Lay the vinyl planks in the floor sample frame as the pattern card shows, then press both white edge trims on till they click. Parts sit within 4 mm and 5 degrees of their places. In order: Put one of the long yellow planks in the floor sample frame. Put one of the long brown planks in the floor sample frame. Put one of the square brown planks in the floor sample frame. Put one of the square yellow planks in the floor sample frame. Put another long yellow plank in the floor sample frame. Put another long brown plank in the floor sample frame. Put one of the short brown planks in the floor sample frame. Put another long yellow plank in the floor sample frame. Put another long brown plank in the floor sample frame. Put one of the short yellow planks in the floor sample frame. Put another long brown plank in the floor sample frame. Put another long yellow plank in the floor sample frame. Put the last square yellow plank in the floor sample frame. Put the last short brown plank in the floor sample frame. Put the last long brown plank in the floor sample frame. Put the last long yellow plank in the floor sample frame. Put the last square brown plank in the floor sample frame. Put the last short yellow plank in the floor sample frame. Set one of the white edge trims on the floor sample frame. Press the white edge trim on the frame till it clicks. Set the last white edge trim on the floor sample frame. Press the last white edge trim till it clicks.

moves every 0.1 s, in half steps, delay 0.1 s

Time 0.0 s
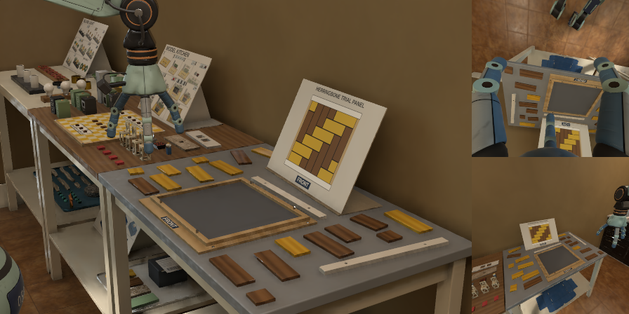C518 R454596570501600500483500599142t500418647i571541647m429541647e369515562

hold
B503500502
B511499506
B522497512
B534496518
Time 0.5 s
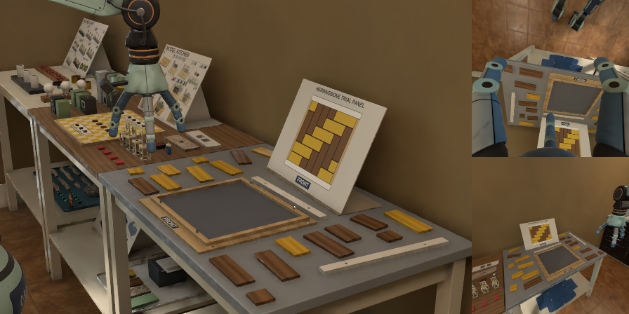C518 R457596572501600500481500598142t500418647i571541647m429541647e373515563

B544496524
B551496528
B558495531
B561495533
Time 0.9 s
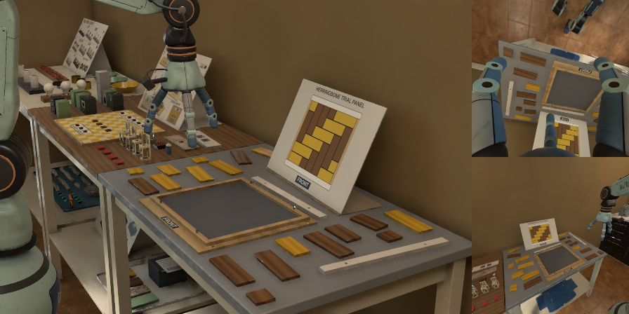C518 R479596581501600500473500596142t500418647i571541647m429541647e395515566

B565495536
B566495537
B564495535
B560495532
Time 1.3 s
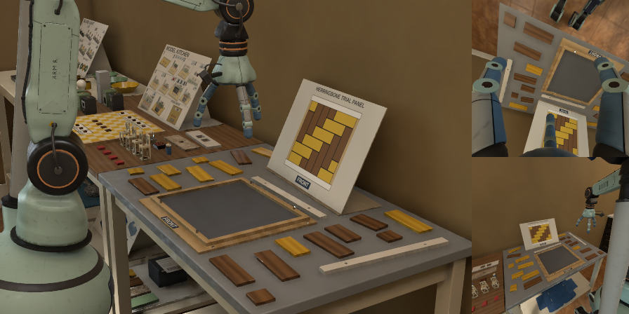C518 R505596597501600500463500593142t500418647i571541647m429541647e423514572

B555495530
B548495527
B540496522
B530497516
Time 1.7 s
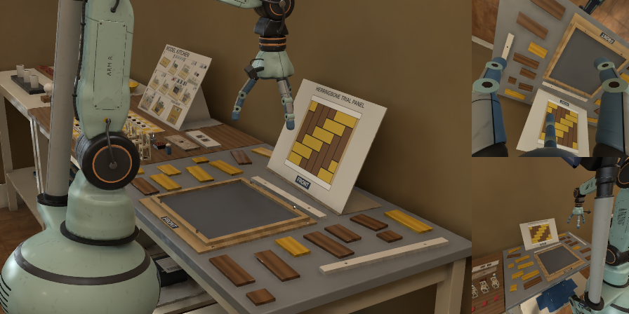C518 R524596610501600500455500589142t500418647i571541647m429541647e444515579

B518498510
B508499505
hold
hold
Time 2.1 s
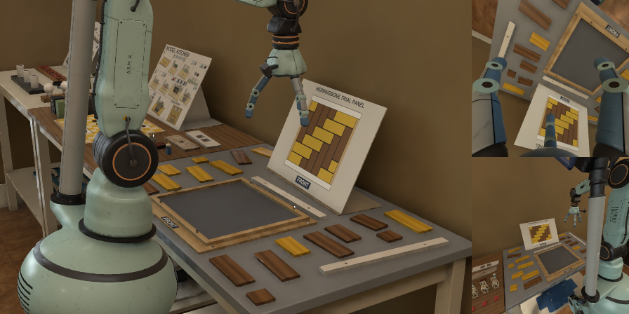C518 R527596614501600500454500589142t500418647i571541647m429541647e448515581

hold
hold
hold
hold
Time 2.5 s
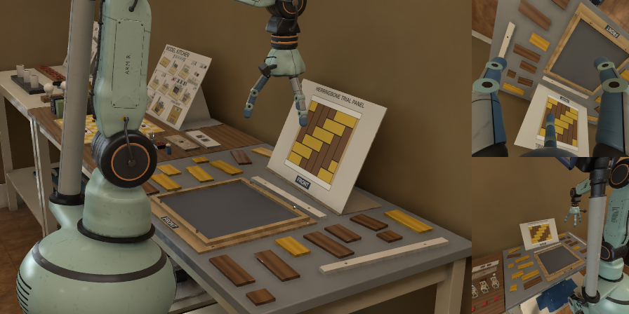C518 R527596613501600500454500589142t500418647i571541647m429541647e448515580

hold
E493501
E470505
E439510
E415514
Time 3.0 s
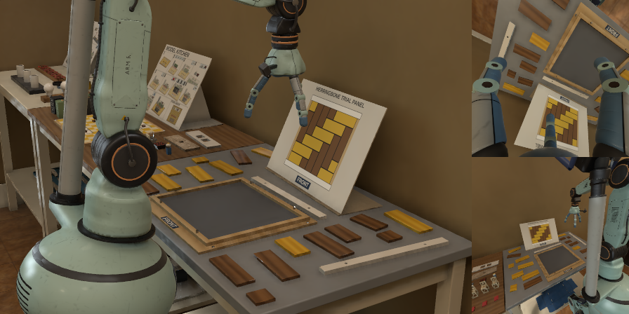C518 R527596614501600500454500589142t500418647i571541647m429541647e448515580

E409515
E425512
hold
hold
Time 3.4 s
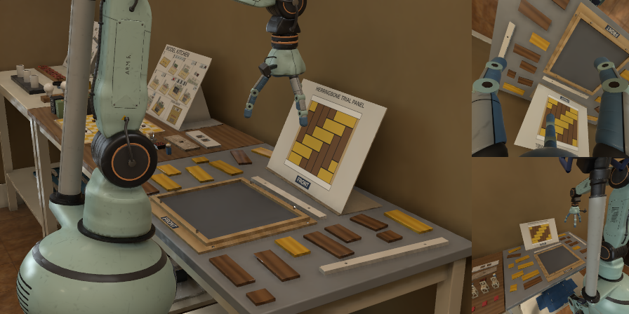C518 R527596614501600500454500589142t500418647i571541647m429541647e448515580

hold
hold
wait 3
B501500501
B507501504
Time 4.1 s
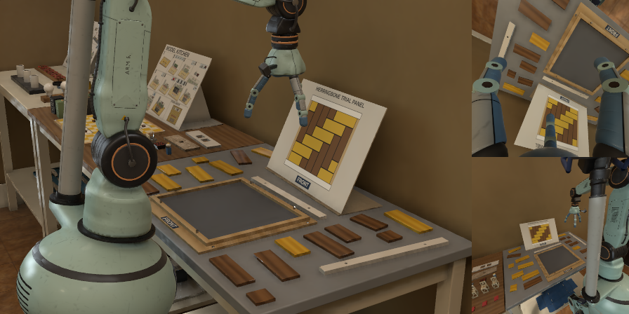C518 R527596614501600500454500589142t500418647i571541647m429541647e448515580

B512502506
B511502505
hold
hold
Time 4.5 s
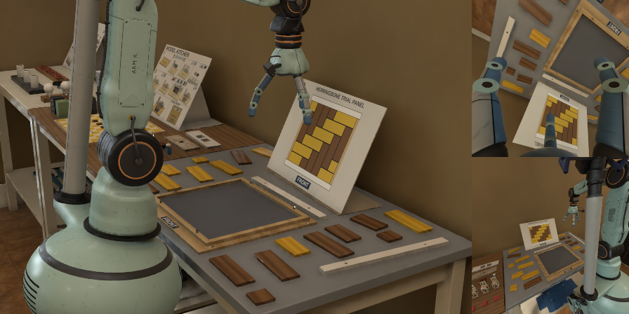C518 R530596618500600500452500588142t500418647i571541647m429541647e452514583

hold
hold
hold
hold
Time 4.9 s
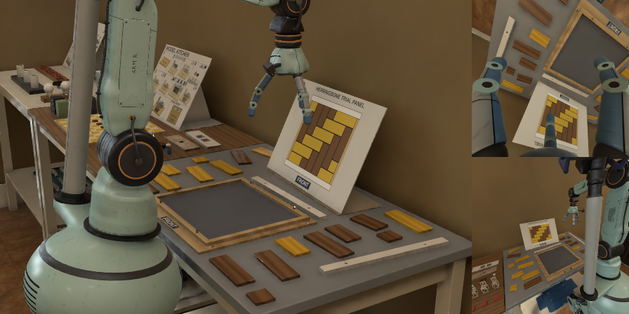C518 R530596617501600500452500588142t500418647i571541647m429541647e451515583

hold
R506506501500504500500t500507500i494497500m506497500
R518514502500510500500t500512500i490494500m510494500
R532522506500516500500t500511500i490494500m510494500
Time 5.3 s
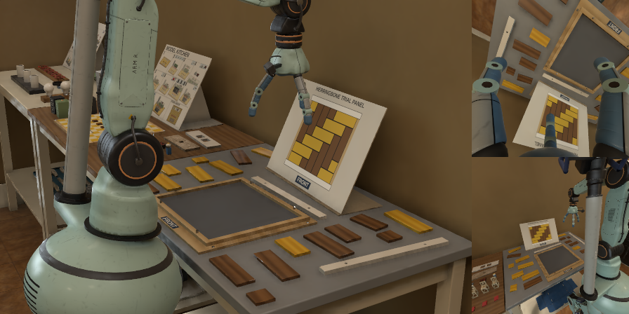C518 R530597617501600500454500589139t500422647i567539647m433539647e453515584

R541532507500522500500t500509499i491495499m509495499
R549540508500528500500t500506500i491495500m509495500
R553542509500530500500t500505500i490495500m510495500
R557544509500532500500t500505500i490494500m510494500
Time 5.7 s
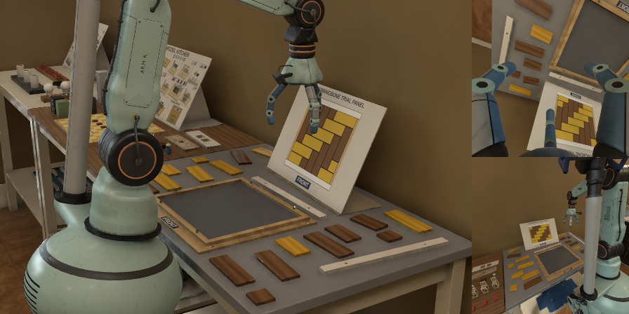C518 R539603618500600500468500595115t500434647i556533647m444533647e461516587

R557544509500532498500t500507500i490494500m510494500
R555544509502530498500t500508500i490494500m510494500
R555544509502530498500t500508500i490494500m510494500
R555544509500532500500t500508500i496498500m504498500
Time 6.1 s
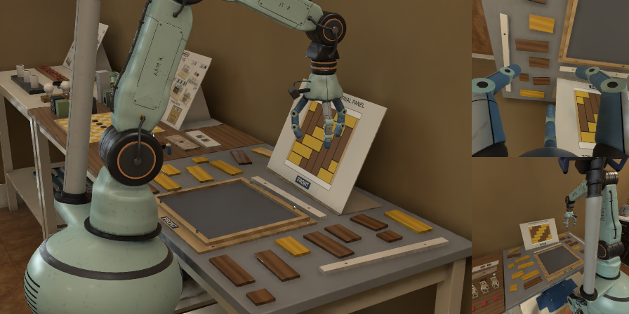C518 R551613620500600500492500600092t500441647i544526647m456526647e474521592

R557544509500532500500t500508500i496497500m504497500
R558544507500530498500t500509500
R556544507500530498500t500501500i495497499m505497499
R555544509500532498500t500512498i481489495m519489495
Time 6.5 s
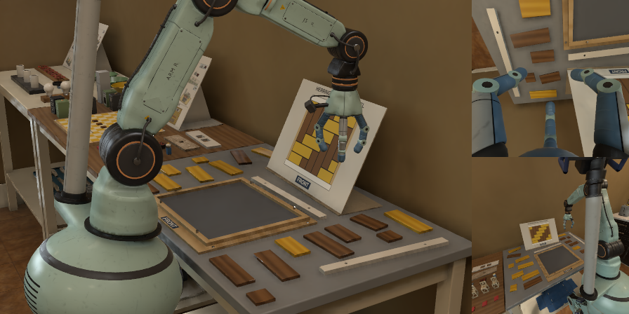C518 R564623622500600501516500599076t500451647i539522647m461522647e487527596

R557544509500532498500t500504499i495498499m505498499
R557544509500532498500t500516498i487493497m513493497
R557544509502530498500t500498501i510506502m490506502
R555544509502530498500
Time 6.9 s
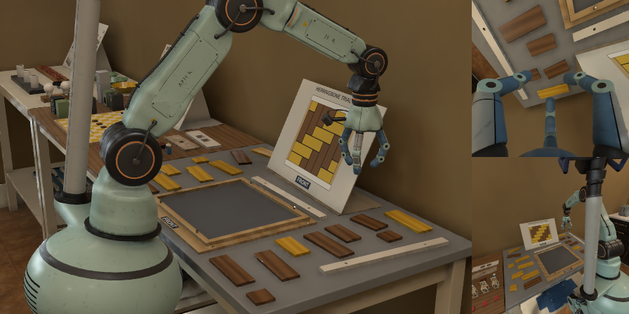C518 R578634624500600501542499591049t500463645i526515644m474515644e503539600

R555544509500532498500i511506502
R557546509500532498500
R557546509500532498500
R557544509500530498500
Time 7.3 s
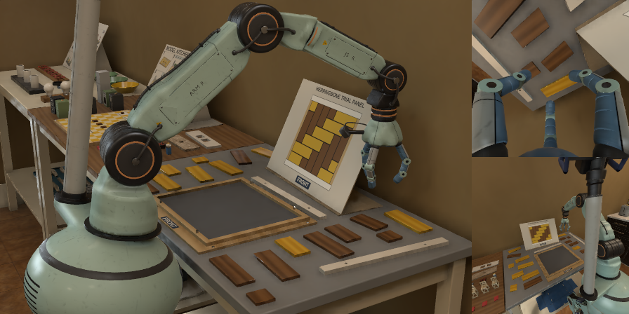C518 R590644626501600501563499578069t500457647i537521646m463521646e514551602

R557544509500530498500
R557544509500532498500
R555546509502532498500
R553544509502528498500
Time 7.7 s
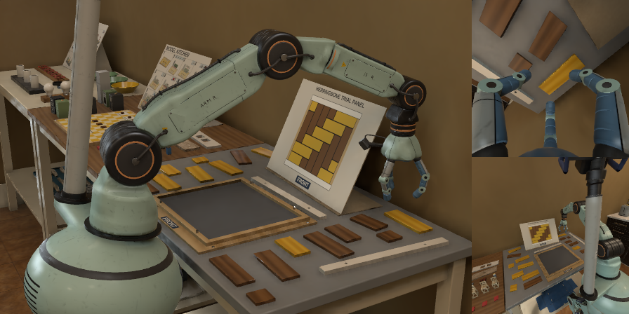C518 R603653628501600501579499561070t500457647i537521646m463521646e523567604

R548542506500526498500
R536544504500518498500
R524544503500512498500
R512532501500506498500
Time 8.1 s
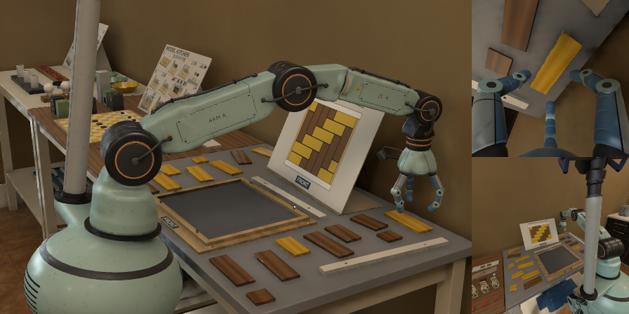C518 R612663629502600501589498546070t500457647i537521646m463521646e530584605

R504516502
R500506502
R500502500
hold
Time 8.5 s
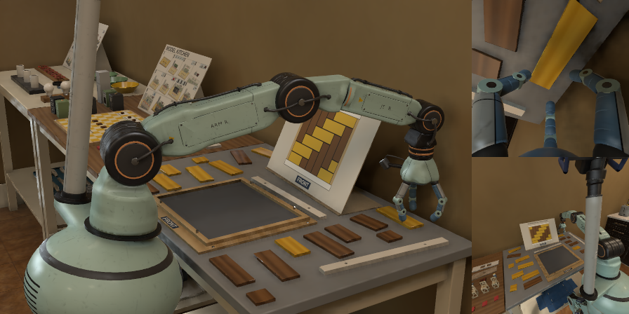C518 R613667629502600501589498545070t500457647i537521646m463521646e530585605

hold
hold
R498486500
R494472499498500500500
R478470495492502497500
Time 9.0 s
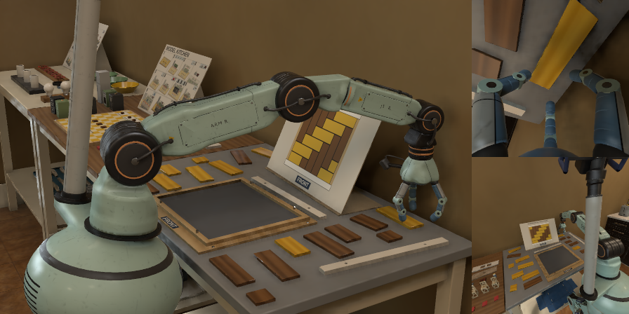C518 R613664629502600501589497545070t500457647i537521646m463521646e529583605

R463478493486502496500
R460492495484502496500
R468508496486502496500
R482514496
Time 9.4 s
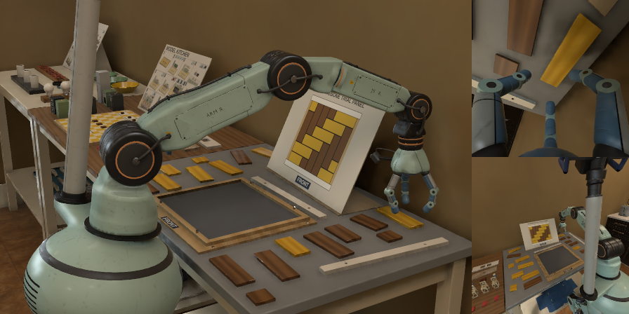C518 R606661628505600493590499544070t500457647i537521646m463521646e525572607

R492512499496500500500
hold
hold
hold
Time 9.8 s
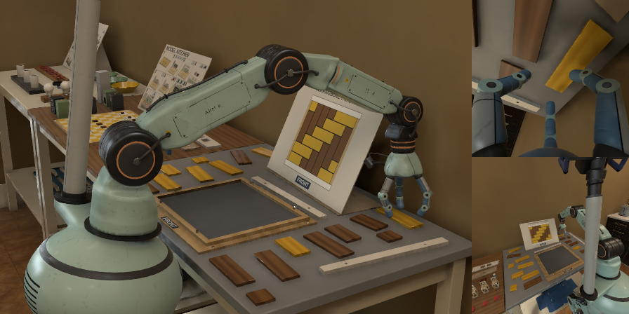C518 R604663627506599489590499544070t500457647i537521646m463521646e523570608

hold
hold
R500512500
R498524500500498498500
R498528502
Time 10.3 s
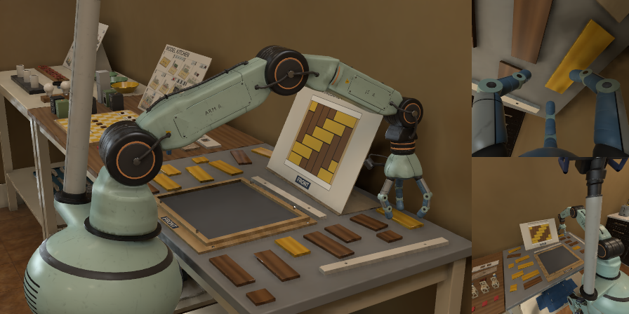C518 R604666627506599489590499544070t500457647i537521646m463521646e524571608

R500522500
R505514491
R511508479
R513508473
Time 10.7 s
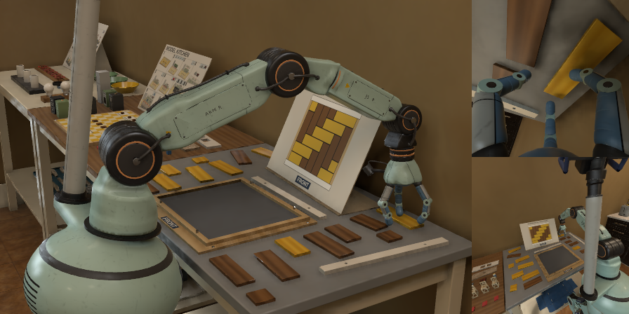C518 R605668626507599490589498545070t500457647i539520646m463521646e525572607

R513506475i498502501
R508498485
R504488499500500502500
R508486517506500503500
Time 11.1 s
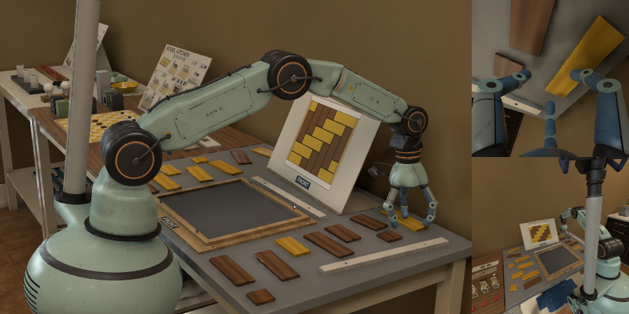C518 R607667623506599490589499545070t500457647i537522647m463521646e525573606

R512492530512500503500i500499500
R516498536514500504500
R516500534512500503500
R511502524508500503500
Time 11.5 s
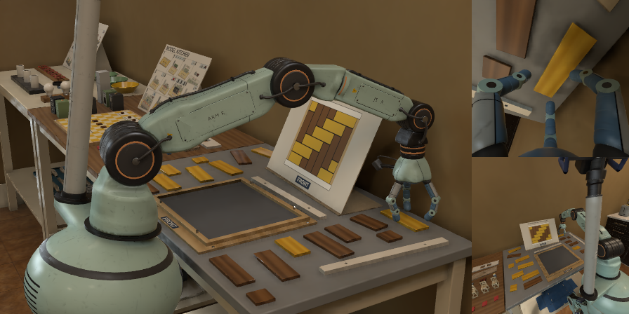C518 R610666630504600499590497544070t500457647i537522647m463521646e528579606

R506502513506500501500
hold
hold
hold
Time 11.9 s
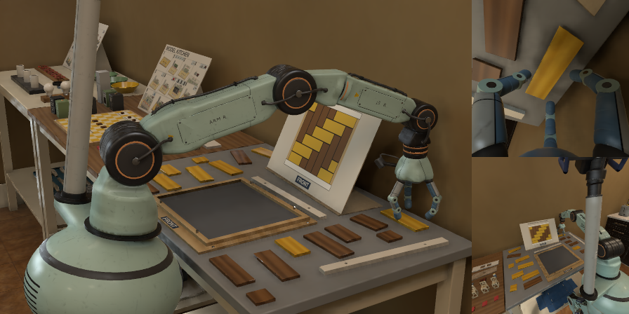C518 R611666632503600501590496544070t500457647i537521647m463521646e528581606

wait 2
R498510504500500502500
R495520505
R498522504
R500518500
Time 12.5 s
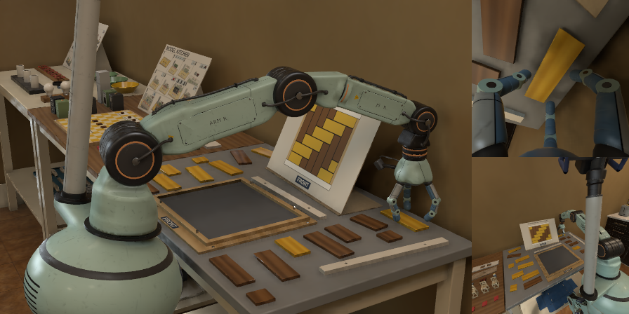C518 R610669633502600501590497544070t500457647i537521647m463521646e529583607

R500512500
R500506500
R500504500
hold
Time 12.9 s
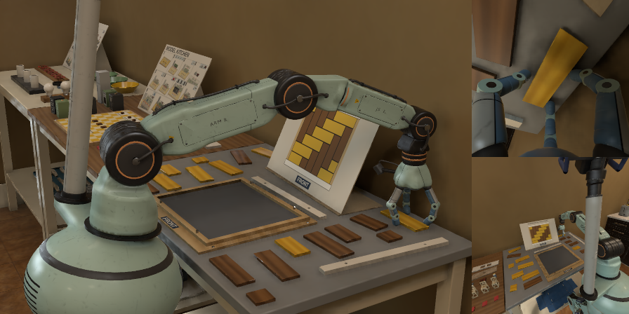C518 R610671633502600501590497544070t500457647i537521647m463521646e529584607

hold
Rt500512500i490494500m510494500
hold
Rt500512500i489494500m510494500
Rt500502499i499499499m501499500
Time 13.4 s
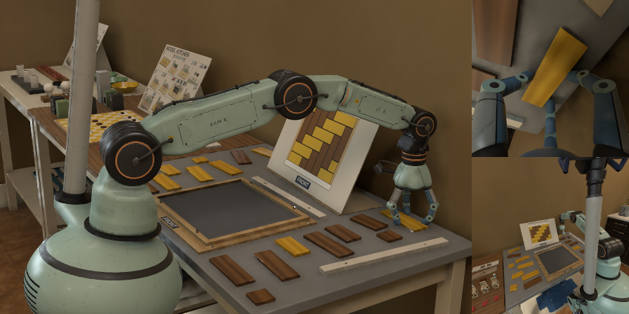C518 R610671633502600501590498544057t500462647i531519647m470518647e529584607

Rt500505498i496496498m504497498
Rt500508497i493495497m506495497
hold
Rt500509498i494495498m506495498
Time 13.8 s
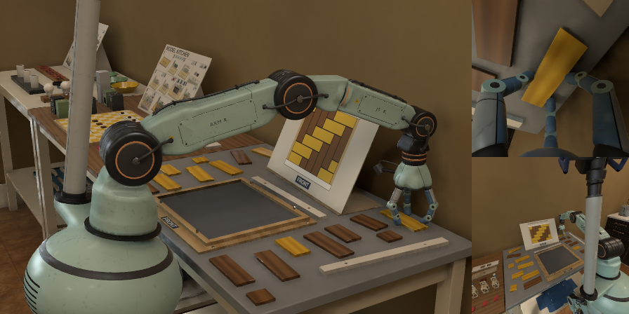C518 R610671633502600501590498544053t500462646i528518646m472518645e529584607

hold
Rm504496499
R500502500
R500498500
R500488500
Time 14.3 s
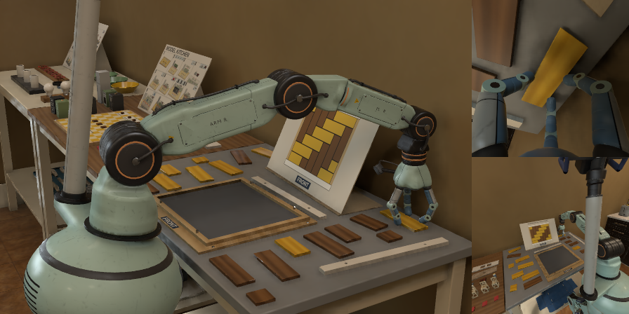C518 R610671633502600501590497544050t500463646i525517645m474517645e529584607

R500476500
R494464497
R483454490
R468460480
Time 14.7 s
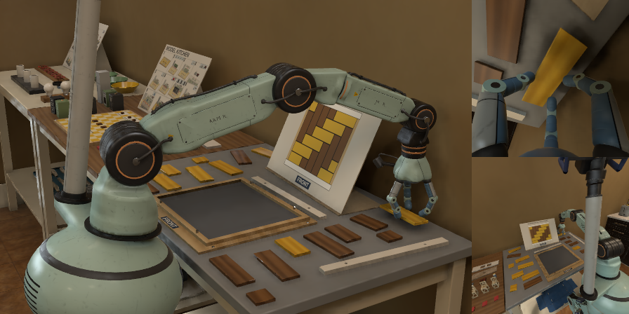C518 R608664632503600501590497544049t500463646i525517645m475517645e527577606

R447478469502500498500
R430494461502498498500
R417496455500498498500
R408498462500498498500
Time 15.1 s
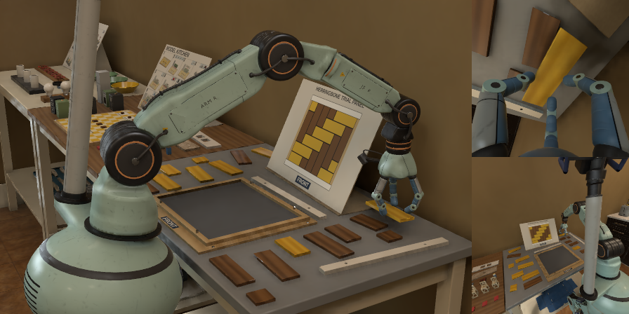C518 R594661624505600503589495545049t500463646i525517645m475517645e518557602

R400498475502498498500
R399500499502498498500
R404500526500500498500
R406500543500500498500
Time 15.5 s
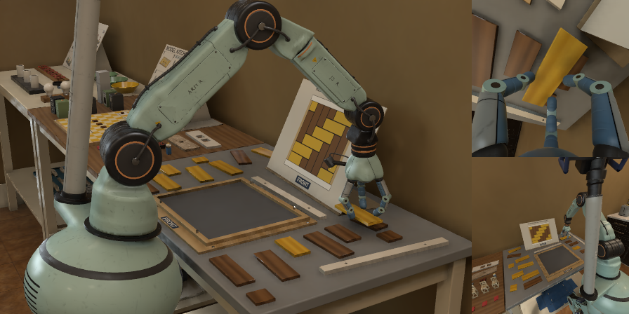C518 R573661624508600504588491546049t500463646i525517645m475517645e505542601

R409500547500498498500
R407498547
R407498547502498498500
R410500545
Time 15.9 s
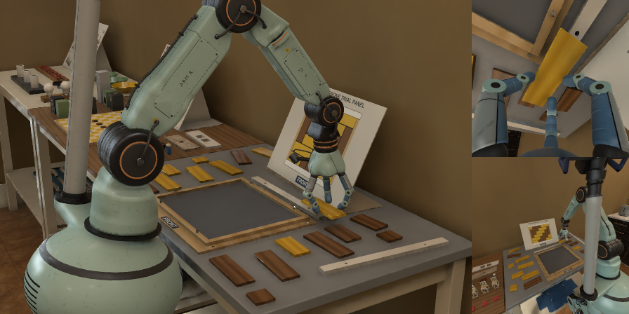C518 R553661635510599505587488547049t500463646i525517645m475517645e494534605

R414500544502498498500
R425500539
R442500531502500500500
R455504525502500500500
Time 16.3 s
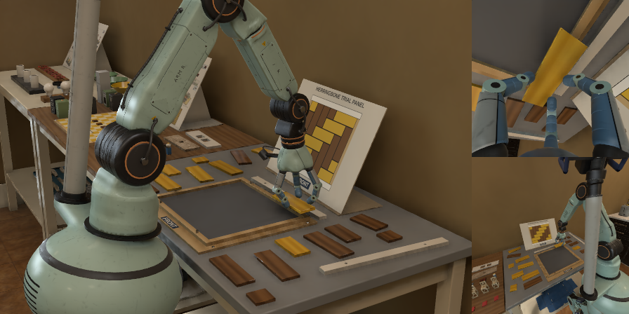C518 R536661643512599506587487547049t500463646i525517645m475517645e486530607

R466510518
R474514511500500500500
R487512506
R498508502
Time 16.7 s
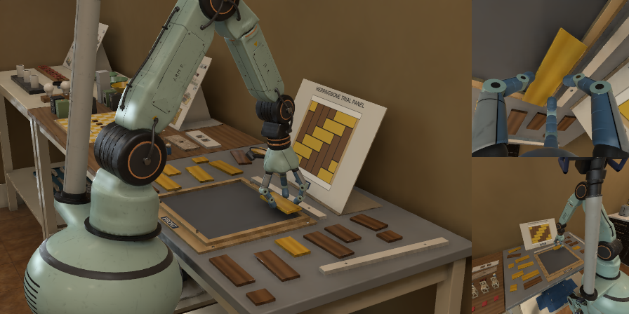C518 R531663646512599506587486547049t500463646i525517645m475517645e485530609

R500504500
hold
hold
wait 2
R502502496500498504500
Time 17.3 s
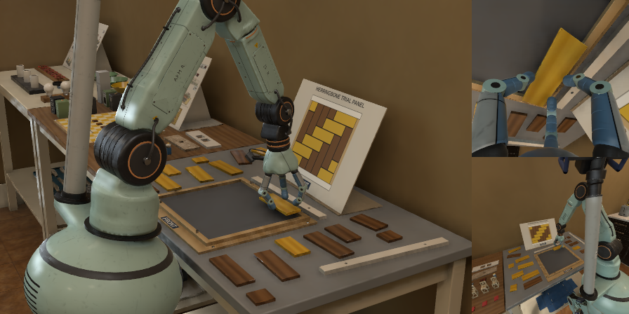C518 R531664646512599507587486547049t500463646i525517645m475517645e486531609

R505506495499498506500
R504512497
R502516500500500502500
R500514500
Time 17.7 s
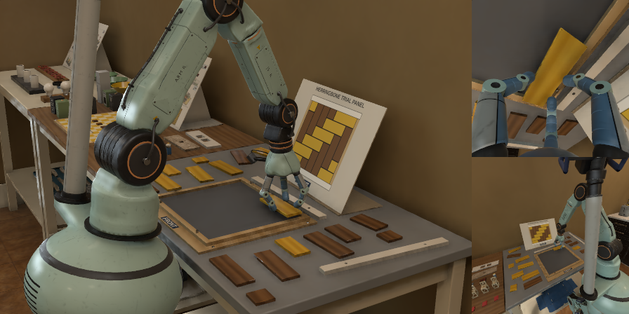C518 R531666645509599506587489548049t500463646i525517645m475517645e487532610

R500508500
R502502498
R504502499
hold
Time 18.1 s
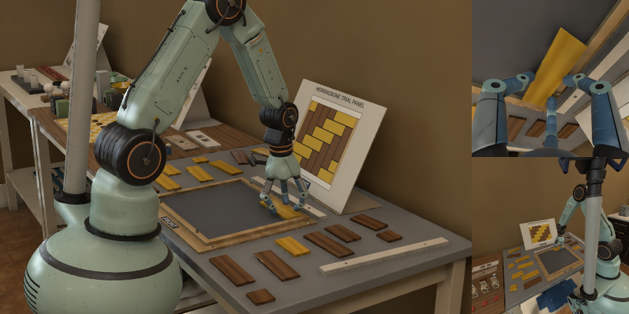C518 R532668645509599506587489548049t500463646i525517645m476517645e489533611

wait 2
Rt500506499i499496500m500497500
R502500500t500501500i504500501m495500501
Rt500496500i510503501m489503502
R500496500t500494500i513504501m487504502
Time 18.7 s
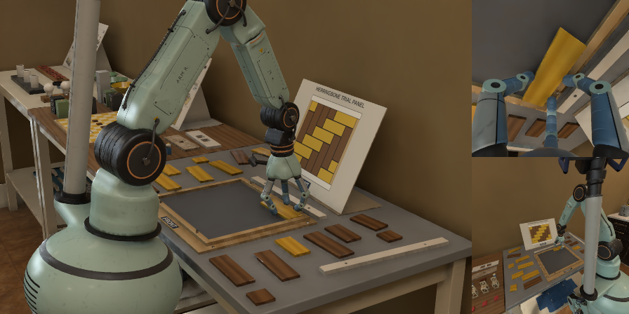C518 R532667645509599506587489548052t500462647i527517646m473517645e489533611

R500486498i512505501m488505502
R503474494i506503501
R511472477i502501500m498501500
R521478458498498502500
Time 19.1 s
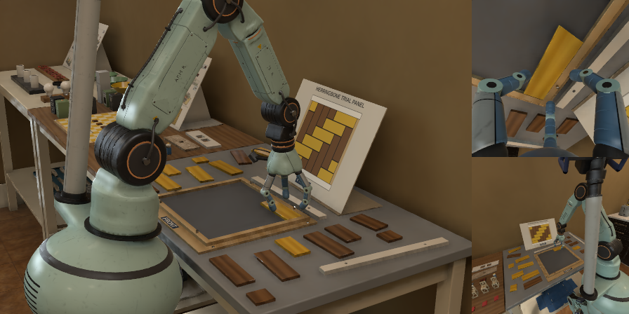C518 R533663643509599506587489548071t500457647i538522647m462522647e486530608

R534486440498498504500
R542496423498498504500
R547500415498498504500
R547500413498498504500
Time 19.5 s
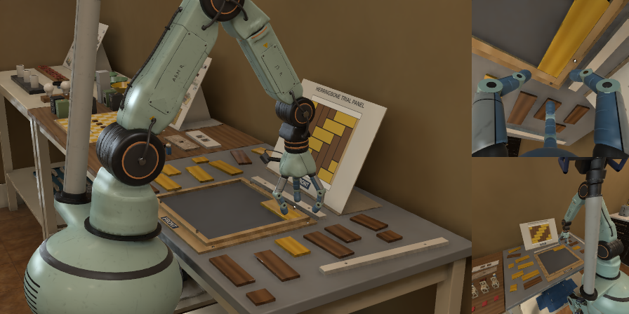C518 R541661627506600505586492550070t500457647i537521646m462522647e489530601

R547500411496498503500
R547502415496498503500
R541502427496500503500
R534506440
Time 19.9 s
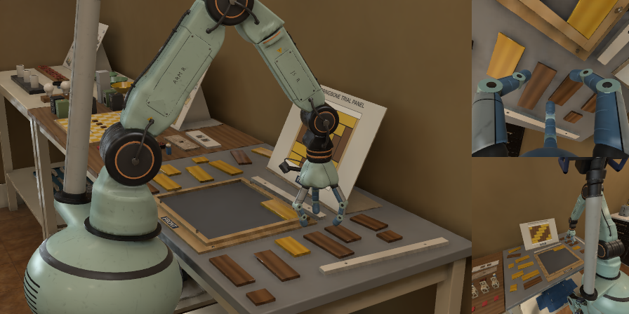C518 R551661609503600503586496551070t500457647i537521646m462522647e495532595

R524518455498498502500
R516526472
R508522485498500500500
R503514494
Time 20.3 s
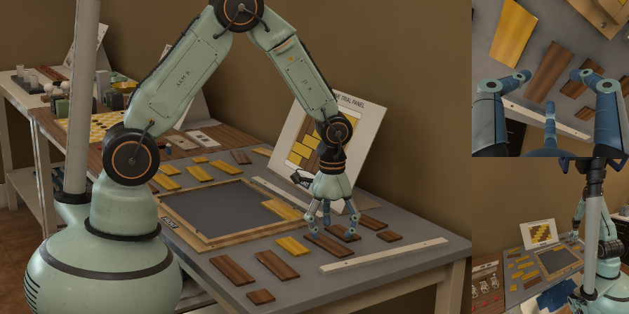C518 R555666601502600502585497552070t500457647i537521646m462522647e500535593

R500506500
hold
hold
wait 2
R502510498
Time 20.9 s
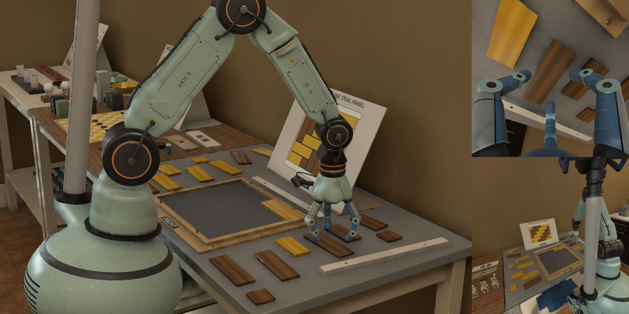C518 R555666601502600502586497552070t500457647i537521646m462522647e500535593

R502520498498500500500
R502522498
R502518500
R500512500
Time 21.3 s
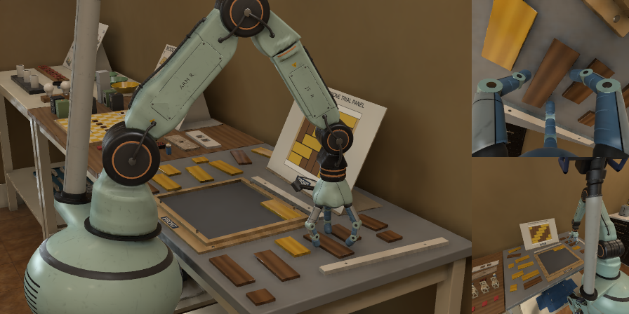C518 R555670601502600501586498552070t500457647i537521646m462522647e502537594

R500506500
hold
hold
Rt500512500i490494500m511494500
hold
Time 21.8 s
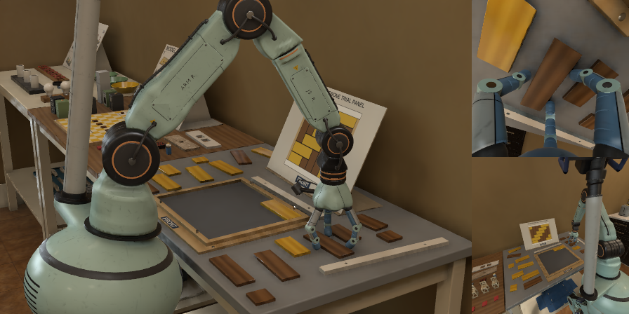C518 R555671601502600501586498552068t500458647i536520646m464521647e503538594

Rt500512500i490494500m511494500
R502504500t500502499i499499499m501498499
Rt500505498i496497498m504496498
Rt500508497i493495497m507494496
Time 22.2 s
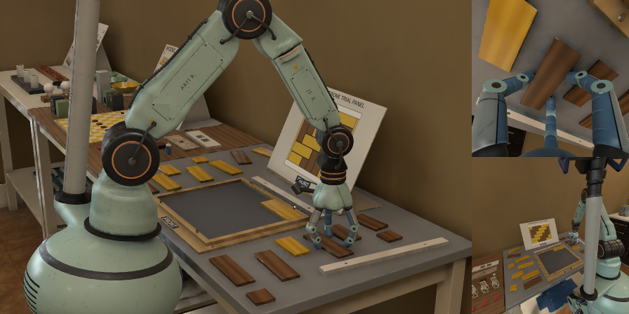C518 R555671601502600501586498552056t500462647i530518646m470518647e503538594

Rm507495497
Rt500509498m506495498
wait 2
R500500500
R500498500
R502488500
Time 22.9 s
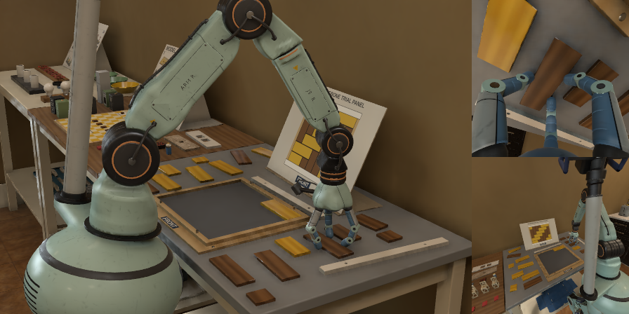C518 R555671601502600501586498552051t500463646i526517645m474517645e503538594

R502474500
R496462501500504500500
R489456507500510500500
R483462510500520500500
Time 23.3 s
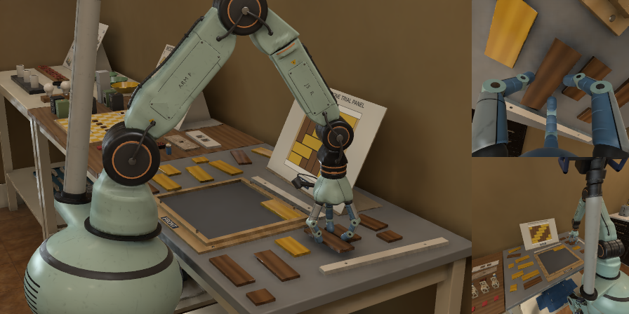C518 R555665601503600501587497550049t500463646i525517645m475517645e498534593

R476482513500528498500
R472496517500532498500
R468500518500536498500
R468500518500536498500
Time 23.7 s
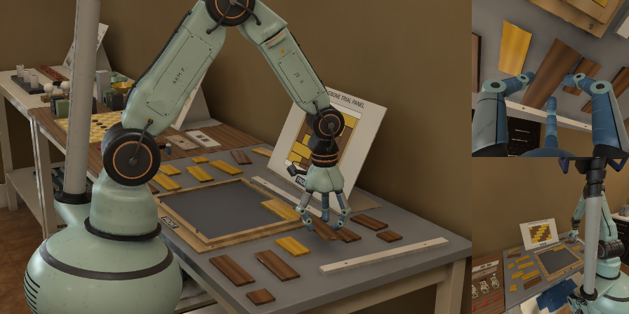C518 R550661604504600500595496530049t500463646i525517645m475517645e493530594

R468500518502536498500
R468500518502536498500
R468498518500536498500
R468498518500536498500
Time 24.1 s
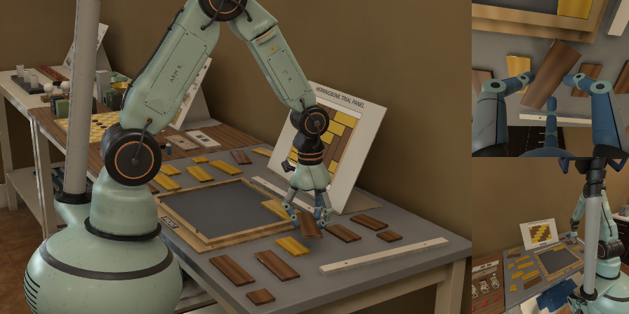C518 R543661608506600500600494503049t500463646i525517645m475517645e489528595

R468500518500536498500
R469500518498536498500
R468500518498536498500
R468500518500536498500
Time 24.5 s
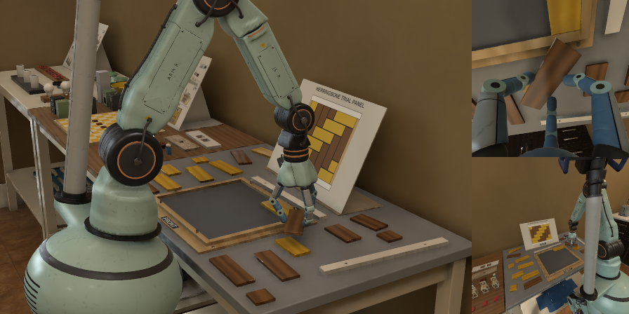C518 R536661613508600498597492475049t500463646i525517645m475517645e485526597

R468498518500536498500
R468498518498536498500
R469500518498538498500
R469500518498536500500
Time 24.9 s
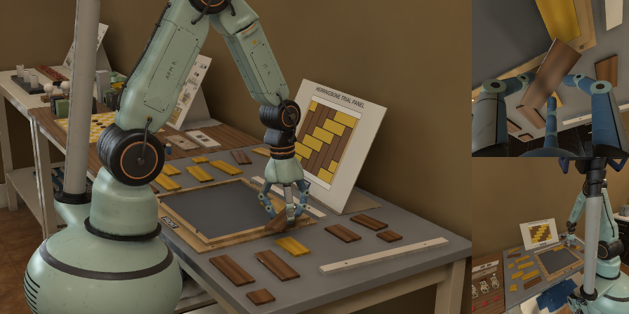C518 R528661617509599495586490450049t500463646i525517645m475517645e481525599

R468500518498536500500
R468500518498536498500
R468500518498536498500
R472500517498534498500
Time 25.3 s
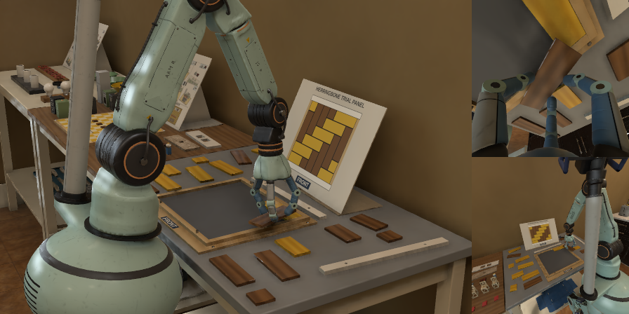C518 R522661620508599491571488431049t500463646i525517645m475517645e480525600

R474500515500530498500
R478504513500524500500
R483510510500520500500
R489514507500514500500
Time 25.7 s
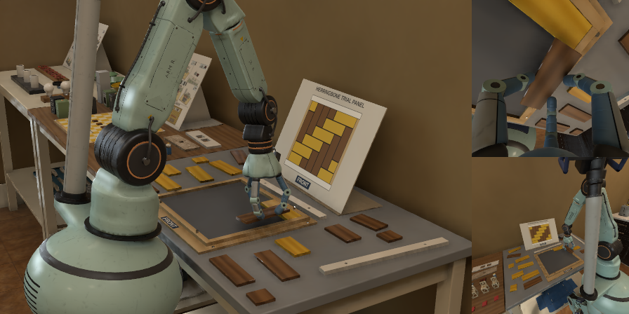C518 R516662624507599489554487417049t500463646i525517645m475517645e478524602

R496512503
R498510502500502500500
hold
R500500500
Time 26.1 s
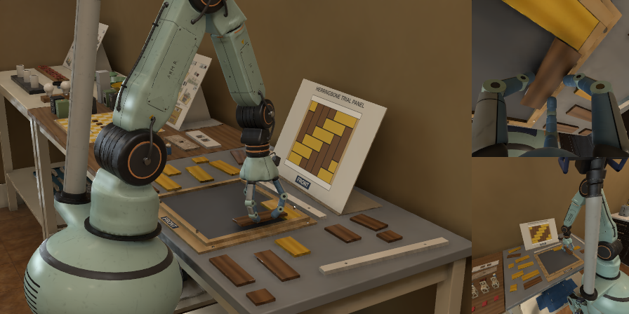C518 R515665625506599488548487413049t500463646i525517645m475517645e480526604

hold
hold
hold
R500502500502500500500
R500506500504498500500
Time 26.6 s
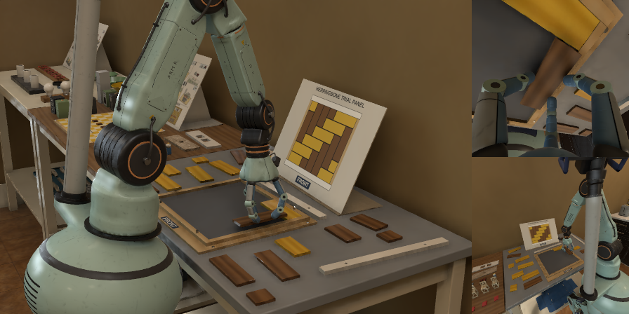C518 R515665625506599489548487413049t500463646i525517645m475517645e480526604

R500512498
R500516498502500500500
R500512500
R500506500
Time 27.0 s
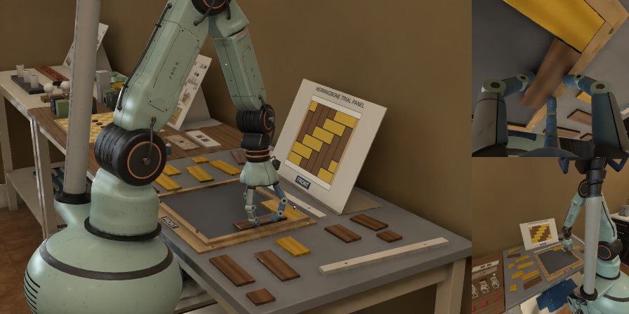C518 R515667624506599491548489413049t500463646i525517645m475517645e481527605

R502504500
R504502499
hold
hold
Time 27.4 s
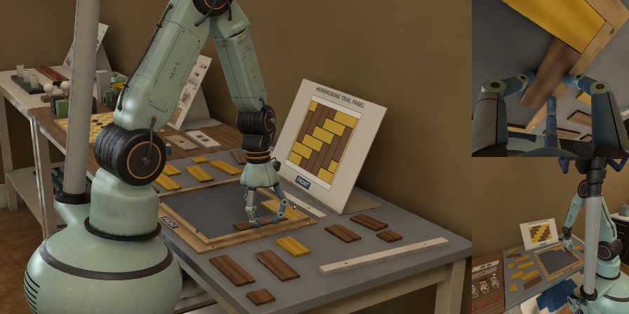C518 R515668624506599491548489413049t500463646i525517645m475517645e482527605

R502502500
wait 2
Rt500506499i499497500m501496500
R502500500t500501500i505500501m496500501
R502498500t500496500i510503502m490503502
R500496500t500494500i512504501m488504501
R500488500i510504501m488505501
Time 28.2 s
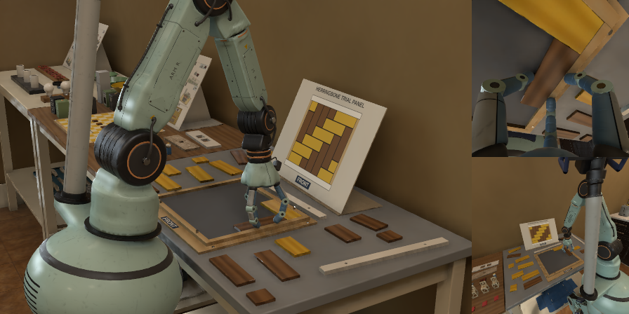C518 R516667624506599491548489413061t500460647i533519646m468519646e482527605

R498478500i505503500m494503500
R498472500i502501500m498501500
R498474500
R500486500
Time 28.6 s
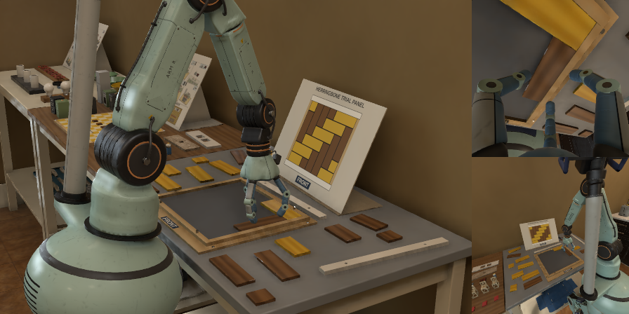C518 R515662624506599491548489413070t500457647i537521646m462522647e478524602

R500496500
hold
R500500500
hold
Rt500494502i505503502m495503502
Rt500483503i516509503m485509503
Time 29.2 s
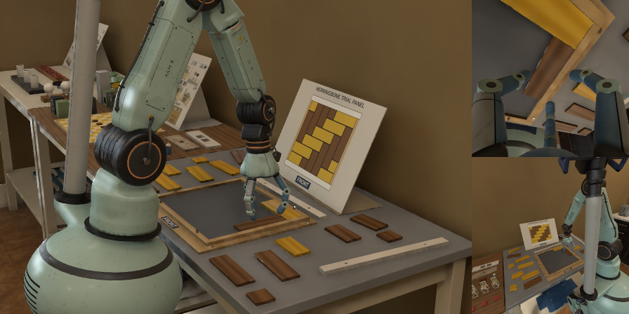C518 R515661624506599491548489413073t500456647i538522647m461522647e477524602

Rt500471502i526515502m474515502
Rt500469498i528516498m473516498
Rt500479497m481511497
Rt500489497i510506497
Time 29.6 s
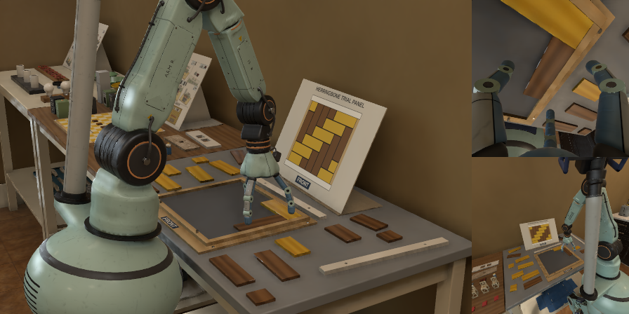C518 R515661624506599491548489413140t500422648i567539648m433539648e477524602

hold
hold
hold
R508500499500496500500t500513501i489494500m510494500
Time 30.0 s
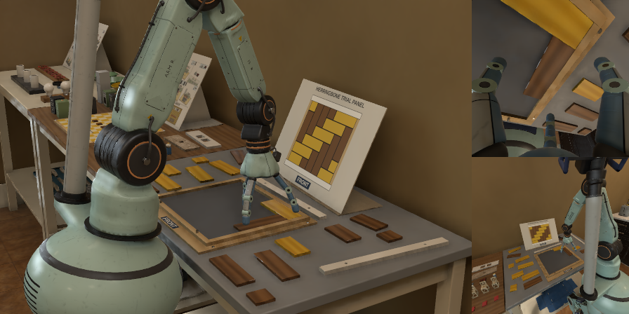C518 R515661624506599491548489413142t500418646i571541647m430541647e477524602

R521500497500488502500t500514500
R535502494500480502500i490494500m509495499
R549502492502472500500t500506499i491495499m508495499
R558502489502466502500t500505500i490494500m509495500
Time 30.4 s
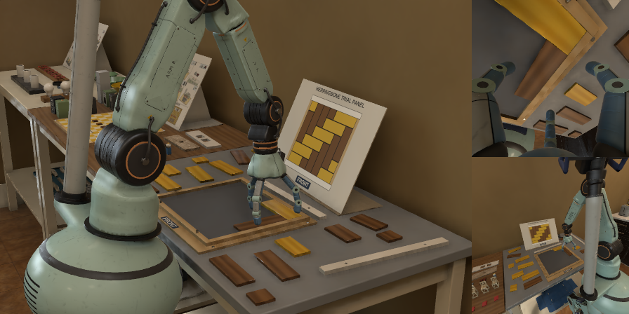C518 R522662623507599492560490421119t500432646i558533647m442534647e481525602

R562502488502464502500t500505500i490494500m510494500
R562502490502466502500t500506500i489494500m510494500
R562502490502466500500t500507500i490494500m510494500
R562500490502464500500t500508500i490494500m510494500
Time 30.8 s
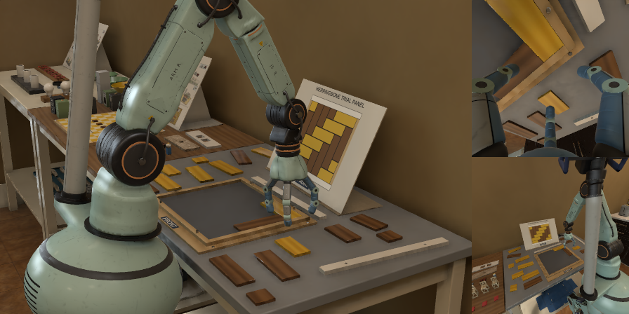C518 R536662621506600495579492440094t500440647i545526647m454527647e487528601

R562500490502464502500t500508500i490494495m510494497
R562502490502464502500t500509500i490494492m510494493
R562504490502464502500t500509500i494497495m506497496
R560502489502464502500t500510499i497498496m504498495
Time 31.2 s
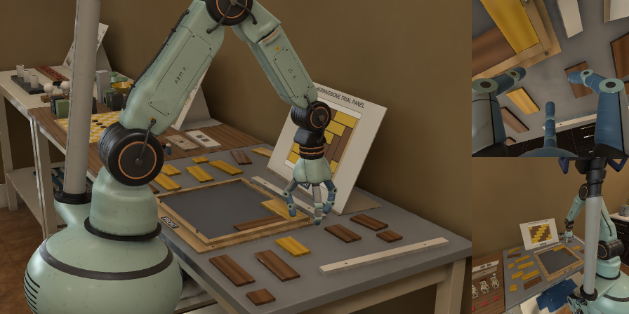C518 R550662618505600498593494464069t500451647i533519640m466519642e494533600

R562502490502464502500t500512493m502499497
R562502490500464502500t500505499i495497498m505497498
R562502490500464500500t500512499i485492494m515491493
R562502490500464500500t500502497i501501500m500500499
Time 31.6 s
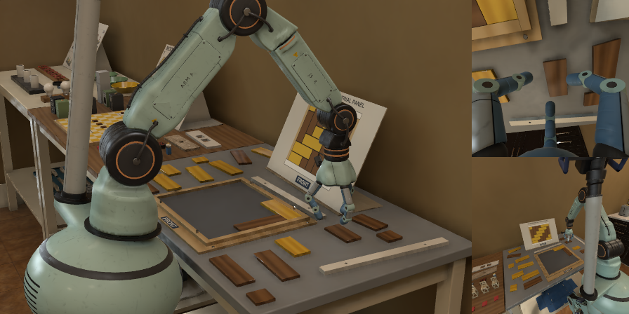C518 R563663616504600499599496491052t500462644i527516638m472516638e502538599

R562502490500464502500t500505497i496498498m504498498
R562502490500464502500t500496498i508505503m492505503
R564502488500464502500t500498497i505503501
R562502490500466502500m495503501
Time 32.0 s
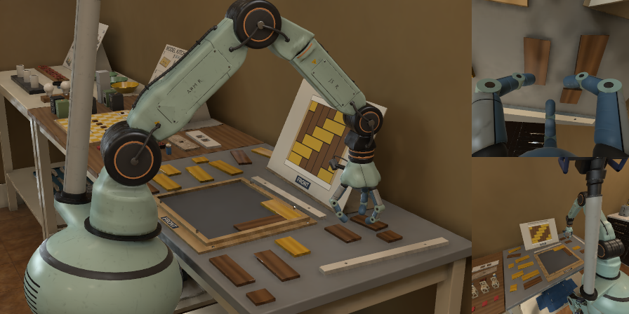C518 R577663613502600500598498518054t500463641i529517638m470517638e510545598

R562502490500466502500t500500498
R556502491500468500500t500501499
R549506492500472500500t500500501
R539516493500478500500t500499500
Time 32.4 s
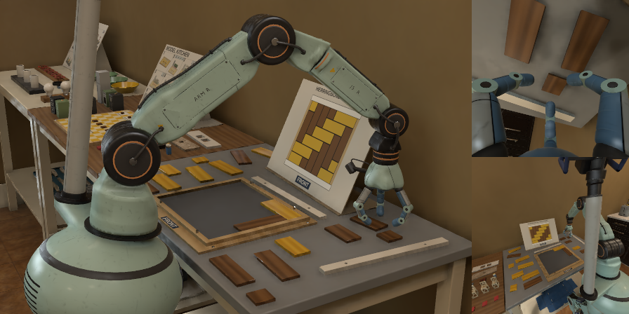C518 R588663611500600500592500539057t500464638i532519638m468518638e516552597

R527524495500484500500t500499500
R514522498
R504516500
hold
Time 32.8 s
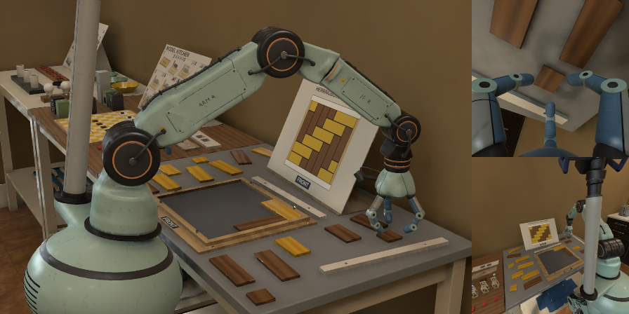C518 R593668610500600500588500548058t500463638i532519638m468518638e521559597

hold
R500500500
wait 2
R500510500
R500522500
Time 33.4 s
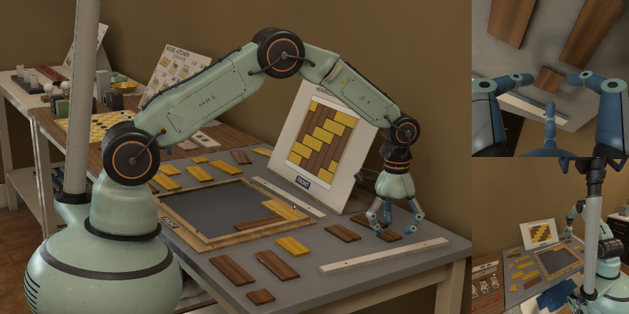C518 R593669610500600500588500548058t500463638i532519638m468518638e521559597

R500524500
R500520500
R500512500
R500508500
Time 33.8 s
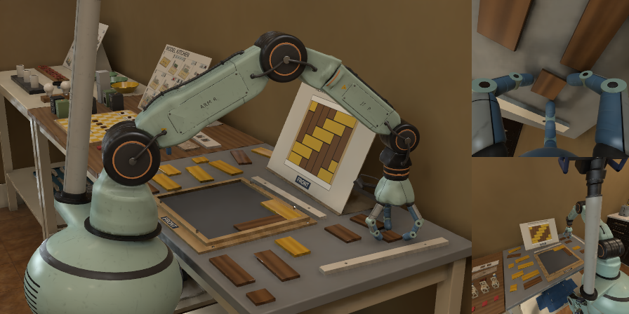C518 R593673610500600500588500548058t500463638i532519638m468518638e522562597

hold
hold
R500508500t500510496i490494495m510494495
R500510500t500513495
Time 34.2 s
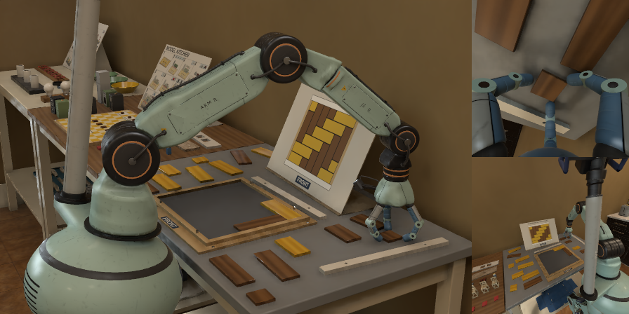C518 R593674610500600500588500548054t500464637i530518637m470517637e522562597

R500510500t500511495i491494495m509495495
R500510502t500500501i499500500m501500500
Rt500500501i495498499m505498499
Rt500504500i491495497m509495497
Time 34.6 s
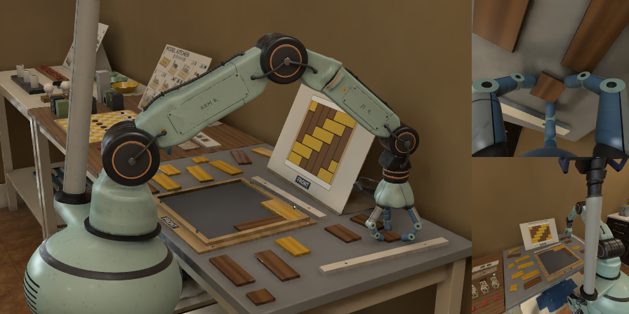C518 R593674610500600500588500548049t500467636i528516635m472516635e522562598

R500504500t500506500
R500498500t500506499
R500486500
R500470502m509496497
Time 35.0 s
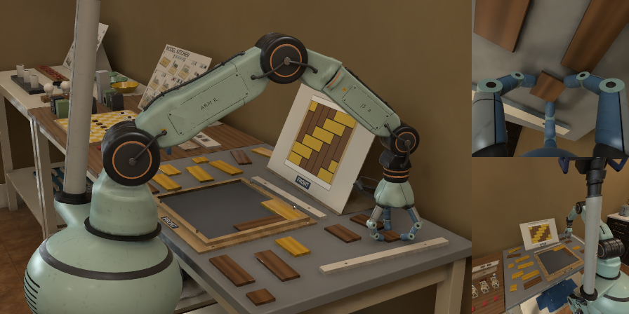C518 R593673610500600500588500548048t500468637i528515635m472515635e522561597

R491454505500504500500
R483448510500510500500
R466464518500518500500
R451488524502526500500
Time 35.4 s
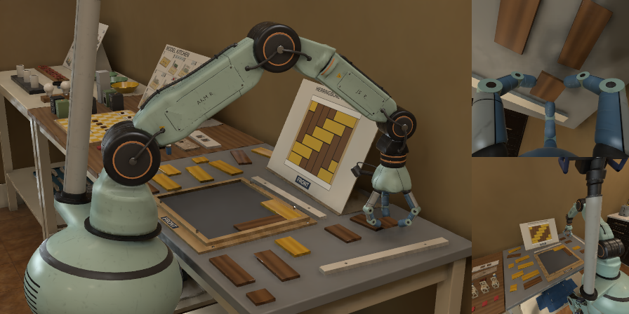C518 R589664613500600500591500541048t500468637i528515635m472515635e517554598

R440498531502532498500
R433500536502536498500
R433498538502536498500
R434498542502536498500
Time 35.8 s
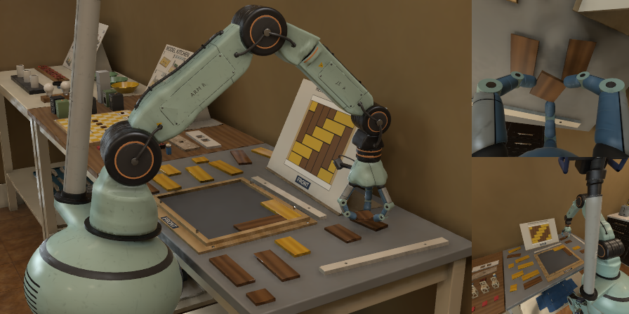C518 R575664620502600502599497516048t500468637i528515635m472515635e509545601

R436500544502536498500
R438500547502536500500
R440500547502536500500
R442500545502536498500
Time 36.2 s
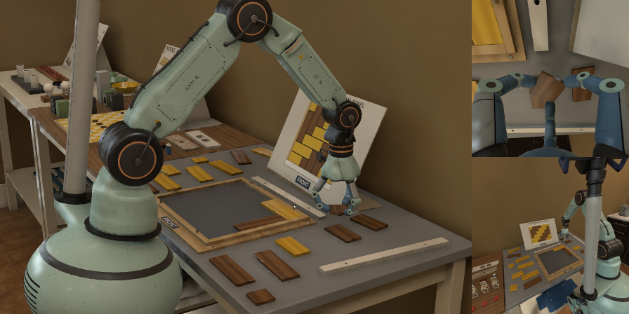C518 R561664631504600502599496488048t500468637i528515635m472515635e502540605

R439500549500538498500
R440500547500536498500
R439500549502536498500
R440500547502538500500t500506497i491497497
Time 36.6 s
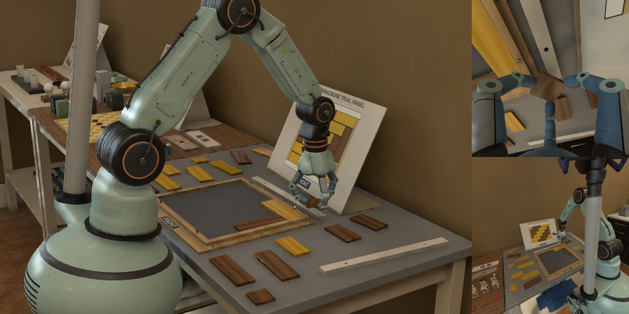C518 R548664641507600502592494461048t500468637i528515635m472515635e495536609

R440500547500538498500
R440500547500536498500
R437500549500536498500
R439500549500536498500
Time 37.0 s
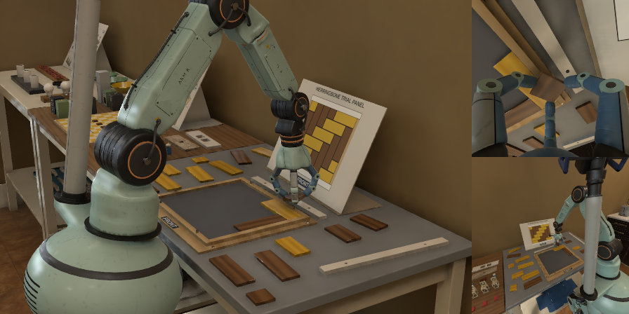C518 R535664652509600500577493437048t500468636i527516635m472516636e489534614

R440500547500536498500
R442500545500536498500
R450500542500532498500
R457502535500528498500
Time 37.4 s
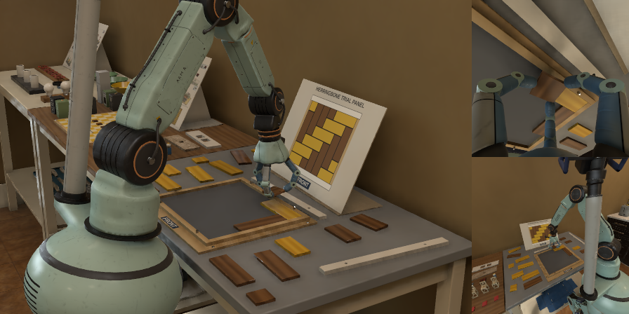C518 R522664662510599497558492419048t500468636i527516635m472516636e483534619

R467510526500520498500
R473518519500514500500
R487518510502508500500t500505499m510497497
R498512504
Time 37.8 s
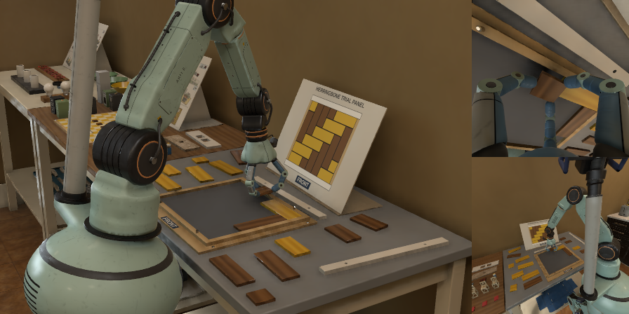C518 R517667667511599496548492413048t500468636i527516636m472516636e482536623

R500506500
hold
hold
hold
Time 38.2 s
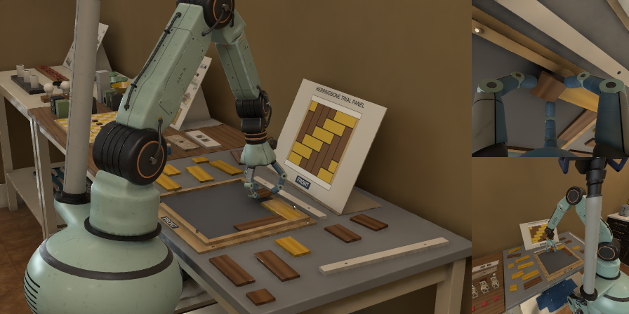C518 R517667667511599497548492413048t500468636i528516636m472516636e482536623

hold
R502504500491500505500
R502506502483498508500
R502510502487498506500
R500512500
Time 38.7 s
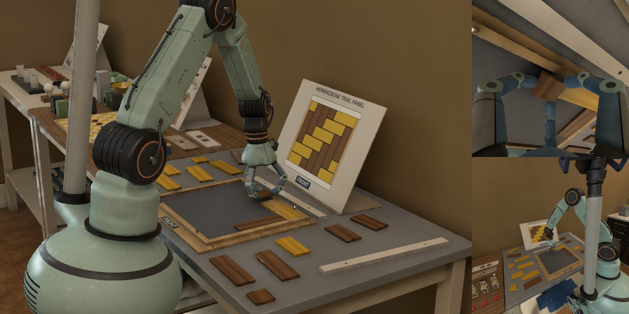C518 R517668667507599490549488414048t500469636i528516636m472516636e484539627

R500510498500500500500
R500508498
R502504500
R504504500
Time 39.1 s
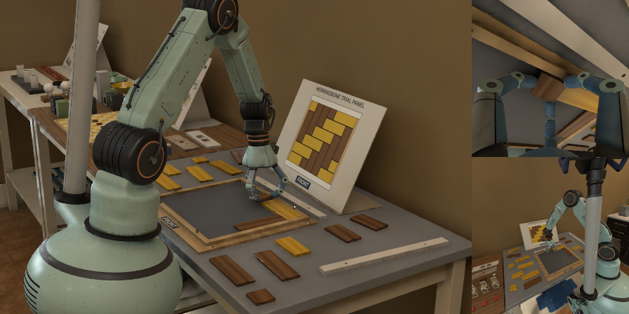C518 R517670667507599489549487414048t500468637i527516635m472516636e485540627

hold
hold
hold
R500500498t500503498i496498499m505498498
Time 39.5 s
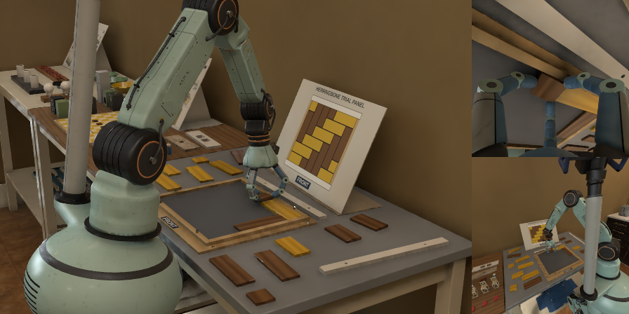C518 R517670667507599489549487414048t500468637i527516635m472516636e485540627

R500498498t500500501i499500500m501500500
R500498500i501500502m499501502
R500496500
Ri500500501
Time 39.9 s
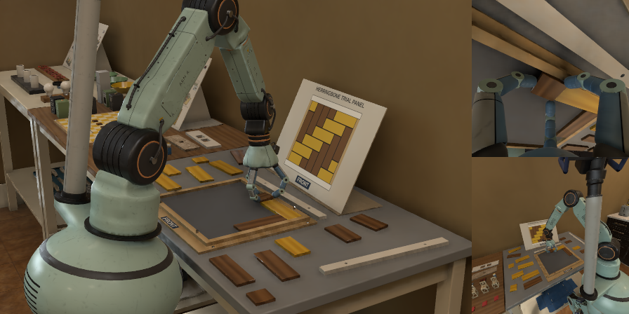C518 R518670667507599489549487414049t500468637i527517636m472517637e485540627

Rt500498501i501500500m500500499
Rt500497500i502501500m499500499
hold
R500498500t500498499i502501500
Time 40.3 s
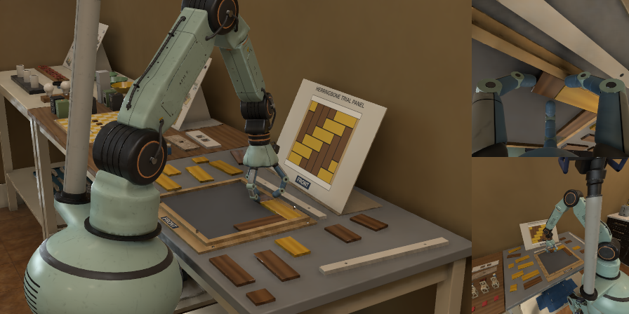C518 R518670666507599489549487414052t500466638i529517637m471517637e485540627

R500484500m499501499
R500470500
R500462500
R500466500m499500500
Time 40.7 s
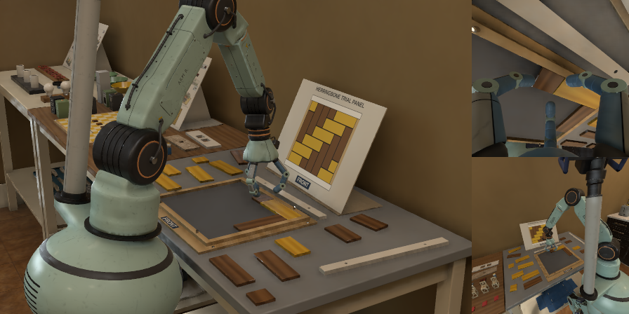C518 R518664666507599489549487414054t500465637i530518637m470518636e483537624

R500478500
hold
hold
hold
B500501500
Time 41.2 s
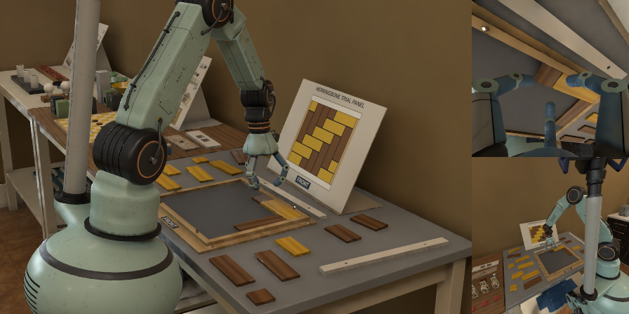C518 R518661666507599489549487414054t500465637i530518637m469518636e482535623

B500504500
B500509500
B499515500
B499519500
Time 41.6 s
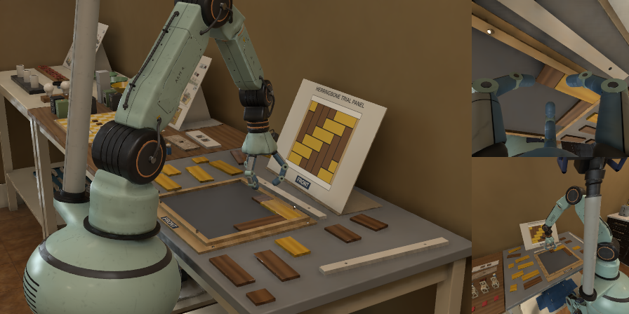C518 R516661669507599489549487414054t500465637i530518637m469518636e480535626

B499523500
B499527500
B499530500
B499532500
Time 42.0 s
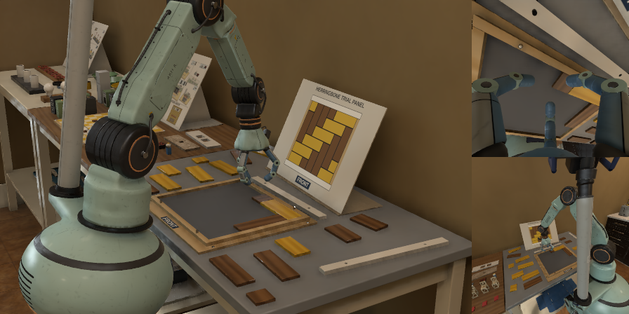C518 R510661679507599489549487414054t500465637i530518637m469518636e474535636

B499534500
B499536501
B499537501
B499537500
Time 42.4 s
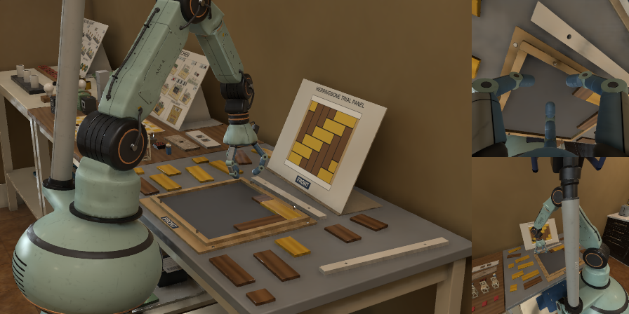C518 R502661693507599489550487414054t500465637i530518637m469518636e466535650

B499535500
B498534500
B498532500
B499530500
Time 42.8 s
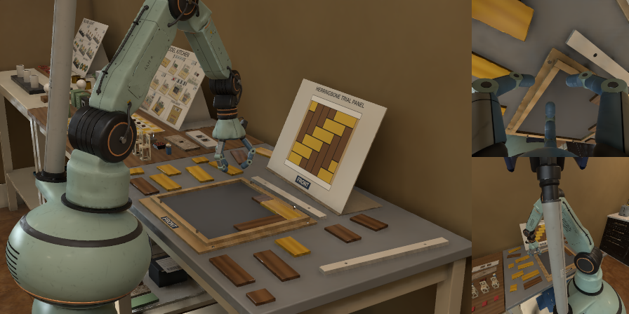C518 R495661705507599489550487414054t500465637i530518637m469518636e460535660

B500527500
B499524500
B499519500
B499515500
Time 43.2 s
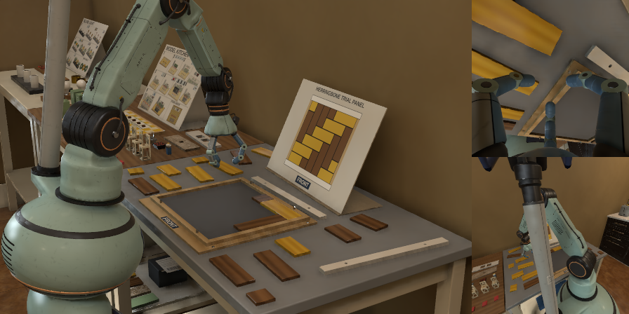C518 R489662715507599489550487414054t500465637i530518637m469518636e454535670

B500510500
B500505500
hold
hold
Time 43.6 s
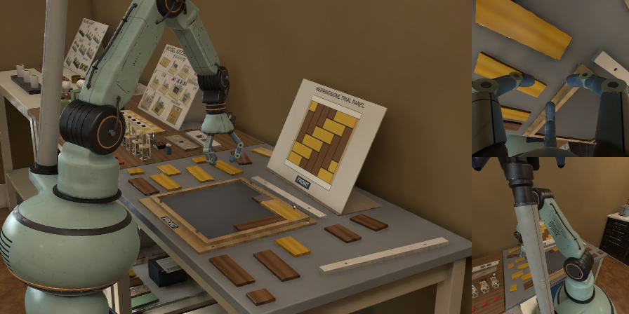C518 R487661718507599489550487414054t500465637i530518637m469518636e451535674

hold
hold
hold
R495500511t500499501i502501502m498501502
R489502527502502500500
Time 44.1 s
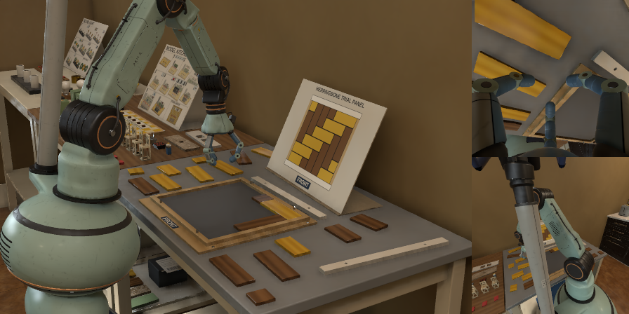C518 R487661718507599489550487414054t500465637i530518637m469518636e451536675

R480504548506504503500t500499501
R471504567508504503500t500499501m500500501
R466504580508506503500
R463506586509506505500
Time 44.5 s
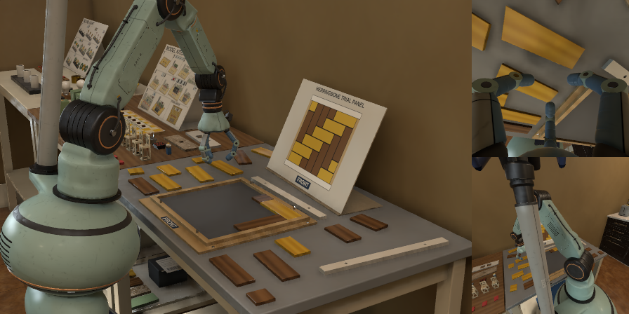C518 R482662730505600493547491412058t500464639i532519639m468519638e450539681

R463506588509506505500
R465506582510506503500
R471506571508506503500
R477508558508504503500
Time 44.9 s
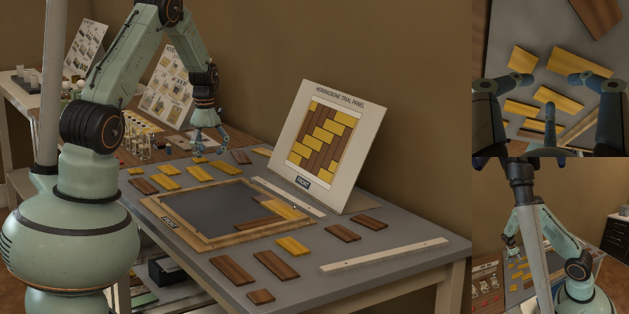C518 R474663749502600499543498410058t500463639i532519639m468518639e448545689

R483518540
R488526529504502501500
R494522515
R499512504
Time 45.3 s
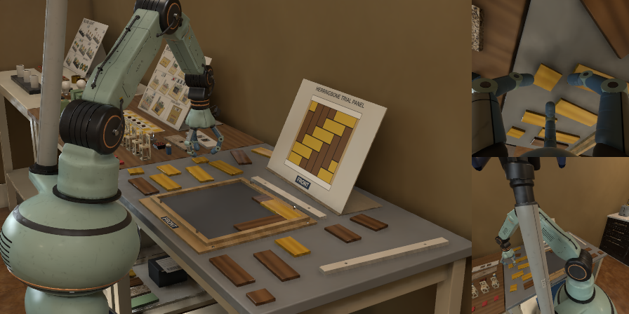C518 R471668757501600501541501409058t500463639i532519639m468518639e448549693

R500504500
R500502500
hold
hold
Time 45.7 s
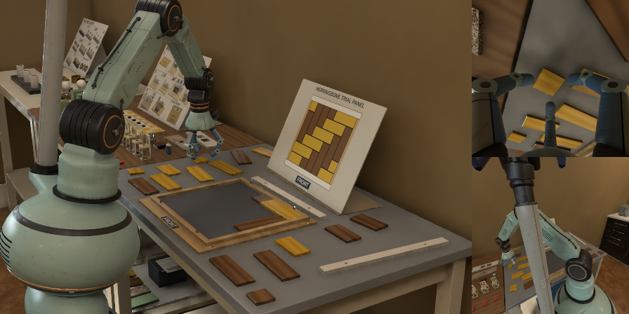C518 R471669758501600502541501409058t500463639i532519639m468518639e448550694

hold
R498510498
R497520496
R496524498
R498522500500502502500
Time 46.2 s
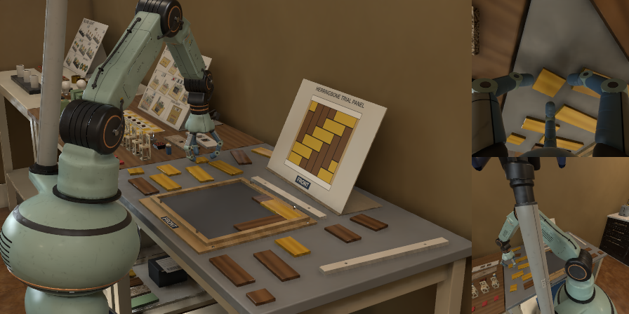C518 R470671757501600502541501409058t500463639i532519639m468518639e448551695

R500514500
R502506500500500500500
R500506500
hold
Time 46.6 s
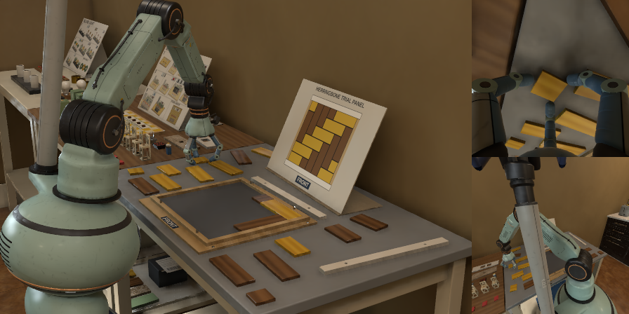C518 R470673757500600502541502409058t500463639i532519638m468518638e448552695

hold
R500508500t500509495i490494494m511494494
R500512500t500512494
R500512500i491494495
R500510500t500499502i500500501m500500501
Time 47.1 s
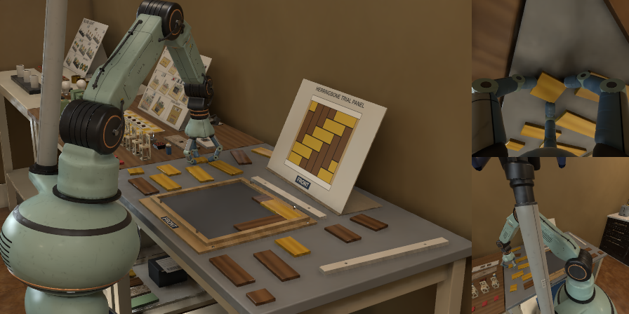C518 R470674757500600502541502409048t500469635i528516635m472516635e448553696

Rt500500502i495498500m504498500
Rt500504500i491495498m508495498
R500506498t500505499i490495497m509495497
R500500498
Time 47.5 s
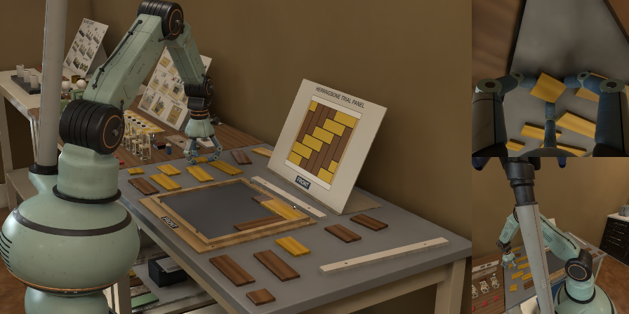C518 R470674757500600502541502409048t500468636i528516635m472515635e448552696

R500486500i491496497
R500470498
R501454490
R505450476
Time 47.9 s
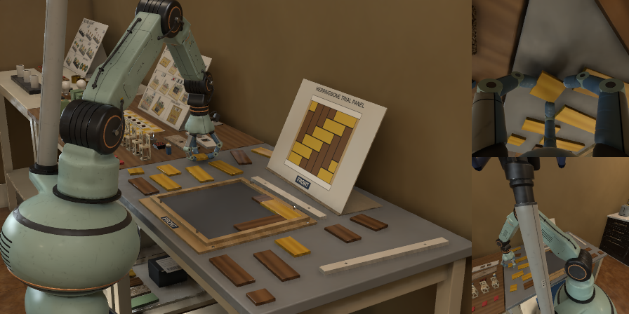C518 R470668756500600502541502409048t500468636i527516635m472515635e448549693

R508466453498500500500
R513486431496498499500
R517496411496498499500
R519498398496498499500
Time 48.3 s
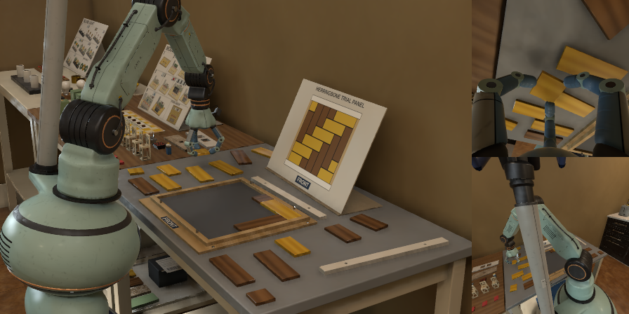C518 R473664742501600500542500409048t500468636i527516635m472515635e448541684

R520500392496498498500
R520500394496498498500
R518500393
R520500394494500497500
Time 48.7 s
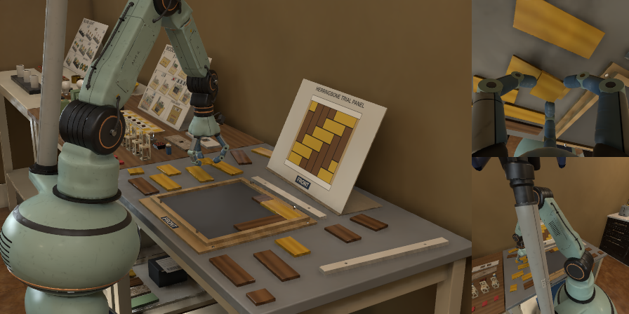C518 R477664718502600499543498410048t500468636i527516635m472515635e449533672

R519500396494498497500
R520500394
R520498394496498499500
R520498394494498497500
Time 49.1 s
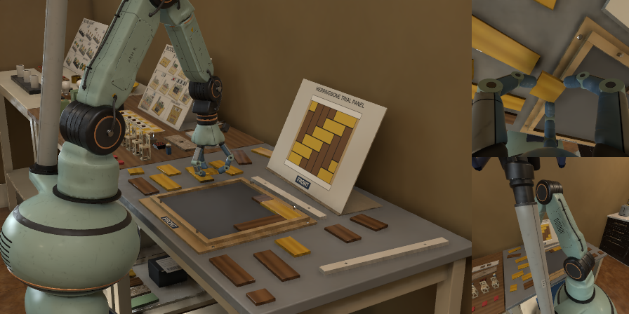C518 R481664694503600497544496410048t500468636i527516635m472515635e449527661

R517500395494498497500t500506498m509497497
R518500393494498497500
R520500394
R520500394494498497500
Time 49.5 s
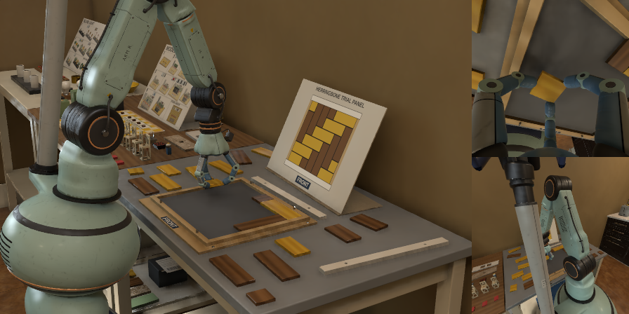C518 R485664670505600494545493411047t500468636i528516636m472516635e448524651

R519500396
R520500392
R522500392494498497500
R522498394
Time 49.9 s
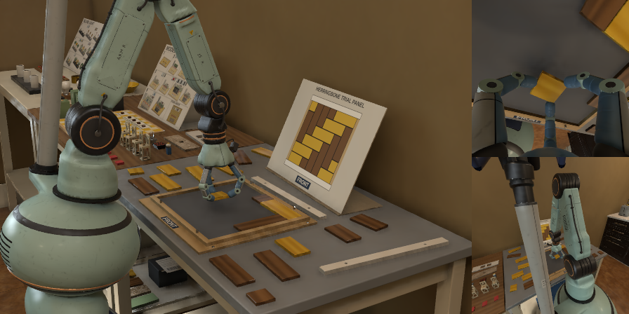C518 R489664647506599492546490412047t500469636i528516636m472516635e449523643

R520498394494498497500
R521500396
R519500414
R515502429496500498500
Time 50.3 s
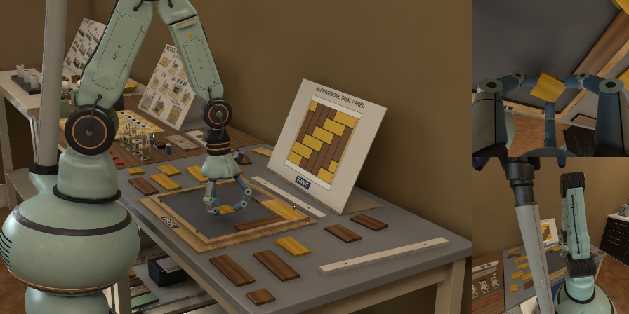C518 R492664627508599490547488413047t500469636i528516636m472516635e450522638

R513508443
R509514457496498499500
R507516475
R503512490498500500500
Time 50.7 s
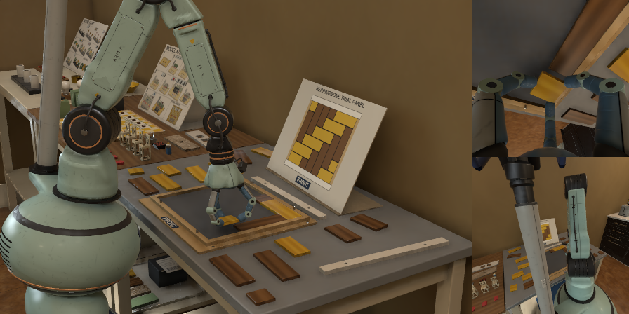C518 R494666616508599489548486413047t500469636i528516636m472516635e454524633

R500506498
hold
hold
R500500500
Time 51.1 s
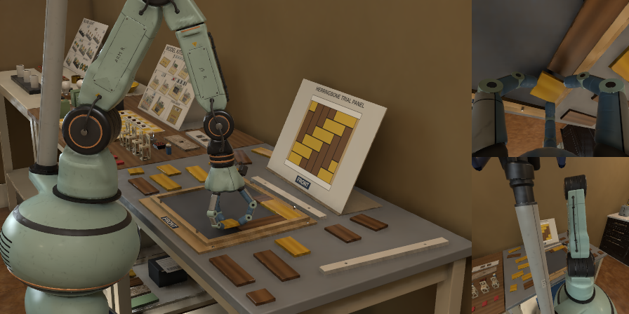C518 R494667615509599488547486413047t500469636i528516636m472516635e456525633

hold
hold
R502504498498498498500
R505506495499494496500
R502510496i490497496
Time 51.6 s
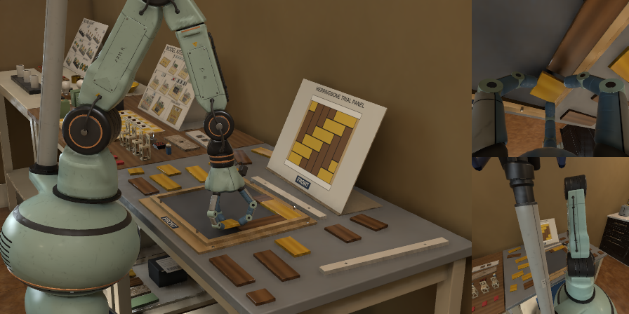C518 R494668615509599488548485414047t500469636i528516636m472516635e457525633

R500512498
R500510500
R502508500
R502504498
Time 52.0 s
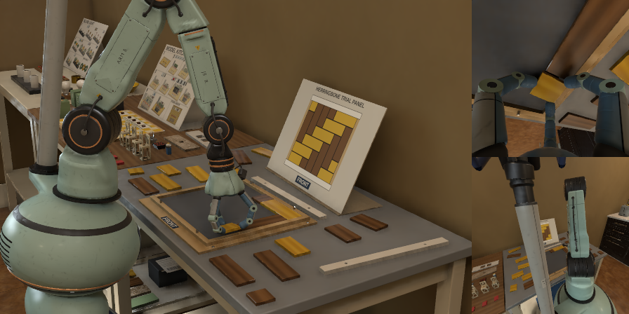C518 R495670615511599488549484415047t500469636i527516636m472516635e460527632

hold
R502500498
hold
R500500500
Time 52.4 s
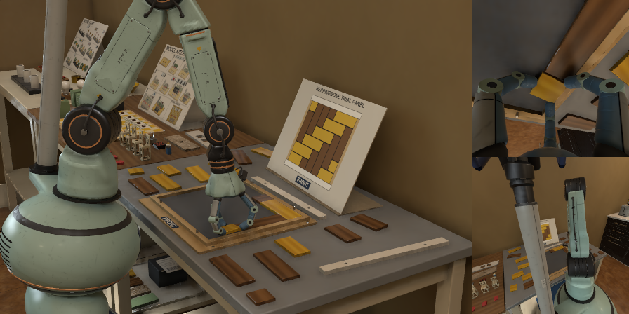C518 R495670614511599488549484415047t500469636i527516636m472516636e460527632

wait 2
Rt500503498i495498499m505499499
R500498500t500499500i499500500m501500500
R500496500t500498502i501501502m499500502
R500496500t500499502
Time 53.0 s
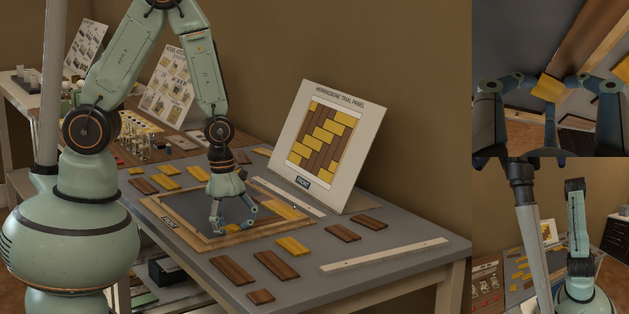C518 R495670614511599488549484415049t500468636i528517636m471516636e459527632

Ri500500501m500500501
Ri500500499m500500499
Rt500498499i501500499m500501499
Ri502500499m499501499
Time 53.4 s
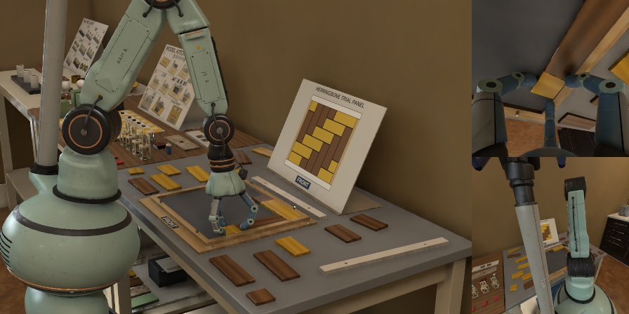C518 R495670614511599488549484415050t500467638i528517637m471516637e459526632

R500498500i502500500
R500484500m499501500
R500470500
R498464502t500499500
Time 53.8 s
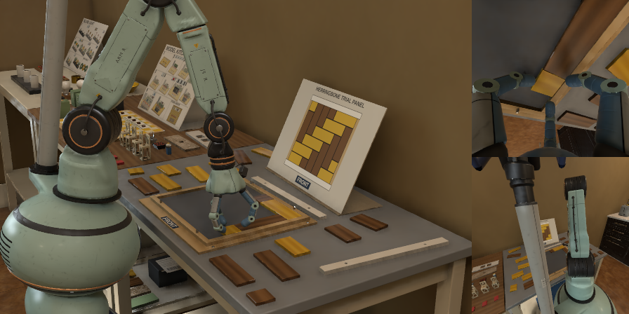C518 R495667614511599488549484415053t500465637i530517637m470517636e457526632

R500466500
R500480500
R500494500
hold
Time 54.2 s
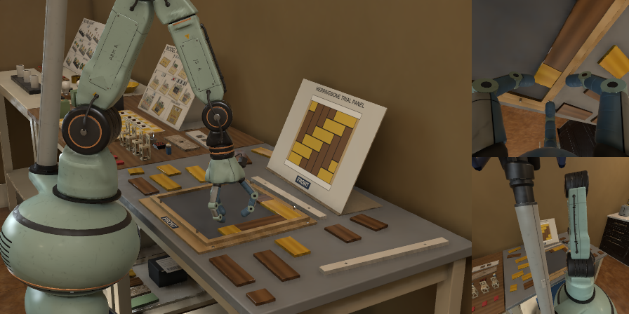C518 R495661614511599488549484415054t500464637i530517637m470517637e450522633

R500500500
Ri501501501
Rt500494504i506503504m494503504
Rt500479510i518511510m482511510
Rt500468510i531518510m468518510
Rt500464505i531518506m469518506
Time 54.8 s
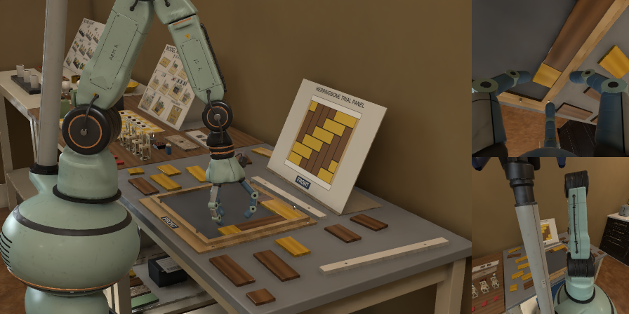C518 R495661614511599488549484415093t500445647i547527647m453527646e450522633

Ri523513501m478513501
Rt500485498i512507498m488507498
Rm495503499
hold
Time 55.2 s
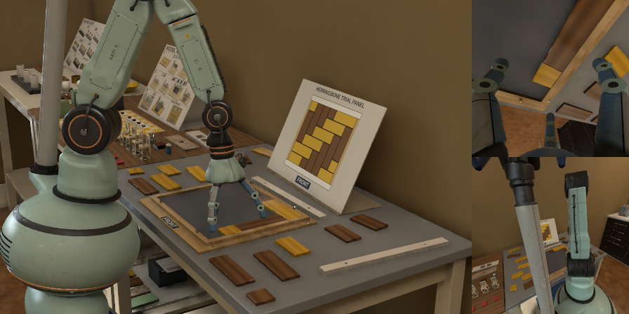C518 R495661614511599488549484415142t500419647i570541647m430540647e450522633

Rt500499500
R499498504500498500500t500513501i490494500m511494500
R499498510500496500500t500514500m511494500
R498498514500494500500i490494500m510495500
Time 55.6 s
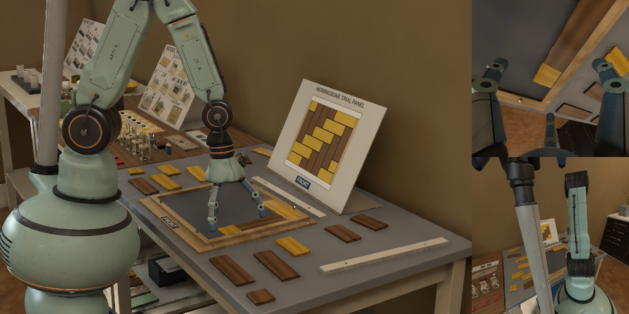C518 R495661616511599488551484415128t500428647i562536647m438536647e450522633

R500498516500494500500t500506499i491495499m509495499
R500500518500494500500t500505500i490494500m510494500
R499500522502492502500t500505500i490494500m510494500
R500500534502488502500t500506500i489494500m510494500
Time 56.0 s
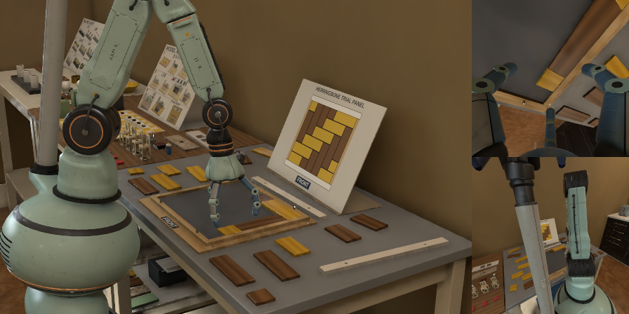C518 R495661619511599488554484418109t500435647i553531647m447531647e449522634

R499500552502480500500t500507500i490494500m510494500
R497500570502472500500t500508500i490494500m510494500
R497500588502466502500t500509500i496497500m504497500
R498500596501464504500t500509500i496497500m504497500
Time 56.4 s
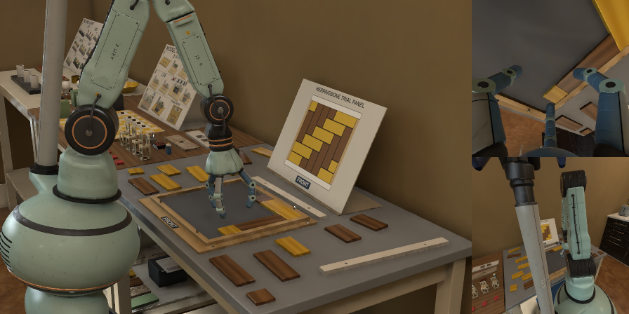C518 R495661635512599491570485430083t500445647i541523647m459524647e448521639

R497502600503462504500t500509500i497498500m504498500
R498502598504462502500t500505500
R498502598504464502500t500508499i488494498m512494498
R497502600503464504500t500504500i499500500m501500500
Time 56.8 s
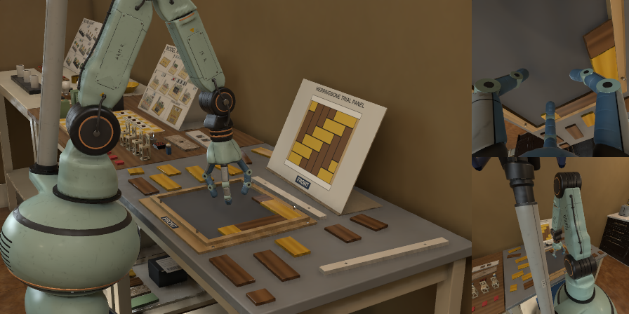C518 R494661657512599495587488453070t500454647i536521646m464521646e448523645

R498500598503462504500t500510499i489494498m510494498
R497500600504462502500t500500501i504502501m495502501
R497500600502462502500
R499502601501462504500t500496500
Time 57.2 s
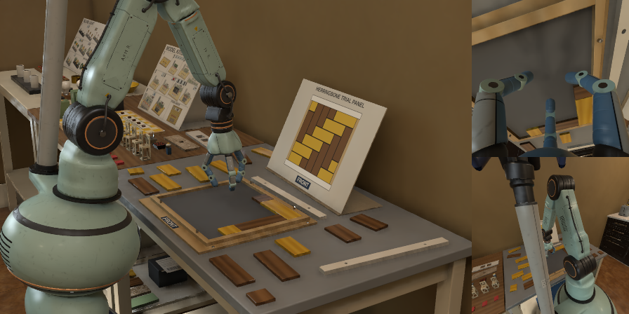C518 R494661676510599499596490476061t500460647i532519646m467519646e449524650

R499502603501462504500i503502500m497502500
R497502600501462504500
R498500598501462504500
R498500598501462504500
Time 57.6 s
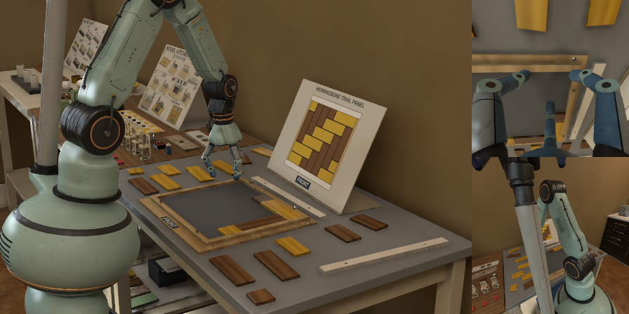C518 R493661700507600501599493508070t500457646i537521647m463521647e452530662

R499502601501462504500
R500502599501464504500
R498500596500464502500
R496500592500464502500
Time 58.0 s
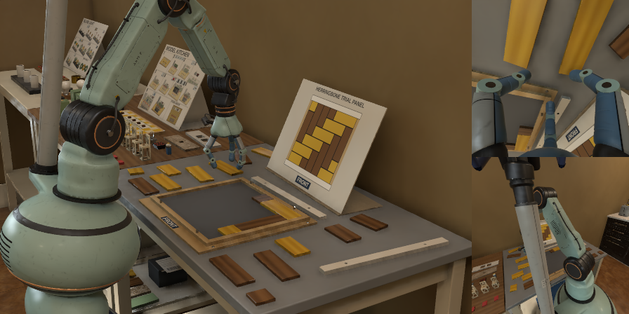C518 R493662723504600502593496536070t500457646i537521647m463522647e454536673

R498502582500468502500
R499510568502474502500
R499522552502482502500
R500526532500488500500
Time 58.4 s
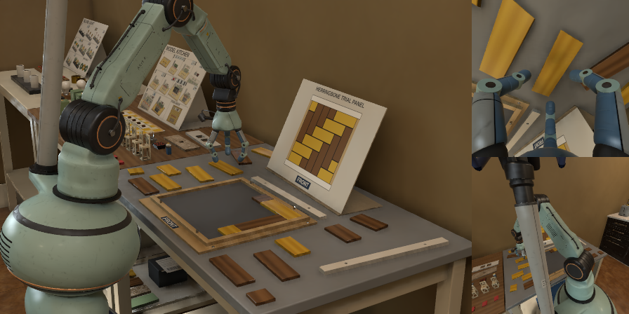C518 R493664738502600502584497554070t500457646i537521647m463522647e456544682

R500520514
R500512502
R500504500502500500500
hold
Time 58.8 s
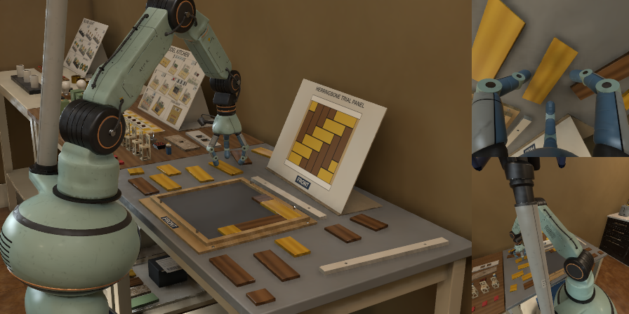C518 R493667740502600502583497556070t500457646i537521647m463522647e457546684

hold
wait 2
R500510498
R500518498500502500500
R500520500
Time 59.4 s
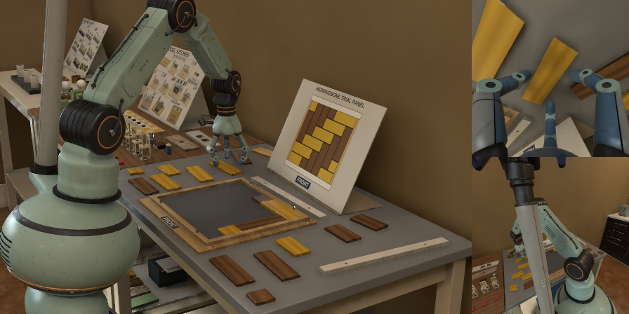C518 R493668740502600502583497556070t500457646i537521647m463522647e457546684

R500518500
R500512500
R500506500
hold
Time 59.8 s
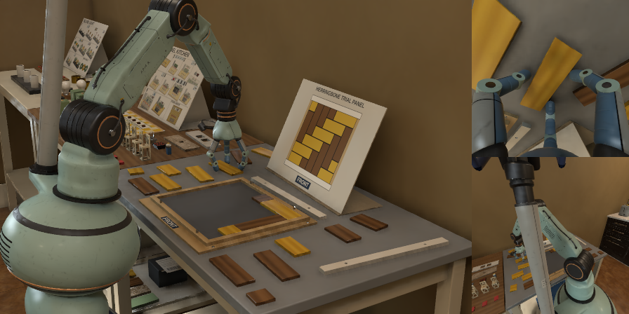C518 R493671740502600502583497555070t500457646i537521647m463522647e458548685

Rt500500501
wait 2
Rt500511500i490494500m510494500
Rt500512500
R500504500500500498500t500512500i490494500m510494500
Rt500502499i499499499m501499499
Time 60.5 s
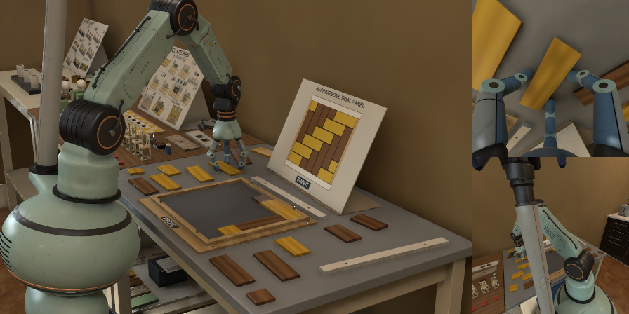C518 R493671740501600502583498555057t500462647i530518647m470518647e458548685

Rt500505498i496497498m504497498
Rt500507497i493495497m506495497
Rt500508498
Rt500508498m506495498
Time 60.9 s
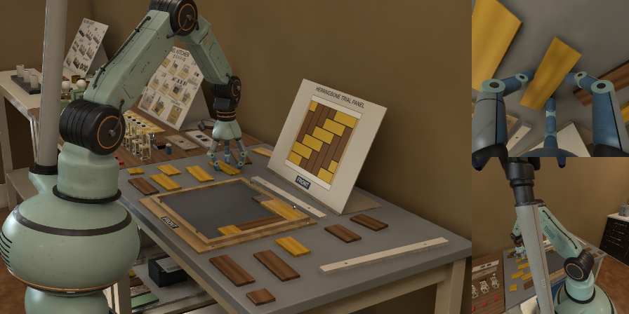C518 R493671740502600502583497555053t500462646i527517646m472517645e458548685

Rm505496499
hold
R500502502t500508499
R500498502
R500488500
R500476500
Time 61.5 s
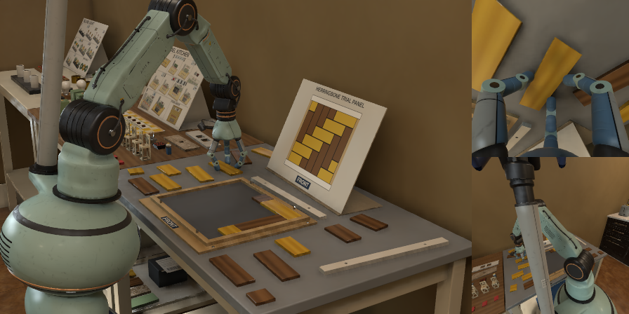C518 R493671740502600502583497555049t500462647i525517645m475517645e458548685

R503464492
R505456478
R511462459
R516480439502502498500
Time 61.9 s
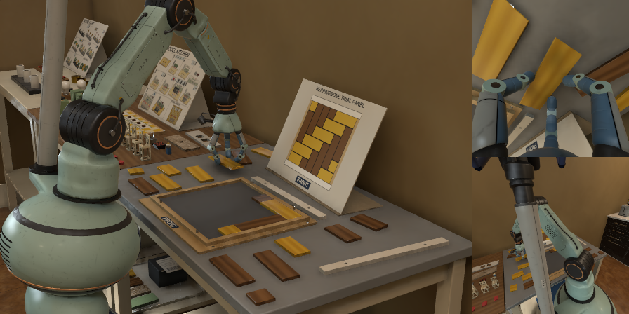C518 R494663736503600502583497555048t500463647i524517645m476517645e456542679

R520494422
R524500408500502498500
R525500400501504496500
R523498398501504496500
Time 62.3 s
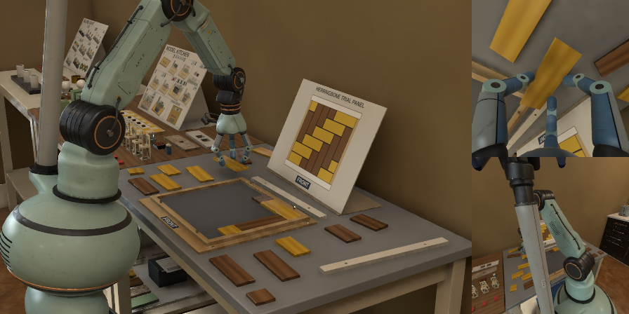C518 R497661721504600504584495554048t500463647i524517645m476517645e456537672

R523498400501502496500
R525500400501502496500
R527500399501504496500
R525500398501504496500
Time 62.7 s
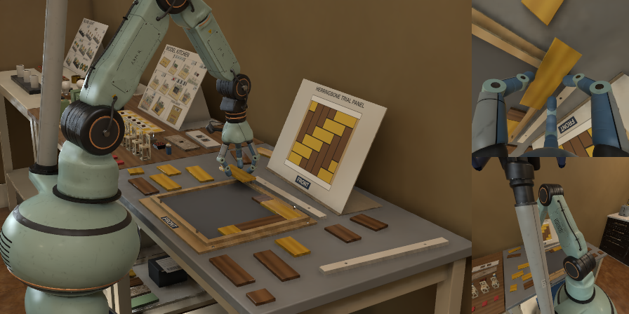C518 R503661696507600505585491552048t500463647i524517645m476517645e456530658

R525500400501502496500
R525500400501502496500
R524498402501502496500
R524498404501504496500
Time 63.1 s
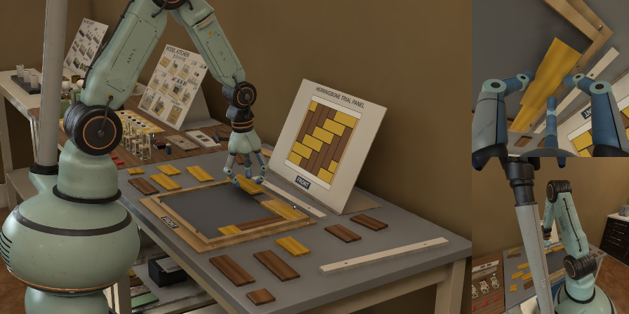C518 R509661674510599506586488550048t500463647i524517645m476517645e457527649

R520500418
R516502434500502498500
R512506451
R511510459500502498500
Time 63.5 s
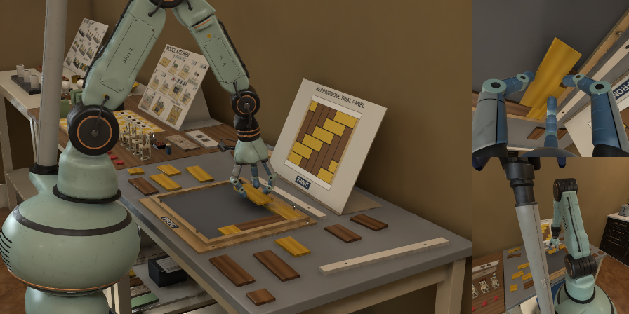C518 R513662657513599507586485548048t500463647i524517645m476517645e458527643

R507512473
R504512486
R501510496
hold
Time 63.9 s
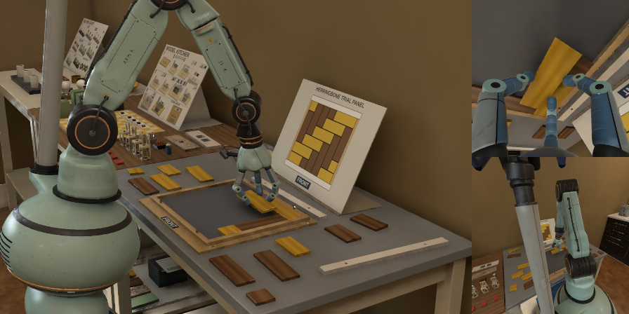C518 R514664652513599507587485548048t500463647i524517645m476517645e460528642

hold
hold
hold
hold
R502502500498498502500
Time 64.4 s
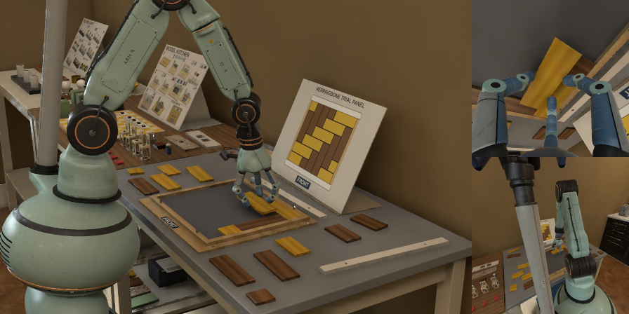C518 R514664652513599507587485548048t500463647i524517645m476517645e460528642

R502506500496498503500
R502510498
R500512498
R500512500
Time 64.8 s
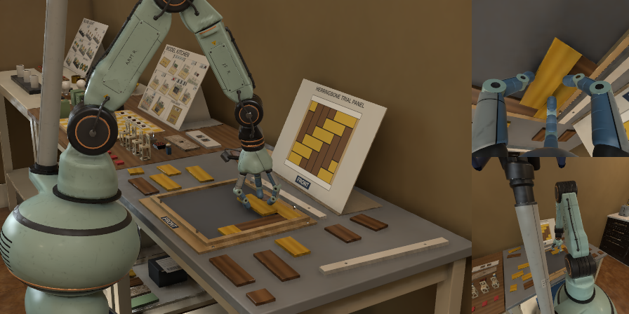C518 R515667652512599505586487549048t500463647i524517645m476517645e463530643

R500508500
R504504501
R506500499
hold
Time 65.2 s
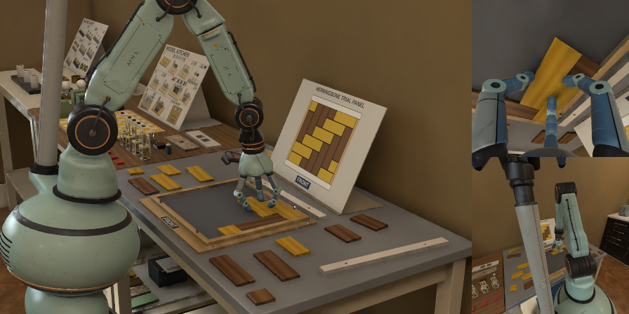C518 R515668652512599505586487549048t500463647i524517645m476517645e464531643

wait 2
Rt500506499i499496500m500497500
Rt500501500i505500501m495500501
R500498500t500496499i511503501m489503501
R500494500t500495500i513505501m487504501
R500484498t500495500i511505501m490504501
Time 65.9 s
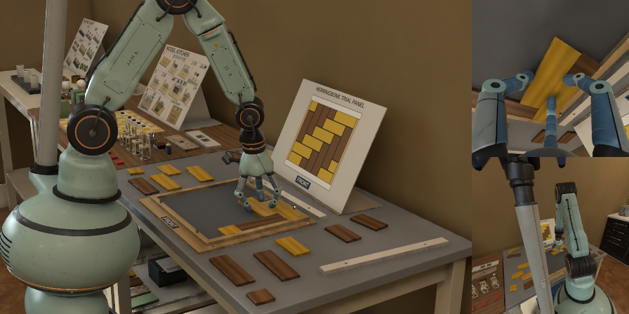C518 R515667651512599505586487549057t500461646i530518646m470518646e463530643

R501472490i505503500
R504472470i502501500
R507478448498502502500
R508490424498502504500
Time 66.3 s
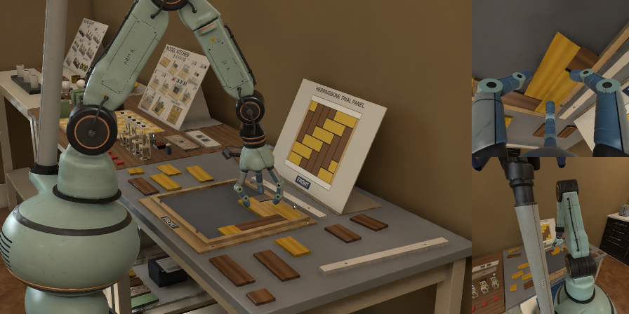C518 R516662648512599505586487549070t500457647i537522646m463521647e460528641

R510496406498502504500
R513500399498504504500
R513500395498504504500
R512500393498502504500
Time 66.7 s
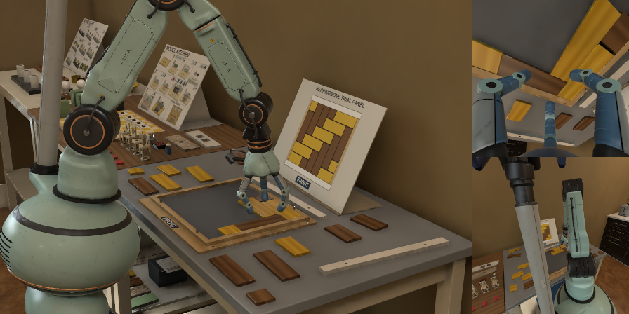C518 R518661629509599504588490547070t500457647i537522646m463521647e461528634

R511500395498502504500
R513502395498504504500
R513502395496504503500
R512500393496504503500
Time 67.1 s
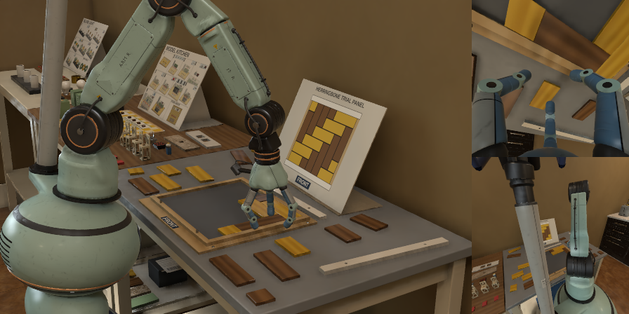C518 R520661606507600503589493545070t500457647i537522646m463521647e465531624

R511500395
R511502411498502502500
R509506429498502504500
R506518450
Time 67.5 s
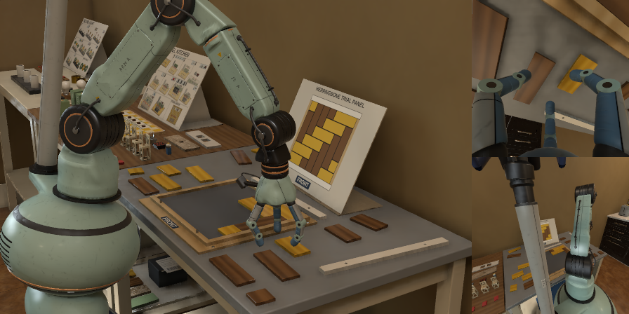C518 R522661581504600502590496543070t500457647i537522646m463521647e470536612

R505526464498502500500
R503522480498502500500
R501514494
hold
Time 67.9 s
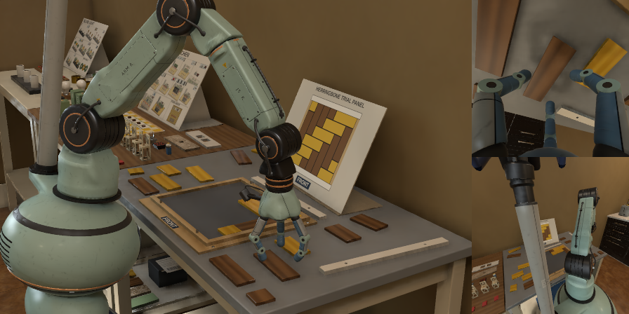C518 R523666575503600501591497542070t500457647i537522646m463521647e473539608

R500502502
hold
hold
hold
R498510502
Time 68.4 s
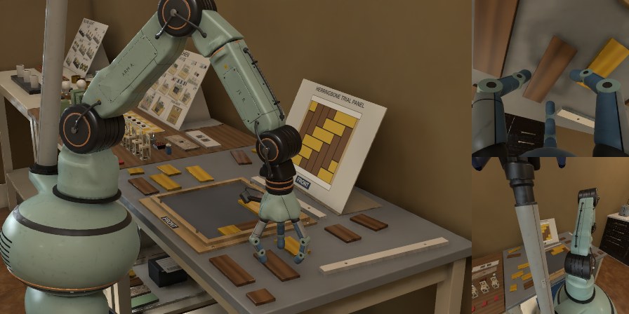C518 R523666575503600501591497542070t500457647i537522646m463521647e473539609

R498520502498500502500
R498522502
R500518500
R500512500
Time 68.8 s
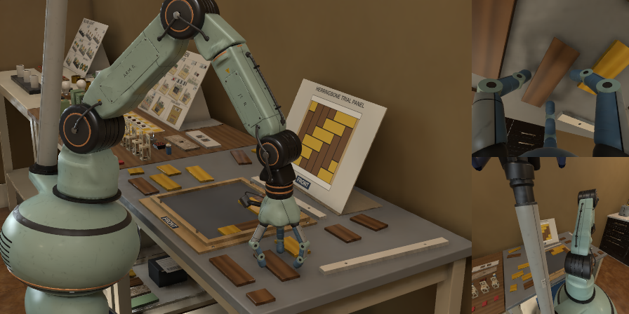C518 R523670575502600500591498542070t500457647i537522646m463521647e475541608

R500508500
hold
hold
Rt500512500i490494500m511494500
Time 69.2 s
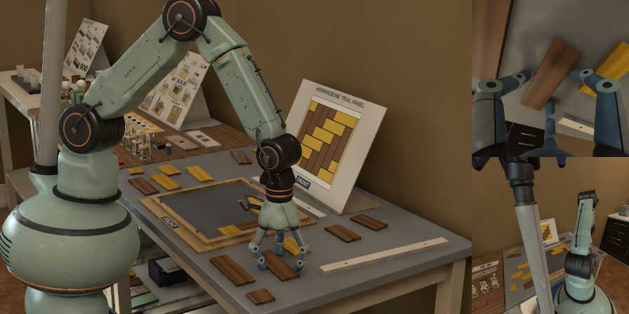C518 R523671575502600500591498542070t500457646i537522646m463521647e476542608

hold
Rt500512500i490494500m511494500
Rt500502499i499499499m501499499
Rt500505498i496497498m504496498
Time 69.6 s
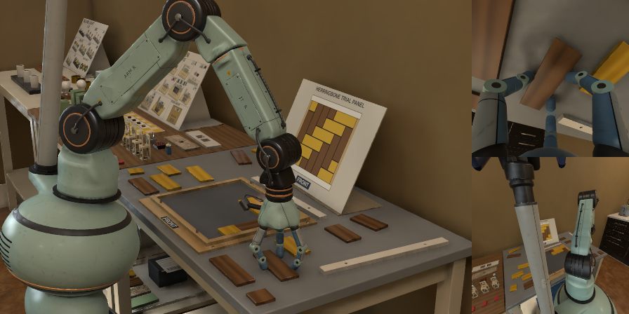C518 R522671575502600499591499542056t500462647i530519647m471518647e476542608

Rt500508497i493495497m507494496
hold
hold
Rm505495499
hold
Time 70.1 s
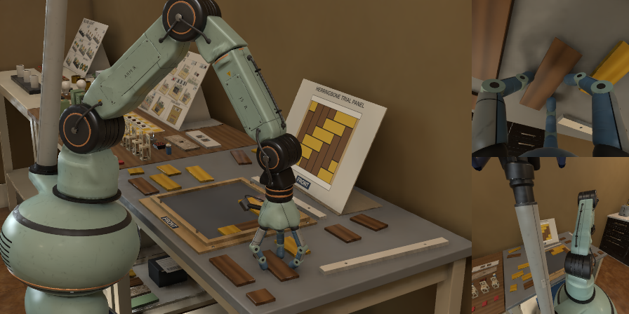C518 R523671575502600500591498542051t500462646i526517645m475517645e476542608

R500500500
R500496500
R500488500
R500474500
R497462506500504500500
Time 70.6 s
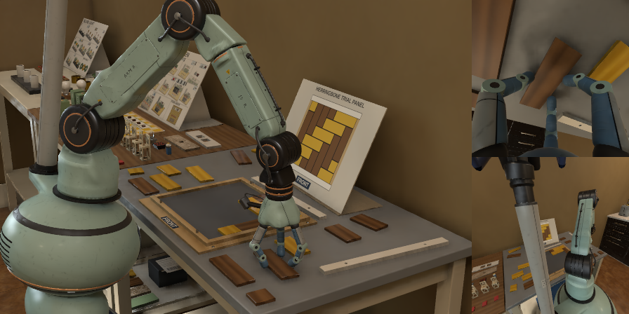C518 R523669575502600500591498542048t500463646i525517645m476517645e475541608

R494454513500512500500
R489464525500520498500
R485482536500528498500
R481496542502534498500
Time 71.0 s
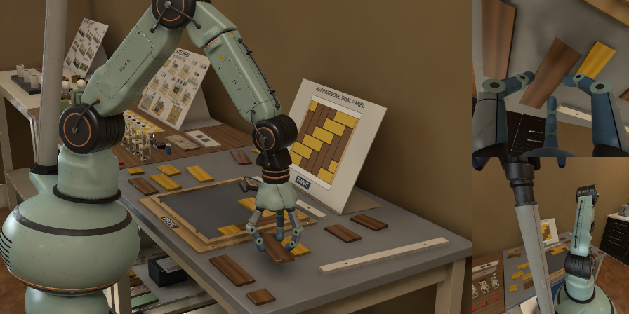C518 R520661580504600499596497529048t500463646i525517645m476517645e469534613

R480500544502536498500
R478500546500536498500
R478500546501536496500
R478500546501536496500i499495500
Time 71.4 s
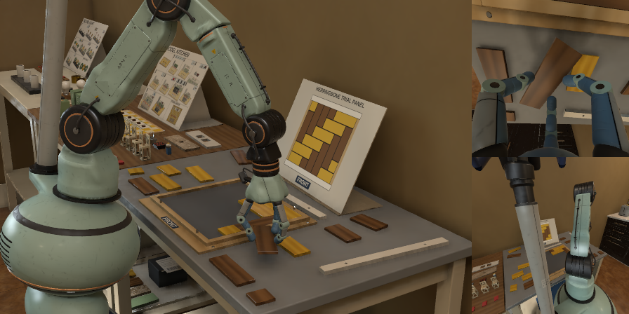C518 R516661590506600499600494501048t500463646i525517645m476517645e465531619

R480500546500538498500
R480498546502538498500
R478500546501538496500i498496499m502496499
R478500546501536496500
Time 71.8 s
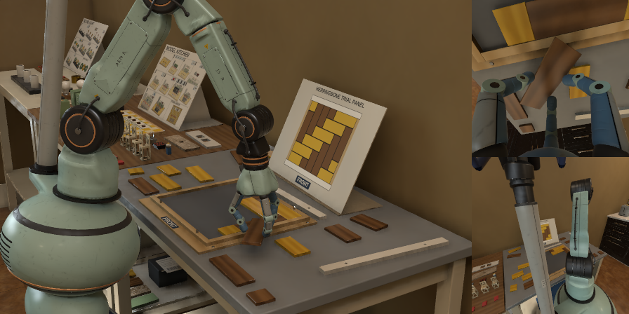C518 R512661600508600497596491473048t500463646i525517645m476517645e461528624

R478500548500536498500
R478500546500536498500
R480500544498536498500
R480498544498538498500
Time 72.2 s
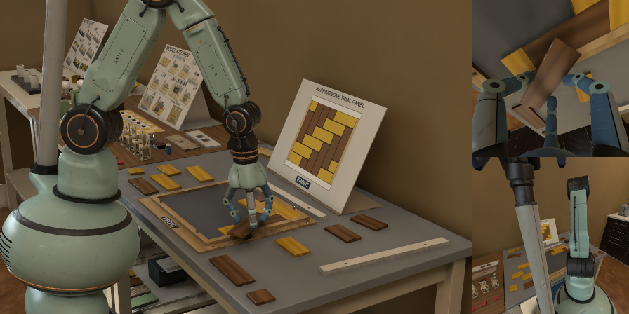C518 R507661611509599494584489448048t500463646i525517645m476517645e457525630

R478500546498538498500
R478500546498536498500
R480500546498536498500
R483500542500536498500
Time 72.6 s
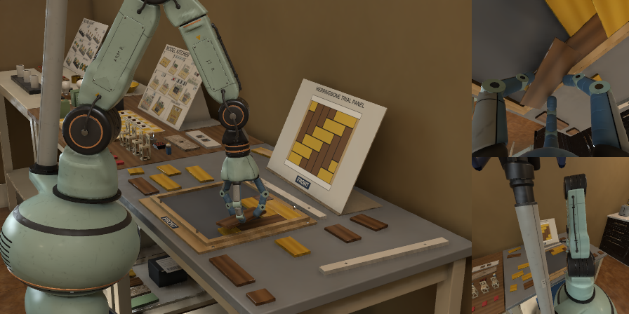C518 R503661621509599490566486426048t500463646i525517645m476517645e454524635

R486498534500530498500
R486504529498524498500
R489510523498520498500
R494514517500514500500
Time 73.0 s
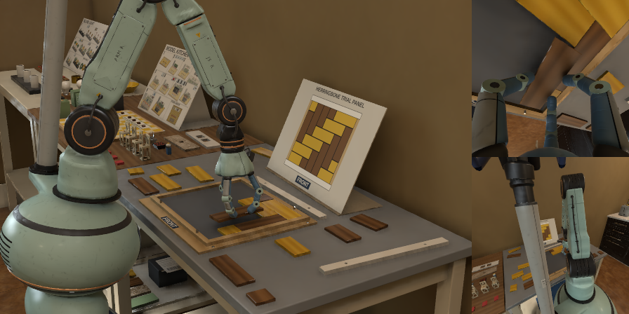C518 R500662627509599487550484415048t500463646i525517645m476517645e453524638

R497514508
R498510502
hold
hold
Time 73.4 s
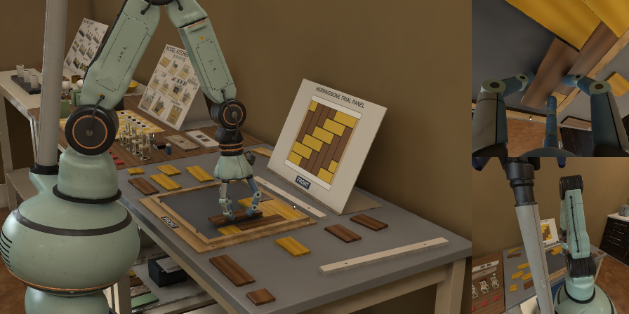C518 R499665628508599487548485414048t500463646i525517645m476517645e455525638

hold
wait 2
R502502500498500498500
R504506502496500498500
R502510502
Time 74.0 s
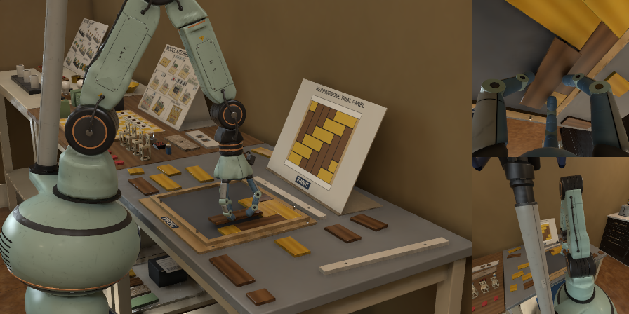C518 R499665629509599486548484414048t500463646i525517645m476517645e456525639

R500512500
R500510498
R500508498
R502504498
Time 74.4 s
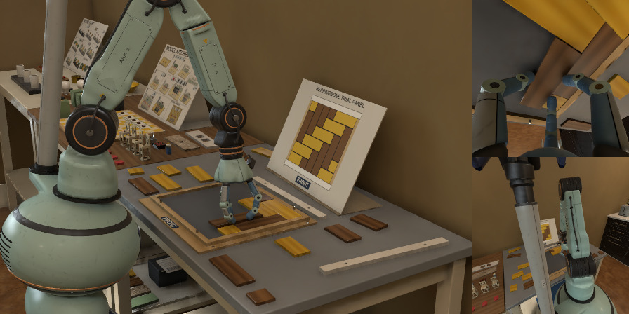C518 R500667629509599486548483414048t500463646i525517645m476517645e458526639

R504502499
R504502497
hold
hold
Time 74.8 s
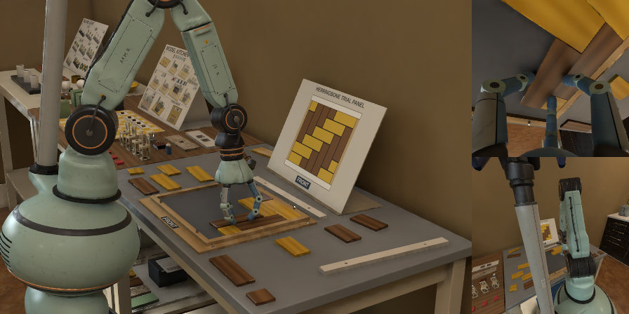C518 R500668628509599486548484414048t500463646i525517645m477517645e458527639

R502500498t500507499
R502498498t500504500i502498500m498498500
Rt500499500i508502501m491502501
R502494500t500495500i512505501m487505501
R502484500t500495500i511505501m488505501
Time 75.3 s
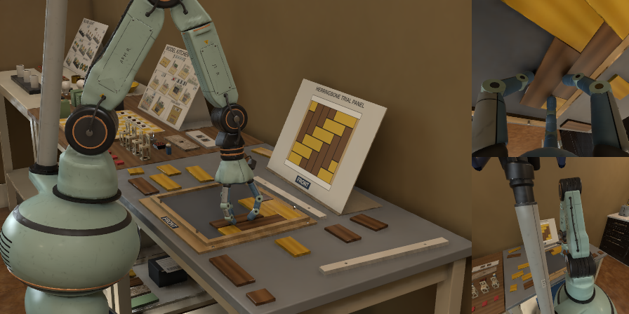C518 R500667628509599486548483414054t500461647i529517646m472517646e458526639

R506474501500504500500
R520472501502512500500
R538480501502520502500
R554490501502528502500
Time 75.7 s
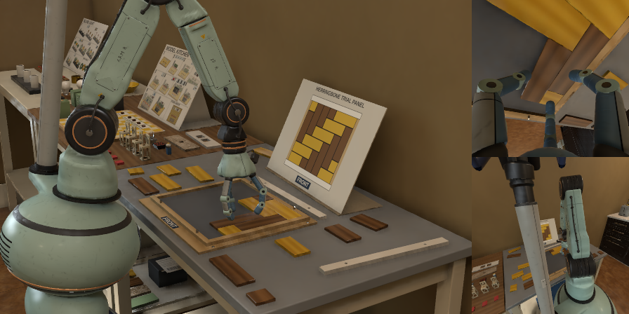C518 R503662628508599486543484411070t500457647i537521647m463521647e456525638

R564498502502532500500
R568500503504534501500
R570500501504536501500
R570500501502536500500
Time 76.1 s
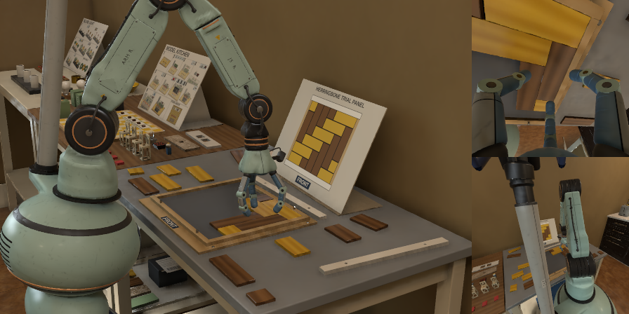C518 R515661629504599487523486404070t500457647i537521647m463521647e462529638

R568500501502534500500
R568500501504534499500
R568500501504534499500
R568500501502534498500
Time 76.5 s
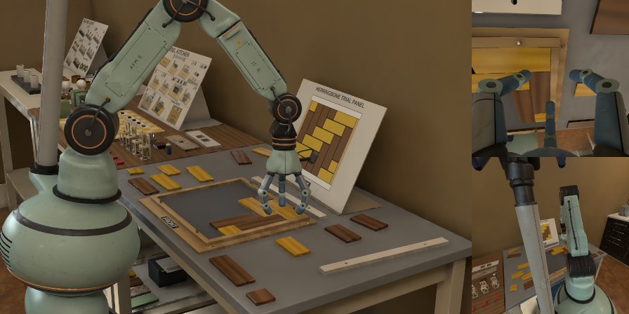C518 R531661628500599489497489401070t500457647i537521647m463521647e471535637

R570500501502536498500
R570500501504536499500
R568500501504534499500
R568500501502534496500
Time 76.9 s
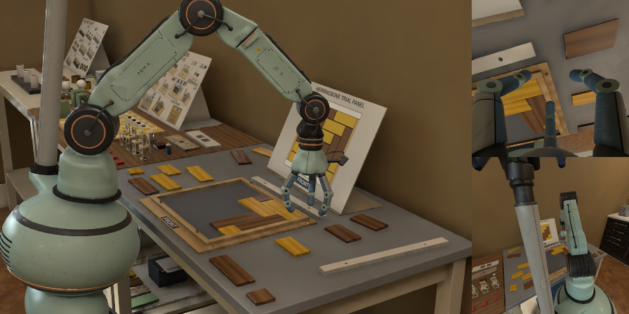C518 R548661629497600492467492406070t500457647i537521647m463521647e482546636

R568500503502536496500
R568500503502534496500
R568502501502534496500
R568502501502536496500
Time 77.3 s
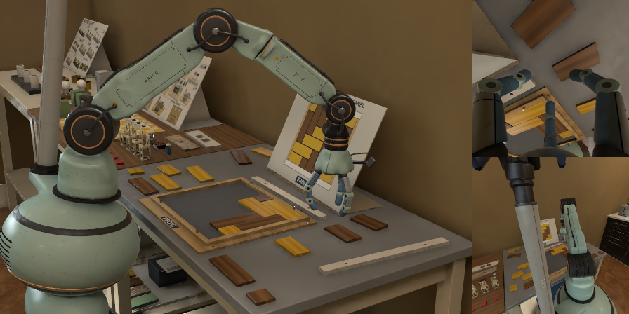C518 R563661629497600495443494418070t500457647i537521647m463521647e491556634

R566500500502534496500
R561502500502530496500
R550506500502526498500
R538518501502520498500
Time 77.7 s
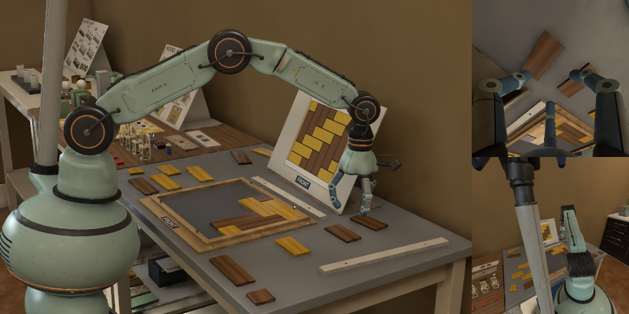C518 R577661629498600497424497435070t500457647i537521647m463521647e498569633

R526528501500512498500
R512522500500506498500
R504514501
hold
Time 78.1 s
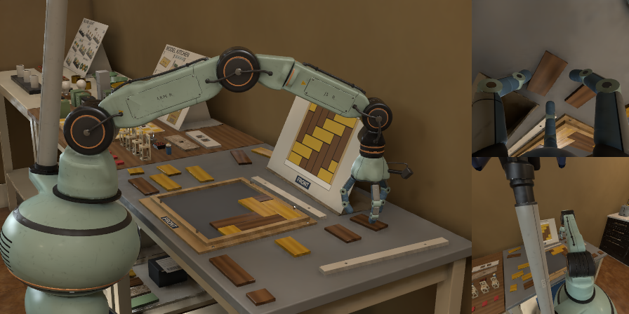C518 R582666629498600498419498441070t500457647i537521647m463521647e500575632

hold
hold
hold
hold
R500510502
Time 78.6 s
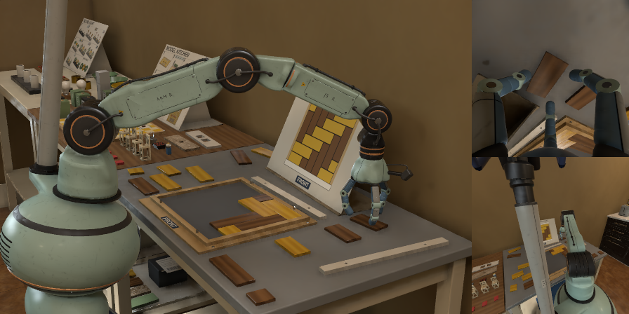C518 R582666629499600498419498441070t500457647i537521647m463521647e500575632

R499518504500498498500
R500520502
R500516500
R500512500
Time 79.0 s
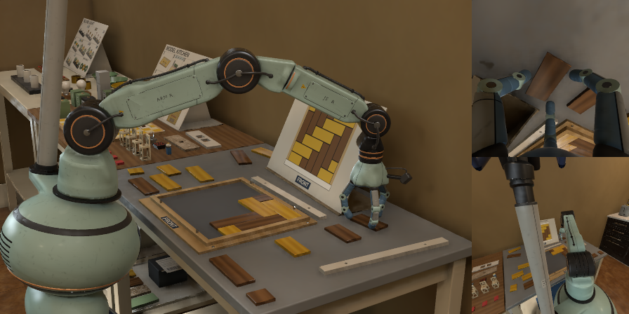C518 R581670629499600498420499441070t500457647i537521647m463521647e501576632

R500508500
hold
hold
Rt500506500i495497500m505497500
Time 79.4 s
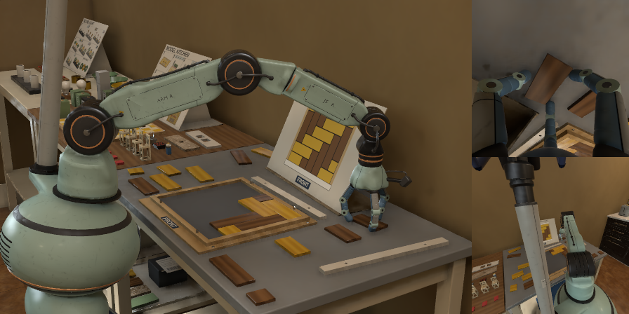C518 R581671629500600498420499441070t500457646i537521647m463521647e501576632

Rt500512500i490494500m510494500
Rt500512500i490494500m510494500
Rt500502500i489494500m511494500
Rt500503499i498498499m502498499
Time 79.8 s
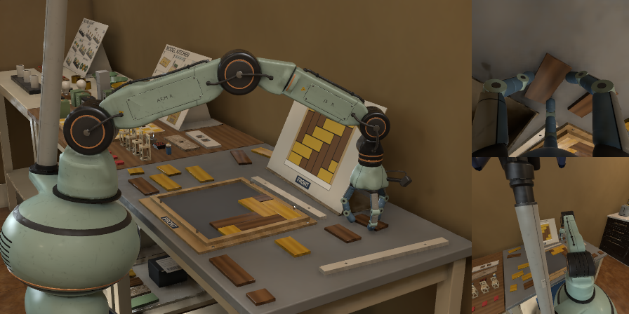C518 R582671629500600498420499441056t500462647i530518647m470518647e501576632

Rt500507497i495496497m505496497
Ri495496497m505496497
Rt500510498i493495498m507494498
hold
hold
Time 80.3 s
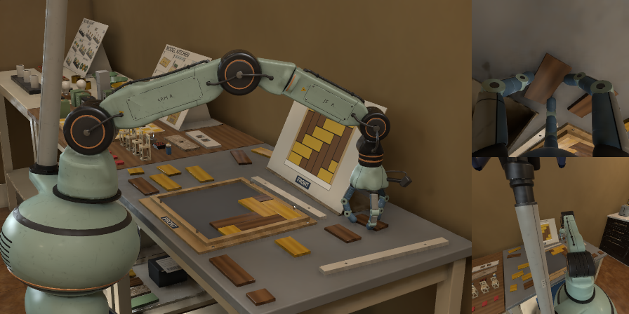C518 R581671629500600498420499441050t500463647i525517646m474517646e501576632

hold
R500498500
R500492500
R500480500
R498468498
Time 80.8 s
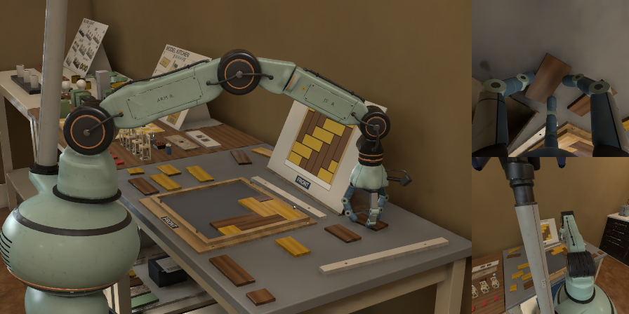C518 R581670629499600498420498441048t500463647i524517645m476517646e500575632

R489458489500494500500
R479458477498486502500
R468472470498478502500
R457490472500472502500
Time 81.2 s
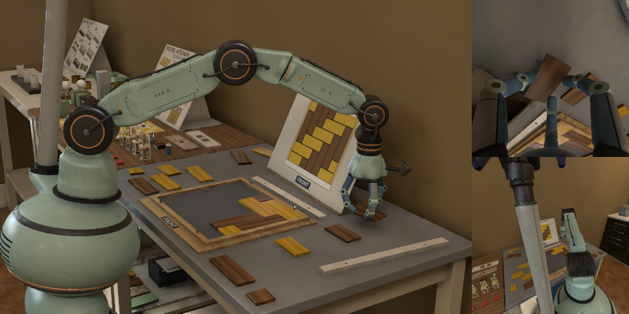C518 R578661626499600497424498435047t500463647i523517646m476517646e497566631

R449498491498470502500
R446500513498470502500
R441500535498468504500
R436500544498466504500
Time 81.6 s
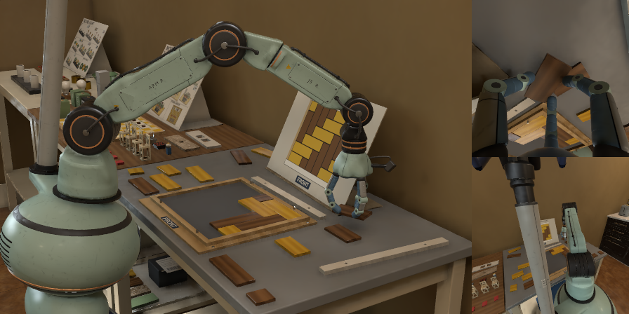C518 R567661626499600496441496420047t500463647i523517646m476517646e490556633

R431498552498462504500
R431498552496462501500
R431500552496464501500
R431500552498464504500
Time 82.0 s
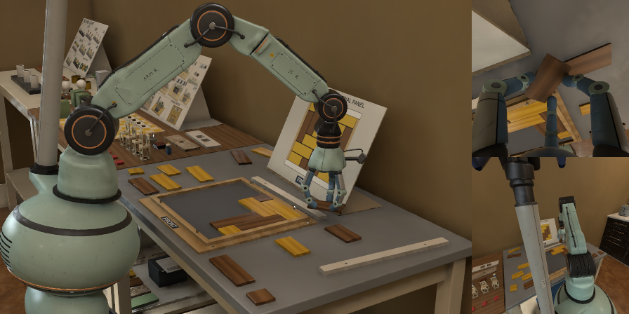C518 R552661637500600492466493406047t500463647i523517646m476517646e482545640

R433500552498464504500
R431500552498462502500
R431500552498464502500i499494498
R431500552498464502500
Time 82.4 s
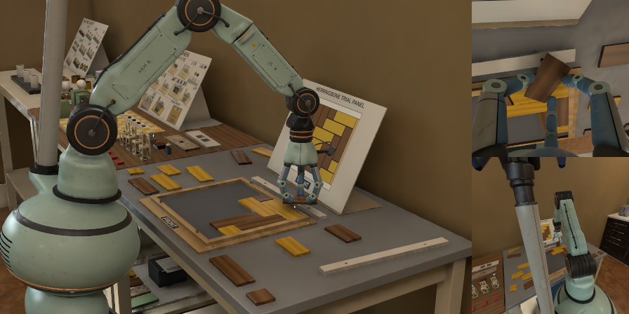C518 R537661649501600490494490401047t500463647i523517646m476517646e473538646

R431500552496462501500
R431500552496462499500i498495499
R433500552498464500500
R433498548498466502500
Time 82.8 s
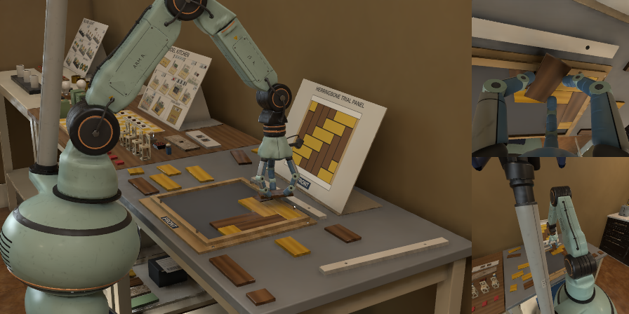C518 R522661660504599488522487403048t500463647i524517645m476517646e464533651

R442500541498470502500
R453502534498476500500
R464506530500480500500
R473512523500484500500
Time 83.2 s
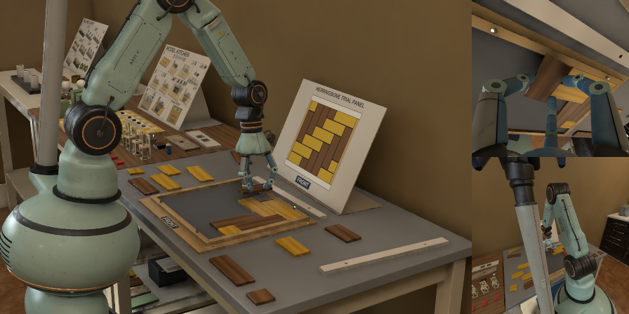C518 R510662669507599487543485411047t500463647i524517645m476517646e459530654

R484514512
R494512503
R498508500
hold
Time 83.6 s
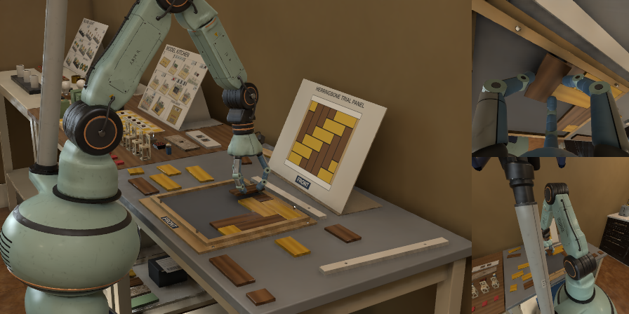C518 R507665672508599487547485413047t500463647i524517645m476517646e459531655

R500500500500498500500
hold
hold
R499502504498502502500
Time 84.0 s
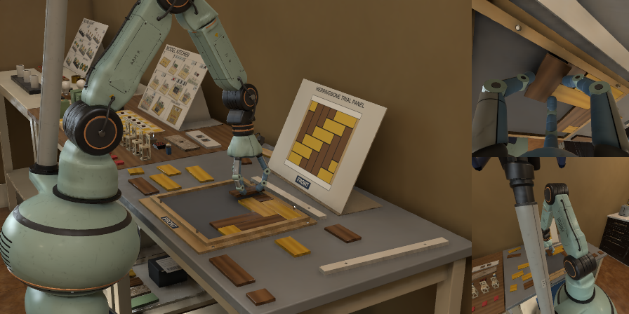C518 R507665672508599487548485414047t500463647i524517645m476517646e459531655

R499506506494502503500
R499510506
R502512502
R500510500
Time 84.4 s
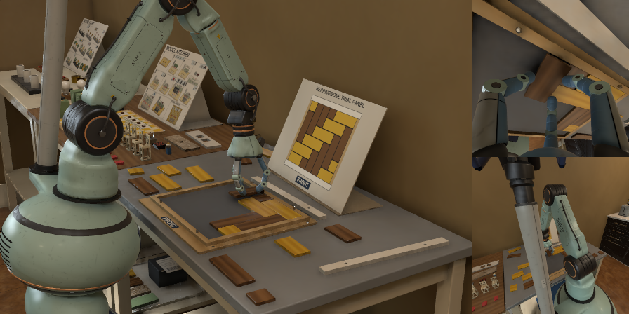C518 R507666673506599484547483414047t500463647i524517645m476517646e461533657

R500508500
R502504498
R504502497
R505502495
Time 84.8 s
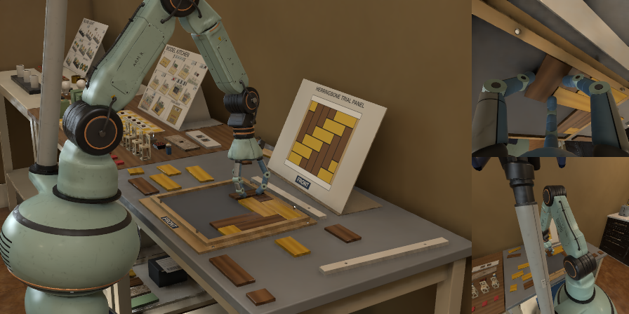C518 R507667673507599485548483414047t500464647i524517645m476517646e462533657

R505502495
R504502497
hold
hold
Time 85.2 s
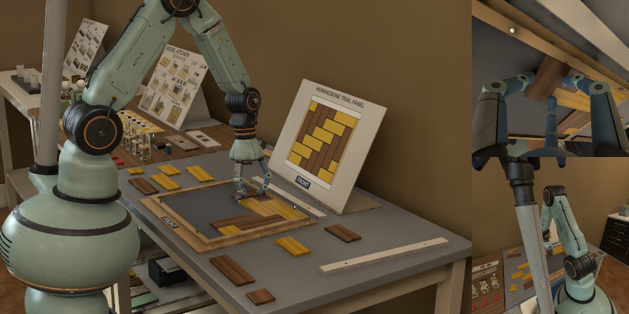C518 R508667672506599485548484414047t500464647i524517645m476517646e462533657

R504502497
R505502495500502500500
R505502495
hold
Ri498498499m501497499
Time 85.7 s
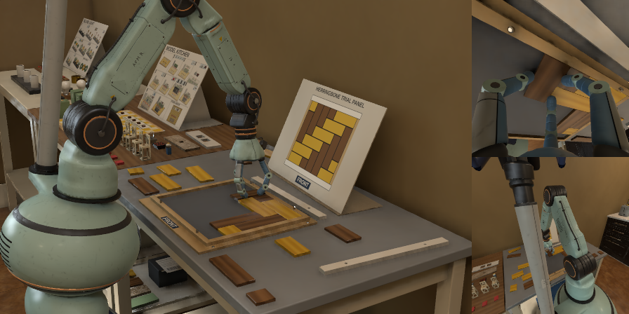C518 R508667671506599485547484413047t500462647i523515645m477516646e462533657

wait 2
R504502497498500500500t500505499i500499500m501498499
R504500497t500499500i501500500m500500501
Rt500498500i502501500m498501500
R502498498t500497500i504503500m496503500
R500488500t500493500i511506501m489506500
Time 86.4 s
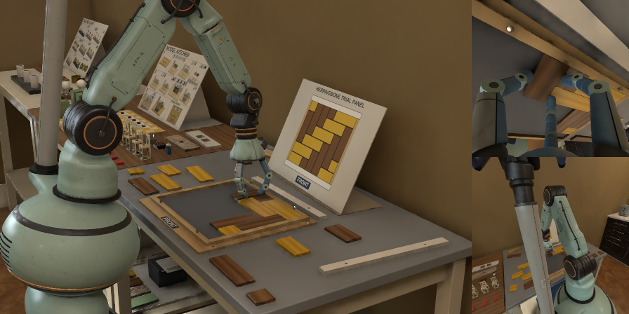C518 R509667671506599485547484413050t500459647i524516645m476516646e462533657

R500478502i511505502m489505501
R498474502t500498500i509504501m491504501
R498474502502500500500t500503500m495501501
Ri503501500
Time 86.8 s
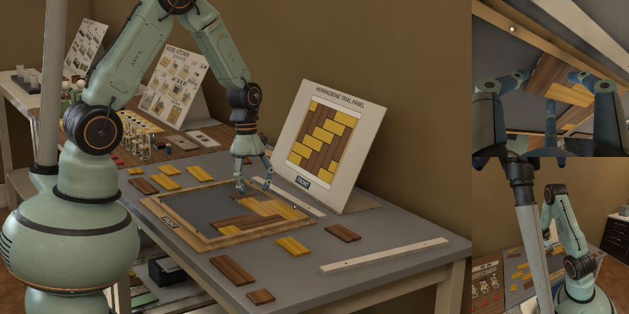C518 R508663671506599485547484413069t500454647i535521646m465521646e459531655

R500496500
R500500500m499500500
hold
hold
B500504500
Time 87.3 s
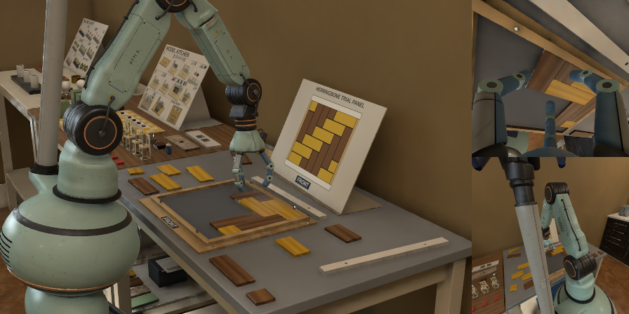C518 R508661671506599486547484413070t500457647i537522646m463521647e458530655

B501511500
B502519500
B503525500
B504529500
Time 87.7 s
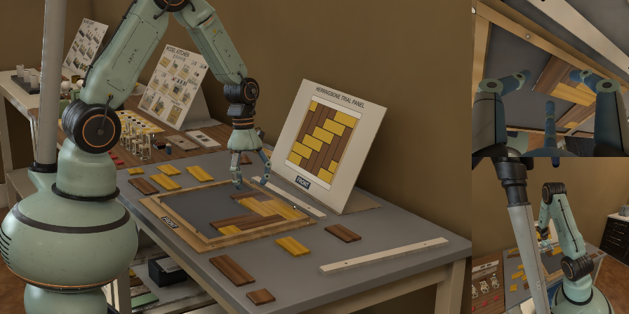C518 R506661678506599486547485413070t500457647i537522646m463521647e456530661

B504531500
B504531500
B503528500
B503523500
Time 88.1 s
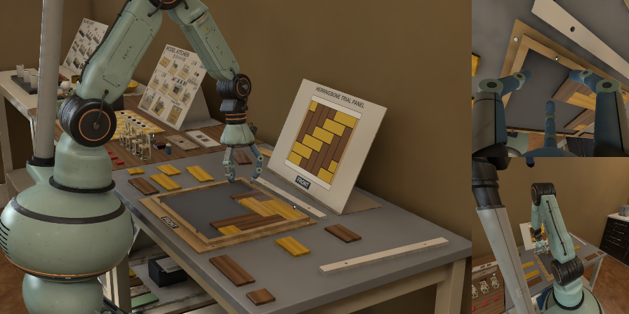C518 R501661690506599485547484413070t500457647i537522646m463521647e452530671

B502517500
B501510500
hold
hold
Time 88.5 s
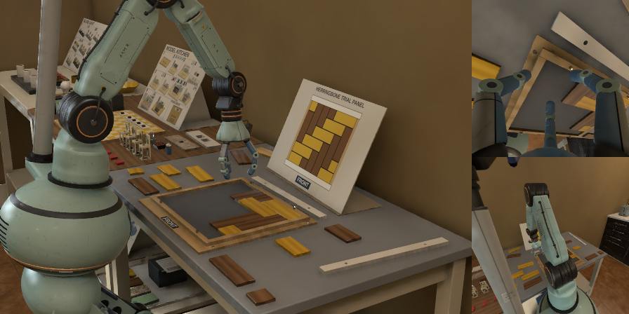C518 R498661696506599485547484413070t500457647i537522646m463521647e449530679

hold
hold
hold
hold
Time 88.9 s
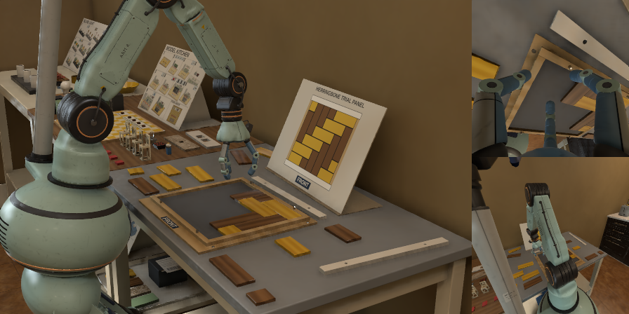C518 R499661695506599485547484413070t500457647i537522646m463521647e449530679

hold
R501498504500498500500
R501496508500494500500
R502498512500494500500
R502500512500494500500
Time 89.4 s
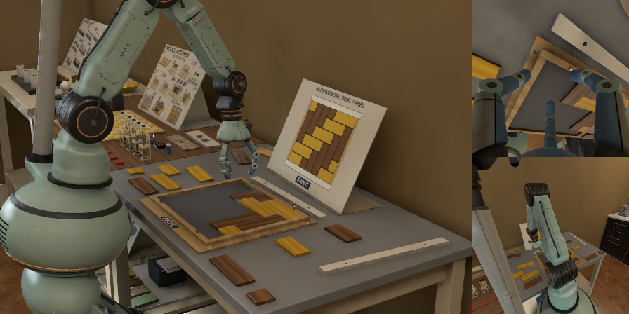C518 R499661696506599486550484415070t500457647i537522646m463521647e449530679

R502500514502492500500
R504500517502488500500
R506500529502482500500
R509500541502476502500
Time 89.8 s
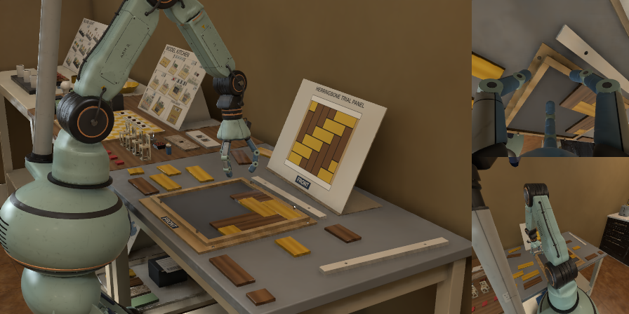C518 R500661700507599487556485419070t500457647i537522646m463521647e449531681

R512500552502470502500
R513500558502464500500
R514500562504462501500
R514500562504464502500
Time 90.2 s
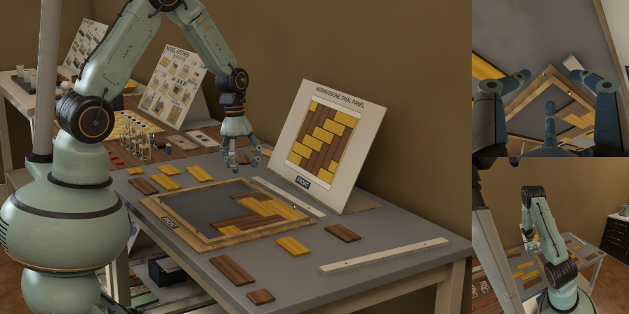C518 R502661712509599490574487435070t500457647i537522646m463521647e450534685

R513500560502464502500
R514500562502464502500
R515502560504464502500
R513500558504464502500
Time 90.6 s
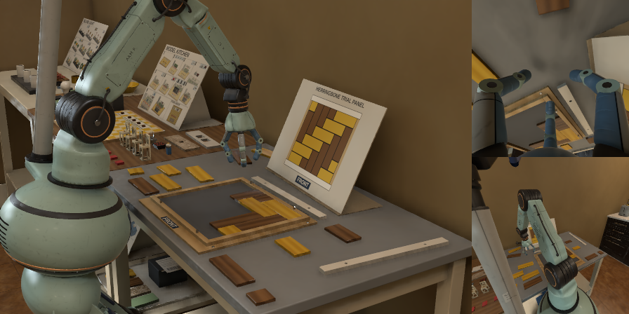C518 R506661726509599494590489457070t500457647i537522646m463521647e453538691

R512500562504464502500
R512500562502464502500
R515500560502464502500
R515500560502464502500
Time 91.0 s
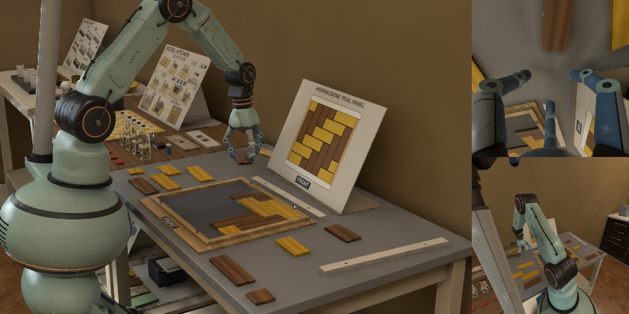C518 R509661739509600497598491484070t500457647i537522646m463521647e455543696

R514500562502464502500
R514500562502462502500
R517502559502462502500
R523502557502464502500
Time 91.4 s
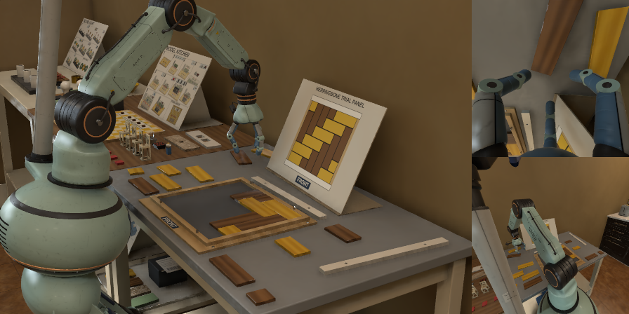C518 R511661751507600500599493508070t500457647i537522646m463521647e457548701

R530502552502464502500
R536500549502464502500
R543500546500464502500
R545502544500464502500
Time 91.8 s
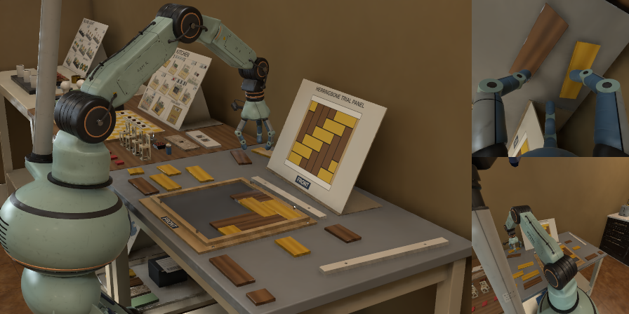C518 R519661764505600502592495539070t500457647i537522646m463521647e462561708

R541504540500468502500
R536506533500474502500
R525518523500480500500
R516528514500486500500
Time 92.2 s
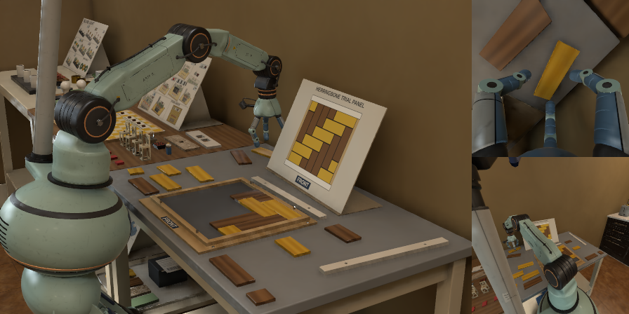C518 R527662772502600502581497558070t500457647i537522646m463521647e467575713

R509524507
R504514502
hold
hold
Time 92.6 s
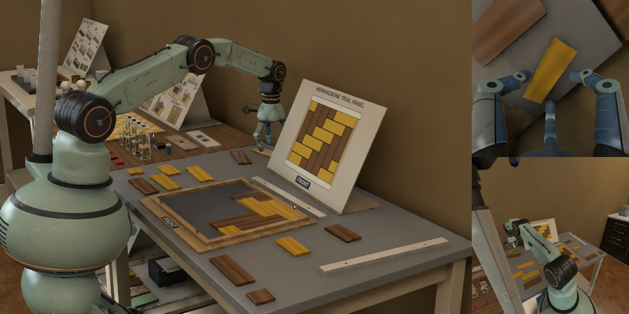C518 R529667774502600502578497562070t500457647i537522646m463521647e468580714

hold
hold
hold
R498510500500500498500
R498520498
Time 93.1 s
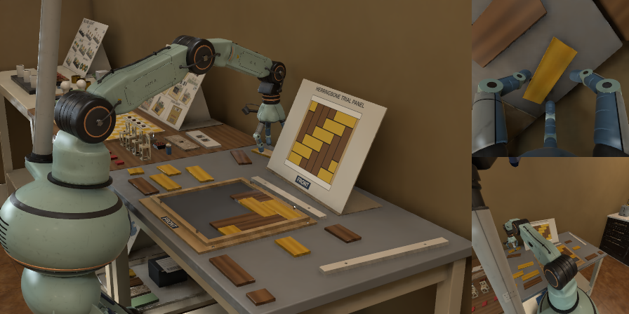C518 R529667774503600502578497562070t500457647i537522646m463521647e468579714

R498520500500500498500
R498518500
R500512500
R500508500
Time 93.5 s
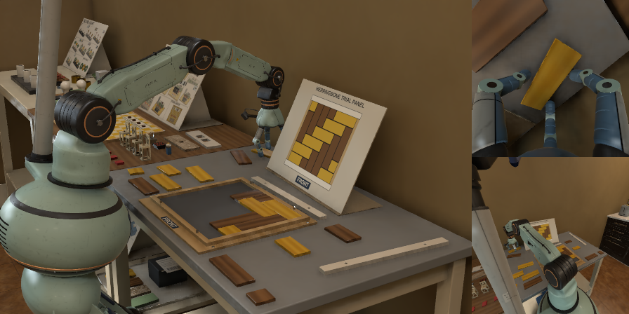C518 R529671773503600502578496562070t500457647i537522646m463521647e468580714

hold
hold
Rt500512500i490494500m511494500
hold
Rt500513500i490494500m511494500
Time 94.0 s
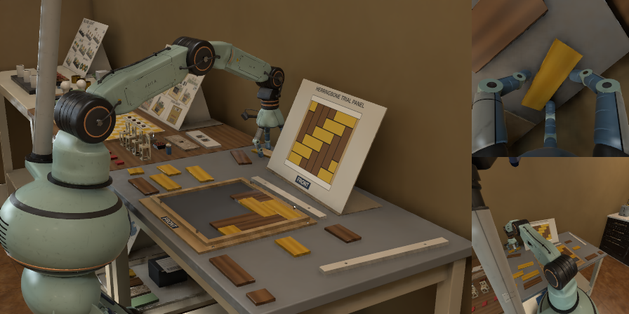C518 R529671773503600502578497562067t500458647i536521647m464521647e468580715

Rt500502499i499499500m501498499
Rt500506498i496497498m504496498
Rt500508497i493495497m507495497
hold
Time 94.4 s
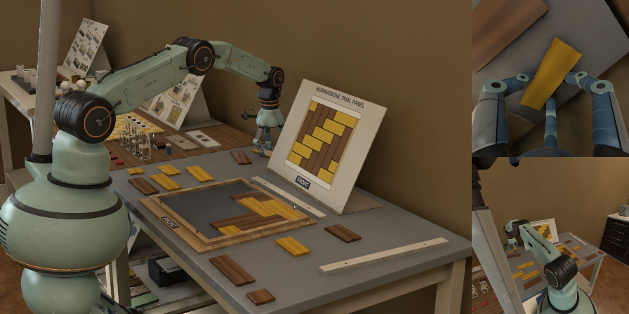C518 R529671773503600502578497562054t500462647i529518646m472518646e468580714

Rt500509498i494495498m507495498
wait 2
R502502500
R502500500
R500490500
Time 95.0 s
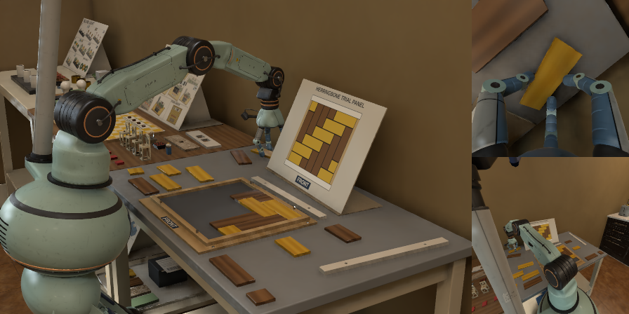C518 R529671773503600502578496562049t500463647i525517645m476517645e468580714

R500474500
R492462497
R477456491502504498500
R456462482504508497500
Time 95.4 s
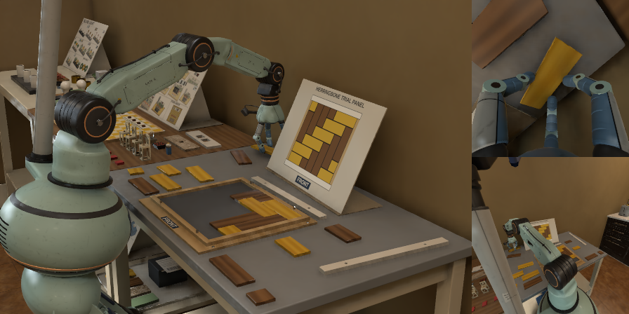C518 R527665773504600502579496562048t500463647i524517645m477517645e466572713

R437480472505510495500
R427494454505510495500
R430498435503510494500
R446498419502510496500
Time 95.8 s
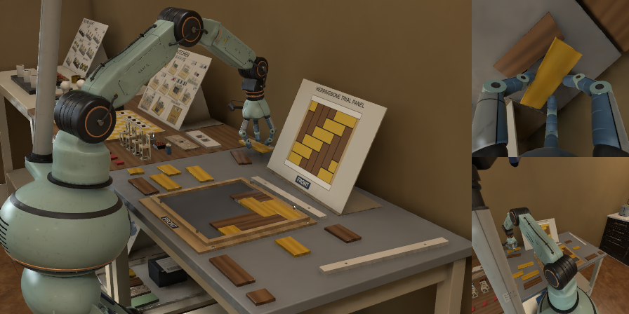C518 R514661765509599506583489555048t500463647i524517645m477517645e457552705

R466500403502506498500
R483502395
R490500392498502500500
R491500392
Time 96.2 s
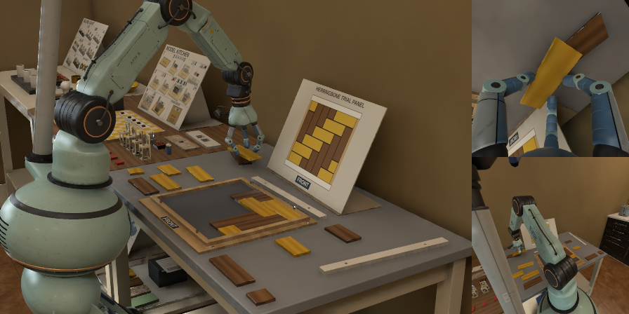C518 R507661747511599507584487552048t500463647i524517645m477517645e454542696

R491500392
R492500390500502500500
R491500392
R490500392500502500500
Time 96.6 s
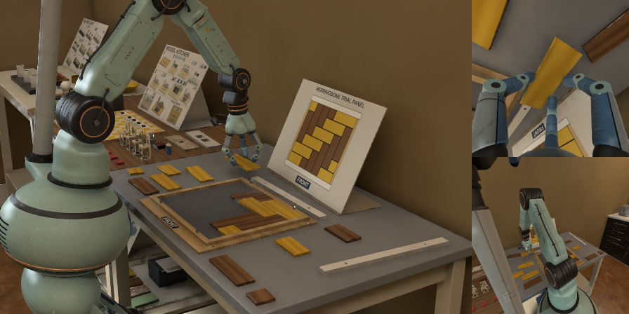C518 R505661720512599507585486551048t500463647i524517645m477517645e450533682

R491498394
R491498394498502500500
R491500392498502500500
R491500394500502500500
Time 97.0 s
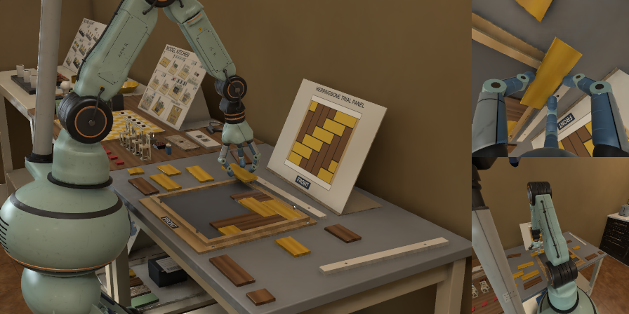C518 R503661696513599507585485550048t500463647i524517645m477517645e448528672

R491500394500502500500
R491500394
R491500398498502500500
R493500410
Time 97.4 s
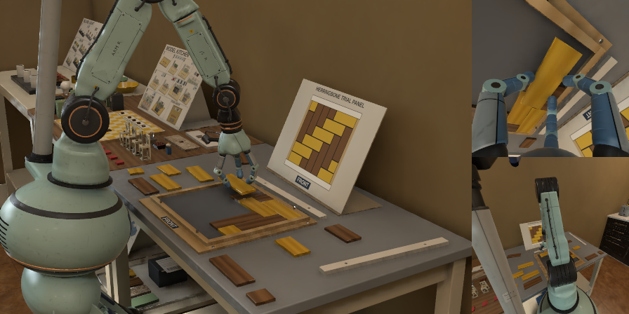C518 R501661676513599508586485549048t500463647i524517645m477517645e446526666

R495502429
R497506447
R497512459500502500500
R498514471500502498500
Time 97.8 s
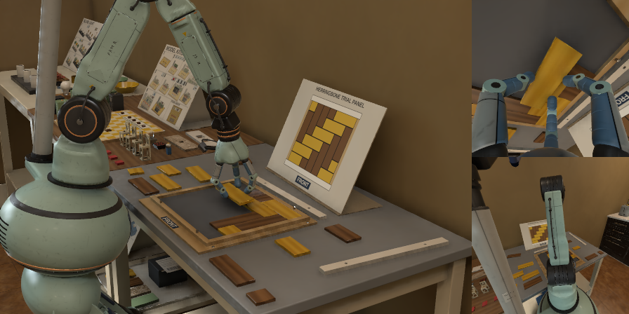C518 R499662658513599507586485548048t500463647i524517645m477517645e447526659

R498512486
R498508498
R500504500
hold
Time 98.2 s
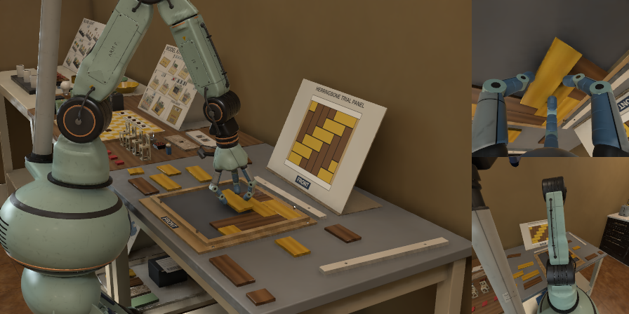C518 R499664656514599507586484548048t500463647i524517645m477517645e449526658

hold
hold
hold
R502504500496500503500
R502508500492498503500
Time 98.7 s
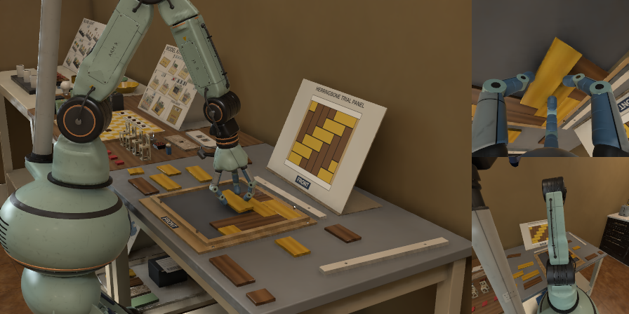C518 R499665655514599507587485548048t500463647i524517645m477517645e449527659

R502510500494500501500
R500512500
R500510500
R500508500
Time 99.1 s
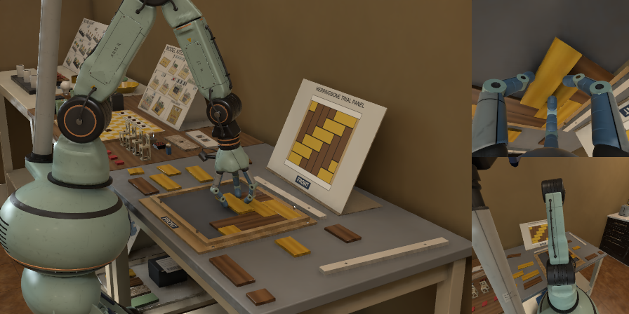C518 R499667655512599503587487548048t500463647i524517645m477517645e452528659

R502504500
R506502499
hold
hold
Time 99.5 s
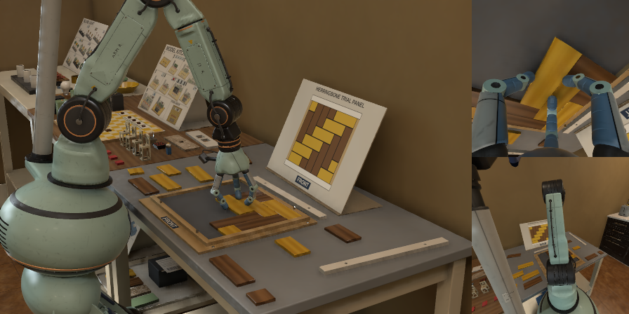C518 R500668655512599504587487548047t500463647i524517645m478517645e452528659

hold
R502500500t500504499i499498500m500498499
Rt500501500i499500500m499500500
R502498500t500498500i502501500m498501500
R502496500t500496500i504502500m496502500
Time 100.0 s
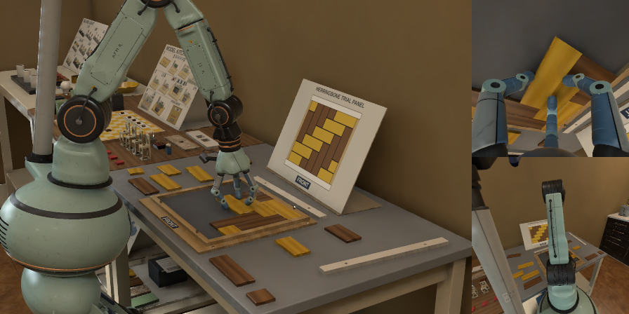C518 R500668655512599504587487548048t500462647i524517645m477517645e452528659

R500484502t500492500i509505501m489506501
R499474508t500494500i510504501m489504501
R498472528500502502500t500498500i508503501m490503501
R502478551500504502500t500501500i505501501
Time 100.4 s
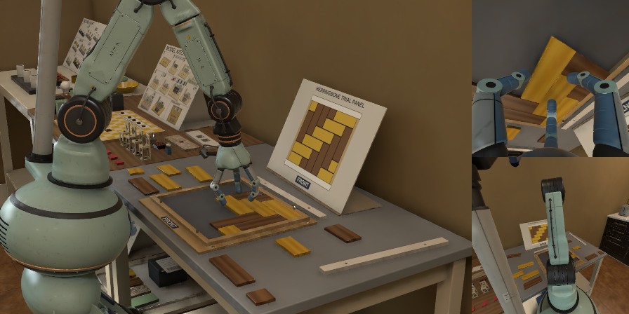C518 R500663658512599503587488548067t500455647i534521646m466522646e448526660

R505490575500506502500i503500501
R505496591500508502500
R503500601499508504500m499500500
R505500605500508502500
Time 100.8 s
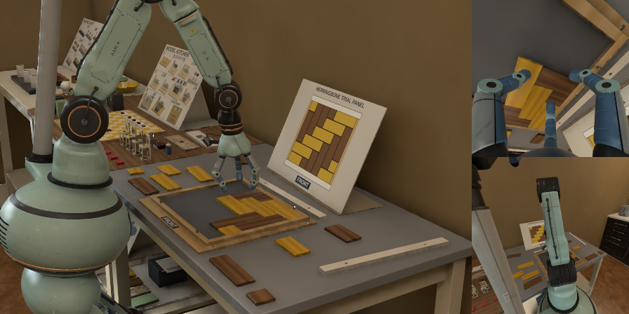C518 R501661677510599502590490543070t500456647i537521647m464522646e447527667

R503500603502508502500
R503500605502508502500
R505500605501508504500
R505502603501508504500
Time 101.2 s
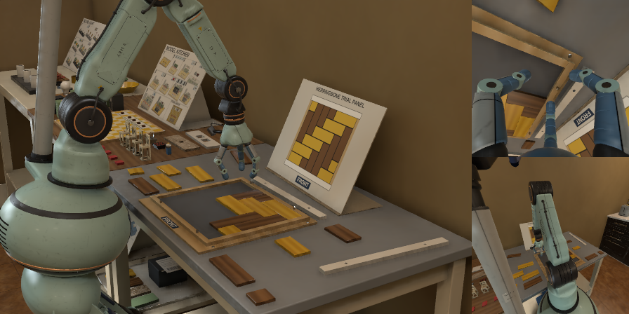C518 R502661700509600501592492538070t500456647i537521647m463522646e449530676

R505500605502508502500
R503500603502510502500
R503500603502508502500
R505500605502508502500
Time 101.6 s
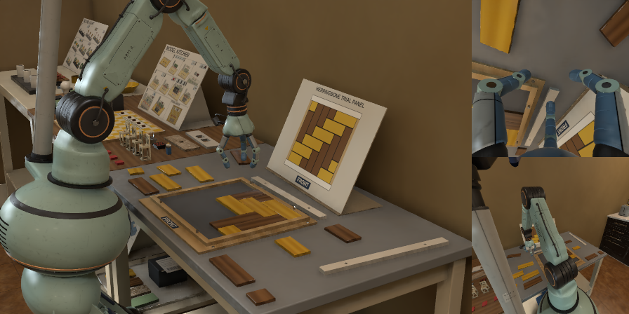C518 R503661723507600501595493531070t500456647i537521647m463522646e452535687

R505500605502508502500
R505500605502508502500
R505500603502508502500
R504502599502508502500
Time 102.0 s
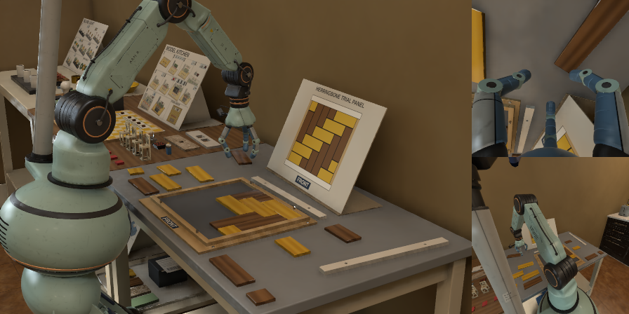C518 R504661747505600501597495525070t500456647i537521647m463522646e454544698

R503504587502506502500
R503506569502506502500
R502516551
R502526534
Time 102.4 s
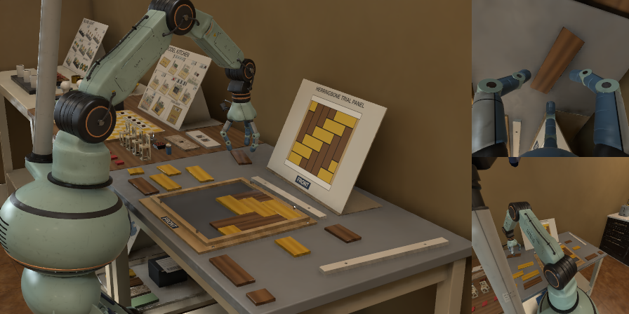C518 R505663763503600501598497521070t500456647i537521647m463522646e456553707

R502524518
R501514506
R500506500
R500502498500502500500
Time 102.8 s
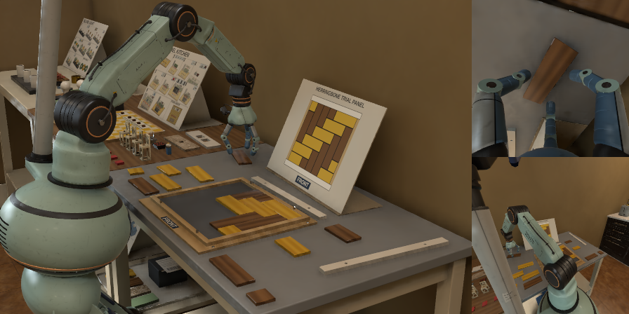C518 R505667765503600501598497521070t500456647i537521647m463522646e457556709

hold
R500500500
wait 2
R502510500
R502520502
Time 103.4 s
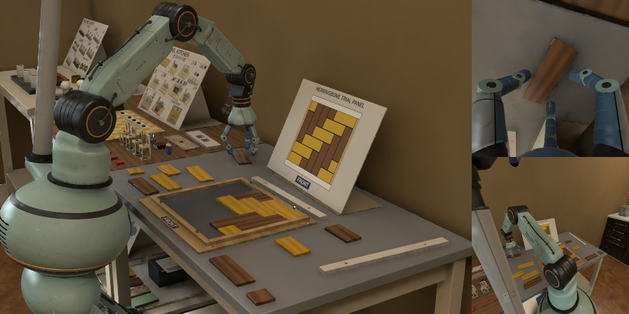C518 R505667765503600501598497520070t500456647i537521647m463522646e457556709

R502520502
R500518500
R500512500
R500506500
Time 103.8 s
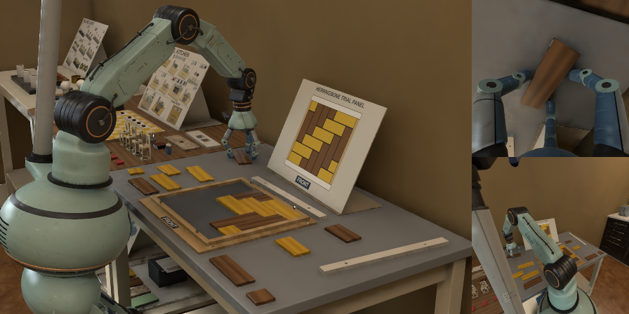C518 R506671765503600501598497520070t500456647i537521647m463522646e458558710

hold
Rt500501500
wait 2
Rt500512500i490494500m510494500
hold
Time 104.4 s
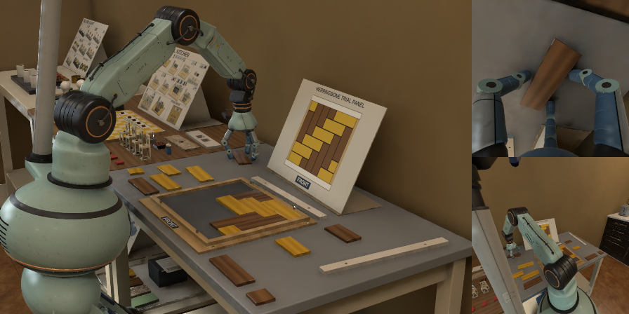C518 R505671765503600501598497520067t500458647i535520647m465521646e458558710

Rt500512500i489494500m510494500
Rt500502499i499499499m500499499
Rt500505498i496497498m503496498
Rt500508498i493495497m506495498
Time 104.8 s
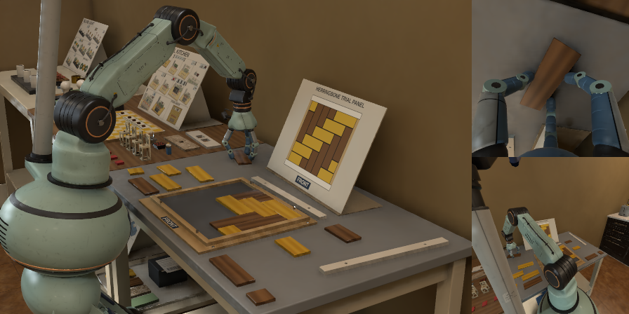C518 R505671765503600501598497520056t500461647i529518646m471518646e458558710

Rt500508498
Rt500509498i494495498m506495498
hold
R500504500500498500500
hold
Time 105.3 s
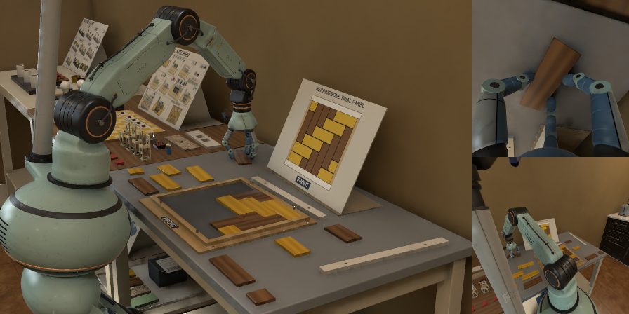C518 R505671765503600501598497520050t500462647i525517645m474517645e458558710

R500500500
R500490500
R500476500
R501462492500504500500
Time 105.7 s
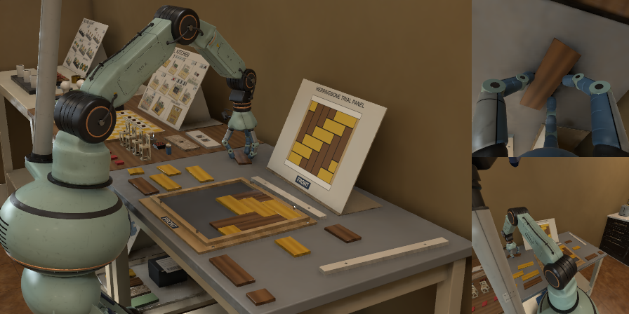C518 R505670765503600501598497521049t500463646i524517645m475517645e458558710

R499454480500510500500
R497462461500518498500
R493482443500524498500
R493496429500530498500
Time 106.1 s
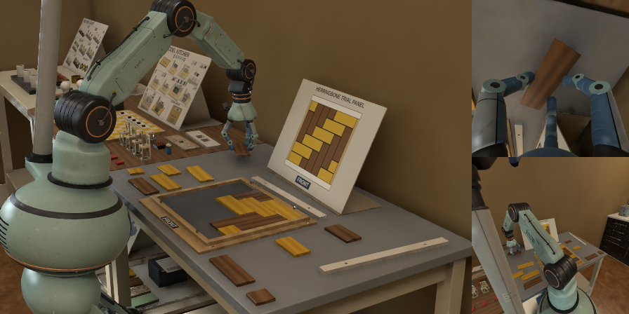C518 R505662759504600501599496511048t500463646i524517645m475517645e455548703

R494500419498534498500
R493498414498536498500
R491498414499536496500
R491500414499536496500
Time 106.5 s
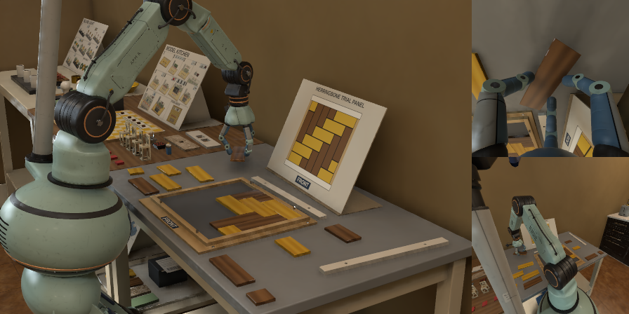C518 R503661741506600500599494485048t500463646i524517645m475517645e452540694

R492500416498536498500
R493500414498536498500
R493500414496536498500
R492498416496536498500
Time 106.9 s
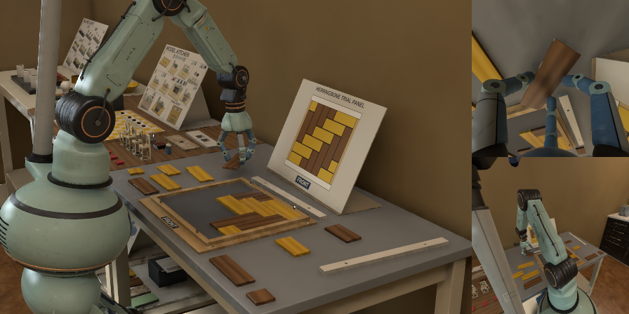C518 R501661722508600498591492459048t500463646i524517645m475517645e450534686

R491498414497536496500
R490500416497536496500
R493500414496536498500
R493500414496536498500
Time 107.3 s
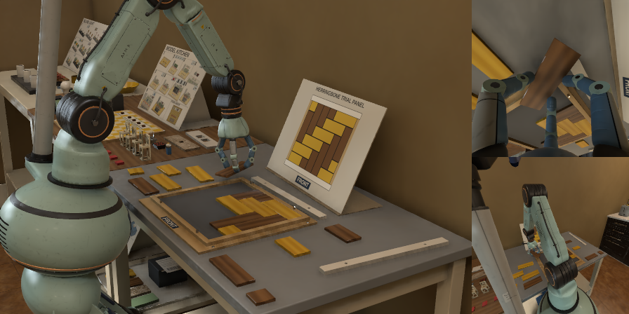C518 R499661703509599493576489436048t500463646i524517645m475517645e448530679

R492500416496534498500
R493500427496532499500
R493500441498526500500i498495499m502495499
R496504453498520498500
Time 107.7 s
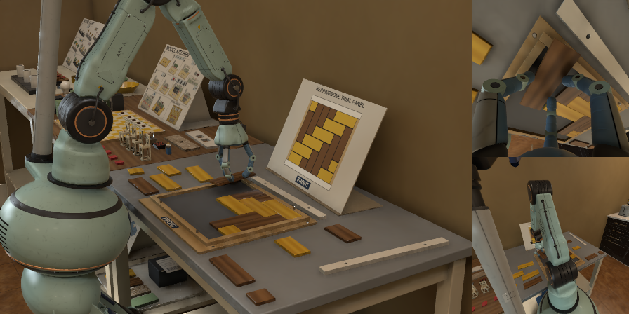C518 R498662688509599490559487420048t500463646i524517645m475517645e447528674

R497510461496516499500
R497512473496512499500
R500512488
R501508496
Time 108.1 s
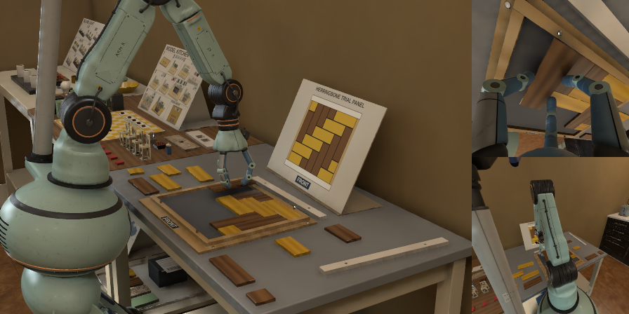C518 R497664679508599487548485413048t500463646i524517645m475517645e448528672

R500504500500500500500
hold
hold
hold
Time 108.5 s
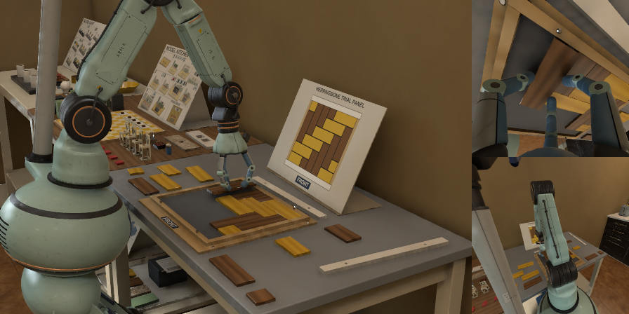C518 R497665679508599487548485413048t500463646i524517645m475517645e449528672

hold
R500504498504500502500
R502508498508500503500
R504510499
R502512500
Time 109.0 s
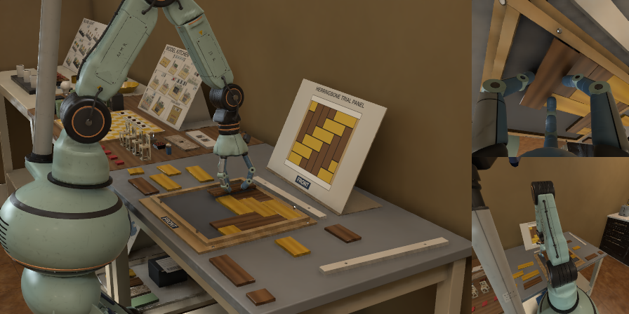C518 R497666678507599490548488413048t500463646i524517645m475517645e450529672

R500510500
R500506500i499494499m501494499
R502504500
R504502501
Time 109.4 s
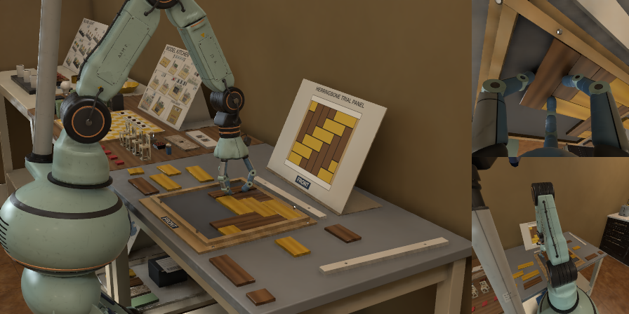C518 R498668678507599491548488413048t500463646i524517645m475517645e451530672

Ri498496499m503496499
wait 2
Rt500507499i500497500m502497500
R502500500t500502500i505500501m496500501
R502498500t500497500i512504501m490504501
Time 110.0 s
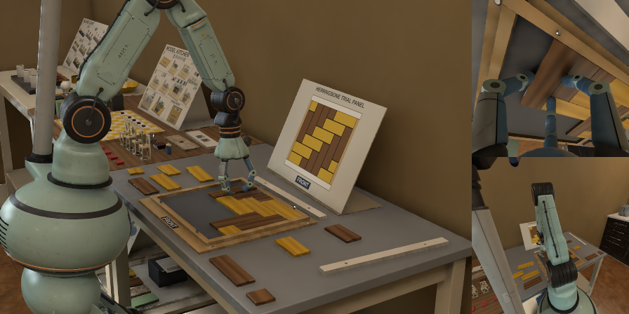C518 R498668678507599490548488413048t500462647i523517645m475517645e452530672

R500496498t500495500i514505501m488505501
R500486498t500494500i511505501m489505501
R501474494500502500500t500497500i505502501m495502501
R506472481500512500500i502501500
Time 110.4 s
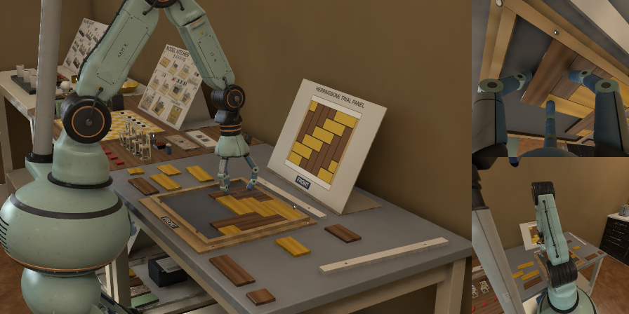C518 R498665678507599491548488413069t500457647i537521647m463521646e451529672

R514478466500520502500
R522488452502528502500
R525496443502532500500
R524500437502534500500
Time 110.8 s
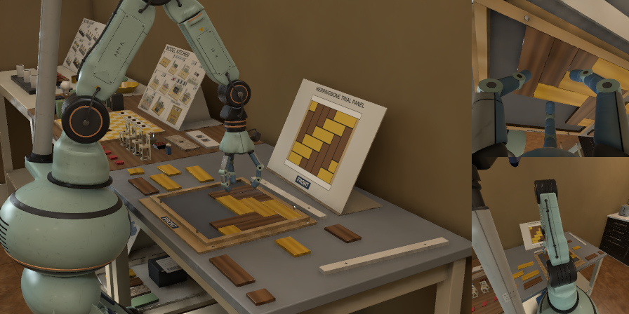C518 R501661670504599491532490406070t500457647i537522646m463521647e449528668

R524500437502536500500
R526500439500536500500
R526500439500534500500
R524500439502534500500
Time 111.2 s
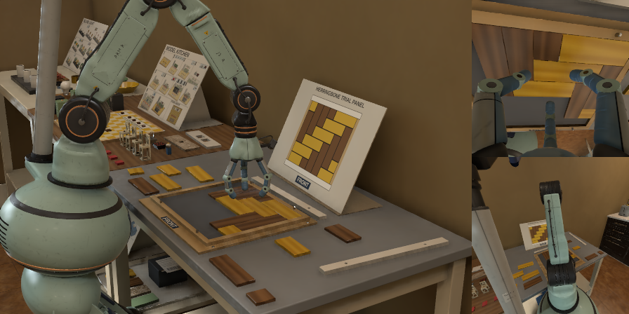C518 R507661654501600492503492400070t500457647i538522646m463521647e454530661

R524500437502536500500
R526500437500536500500
R526500437500536500500
R526500437500536498500
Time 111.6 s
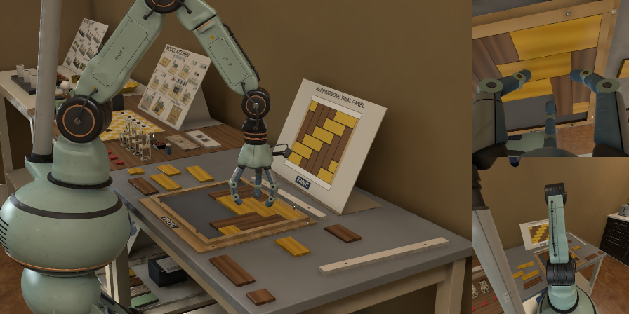C518 R513661640499600493475493403070t500457647i538522646m463521647e458532655

R524500439500534498500
R524500439500534498500
R524500439502534500500
R526500437502536498500
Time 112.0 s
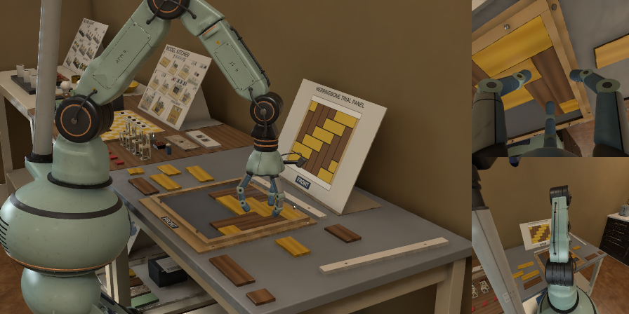C518 R517661628498600495453495412070t500457647i538522646m463521647e461535650

R526502439500536498500
R524500439500534498500
R524500437500534498500
R524500437500536498500
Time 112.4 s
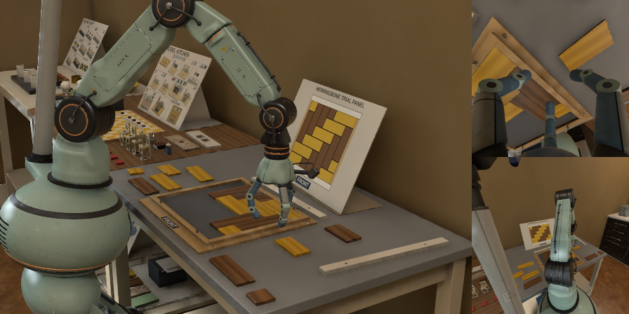C518 R523661612498600497429497430070t500457647i538522646m463521647e466540641

R526500437500536498500
R523502444500532498500
R518506454500526498500
R514516466500520500500
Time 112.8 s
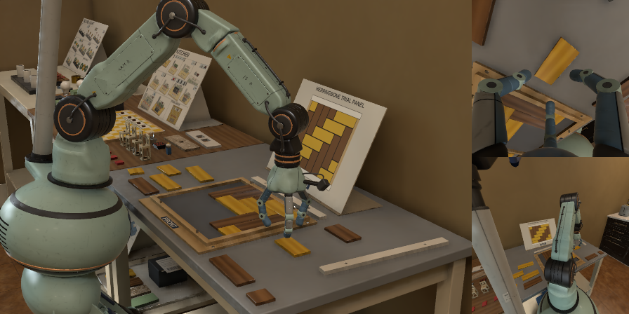C518 R528662600499600499414498449070t500457647i538522646m463521647e470545634

R511526475500514500500
R506524487
R501514496
R500508500
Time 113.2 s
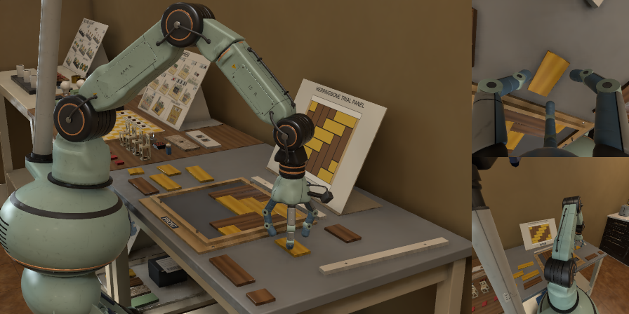C518 R530666596498600499411498454070t500457647i538522646m463521647e472549631

hold
hold
hold
hold
R500510500
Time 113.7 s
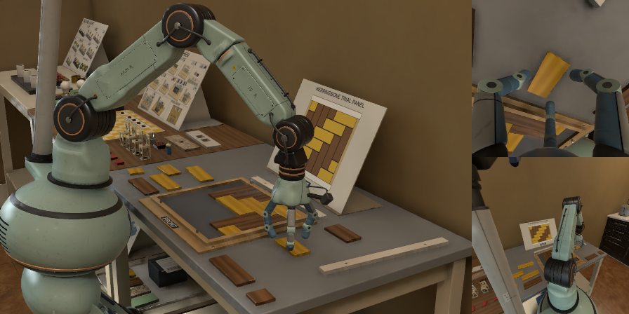C518 R530667596499600499411498454070t500457647i538522646m463521647e472549631

R500520498
R502520498
R502516500
R500512500
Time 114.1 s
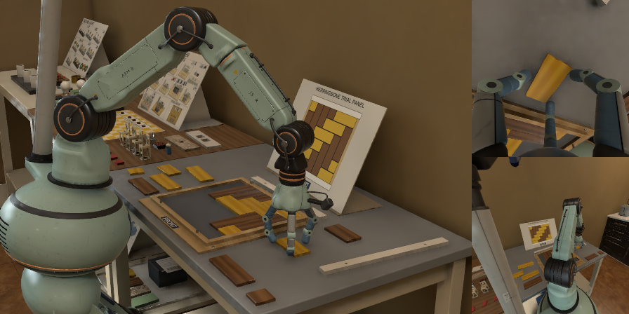C518 R530671596498600499411498454070t500457647i538522646m463521647e474551630

R500508500
hold
hold
Rt500512500i490494500m511494500
hold
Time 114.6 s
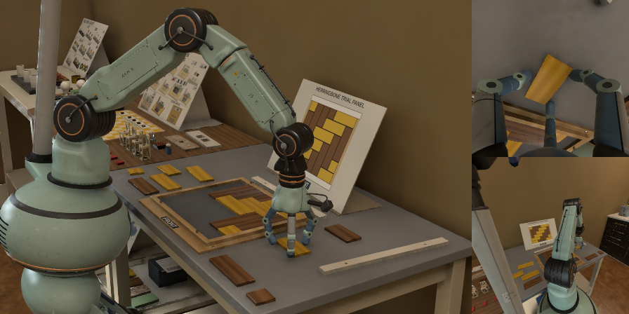C518 R530671596499600499411499454070t500458646i537522646m463522647e474551630

Rt500512500i490494500m511494500
Rt500502499i499499499m502499499
Rt500505498i496497498m505496498
Rt500508497i493495497m508494496
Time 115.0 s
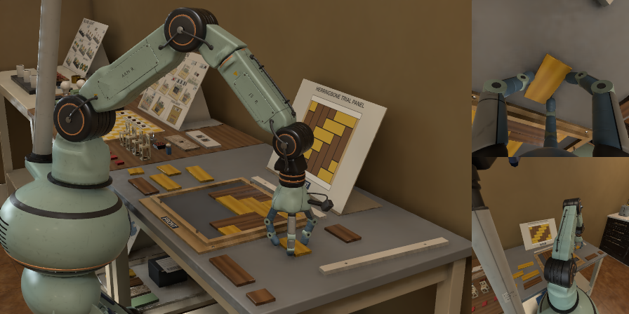C518 R530671596499600499411499454057t500462647i530519646m470519647e474551630

Rm508494497
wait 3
R498502500
R498498500
R498490500
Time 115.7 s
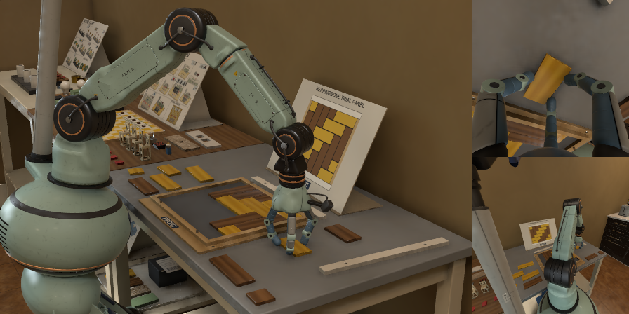C518 R530671596499600499411499454051t500462646i527518645m474517645e474551630

R500476500
R494464501
R485454506500500498500
R466460512
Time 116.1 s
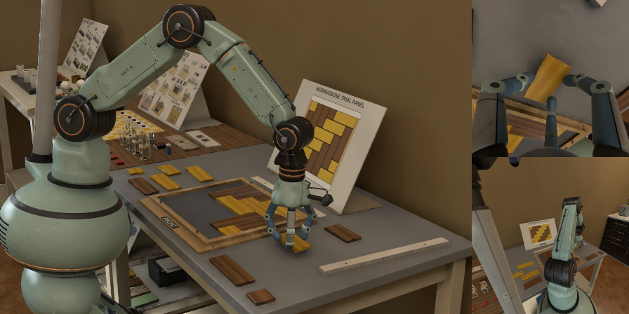C518 R529665596499600499411498454049t500463646i525517645m476517645e470546632

R445478517
R427494523502498498500
R412498529
R403498532502498498500
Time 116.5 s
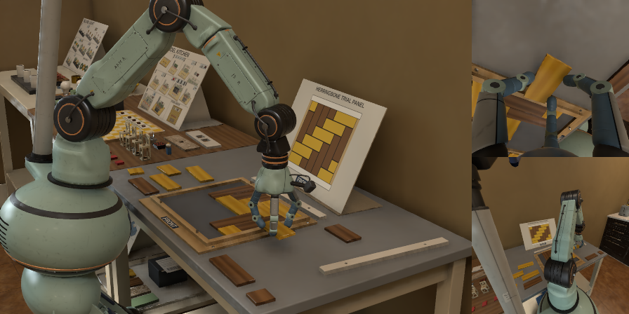C518 R518661600501600499411500454049t500463646i525517645m476517645e464539634

R401500532
R405500530502498498500
R410500529
R422500524
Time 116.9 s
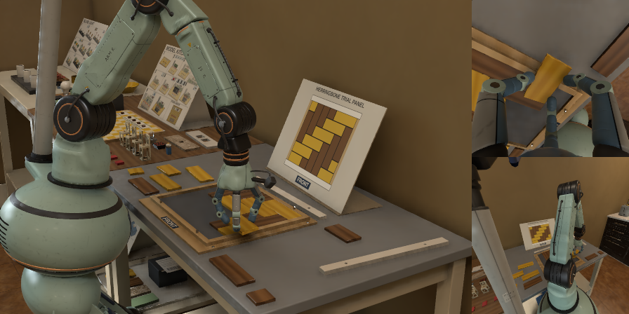C518 R495661608503600500412503452049t500463646i525517645m476517645e450528640

R439500520502498500500
R456504515i498495499m502495499
R464510512
R475514507
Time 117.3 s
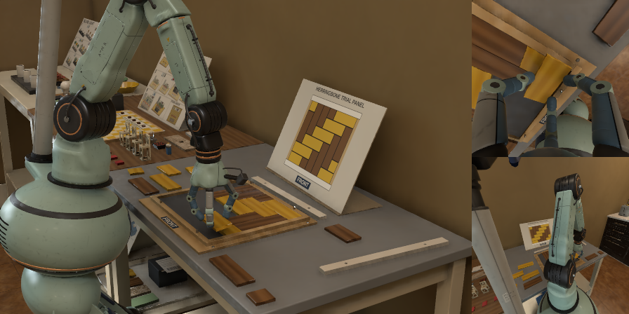C518 R483661612504600501413504452049t500463646i525517645m476517645e446525642

R489512505
R498508502
hold
hold
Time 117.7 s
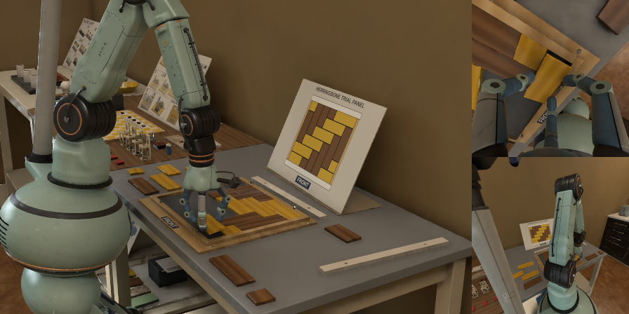C518 R480664613503600501413503452049t500463646i525517645m476517645e446526642

hold
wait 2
R498504498500500498500
R497508496500502498500
R499510496
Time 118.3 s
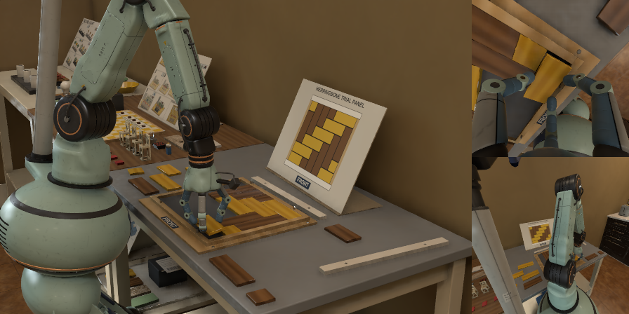C518 R479665613504600501412504452049t500463646i525517645m476517645e447526641

R500512498
R500510500
R500508500
R500504498
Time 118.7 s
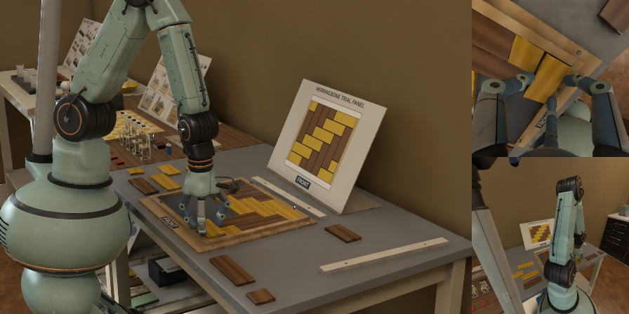C518 R479667612504600501412504452049t500463646i525517645m476517645e448527640

R499502496
R499502496
hold
R500502498500500498500
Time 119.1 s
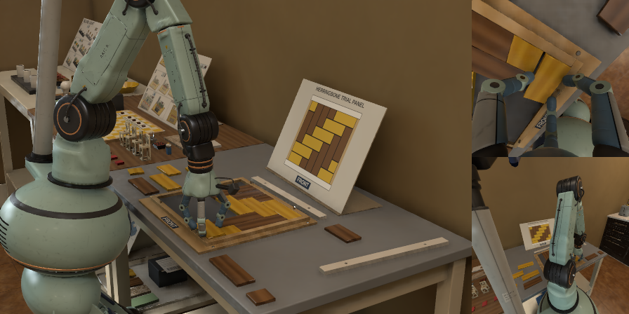C518 R479667612504600501412504452048t500462646i524516645m476517645e449527639

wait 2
R500500498t500506499i499498500m501497500
Rt500502500i500499500m500499500
R500498498t500499500i501501500m499500500
Rt500497500i503502500m497502500
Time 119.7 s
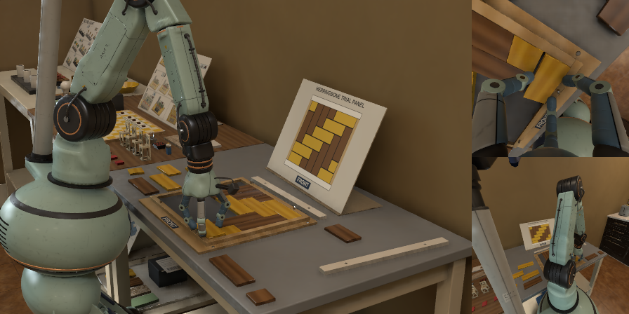C518 R479667612504600502412505452049t500462647i524516645m476517645e449527639

R500498500t500495500i505503500m495503500
Rt500496500i510504501m490505501
Ri509503501m491503501
Ri507502501m493502501
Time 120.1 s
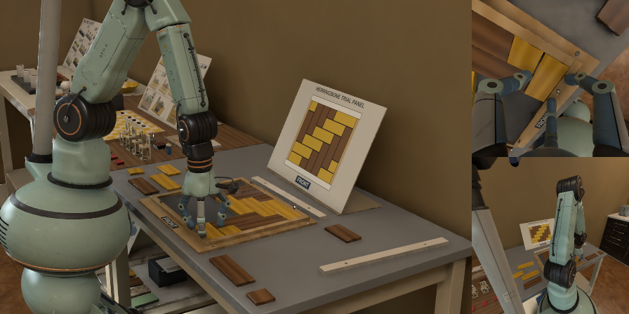C518 R479667612505600501412505452062t500457646i531520645m469520646e448527640

R500498500i504501501m496501501
R500488498
R503478492
R509474477500500502500m499500500
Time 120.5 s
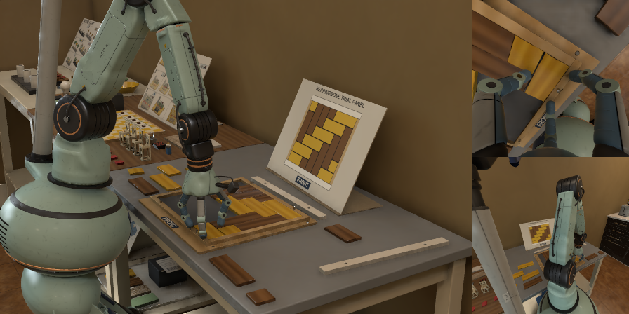C518 R479665611505600502412505452069t500457646i536521646m464522647e446526640

R515480458
R522490438498502502500
R526498425498502504500
R529500415
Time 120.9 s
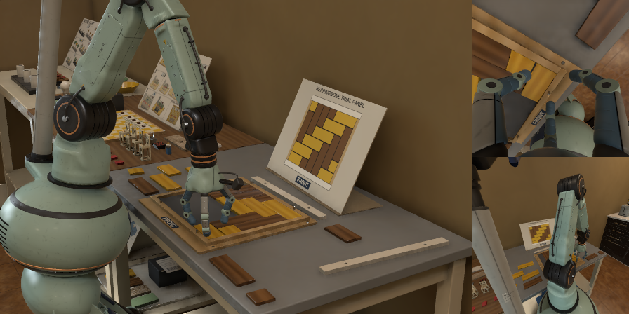C518 R483661601503600501412503453069t500457646i536521647m463522647e448528635

R532500409498502504500
R532500409
R529502413496500503500
R526504425
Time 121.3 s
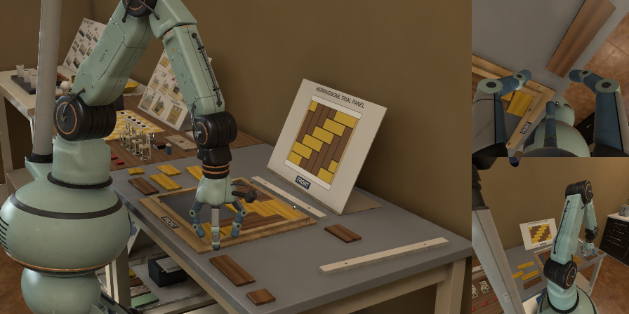C518 R489661581500600500411500454069t500457646i536521647m463522647e453534624

R522508440498502502500
R515516460498502502500
R510524471
R504522484
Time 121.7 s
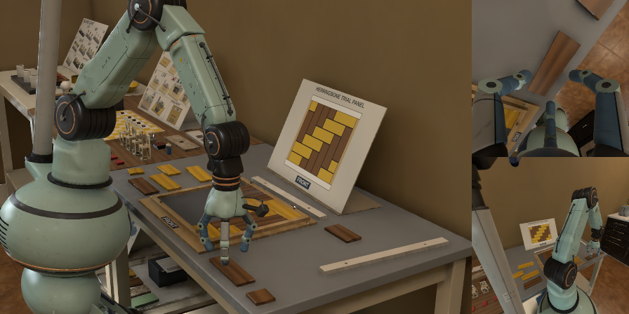C518 R493663570498600499411498454069t500457646i536521647m463522647e456539619

R501514496
R500506500
hold
hold
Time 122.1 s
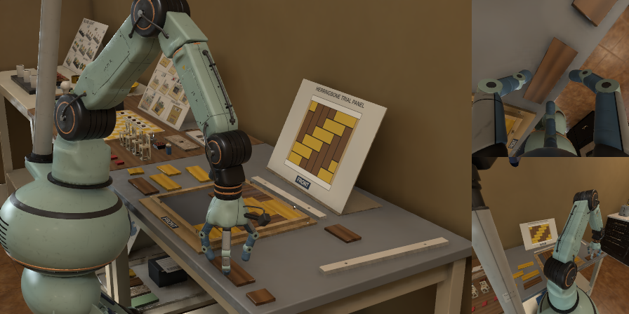C518 R494667568499600498411498454069t500457646i536521647m463522647e458541616

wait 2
R500510500
R498520500
R500522500
R500516500
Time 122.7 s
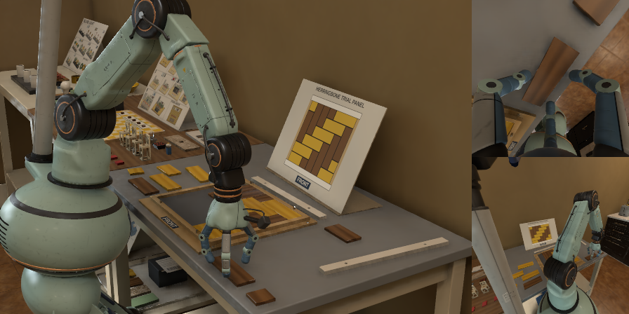C518 R493670568498600498411498454069t500457646i536521647m463522647e459543615

R500512500
hold
hold
R500504500502500502500t500505500i495497500m505497500
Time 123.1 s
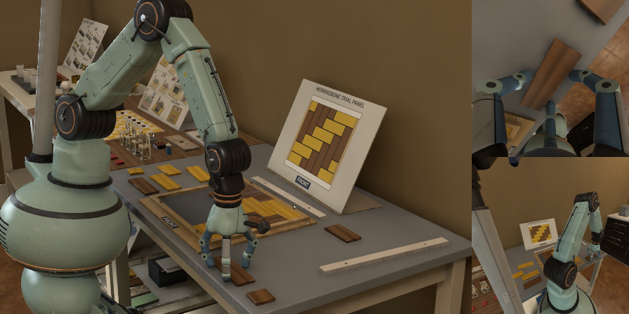C518 R494671568499600498411498454069t500458646i536521647m463522647e459543615

Rt500511500i490494500m510494500
Rt500512500i490494500m510494500
Rt500508500i490494500m510494500
Rt500502499i498498499m502498499
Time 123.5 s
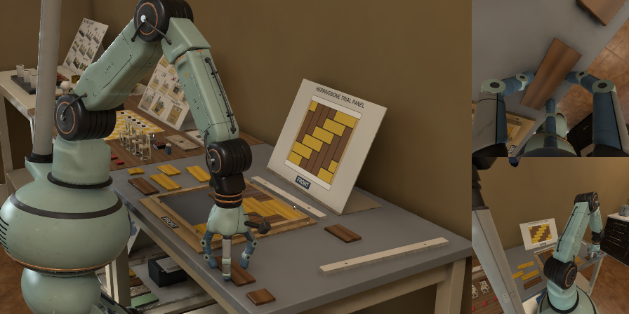C518 R494671568499600499411498454057t500462647i530519647m470519647e459543615

Rt500506498i494496497m505495497
R498506500t500507498i494495497m506495497
Rt500509498i493494497m507494497
Rm506495498
Ri495495499
hold
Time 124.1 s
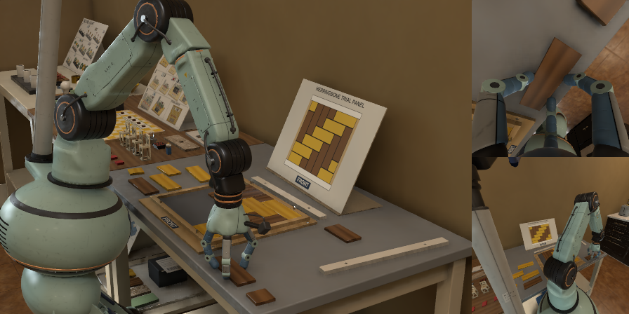C518 R494671568499600499411498454050t500462646i526517645m475517645e459544614

R498502500
R498496500
R498482500
R500468502498498500500
R499458510498492500500
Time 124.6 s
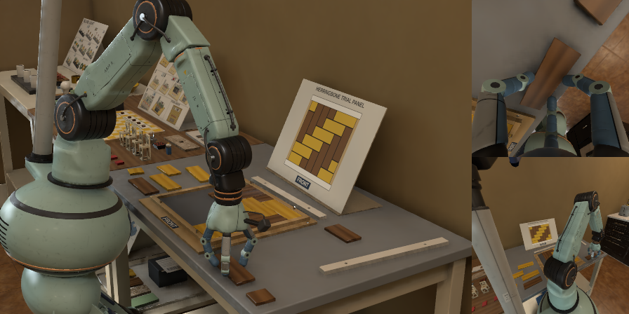C518 R493667568498600498411498454048t500463646i524517645m476517645e458541616

R497458522500486500500
R496472534500478500500
R492490543498470502500
R492498549498466504500
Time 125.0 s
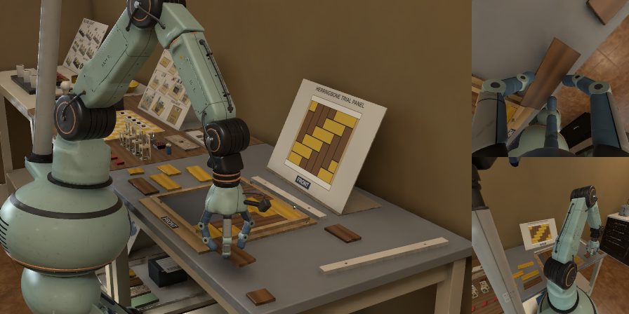C518 R492661575498600497420497440048t500463646i524517645m476517645e455536623

R491498551499464504500
R493500552500464502500
R491500551500464502500
R491500551498464502500
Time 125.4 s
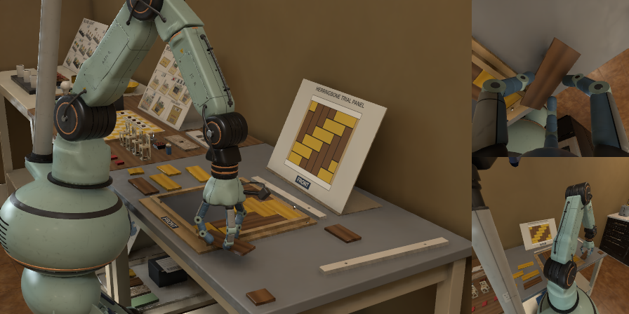C518 R491661586497600495440494420048t500463646i524517645m476517645e454532630

R492500549498464502500
R491498551498464502500
R491498551498464502500
R491500551500464502500
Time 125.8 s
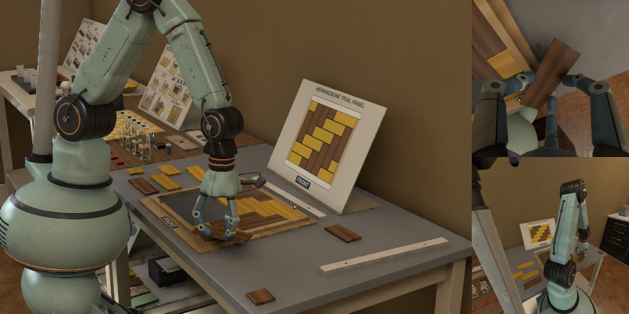C518 R489661597498600492464492407048t500463646i524517645m476517645e451529637

R492500549500464500500
R491500551498464500500m502494499
R491498551498464500500
R491500551498464500500
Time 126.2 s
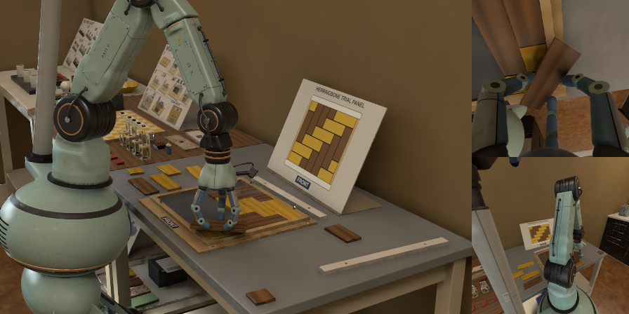C518 R488661609500599490491490401048t500463646i524517645m476517645e449527643

R491500551498464500500m502496499
R491500551498464502500
R491498551498464500500
R491500551498464500500
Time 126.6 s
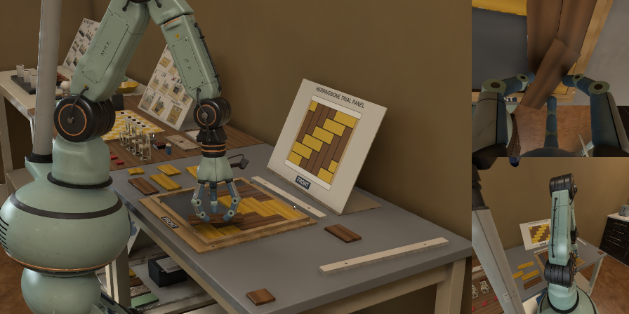C518 R486661620503599488519487403048t500463646i524517646m476517645e445524650

R492500549498466500500
R492500543498470500500
R495500536498474498500
R494506530500480500500
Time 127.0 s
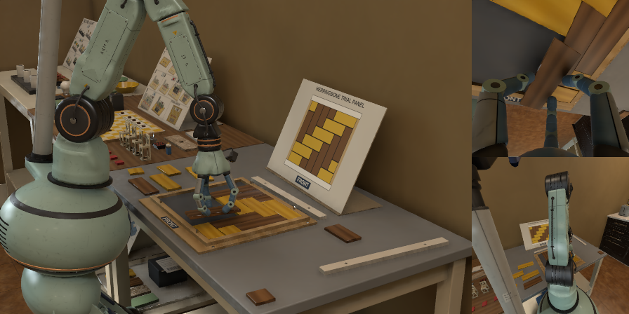C518 R485661630507599486541485410048t500463646i524517646m476517645e442523654

R495512522500484500500
R497514512
R499512504
R500506502500498500500
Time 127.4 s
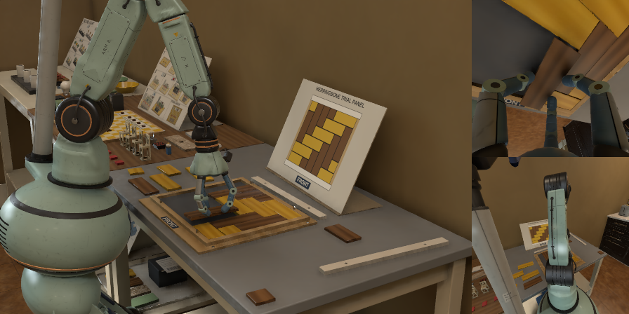C518 R484664633507599487547485413048t500463646i524517646m476517645e444523655

hold
hold
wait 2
R502504500
R504506501498502500500
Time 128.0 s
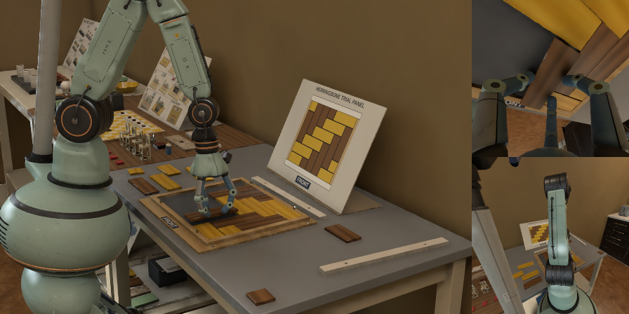C518 R484665633508599487548485414048t500463646i524517646m476517645e445524655

R504510501
R502512500
R500510498
R500506498
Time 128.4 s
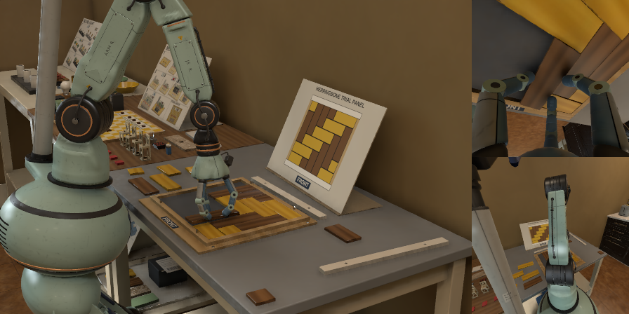C518 R485667633508599486547484413048t500463646i524517646m476517645e447525654

R500504498
R502502496
R502500496
hold
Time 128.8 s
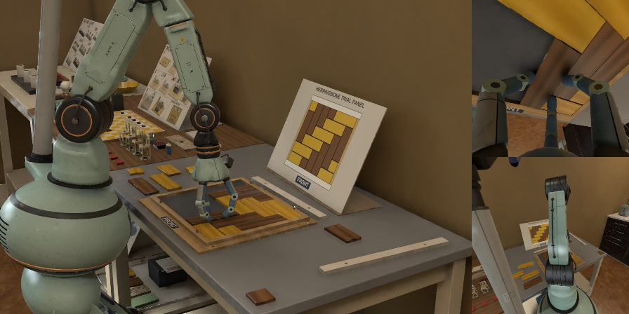C518 R485668632508599486547484413048t500463646i524517645m476517645e448526654

R500500498
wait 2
Rt500504499i499498499m501498499
R500498498t500501500i501500500m499500500
Rt500498500i502501500m498501500
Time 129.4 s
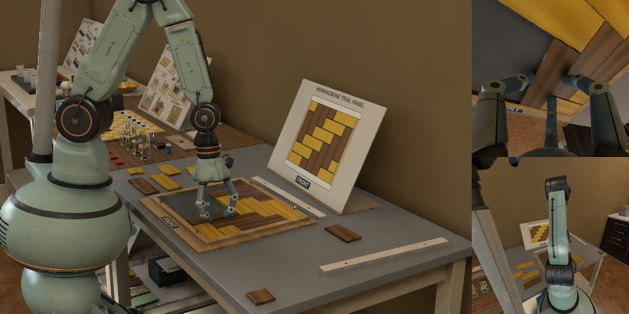C518 R485667632508599486547484413048t500462647i524516645m477517645e448526654

R500496500t500496500i504503500m496503500
R500484502t500492500i510506501m490505501
R499472508500496500500t500494500i510505501m490504501
R497472526502488500500t500499500i509503501m491502501
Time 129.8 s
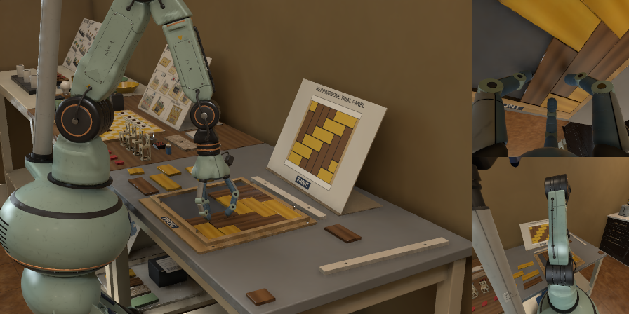C518 R485664633508599486548484414064t500455647i532521646m469521646e444524655

R494480544502480500500
R492490560502474502500m497500501
R489498569504468502500
R488500575504464502500i501500500
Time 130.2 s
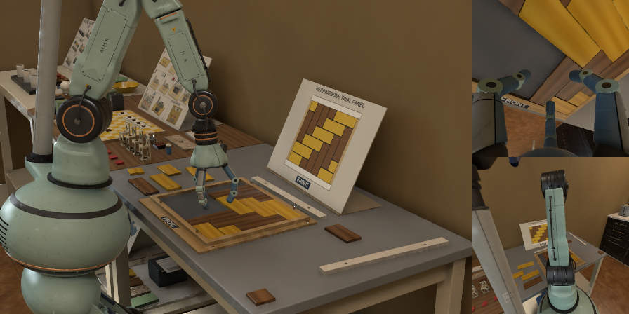C518 R483661645509599489564486424069t500457647i536522647m463521647e439521659

R490500577504464502500
R488500579504464502500
R488502577504466502500
R490502577503466504500
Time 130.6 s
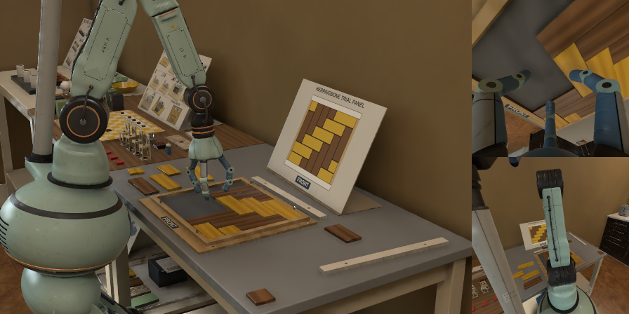C518 R481661662510599493582488444070t500457647i537522647m463521647e436521664

R490500579503464504500
R488500577504464502500
R490500577504464502500
R490500577501464504500
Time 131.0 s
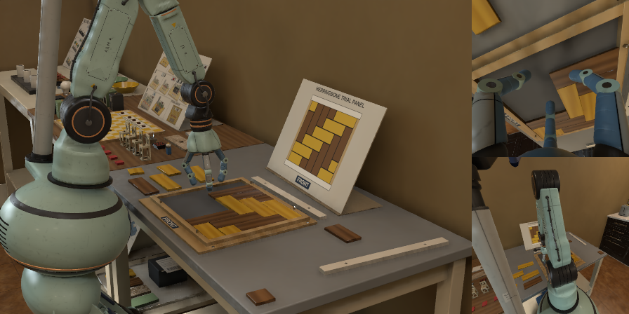C518 R479661679509600497594490468070t500457647i537522647m463521647e436521668

R490502579501464504500
R490502581503464504500
R490500579503464504500
R488500577501464504500
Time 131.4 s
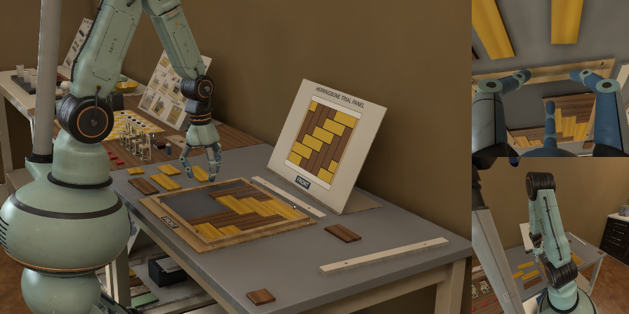C518 R477661697507600499600493495070t500457647i537522647m463521647e437523673

R490500579501464504500
R490500579501464504500
R490502577502466502500
R491502569502468502500
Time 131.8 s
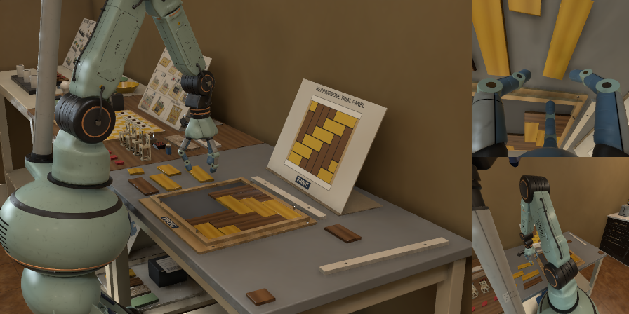C518 R475661714505600501597495522070t500457647i537522647m463521647e438525680

R492504560499472504500
R494516546500480502500
R494528531502486502500
R498524518502492500500
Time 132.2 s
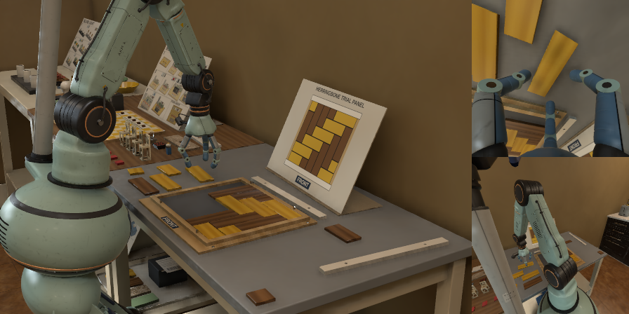C518 R473665725503600501593497538070t500457647i537522647m463521647e441529687

R499514506
R500506500
hold
hold
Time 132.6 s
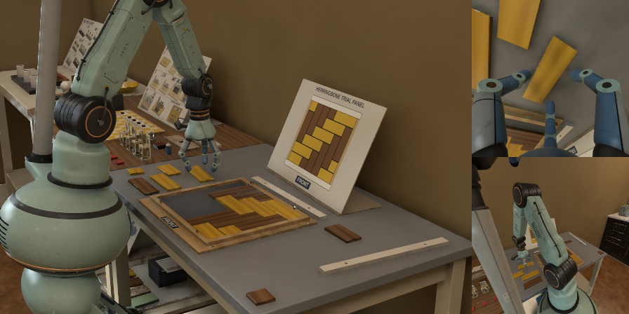C518 R473666725503600501592497539070t500457647i537522647m463521647e442530688

hold
hold
R498510500
R498518500500498502500
R500520500
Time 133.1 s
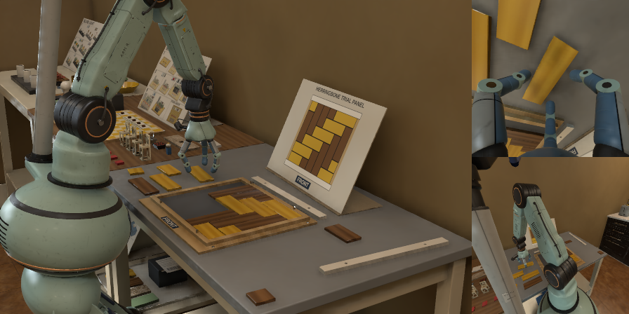C518 R473668725502600501592497539070t500457647i537522647m463521647e443531690

R500518500
R500512500
R500506500
R500504500
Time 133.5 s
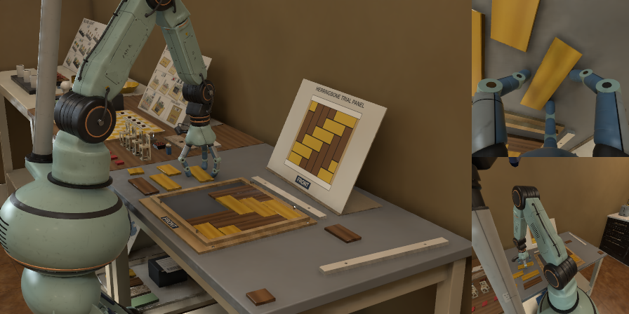C518 R473671725502600501592498539070t500457647i537522647m463521647e444533691

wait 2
Rt500512500i490494500m511494500
hold
Rt500512500i490494500m511494500
Rt500502499i499499499m502498499
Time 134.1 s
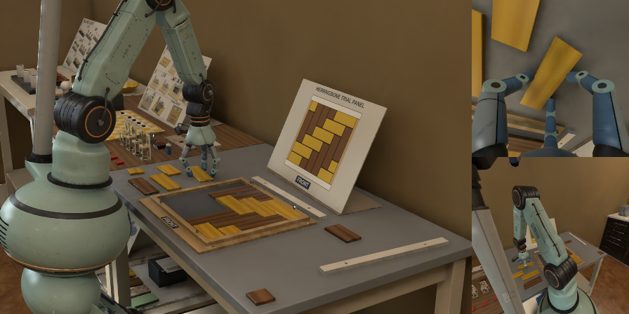C518 R473671725502600501592498540056t500462647i530519647m470519648e444533691

Rt500505498i496496498m505496497
Rt500507497i493495497m507494496
Rt500508498
Rt500509498i494495498m506495498
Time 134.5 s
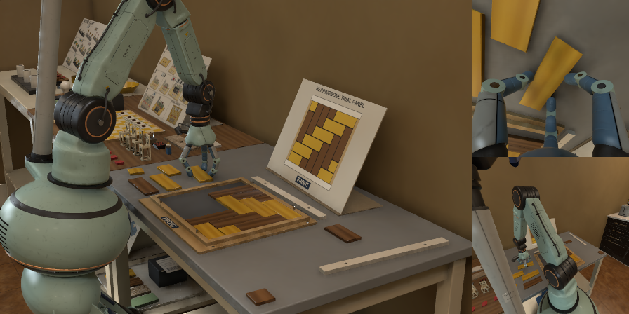C518 R473671725502600501592498540052t500462646i528518646m473517645e444533691

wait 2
R500500500
R500496500
R500488500
R500476500
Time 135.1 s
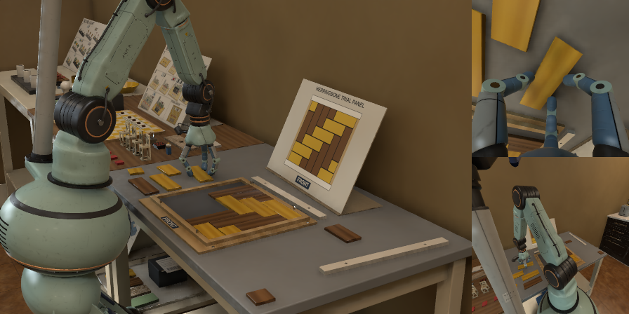C518 R473671725502600501592497539048t500463646i525517645m476517645e444532690

R501464494
R503456480
R507464461500498498500
R512480441
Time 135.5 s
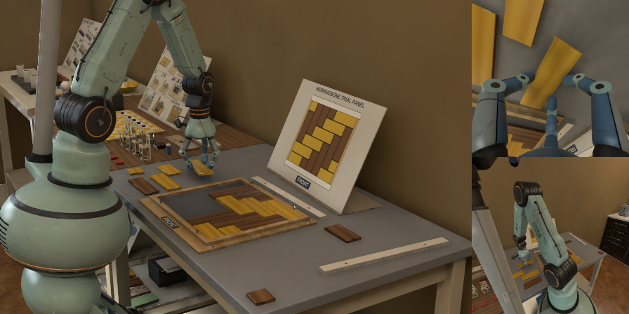C518 R473664723502600501592497540048t500463646i525517645m476517645e440528686

R514494423502496496500
R516500409503496494500
R517500401501496494500
R517498399501496496500
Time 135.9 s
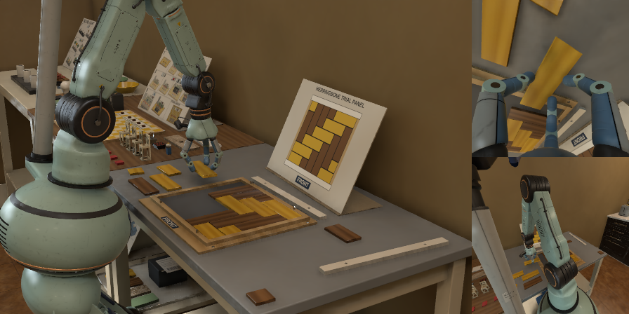C518 R476661705506600504590493542048t500463646i525517645m476517645e437523674

R519500400501496496500
R519500398501496494500
R517500401501496494500
R516500405501496494500
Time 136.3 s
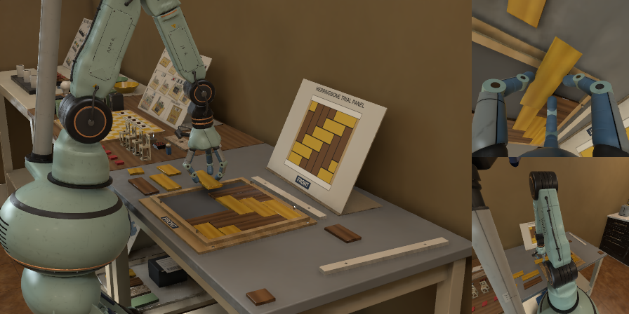C518 R480661685509599505589490545048t500463646i525517645m476517645e436522668

R517500415501496494500
R513502433501498496500
R509506447500498498500
R508512457500498498500
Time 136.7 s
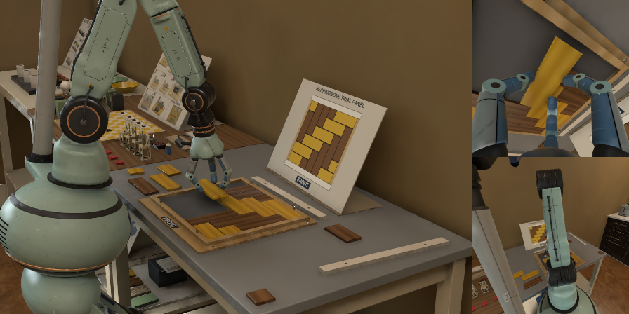C518 R483661665513599507587486547048t500463646i525517645m476517645e437521662

R506516469
R502514484
R501508496
hold
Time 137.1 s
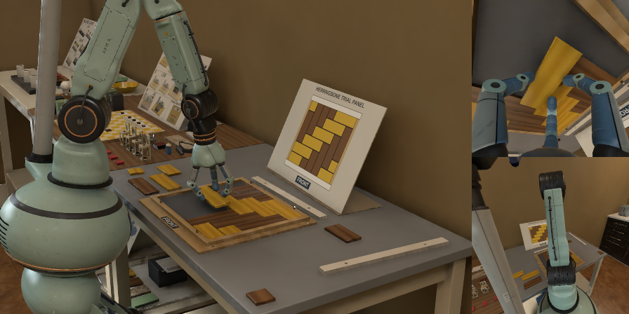C518 R484664660513599507587485548048t500463646i525517645m476517645e441522660

hold
hold
hold
hold
R500504498498500502500
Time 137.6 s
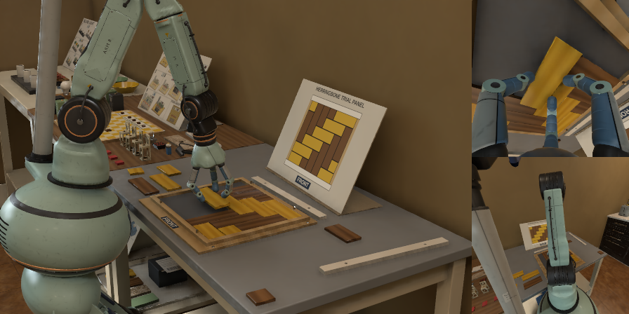C518 R484664660513599507587485548048t500463646i525517645m476517645e441523660

R501508496
R502512498500498502500
R502514500
R500512500
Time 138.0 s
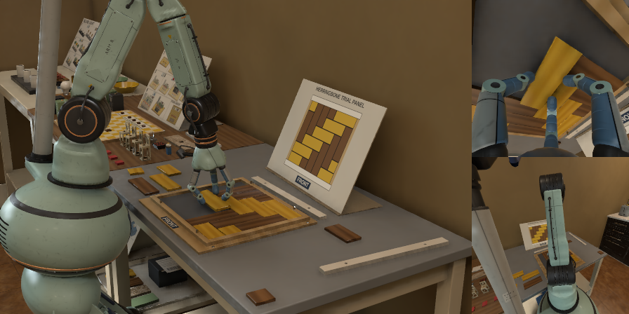C518 R484667660512599506586487548048t500463646i525517645m476517645e444524660

R500508500
R502504500
R504502499
hold
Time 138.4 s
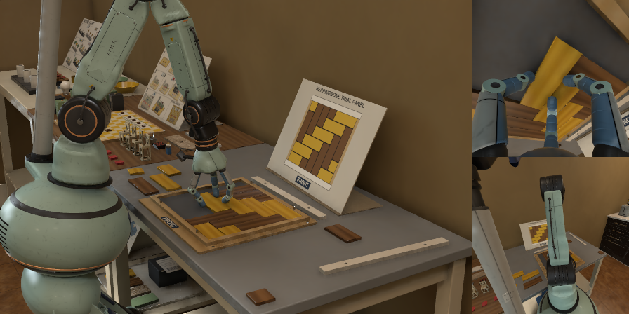C518 R484668659512599506586487548048t500463646i525517645m476517645e446525660

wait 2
R502500500t500506499i499496500m500496500
R502498500t500501500i504500501m495499501
Rt500496500i510503501m488503501
R502496500t500494500i512504501m487504501
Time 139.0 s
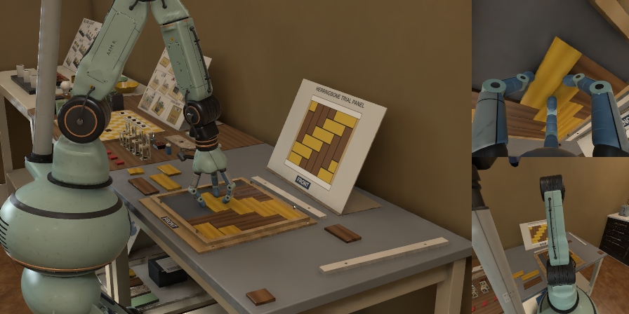C518 R485668659512599506586487548050t500462647i526517645m475517645e445525660

R500486500t500494500i512505501m488505501
R500476500t500497500i506503501m494503501
R498474500i502501500
R498476500m500500501
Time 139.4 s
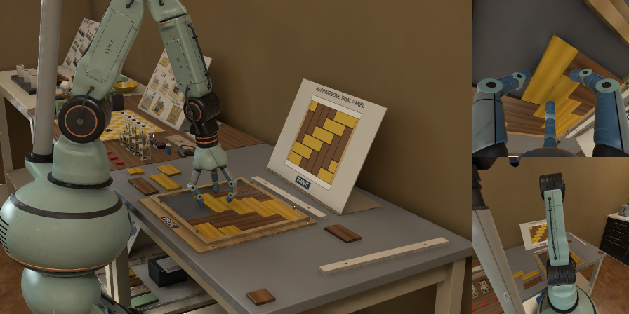C518 R485664659512599506586486548071t500457647i538522647m462522647e441522660

R498484500m501500500
Rm501500500
hold
hold
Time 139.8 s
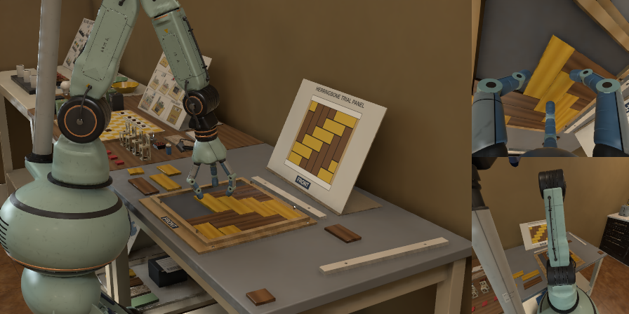C518 R485661659512599506586487548070t500457647i537521646m463522647e438521660

Rt500498501i502501501m498501501
Rt500489503i510506503m490505502
Rt500477503i522513503m478512502
Rt500466500i528517500m472516500
Rt500475498i524514497m476514497
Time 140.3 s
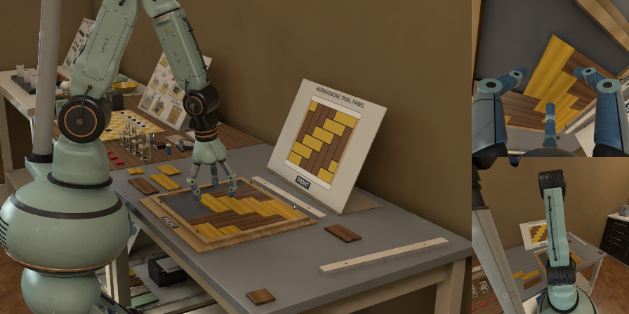C518 R485661659512599506586487548104t500440650i552530650m448530650e438521660

Rt500484497
Rt500493498m494504498
hold
Rt500499499
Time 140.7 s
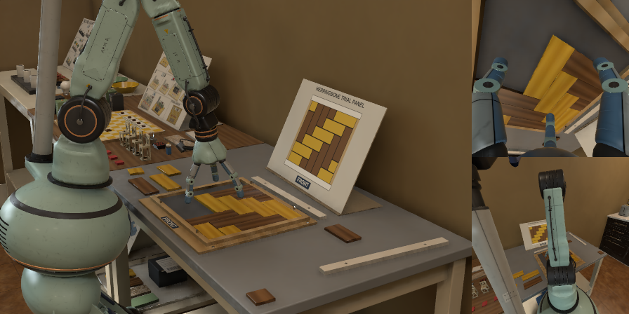C518 R485661659512599506586487548142t500417647i570541647m429541647e438521660

R499500506500498500500t500513500i490494500m511494500
R494502517500492502500m511494500
R485502536500484502500t500511500i491494500m509494500
R477500558500476502500t500507499i491495499m509495499
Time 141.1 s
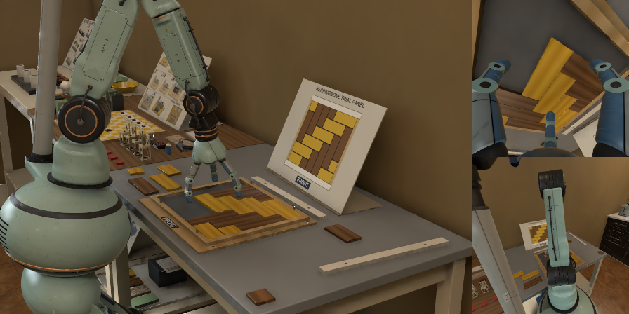C518 R484662662511599507584487552126t500429647i561536647m439535647e438521661

R471500573498470502500t500506500i491495500m510494500
R467502583498466502500t500505500i490495500m510494500
R467502585498464504500t500506500i490494500m511494500
R467502585499464504500t500507500i490494500m510494500
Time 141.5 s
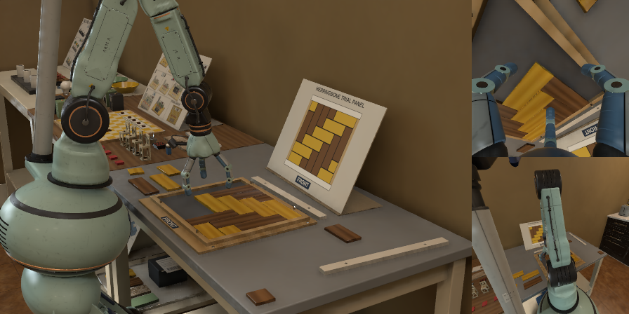C518 R477662679508599507570490570105t500436647i551530647m450529647e436521667

R465500584500464502500t500508500i490494500m510494500
R461500582498464502500t500508500i490494497m510494496
R454502575498466504500t500509499i490494493m510494492
R443502565499466504500t500509500i493496494m505497496
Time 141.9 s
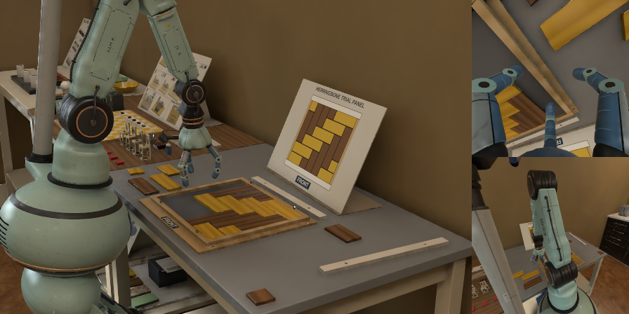C518 R469662697505600506549493587079t500446647i538522645m463522645e434522673

R434502558500464502500t500509499i495497494m504498495
R429500553498464502500t500512493i498499497
R427500551498466502500t500507497i496498499m504498498
R423502553498464502500t500512499i486492494m514492494
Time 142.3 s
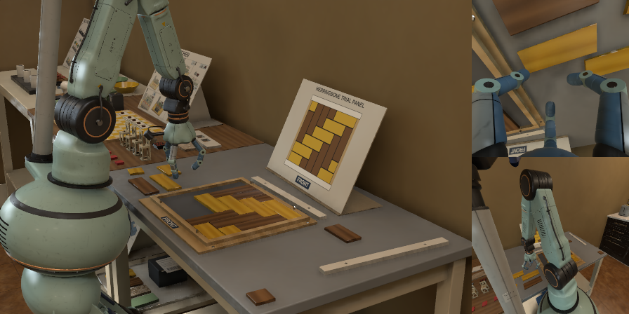C518 R455663710502600505524495597060t500459643i532518638m468518639e430522677

R425504551498464502500t500502497i501500500m499500500
R425502551498464502500t500506496i496498498m504497498
R425502551498464502500t500497497i508504502m492504502
R427502549498466502500t500498498
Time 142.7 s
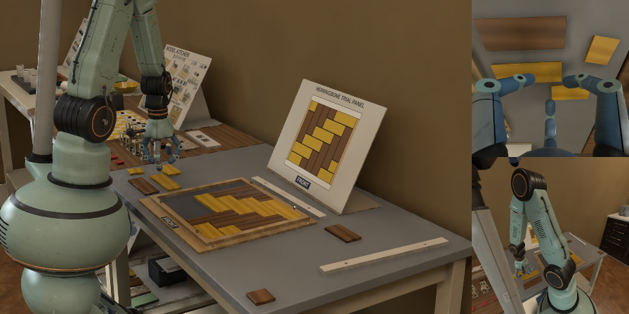C518 R438663721501600502497498600048t500466640i527515637m473515637e426522684

R429504548498468502500
R441504539498472502500
R456512529498478502500i501501501
R469522522500484502500t500501500
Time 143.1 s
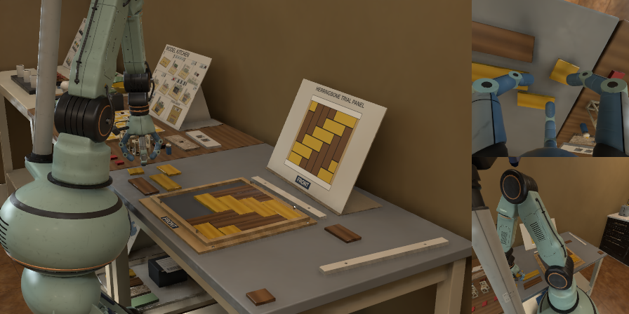C518 R424664731501600500474500597057t500463638i532518638m468518638e422524691

R480524516t500501500
R491518505500496500500t500499500
R498510500
Rt500499500
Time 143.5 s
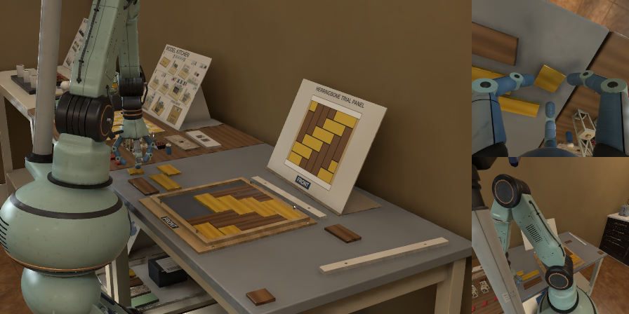C518 R420668733501600500468500595058t500463638i532519639m468518638e422527696

hold
hold
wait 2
R500510500
R498520502502500502500
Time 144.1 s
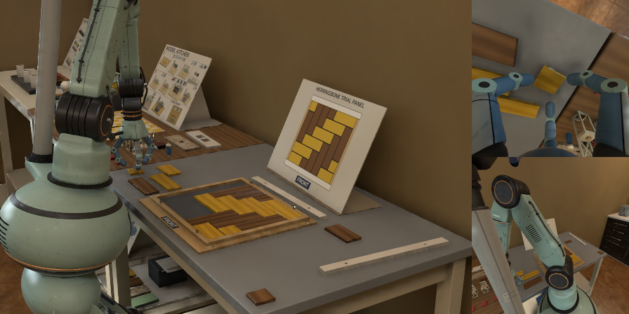C518 R420669733501600500468500595058t500463638i532519639m468518638e422527697

R498522502
R500520500
R500514500
R500508500
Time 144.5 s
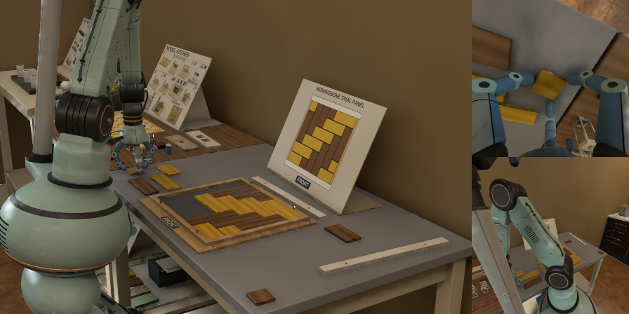C518 R420673733500600501468499595058t500463638i532519639m468518638e423530701

hold
hold
R502506500t500509496i489494494m511494495
R502508500t500512495
R500510502
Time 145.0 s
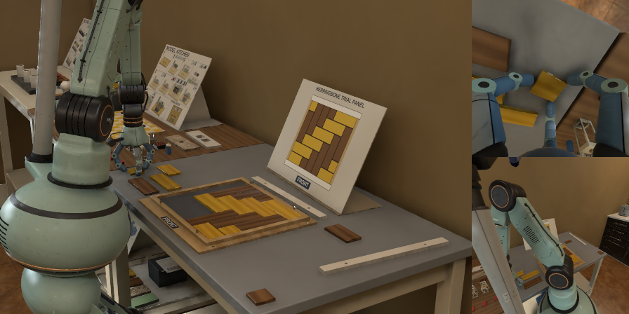C518 R420674733499600500468499595055t500464637i530518638m470517637e423530701

Rt500501501i500501500m500501500
R500506502t500500502i496498499m504499499
Rt500504500i491495497m509496497
R500502502t500505500i490494497
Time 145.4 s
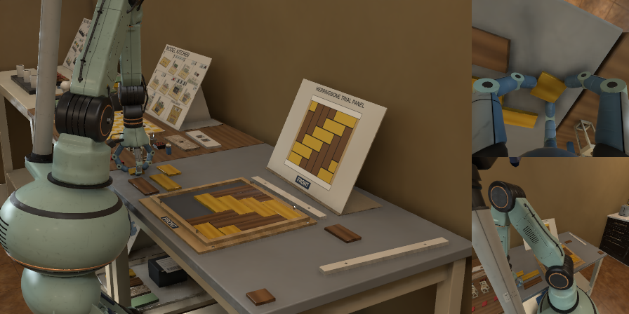C518 R420674733500600500468499595049t500468635i528516635m472516635e423530702

R500496502i491495497
R500484500i491496497
R500470498
R507456495
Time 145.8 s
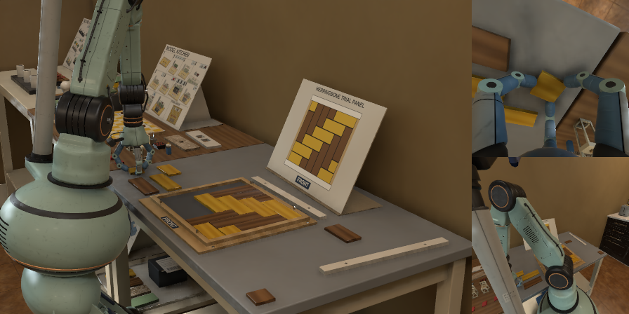C518 R420672733500600501468499595047t500468637i528515635m472515635e423528698

R519452492
R538466483500498500500
R558486473498496500500
R577496465498494500500
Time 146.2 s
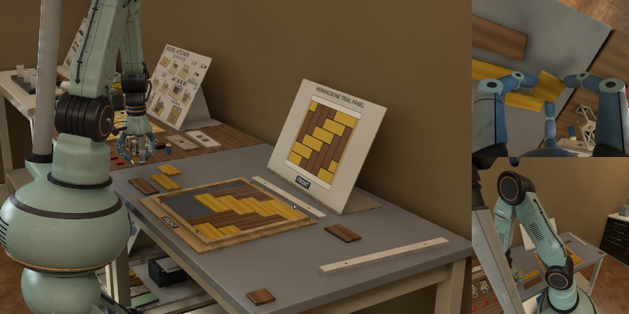C518 R426664730500600501467499594047t500468637i528515635m472515635e424524689

R592500459498494500500
R596500458498494498500
R596500458500494498500
R594500457500494498500t500506498i490497497
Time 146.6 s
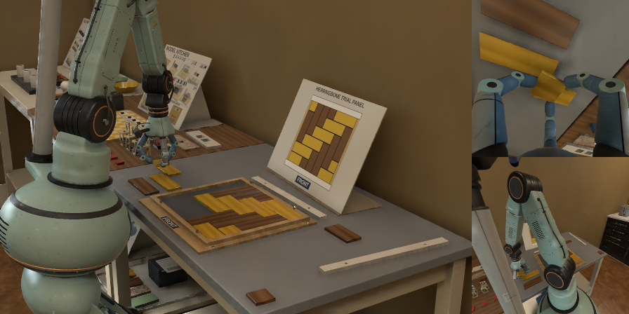C518 R446664721499600500463500593047t500468637i528515635m472515635e431524683

R594500457498494498500
R598500456499494496500
R596500458499494496500
R596500458498494498500
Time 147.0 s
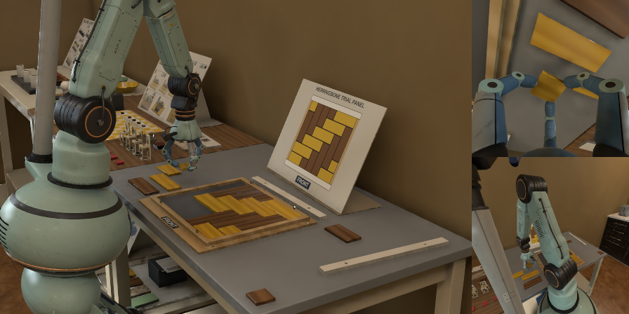C518 R467663711500600500459500591047t500469637i527516636m472515635e438525680

R598500456498494498500
R594500457498494498500
R588502461498494498500
R571502469499496496500
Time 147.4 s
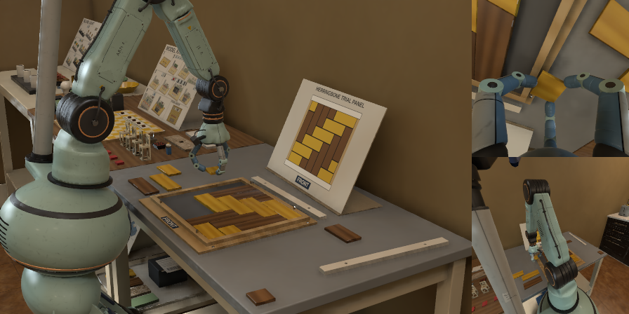C518 R488663702500600500454500589047t500469637i527516636m472515635e447529677

R555504477499496496500
R540508483
R532512486
R519512492
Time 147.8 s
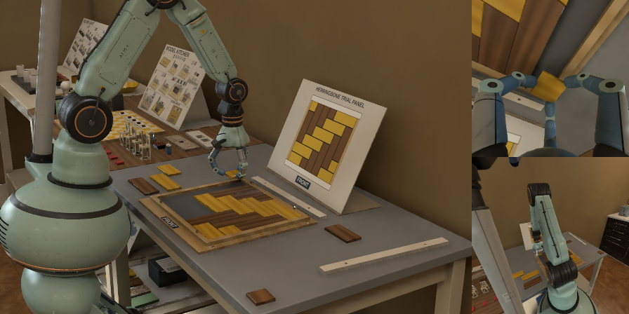C518 R499665696502600499452502588047t500469637i527516636m472515635e452532676

R504510499
R500506500t500506497m510497497
hold
hold
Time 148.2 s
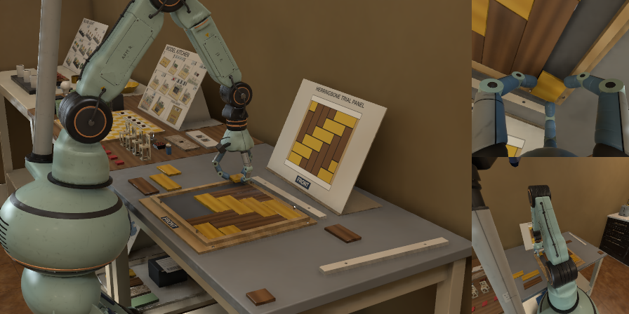C518 R501667696502600499452502588047t500469637i527516636m472515636e453533677

R500500500500498500500
hold
hold
R498504500
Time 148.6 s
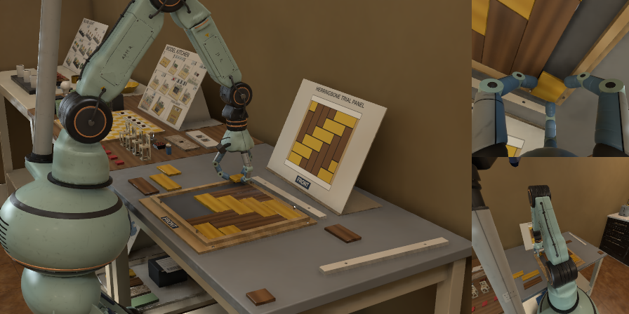C518 R501667696502600499452502587047t500470636i527516636m472516636e453533677

R498506502
R498510502
R500512500
R500510500
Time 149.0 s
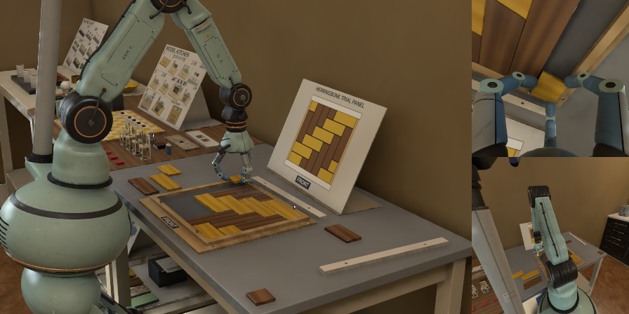C518 R500668696502600499452502588047t500470636i527517636m472516636e454533677

R500508500
hold
hold
R502500502
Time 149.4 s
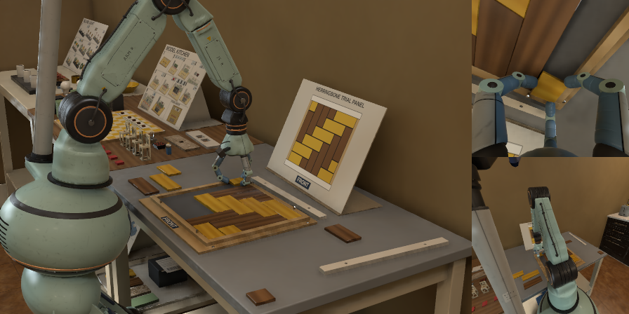C518 R500670696502600499452502587047t500470636i527517636m472516636e455534678

R502500502498500500500
hold
hold
Rt500505497i492497497m507498498
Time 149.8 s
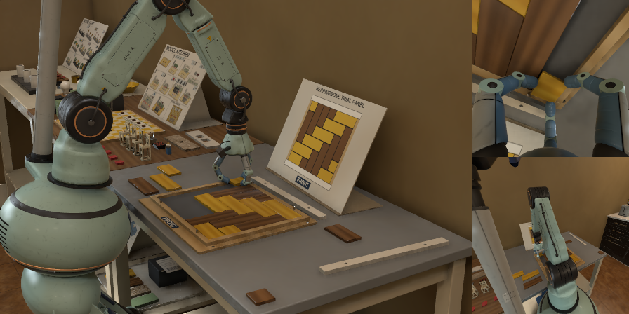C518 R501670696503600498452503587047t500470636i527517636m472516636e455534678

R500498500t500501499i497499499m503499499
R500496500t500499502i501500502m499500502
Rt500498502
hold
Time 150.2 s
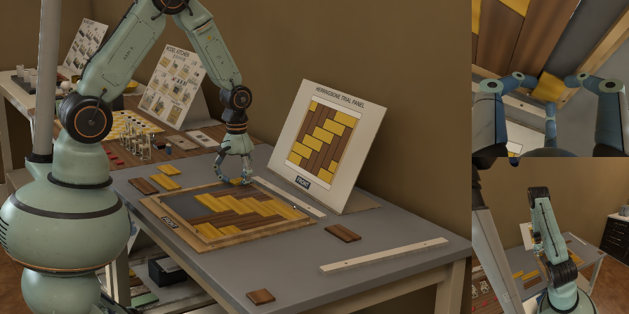C518 R501669696502600498452503587049t500469637i528517638m472516637e455534678

Rt500499500i500500499m500500499
Rt500498500i500500499m499501499
Ri501501499
R500496500t500497500
R500484500i502501500m499501500
R500472500
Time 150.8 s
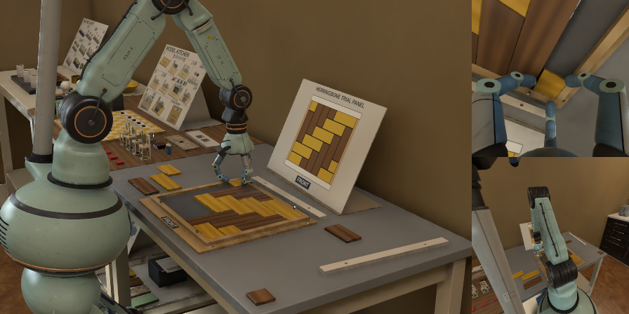C518 R501669696502600498452503587052t500466637i529517637m471517637e455534678

R500466500
R500466500m499500500
R500480500
hold
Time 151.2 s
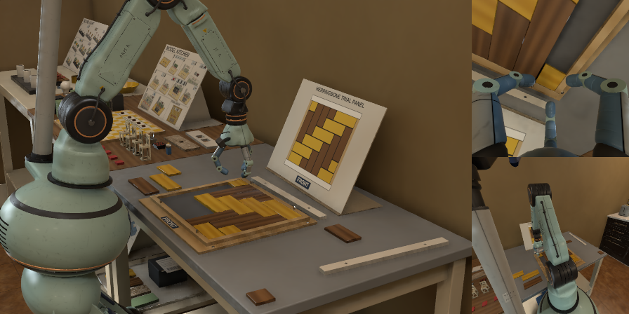C518 R501661696503600498452503587054t500465637i530518637m470518637e450530676

hold
hold
B499497500
B497493500
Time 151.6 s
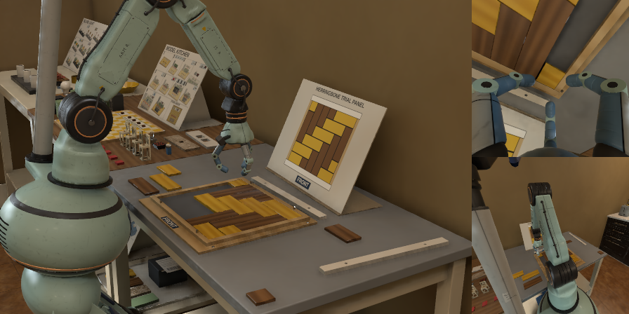C518 R501661696502600498452503587054t500465637i530518637m469518637e450530675

B496488500
B494484500
B492479500
B491476500
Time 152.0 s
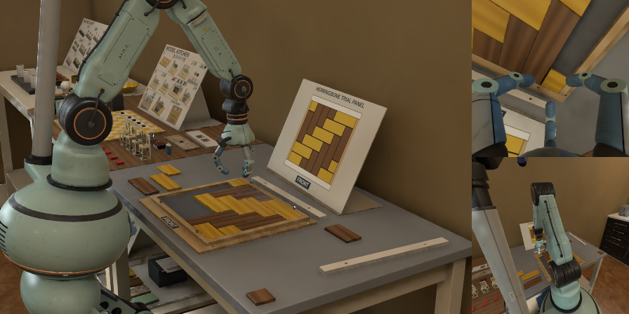C518 R501661691502600498452503587054t500465637i530518637m469518637e451530671

B490472501
B489469501
B488467500
B487466500
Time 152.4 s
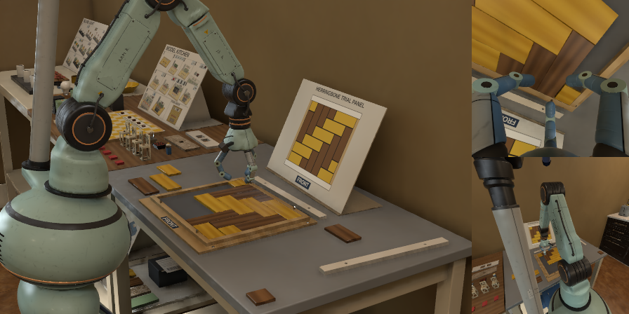C518 R504661677502600498451503587054t500465637i530518637m469518637e453530654

B486464500
B486464500
B486463500
B487464501
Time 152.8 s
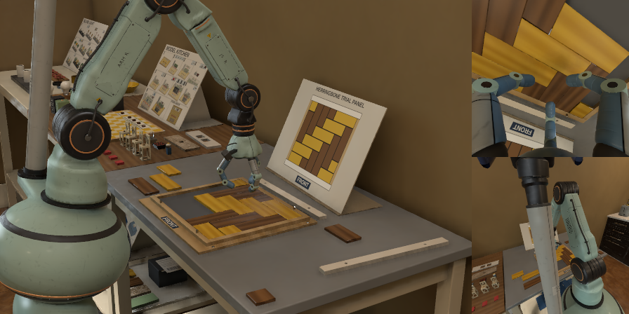C518 R505661662502600498451503587054t500465637i530518637m469518637e455530641

B488465501
B488468500
B489471500
B490473500
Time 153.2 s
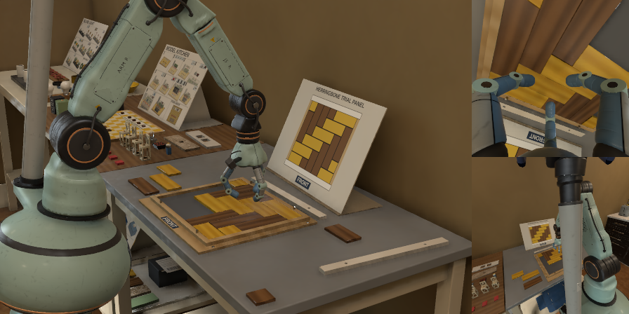C518 R508661644502600498451503587054t500465637i530518637m469518637e458530622

B491477500
B492480500
B494485500
B497490500
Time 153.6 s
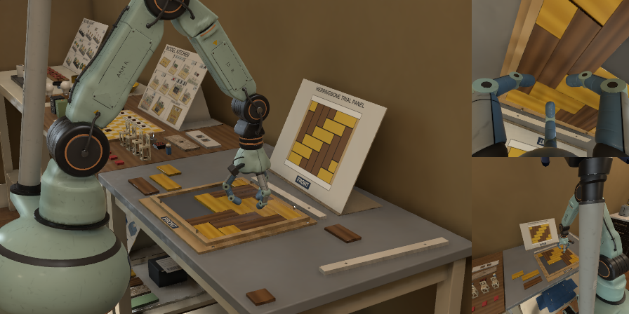C518 R510661634502600498451503587054t500465637i530518637m469518637e459530612

B498494500
hold
hold
hold
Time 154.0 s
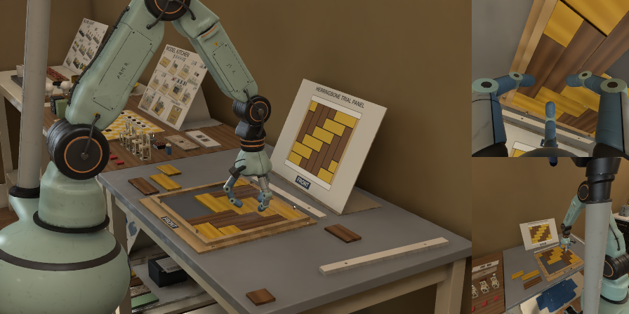C518 R510661632502600498451503587054t500465637i530518637m469518637e459530611

hold
hold
hold
hold
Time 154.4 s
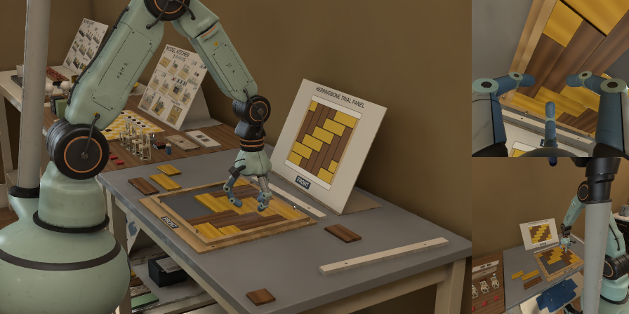C518 R510661632502600498451503587054t500465637i530518637m469518637e459530611

Rt500498501i502501501m499501501
Rt500488507i510506507m490506507
Rt500476510i524514511m476514511
Rt500464509i530517509m470517509
Rt500468504i527515504m473515504
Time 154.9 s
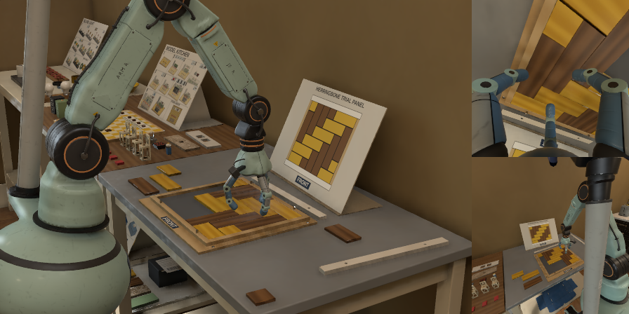C518 R510661632502600498451503587103t500441648i552530648m448530647e459530611

Ri519511499m481511499
Rt500490498
Rt500495498
Ri502501499
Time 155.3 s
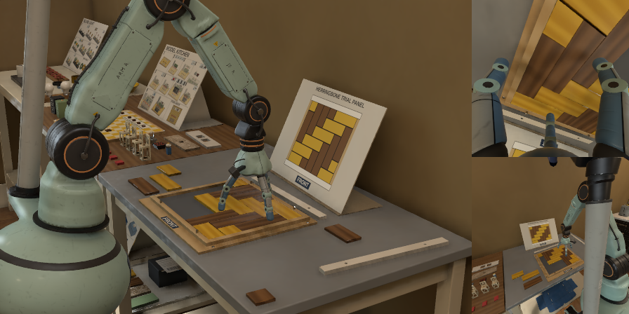C518 R510661632502600498451503587142t500419647i570541647m430540647e459530611

Rt500502500i498499500m503498500
R502498498500502500500t500515500i490494500m510494500
R506498499500504500500t500513500m510494500
R508498499500506500500t500510499i491495499m509495499
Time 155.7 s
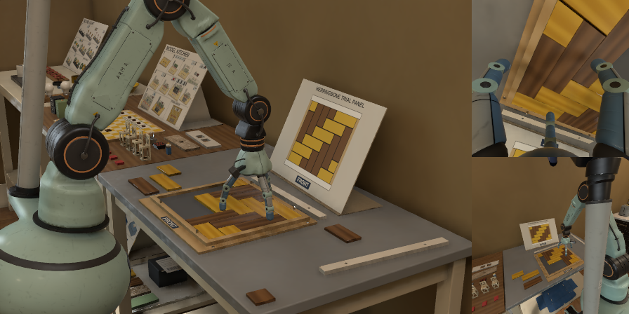C518 R511661632502600498453503588126t500430647i562536647m438535647e460530611

R508498497500508500500t500505499i491495499m509495499
R508500497500508500500t500504500i491495500m510494500
R511500495500510500500t500505500i490494500m511494500
R519500494500516500500t500506500i490494500m511494500
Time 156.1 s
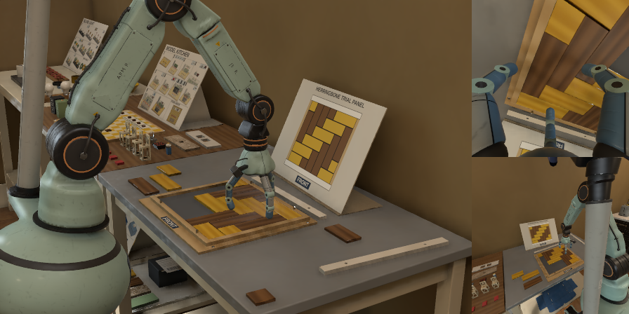C518 R513661631502600498459503591105t500436647i552530647m449529647e461531611

R529500492500522500500t500508500i490494500m511494500
R538500491502530500500t500508500i490494500m510494500
R542500489502534500500t500509500i496497500m504497500
R544500488500536500500t500509500i496497500m504498500
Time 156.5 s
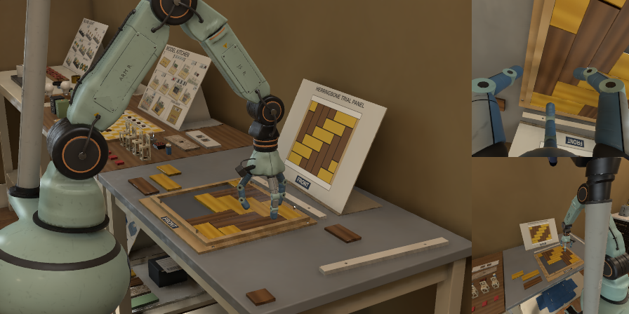C518 R519661629502600499476502597083t500445647i541524647m460523646e463532610

R546502488500536500500t500509500i496498500
R544502488502534500500t500501500i497499500m503499500
R544500490502534500500t500511499i484491497m516491497
R544500488500536500500t500502500i497498500m502498500
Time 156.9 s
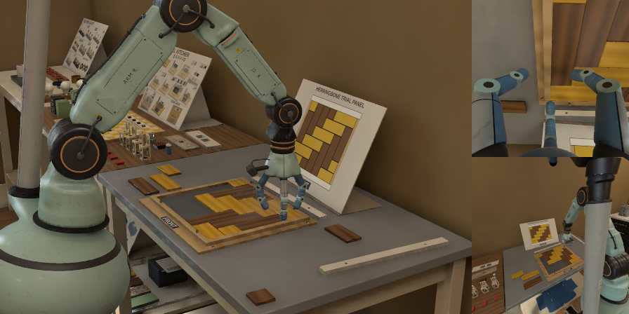C518 R530661626501600500506500600069t500454646i535521646m466520646e470537609

R544500488500536498500t500514498i487492497m512493497
R544500488500536498500t500499500i507504501m492504501
R544502488502536500500m493504501
R544502490502536500500
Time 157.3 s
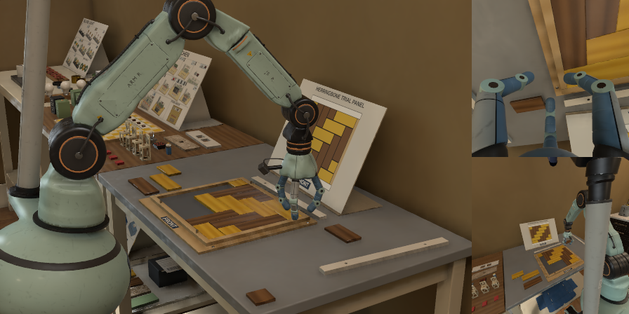C518 R540661623501600500533500594062t500459646i533519646m467519646e475541608

R544500488500536498500
R546500488500536498500
R544500490500536498500
R544500488500536498500
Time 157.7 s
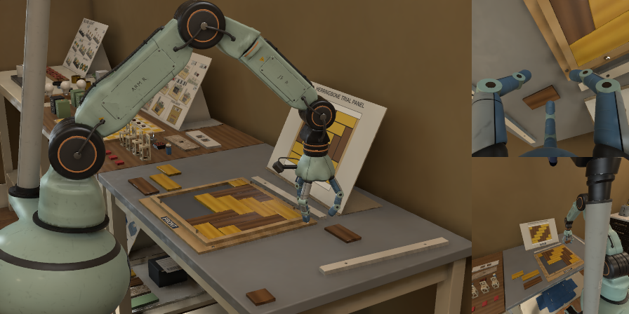C518 R550661621501600500558499582069t500457646i537521646m463521646e480546607

R544500488502534498500
R544502490502534498500
R542502489500536498500
R542502489500534498500
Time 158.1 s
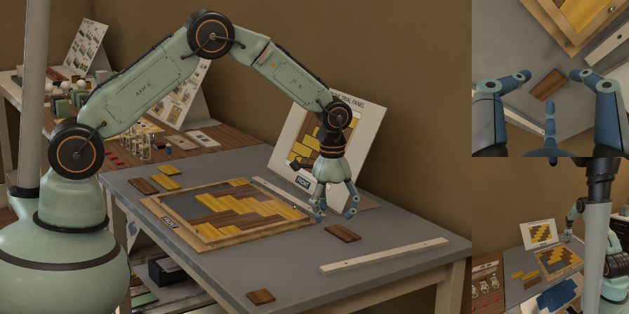C518 R558661618502600501575498566070t500457646i537521646m463521646e484550606

R538502489500530498500
R527514491500522500500
R519526494500516500500
R512524498
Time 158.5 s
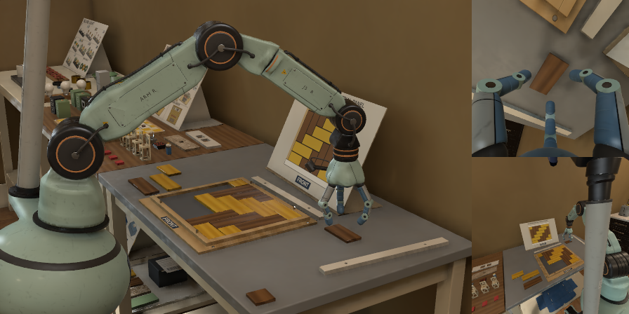C518 R565663616502600500587498549070t500457646i537521646m463521646e489556605

R504518501500502498500
R500508500
hold
R500500500
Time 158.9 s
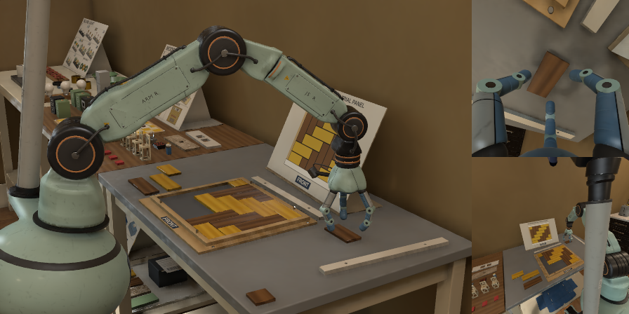C518 R566667616503600501588497547070t500457646i537521646m463521646e491559605

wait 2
R500510500
R500518498
R500520500
R500518500
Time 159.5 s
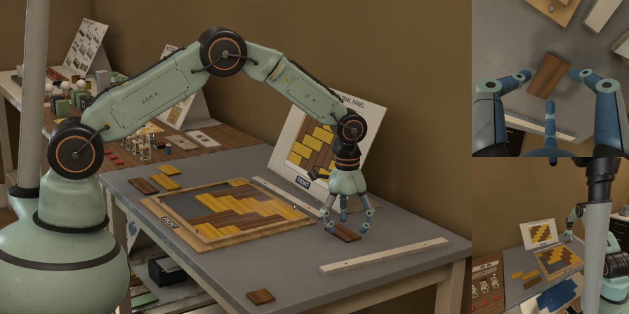C518 R566669616503600501588497547070t500457646i537521646m463521646e491560605

R500514500
hold
R500502500
Rt500500501
hold
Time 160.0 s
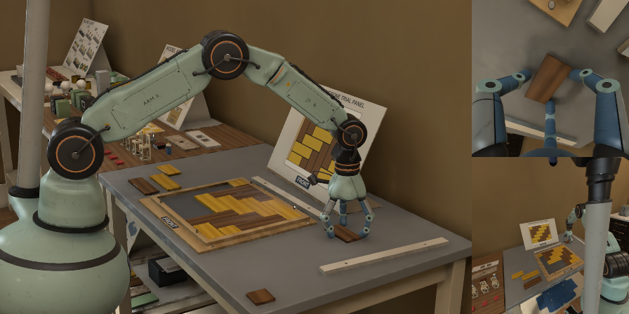C518 R566671616503600500588497547069t500457647i537521646m463521647e492561605

hold
Rt500511500i490494500m510494500
Rt500512500
Rt500513500i490494500m510494500
Rt500502499i499499499m501499499
Rt500505498i496497498m504497498
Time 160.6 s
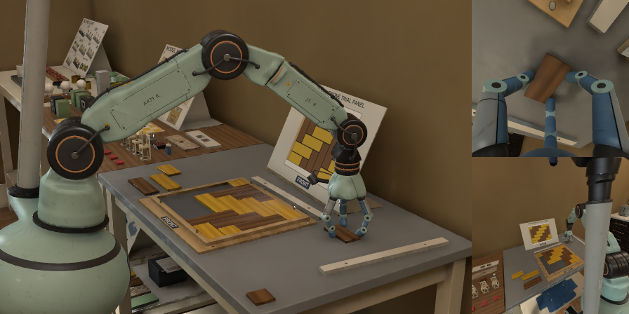C518 R566671616503600500588498547055t500462648i530518647m470518647e492561605

Rt500508497i493495497m507495497
Rt500508498
Rt500509498
hold
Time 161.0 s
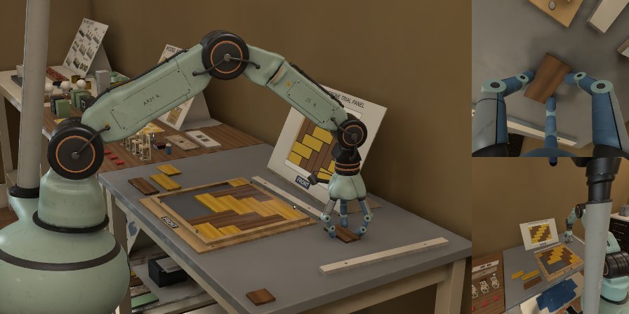C518 R566671616503600500588497547051t500462647i527517645m474517645e492561605

hold
R502502500
R502498500
R500488500
R500476500
R492464501500504500500
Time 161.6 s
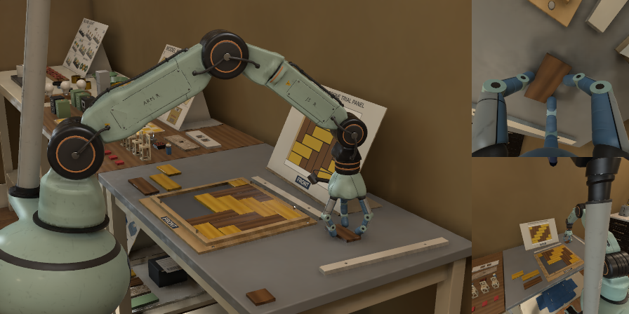C518 R566670616503600501588497547049t500463647i525517645m475517645e492560605

R479454505500510500500
R462462509500516500500
R448482513500524500500
R433496518500532498500
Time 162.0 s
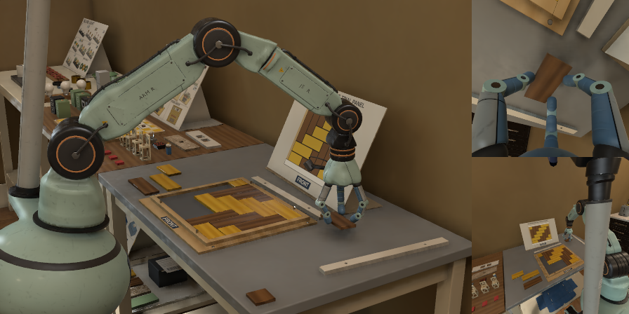C518 R560661617504600500592496538049t500463647i525517645m475518645e485551606

R429500519500534498500
R425498518500536498500
R425498518500536498500
R425500518500536498500
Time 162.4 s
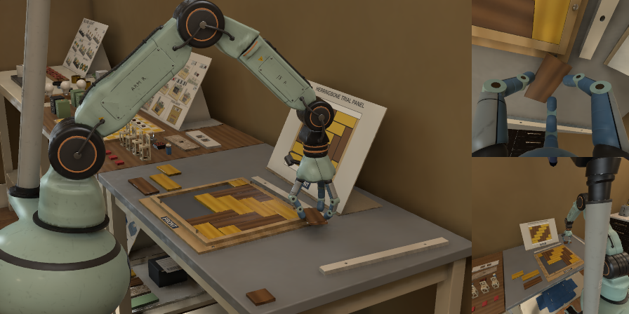C518 R545661621506600500599494513049t500463647i525517645m475518645e475541608

R425500518500536498500
R425500518500536500500
R427500519500536500500
R427500519500536498500
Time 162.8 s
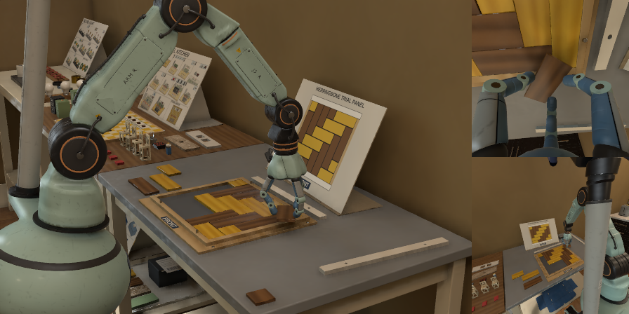C518 R528661626507600498599492485049t500463647i525517645m475518645e466534610

R425498520500536498500i498494499m502494499
R427498519498536498500
R427500519498536498500
R425500518500536498500
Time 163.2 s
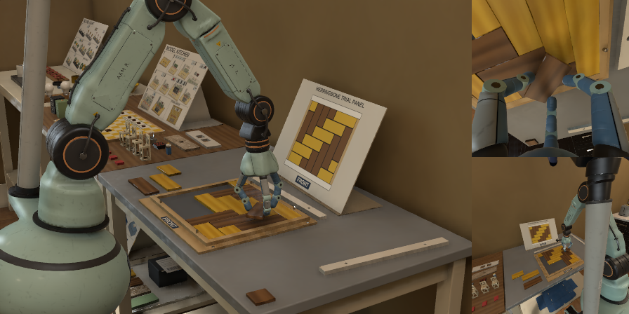C518 R514661630509600496592490462049t500463647i525517645m475517645e459530611

R425500518500536498500
R427500519498536500500
R427500519498536500500
R427500519498536498500
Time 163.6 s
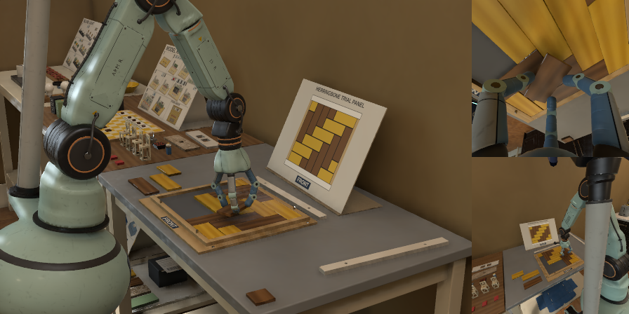C518 R495661635509599492576488436049t500463647i525517645m475517645e450525613

R427500519498536498500
R435500518498532500500
R446500515498528500500
R461504509500522500500
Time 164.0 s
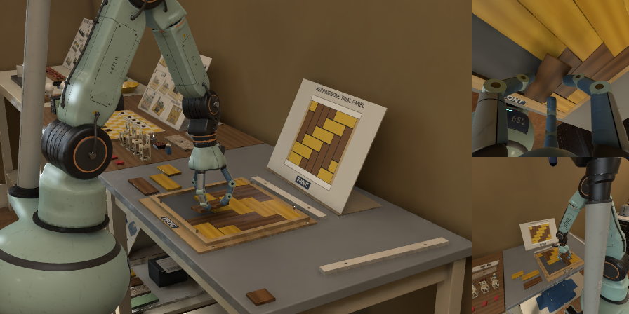C518 R480661639509599489557486419049t500463647i525517645m475517645e445524614

R469512508500516500500
R477514505500510502500
R490512503500506502500
R498508502
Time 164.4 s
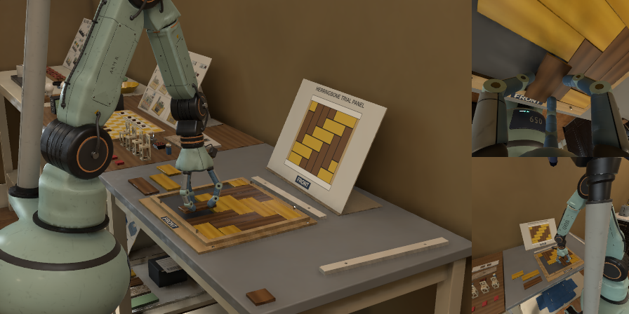C518 R474664640507599487548486414049t500463647i525517645m475517645e445525616

hold
hold
R500500500
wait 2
R500502500
R500506500498502502500
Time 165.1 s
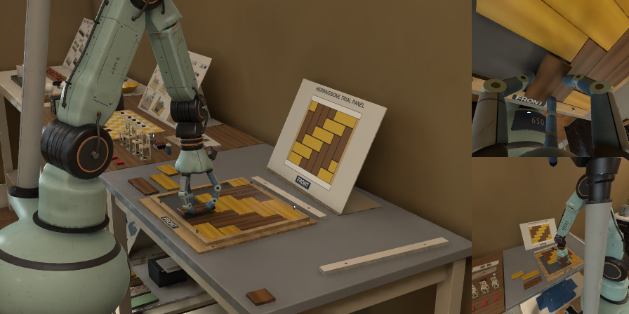C518 R474664640507599487548486413049t500463647i525517645m475517645e445525617

R502512500
R502514500
R500510500
R498506500
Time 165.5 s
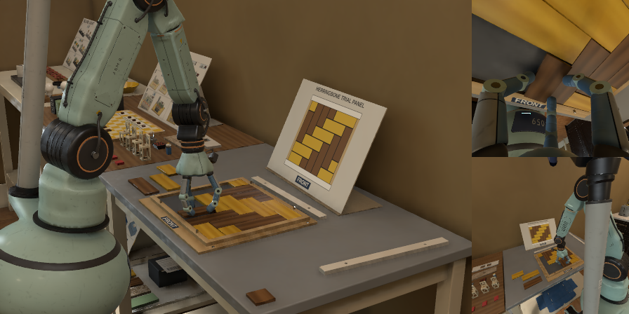C518 R474667640506599486547485413049t500463647i525517645m475517645e447527619

R500504498
R502502496
hold
R500500498
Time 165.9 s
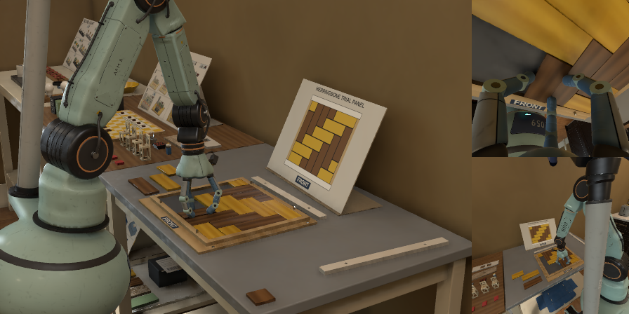C518 R474668640506599487547485413049t500463647i525517645m475517645e448527619

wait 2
Rt500506499i499496499m501496499
Rt500502500i500499500m500499500
R500498500t500499500i501501500m499501500
R500494500t500497500i503502500m497502500
R498482502500498500500t500495500i505503500m495503500
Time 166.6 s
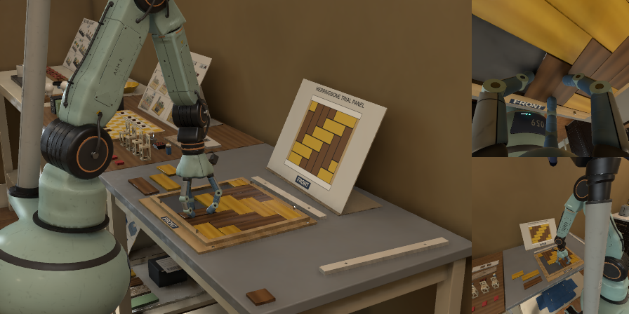C518 R474667640506599487547485413051t500461647i526517645m475518645e447526619

R495470505500496500500t500494500i509504501m490504501
R488472519502486500500t500497500i509503501m491503501
R478484529502476500500m493502501
R470492543502468502500
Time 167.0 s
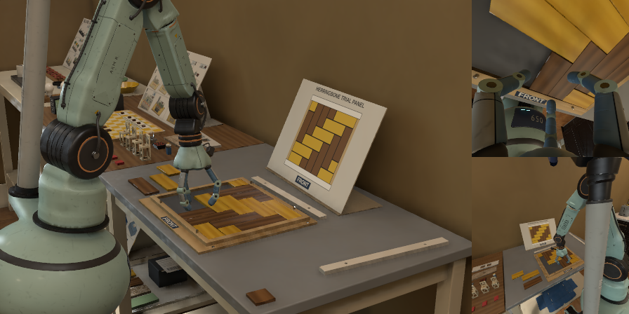C518 R471662644508599488556486418067t500457647i535521646m465521646e443524616

R468498548502464502500i502501500m498500500
R468500548502464502500
R466500548504464502500m499500500
R465500550504462502500
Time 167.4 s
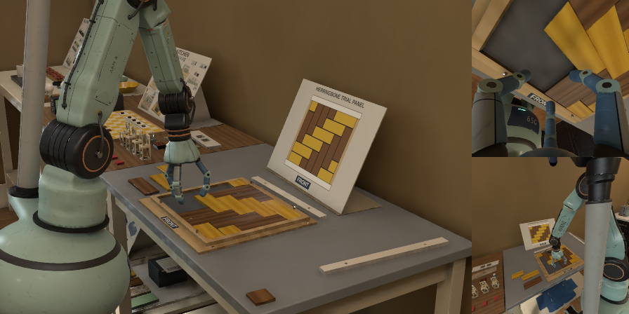C518 R464661655509599492576488437070t500457647i537522646m463522646e440524620

R465500550504462502500
R465500550501462504500
R466502548501464504500
R465502550501464504500
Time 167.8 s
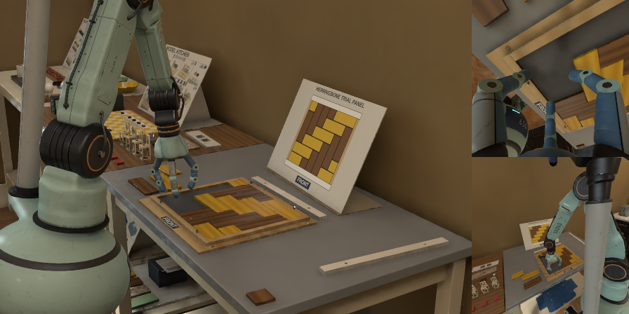C518 R457661664509599495590489458070t500457647i537522646m463522646e438525623

R465500550503462504500
R466500548503462504500
R465500550501462504500
R465500550501464504500
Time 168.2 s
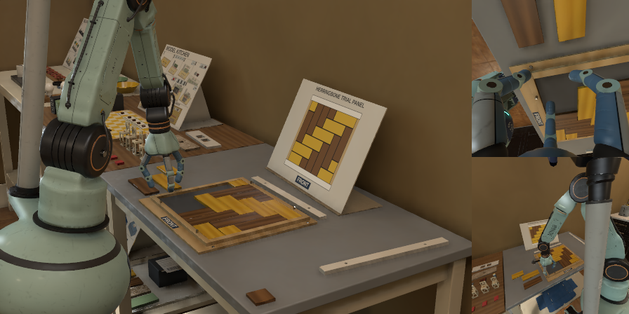C518 R449661677507600499599492489070t500457647i537522646m463522646e436527629

R467500550502464502500
R467500550502462502500
R465500550501462504500
R466500548499464504500
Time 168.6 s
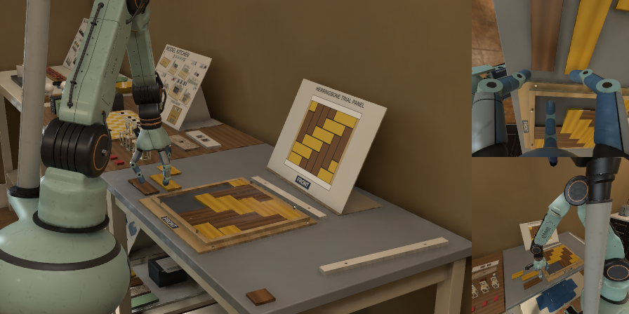C518 R441661688506600501598494517070t500457647i537522646m463522646e433529635

R465500550499462504500
R468502546501466504500
R473504539501470504500
R480516530500478502500
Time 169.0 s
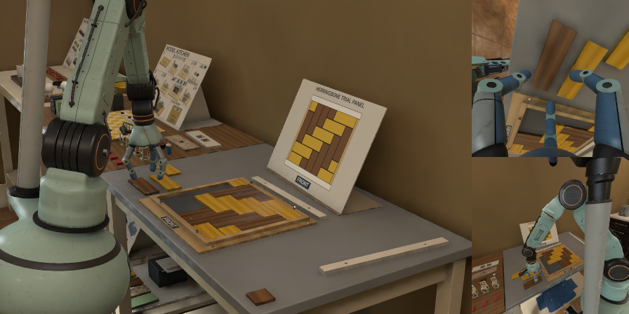C518 R434662698503600502590497542070t500457647i537522646m463522646e431533641

R485528520500486502500
R493524511500492502500
R499514504
R500506500
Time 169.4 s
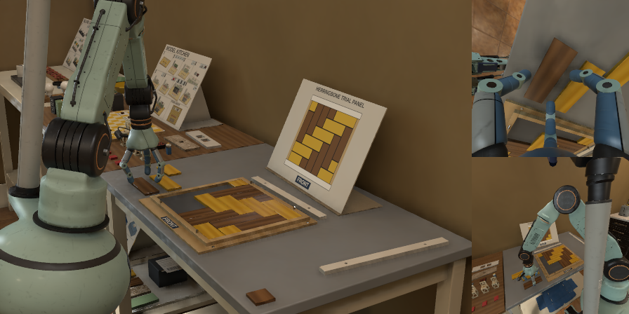C518 R432667701502600501587498549070t500457647i537522646m463522646e431536646

hold
hold
hold
hold
R502510500500500498500
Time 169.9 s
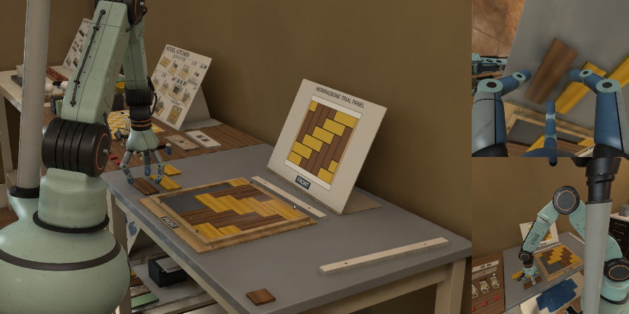C518 R432667701502600502587498548070t500457647i537522646m463522646e431536646

R502520500
R500522500
R500516500
R500512500
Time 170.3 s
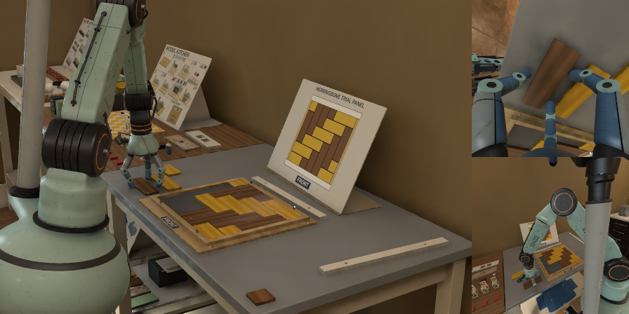C518 R432671701503600502587497548070t500457647i537522646m463522646e431538648

hold
hold
Rt500506500i495497500m505497500
R500504500t500512500i490494500m510494500
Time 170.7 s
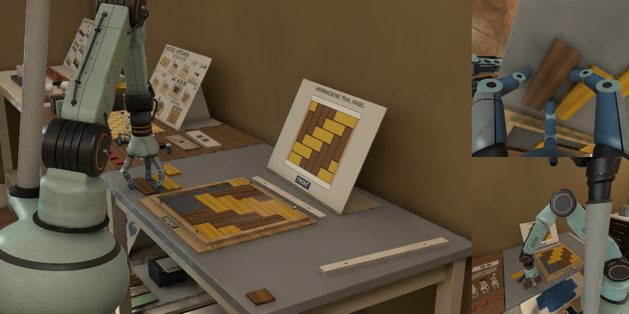C518 R432671701502600501587498549068t500457647i536521646m464521646e431539648

Rm510494500
Rt500512500i490494500m510494500
Rt500503499i499498499m502498499
Rt500506498i495496498m505496498
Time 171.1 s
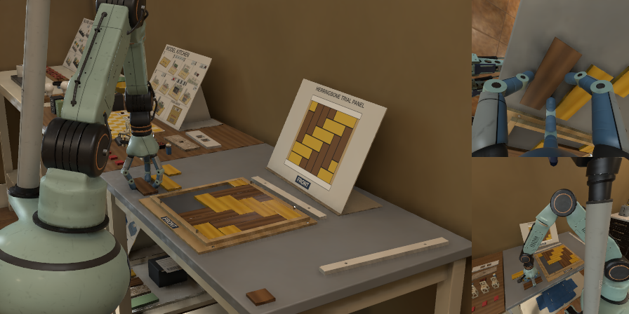C518 R432671701502600501587498549054t500462648i528518647m472518647e431538648

Rt500507497i495496497m505495497
Rt500510498i493495498m507494498
Rm506495498
hold
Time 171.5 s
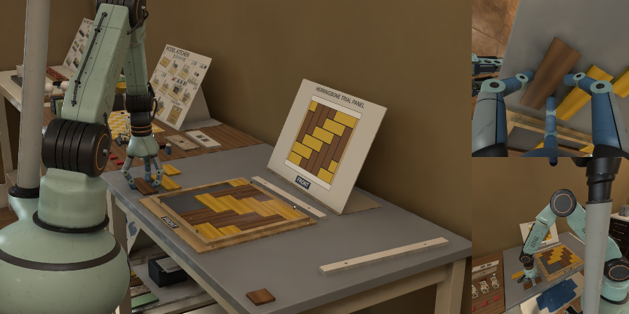C518 R432671701502600501587497548049t500462647i525517645m475517645e431539648

hold
R502502500
R502496500
R502484500
R502470500500498500500
R506456499500494500500
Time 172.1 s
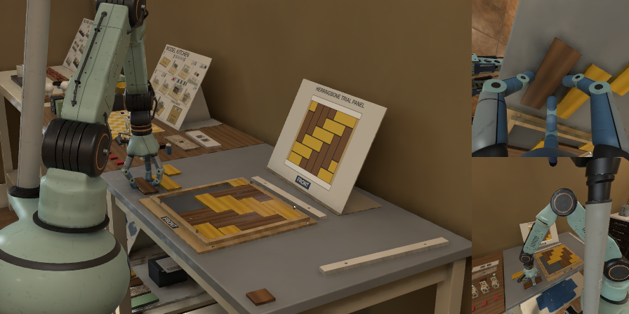C518 R433669701503600502587497549047t500463647i523517645m477517645e431537646

R513452496500488500500
R523468493500478502500
R532488490498470502500
R536498490498466500500
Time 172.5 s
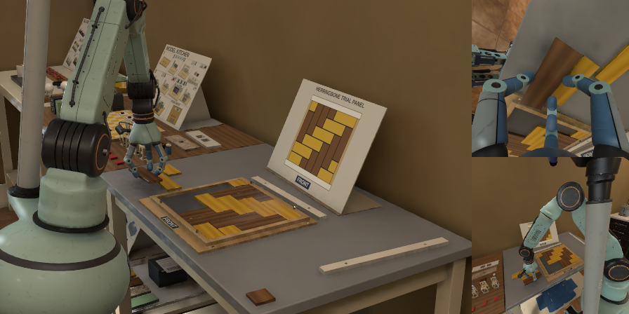C518 R436661700502600502580498559047t500463647i523517645m477517645e433533641

R538500491500464500500
R538500489500464502500
R538500489498464502500
R538500491498464500500
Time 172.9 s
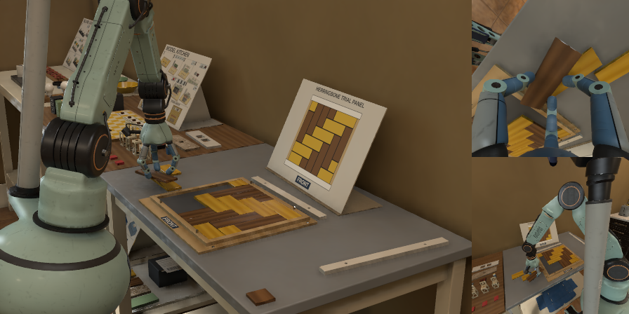C518 R445661697500600501561499579047t500463647i523517645m477517645e436533639

R538500491498464500500
R536498489498464500500
R536500489498466500500
R538500489498466500500
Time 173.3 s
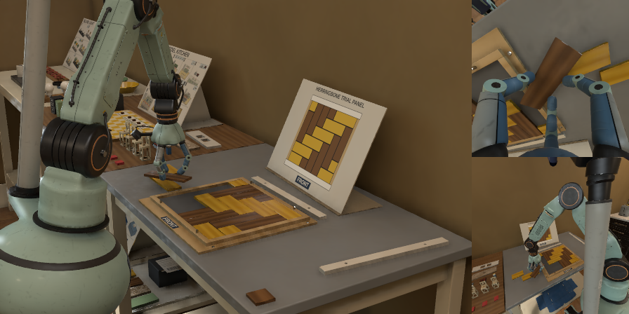C518 R452661695500600500540499592047t500463647i523517645m477517645e439533638

R538500489498464500500
R538498489500464500500
R538498489500464500500
R538500491498464500500
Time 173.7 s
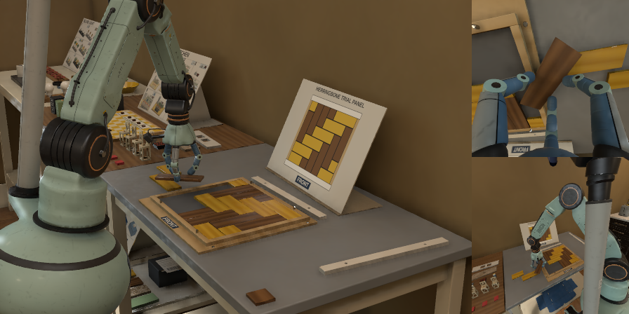C518 R460661693500600500514500599047t500463647i523517645m477517645e442534637

R538500491498464500500
R536500489498464498500
R538500489498464498500
R538498491498464500500
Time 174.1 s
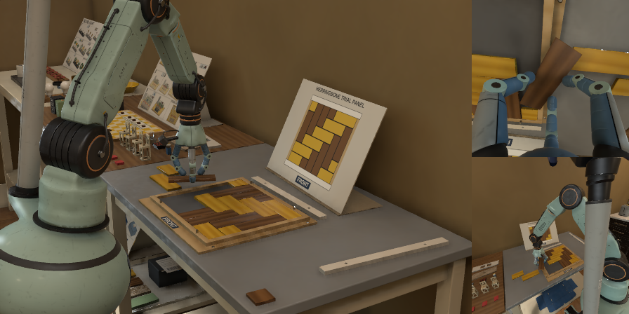C518 R469661690501600499486501599047t500463647i523517645m477517645e445534636

R536498490498466500500
R530500490500470498500
R525502491500476498500
R519506494500482500500
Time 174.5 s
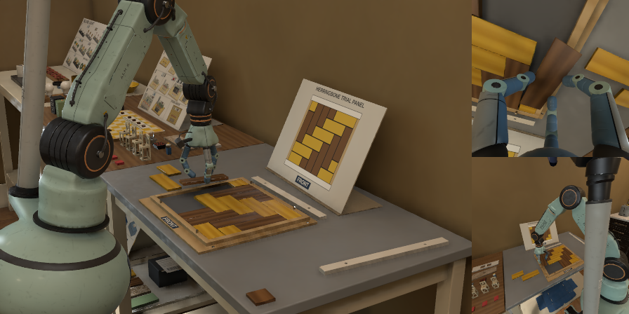C518 R477661688502600498460502591047t500463647i523517645m477517645e448535635

R515512496500486500500
R508514499
R502510500
R500504500
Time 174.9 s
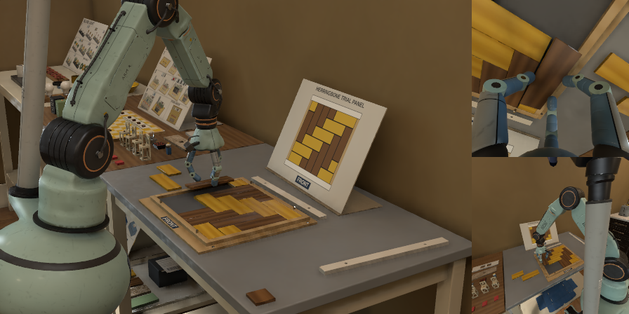C518 R479663687502600498452502588047t500463647i523517645m477517645e450537636

hold
R500500500
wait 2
R502502502498498500500
R504506502
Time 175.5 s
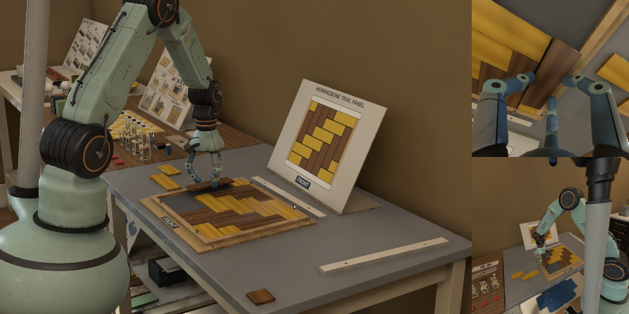C518 R479664687502600498452502588047t500463647i523517645m477517645e450537636

R504512502
R500514500
R500510500
R500506500
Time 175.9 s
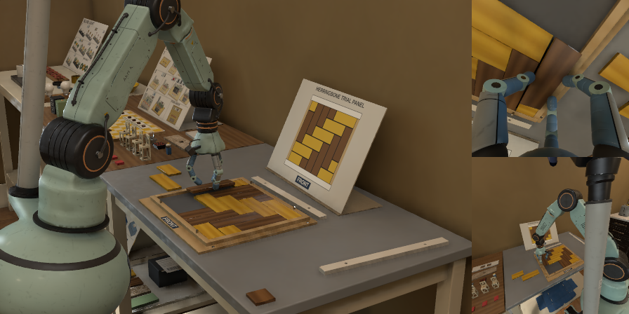C518 R480666687502600497451503587047t500463647i523517645m477517645e451539638

R502504502
R501502504
R501500504
hold
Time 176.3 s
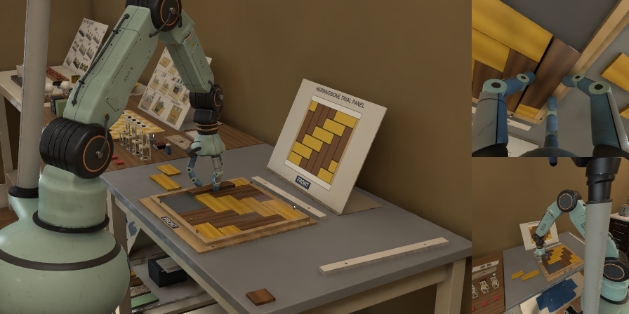C518 R480667688502600497451503587047t500463647i524517645m477517645e451539639

hold
Rt500504499i499498499m501498499
Rt500501500i499500500m499500500
R500498502t500498500i502501500m498501500
R500496502t500496500i504502500m496502500
Rt500492500i511505501m490505501
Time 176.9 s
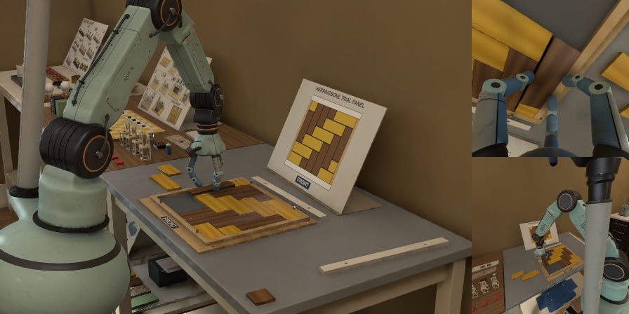C518 R480667688502600498451503587049t500462647i524517645m476518645e451539639

Rt500496500i511504501m489504501
Ri509503501m491503501
Rm494501501
R500498500
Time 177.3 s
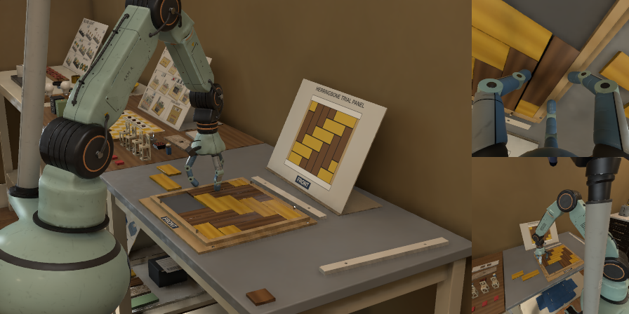C518 R480667688502600498451503587068t500457647i535521646m465522646e451539639

R500486500
R498472502500504500500i501500500
R489474507500514500500
R483486510500524500500
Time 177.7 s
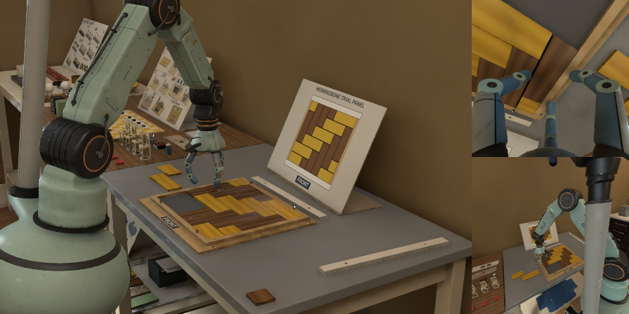C518 R480663688502600498453503588069t500457647i536522646m463522647e450537637

R478494513500530500500
R476498515502534502500
R474500515502536502500
R474500515502538500500
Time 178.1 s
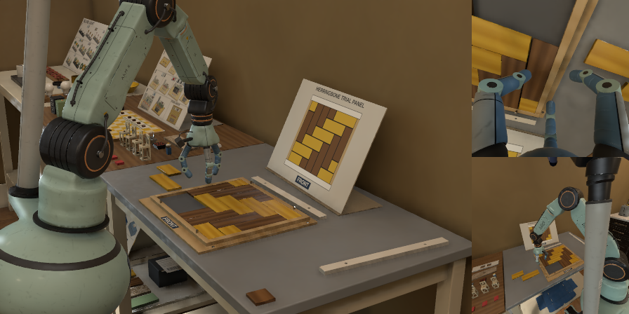C518 R475661692501600498476502597070t500457647i537522646m463522647e448537638

R474500515502536500500
R474500515502536500500
R476500515502536500500
R474500517502536500500
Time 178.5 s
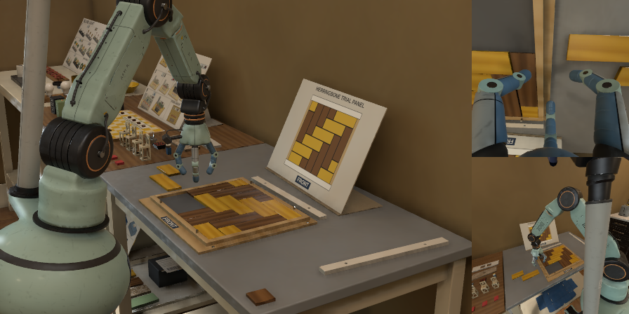C518 R469661695501600499504501600070t500457647i537522646m463522647e445536639

R474500517500538500500
R474500515500538500500
R474500515502536500500
R474500515502536500500
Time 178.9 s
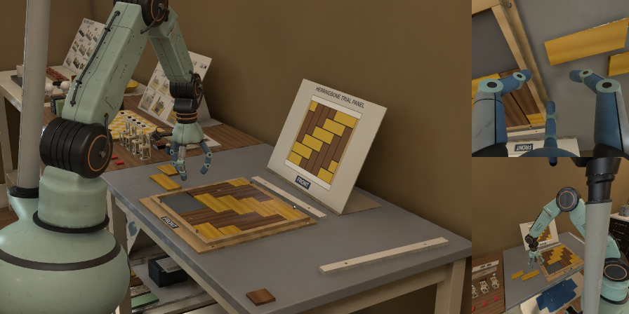C518 R463661698501600500532500595070t500457647i537522646m463522647e443537641

R474500515502536500500
R474500515502536500500
R474500515502536500500
R476500515502536498500
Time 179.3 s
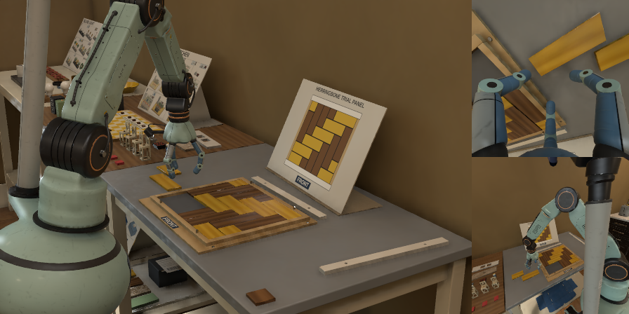C518 R457661702501600501557499582070t500457647i537522646m463522647e441537642

R474500517502536498500
R474500515502536500500
R476502513500534500500
R478504513500530500500
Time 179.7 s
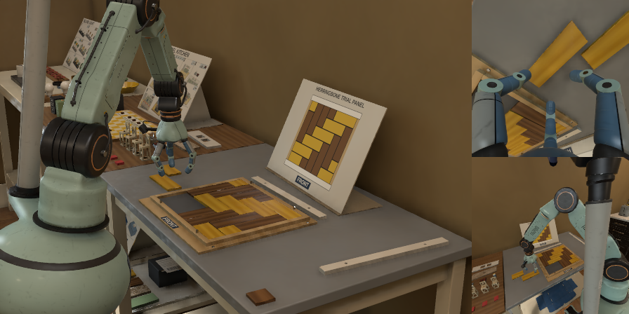C518 R452661705502600502577498563070t500457647i537522646m463522647e438537644

R483516510500524500500
R487526508502518498500
R493524505
R498516500500502500500
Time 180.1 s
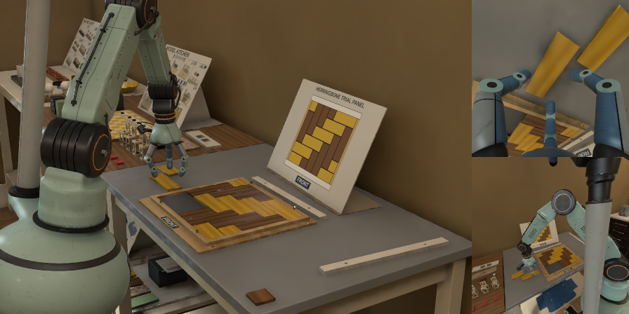C518 R449665707503600502586497550070t500457647i537522646m463522647e437539647

hold
hold
hold
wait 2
R500510500
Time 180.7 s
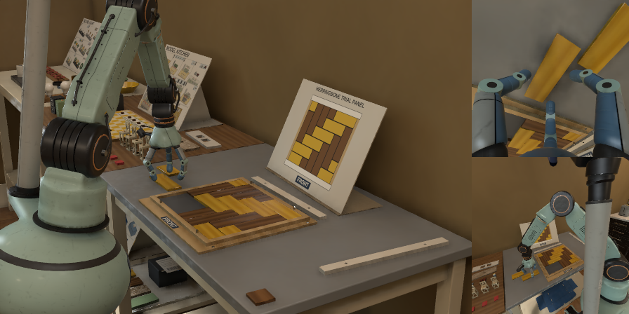C518 R448667707503600502587497550070t500457647i537522646m463522647e437540648

R502520500
R502522500
R500518502
R500512500
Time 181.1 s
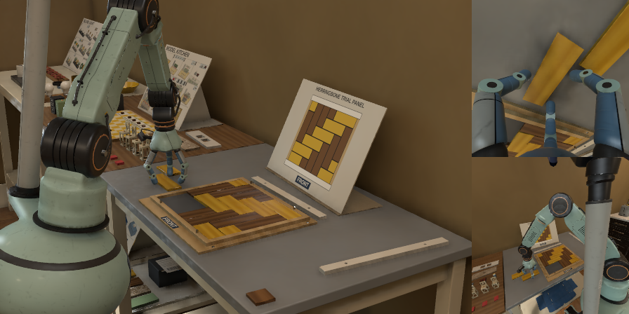C518 R449670707502600502587497550070t500457647i537522646m463522647e438542650

R500506500
hold
hold
Rt500512500i490494500m510494500
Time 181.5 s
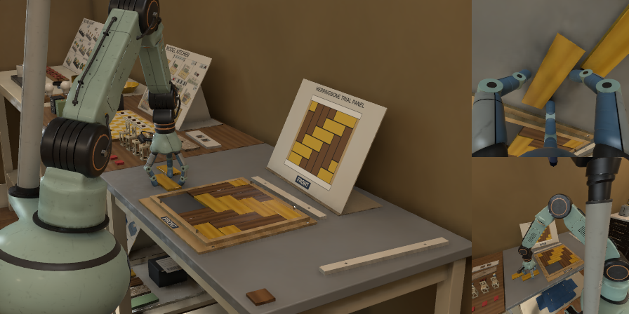C518 R449671708502600502587497550070t500457647i537522646m463522647e438543650

hold
Rt500513500i490494500m510493500
Rt500502499i499499500m501498499
Rt500506498i496497499m504496498
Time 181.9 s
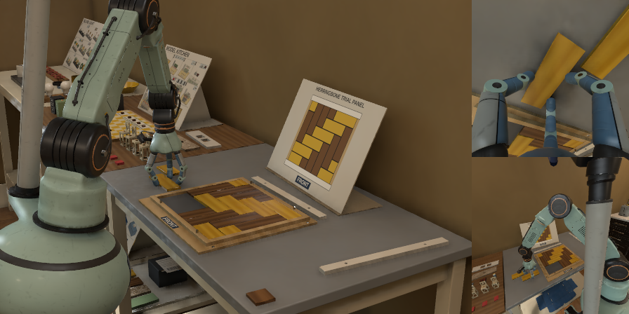C518 R448671708502600502587497550056t500462647i529518647m470518647e438543650

Rt500508497i494495497m507495497
hold
R500504500t500510498i494495498m507495498
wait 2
R500502500
R500498500
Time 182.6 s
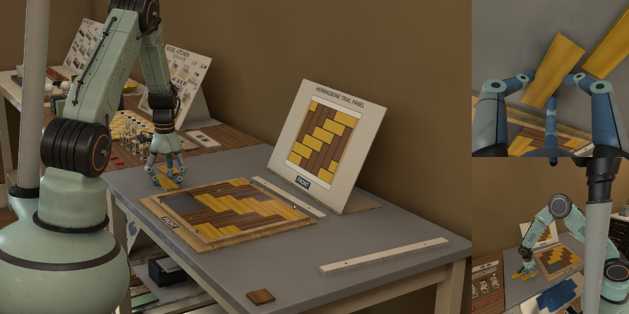C518 R448671707502600502587497550050t500463647i526517645m475517645e438542650

R500488500
R500474500
R505462493
R511456479
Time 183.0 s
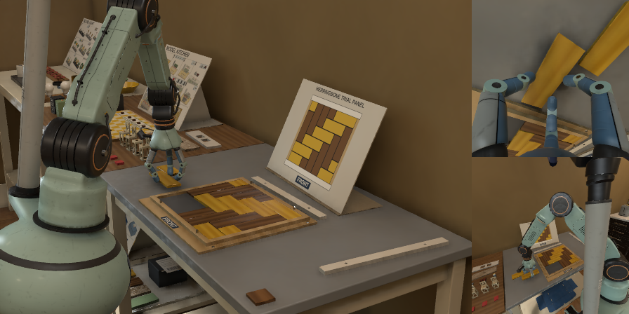C518 R449666707503600502587497550048t500464647i525518645m476518645e438540647

R520464458502500498500
R530482437503500494500
R539496418503502494500
R542500407503502494500
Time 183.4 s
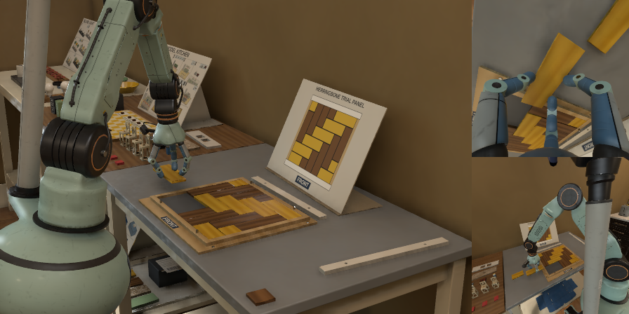C518 R455661694505600504587493549048t500464647i525518645m476518645e439532637

R545500403503502492500
R545500403503502492500
R541500415503500494500
R533500430501500494500
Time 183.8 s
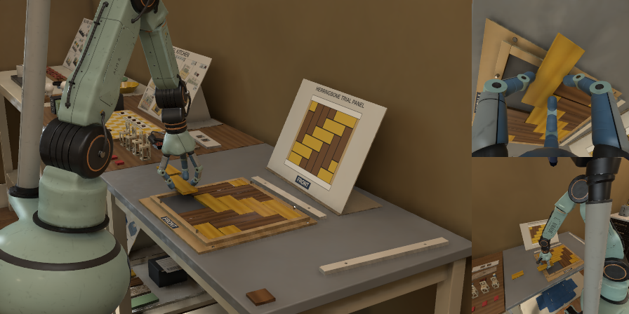C518 R463661676510599507587488548048t500464647i525518645m476518645e440527627

R525504447
R520510458501502496500
R514512472
R506512487
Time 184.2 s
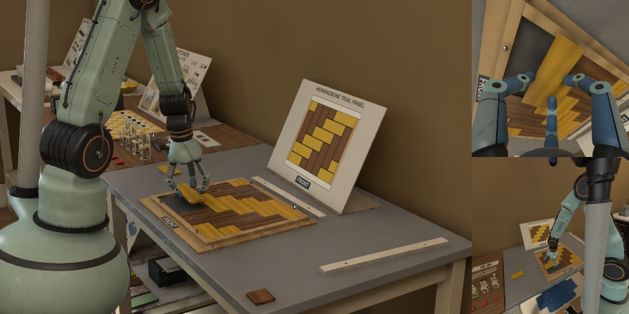C518 R469663664513599508587485547048t500464647i525518645m476518645e442525621

R502508496
hold
R500500500
hold
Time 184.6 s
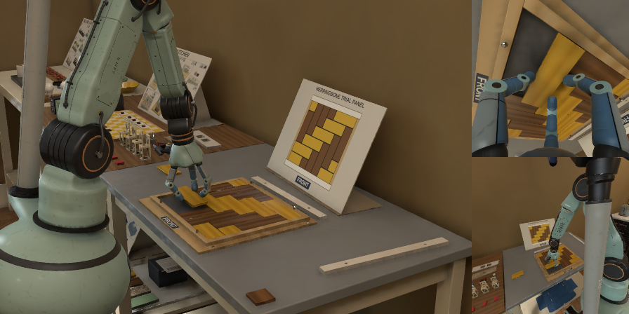C518 R469664663513599508587485547048t500464647i525518645m476518645e443526622

hold
hold
R498502500500498500500
R496506498498498500500
R496512498
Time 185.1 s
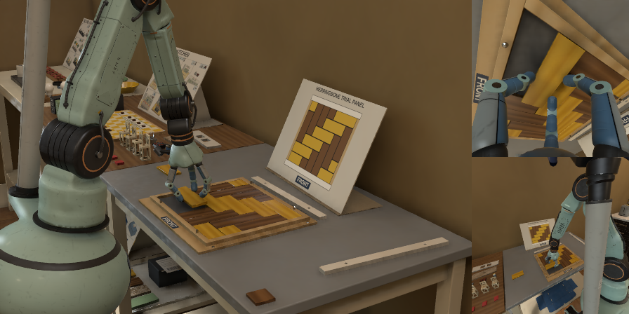C518 R469665663513599507586485548048t500464647i525518645m476518645e443526622

R498514500
R500510500
R500506500
R502504502
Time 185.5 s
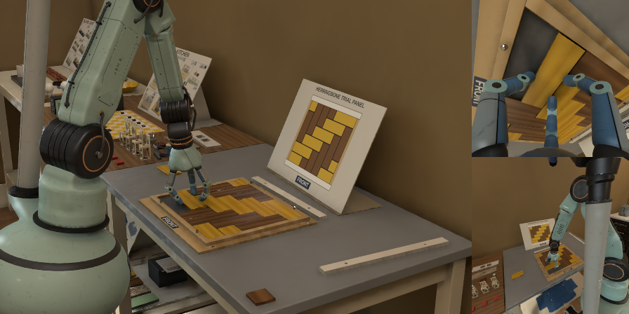C518 R469668663513599507586485548048t500464647i525518645m476518645e444527624

R504502502
R506500503
R506500503
R504502502
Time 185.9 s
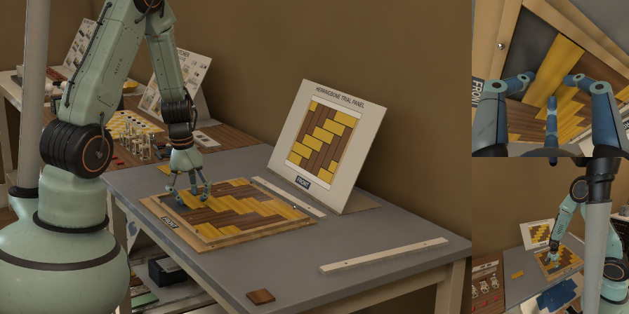C518 R469668664513599507586486548048t500464647i525518645m476518645e444528625

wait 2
R502500500t500504499i499497499m501497499
R502498500t500499500i500499500m501500500
Rt500498500i502501500m498501500
R500494502t500496500i504503500m496502500
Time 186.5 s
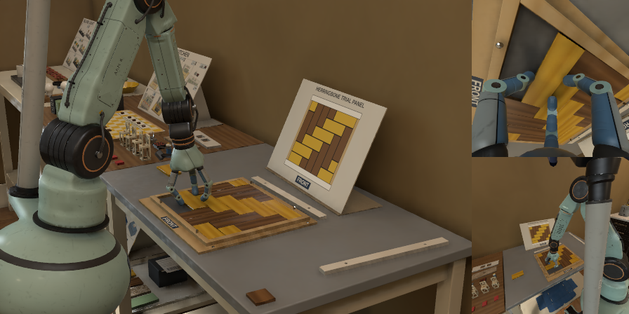C518 R470667664513599507586486548049t500462647i525517645m476518645e444528625

R500486500t500492500i510505501m489505501
R500478498t500495500i510504501m489504501
R500474498i508502501m491502501
R498476500
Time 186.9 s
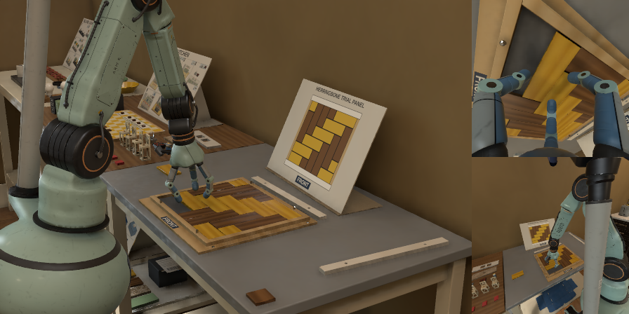C518 R470664664513599507586485548067t500456647i534522646m467522646e443526622

R498486500i502500500
hold
Rt500501500m499500500
hold
Ri501500500m499500500
Rt500494502i506502502m494503502
Rt500482503i516509503m484509503
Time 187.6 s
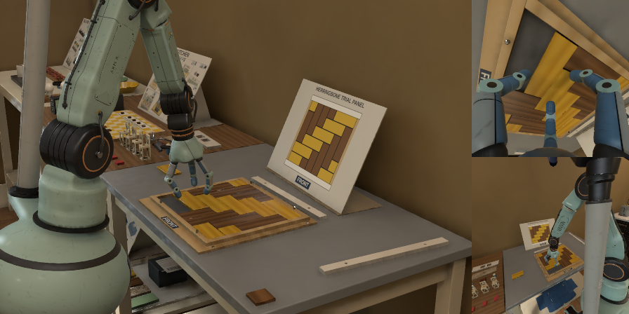C518 R470661664513599507586485548070t500457647i537522647m463522647e441524620

Rt500470501i527515501m473515501
Rt500467497i528516498m472516498
Rt500479497
Rt500490498
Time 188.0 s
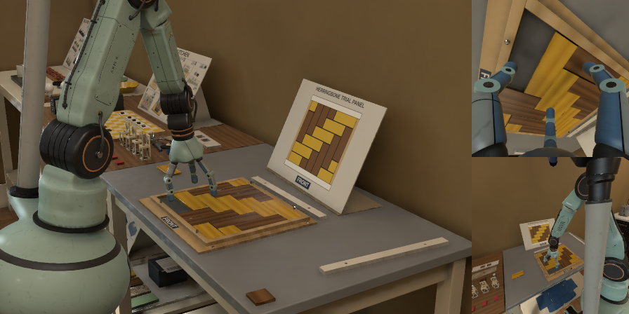C518 R470661664513599507586485548127t500428649i561535649m439535649e441524620

hold
hold
hold
R506500487500494502500t500513500i490494500m510494500
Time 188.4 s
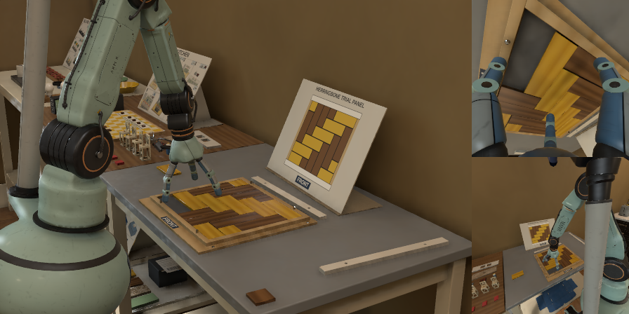C518 R470661664513599507586485548142t500418647i570540647m430541647e441524620

R512500469500488502500t500512500
R519500444500480502500t500510499i490495499m509495499
R526502423498474502500t500506499i491495499m509495499
R530502411498470502500t500506500i490494500m510494500
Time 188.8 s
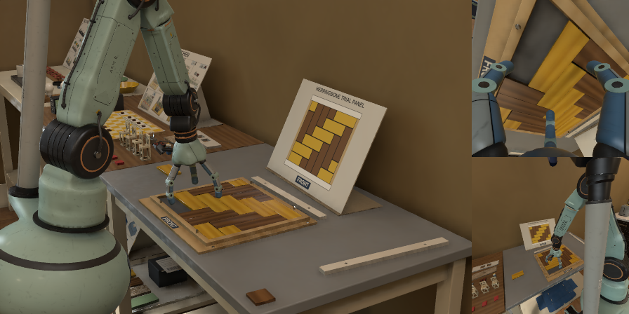C518 R473662654511599508580487558122t500430647i559534647m441534647e442523614

R532502405498466504500t500506500i489494500m511494500
R533502401498464504500t500506500i489494500m511494500
R535500404498464502500t500507500i489494500m510494500
R535502402496464501500t500508500i489494499m510494500
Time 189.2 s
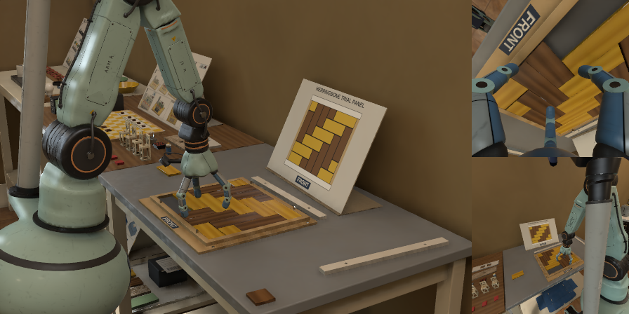C518 R480662633507599509563489576097t500438647i546527646m453527646e444521606

R535502402496464501500t500509500i490494495m510494496
R535504400496464501500t500509500i491494492m510494492
R535504400494464501500t500509500i495497494m506497495
R535504400494464501500t500510498i497498497m503498496
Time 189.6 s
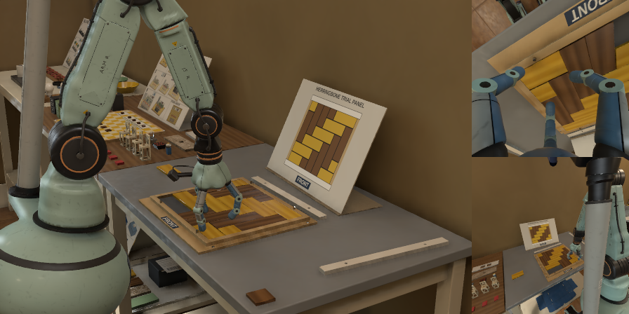C518 R487662612503600509541491591070t500449647i533519641m466519641e448522600

R535504402494464499500t500512493i499500499
R535502402494464499500t500505499i495497498m505497498
R535502400494464501500t500511500i485492494m515492494
R535504400494464499500t500502497i501500500m499500500
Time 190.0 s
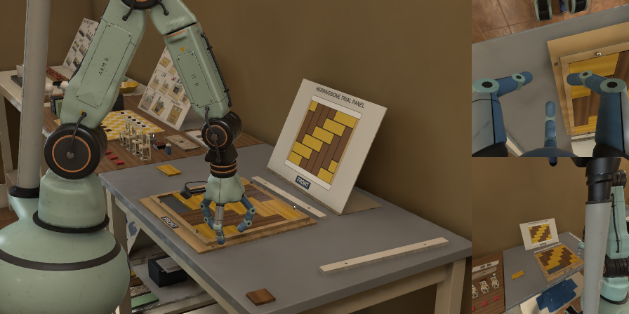C518 R494663590501600506516494599057t500460643i530517638m470517639e454524593

R535504400494464499500t500507496i497498499m503498499
R535502402494464499500t500498496i508505503m492505502
R535502404494464499500t500498498m495503501
R535504402494464499500
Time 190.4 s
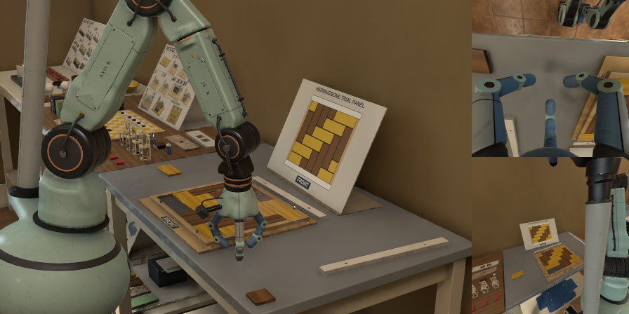C518 R501663571500600504492496600048t500466640i527516637m473516638e459526586

R535504404494466499500
R531504417494470499500i501500500
R525506431496474499500
R519514448496480499500
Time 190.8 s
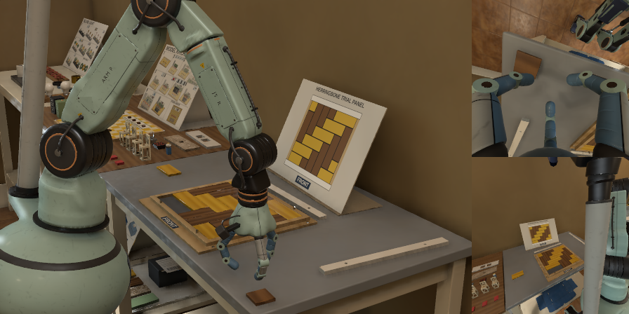C518 R508664548500600501465499594057t500463639i532518639m468518638e466532575

R515524462496486498500
R509522479498492498500
R503516494
R500508500
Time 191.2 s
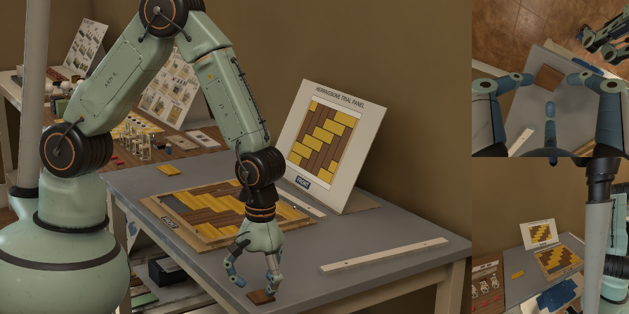C518 R511668541501600500457500590057t500463639i532518639m468518638e469535571

hold
hold
hold
hold
R500510500
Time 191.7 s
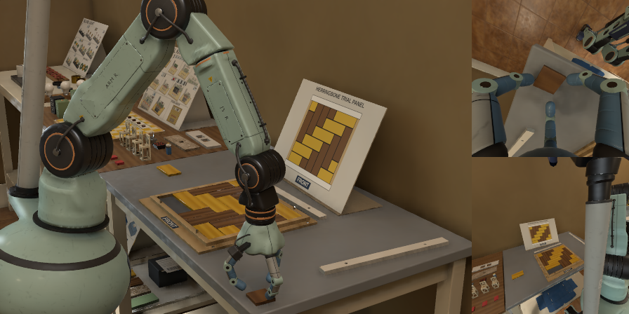C518 R511669541501600500457501590057t500463639i532518639m468518638e469535572

R498520502498502500500
R498524502
R500520500
R500512500
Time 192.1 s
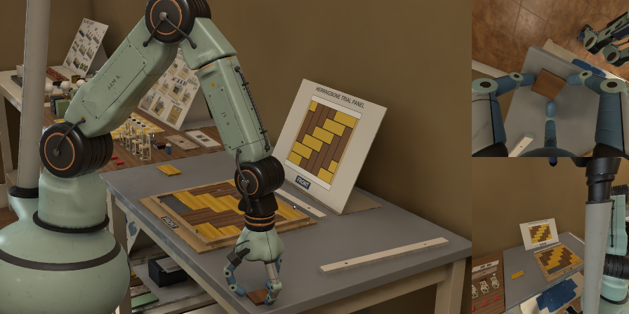C518 R511673541501600499458502591057t500463639i532518639m468518638e472537571

R500506500
hold
R500506500
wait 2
R500510500t500509495i490494494m510494494
R500512500t500512494
R500512500i491494495m509495495
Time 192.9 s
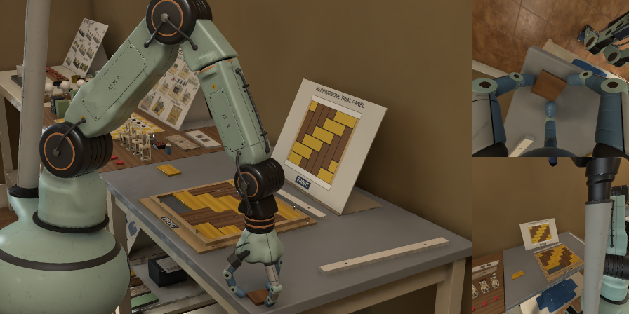C518 R511674541501600498458502591050t500467636i528516636m472516636e473538570

R500510502t500499502i499500501m500500501
Rt500500502i495498500m504497500
Rt500504500i491495498m509495498
R500506502t500506499
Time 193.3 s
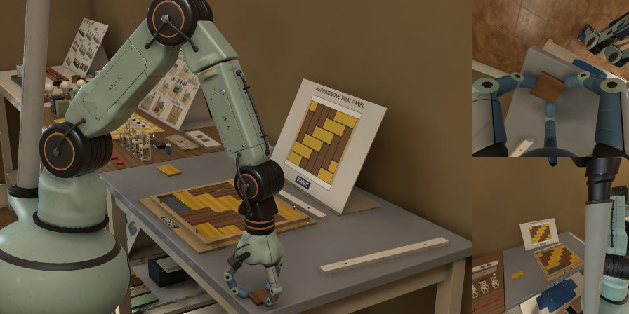C518 R511674541501600498458502591049t500467636i528516635m472516635e473538570

R500500500i491496497
R500488500
R500472502
R497456510500496500500
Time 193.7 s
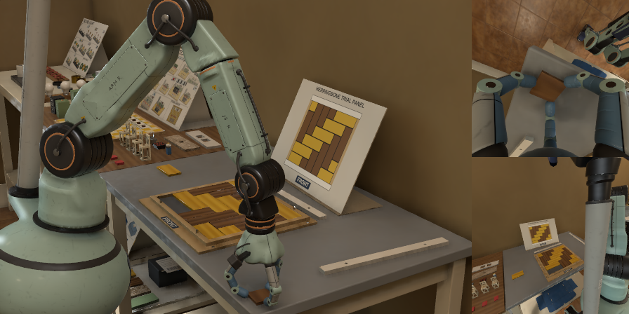C518 R511672541501600499458502591048t500468636i528516635m472515636e471536571

R493450519500492500500
R489464539500484500500
R482484558500476500500
R478496574500468502500
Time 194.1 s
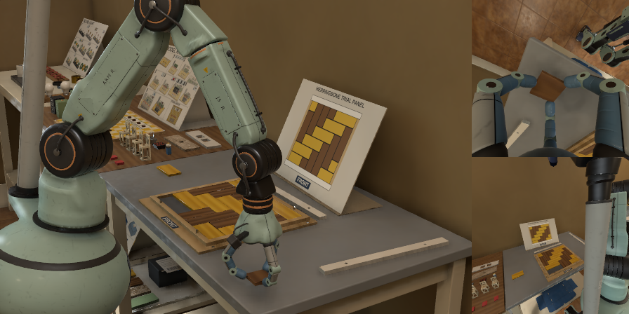C518 R509664546502600498452502588048t500468636i528516635m472515636e465531576

R473500585500464502500
R473500587500464500500
R473500587502464500500
R473500587502466502500
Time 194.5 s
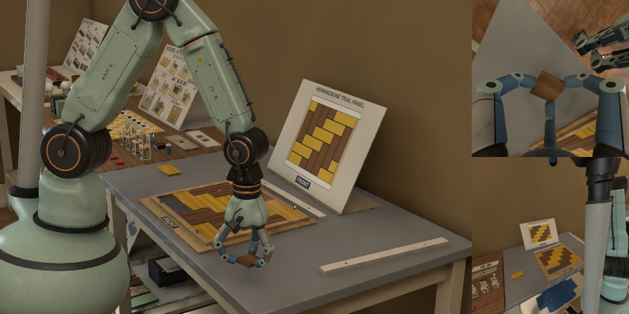C518 R503664566502600498429503570048t500468637i528516635m472515636e460527587

R473500587502466502500
R475498585502464500500
R473498585502464500500
R473500585500464500500
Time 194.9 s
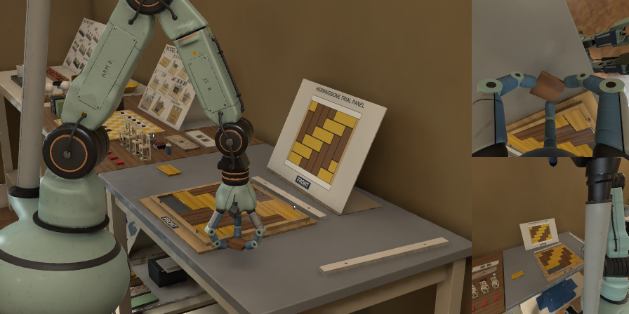C518 R498664586501600498412502548048t500468637i528516635m472515636e455524595

R473500587500464500500i491496497m510497496
R475500587502464500500
R474500589502464500500
R473500587502464502500
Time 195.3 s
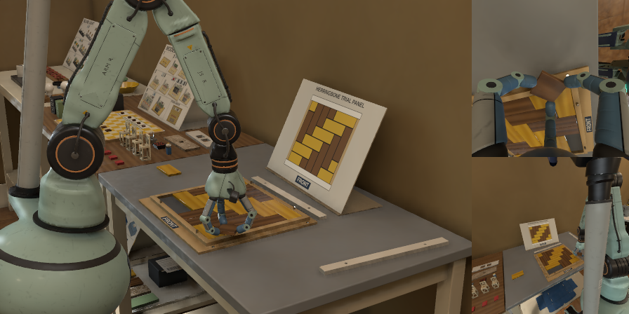C518 R492664605502600498403502522048t500468636i528516636m473516636e451523602

R471500587502464502500
R465500582502464500500
R458498577502464500500
R448498574502466500500
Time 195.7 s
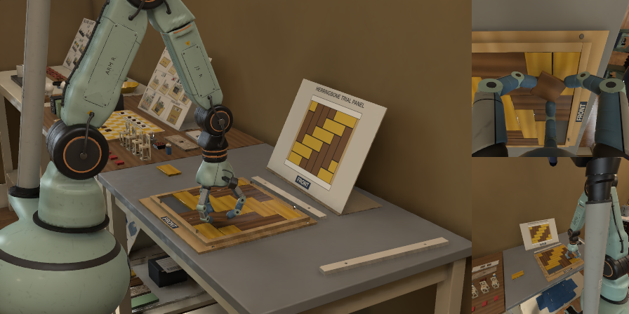C518 R486664621502600498400502498048t500468636i528516636m473516636e449523606

R441500569500466500500
R437500566500464500500
R441500563502466500500
R451502552502472502500
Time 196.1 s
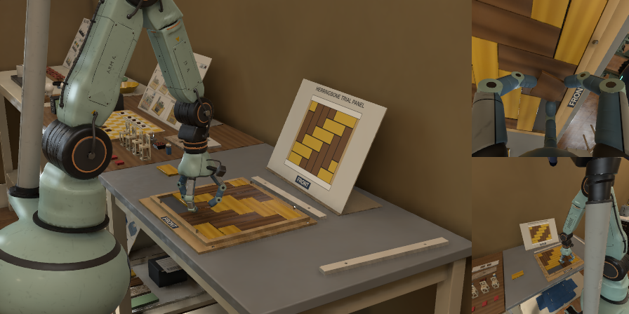C518 R472663639503600498405502468048t500468636i528516636m473516636e443523613

R460504541502478502500
R470508532502484502500
R477512525502488500500
R488514515500492500500
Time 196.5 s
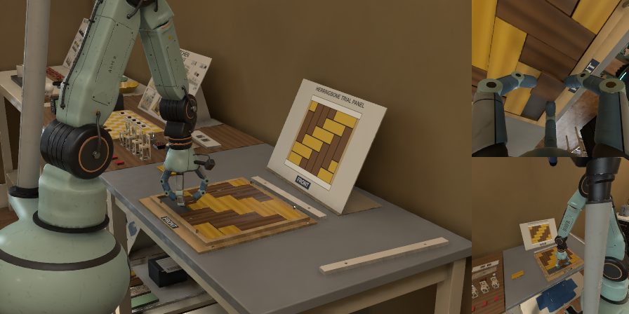C518 R464664647503600499411502455048t500468636i528516636m473516636e442523616

R495512505
hold
hold
hold
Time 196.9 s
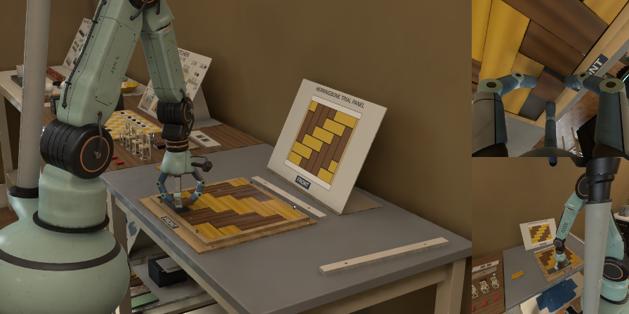C518 R463667649503600499413502451048t500468636i528516636m473516636e443525619

hold
hold
R498504498504500501500i490497497m509495496
R496506498504500499500
R498510498502500498500
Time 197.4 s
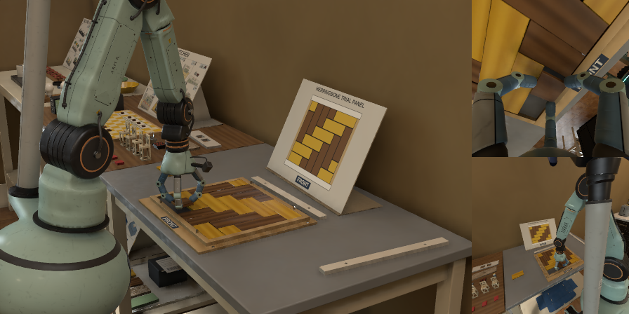C518 R462667649503600501413503452048t500468636i528516636m473516636e443525618

R500512500
R500510500
R500506500
R500504498
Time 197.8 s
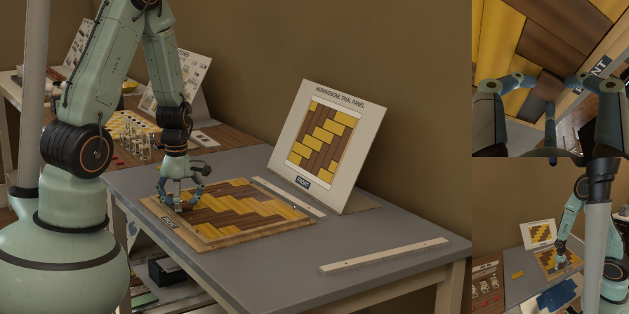C518 R462669649503600501413503451048t500468636i528516636m472516636e444526620

hold
R500500498
hold
hold
Rt500506497i493497498m507497498
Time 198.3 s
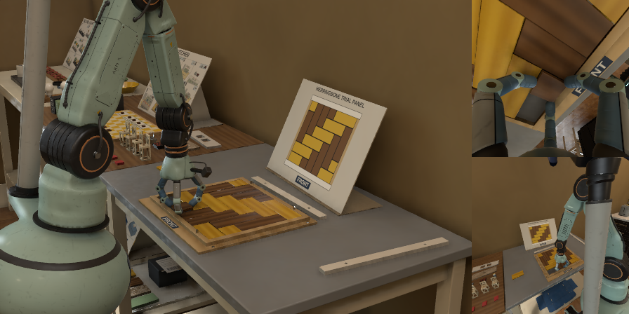C518 R462670648503600501413504451048t500468636i528516636m472516636e445526620

R500498500t500502499i498499499m503499499
R500496500t500499501i501500501m499500501
R500496500t500497502
hold
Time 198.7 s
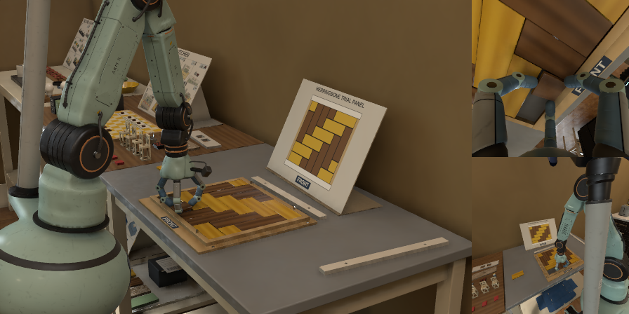C518 R462669648503600501413504452048t500469636i528516636m472516636e444526620

Rt500497501i501501500m499501500
Rt500498500i501501500m498501500
Ri502501500m498502500
R500498500t500499499
R500484500
R500472500
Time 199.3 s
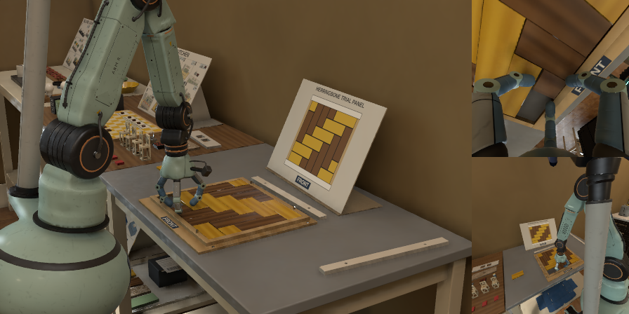C518 R462668648503600501413503452054t500465637i530517637m470517637e443525618

R500466500
R500468500
R500480500
hold
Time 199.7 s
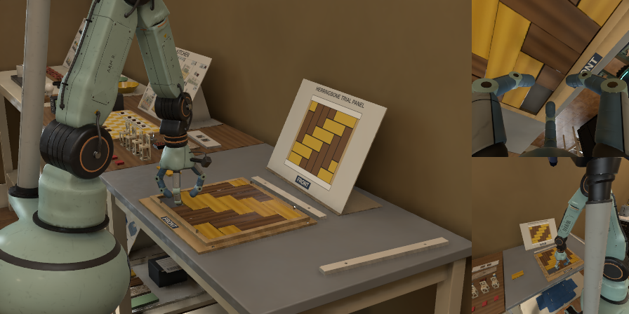C518 R462661648504600502413504451054t500465637i530518637m470518637e439521613

hold
hold
Rt500498502i502501502m498501502
Rt500487507i511506507m489506507
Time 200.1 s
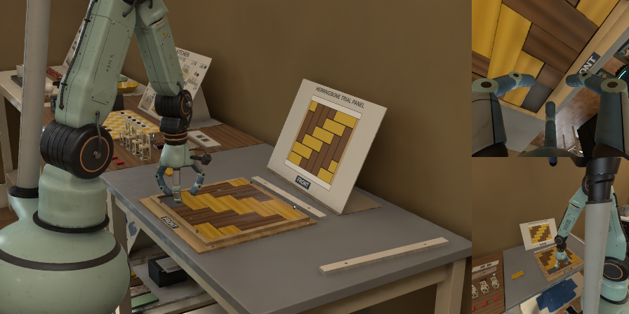C518 R462661648503600501413504452055t500464637i531518637m469518637e439521613

Rt500474511i525515511m474515511
Rt500463508i533519508m467519508
Rt500467503i529517503m471516503
Rt500480499i518510499m483510499
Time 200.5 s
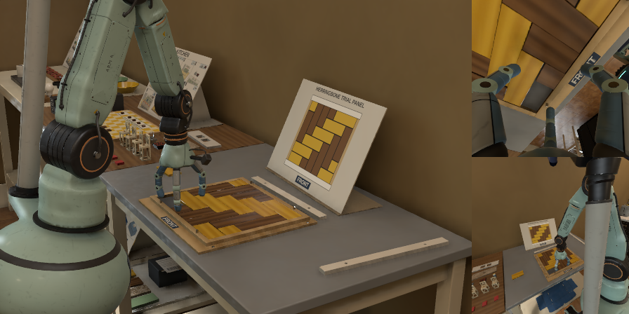C518 R462661648503600501413504452131t500427648i563537648m437537648e439521613

Rt500491498
Ri502501499
hold
R500500502t500507501i494497500m506496500
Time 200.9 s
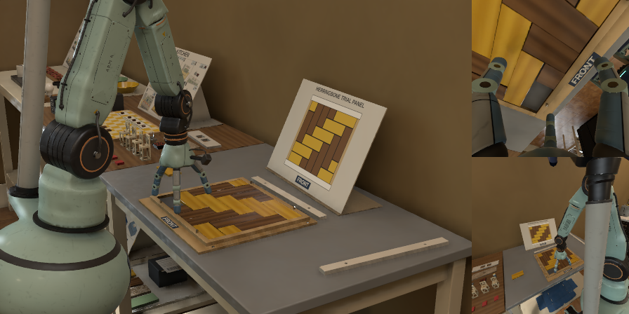C518 R462661648503600501413504452142t500418646i571541647m429541647e439521613

R499498508t500514500i490494500m510494500
R496498514i490494500
R496498516t500508499i491495499m508495499
R498500518t500505499i491495499m509495499
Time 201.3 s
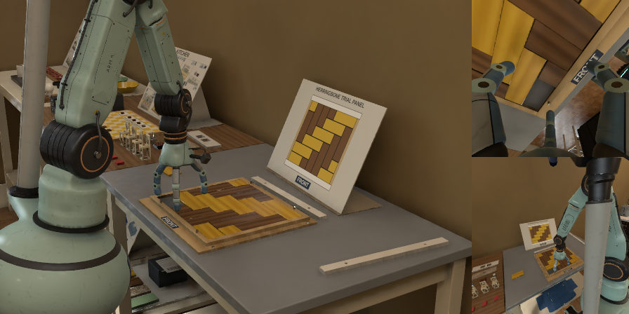C518 R462661651503600501413504451121t500432647i559534647m440535647e439522614

R496500518t500505500i491495500m509495500
R495500522t500505500i490494500m510494500
R493500537500500502500t500507500i489494500m511494500
R486500559t500508500i490494500m510494500
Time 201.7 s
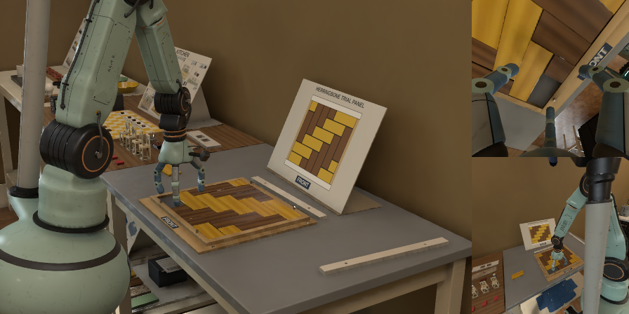C518 R461661655503600501413503452102t500437646i549528647m450529647e439522616

R481500584t500508500i490494500m510494500
R479502600500500502500t500508500i496497500m504498500
R476502608t500508500i496498500m504498500
R476500608t500509500m503498500
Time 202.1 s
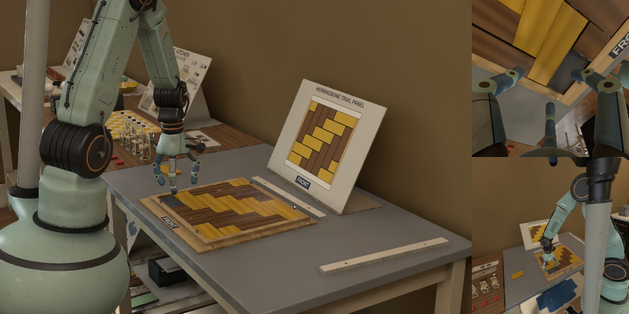C518 R456661677502600500413502452079t500449646i539523647m460523647e440528628

R476500610502498502500t500501500m502499500
R476502610t500509499i485492497m515492497
R476502608502500502500t500504500i499499500m501499500
R476500610499500504500t500511499i489494498m511494498
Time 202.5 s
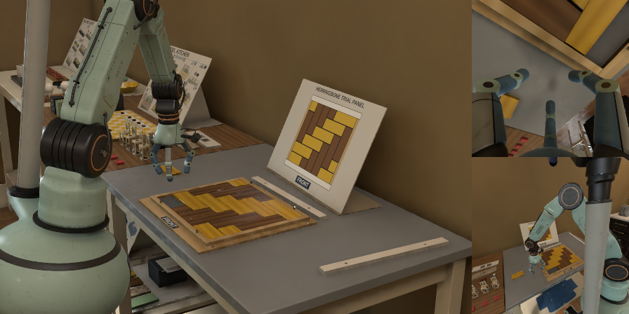C518 R451661701501600500413501451060t500457646i531518645m469518646e438536642

R476500606t500500501i506503501m494503501
R478502604
R480502594502500502500
R482506578
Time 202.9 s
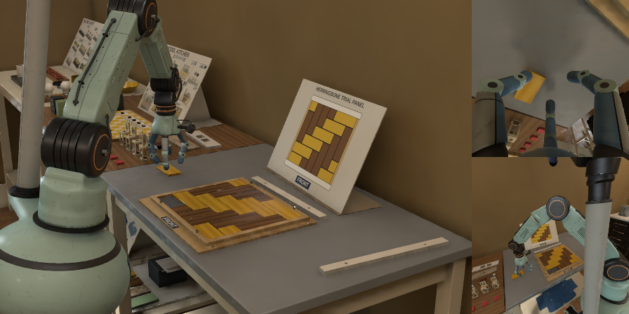C518 R446661724499600499413498451067t500458647i535520646m464521646e436547655

R488518559i502501500
R491526539
R495522520
R499514506
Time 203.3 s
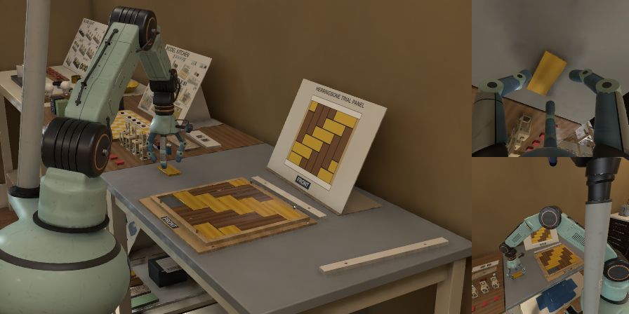C518 R444666733498600499413498451069t500457647i537521646m463521647e435555662

R502506500
hold
hold
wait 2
R502510498
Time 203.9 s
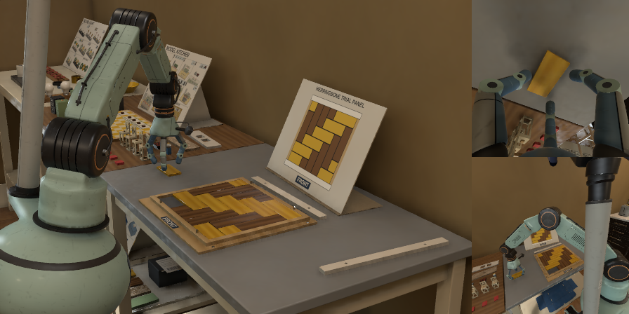C518 R444667733498600500413499451069t500457647i537521646m463521647e435555662

R502518496
R502520498
R500516500
R500512500
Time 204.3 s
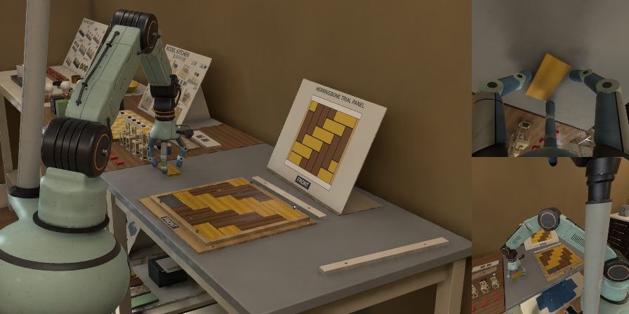C518 R445670733498600500413498451069t500457647i537521646m463521647e436557663

R500506500
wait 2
R500502500
hold
Rt500499499
hold
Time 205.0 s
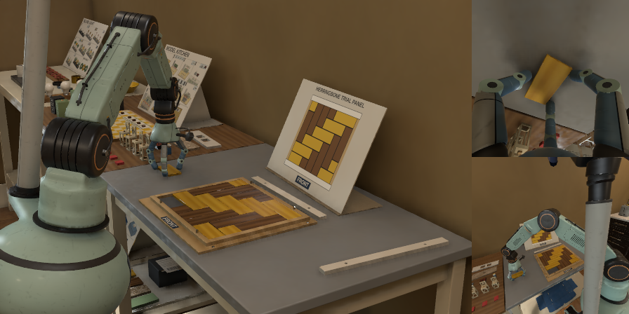C518 R445671733499600500413499451070t500457646i537521646m463521646e436557663

R500502500
Rt500499500
hold
hold
R500502500t500499501
R500504500
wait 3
Rt500511500i490494500m510494500
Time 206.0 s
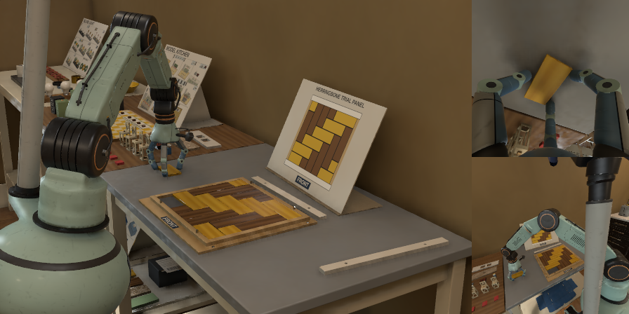C518 R445671733499600500413499451069t500457646i537521646m463521647e436557663

Rt500512500
R500504500500500502500t500512500i490494500m510494500
Rt500502499i499499499m501499499
Rt500505498i496497498m504497498
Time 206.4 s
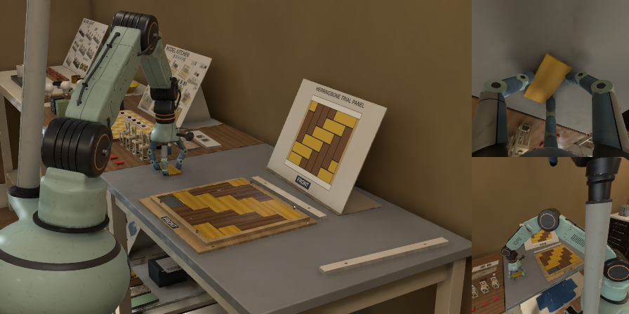C518 R445671733499600501413499451056t500462647i530518647m470518647e436557663

Rt500507497i493495497m507495497
Rt500508498
Rm506495498
Rt500508499
hold
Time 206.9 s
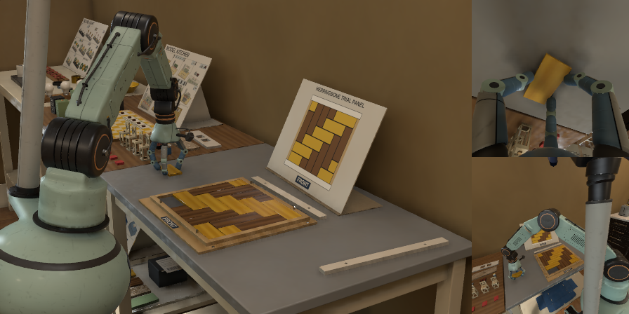C518 R445671733499600500413499451051t500462647i526517645m474517645e436557663

R498502500
R498498500
R500488500
R500474500
R501462492
R503452480500500498500
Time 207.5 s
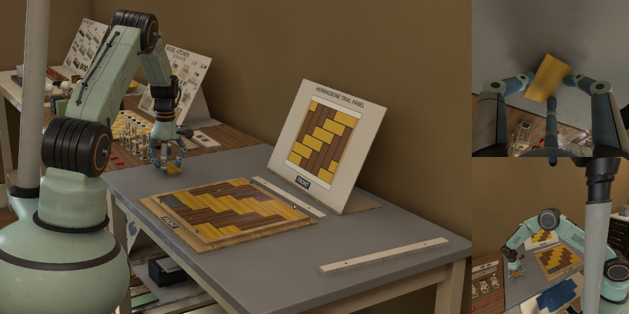C518 R445668733498600500413499451049t500463647i525517645m476517645e436556662

R505458462
R506478436
R511494415
R513500401500500498500
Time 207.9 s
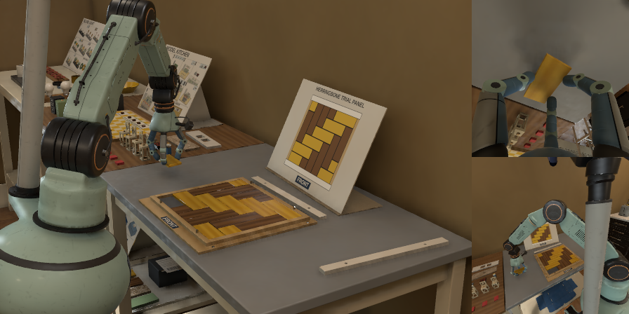C518 R446661722499600501413500451049t500463647i525517645m476517645e436543652

R512500395
R512500391500500498500
R512500393
R512500393500502498500
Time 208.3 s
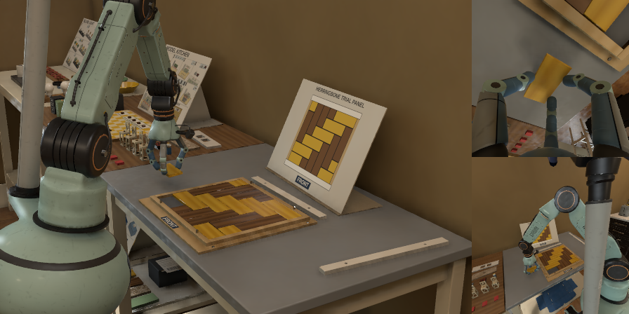C518 R448661699501600502413502451049t500463647i525517645m476517645e437533638

R514500395
R512500395
R510500407498500498500
R510500427i499495499m502495499
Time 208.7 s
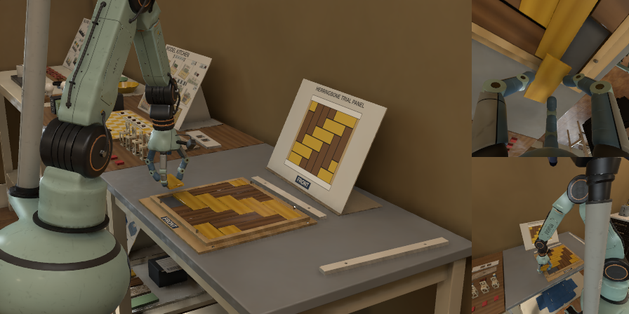C518 R451661678501600503412503452049t500463647i525517645m476517645e438527628

R507504444
R506510456
R504514470
R502512486
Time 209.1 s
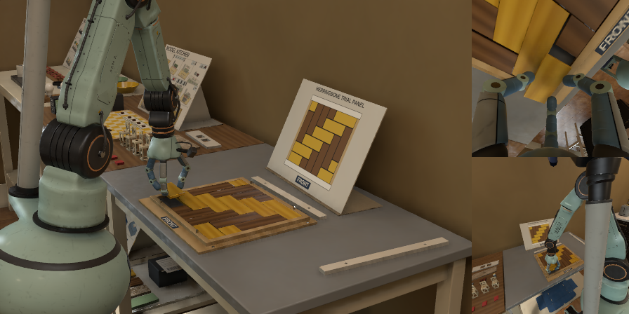C518 R452662665502600502413503452048t500463647i525517645m476517645e438524622

R501508496
R500504500
hold
hold
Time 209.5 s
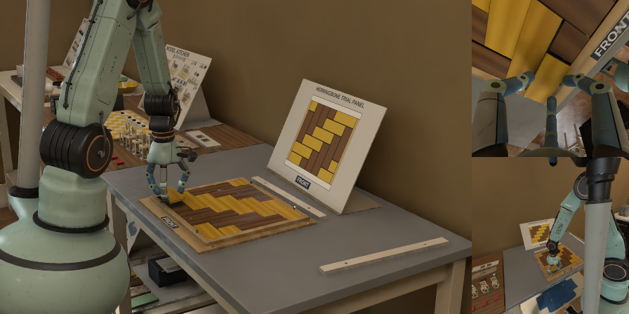C518 R452664663502600502413503452048t500463647i525517645m476517645e438525622

hold
hold
R498504500501500496500
R498508500499498494500
R498512500499498496500m501494499
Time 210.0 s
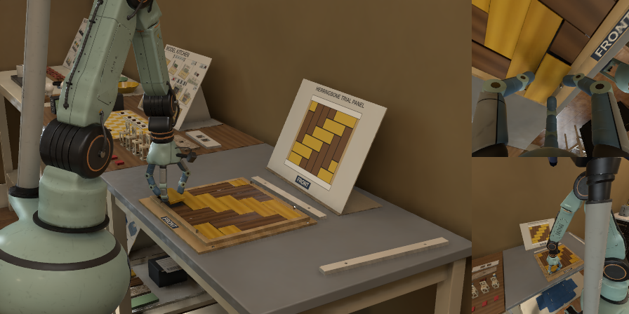C518 R452665663505600502413505451048t500463647i525517645m476517645e438525623

R500512500
R500510500
R500508500
R498504500
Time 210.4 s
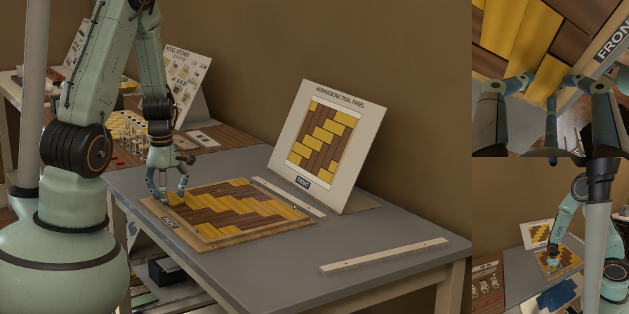C518 R452667663505600501413505451048t500463647i525517645m476517645e439526625

R496502498
hold
hold
hold
R496502498
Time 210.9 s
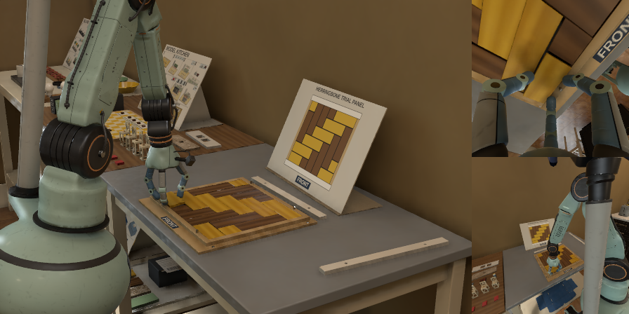C518 R452667663505600502413505451048t500462647i525517645m476516645e439526625

hold
R496502498
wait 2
Rt500509498i500496500m500496500
hold
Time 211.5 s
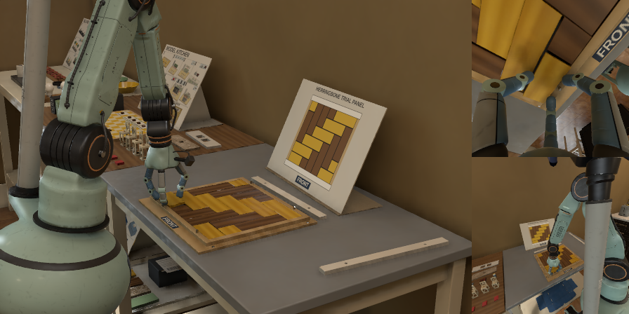C518 R451667662505600502413505451048t500461647i525516645m476515644e439526625

hold
Rt500505499i500498500m500498500
R498500498t500501500i500500499m500500499
Rt500498500i502501500m498501500
R498498498t500496500i504502500m496502500
Rt500494499i509505501m490505501
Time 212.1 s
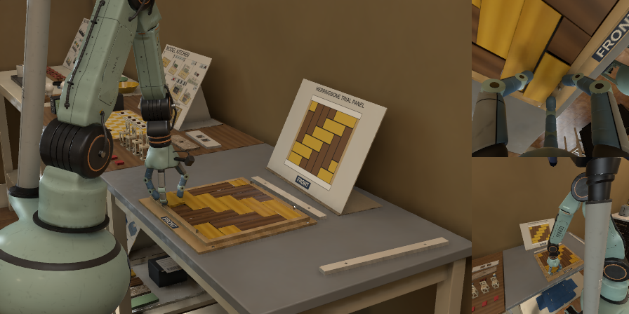C518 R451667662505600502413505451051t500459647i525516645m475516644e439526625

Rt500496500i510505502m490505502
Rt500500499m491504502
Rt500502500i505502501
R500500500m494502501
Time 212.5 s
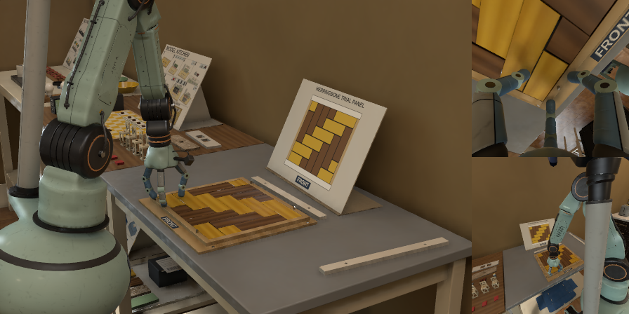C518 R451667662505600502413505451067t500456647i535521647m467520646e438526625

R500490500m494502501
R500480500
R500476500m499501500
R500478500m501500500
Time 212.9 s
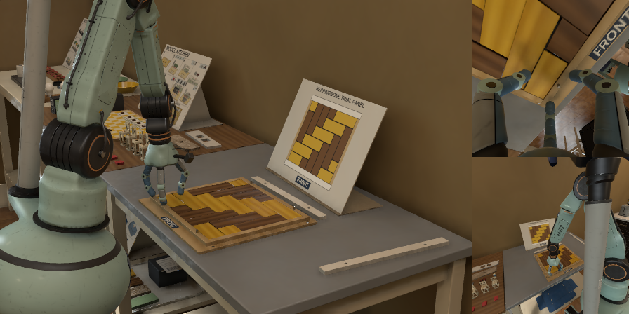C518 R451664662505600502413505451071t500457647i537521647m461522647e437524621

R500486500
hold
R500500500
hold
hold
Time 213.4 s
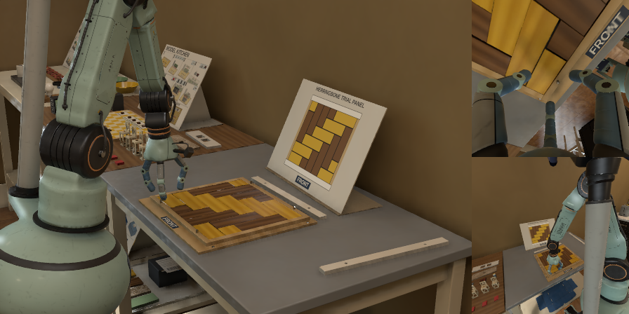C518 R451661662505600501413505451070t500457647i537521647m462522647e436523620

B504496500
B510489500
B517481500
B523474499
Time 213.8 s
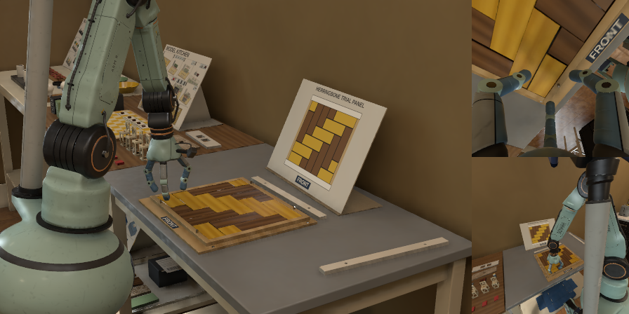C518 R456661660506600501413506451070t500457647i537521647m462522647e442523618

B527470499
B528469499
B526471500
B523474500
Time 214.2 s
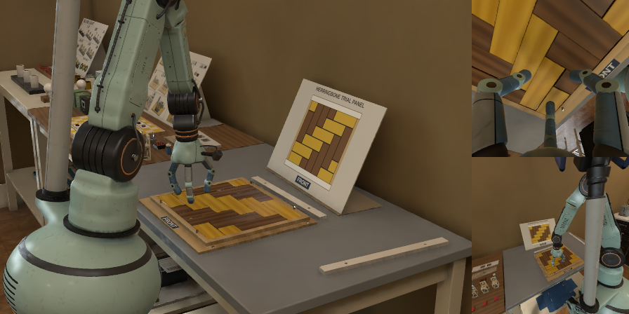C518 R474661654505600501413505451070t500457647i537521647m462522647e458523612

B519479500
B512487499
B505495500
hold
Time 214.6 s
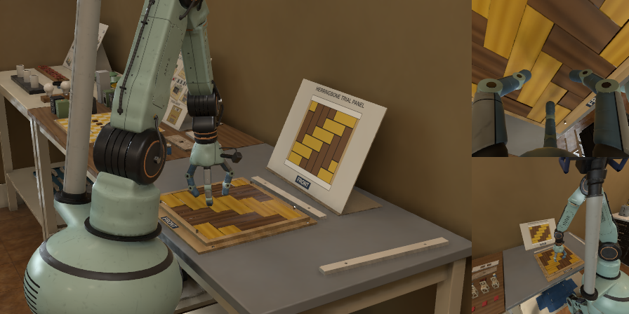C518 R482661651505600502413505451070t500457647i537521647m462522647e466523609

hold
hold
hold
R504496501500504500500t500506500i495497500m505497500
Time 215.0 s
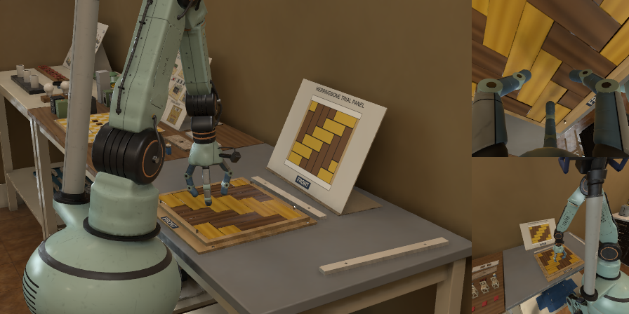C518 R481661651505600501413505451070t500457647i537521647m462522647e466523609

R504492502500508500500t500512500i490494500m511494500
R506492503500510500500t500512500i490494500
R509496505500512502500t500505499i494496499m506497499
R515500508500520502500t500515495i481489493m519489493
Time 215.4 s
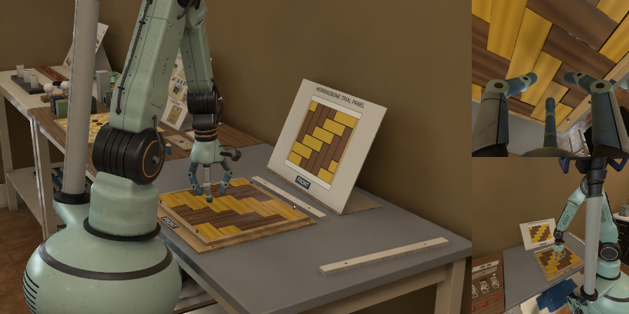C518 R483660652505600501409505458048t500469647i527516647m472516647e467523609

R517500510500528500500t500505499i494496498m506496498
R521500511500532502500t500512496i486492494m514492494
R523500511500534502500t500493503i508505504m492504504
R525500511498536502500
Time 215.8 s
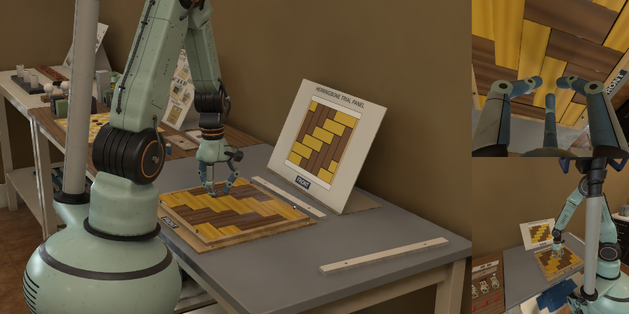C518 R487660654504600500403503476023t500479643i515509642m484509642e468524610

R525500511500538502500t500492503i510506504
R523500511500536502500
R523500511500536502500m499501500
R525500513500536500500
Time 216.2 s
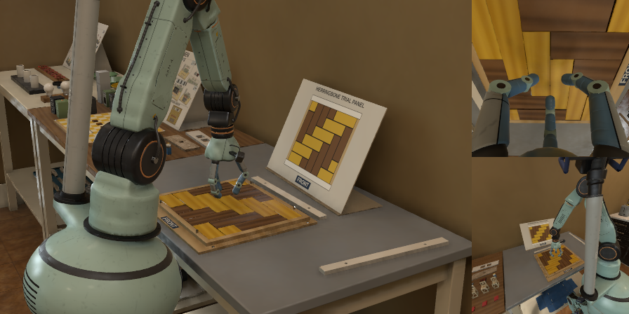C518 R492660656502600499400502505043t500470647i525515647m474514647e471525612

R525500511500536500500
R523500511502536502500
R523500511502536502500
R525500511500536502500
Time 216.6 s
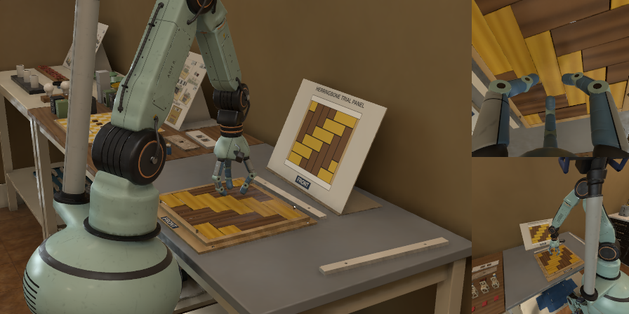C518 R498660659500600499406500535043t500470647i526515647m474515647e474527614

R525500511500536502500
R523500511502536500500
R523500511502536500500
R523500511502536502500
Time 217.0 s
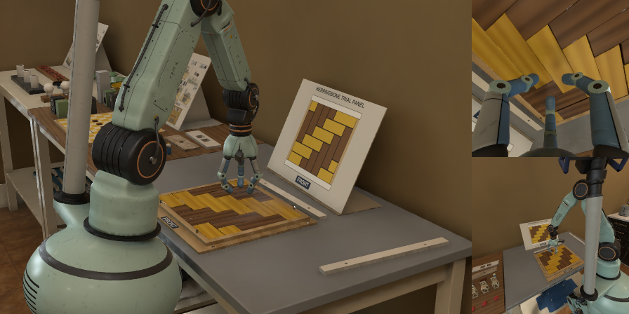C518 R503660662498600500420499560043t500470647i526515647m474515647e476529615

R525500513502536502500
R525500511502536500500
R525500511502536500500
R523500511502538500500
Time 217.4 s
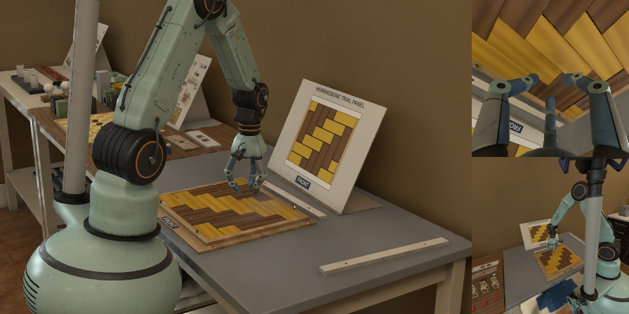C518 R508660664497600502439497580043t500470647i526515647m474515647e479531616

R523500511502536500500
R523502511502536500500
R525500511502536500500
R525500511502536500500
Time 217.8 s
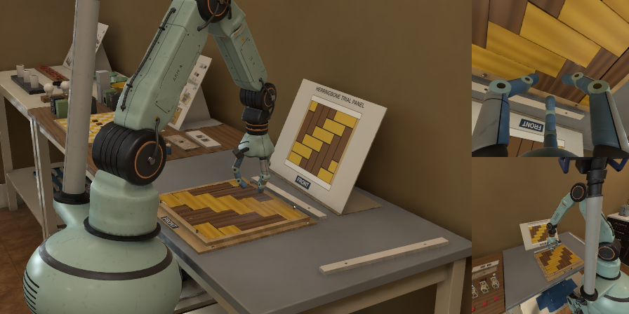C518 R514660667498600504464495593043t500470647i526515647m474515647e481532617

R523500511502536500500
R523500511502536500500
R525500511502536500500
R525500511502536500500
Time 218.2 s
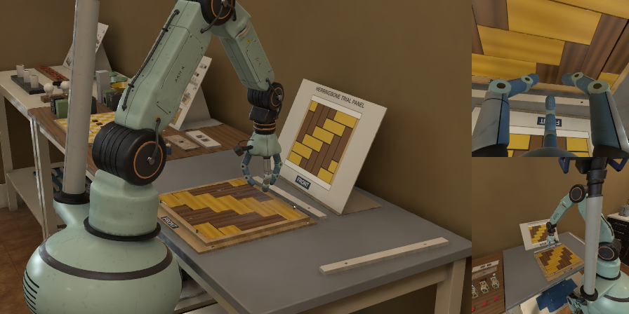C518 R519660669499600506491494599043t500470647i526515647m474515647e483534618

R523500511502536498500
R523500511502536498500
R523500511502536498500
R525500511502536498500
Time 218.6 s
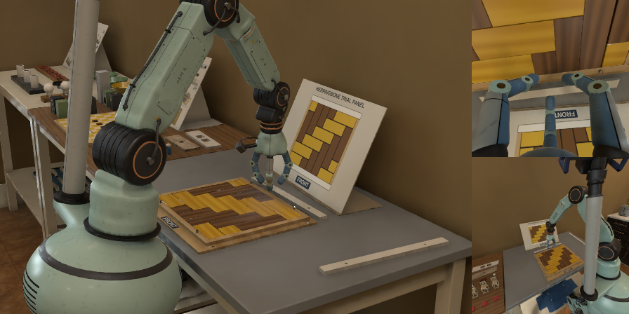C518 R524660671501600507516492598043t500470647i526515647m474515647e485535619

R523500511502536500500
R523500513502538500500
R525500513502538498500
R523500511500536498500
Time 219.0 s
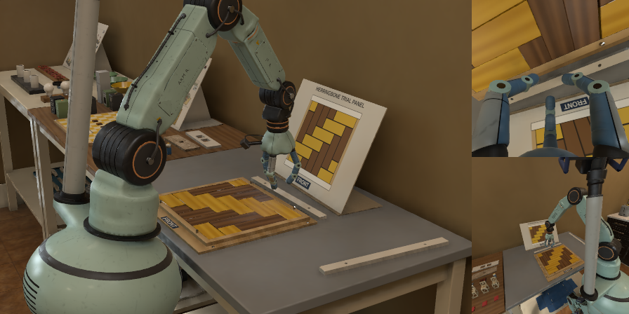C518 R530660674504600508546491588043t500470647i526515647m474515647e487537621

R523500511500534498500
R523500511502536498500
R523500511502536498500
R523500511501536496500
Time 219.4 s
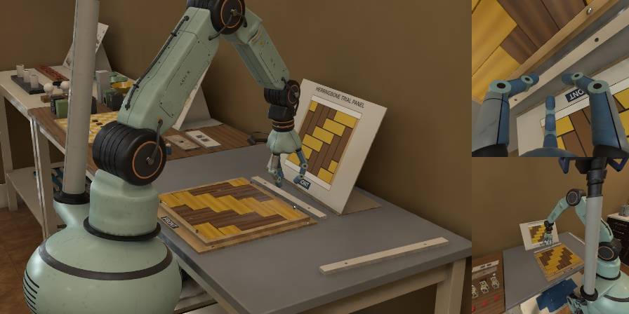C518 R535660677507599508568489572043t500470647i526515647m474515647e489539622

R523502511501536496500
R521500511502532498500
R515500508502524498500
R508500503500512498500
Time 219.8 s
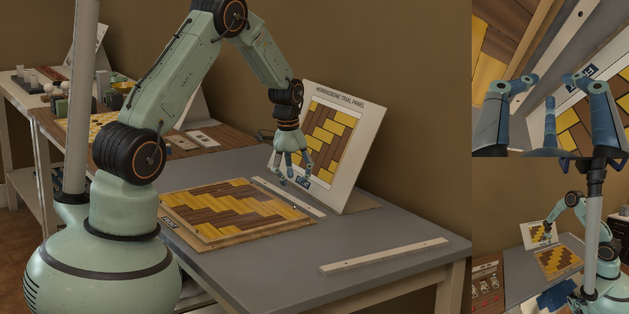C518 R539660679510599507583488554043t500470647i526515647m474515647e490541624

hold
R500500500
R500500500500500500500
R502502500500502500500
R504508502500506500500
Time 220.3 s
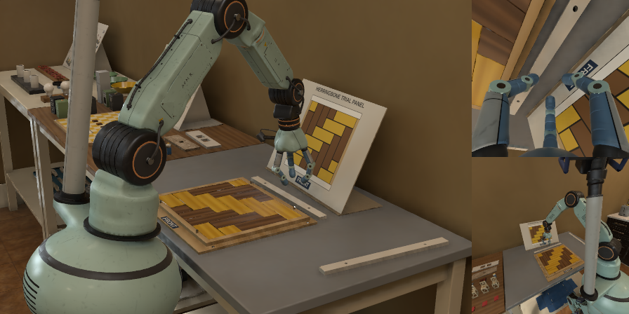C518 R540660679511599506584488552043t500470647i526515647m474515647e490542624

R505512505500510500500
R505512505500510500500
R502512502
hold
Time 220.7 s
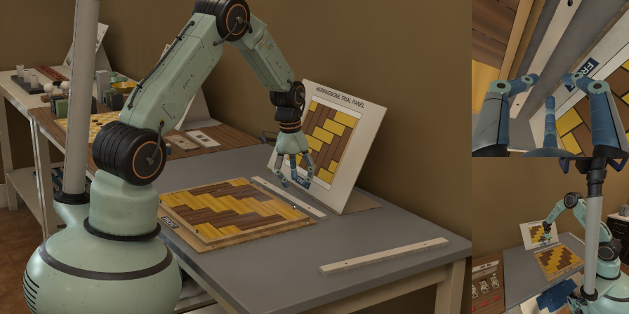C518 R541663679511599506587488547043t500470647i526515647m474515647e491544626

R500502500
hold
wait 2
R500512500
R500522500
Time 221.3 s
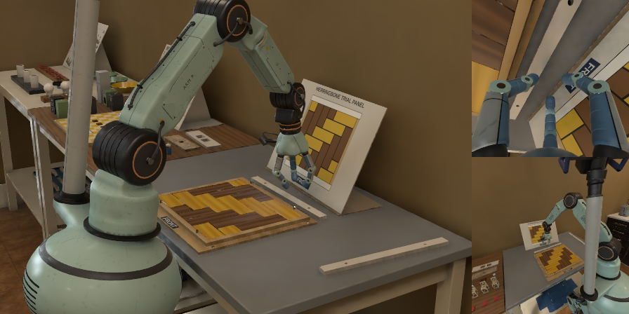C518 R541664679511599506587488547043t500470647i526515647m474515647e492544626

R500526500
R500524500
R504516502
R507508505
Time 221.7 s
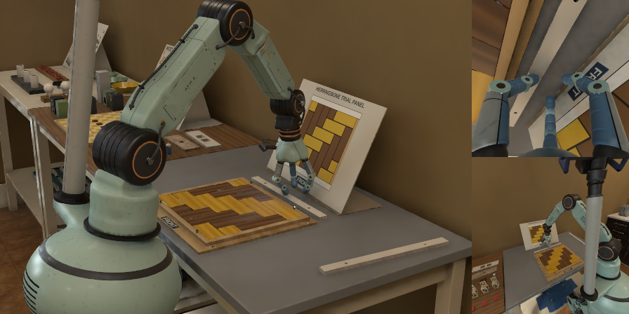C518 R541668679511599506587488547043t500470646i526515647m474515647e493546628

R511508505
R509506505
R506496503
R500488500500500500500
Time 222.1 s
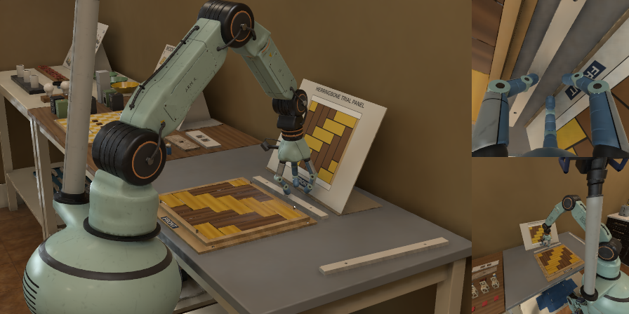C518 R542668680510599505587488548044t500470647i526515647m474515647e493547628

R489488495497500506500
R481494490495500511500
R479500487495500511500
R483504490495500509500
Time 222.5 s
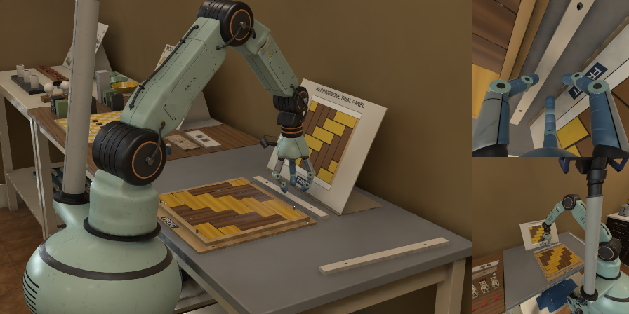C518 R539666678504600502588495548043t500470647i526515647m474515647e493546627

R489502495497500508500
R494502497497500506500
hold
hold
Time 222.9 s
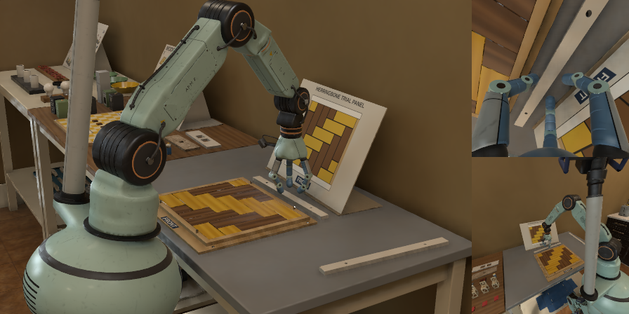C518 R537667677500600500588500548043t500470647i526515647m474515647e494547628

hold
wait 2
R500510500
R498520500
R500522500
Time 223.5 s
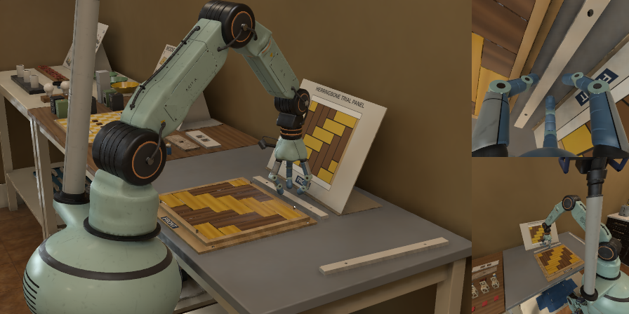C518 R537669677500600500588500548043t500470647i526515647m474515647e494548628

R500518502500498498500
R500510500
R500506500
hold
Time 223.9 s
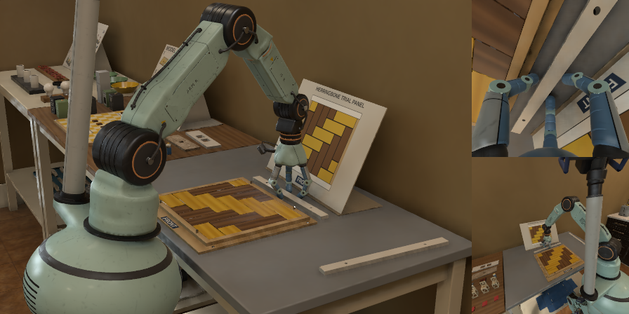C518 R537671678501600500587499549043t500470647i526515646m475515647e495549629

hold
Rt500512500i490494500m510494500
hold
Rt500513500i490494500m511494500
Rt500503499i499499499m502498499
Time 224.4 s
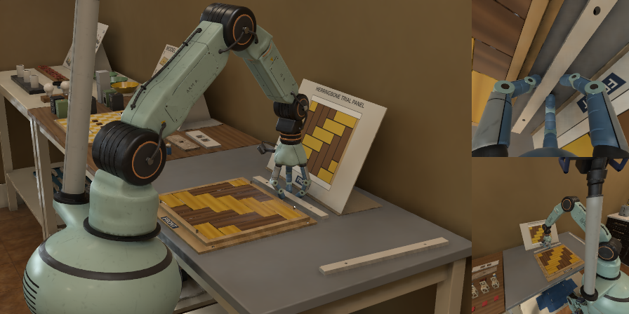C518 R537671678501600500587499549032t500476648i520512647m480512648e495549629

Rt500506496i495496496m505496496
Rt500508496i493494495m508494495
Rt500508496
Rt500509497m506494497
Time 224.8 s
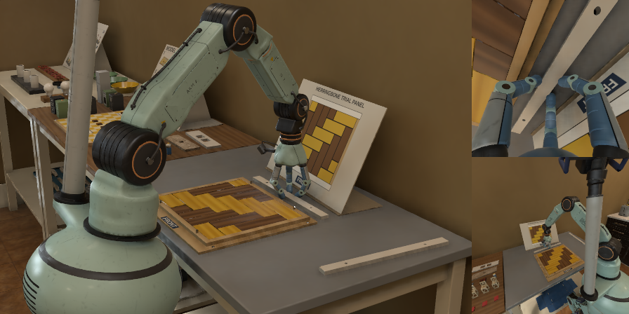C518 R537671678501600500587499549029t500476647i518512646m482512646e495549629

R500502500i495494498
R500498500
R502488500m504493498
R502474500
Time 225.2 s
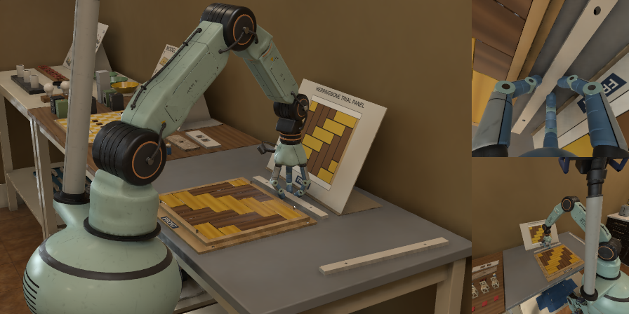C518 R537671678501600500587499549028t500476647i518512646m483512646e494549629

R495462495
R483452490500500502500i494495497m507495497
R472460484498500504500
R461480477495500505500
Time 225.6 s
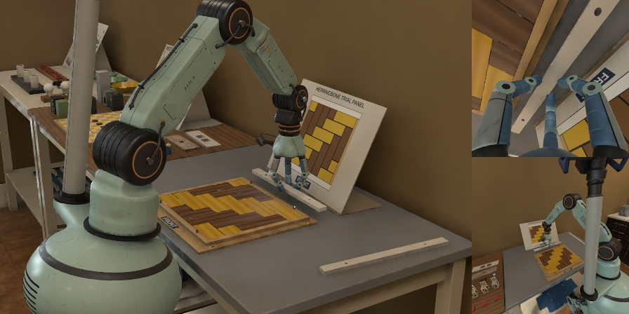C518 R535662676500600500587500549028t500476647i517512646m483511646e491543625

R459500477495500505500
R464510479497502506500
R475514487
R489512495
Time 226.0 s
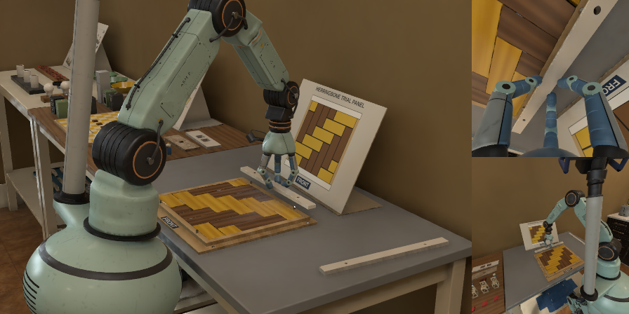C518 R526662671497600498588504548027t500476647i517512646m484512646e488540624

R496508498500500502500
hold
R500502500
hold
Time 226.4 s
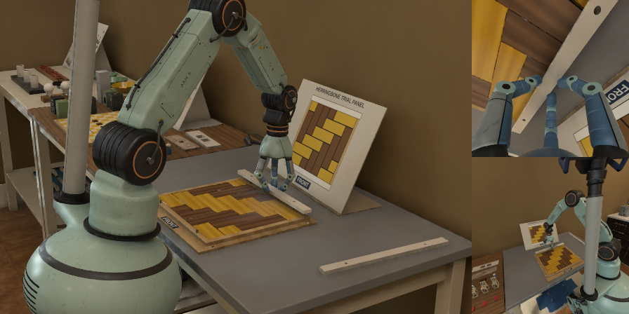C518 R525664671496600498588505548027t500476647i517512646m484512646e489541624

hold
hold
R500500500496498503500m504494497
R502502502493498505500
R502504502
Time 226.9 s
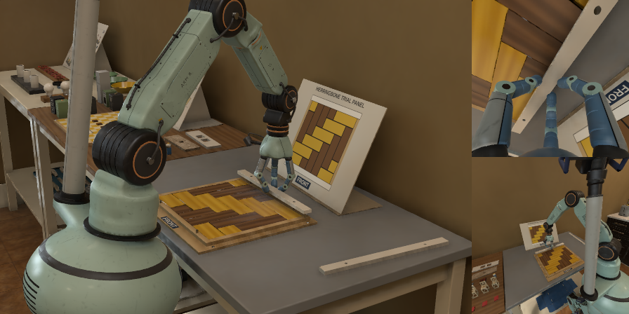C518 R525664671494600496587507548027t500476647i517512646m484512646e490542625

R500504500
R500506500
R500508500
R500508500
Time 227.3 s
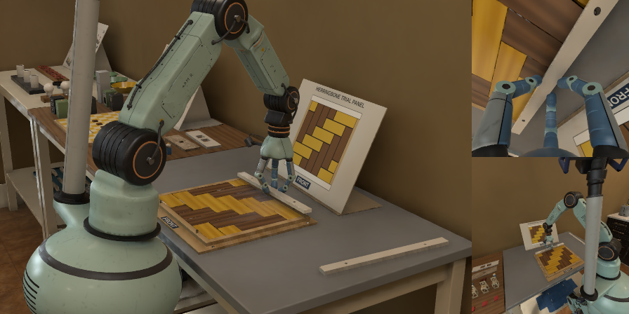C518 R525665671493600495587508548027t500476647i516512646m484512646e490543626

R500506500
hold
hold
R500500500
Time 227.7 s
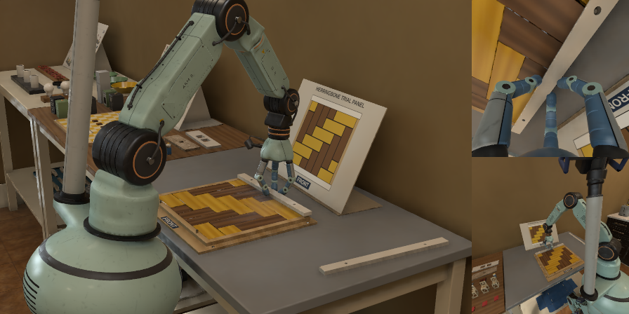C518 R525666671493600495587508548027t500476647i516512645m484512645e490543626

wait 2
Rt500505499i498497499m503497499
R500498500t500499500i499500500m501500500
Rt500498500i502501500m498501500
R500496500t500496499i504502500m496502500
R500490500
R498484500i504502500m496502500
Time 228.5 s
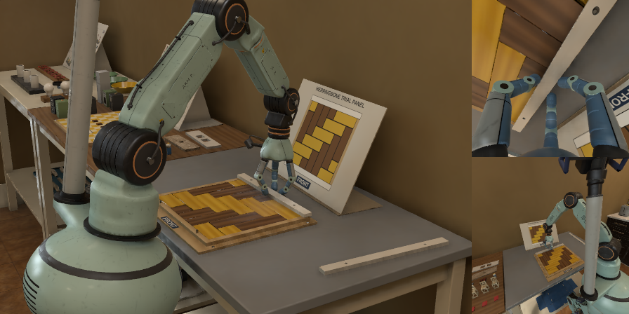C518 R525666671493600495587508548032t500472647i518513645m482513646e490543626

R495486495500500498500i504501501m496501501
R489490493502500496500t500501500
R479494487505500495500i503500501m497500501
R474498485507502495500
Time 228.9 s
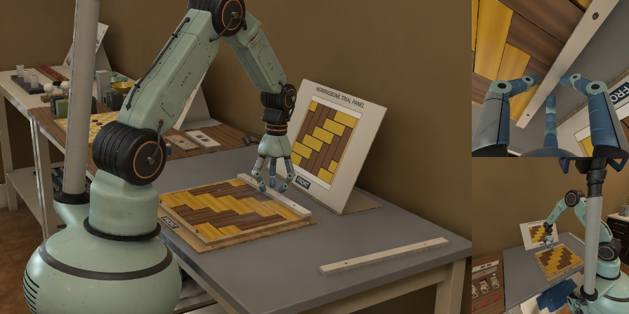C518 R524663670495600496587506548038t500472647i522514646m478514646e488540624

R481504490504502497500
R493510495
R500514500
R502516500
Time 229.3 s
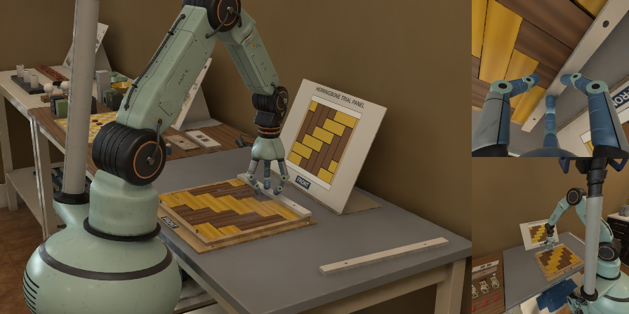C518 R521664668498600499588502548039t500472647i524513646m476513646e486538622

R500520500
R498524500i501502501m499502501
hold
Ri501503502
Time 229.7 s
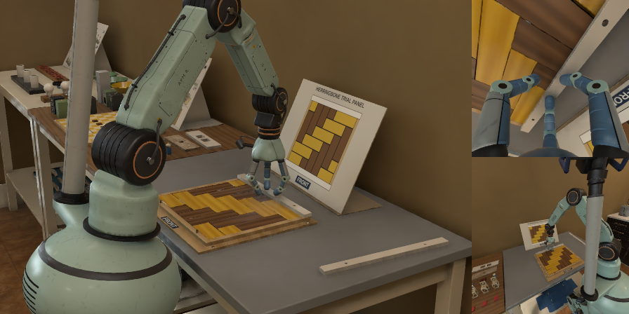C518 R521665669499600500588501548038t500472647i523512645m476512645e486538622

R498520498m499503503
Ri502503503
R498518498i502504503m499504503
R498510500i502504503m499504503
R500498500498500502500i502504503m499504503
R502488500500500500500
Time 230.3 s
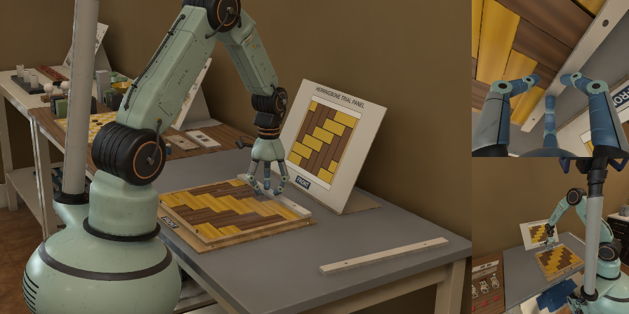C518 R521664668499600499588501548039t500472647i523513646m476514646e486537622

R502480500
R500484500i500499499m500499499
R500494500m501498499
Ri499498499m500498499
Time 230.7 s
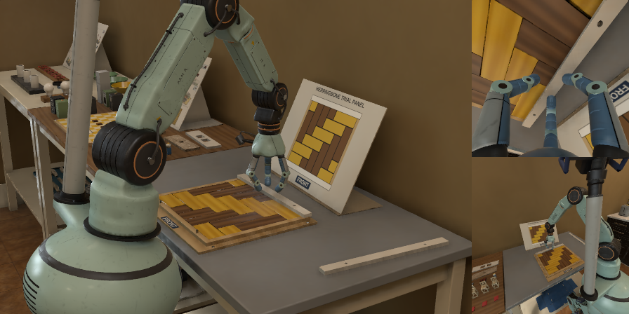C518 R521661668499600500588501548042t500472647i525516648m475516648e485536621

Ri499499499
Rm500499499 B499501500
B490503500
B476507500
B463512500
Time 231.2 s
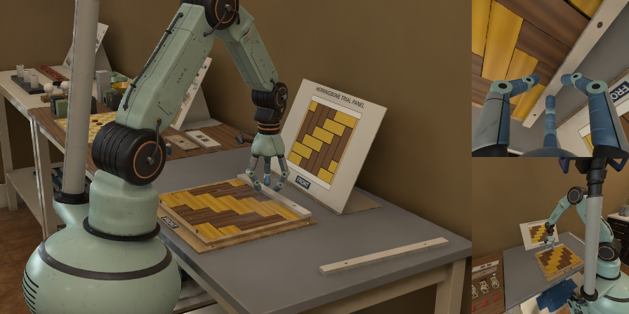C518 R519662668498600499588502548040t500472647i524514647m476514647e480536620

B458514500
B462512500
B474508500
B490503500
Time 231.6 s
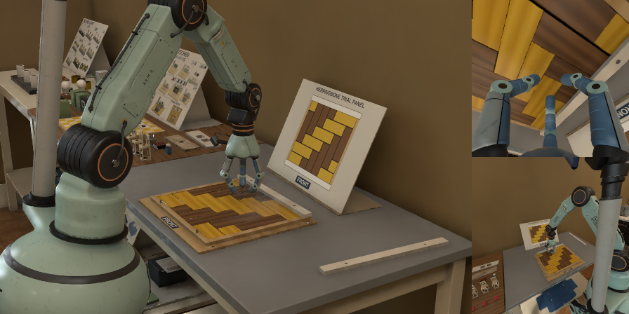C518 R500661664499600500588501548040t500472647i524514647m476514646e463536616

hold
hold
hold
hold
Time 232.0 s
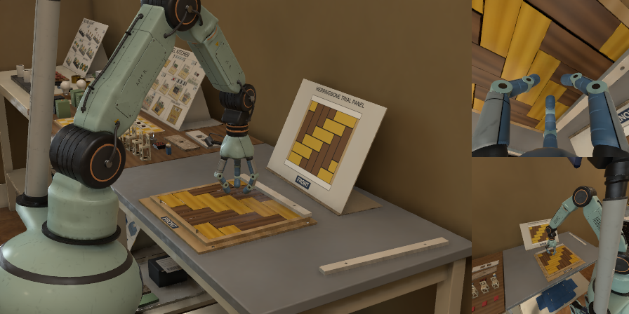C518 R500661664499600499588501548040t500472647i524514647m476514646e464536617

hold
hold
R502500498t500499500i501500500m499501500
R509500491500496500500t500498500i502501500m498501500
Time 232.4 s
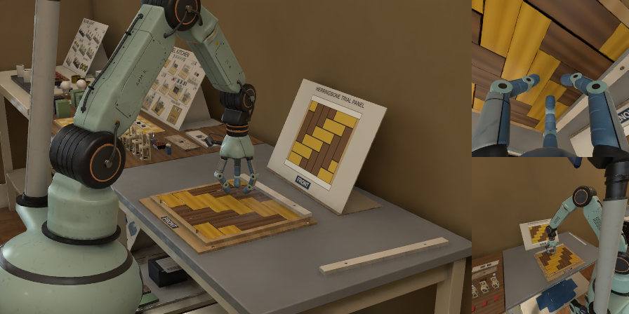C518 R500661664499600499588501548040t500472647i524514647m476514646e464536616

R521500480500488500500
R539500465500480500500
R554500453500474500500
R564500444500468500500
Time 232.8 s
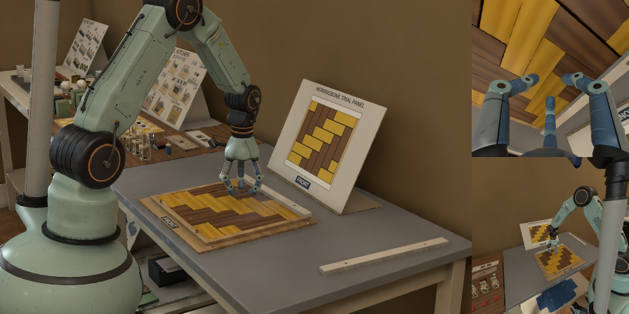C518 R506661658499600499582501557044t500470647i526515647m474515646e467536613

R566500438500466500500
R571500436500464500500
R571500436500464500500
R571502436500464498500
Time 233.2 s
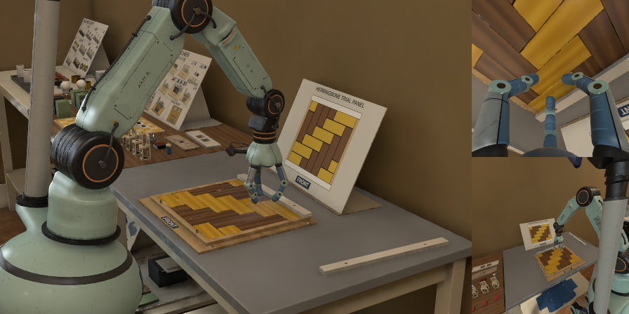C518 R521661645498600500564501577044t500470647i526515647m474515647e473537608

R571500436500466498500
R569500436498466498500
R568500438498464498500
R570500438500464500500
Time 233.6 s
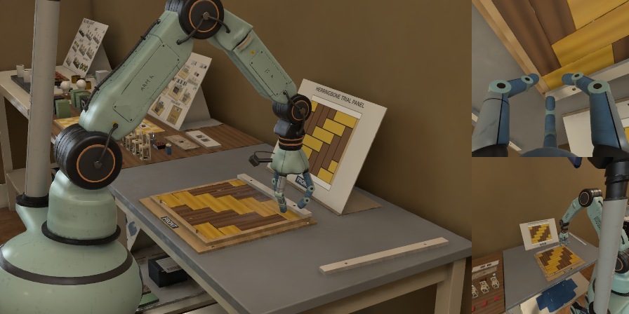C518 R536661630499600499542501591044t500470647i526515647m474515647e480540602

R571500436500466500500
R571502436500466498500
R569500436500464498500
R568500438498464498500
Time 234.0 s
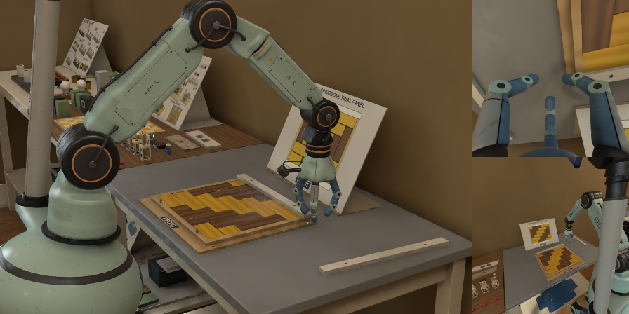C518 R552661616500600500516500599044t500470647i526515647m474515647e487545596

R570500438498464498500
R571502436500464498500
R571502436500466500500
R569500436500466500500
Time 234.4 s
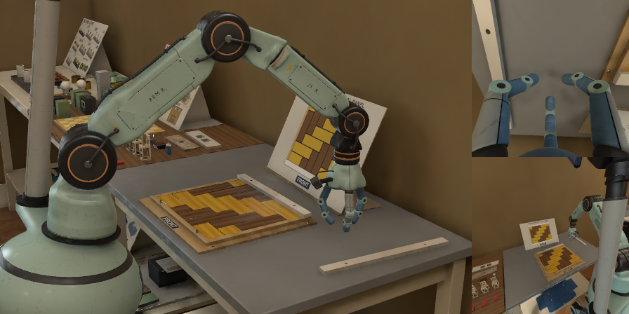C518 R567661602500600499489501599044t500470647i526515647m474515647e496553590

R566500442500466498500
R557504449500470498500
R548510458500478498500
R532518470500484498500
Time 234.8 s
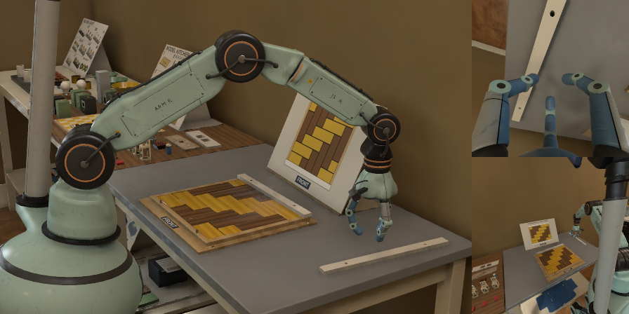C518 R580662590500600500466500594044t500470647i526515647m474515647e503562584

R520526482498490498500
R509522491
R502514498500498500500
R500506500
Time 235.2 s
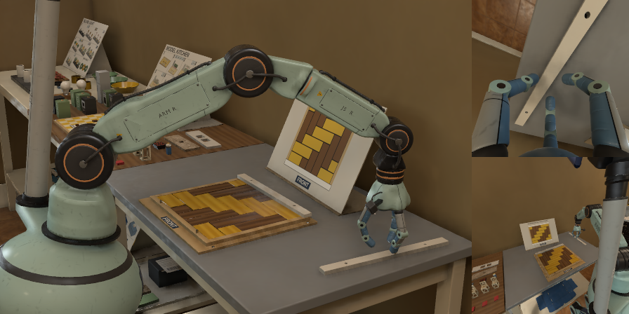C518 R584666586501600499460501592044t500470647i526515647m474515647e505566583

hold
hold
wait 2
R500510500
R500520498
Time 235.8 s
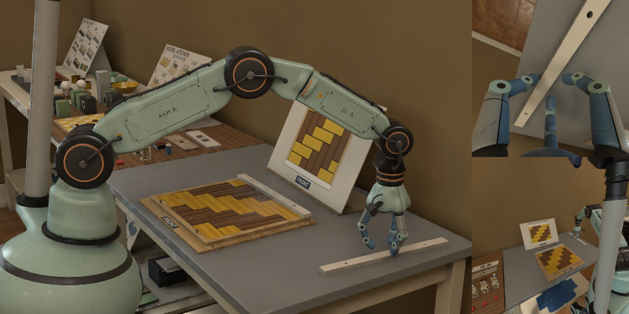C518 R584667586501600499459501591044t500470647i526515647m474515647e505567583

R500522500
R500518500
R500512500
R500506500
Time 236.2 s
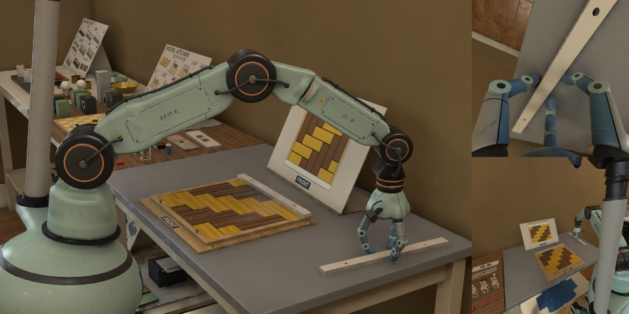C518 R584671586501600499459501591044t500470647i526515646m474515646e506569583

hold
R500506500500502500500
hold
hold
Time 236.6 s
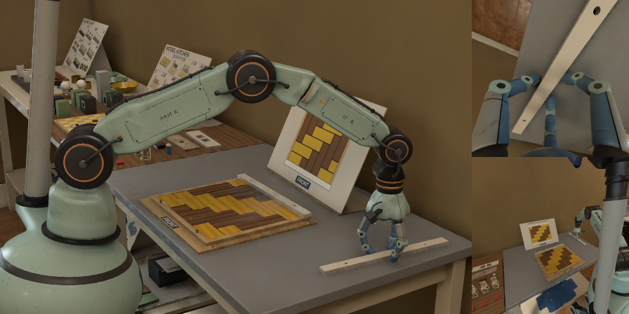C518 R584671586501600500460501592044t500470647i526515646m474515646e506569583

Rt500512500i490495500m510494500
hold
Rt500513500i490494500m510494500
Rt500503499i499499500
Rt500506497i496496497m506495497
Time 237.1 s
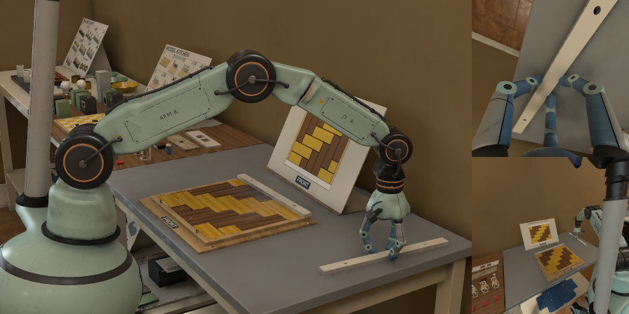C518 R584671586501600499460501592032t500477649i520513648m479513648e506569583

Rt500509495i493494495m509493494
Rm508494495
Rm506494496
R498504500t500508497i496494498m504494498
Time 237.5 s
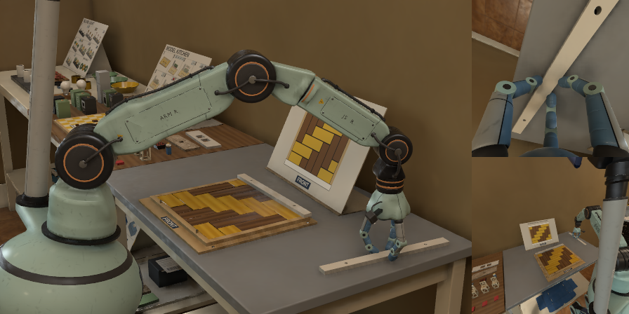C518 R584671586501600499460501592028t500477647i518512646m482512646e506569583

R498500500
R498490500
R498474500
R494460503500502500500
R481452508500506500500i496493498m503493498
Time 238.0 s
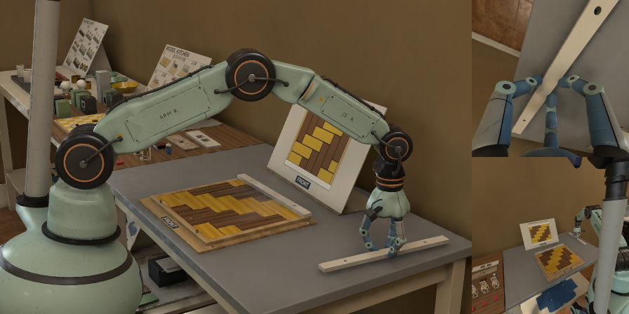C518 R584667586501600499460501592029t500477647i518512646m482512646e504565583

R462460515500514500500
R440480525500522500500
R421494532498528502500
R406498538498532502500i494495497m506495497
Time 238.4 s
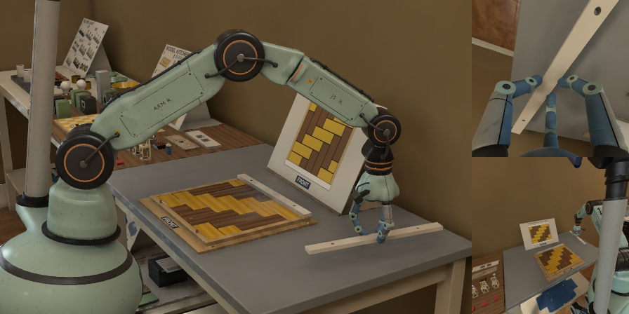C518 R574661590501600499473501596029t500476647i518512646m482512646e496553586

R402498540500534502500
R398498541500536502500
R400500542498536502500
R398500541498534502500
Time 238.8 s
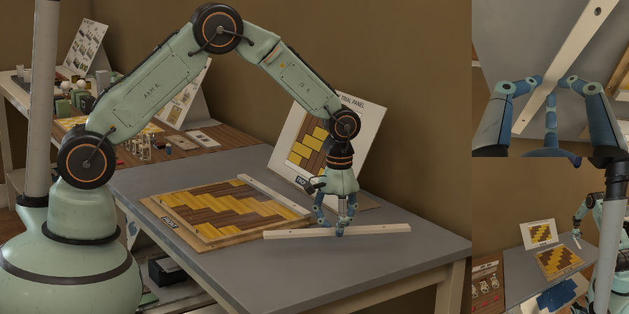C518 R552661599501600498499502600028t500476647i517512646m482512646e484541591

R398500541500534502500
R400500540500536502500
R400500540498536502500
R400498540498534502500
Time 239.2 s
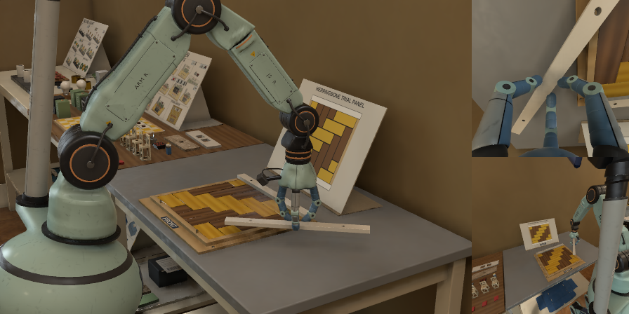C518 R532661607500600497522502597028t500476647i517512646m482512646e476534593

R400498540500534502500
R400500542499536504500
R400500542499536504500
R398500541500536502500t500509497i496494498
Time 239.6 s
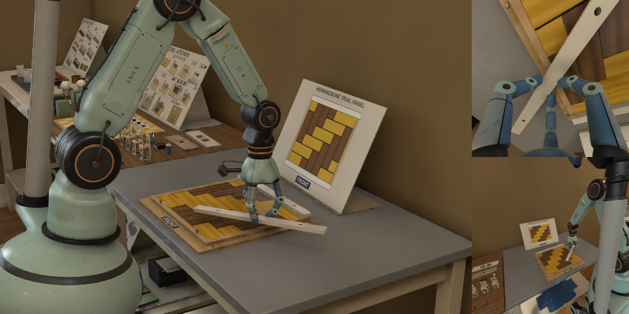C518 R507661618499600496550504586028t500476647i517512646m483512646e462527597

R400500540500536502500
R402500540500536502500
R402500540500536502500i495495497
R402500542502534502500
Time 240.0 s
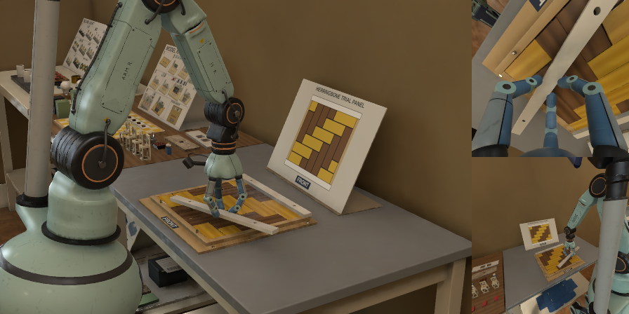C518 R485661627498600496572504570028t500477647i517512646m483512646e453523598

R413500537502530502500
R430500529499524504500
R451504522499518504500
R460512517502516502500
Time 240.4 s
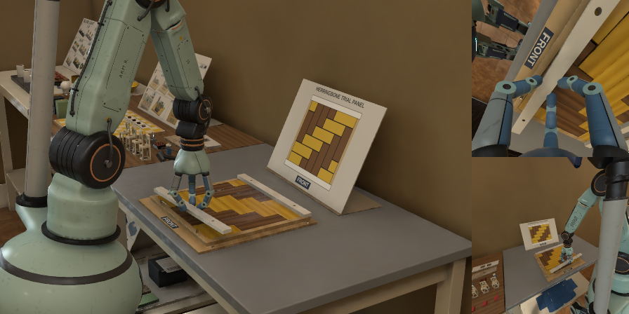C518 R468661634496600497584505553028t500477647i517512645m483512646e449522600

R472514513502510502500
R487512506500504502500
R498508502
R500504500
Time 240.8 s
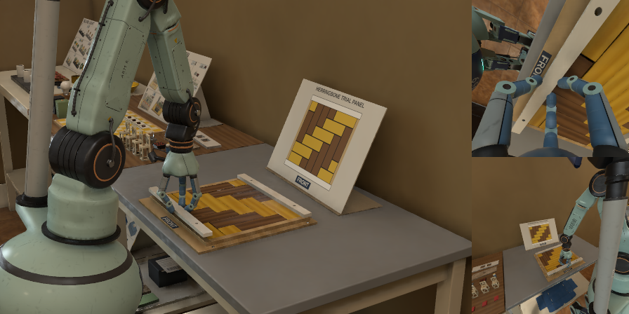C518 R463664636495600497588506548028t500477647i517512645m483512646e449523603

hold
hold
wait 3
R500502500498498502500
R500504500
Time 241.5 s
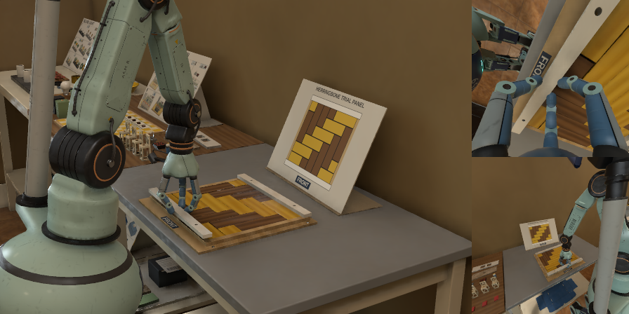C518 R463664636495600497588506548028t500477647i517512645m483512646e449523603

R502506500
R502506500
R500506500
R500508500
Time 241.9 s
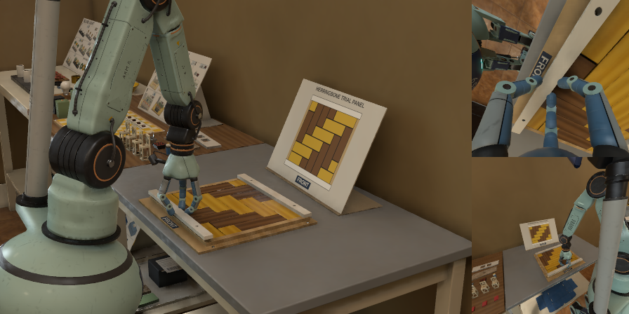C518 R463666636494600496587507549027t500477647i517512645m483512646e450524605

R500508500
hold
hold
hold
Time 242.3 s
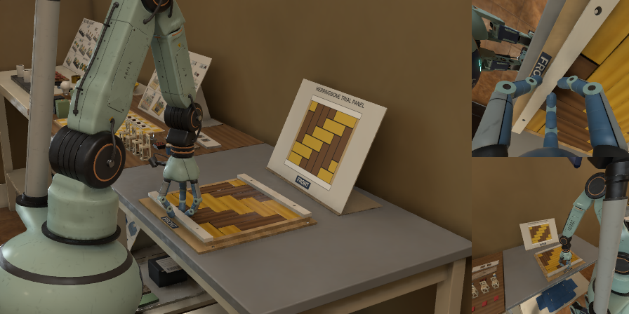C518 R463667636494600496587507549027t500476647i516512645m483512645e451525606

Rt500508497i497496498m504496498
R500498502t500503498i501498499m500498499
Rt500498499i506501501m495501501
R500496500t500496499i507502501m493502501
R500490500t500496500i508502502m493502502
R498486500m495501501
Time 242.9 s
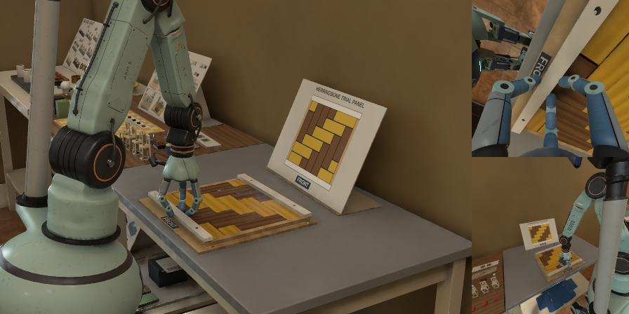C518 R463666636494600496587507549036t500473646i522513646m478513646e450524605

R494486497t500499500i502500500m498500500
R489488493500500498500
R479494487502500496500i499500500
R475500487503502494500
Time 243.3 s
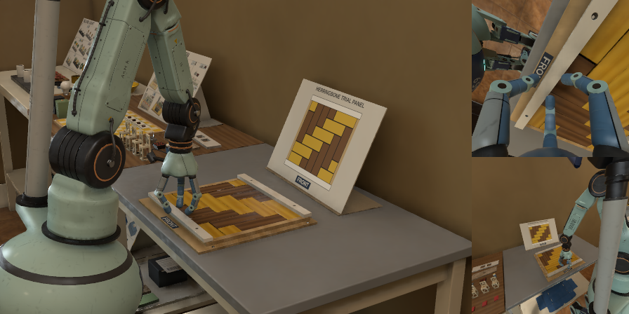C518 R461663635495600497587506549041t500472646i525514646m475514647e447522602

R483506490
R494510497
R500512500
R500514500m501501500
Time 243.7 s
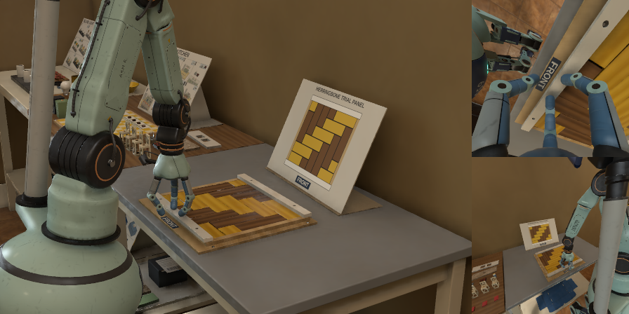C518 R458664634497600498588503548040t500472646i524513646m475513646e447522602

R500518498i501501501
R498520498
R498520498i501502502
Rm501502502
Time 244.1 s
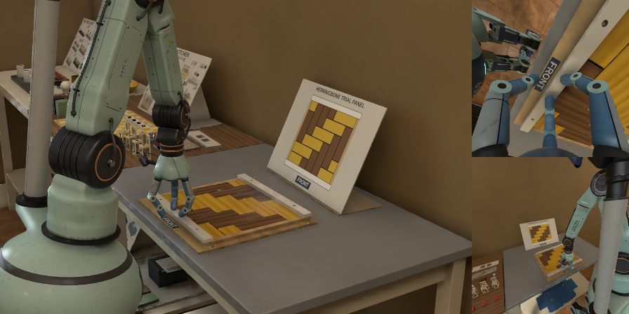C518 R459665634498600499588502548040t500472646i524513645m475513645e447522602

Rm502503502
Rm502503503
R498516500t500493500i508507503m495507503
R498506500t500481500i521514502m482515502
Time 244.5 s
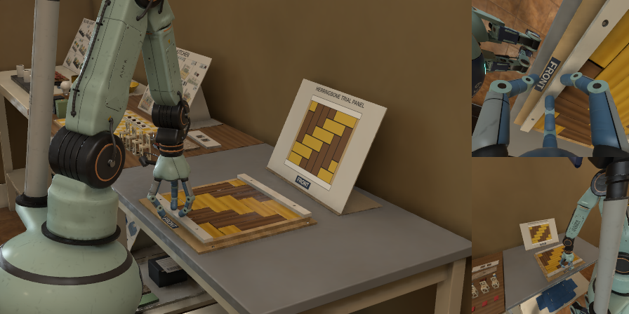C518 R459665634499600499588502548041t500470646i524513645m476513646e447522602

R500490500t500470500i536523500m466523500
R502462502500500502500t500465500i551530495m451530495
R502436500t500463499i540523494m461522495
R509424493500500500500t500476499i518509498m481509498
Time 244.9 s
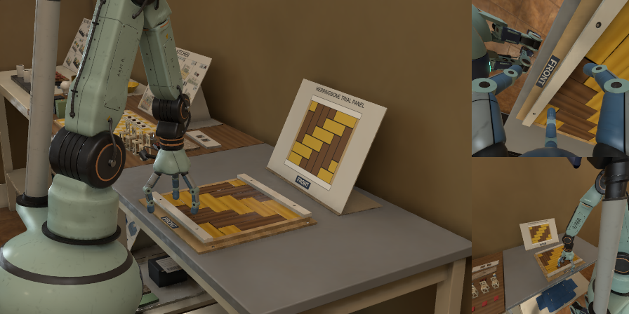C518 R459657634498600499588502548139t500430647i571542644m432542645e442519594

R520422486500500498500i501500502m497500502
R537432477i495496504m503496503
R550440468i496497502m503497502
R557446463500500500500
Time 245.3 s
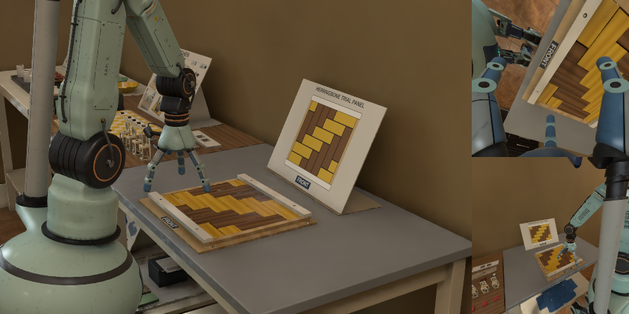C518 R466641629499600499588501548142t500418646i572542646m428542646e434515580

R559450461500500498500
R557454461
R551458466
R540470475498500498500
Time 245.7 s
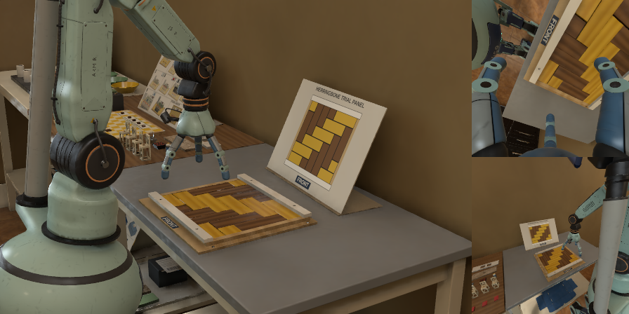C518 R478631621499600500588501548142t500418646i571541646m429541647e428514575

R526482483
R513490492
R504496497
hold
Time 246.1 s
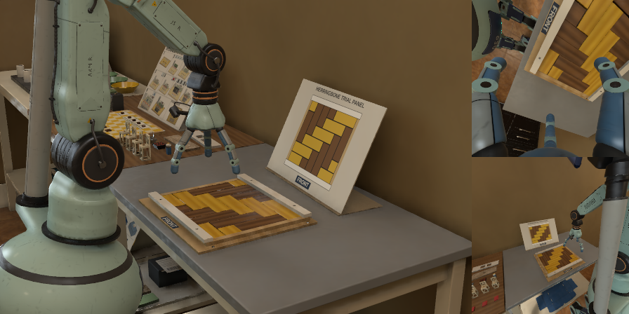C518 R482628618500600500588500548142t500418646i571541646m429541647e426514574

hold
hold
hold
hold
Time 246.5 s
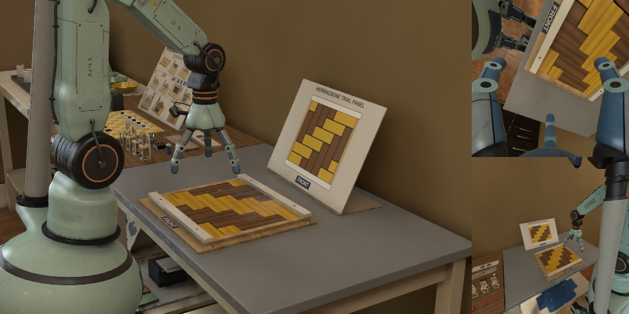C518 R482628618500600500588500548142t500418646i571541646m429541647e426514574

hold
hold
hold
hold
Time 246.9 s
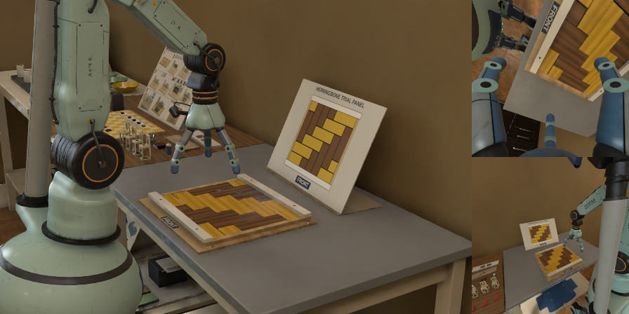C518 R482628618500600499588500548142t500418646i571541646m429541647e426514574

done
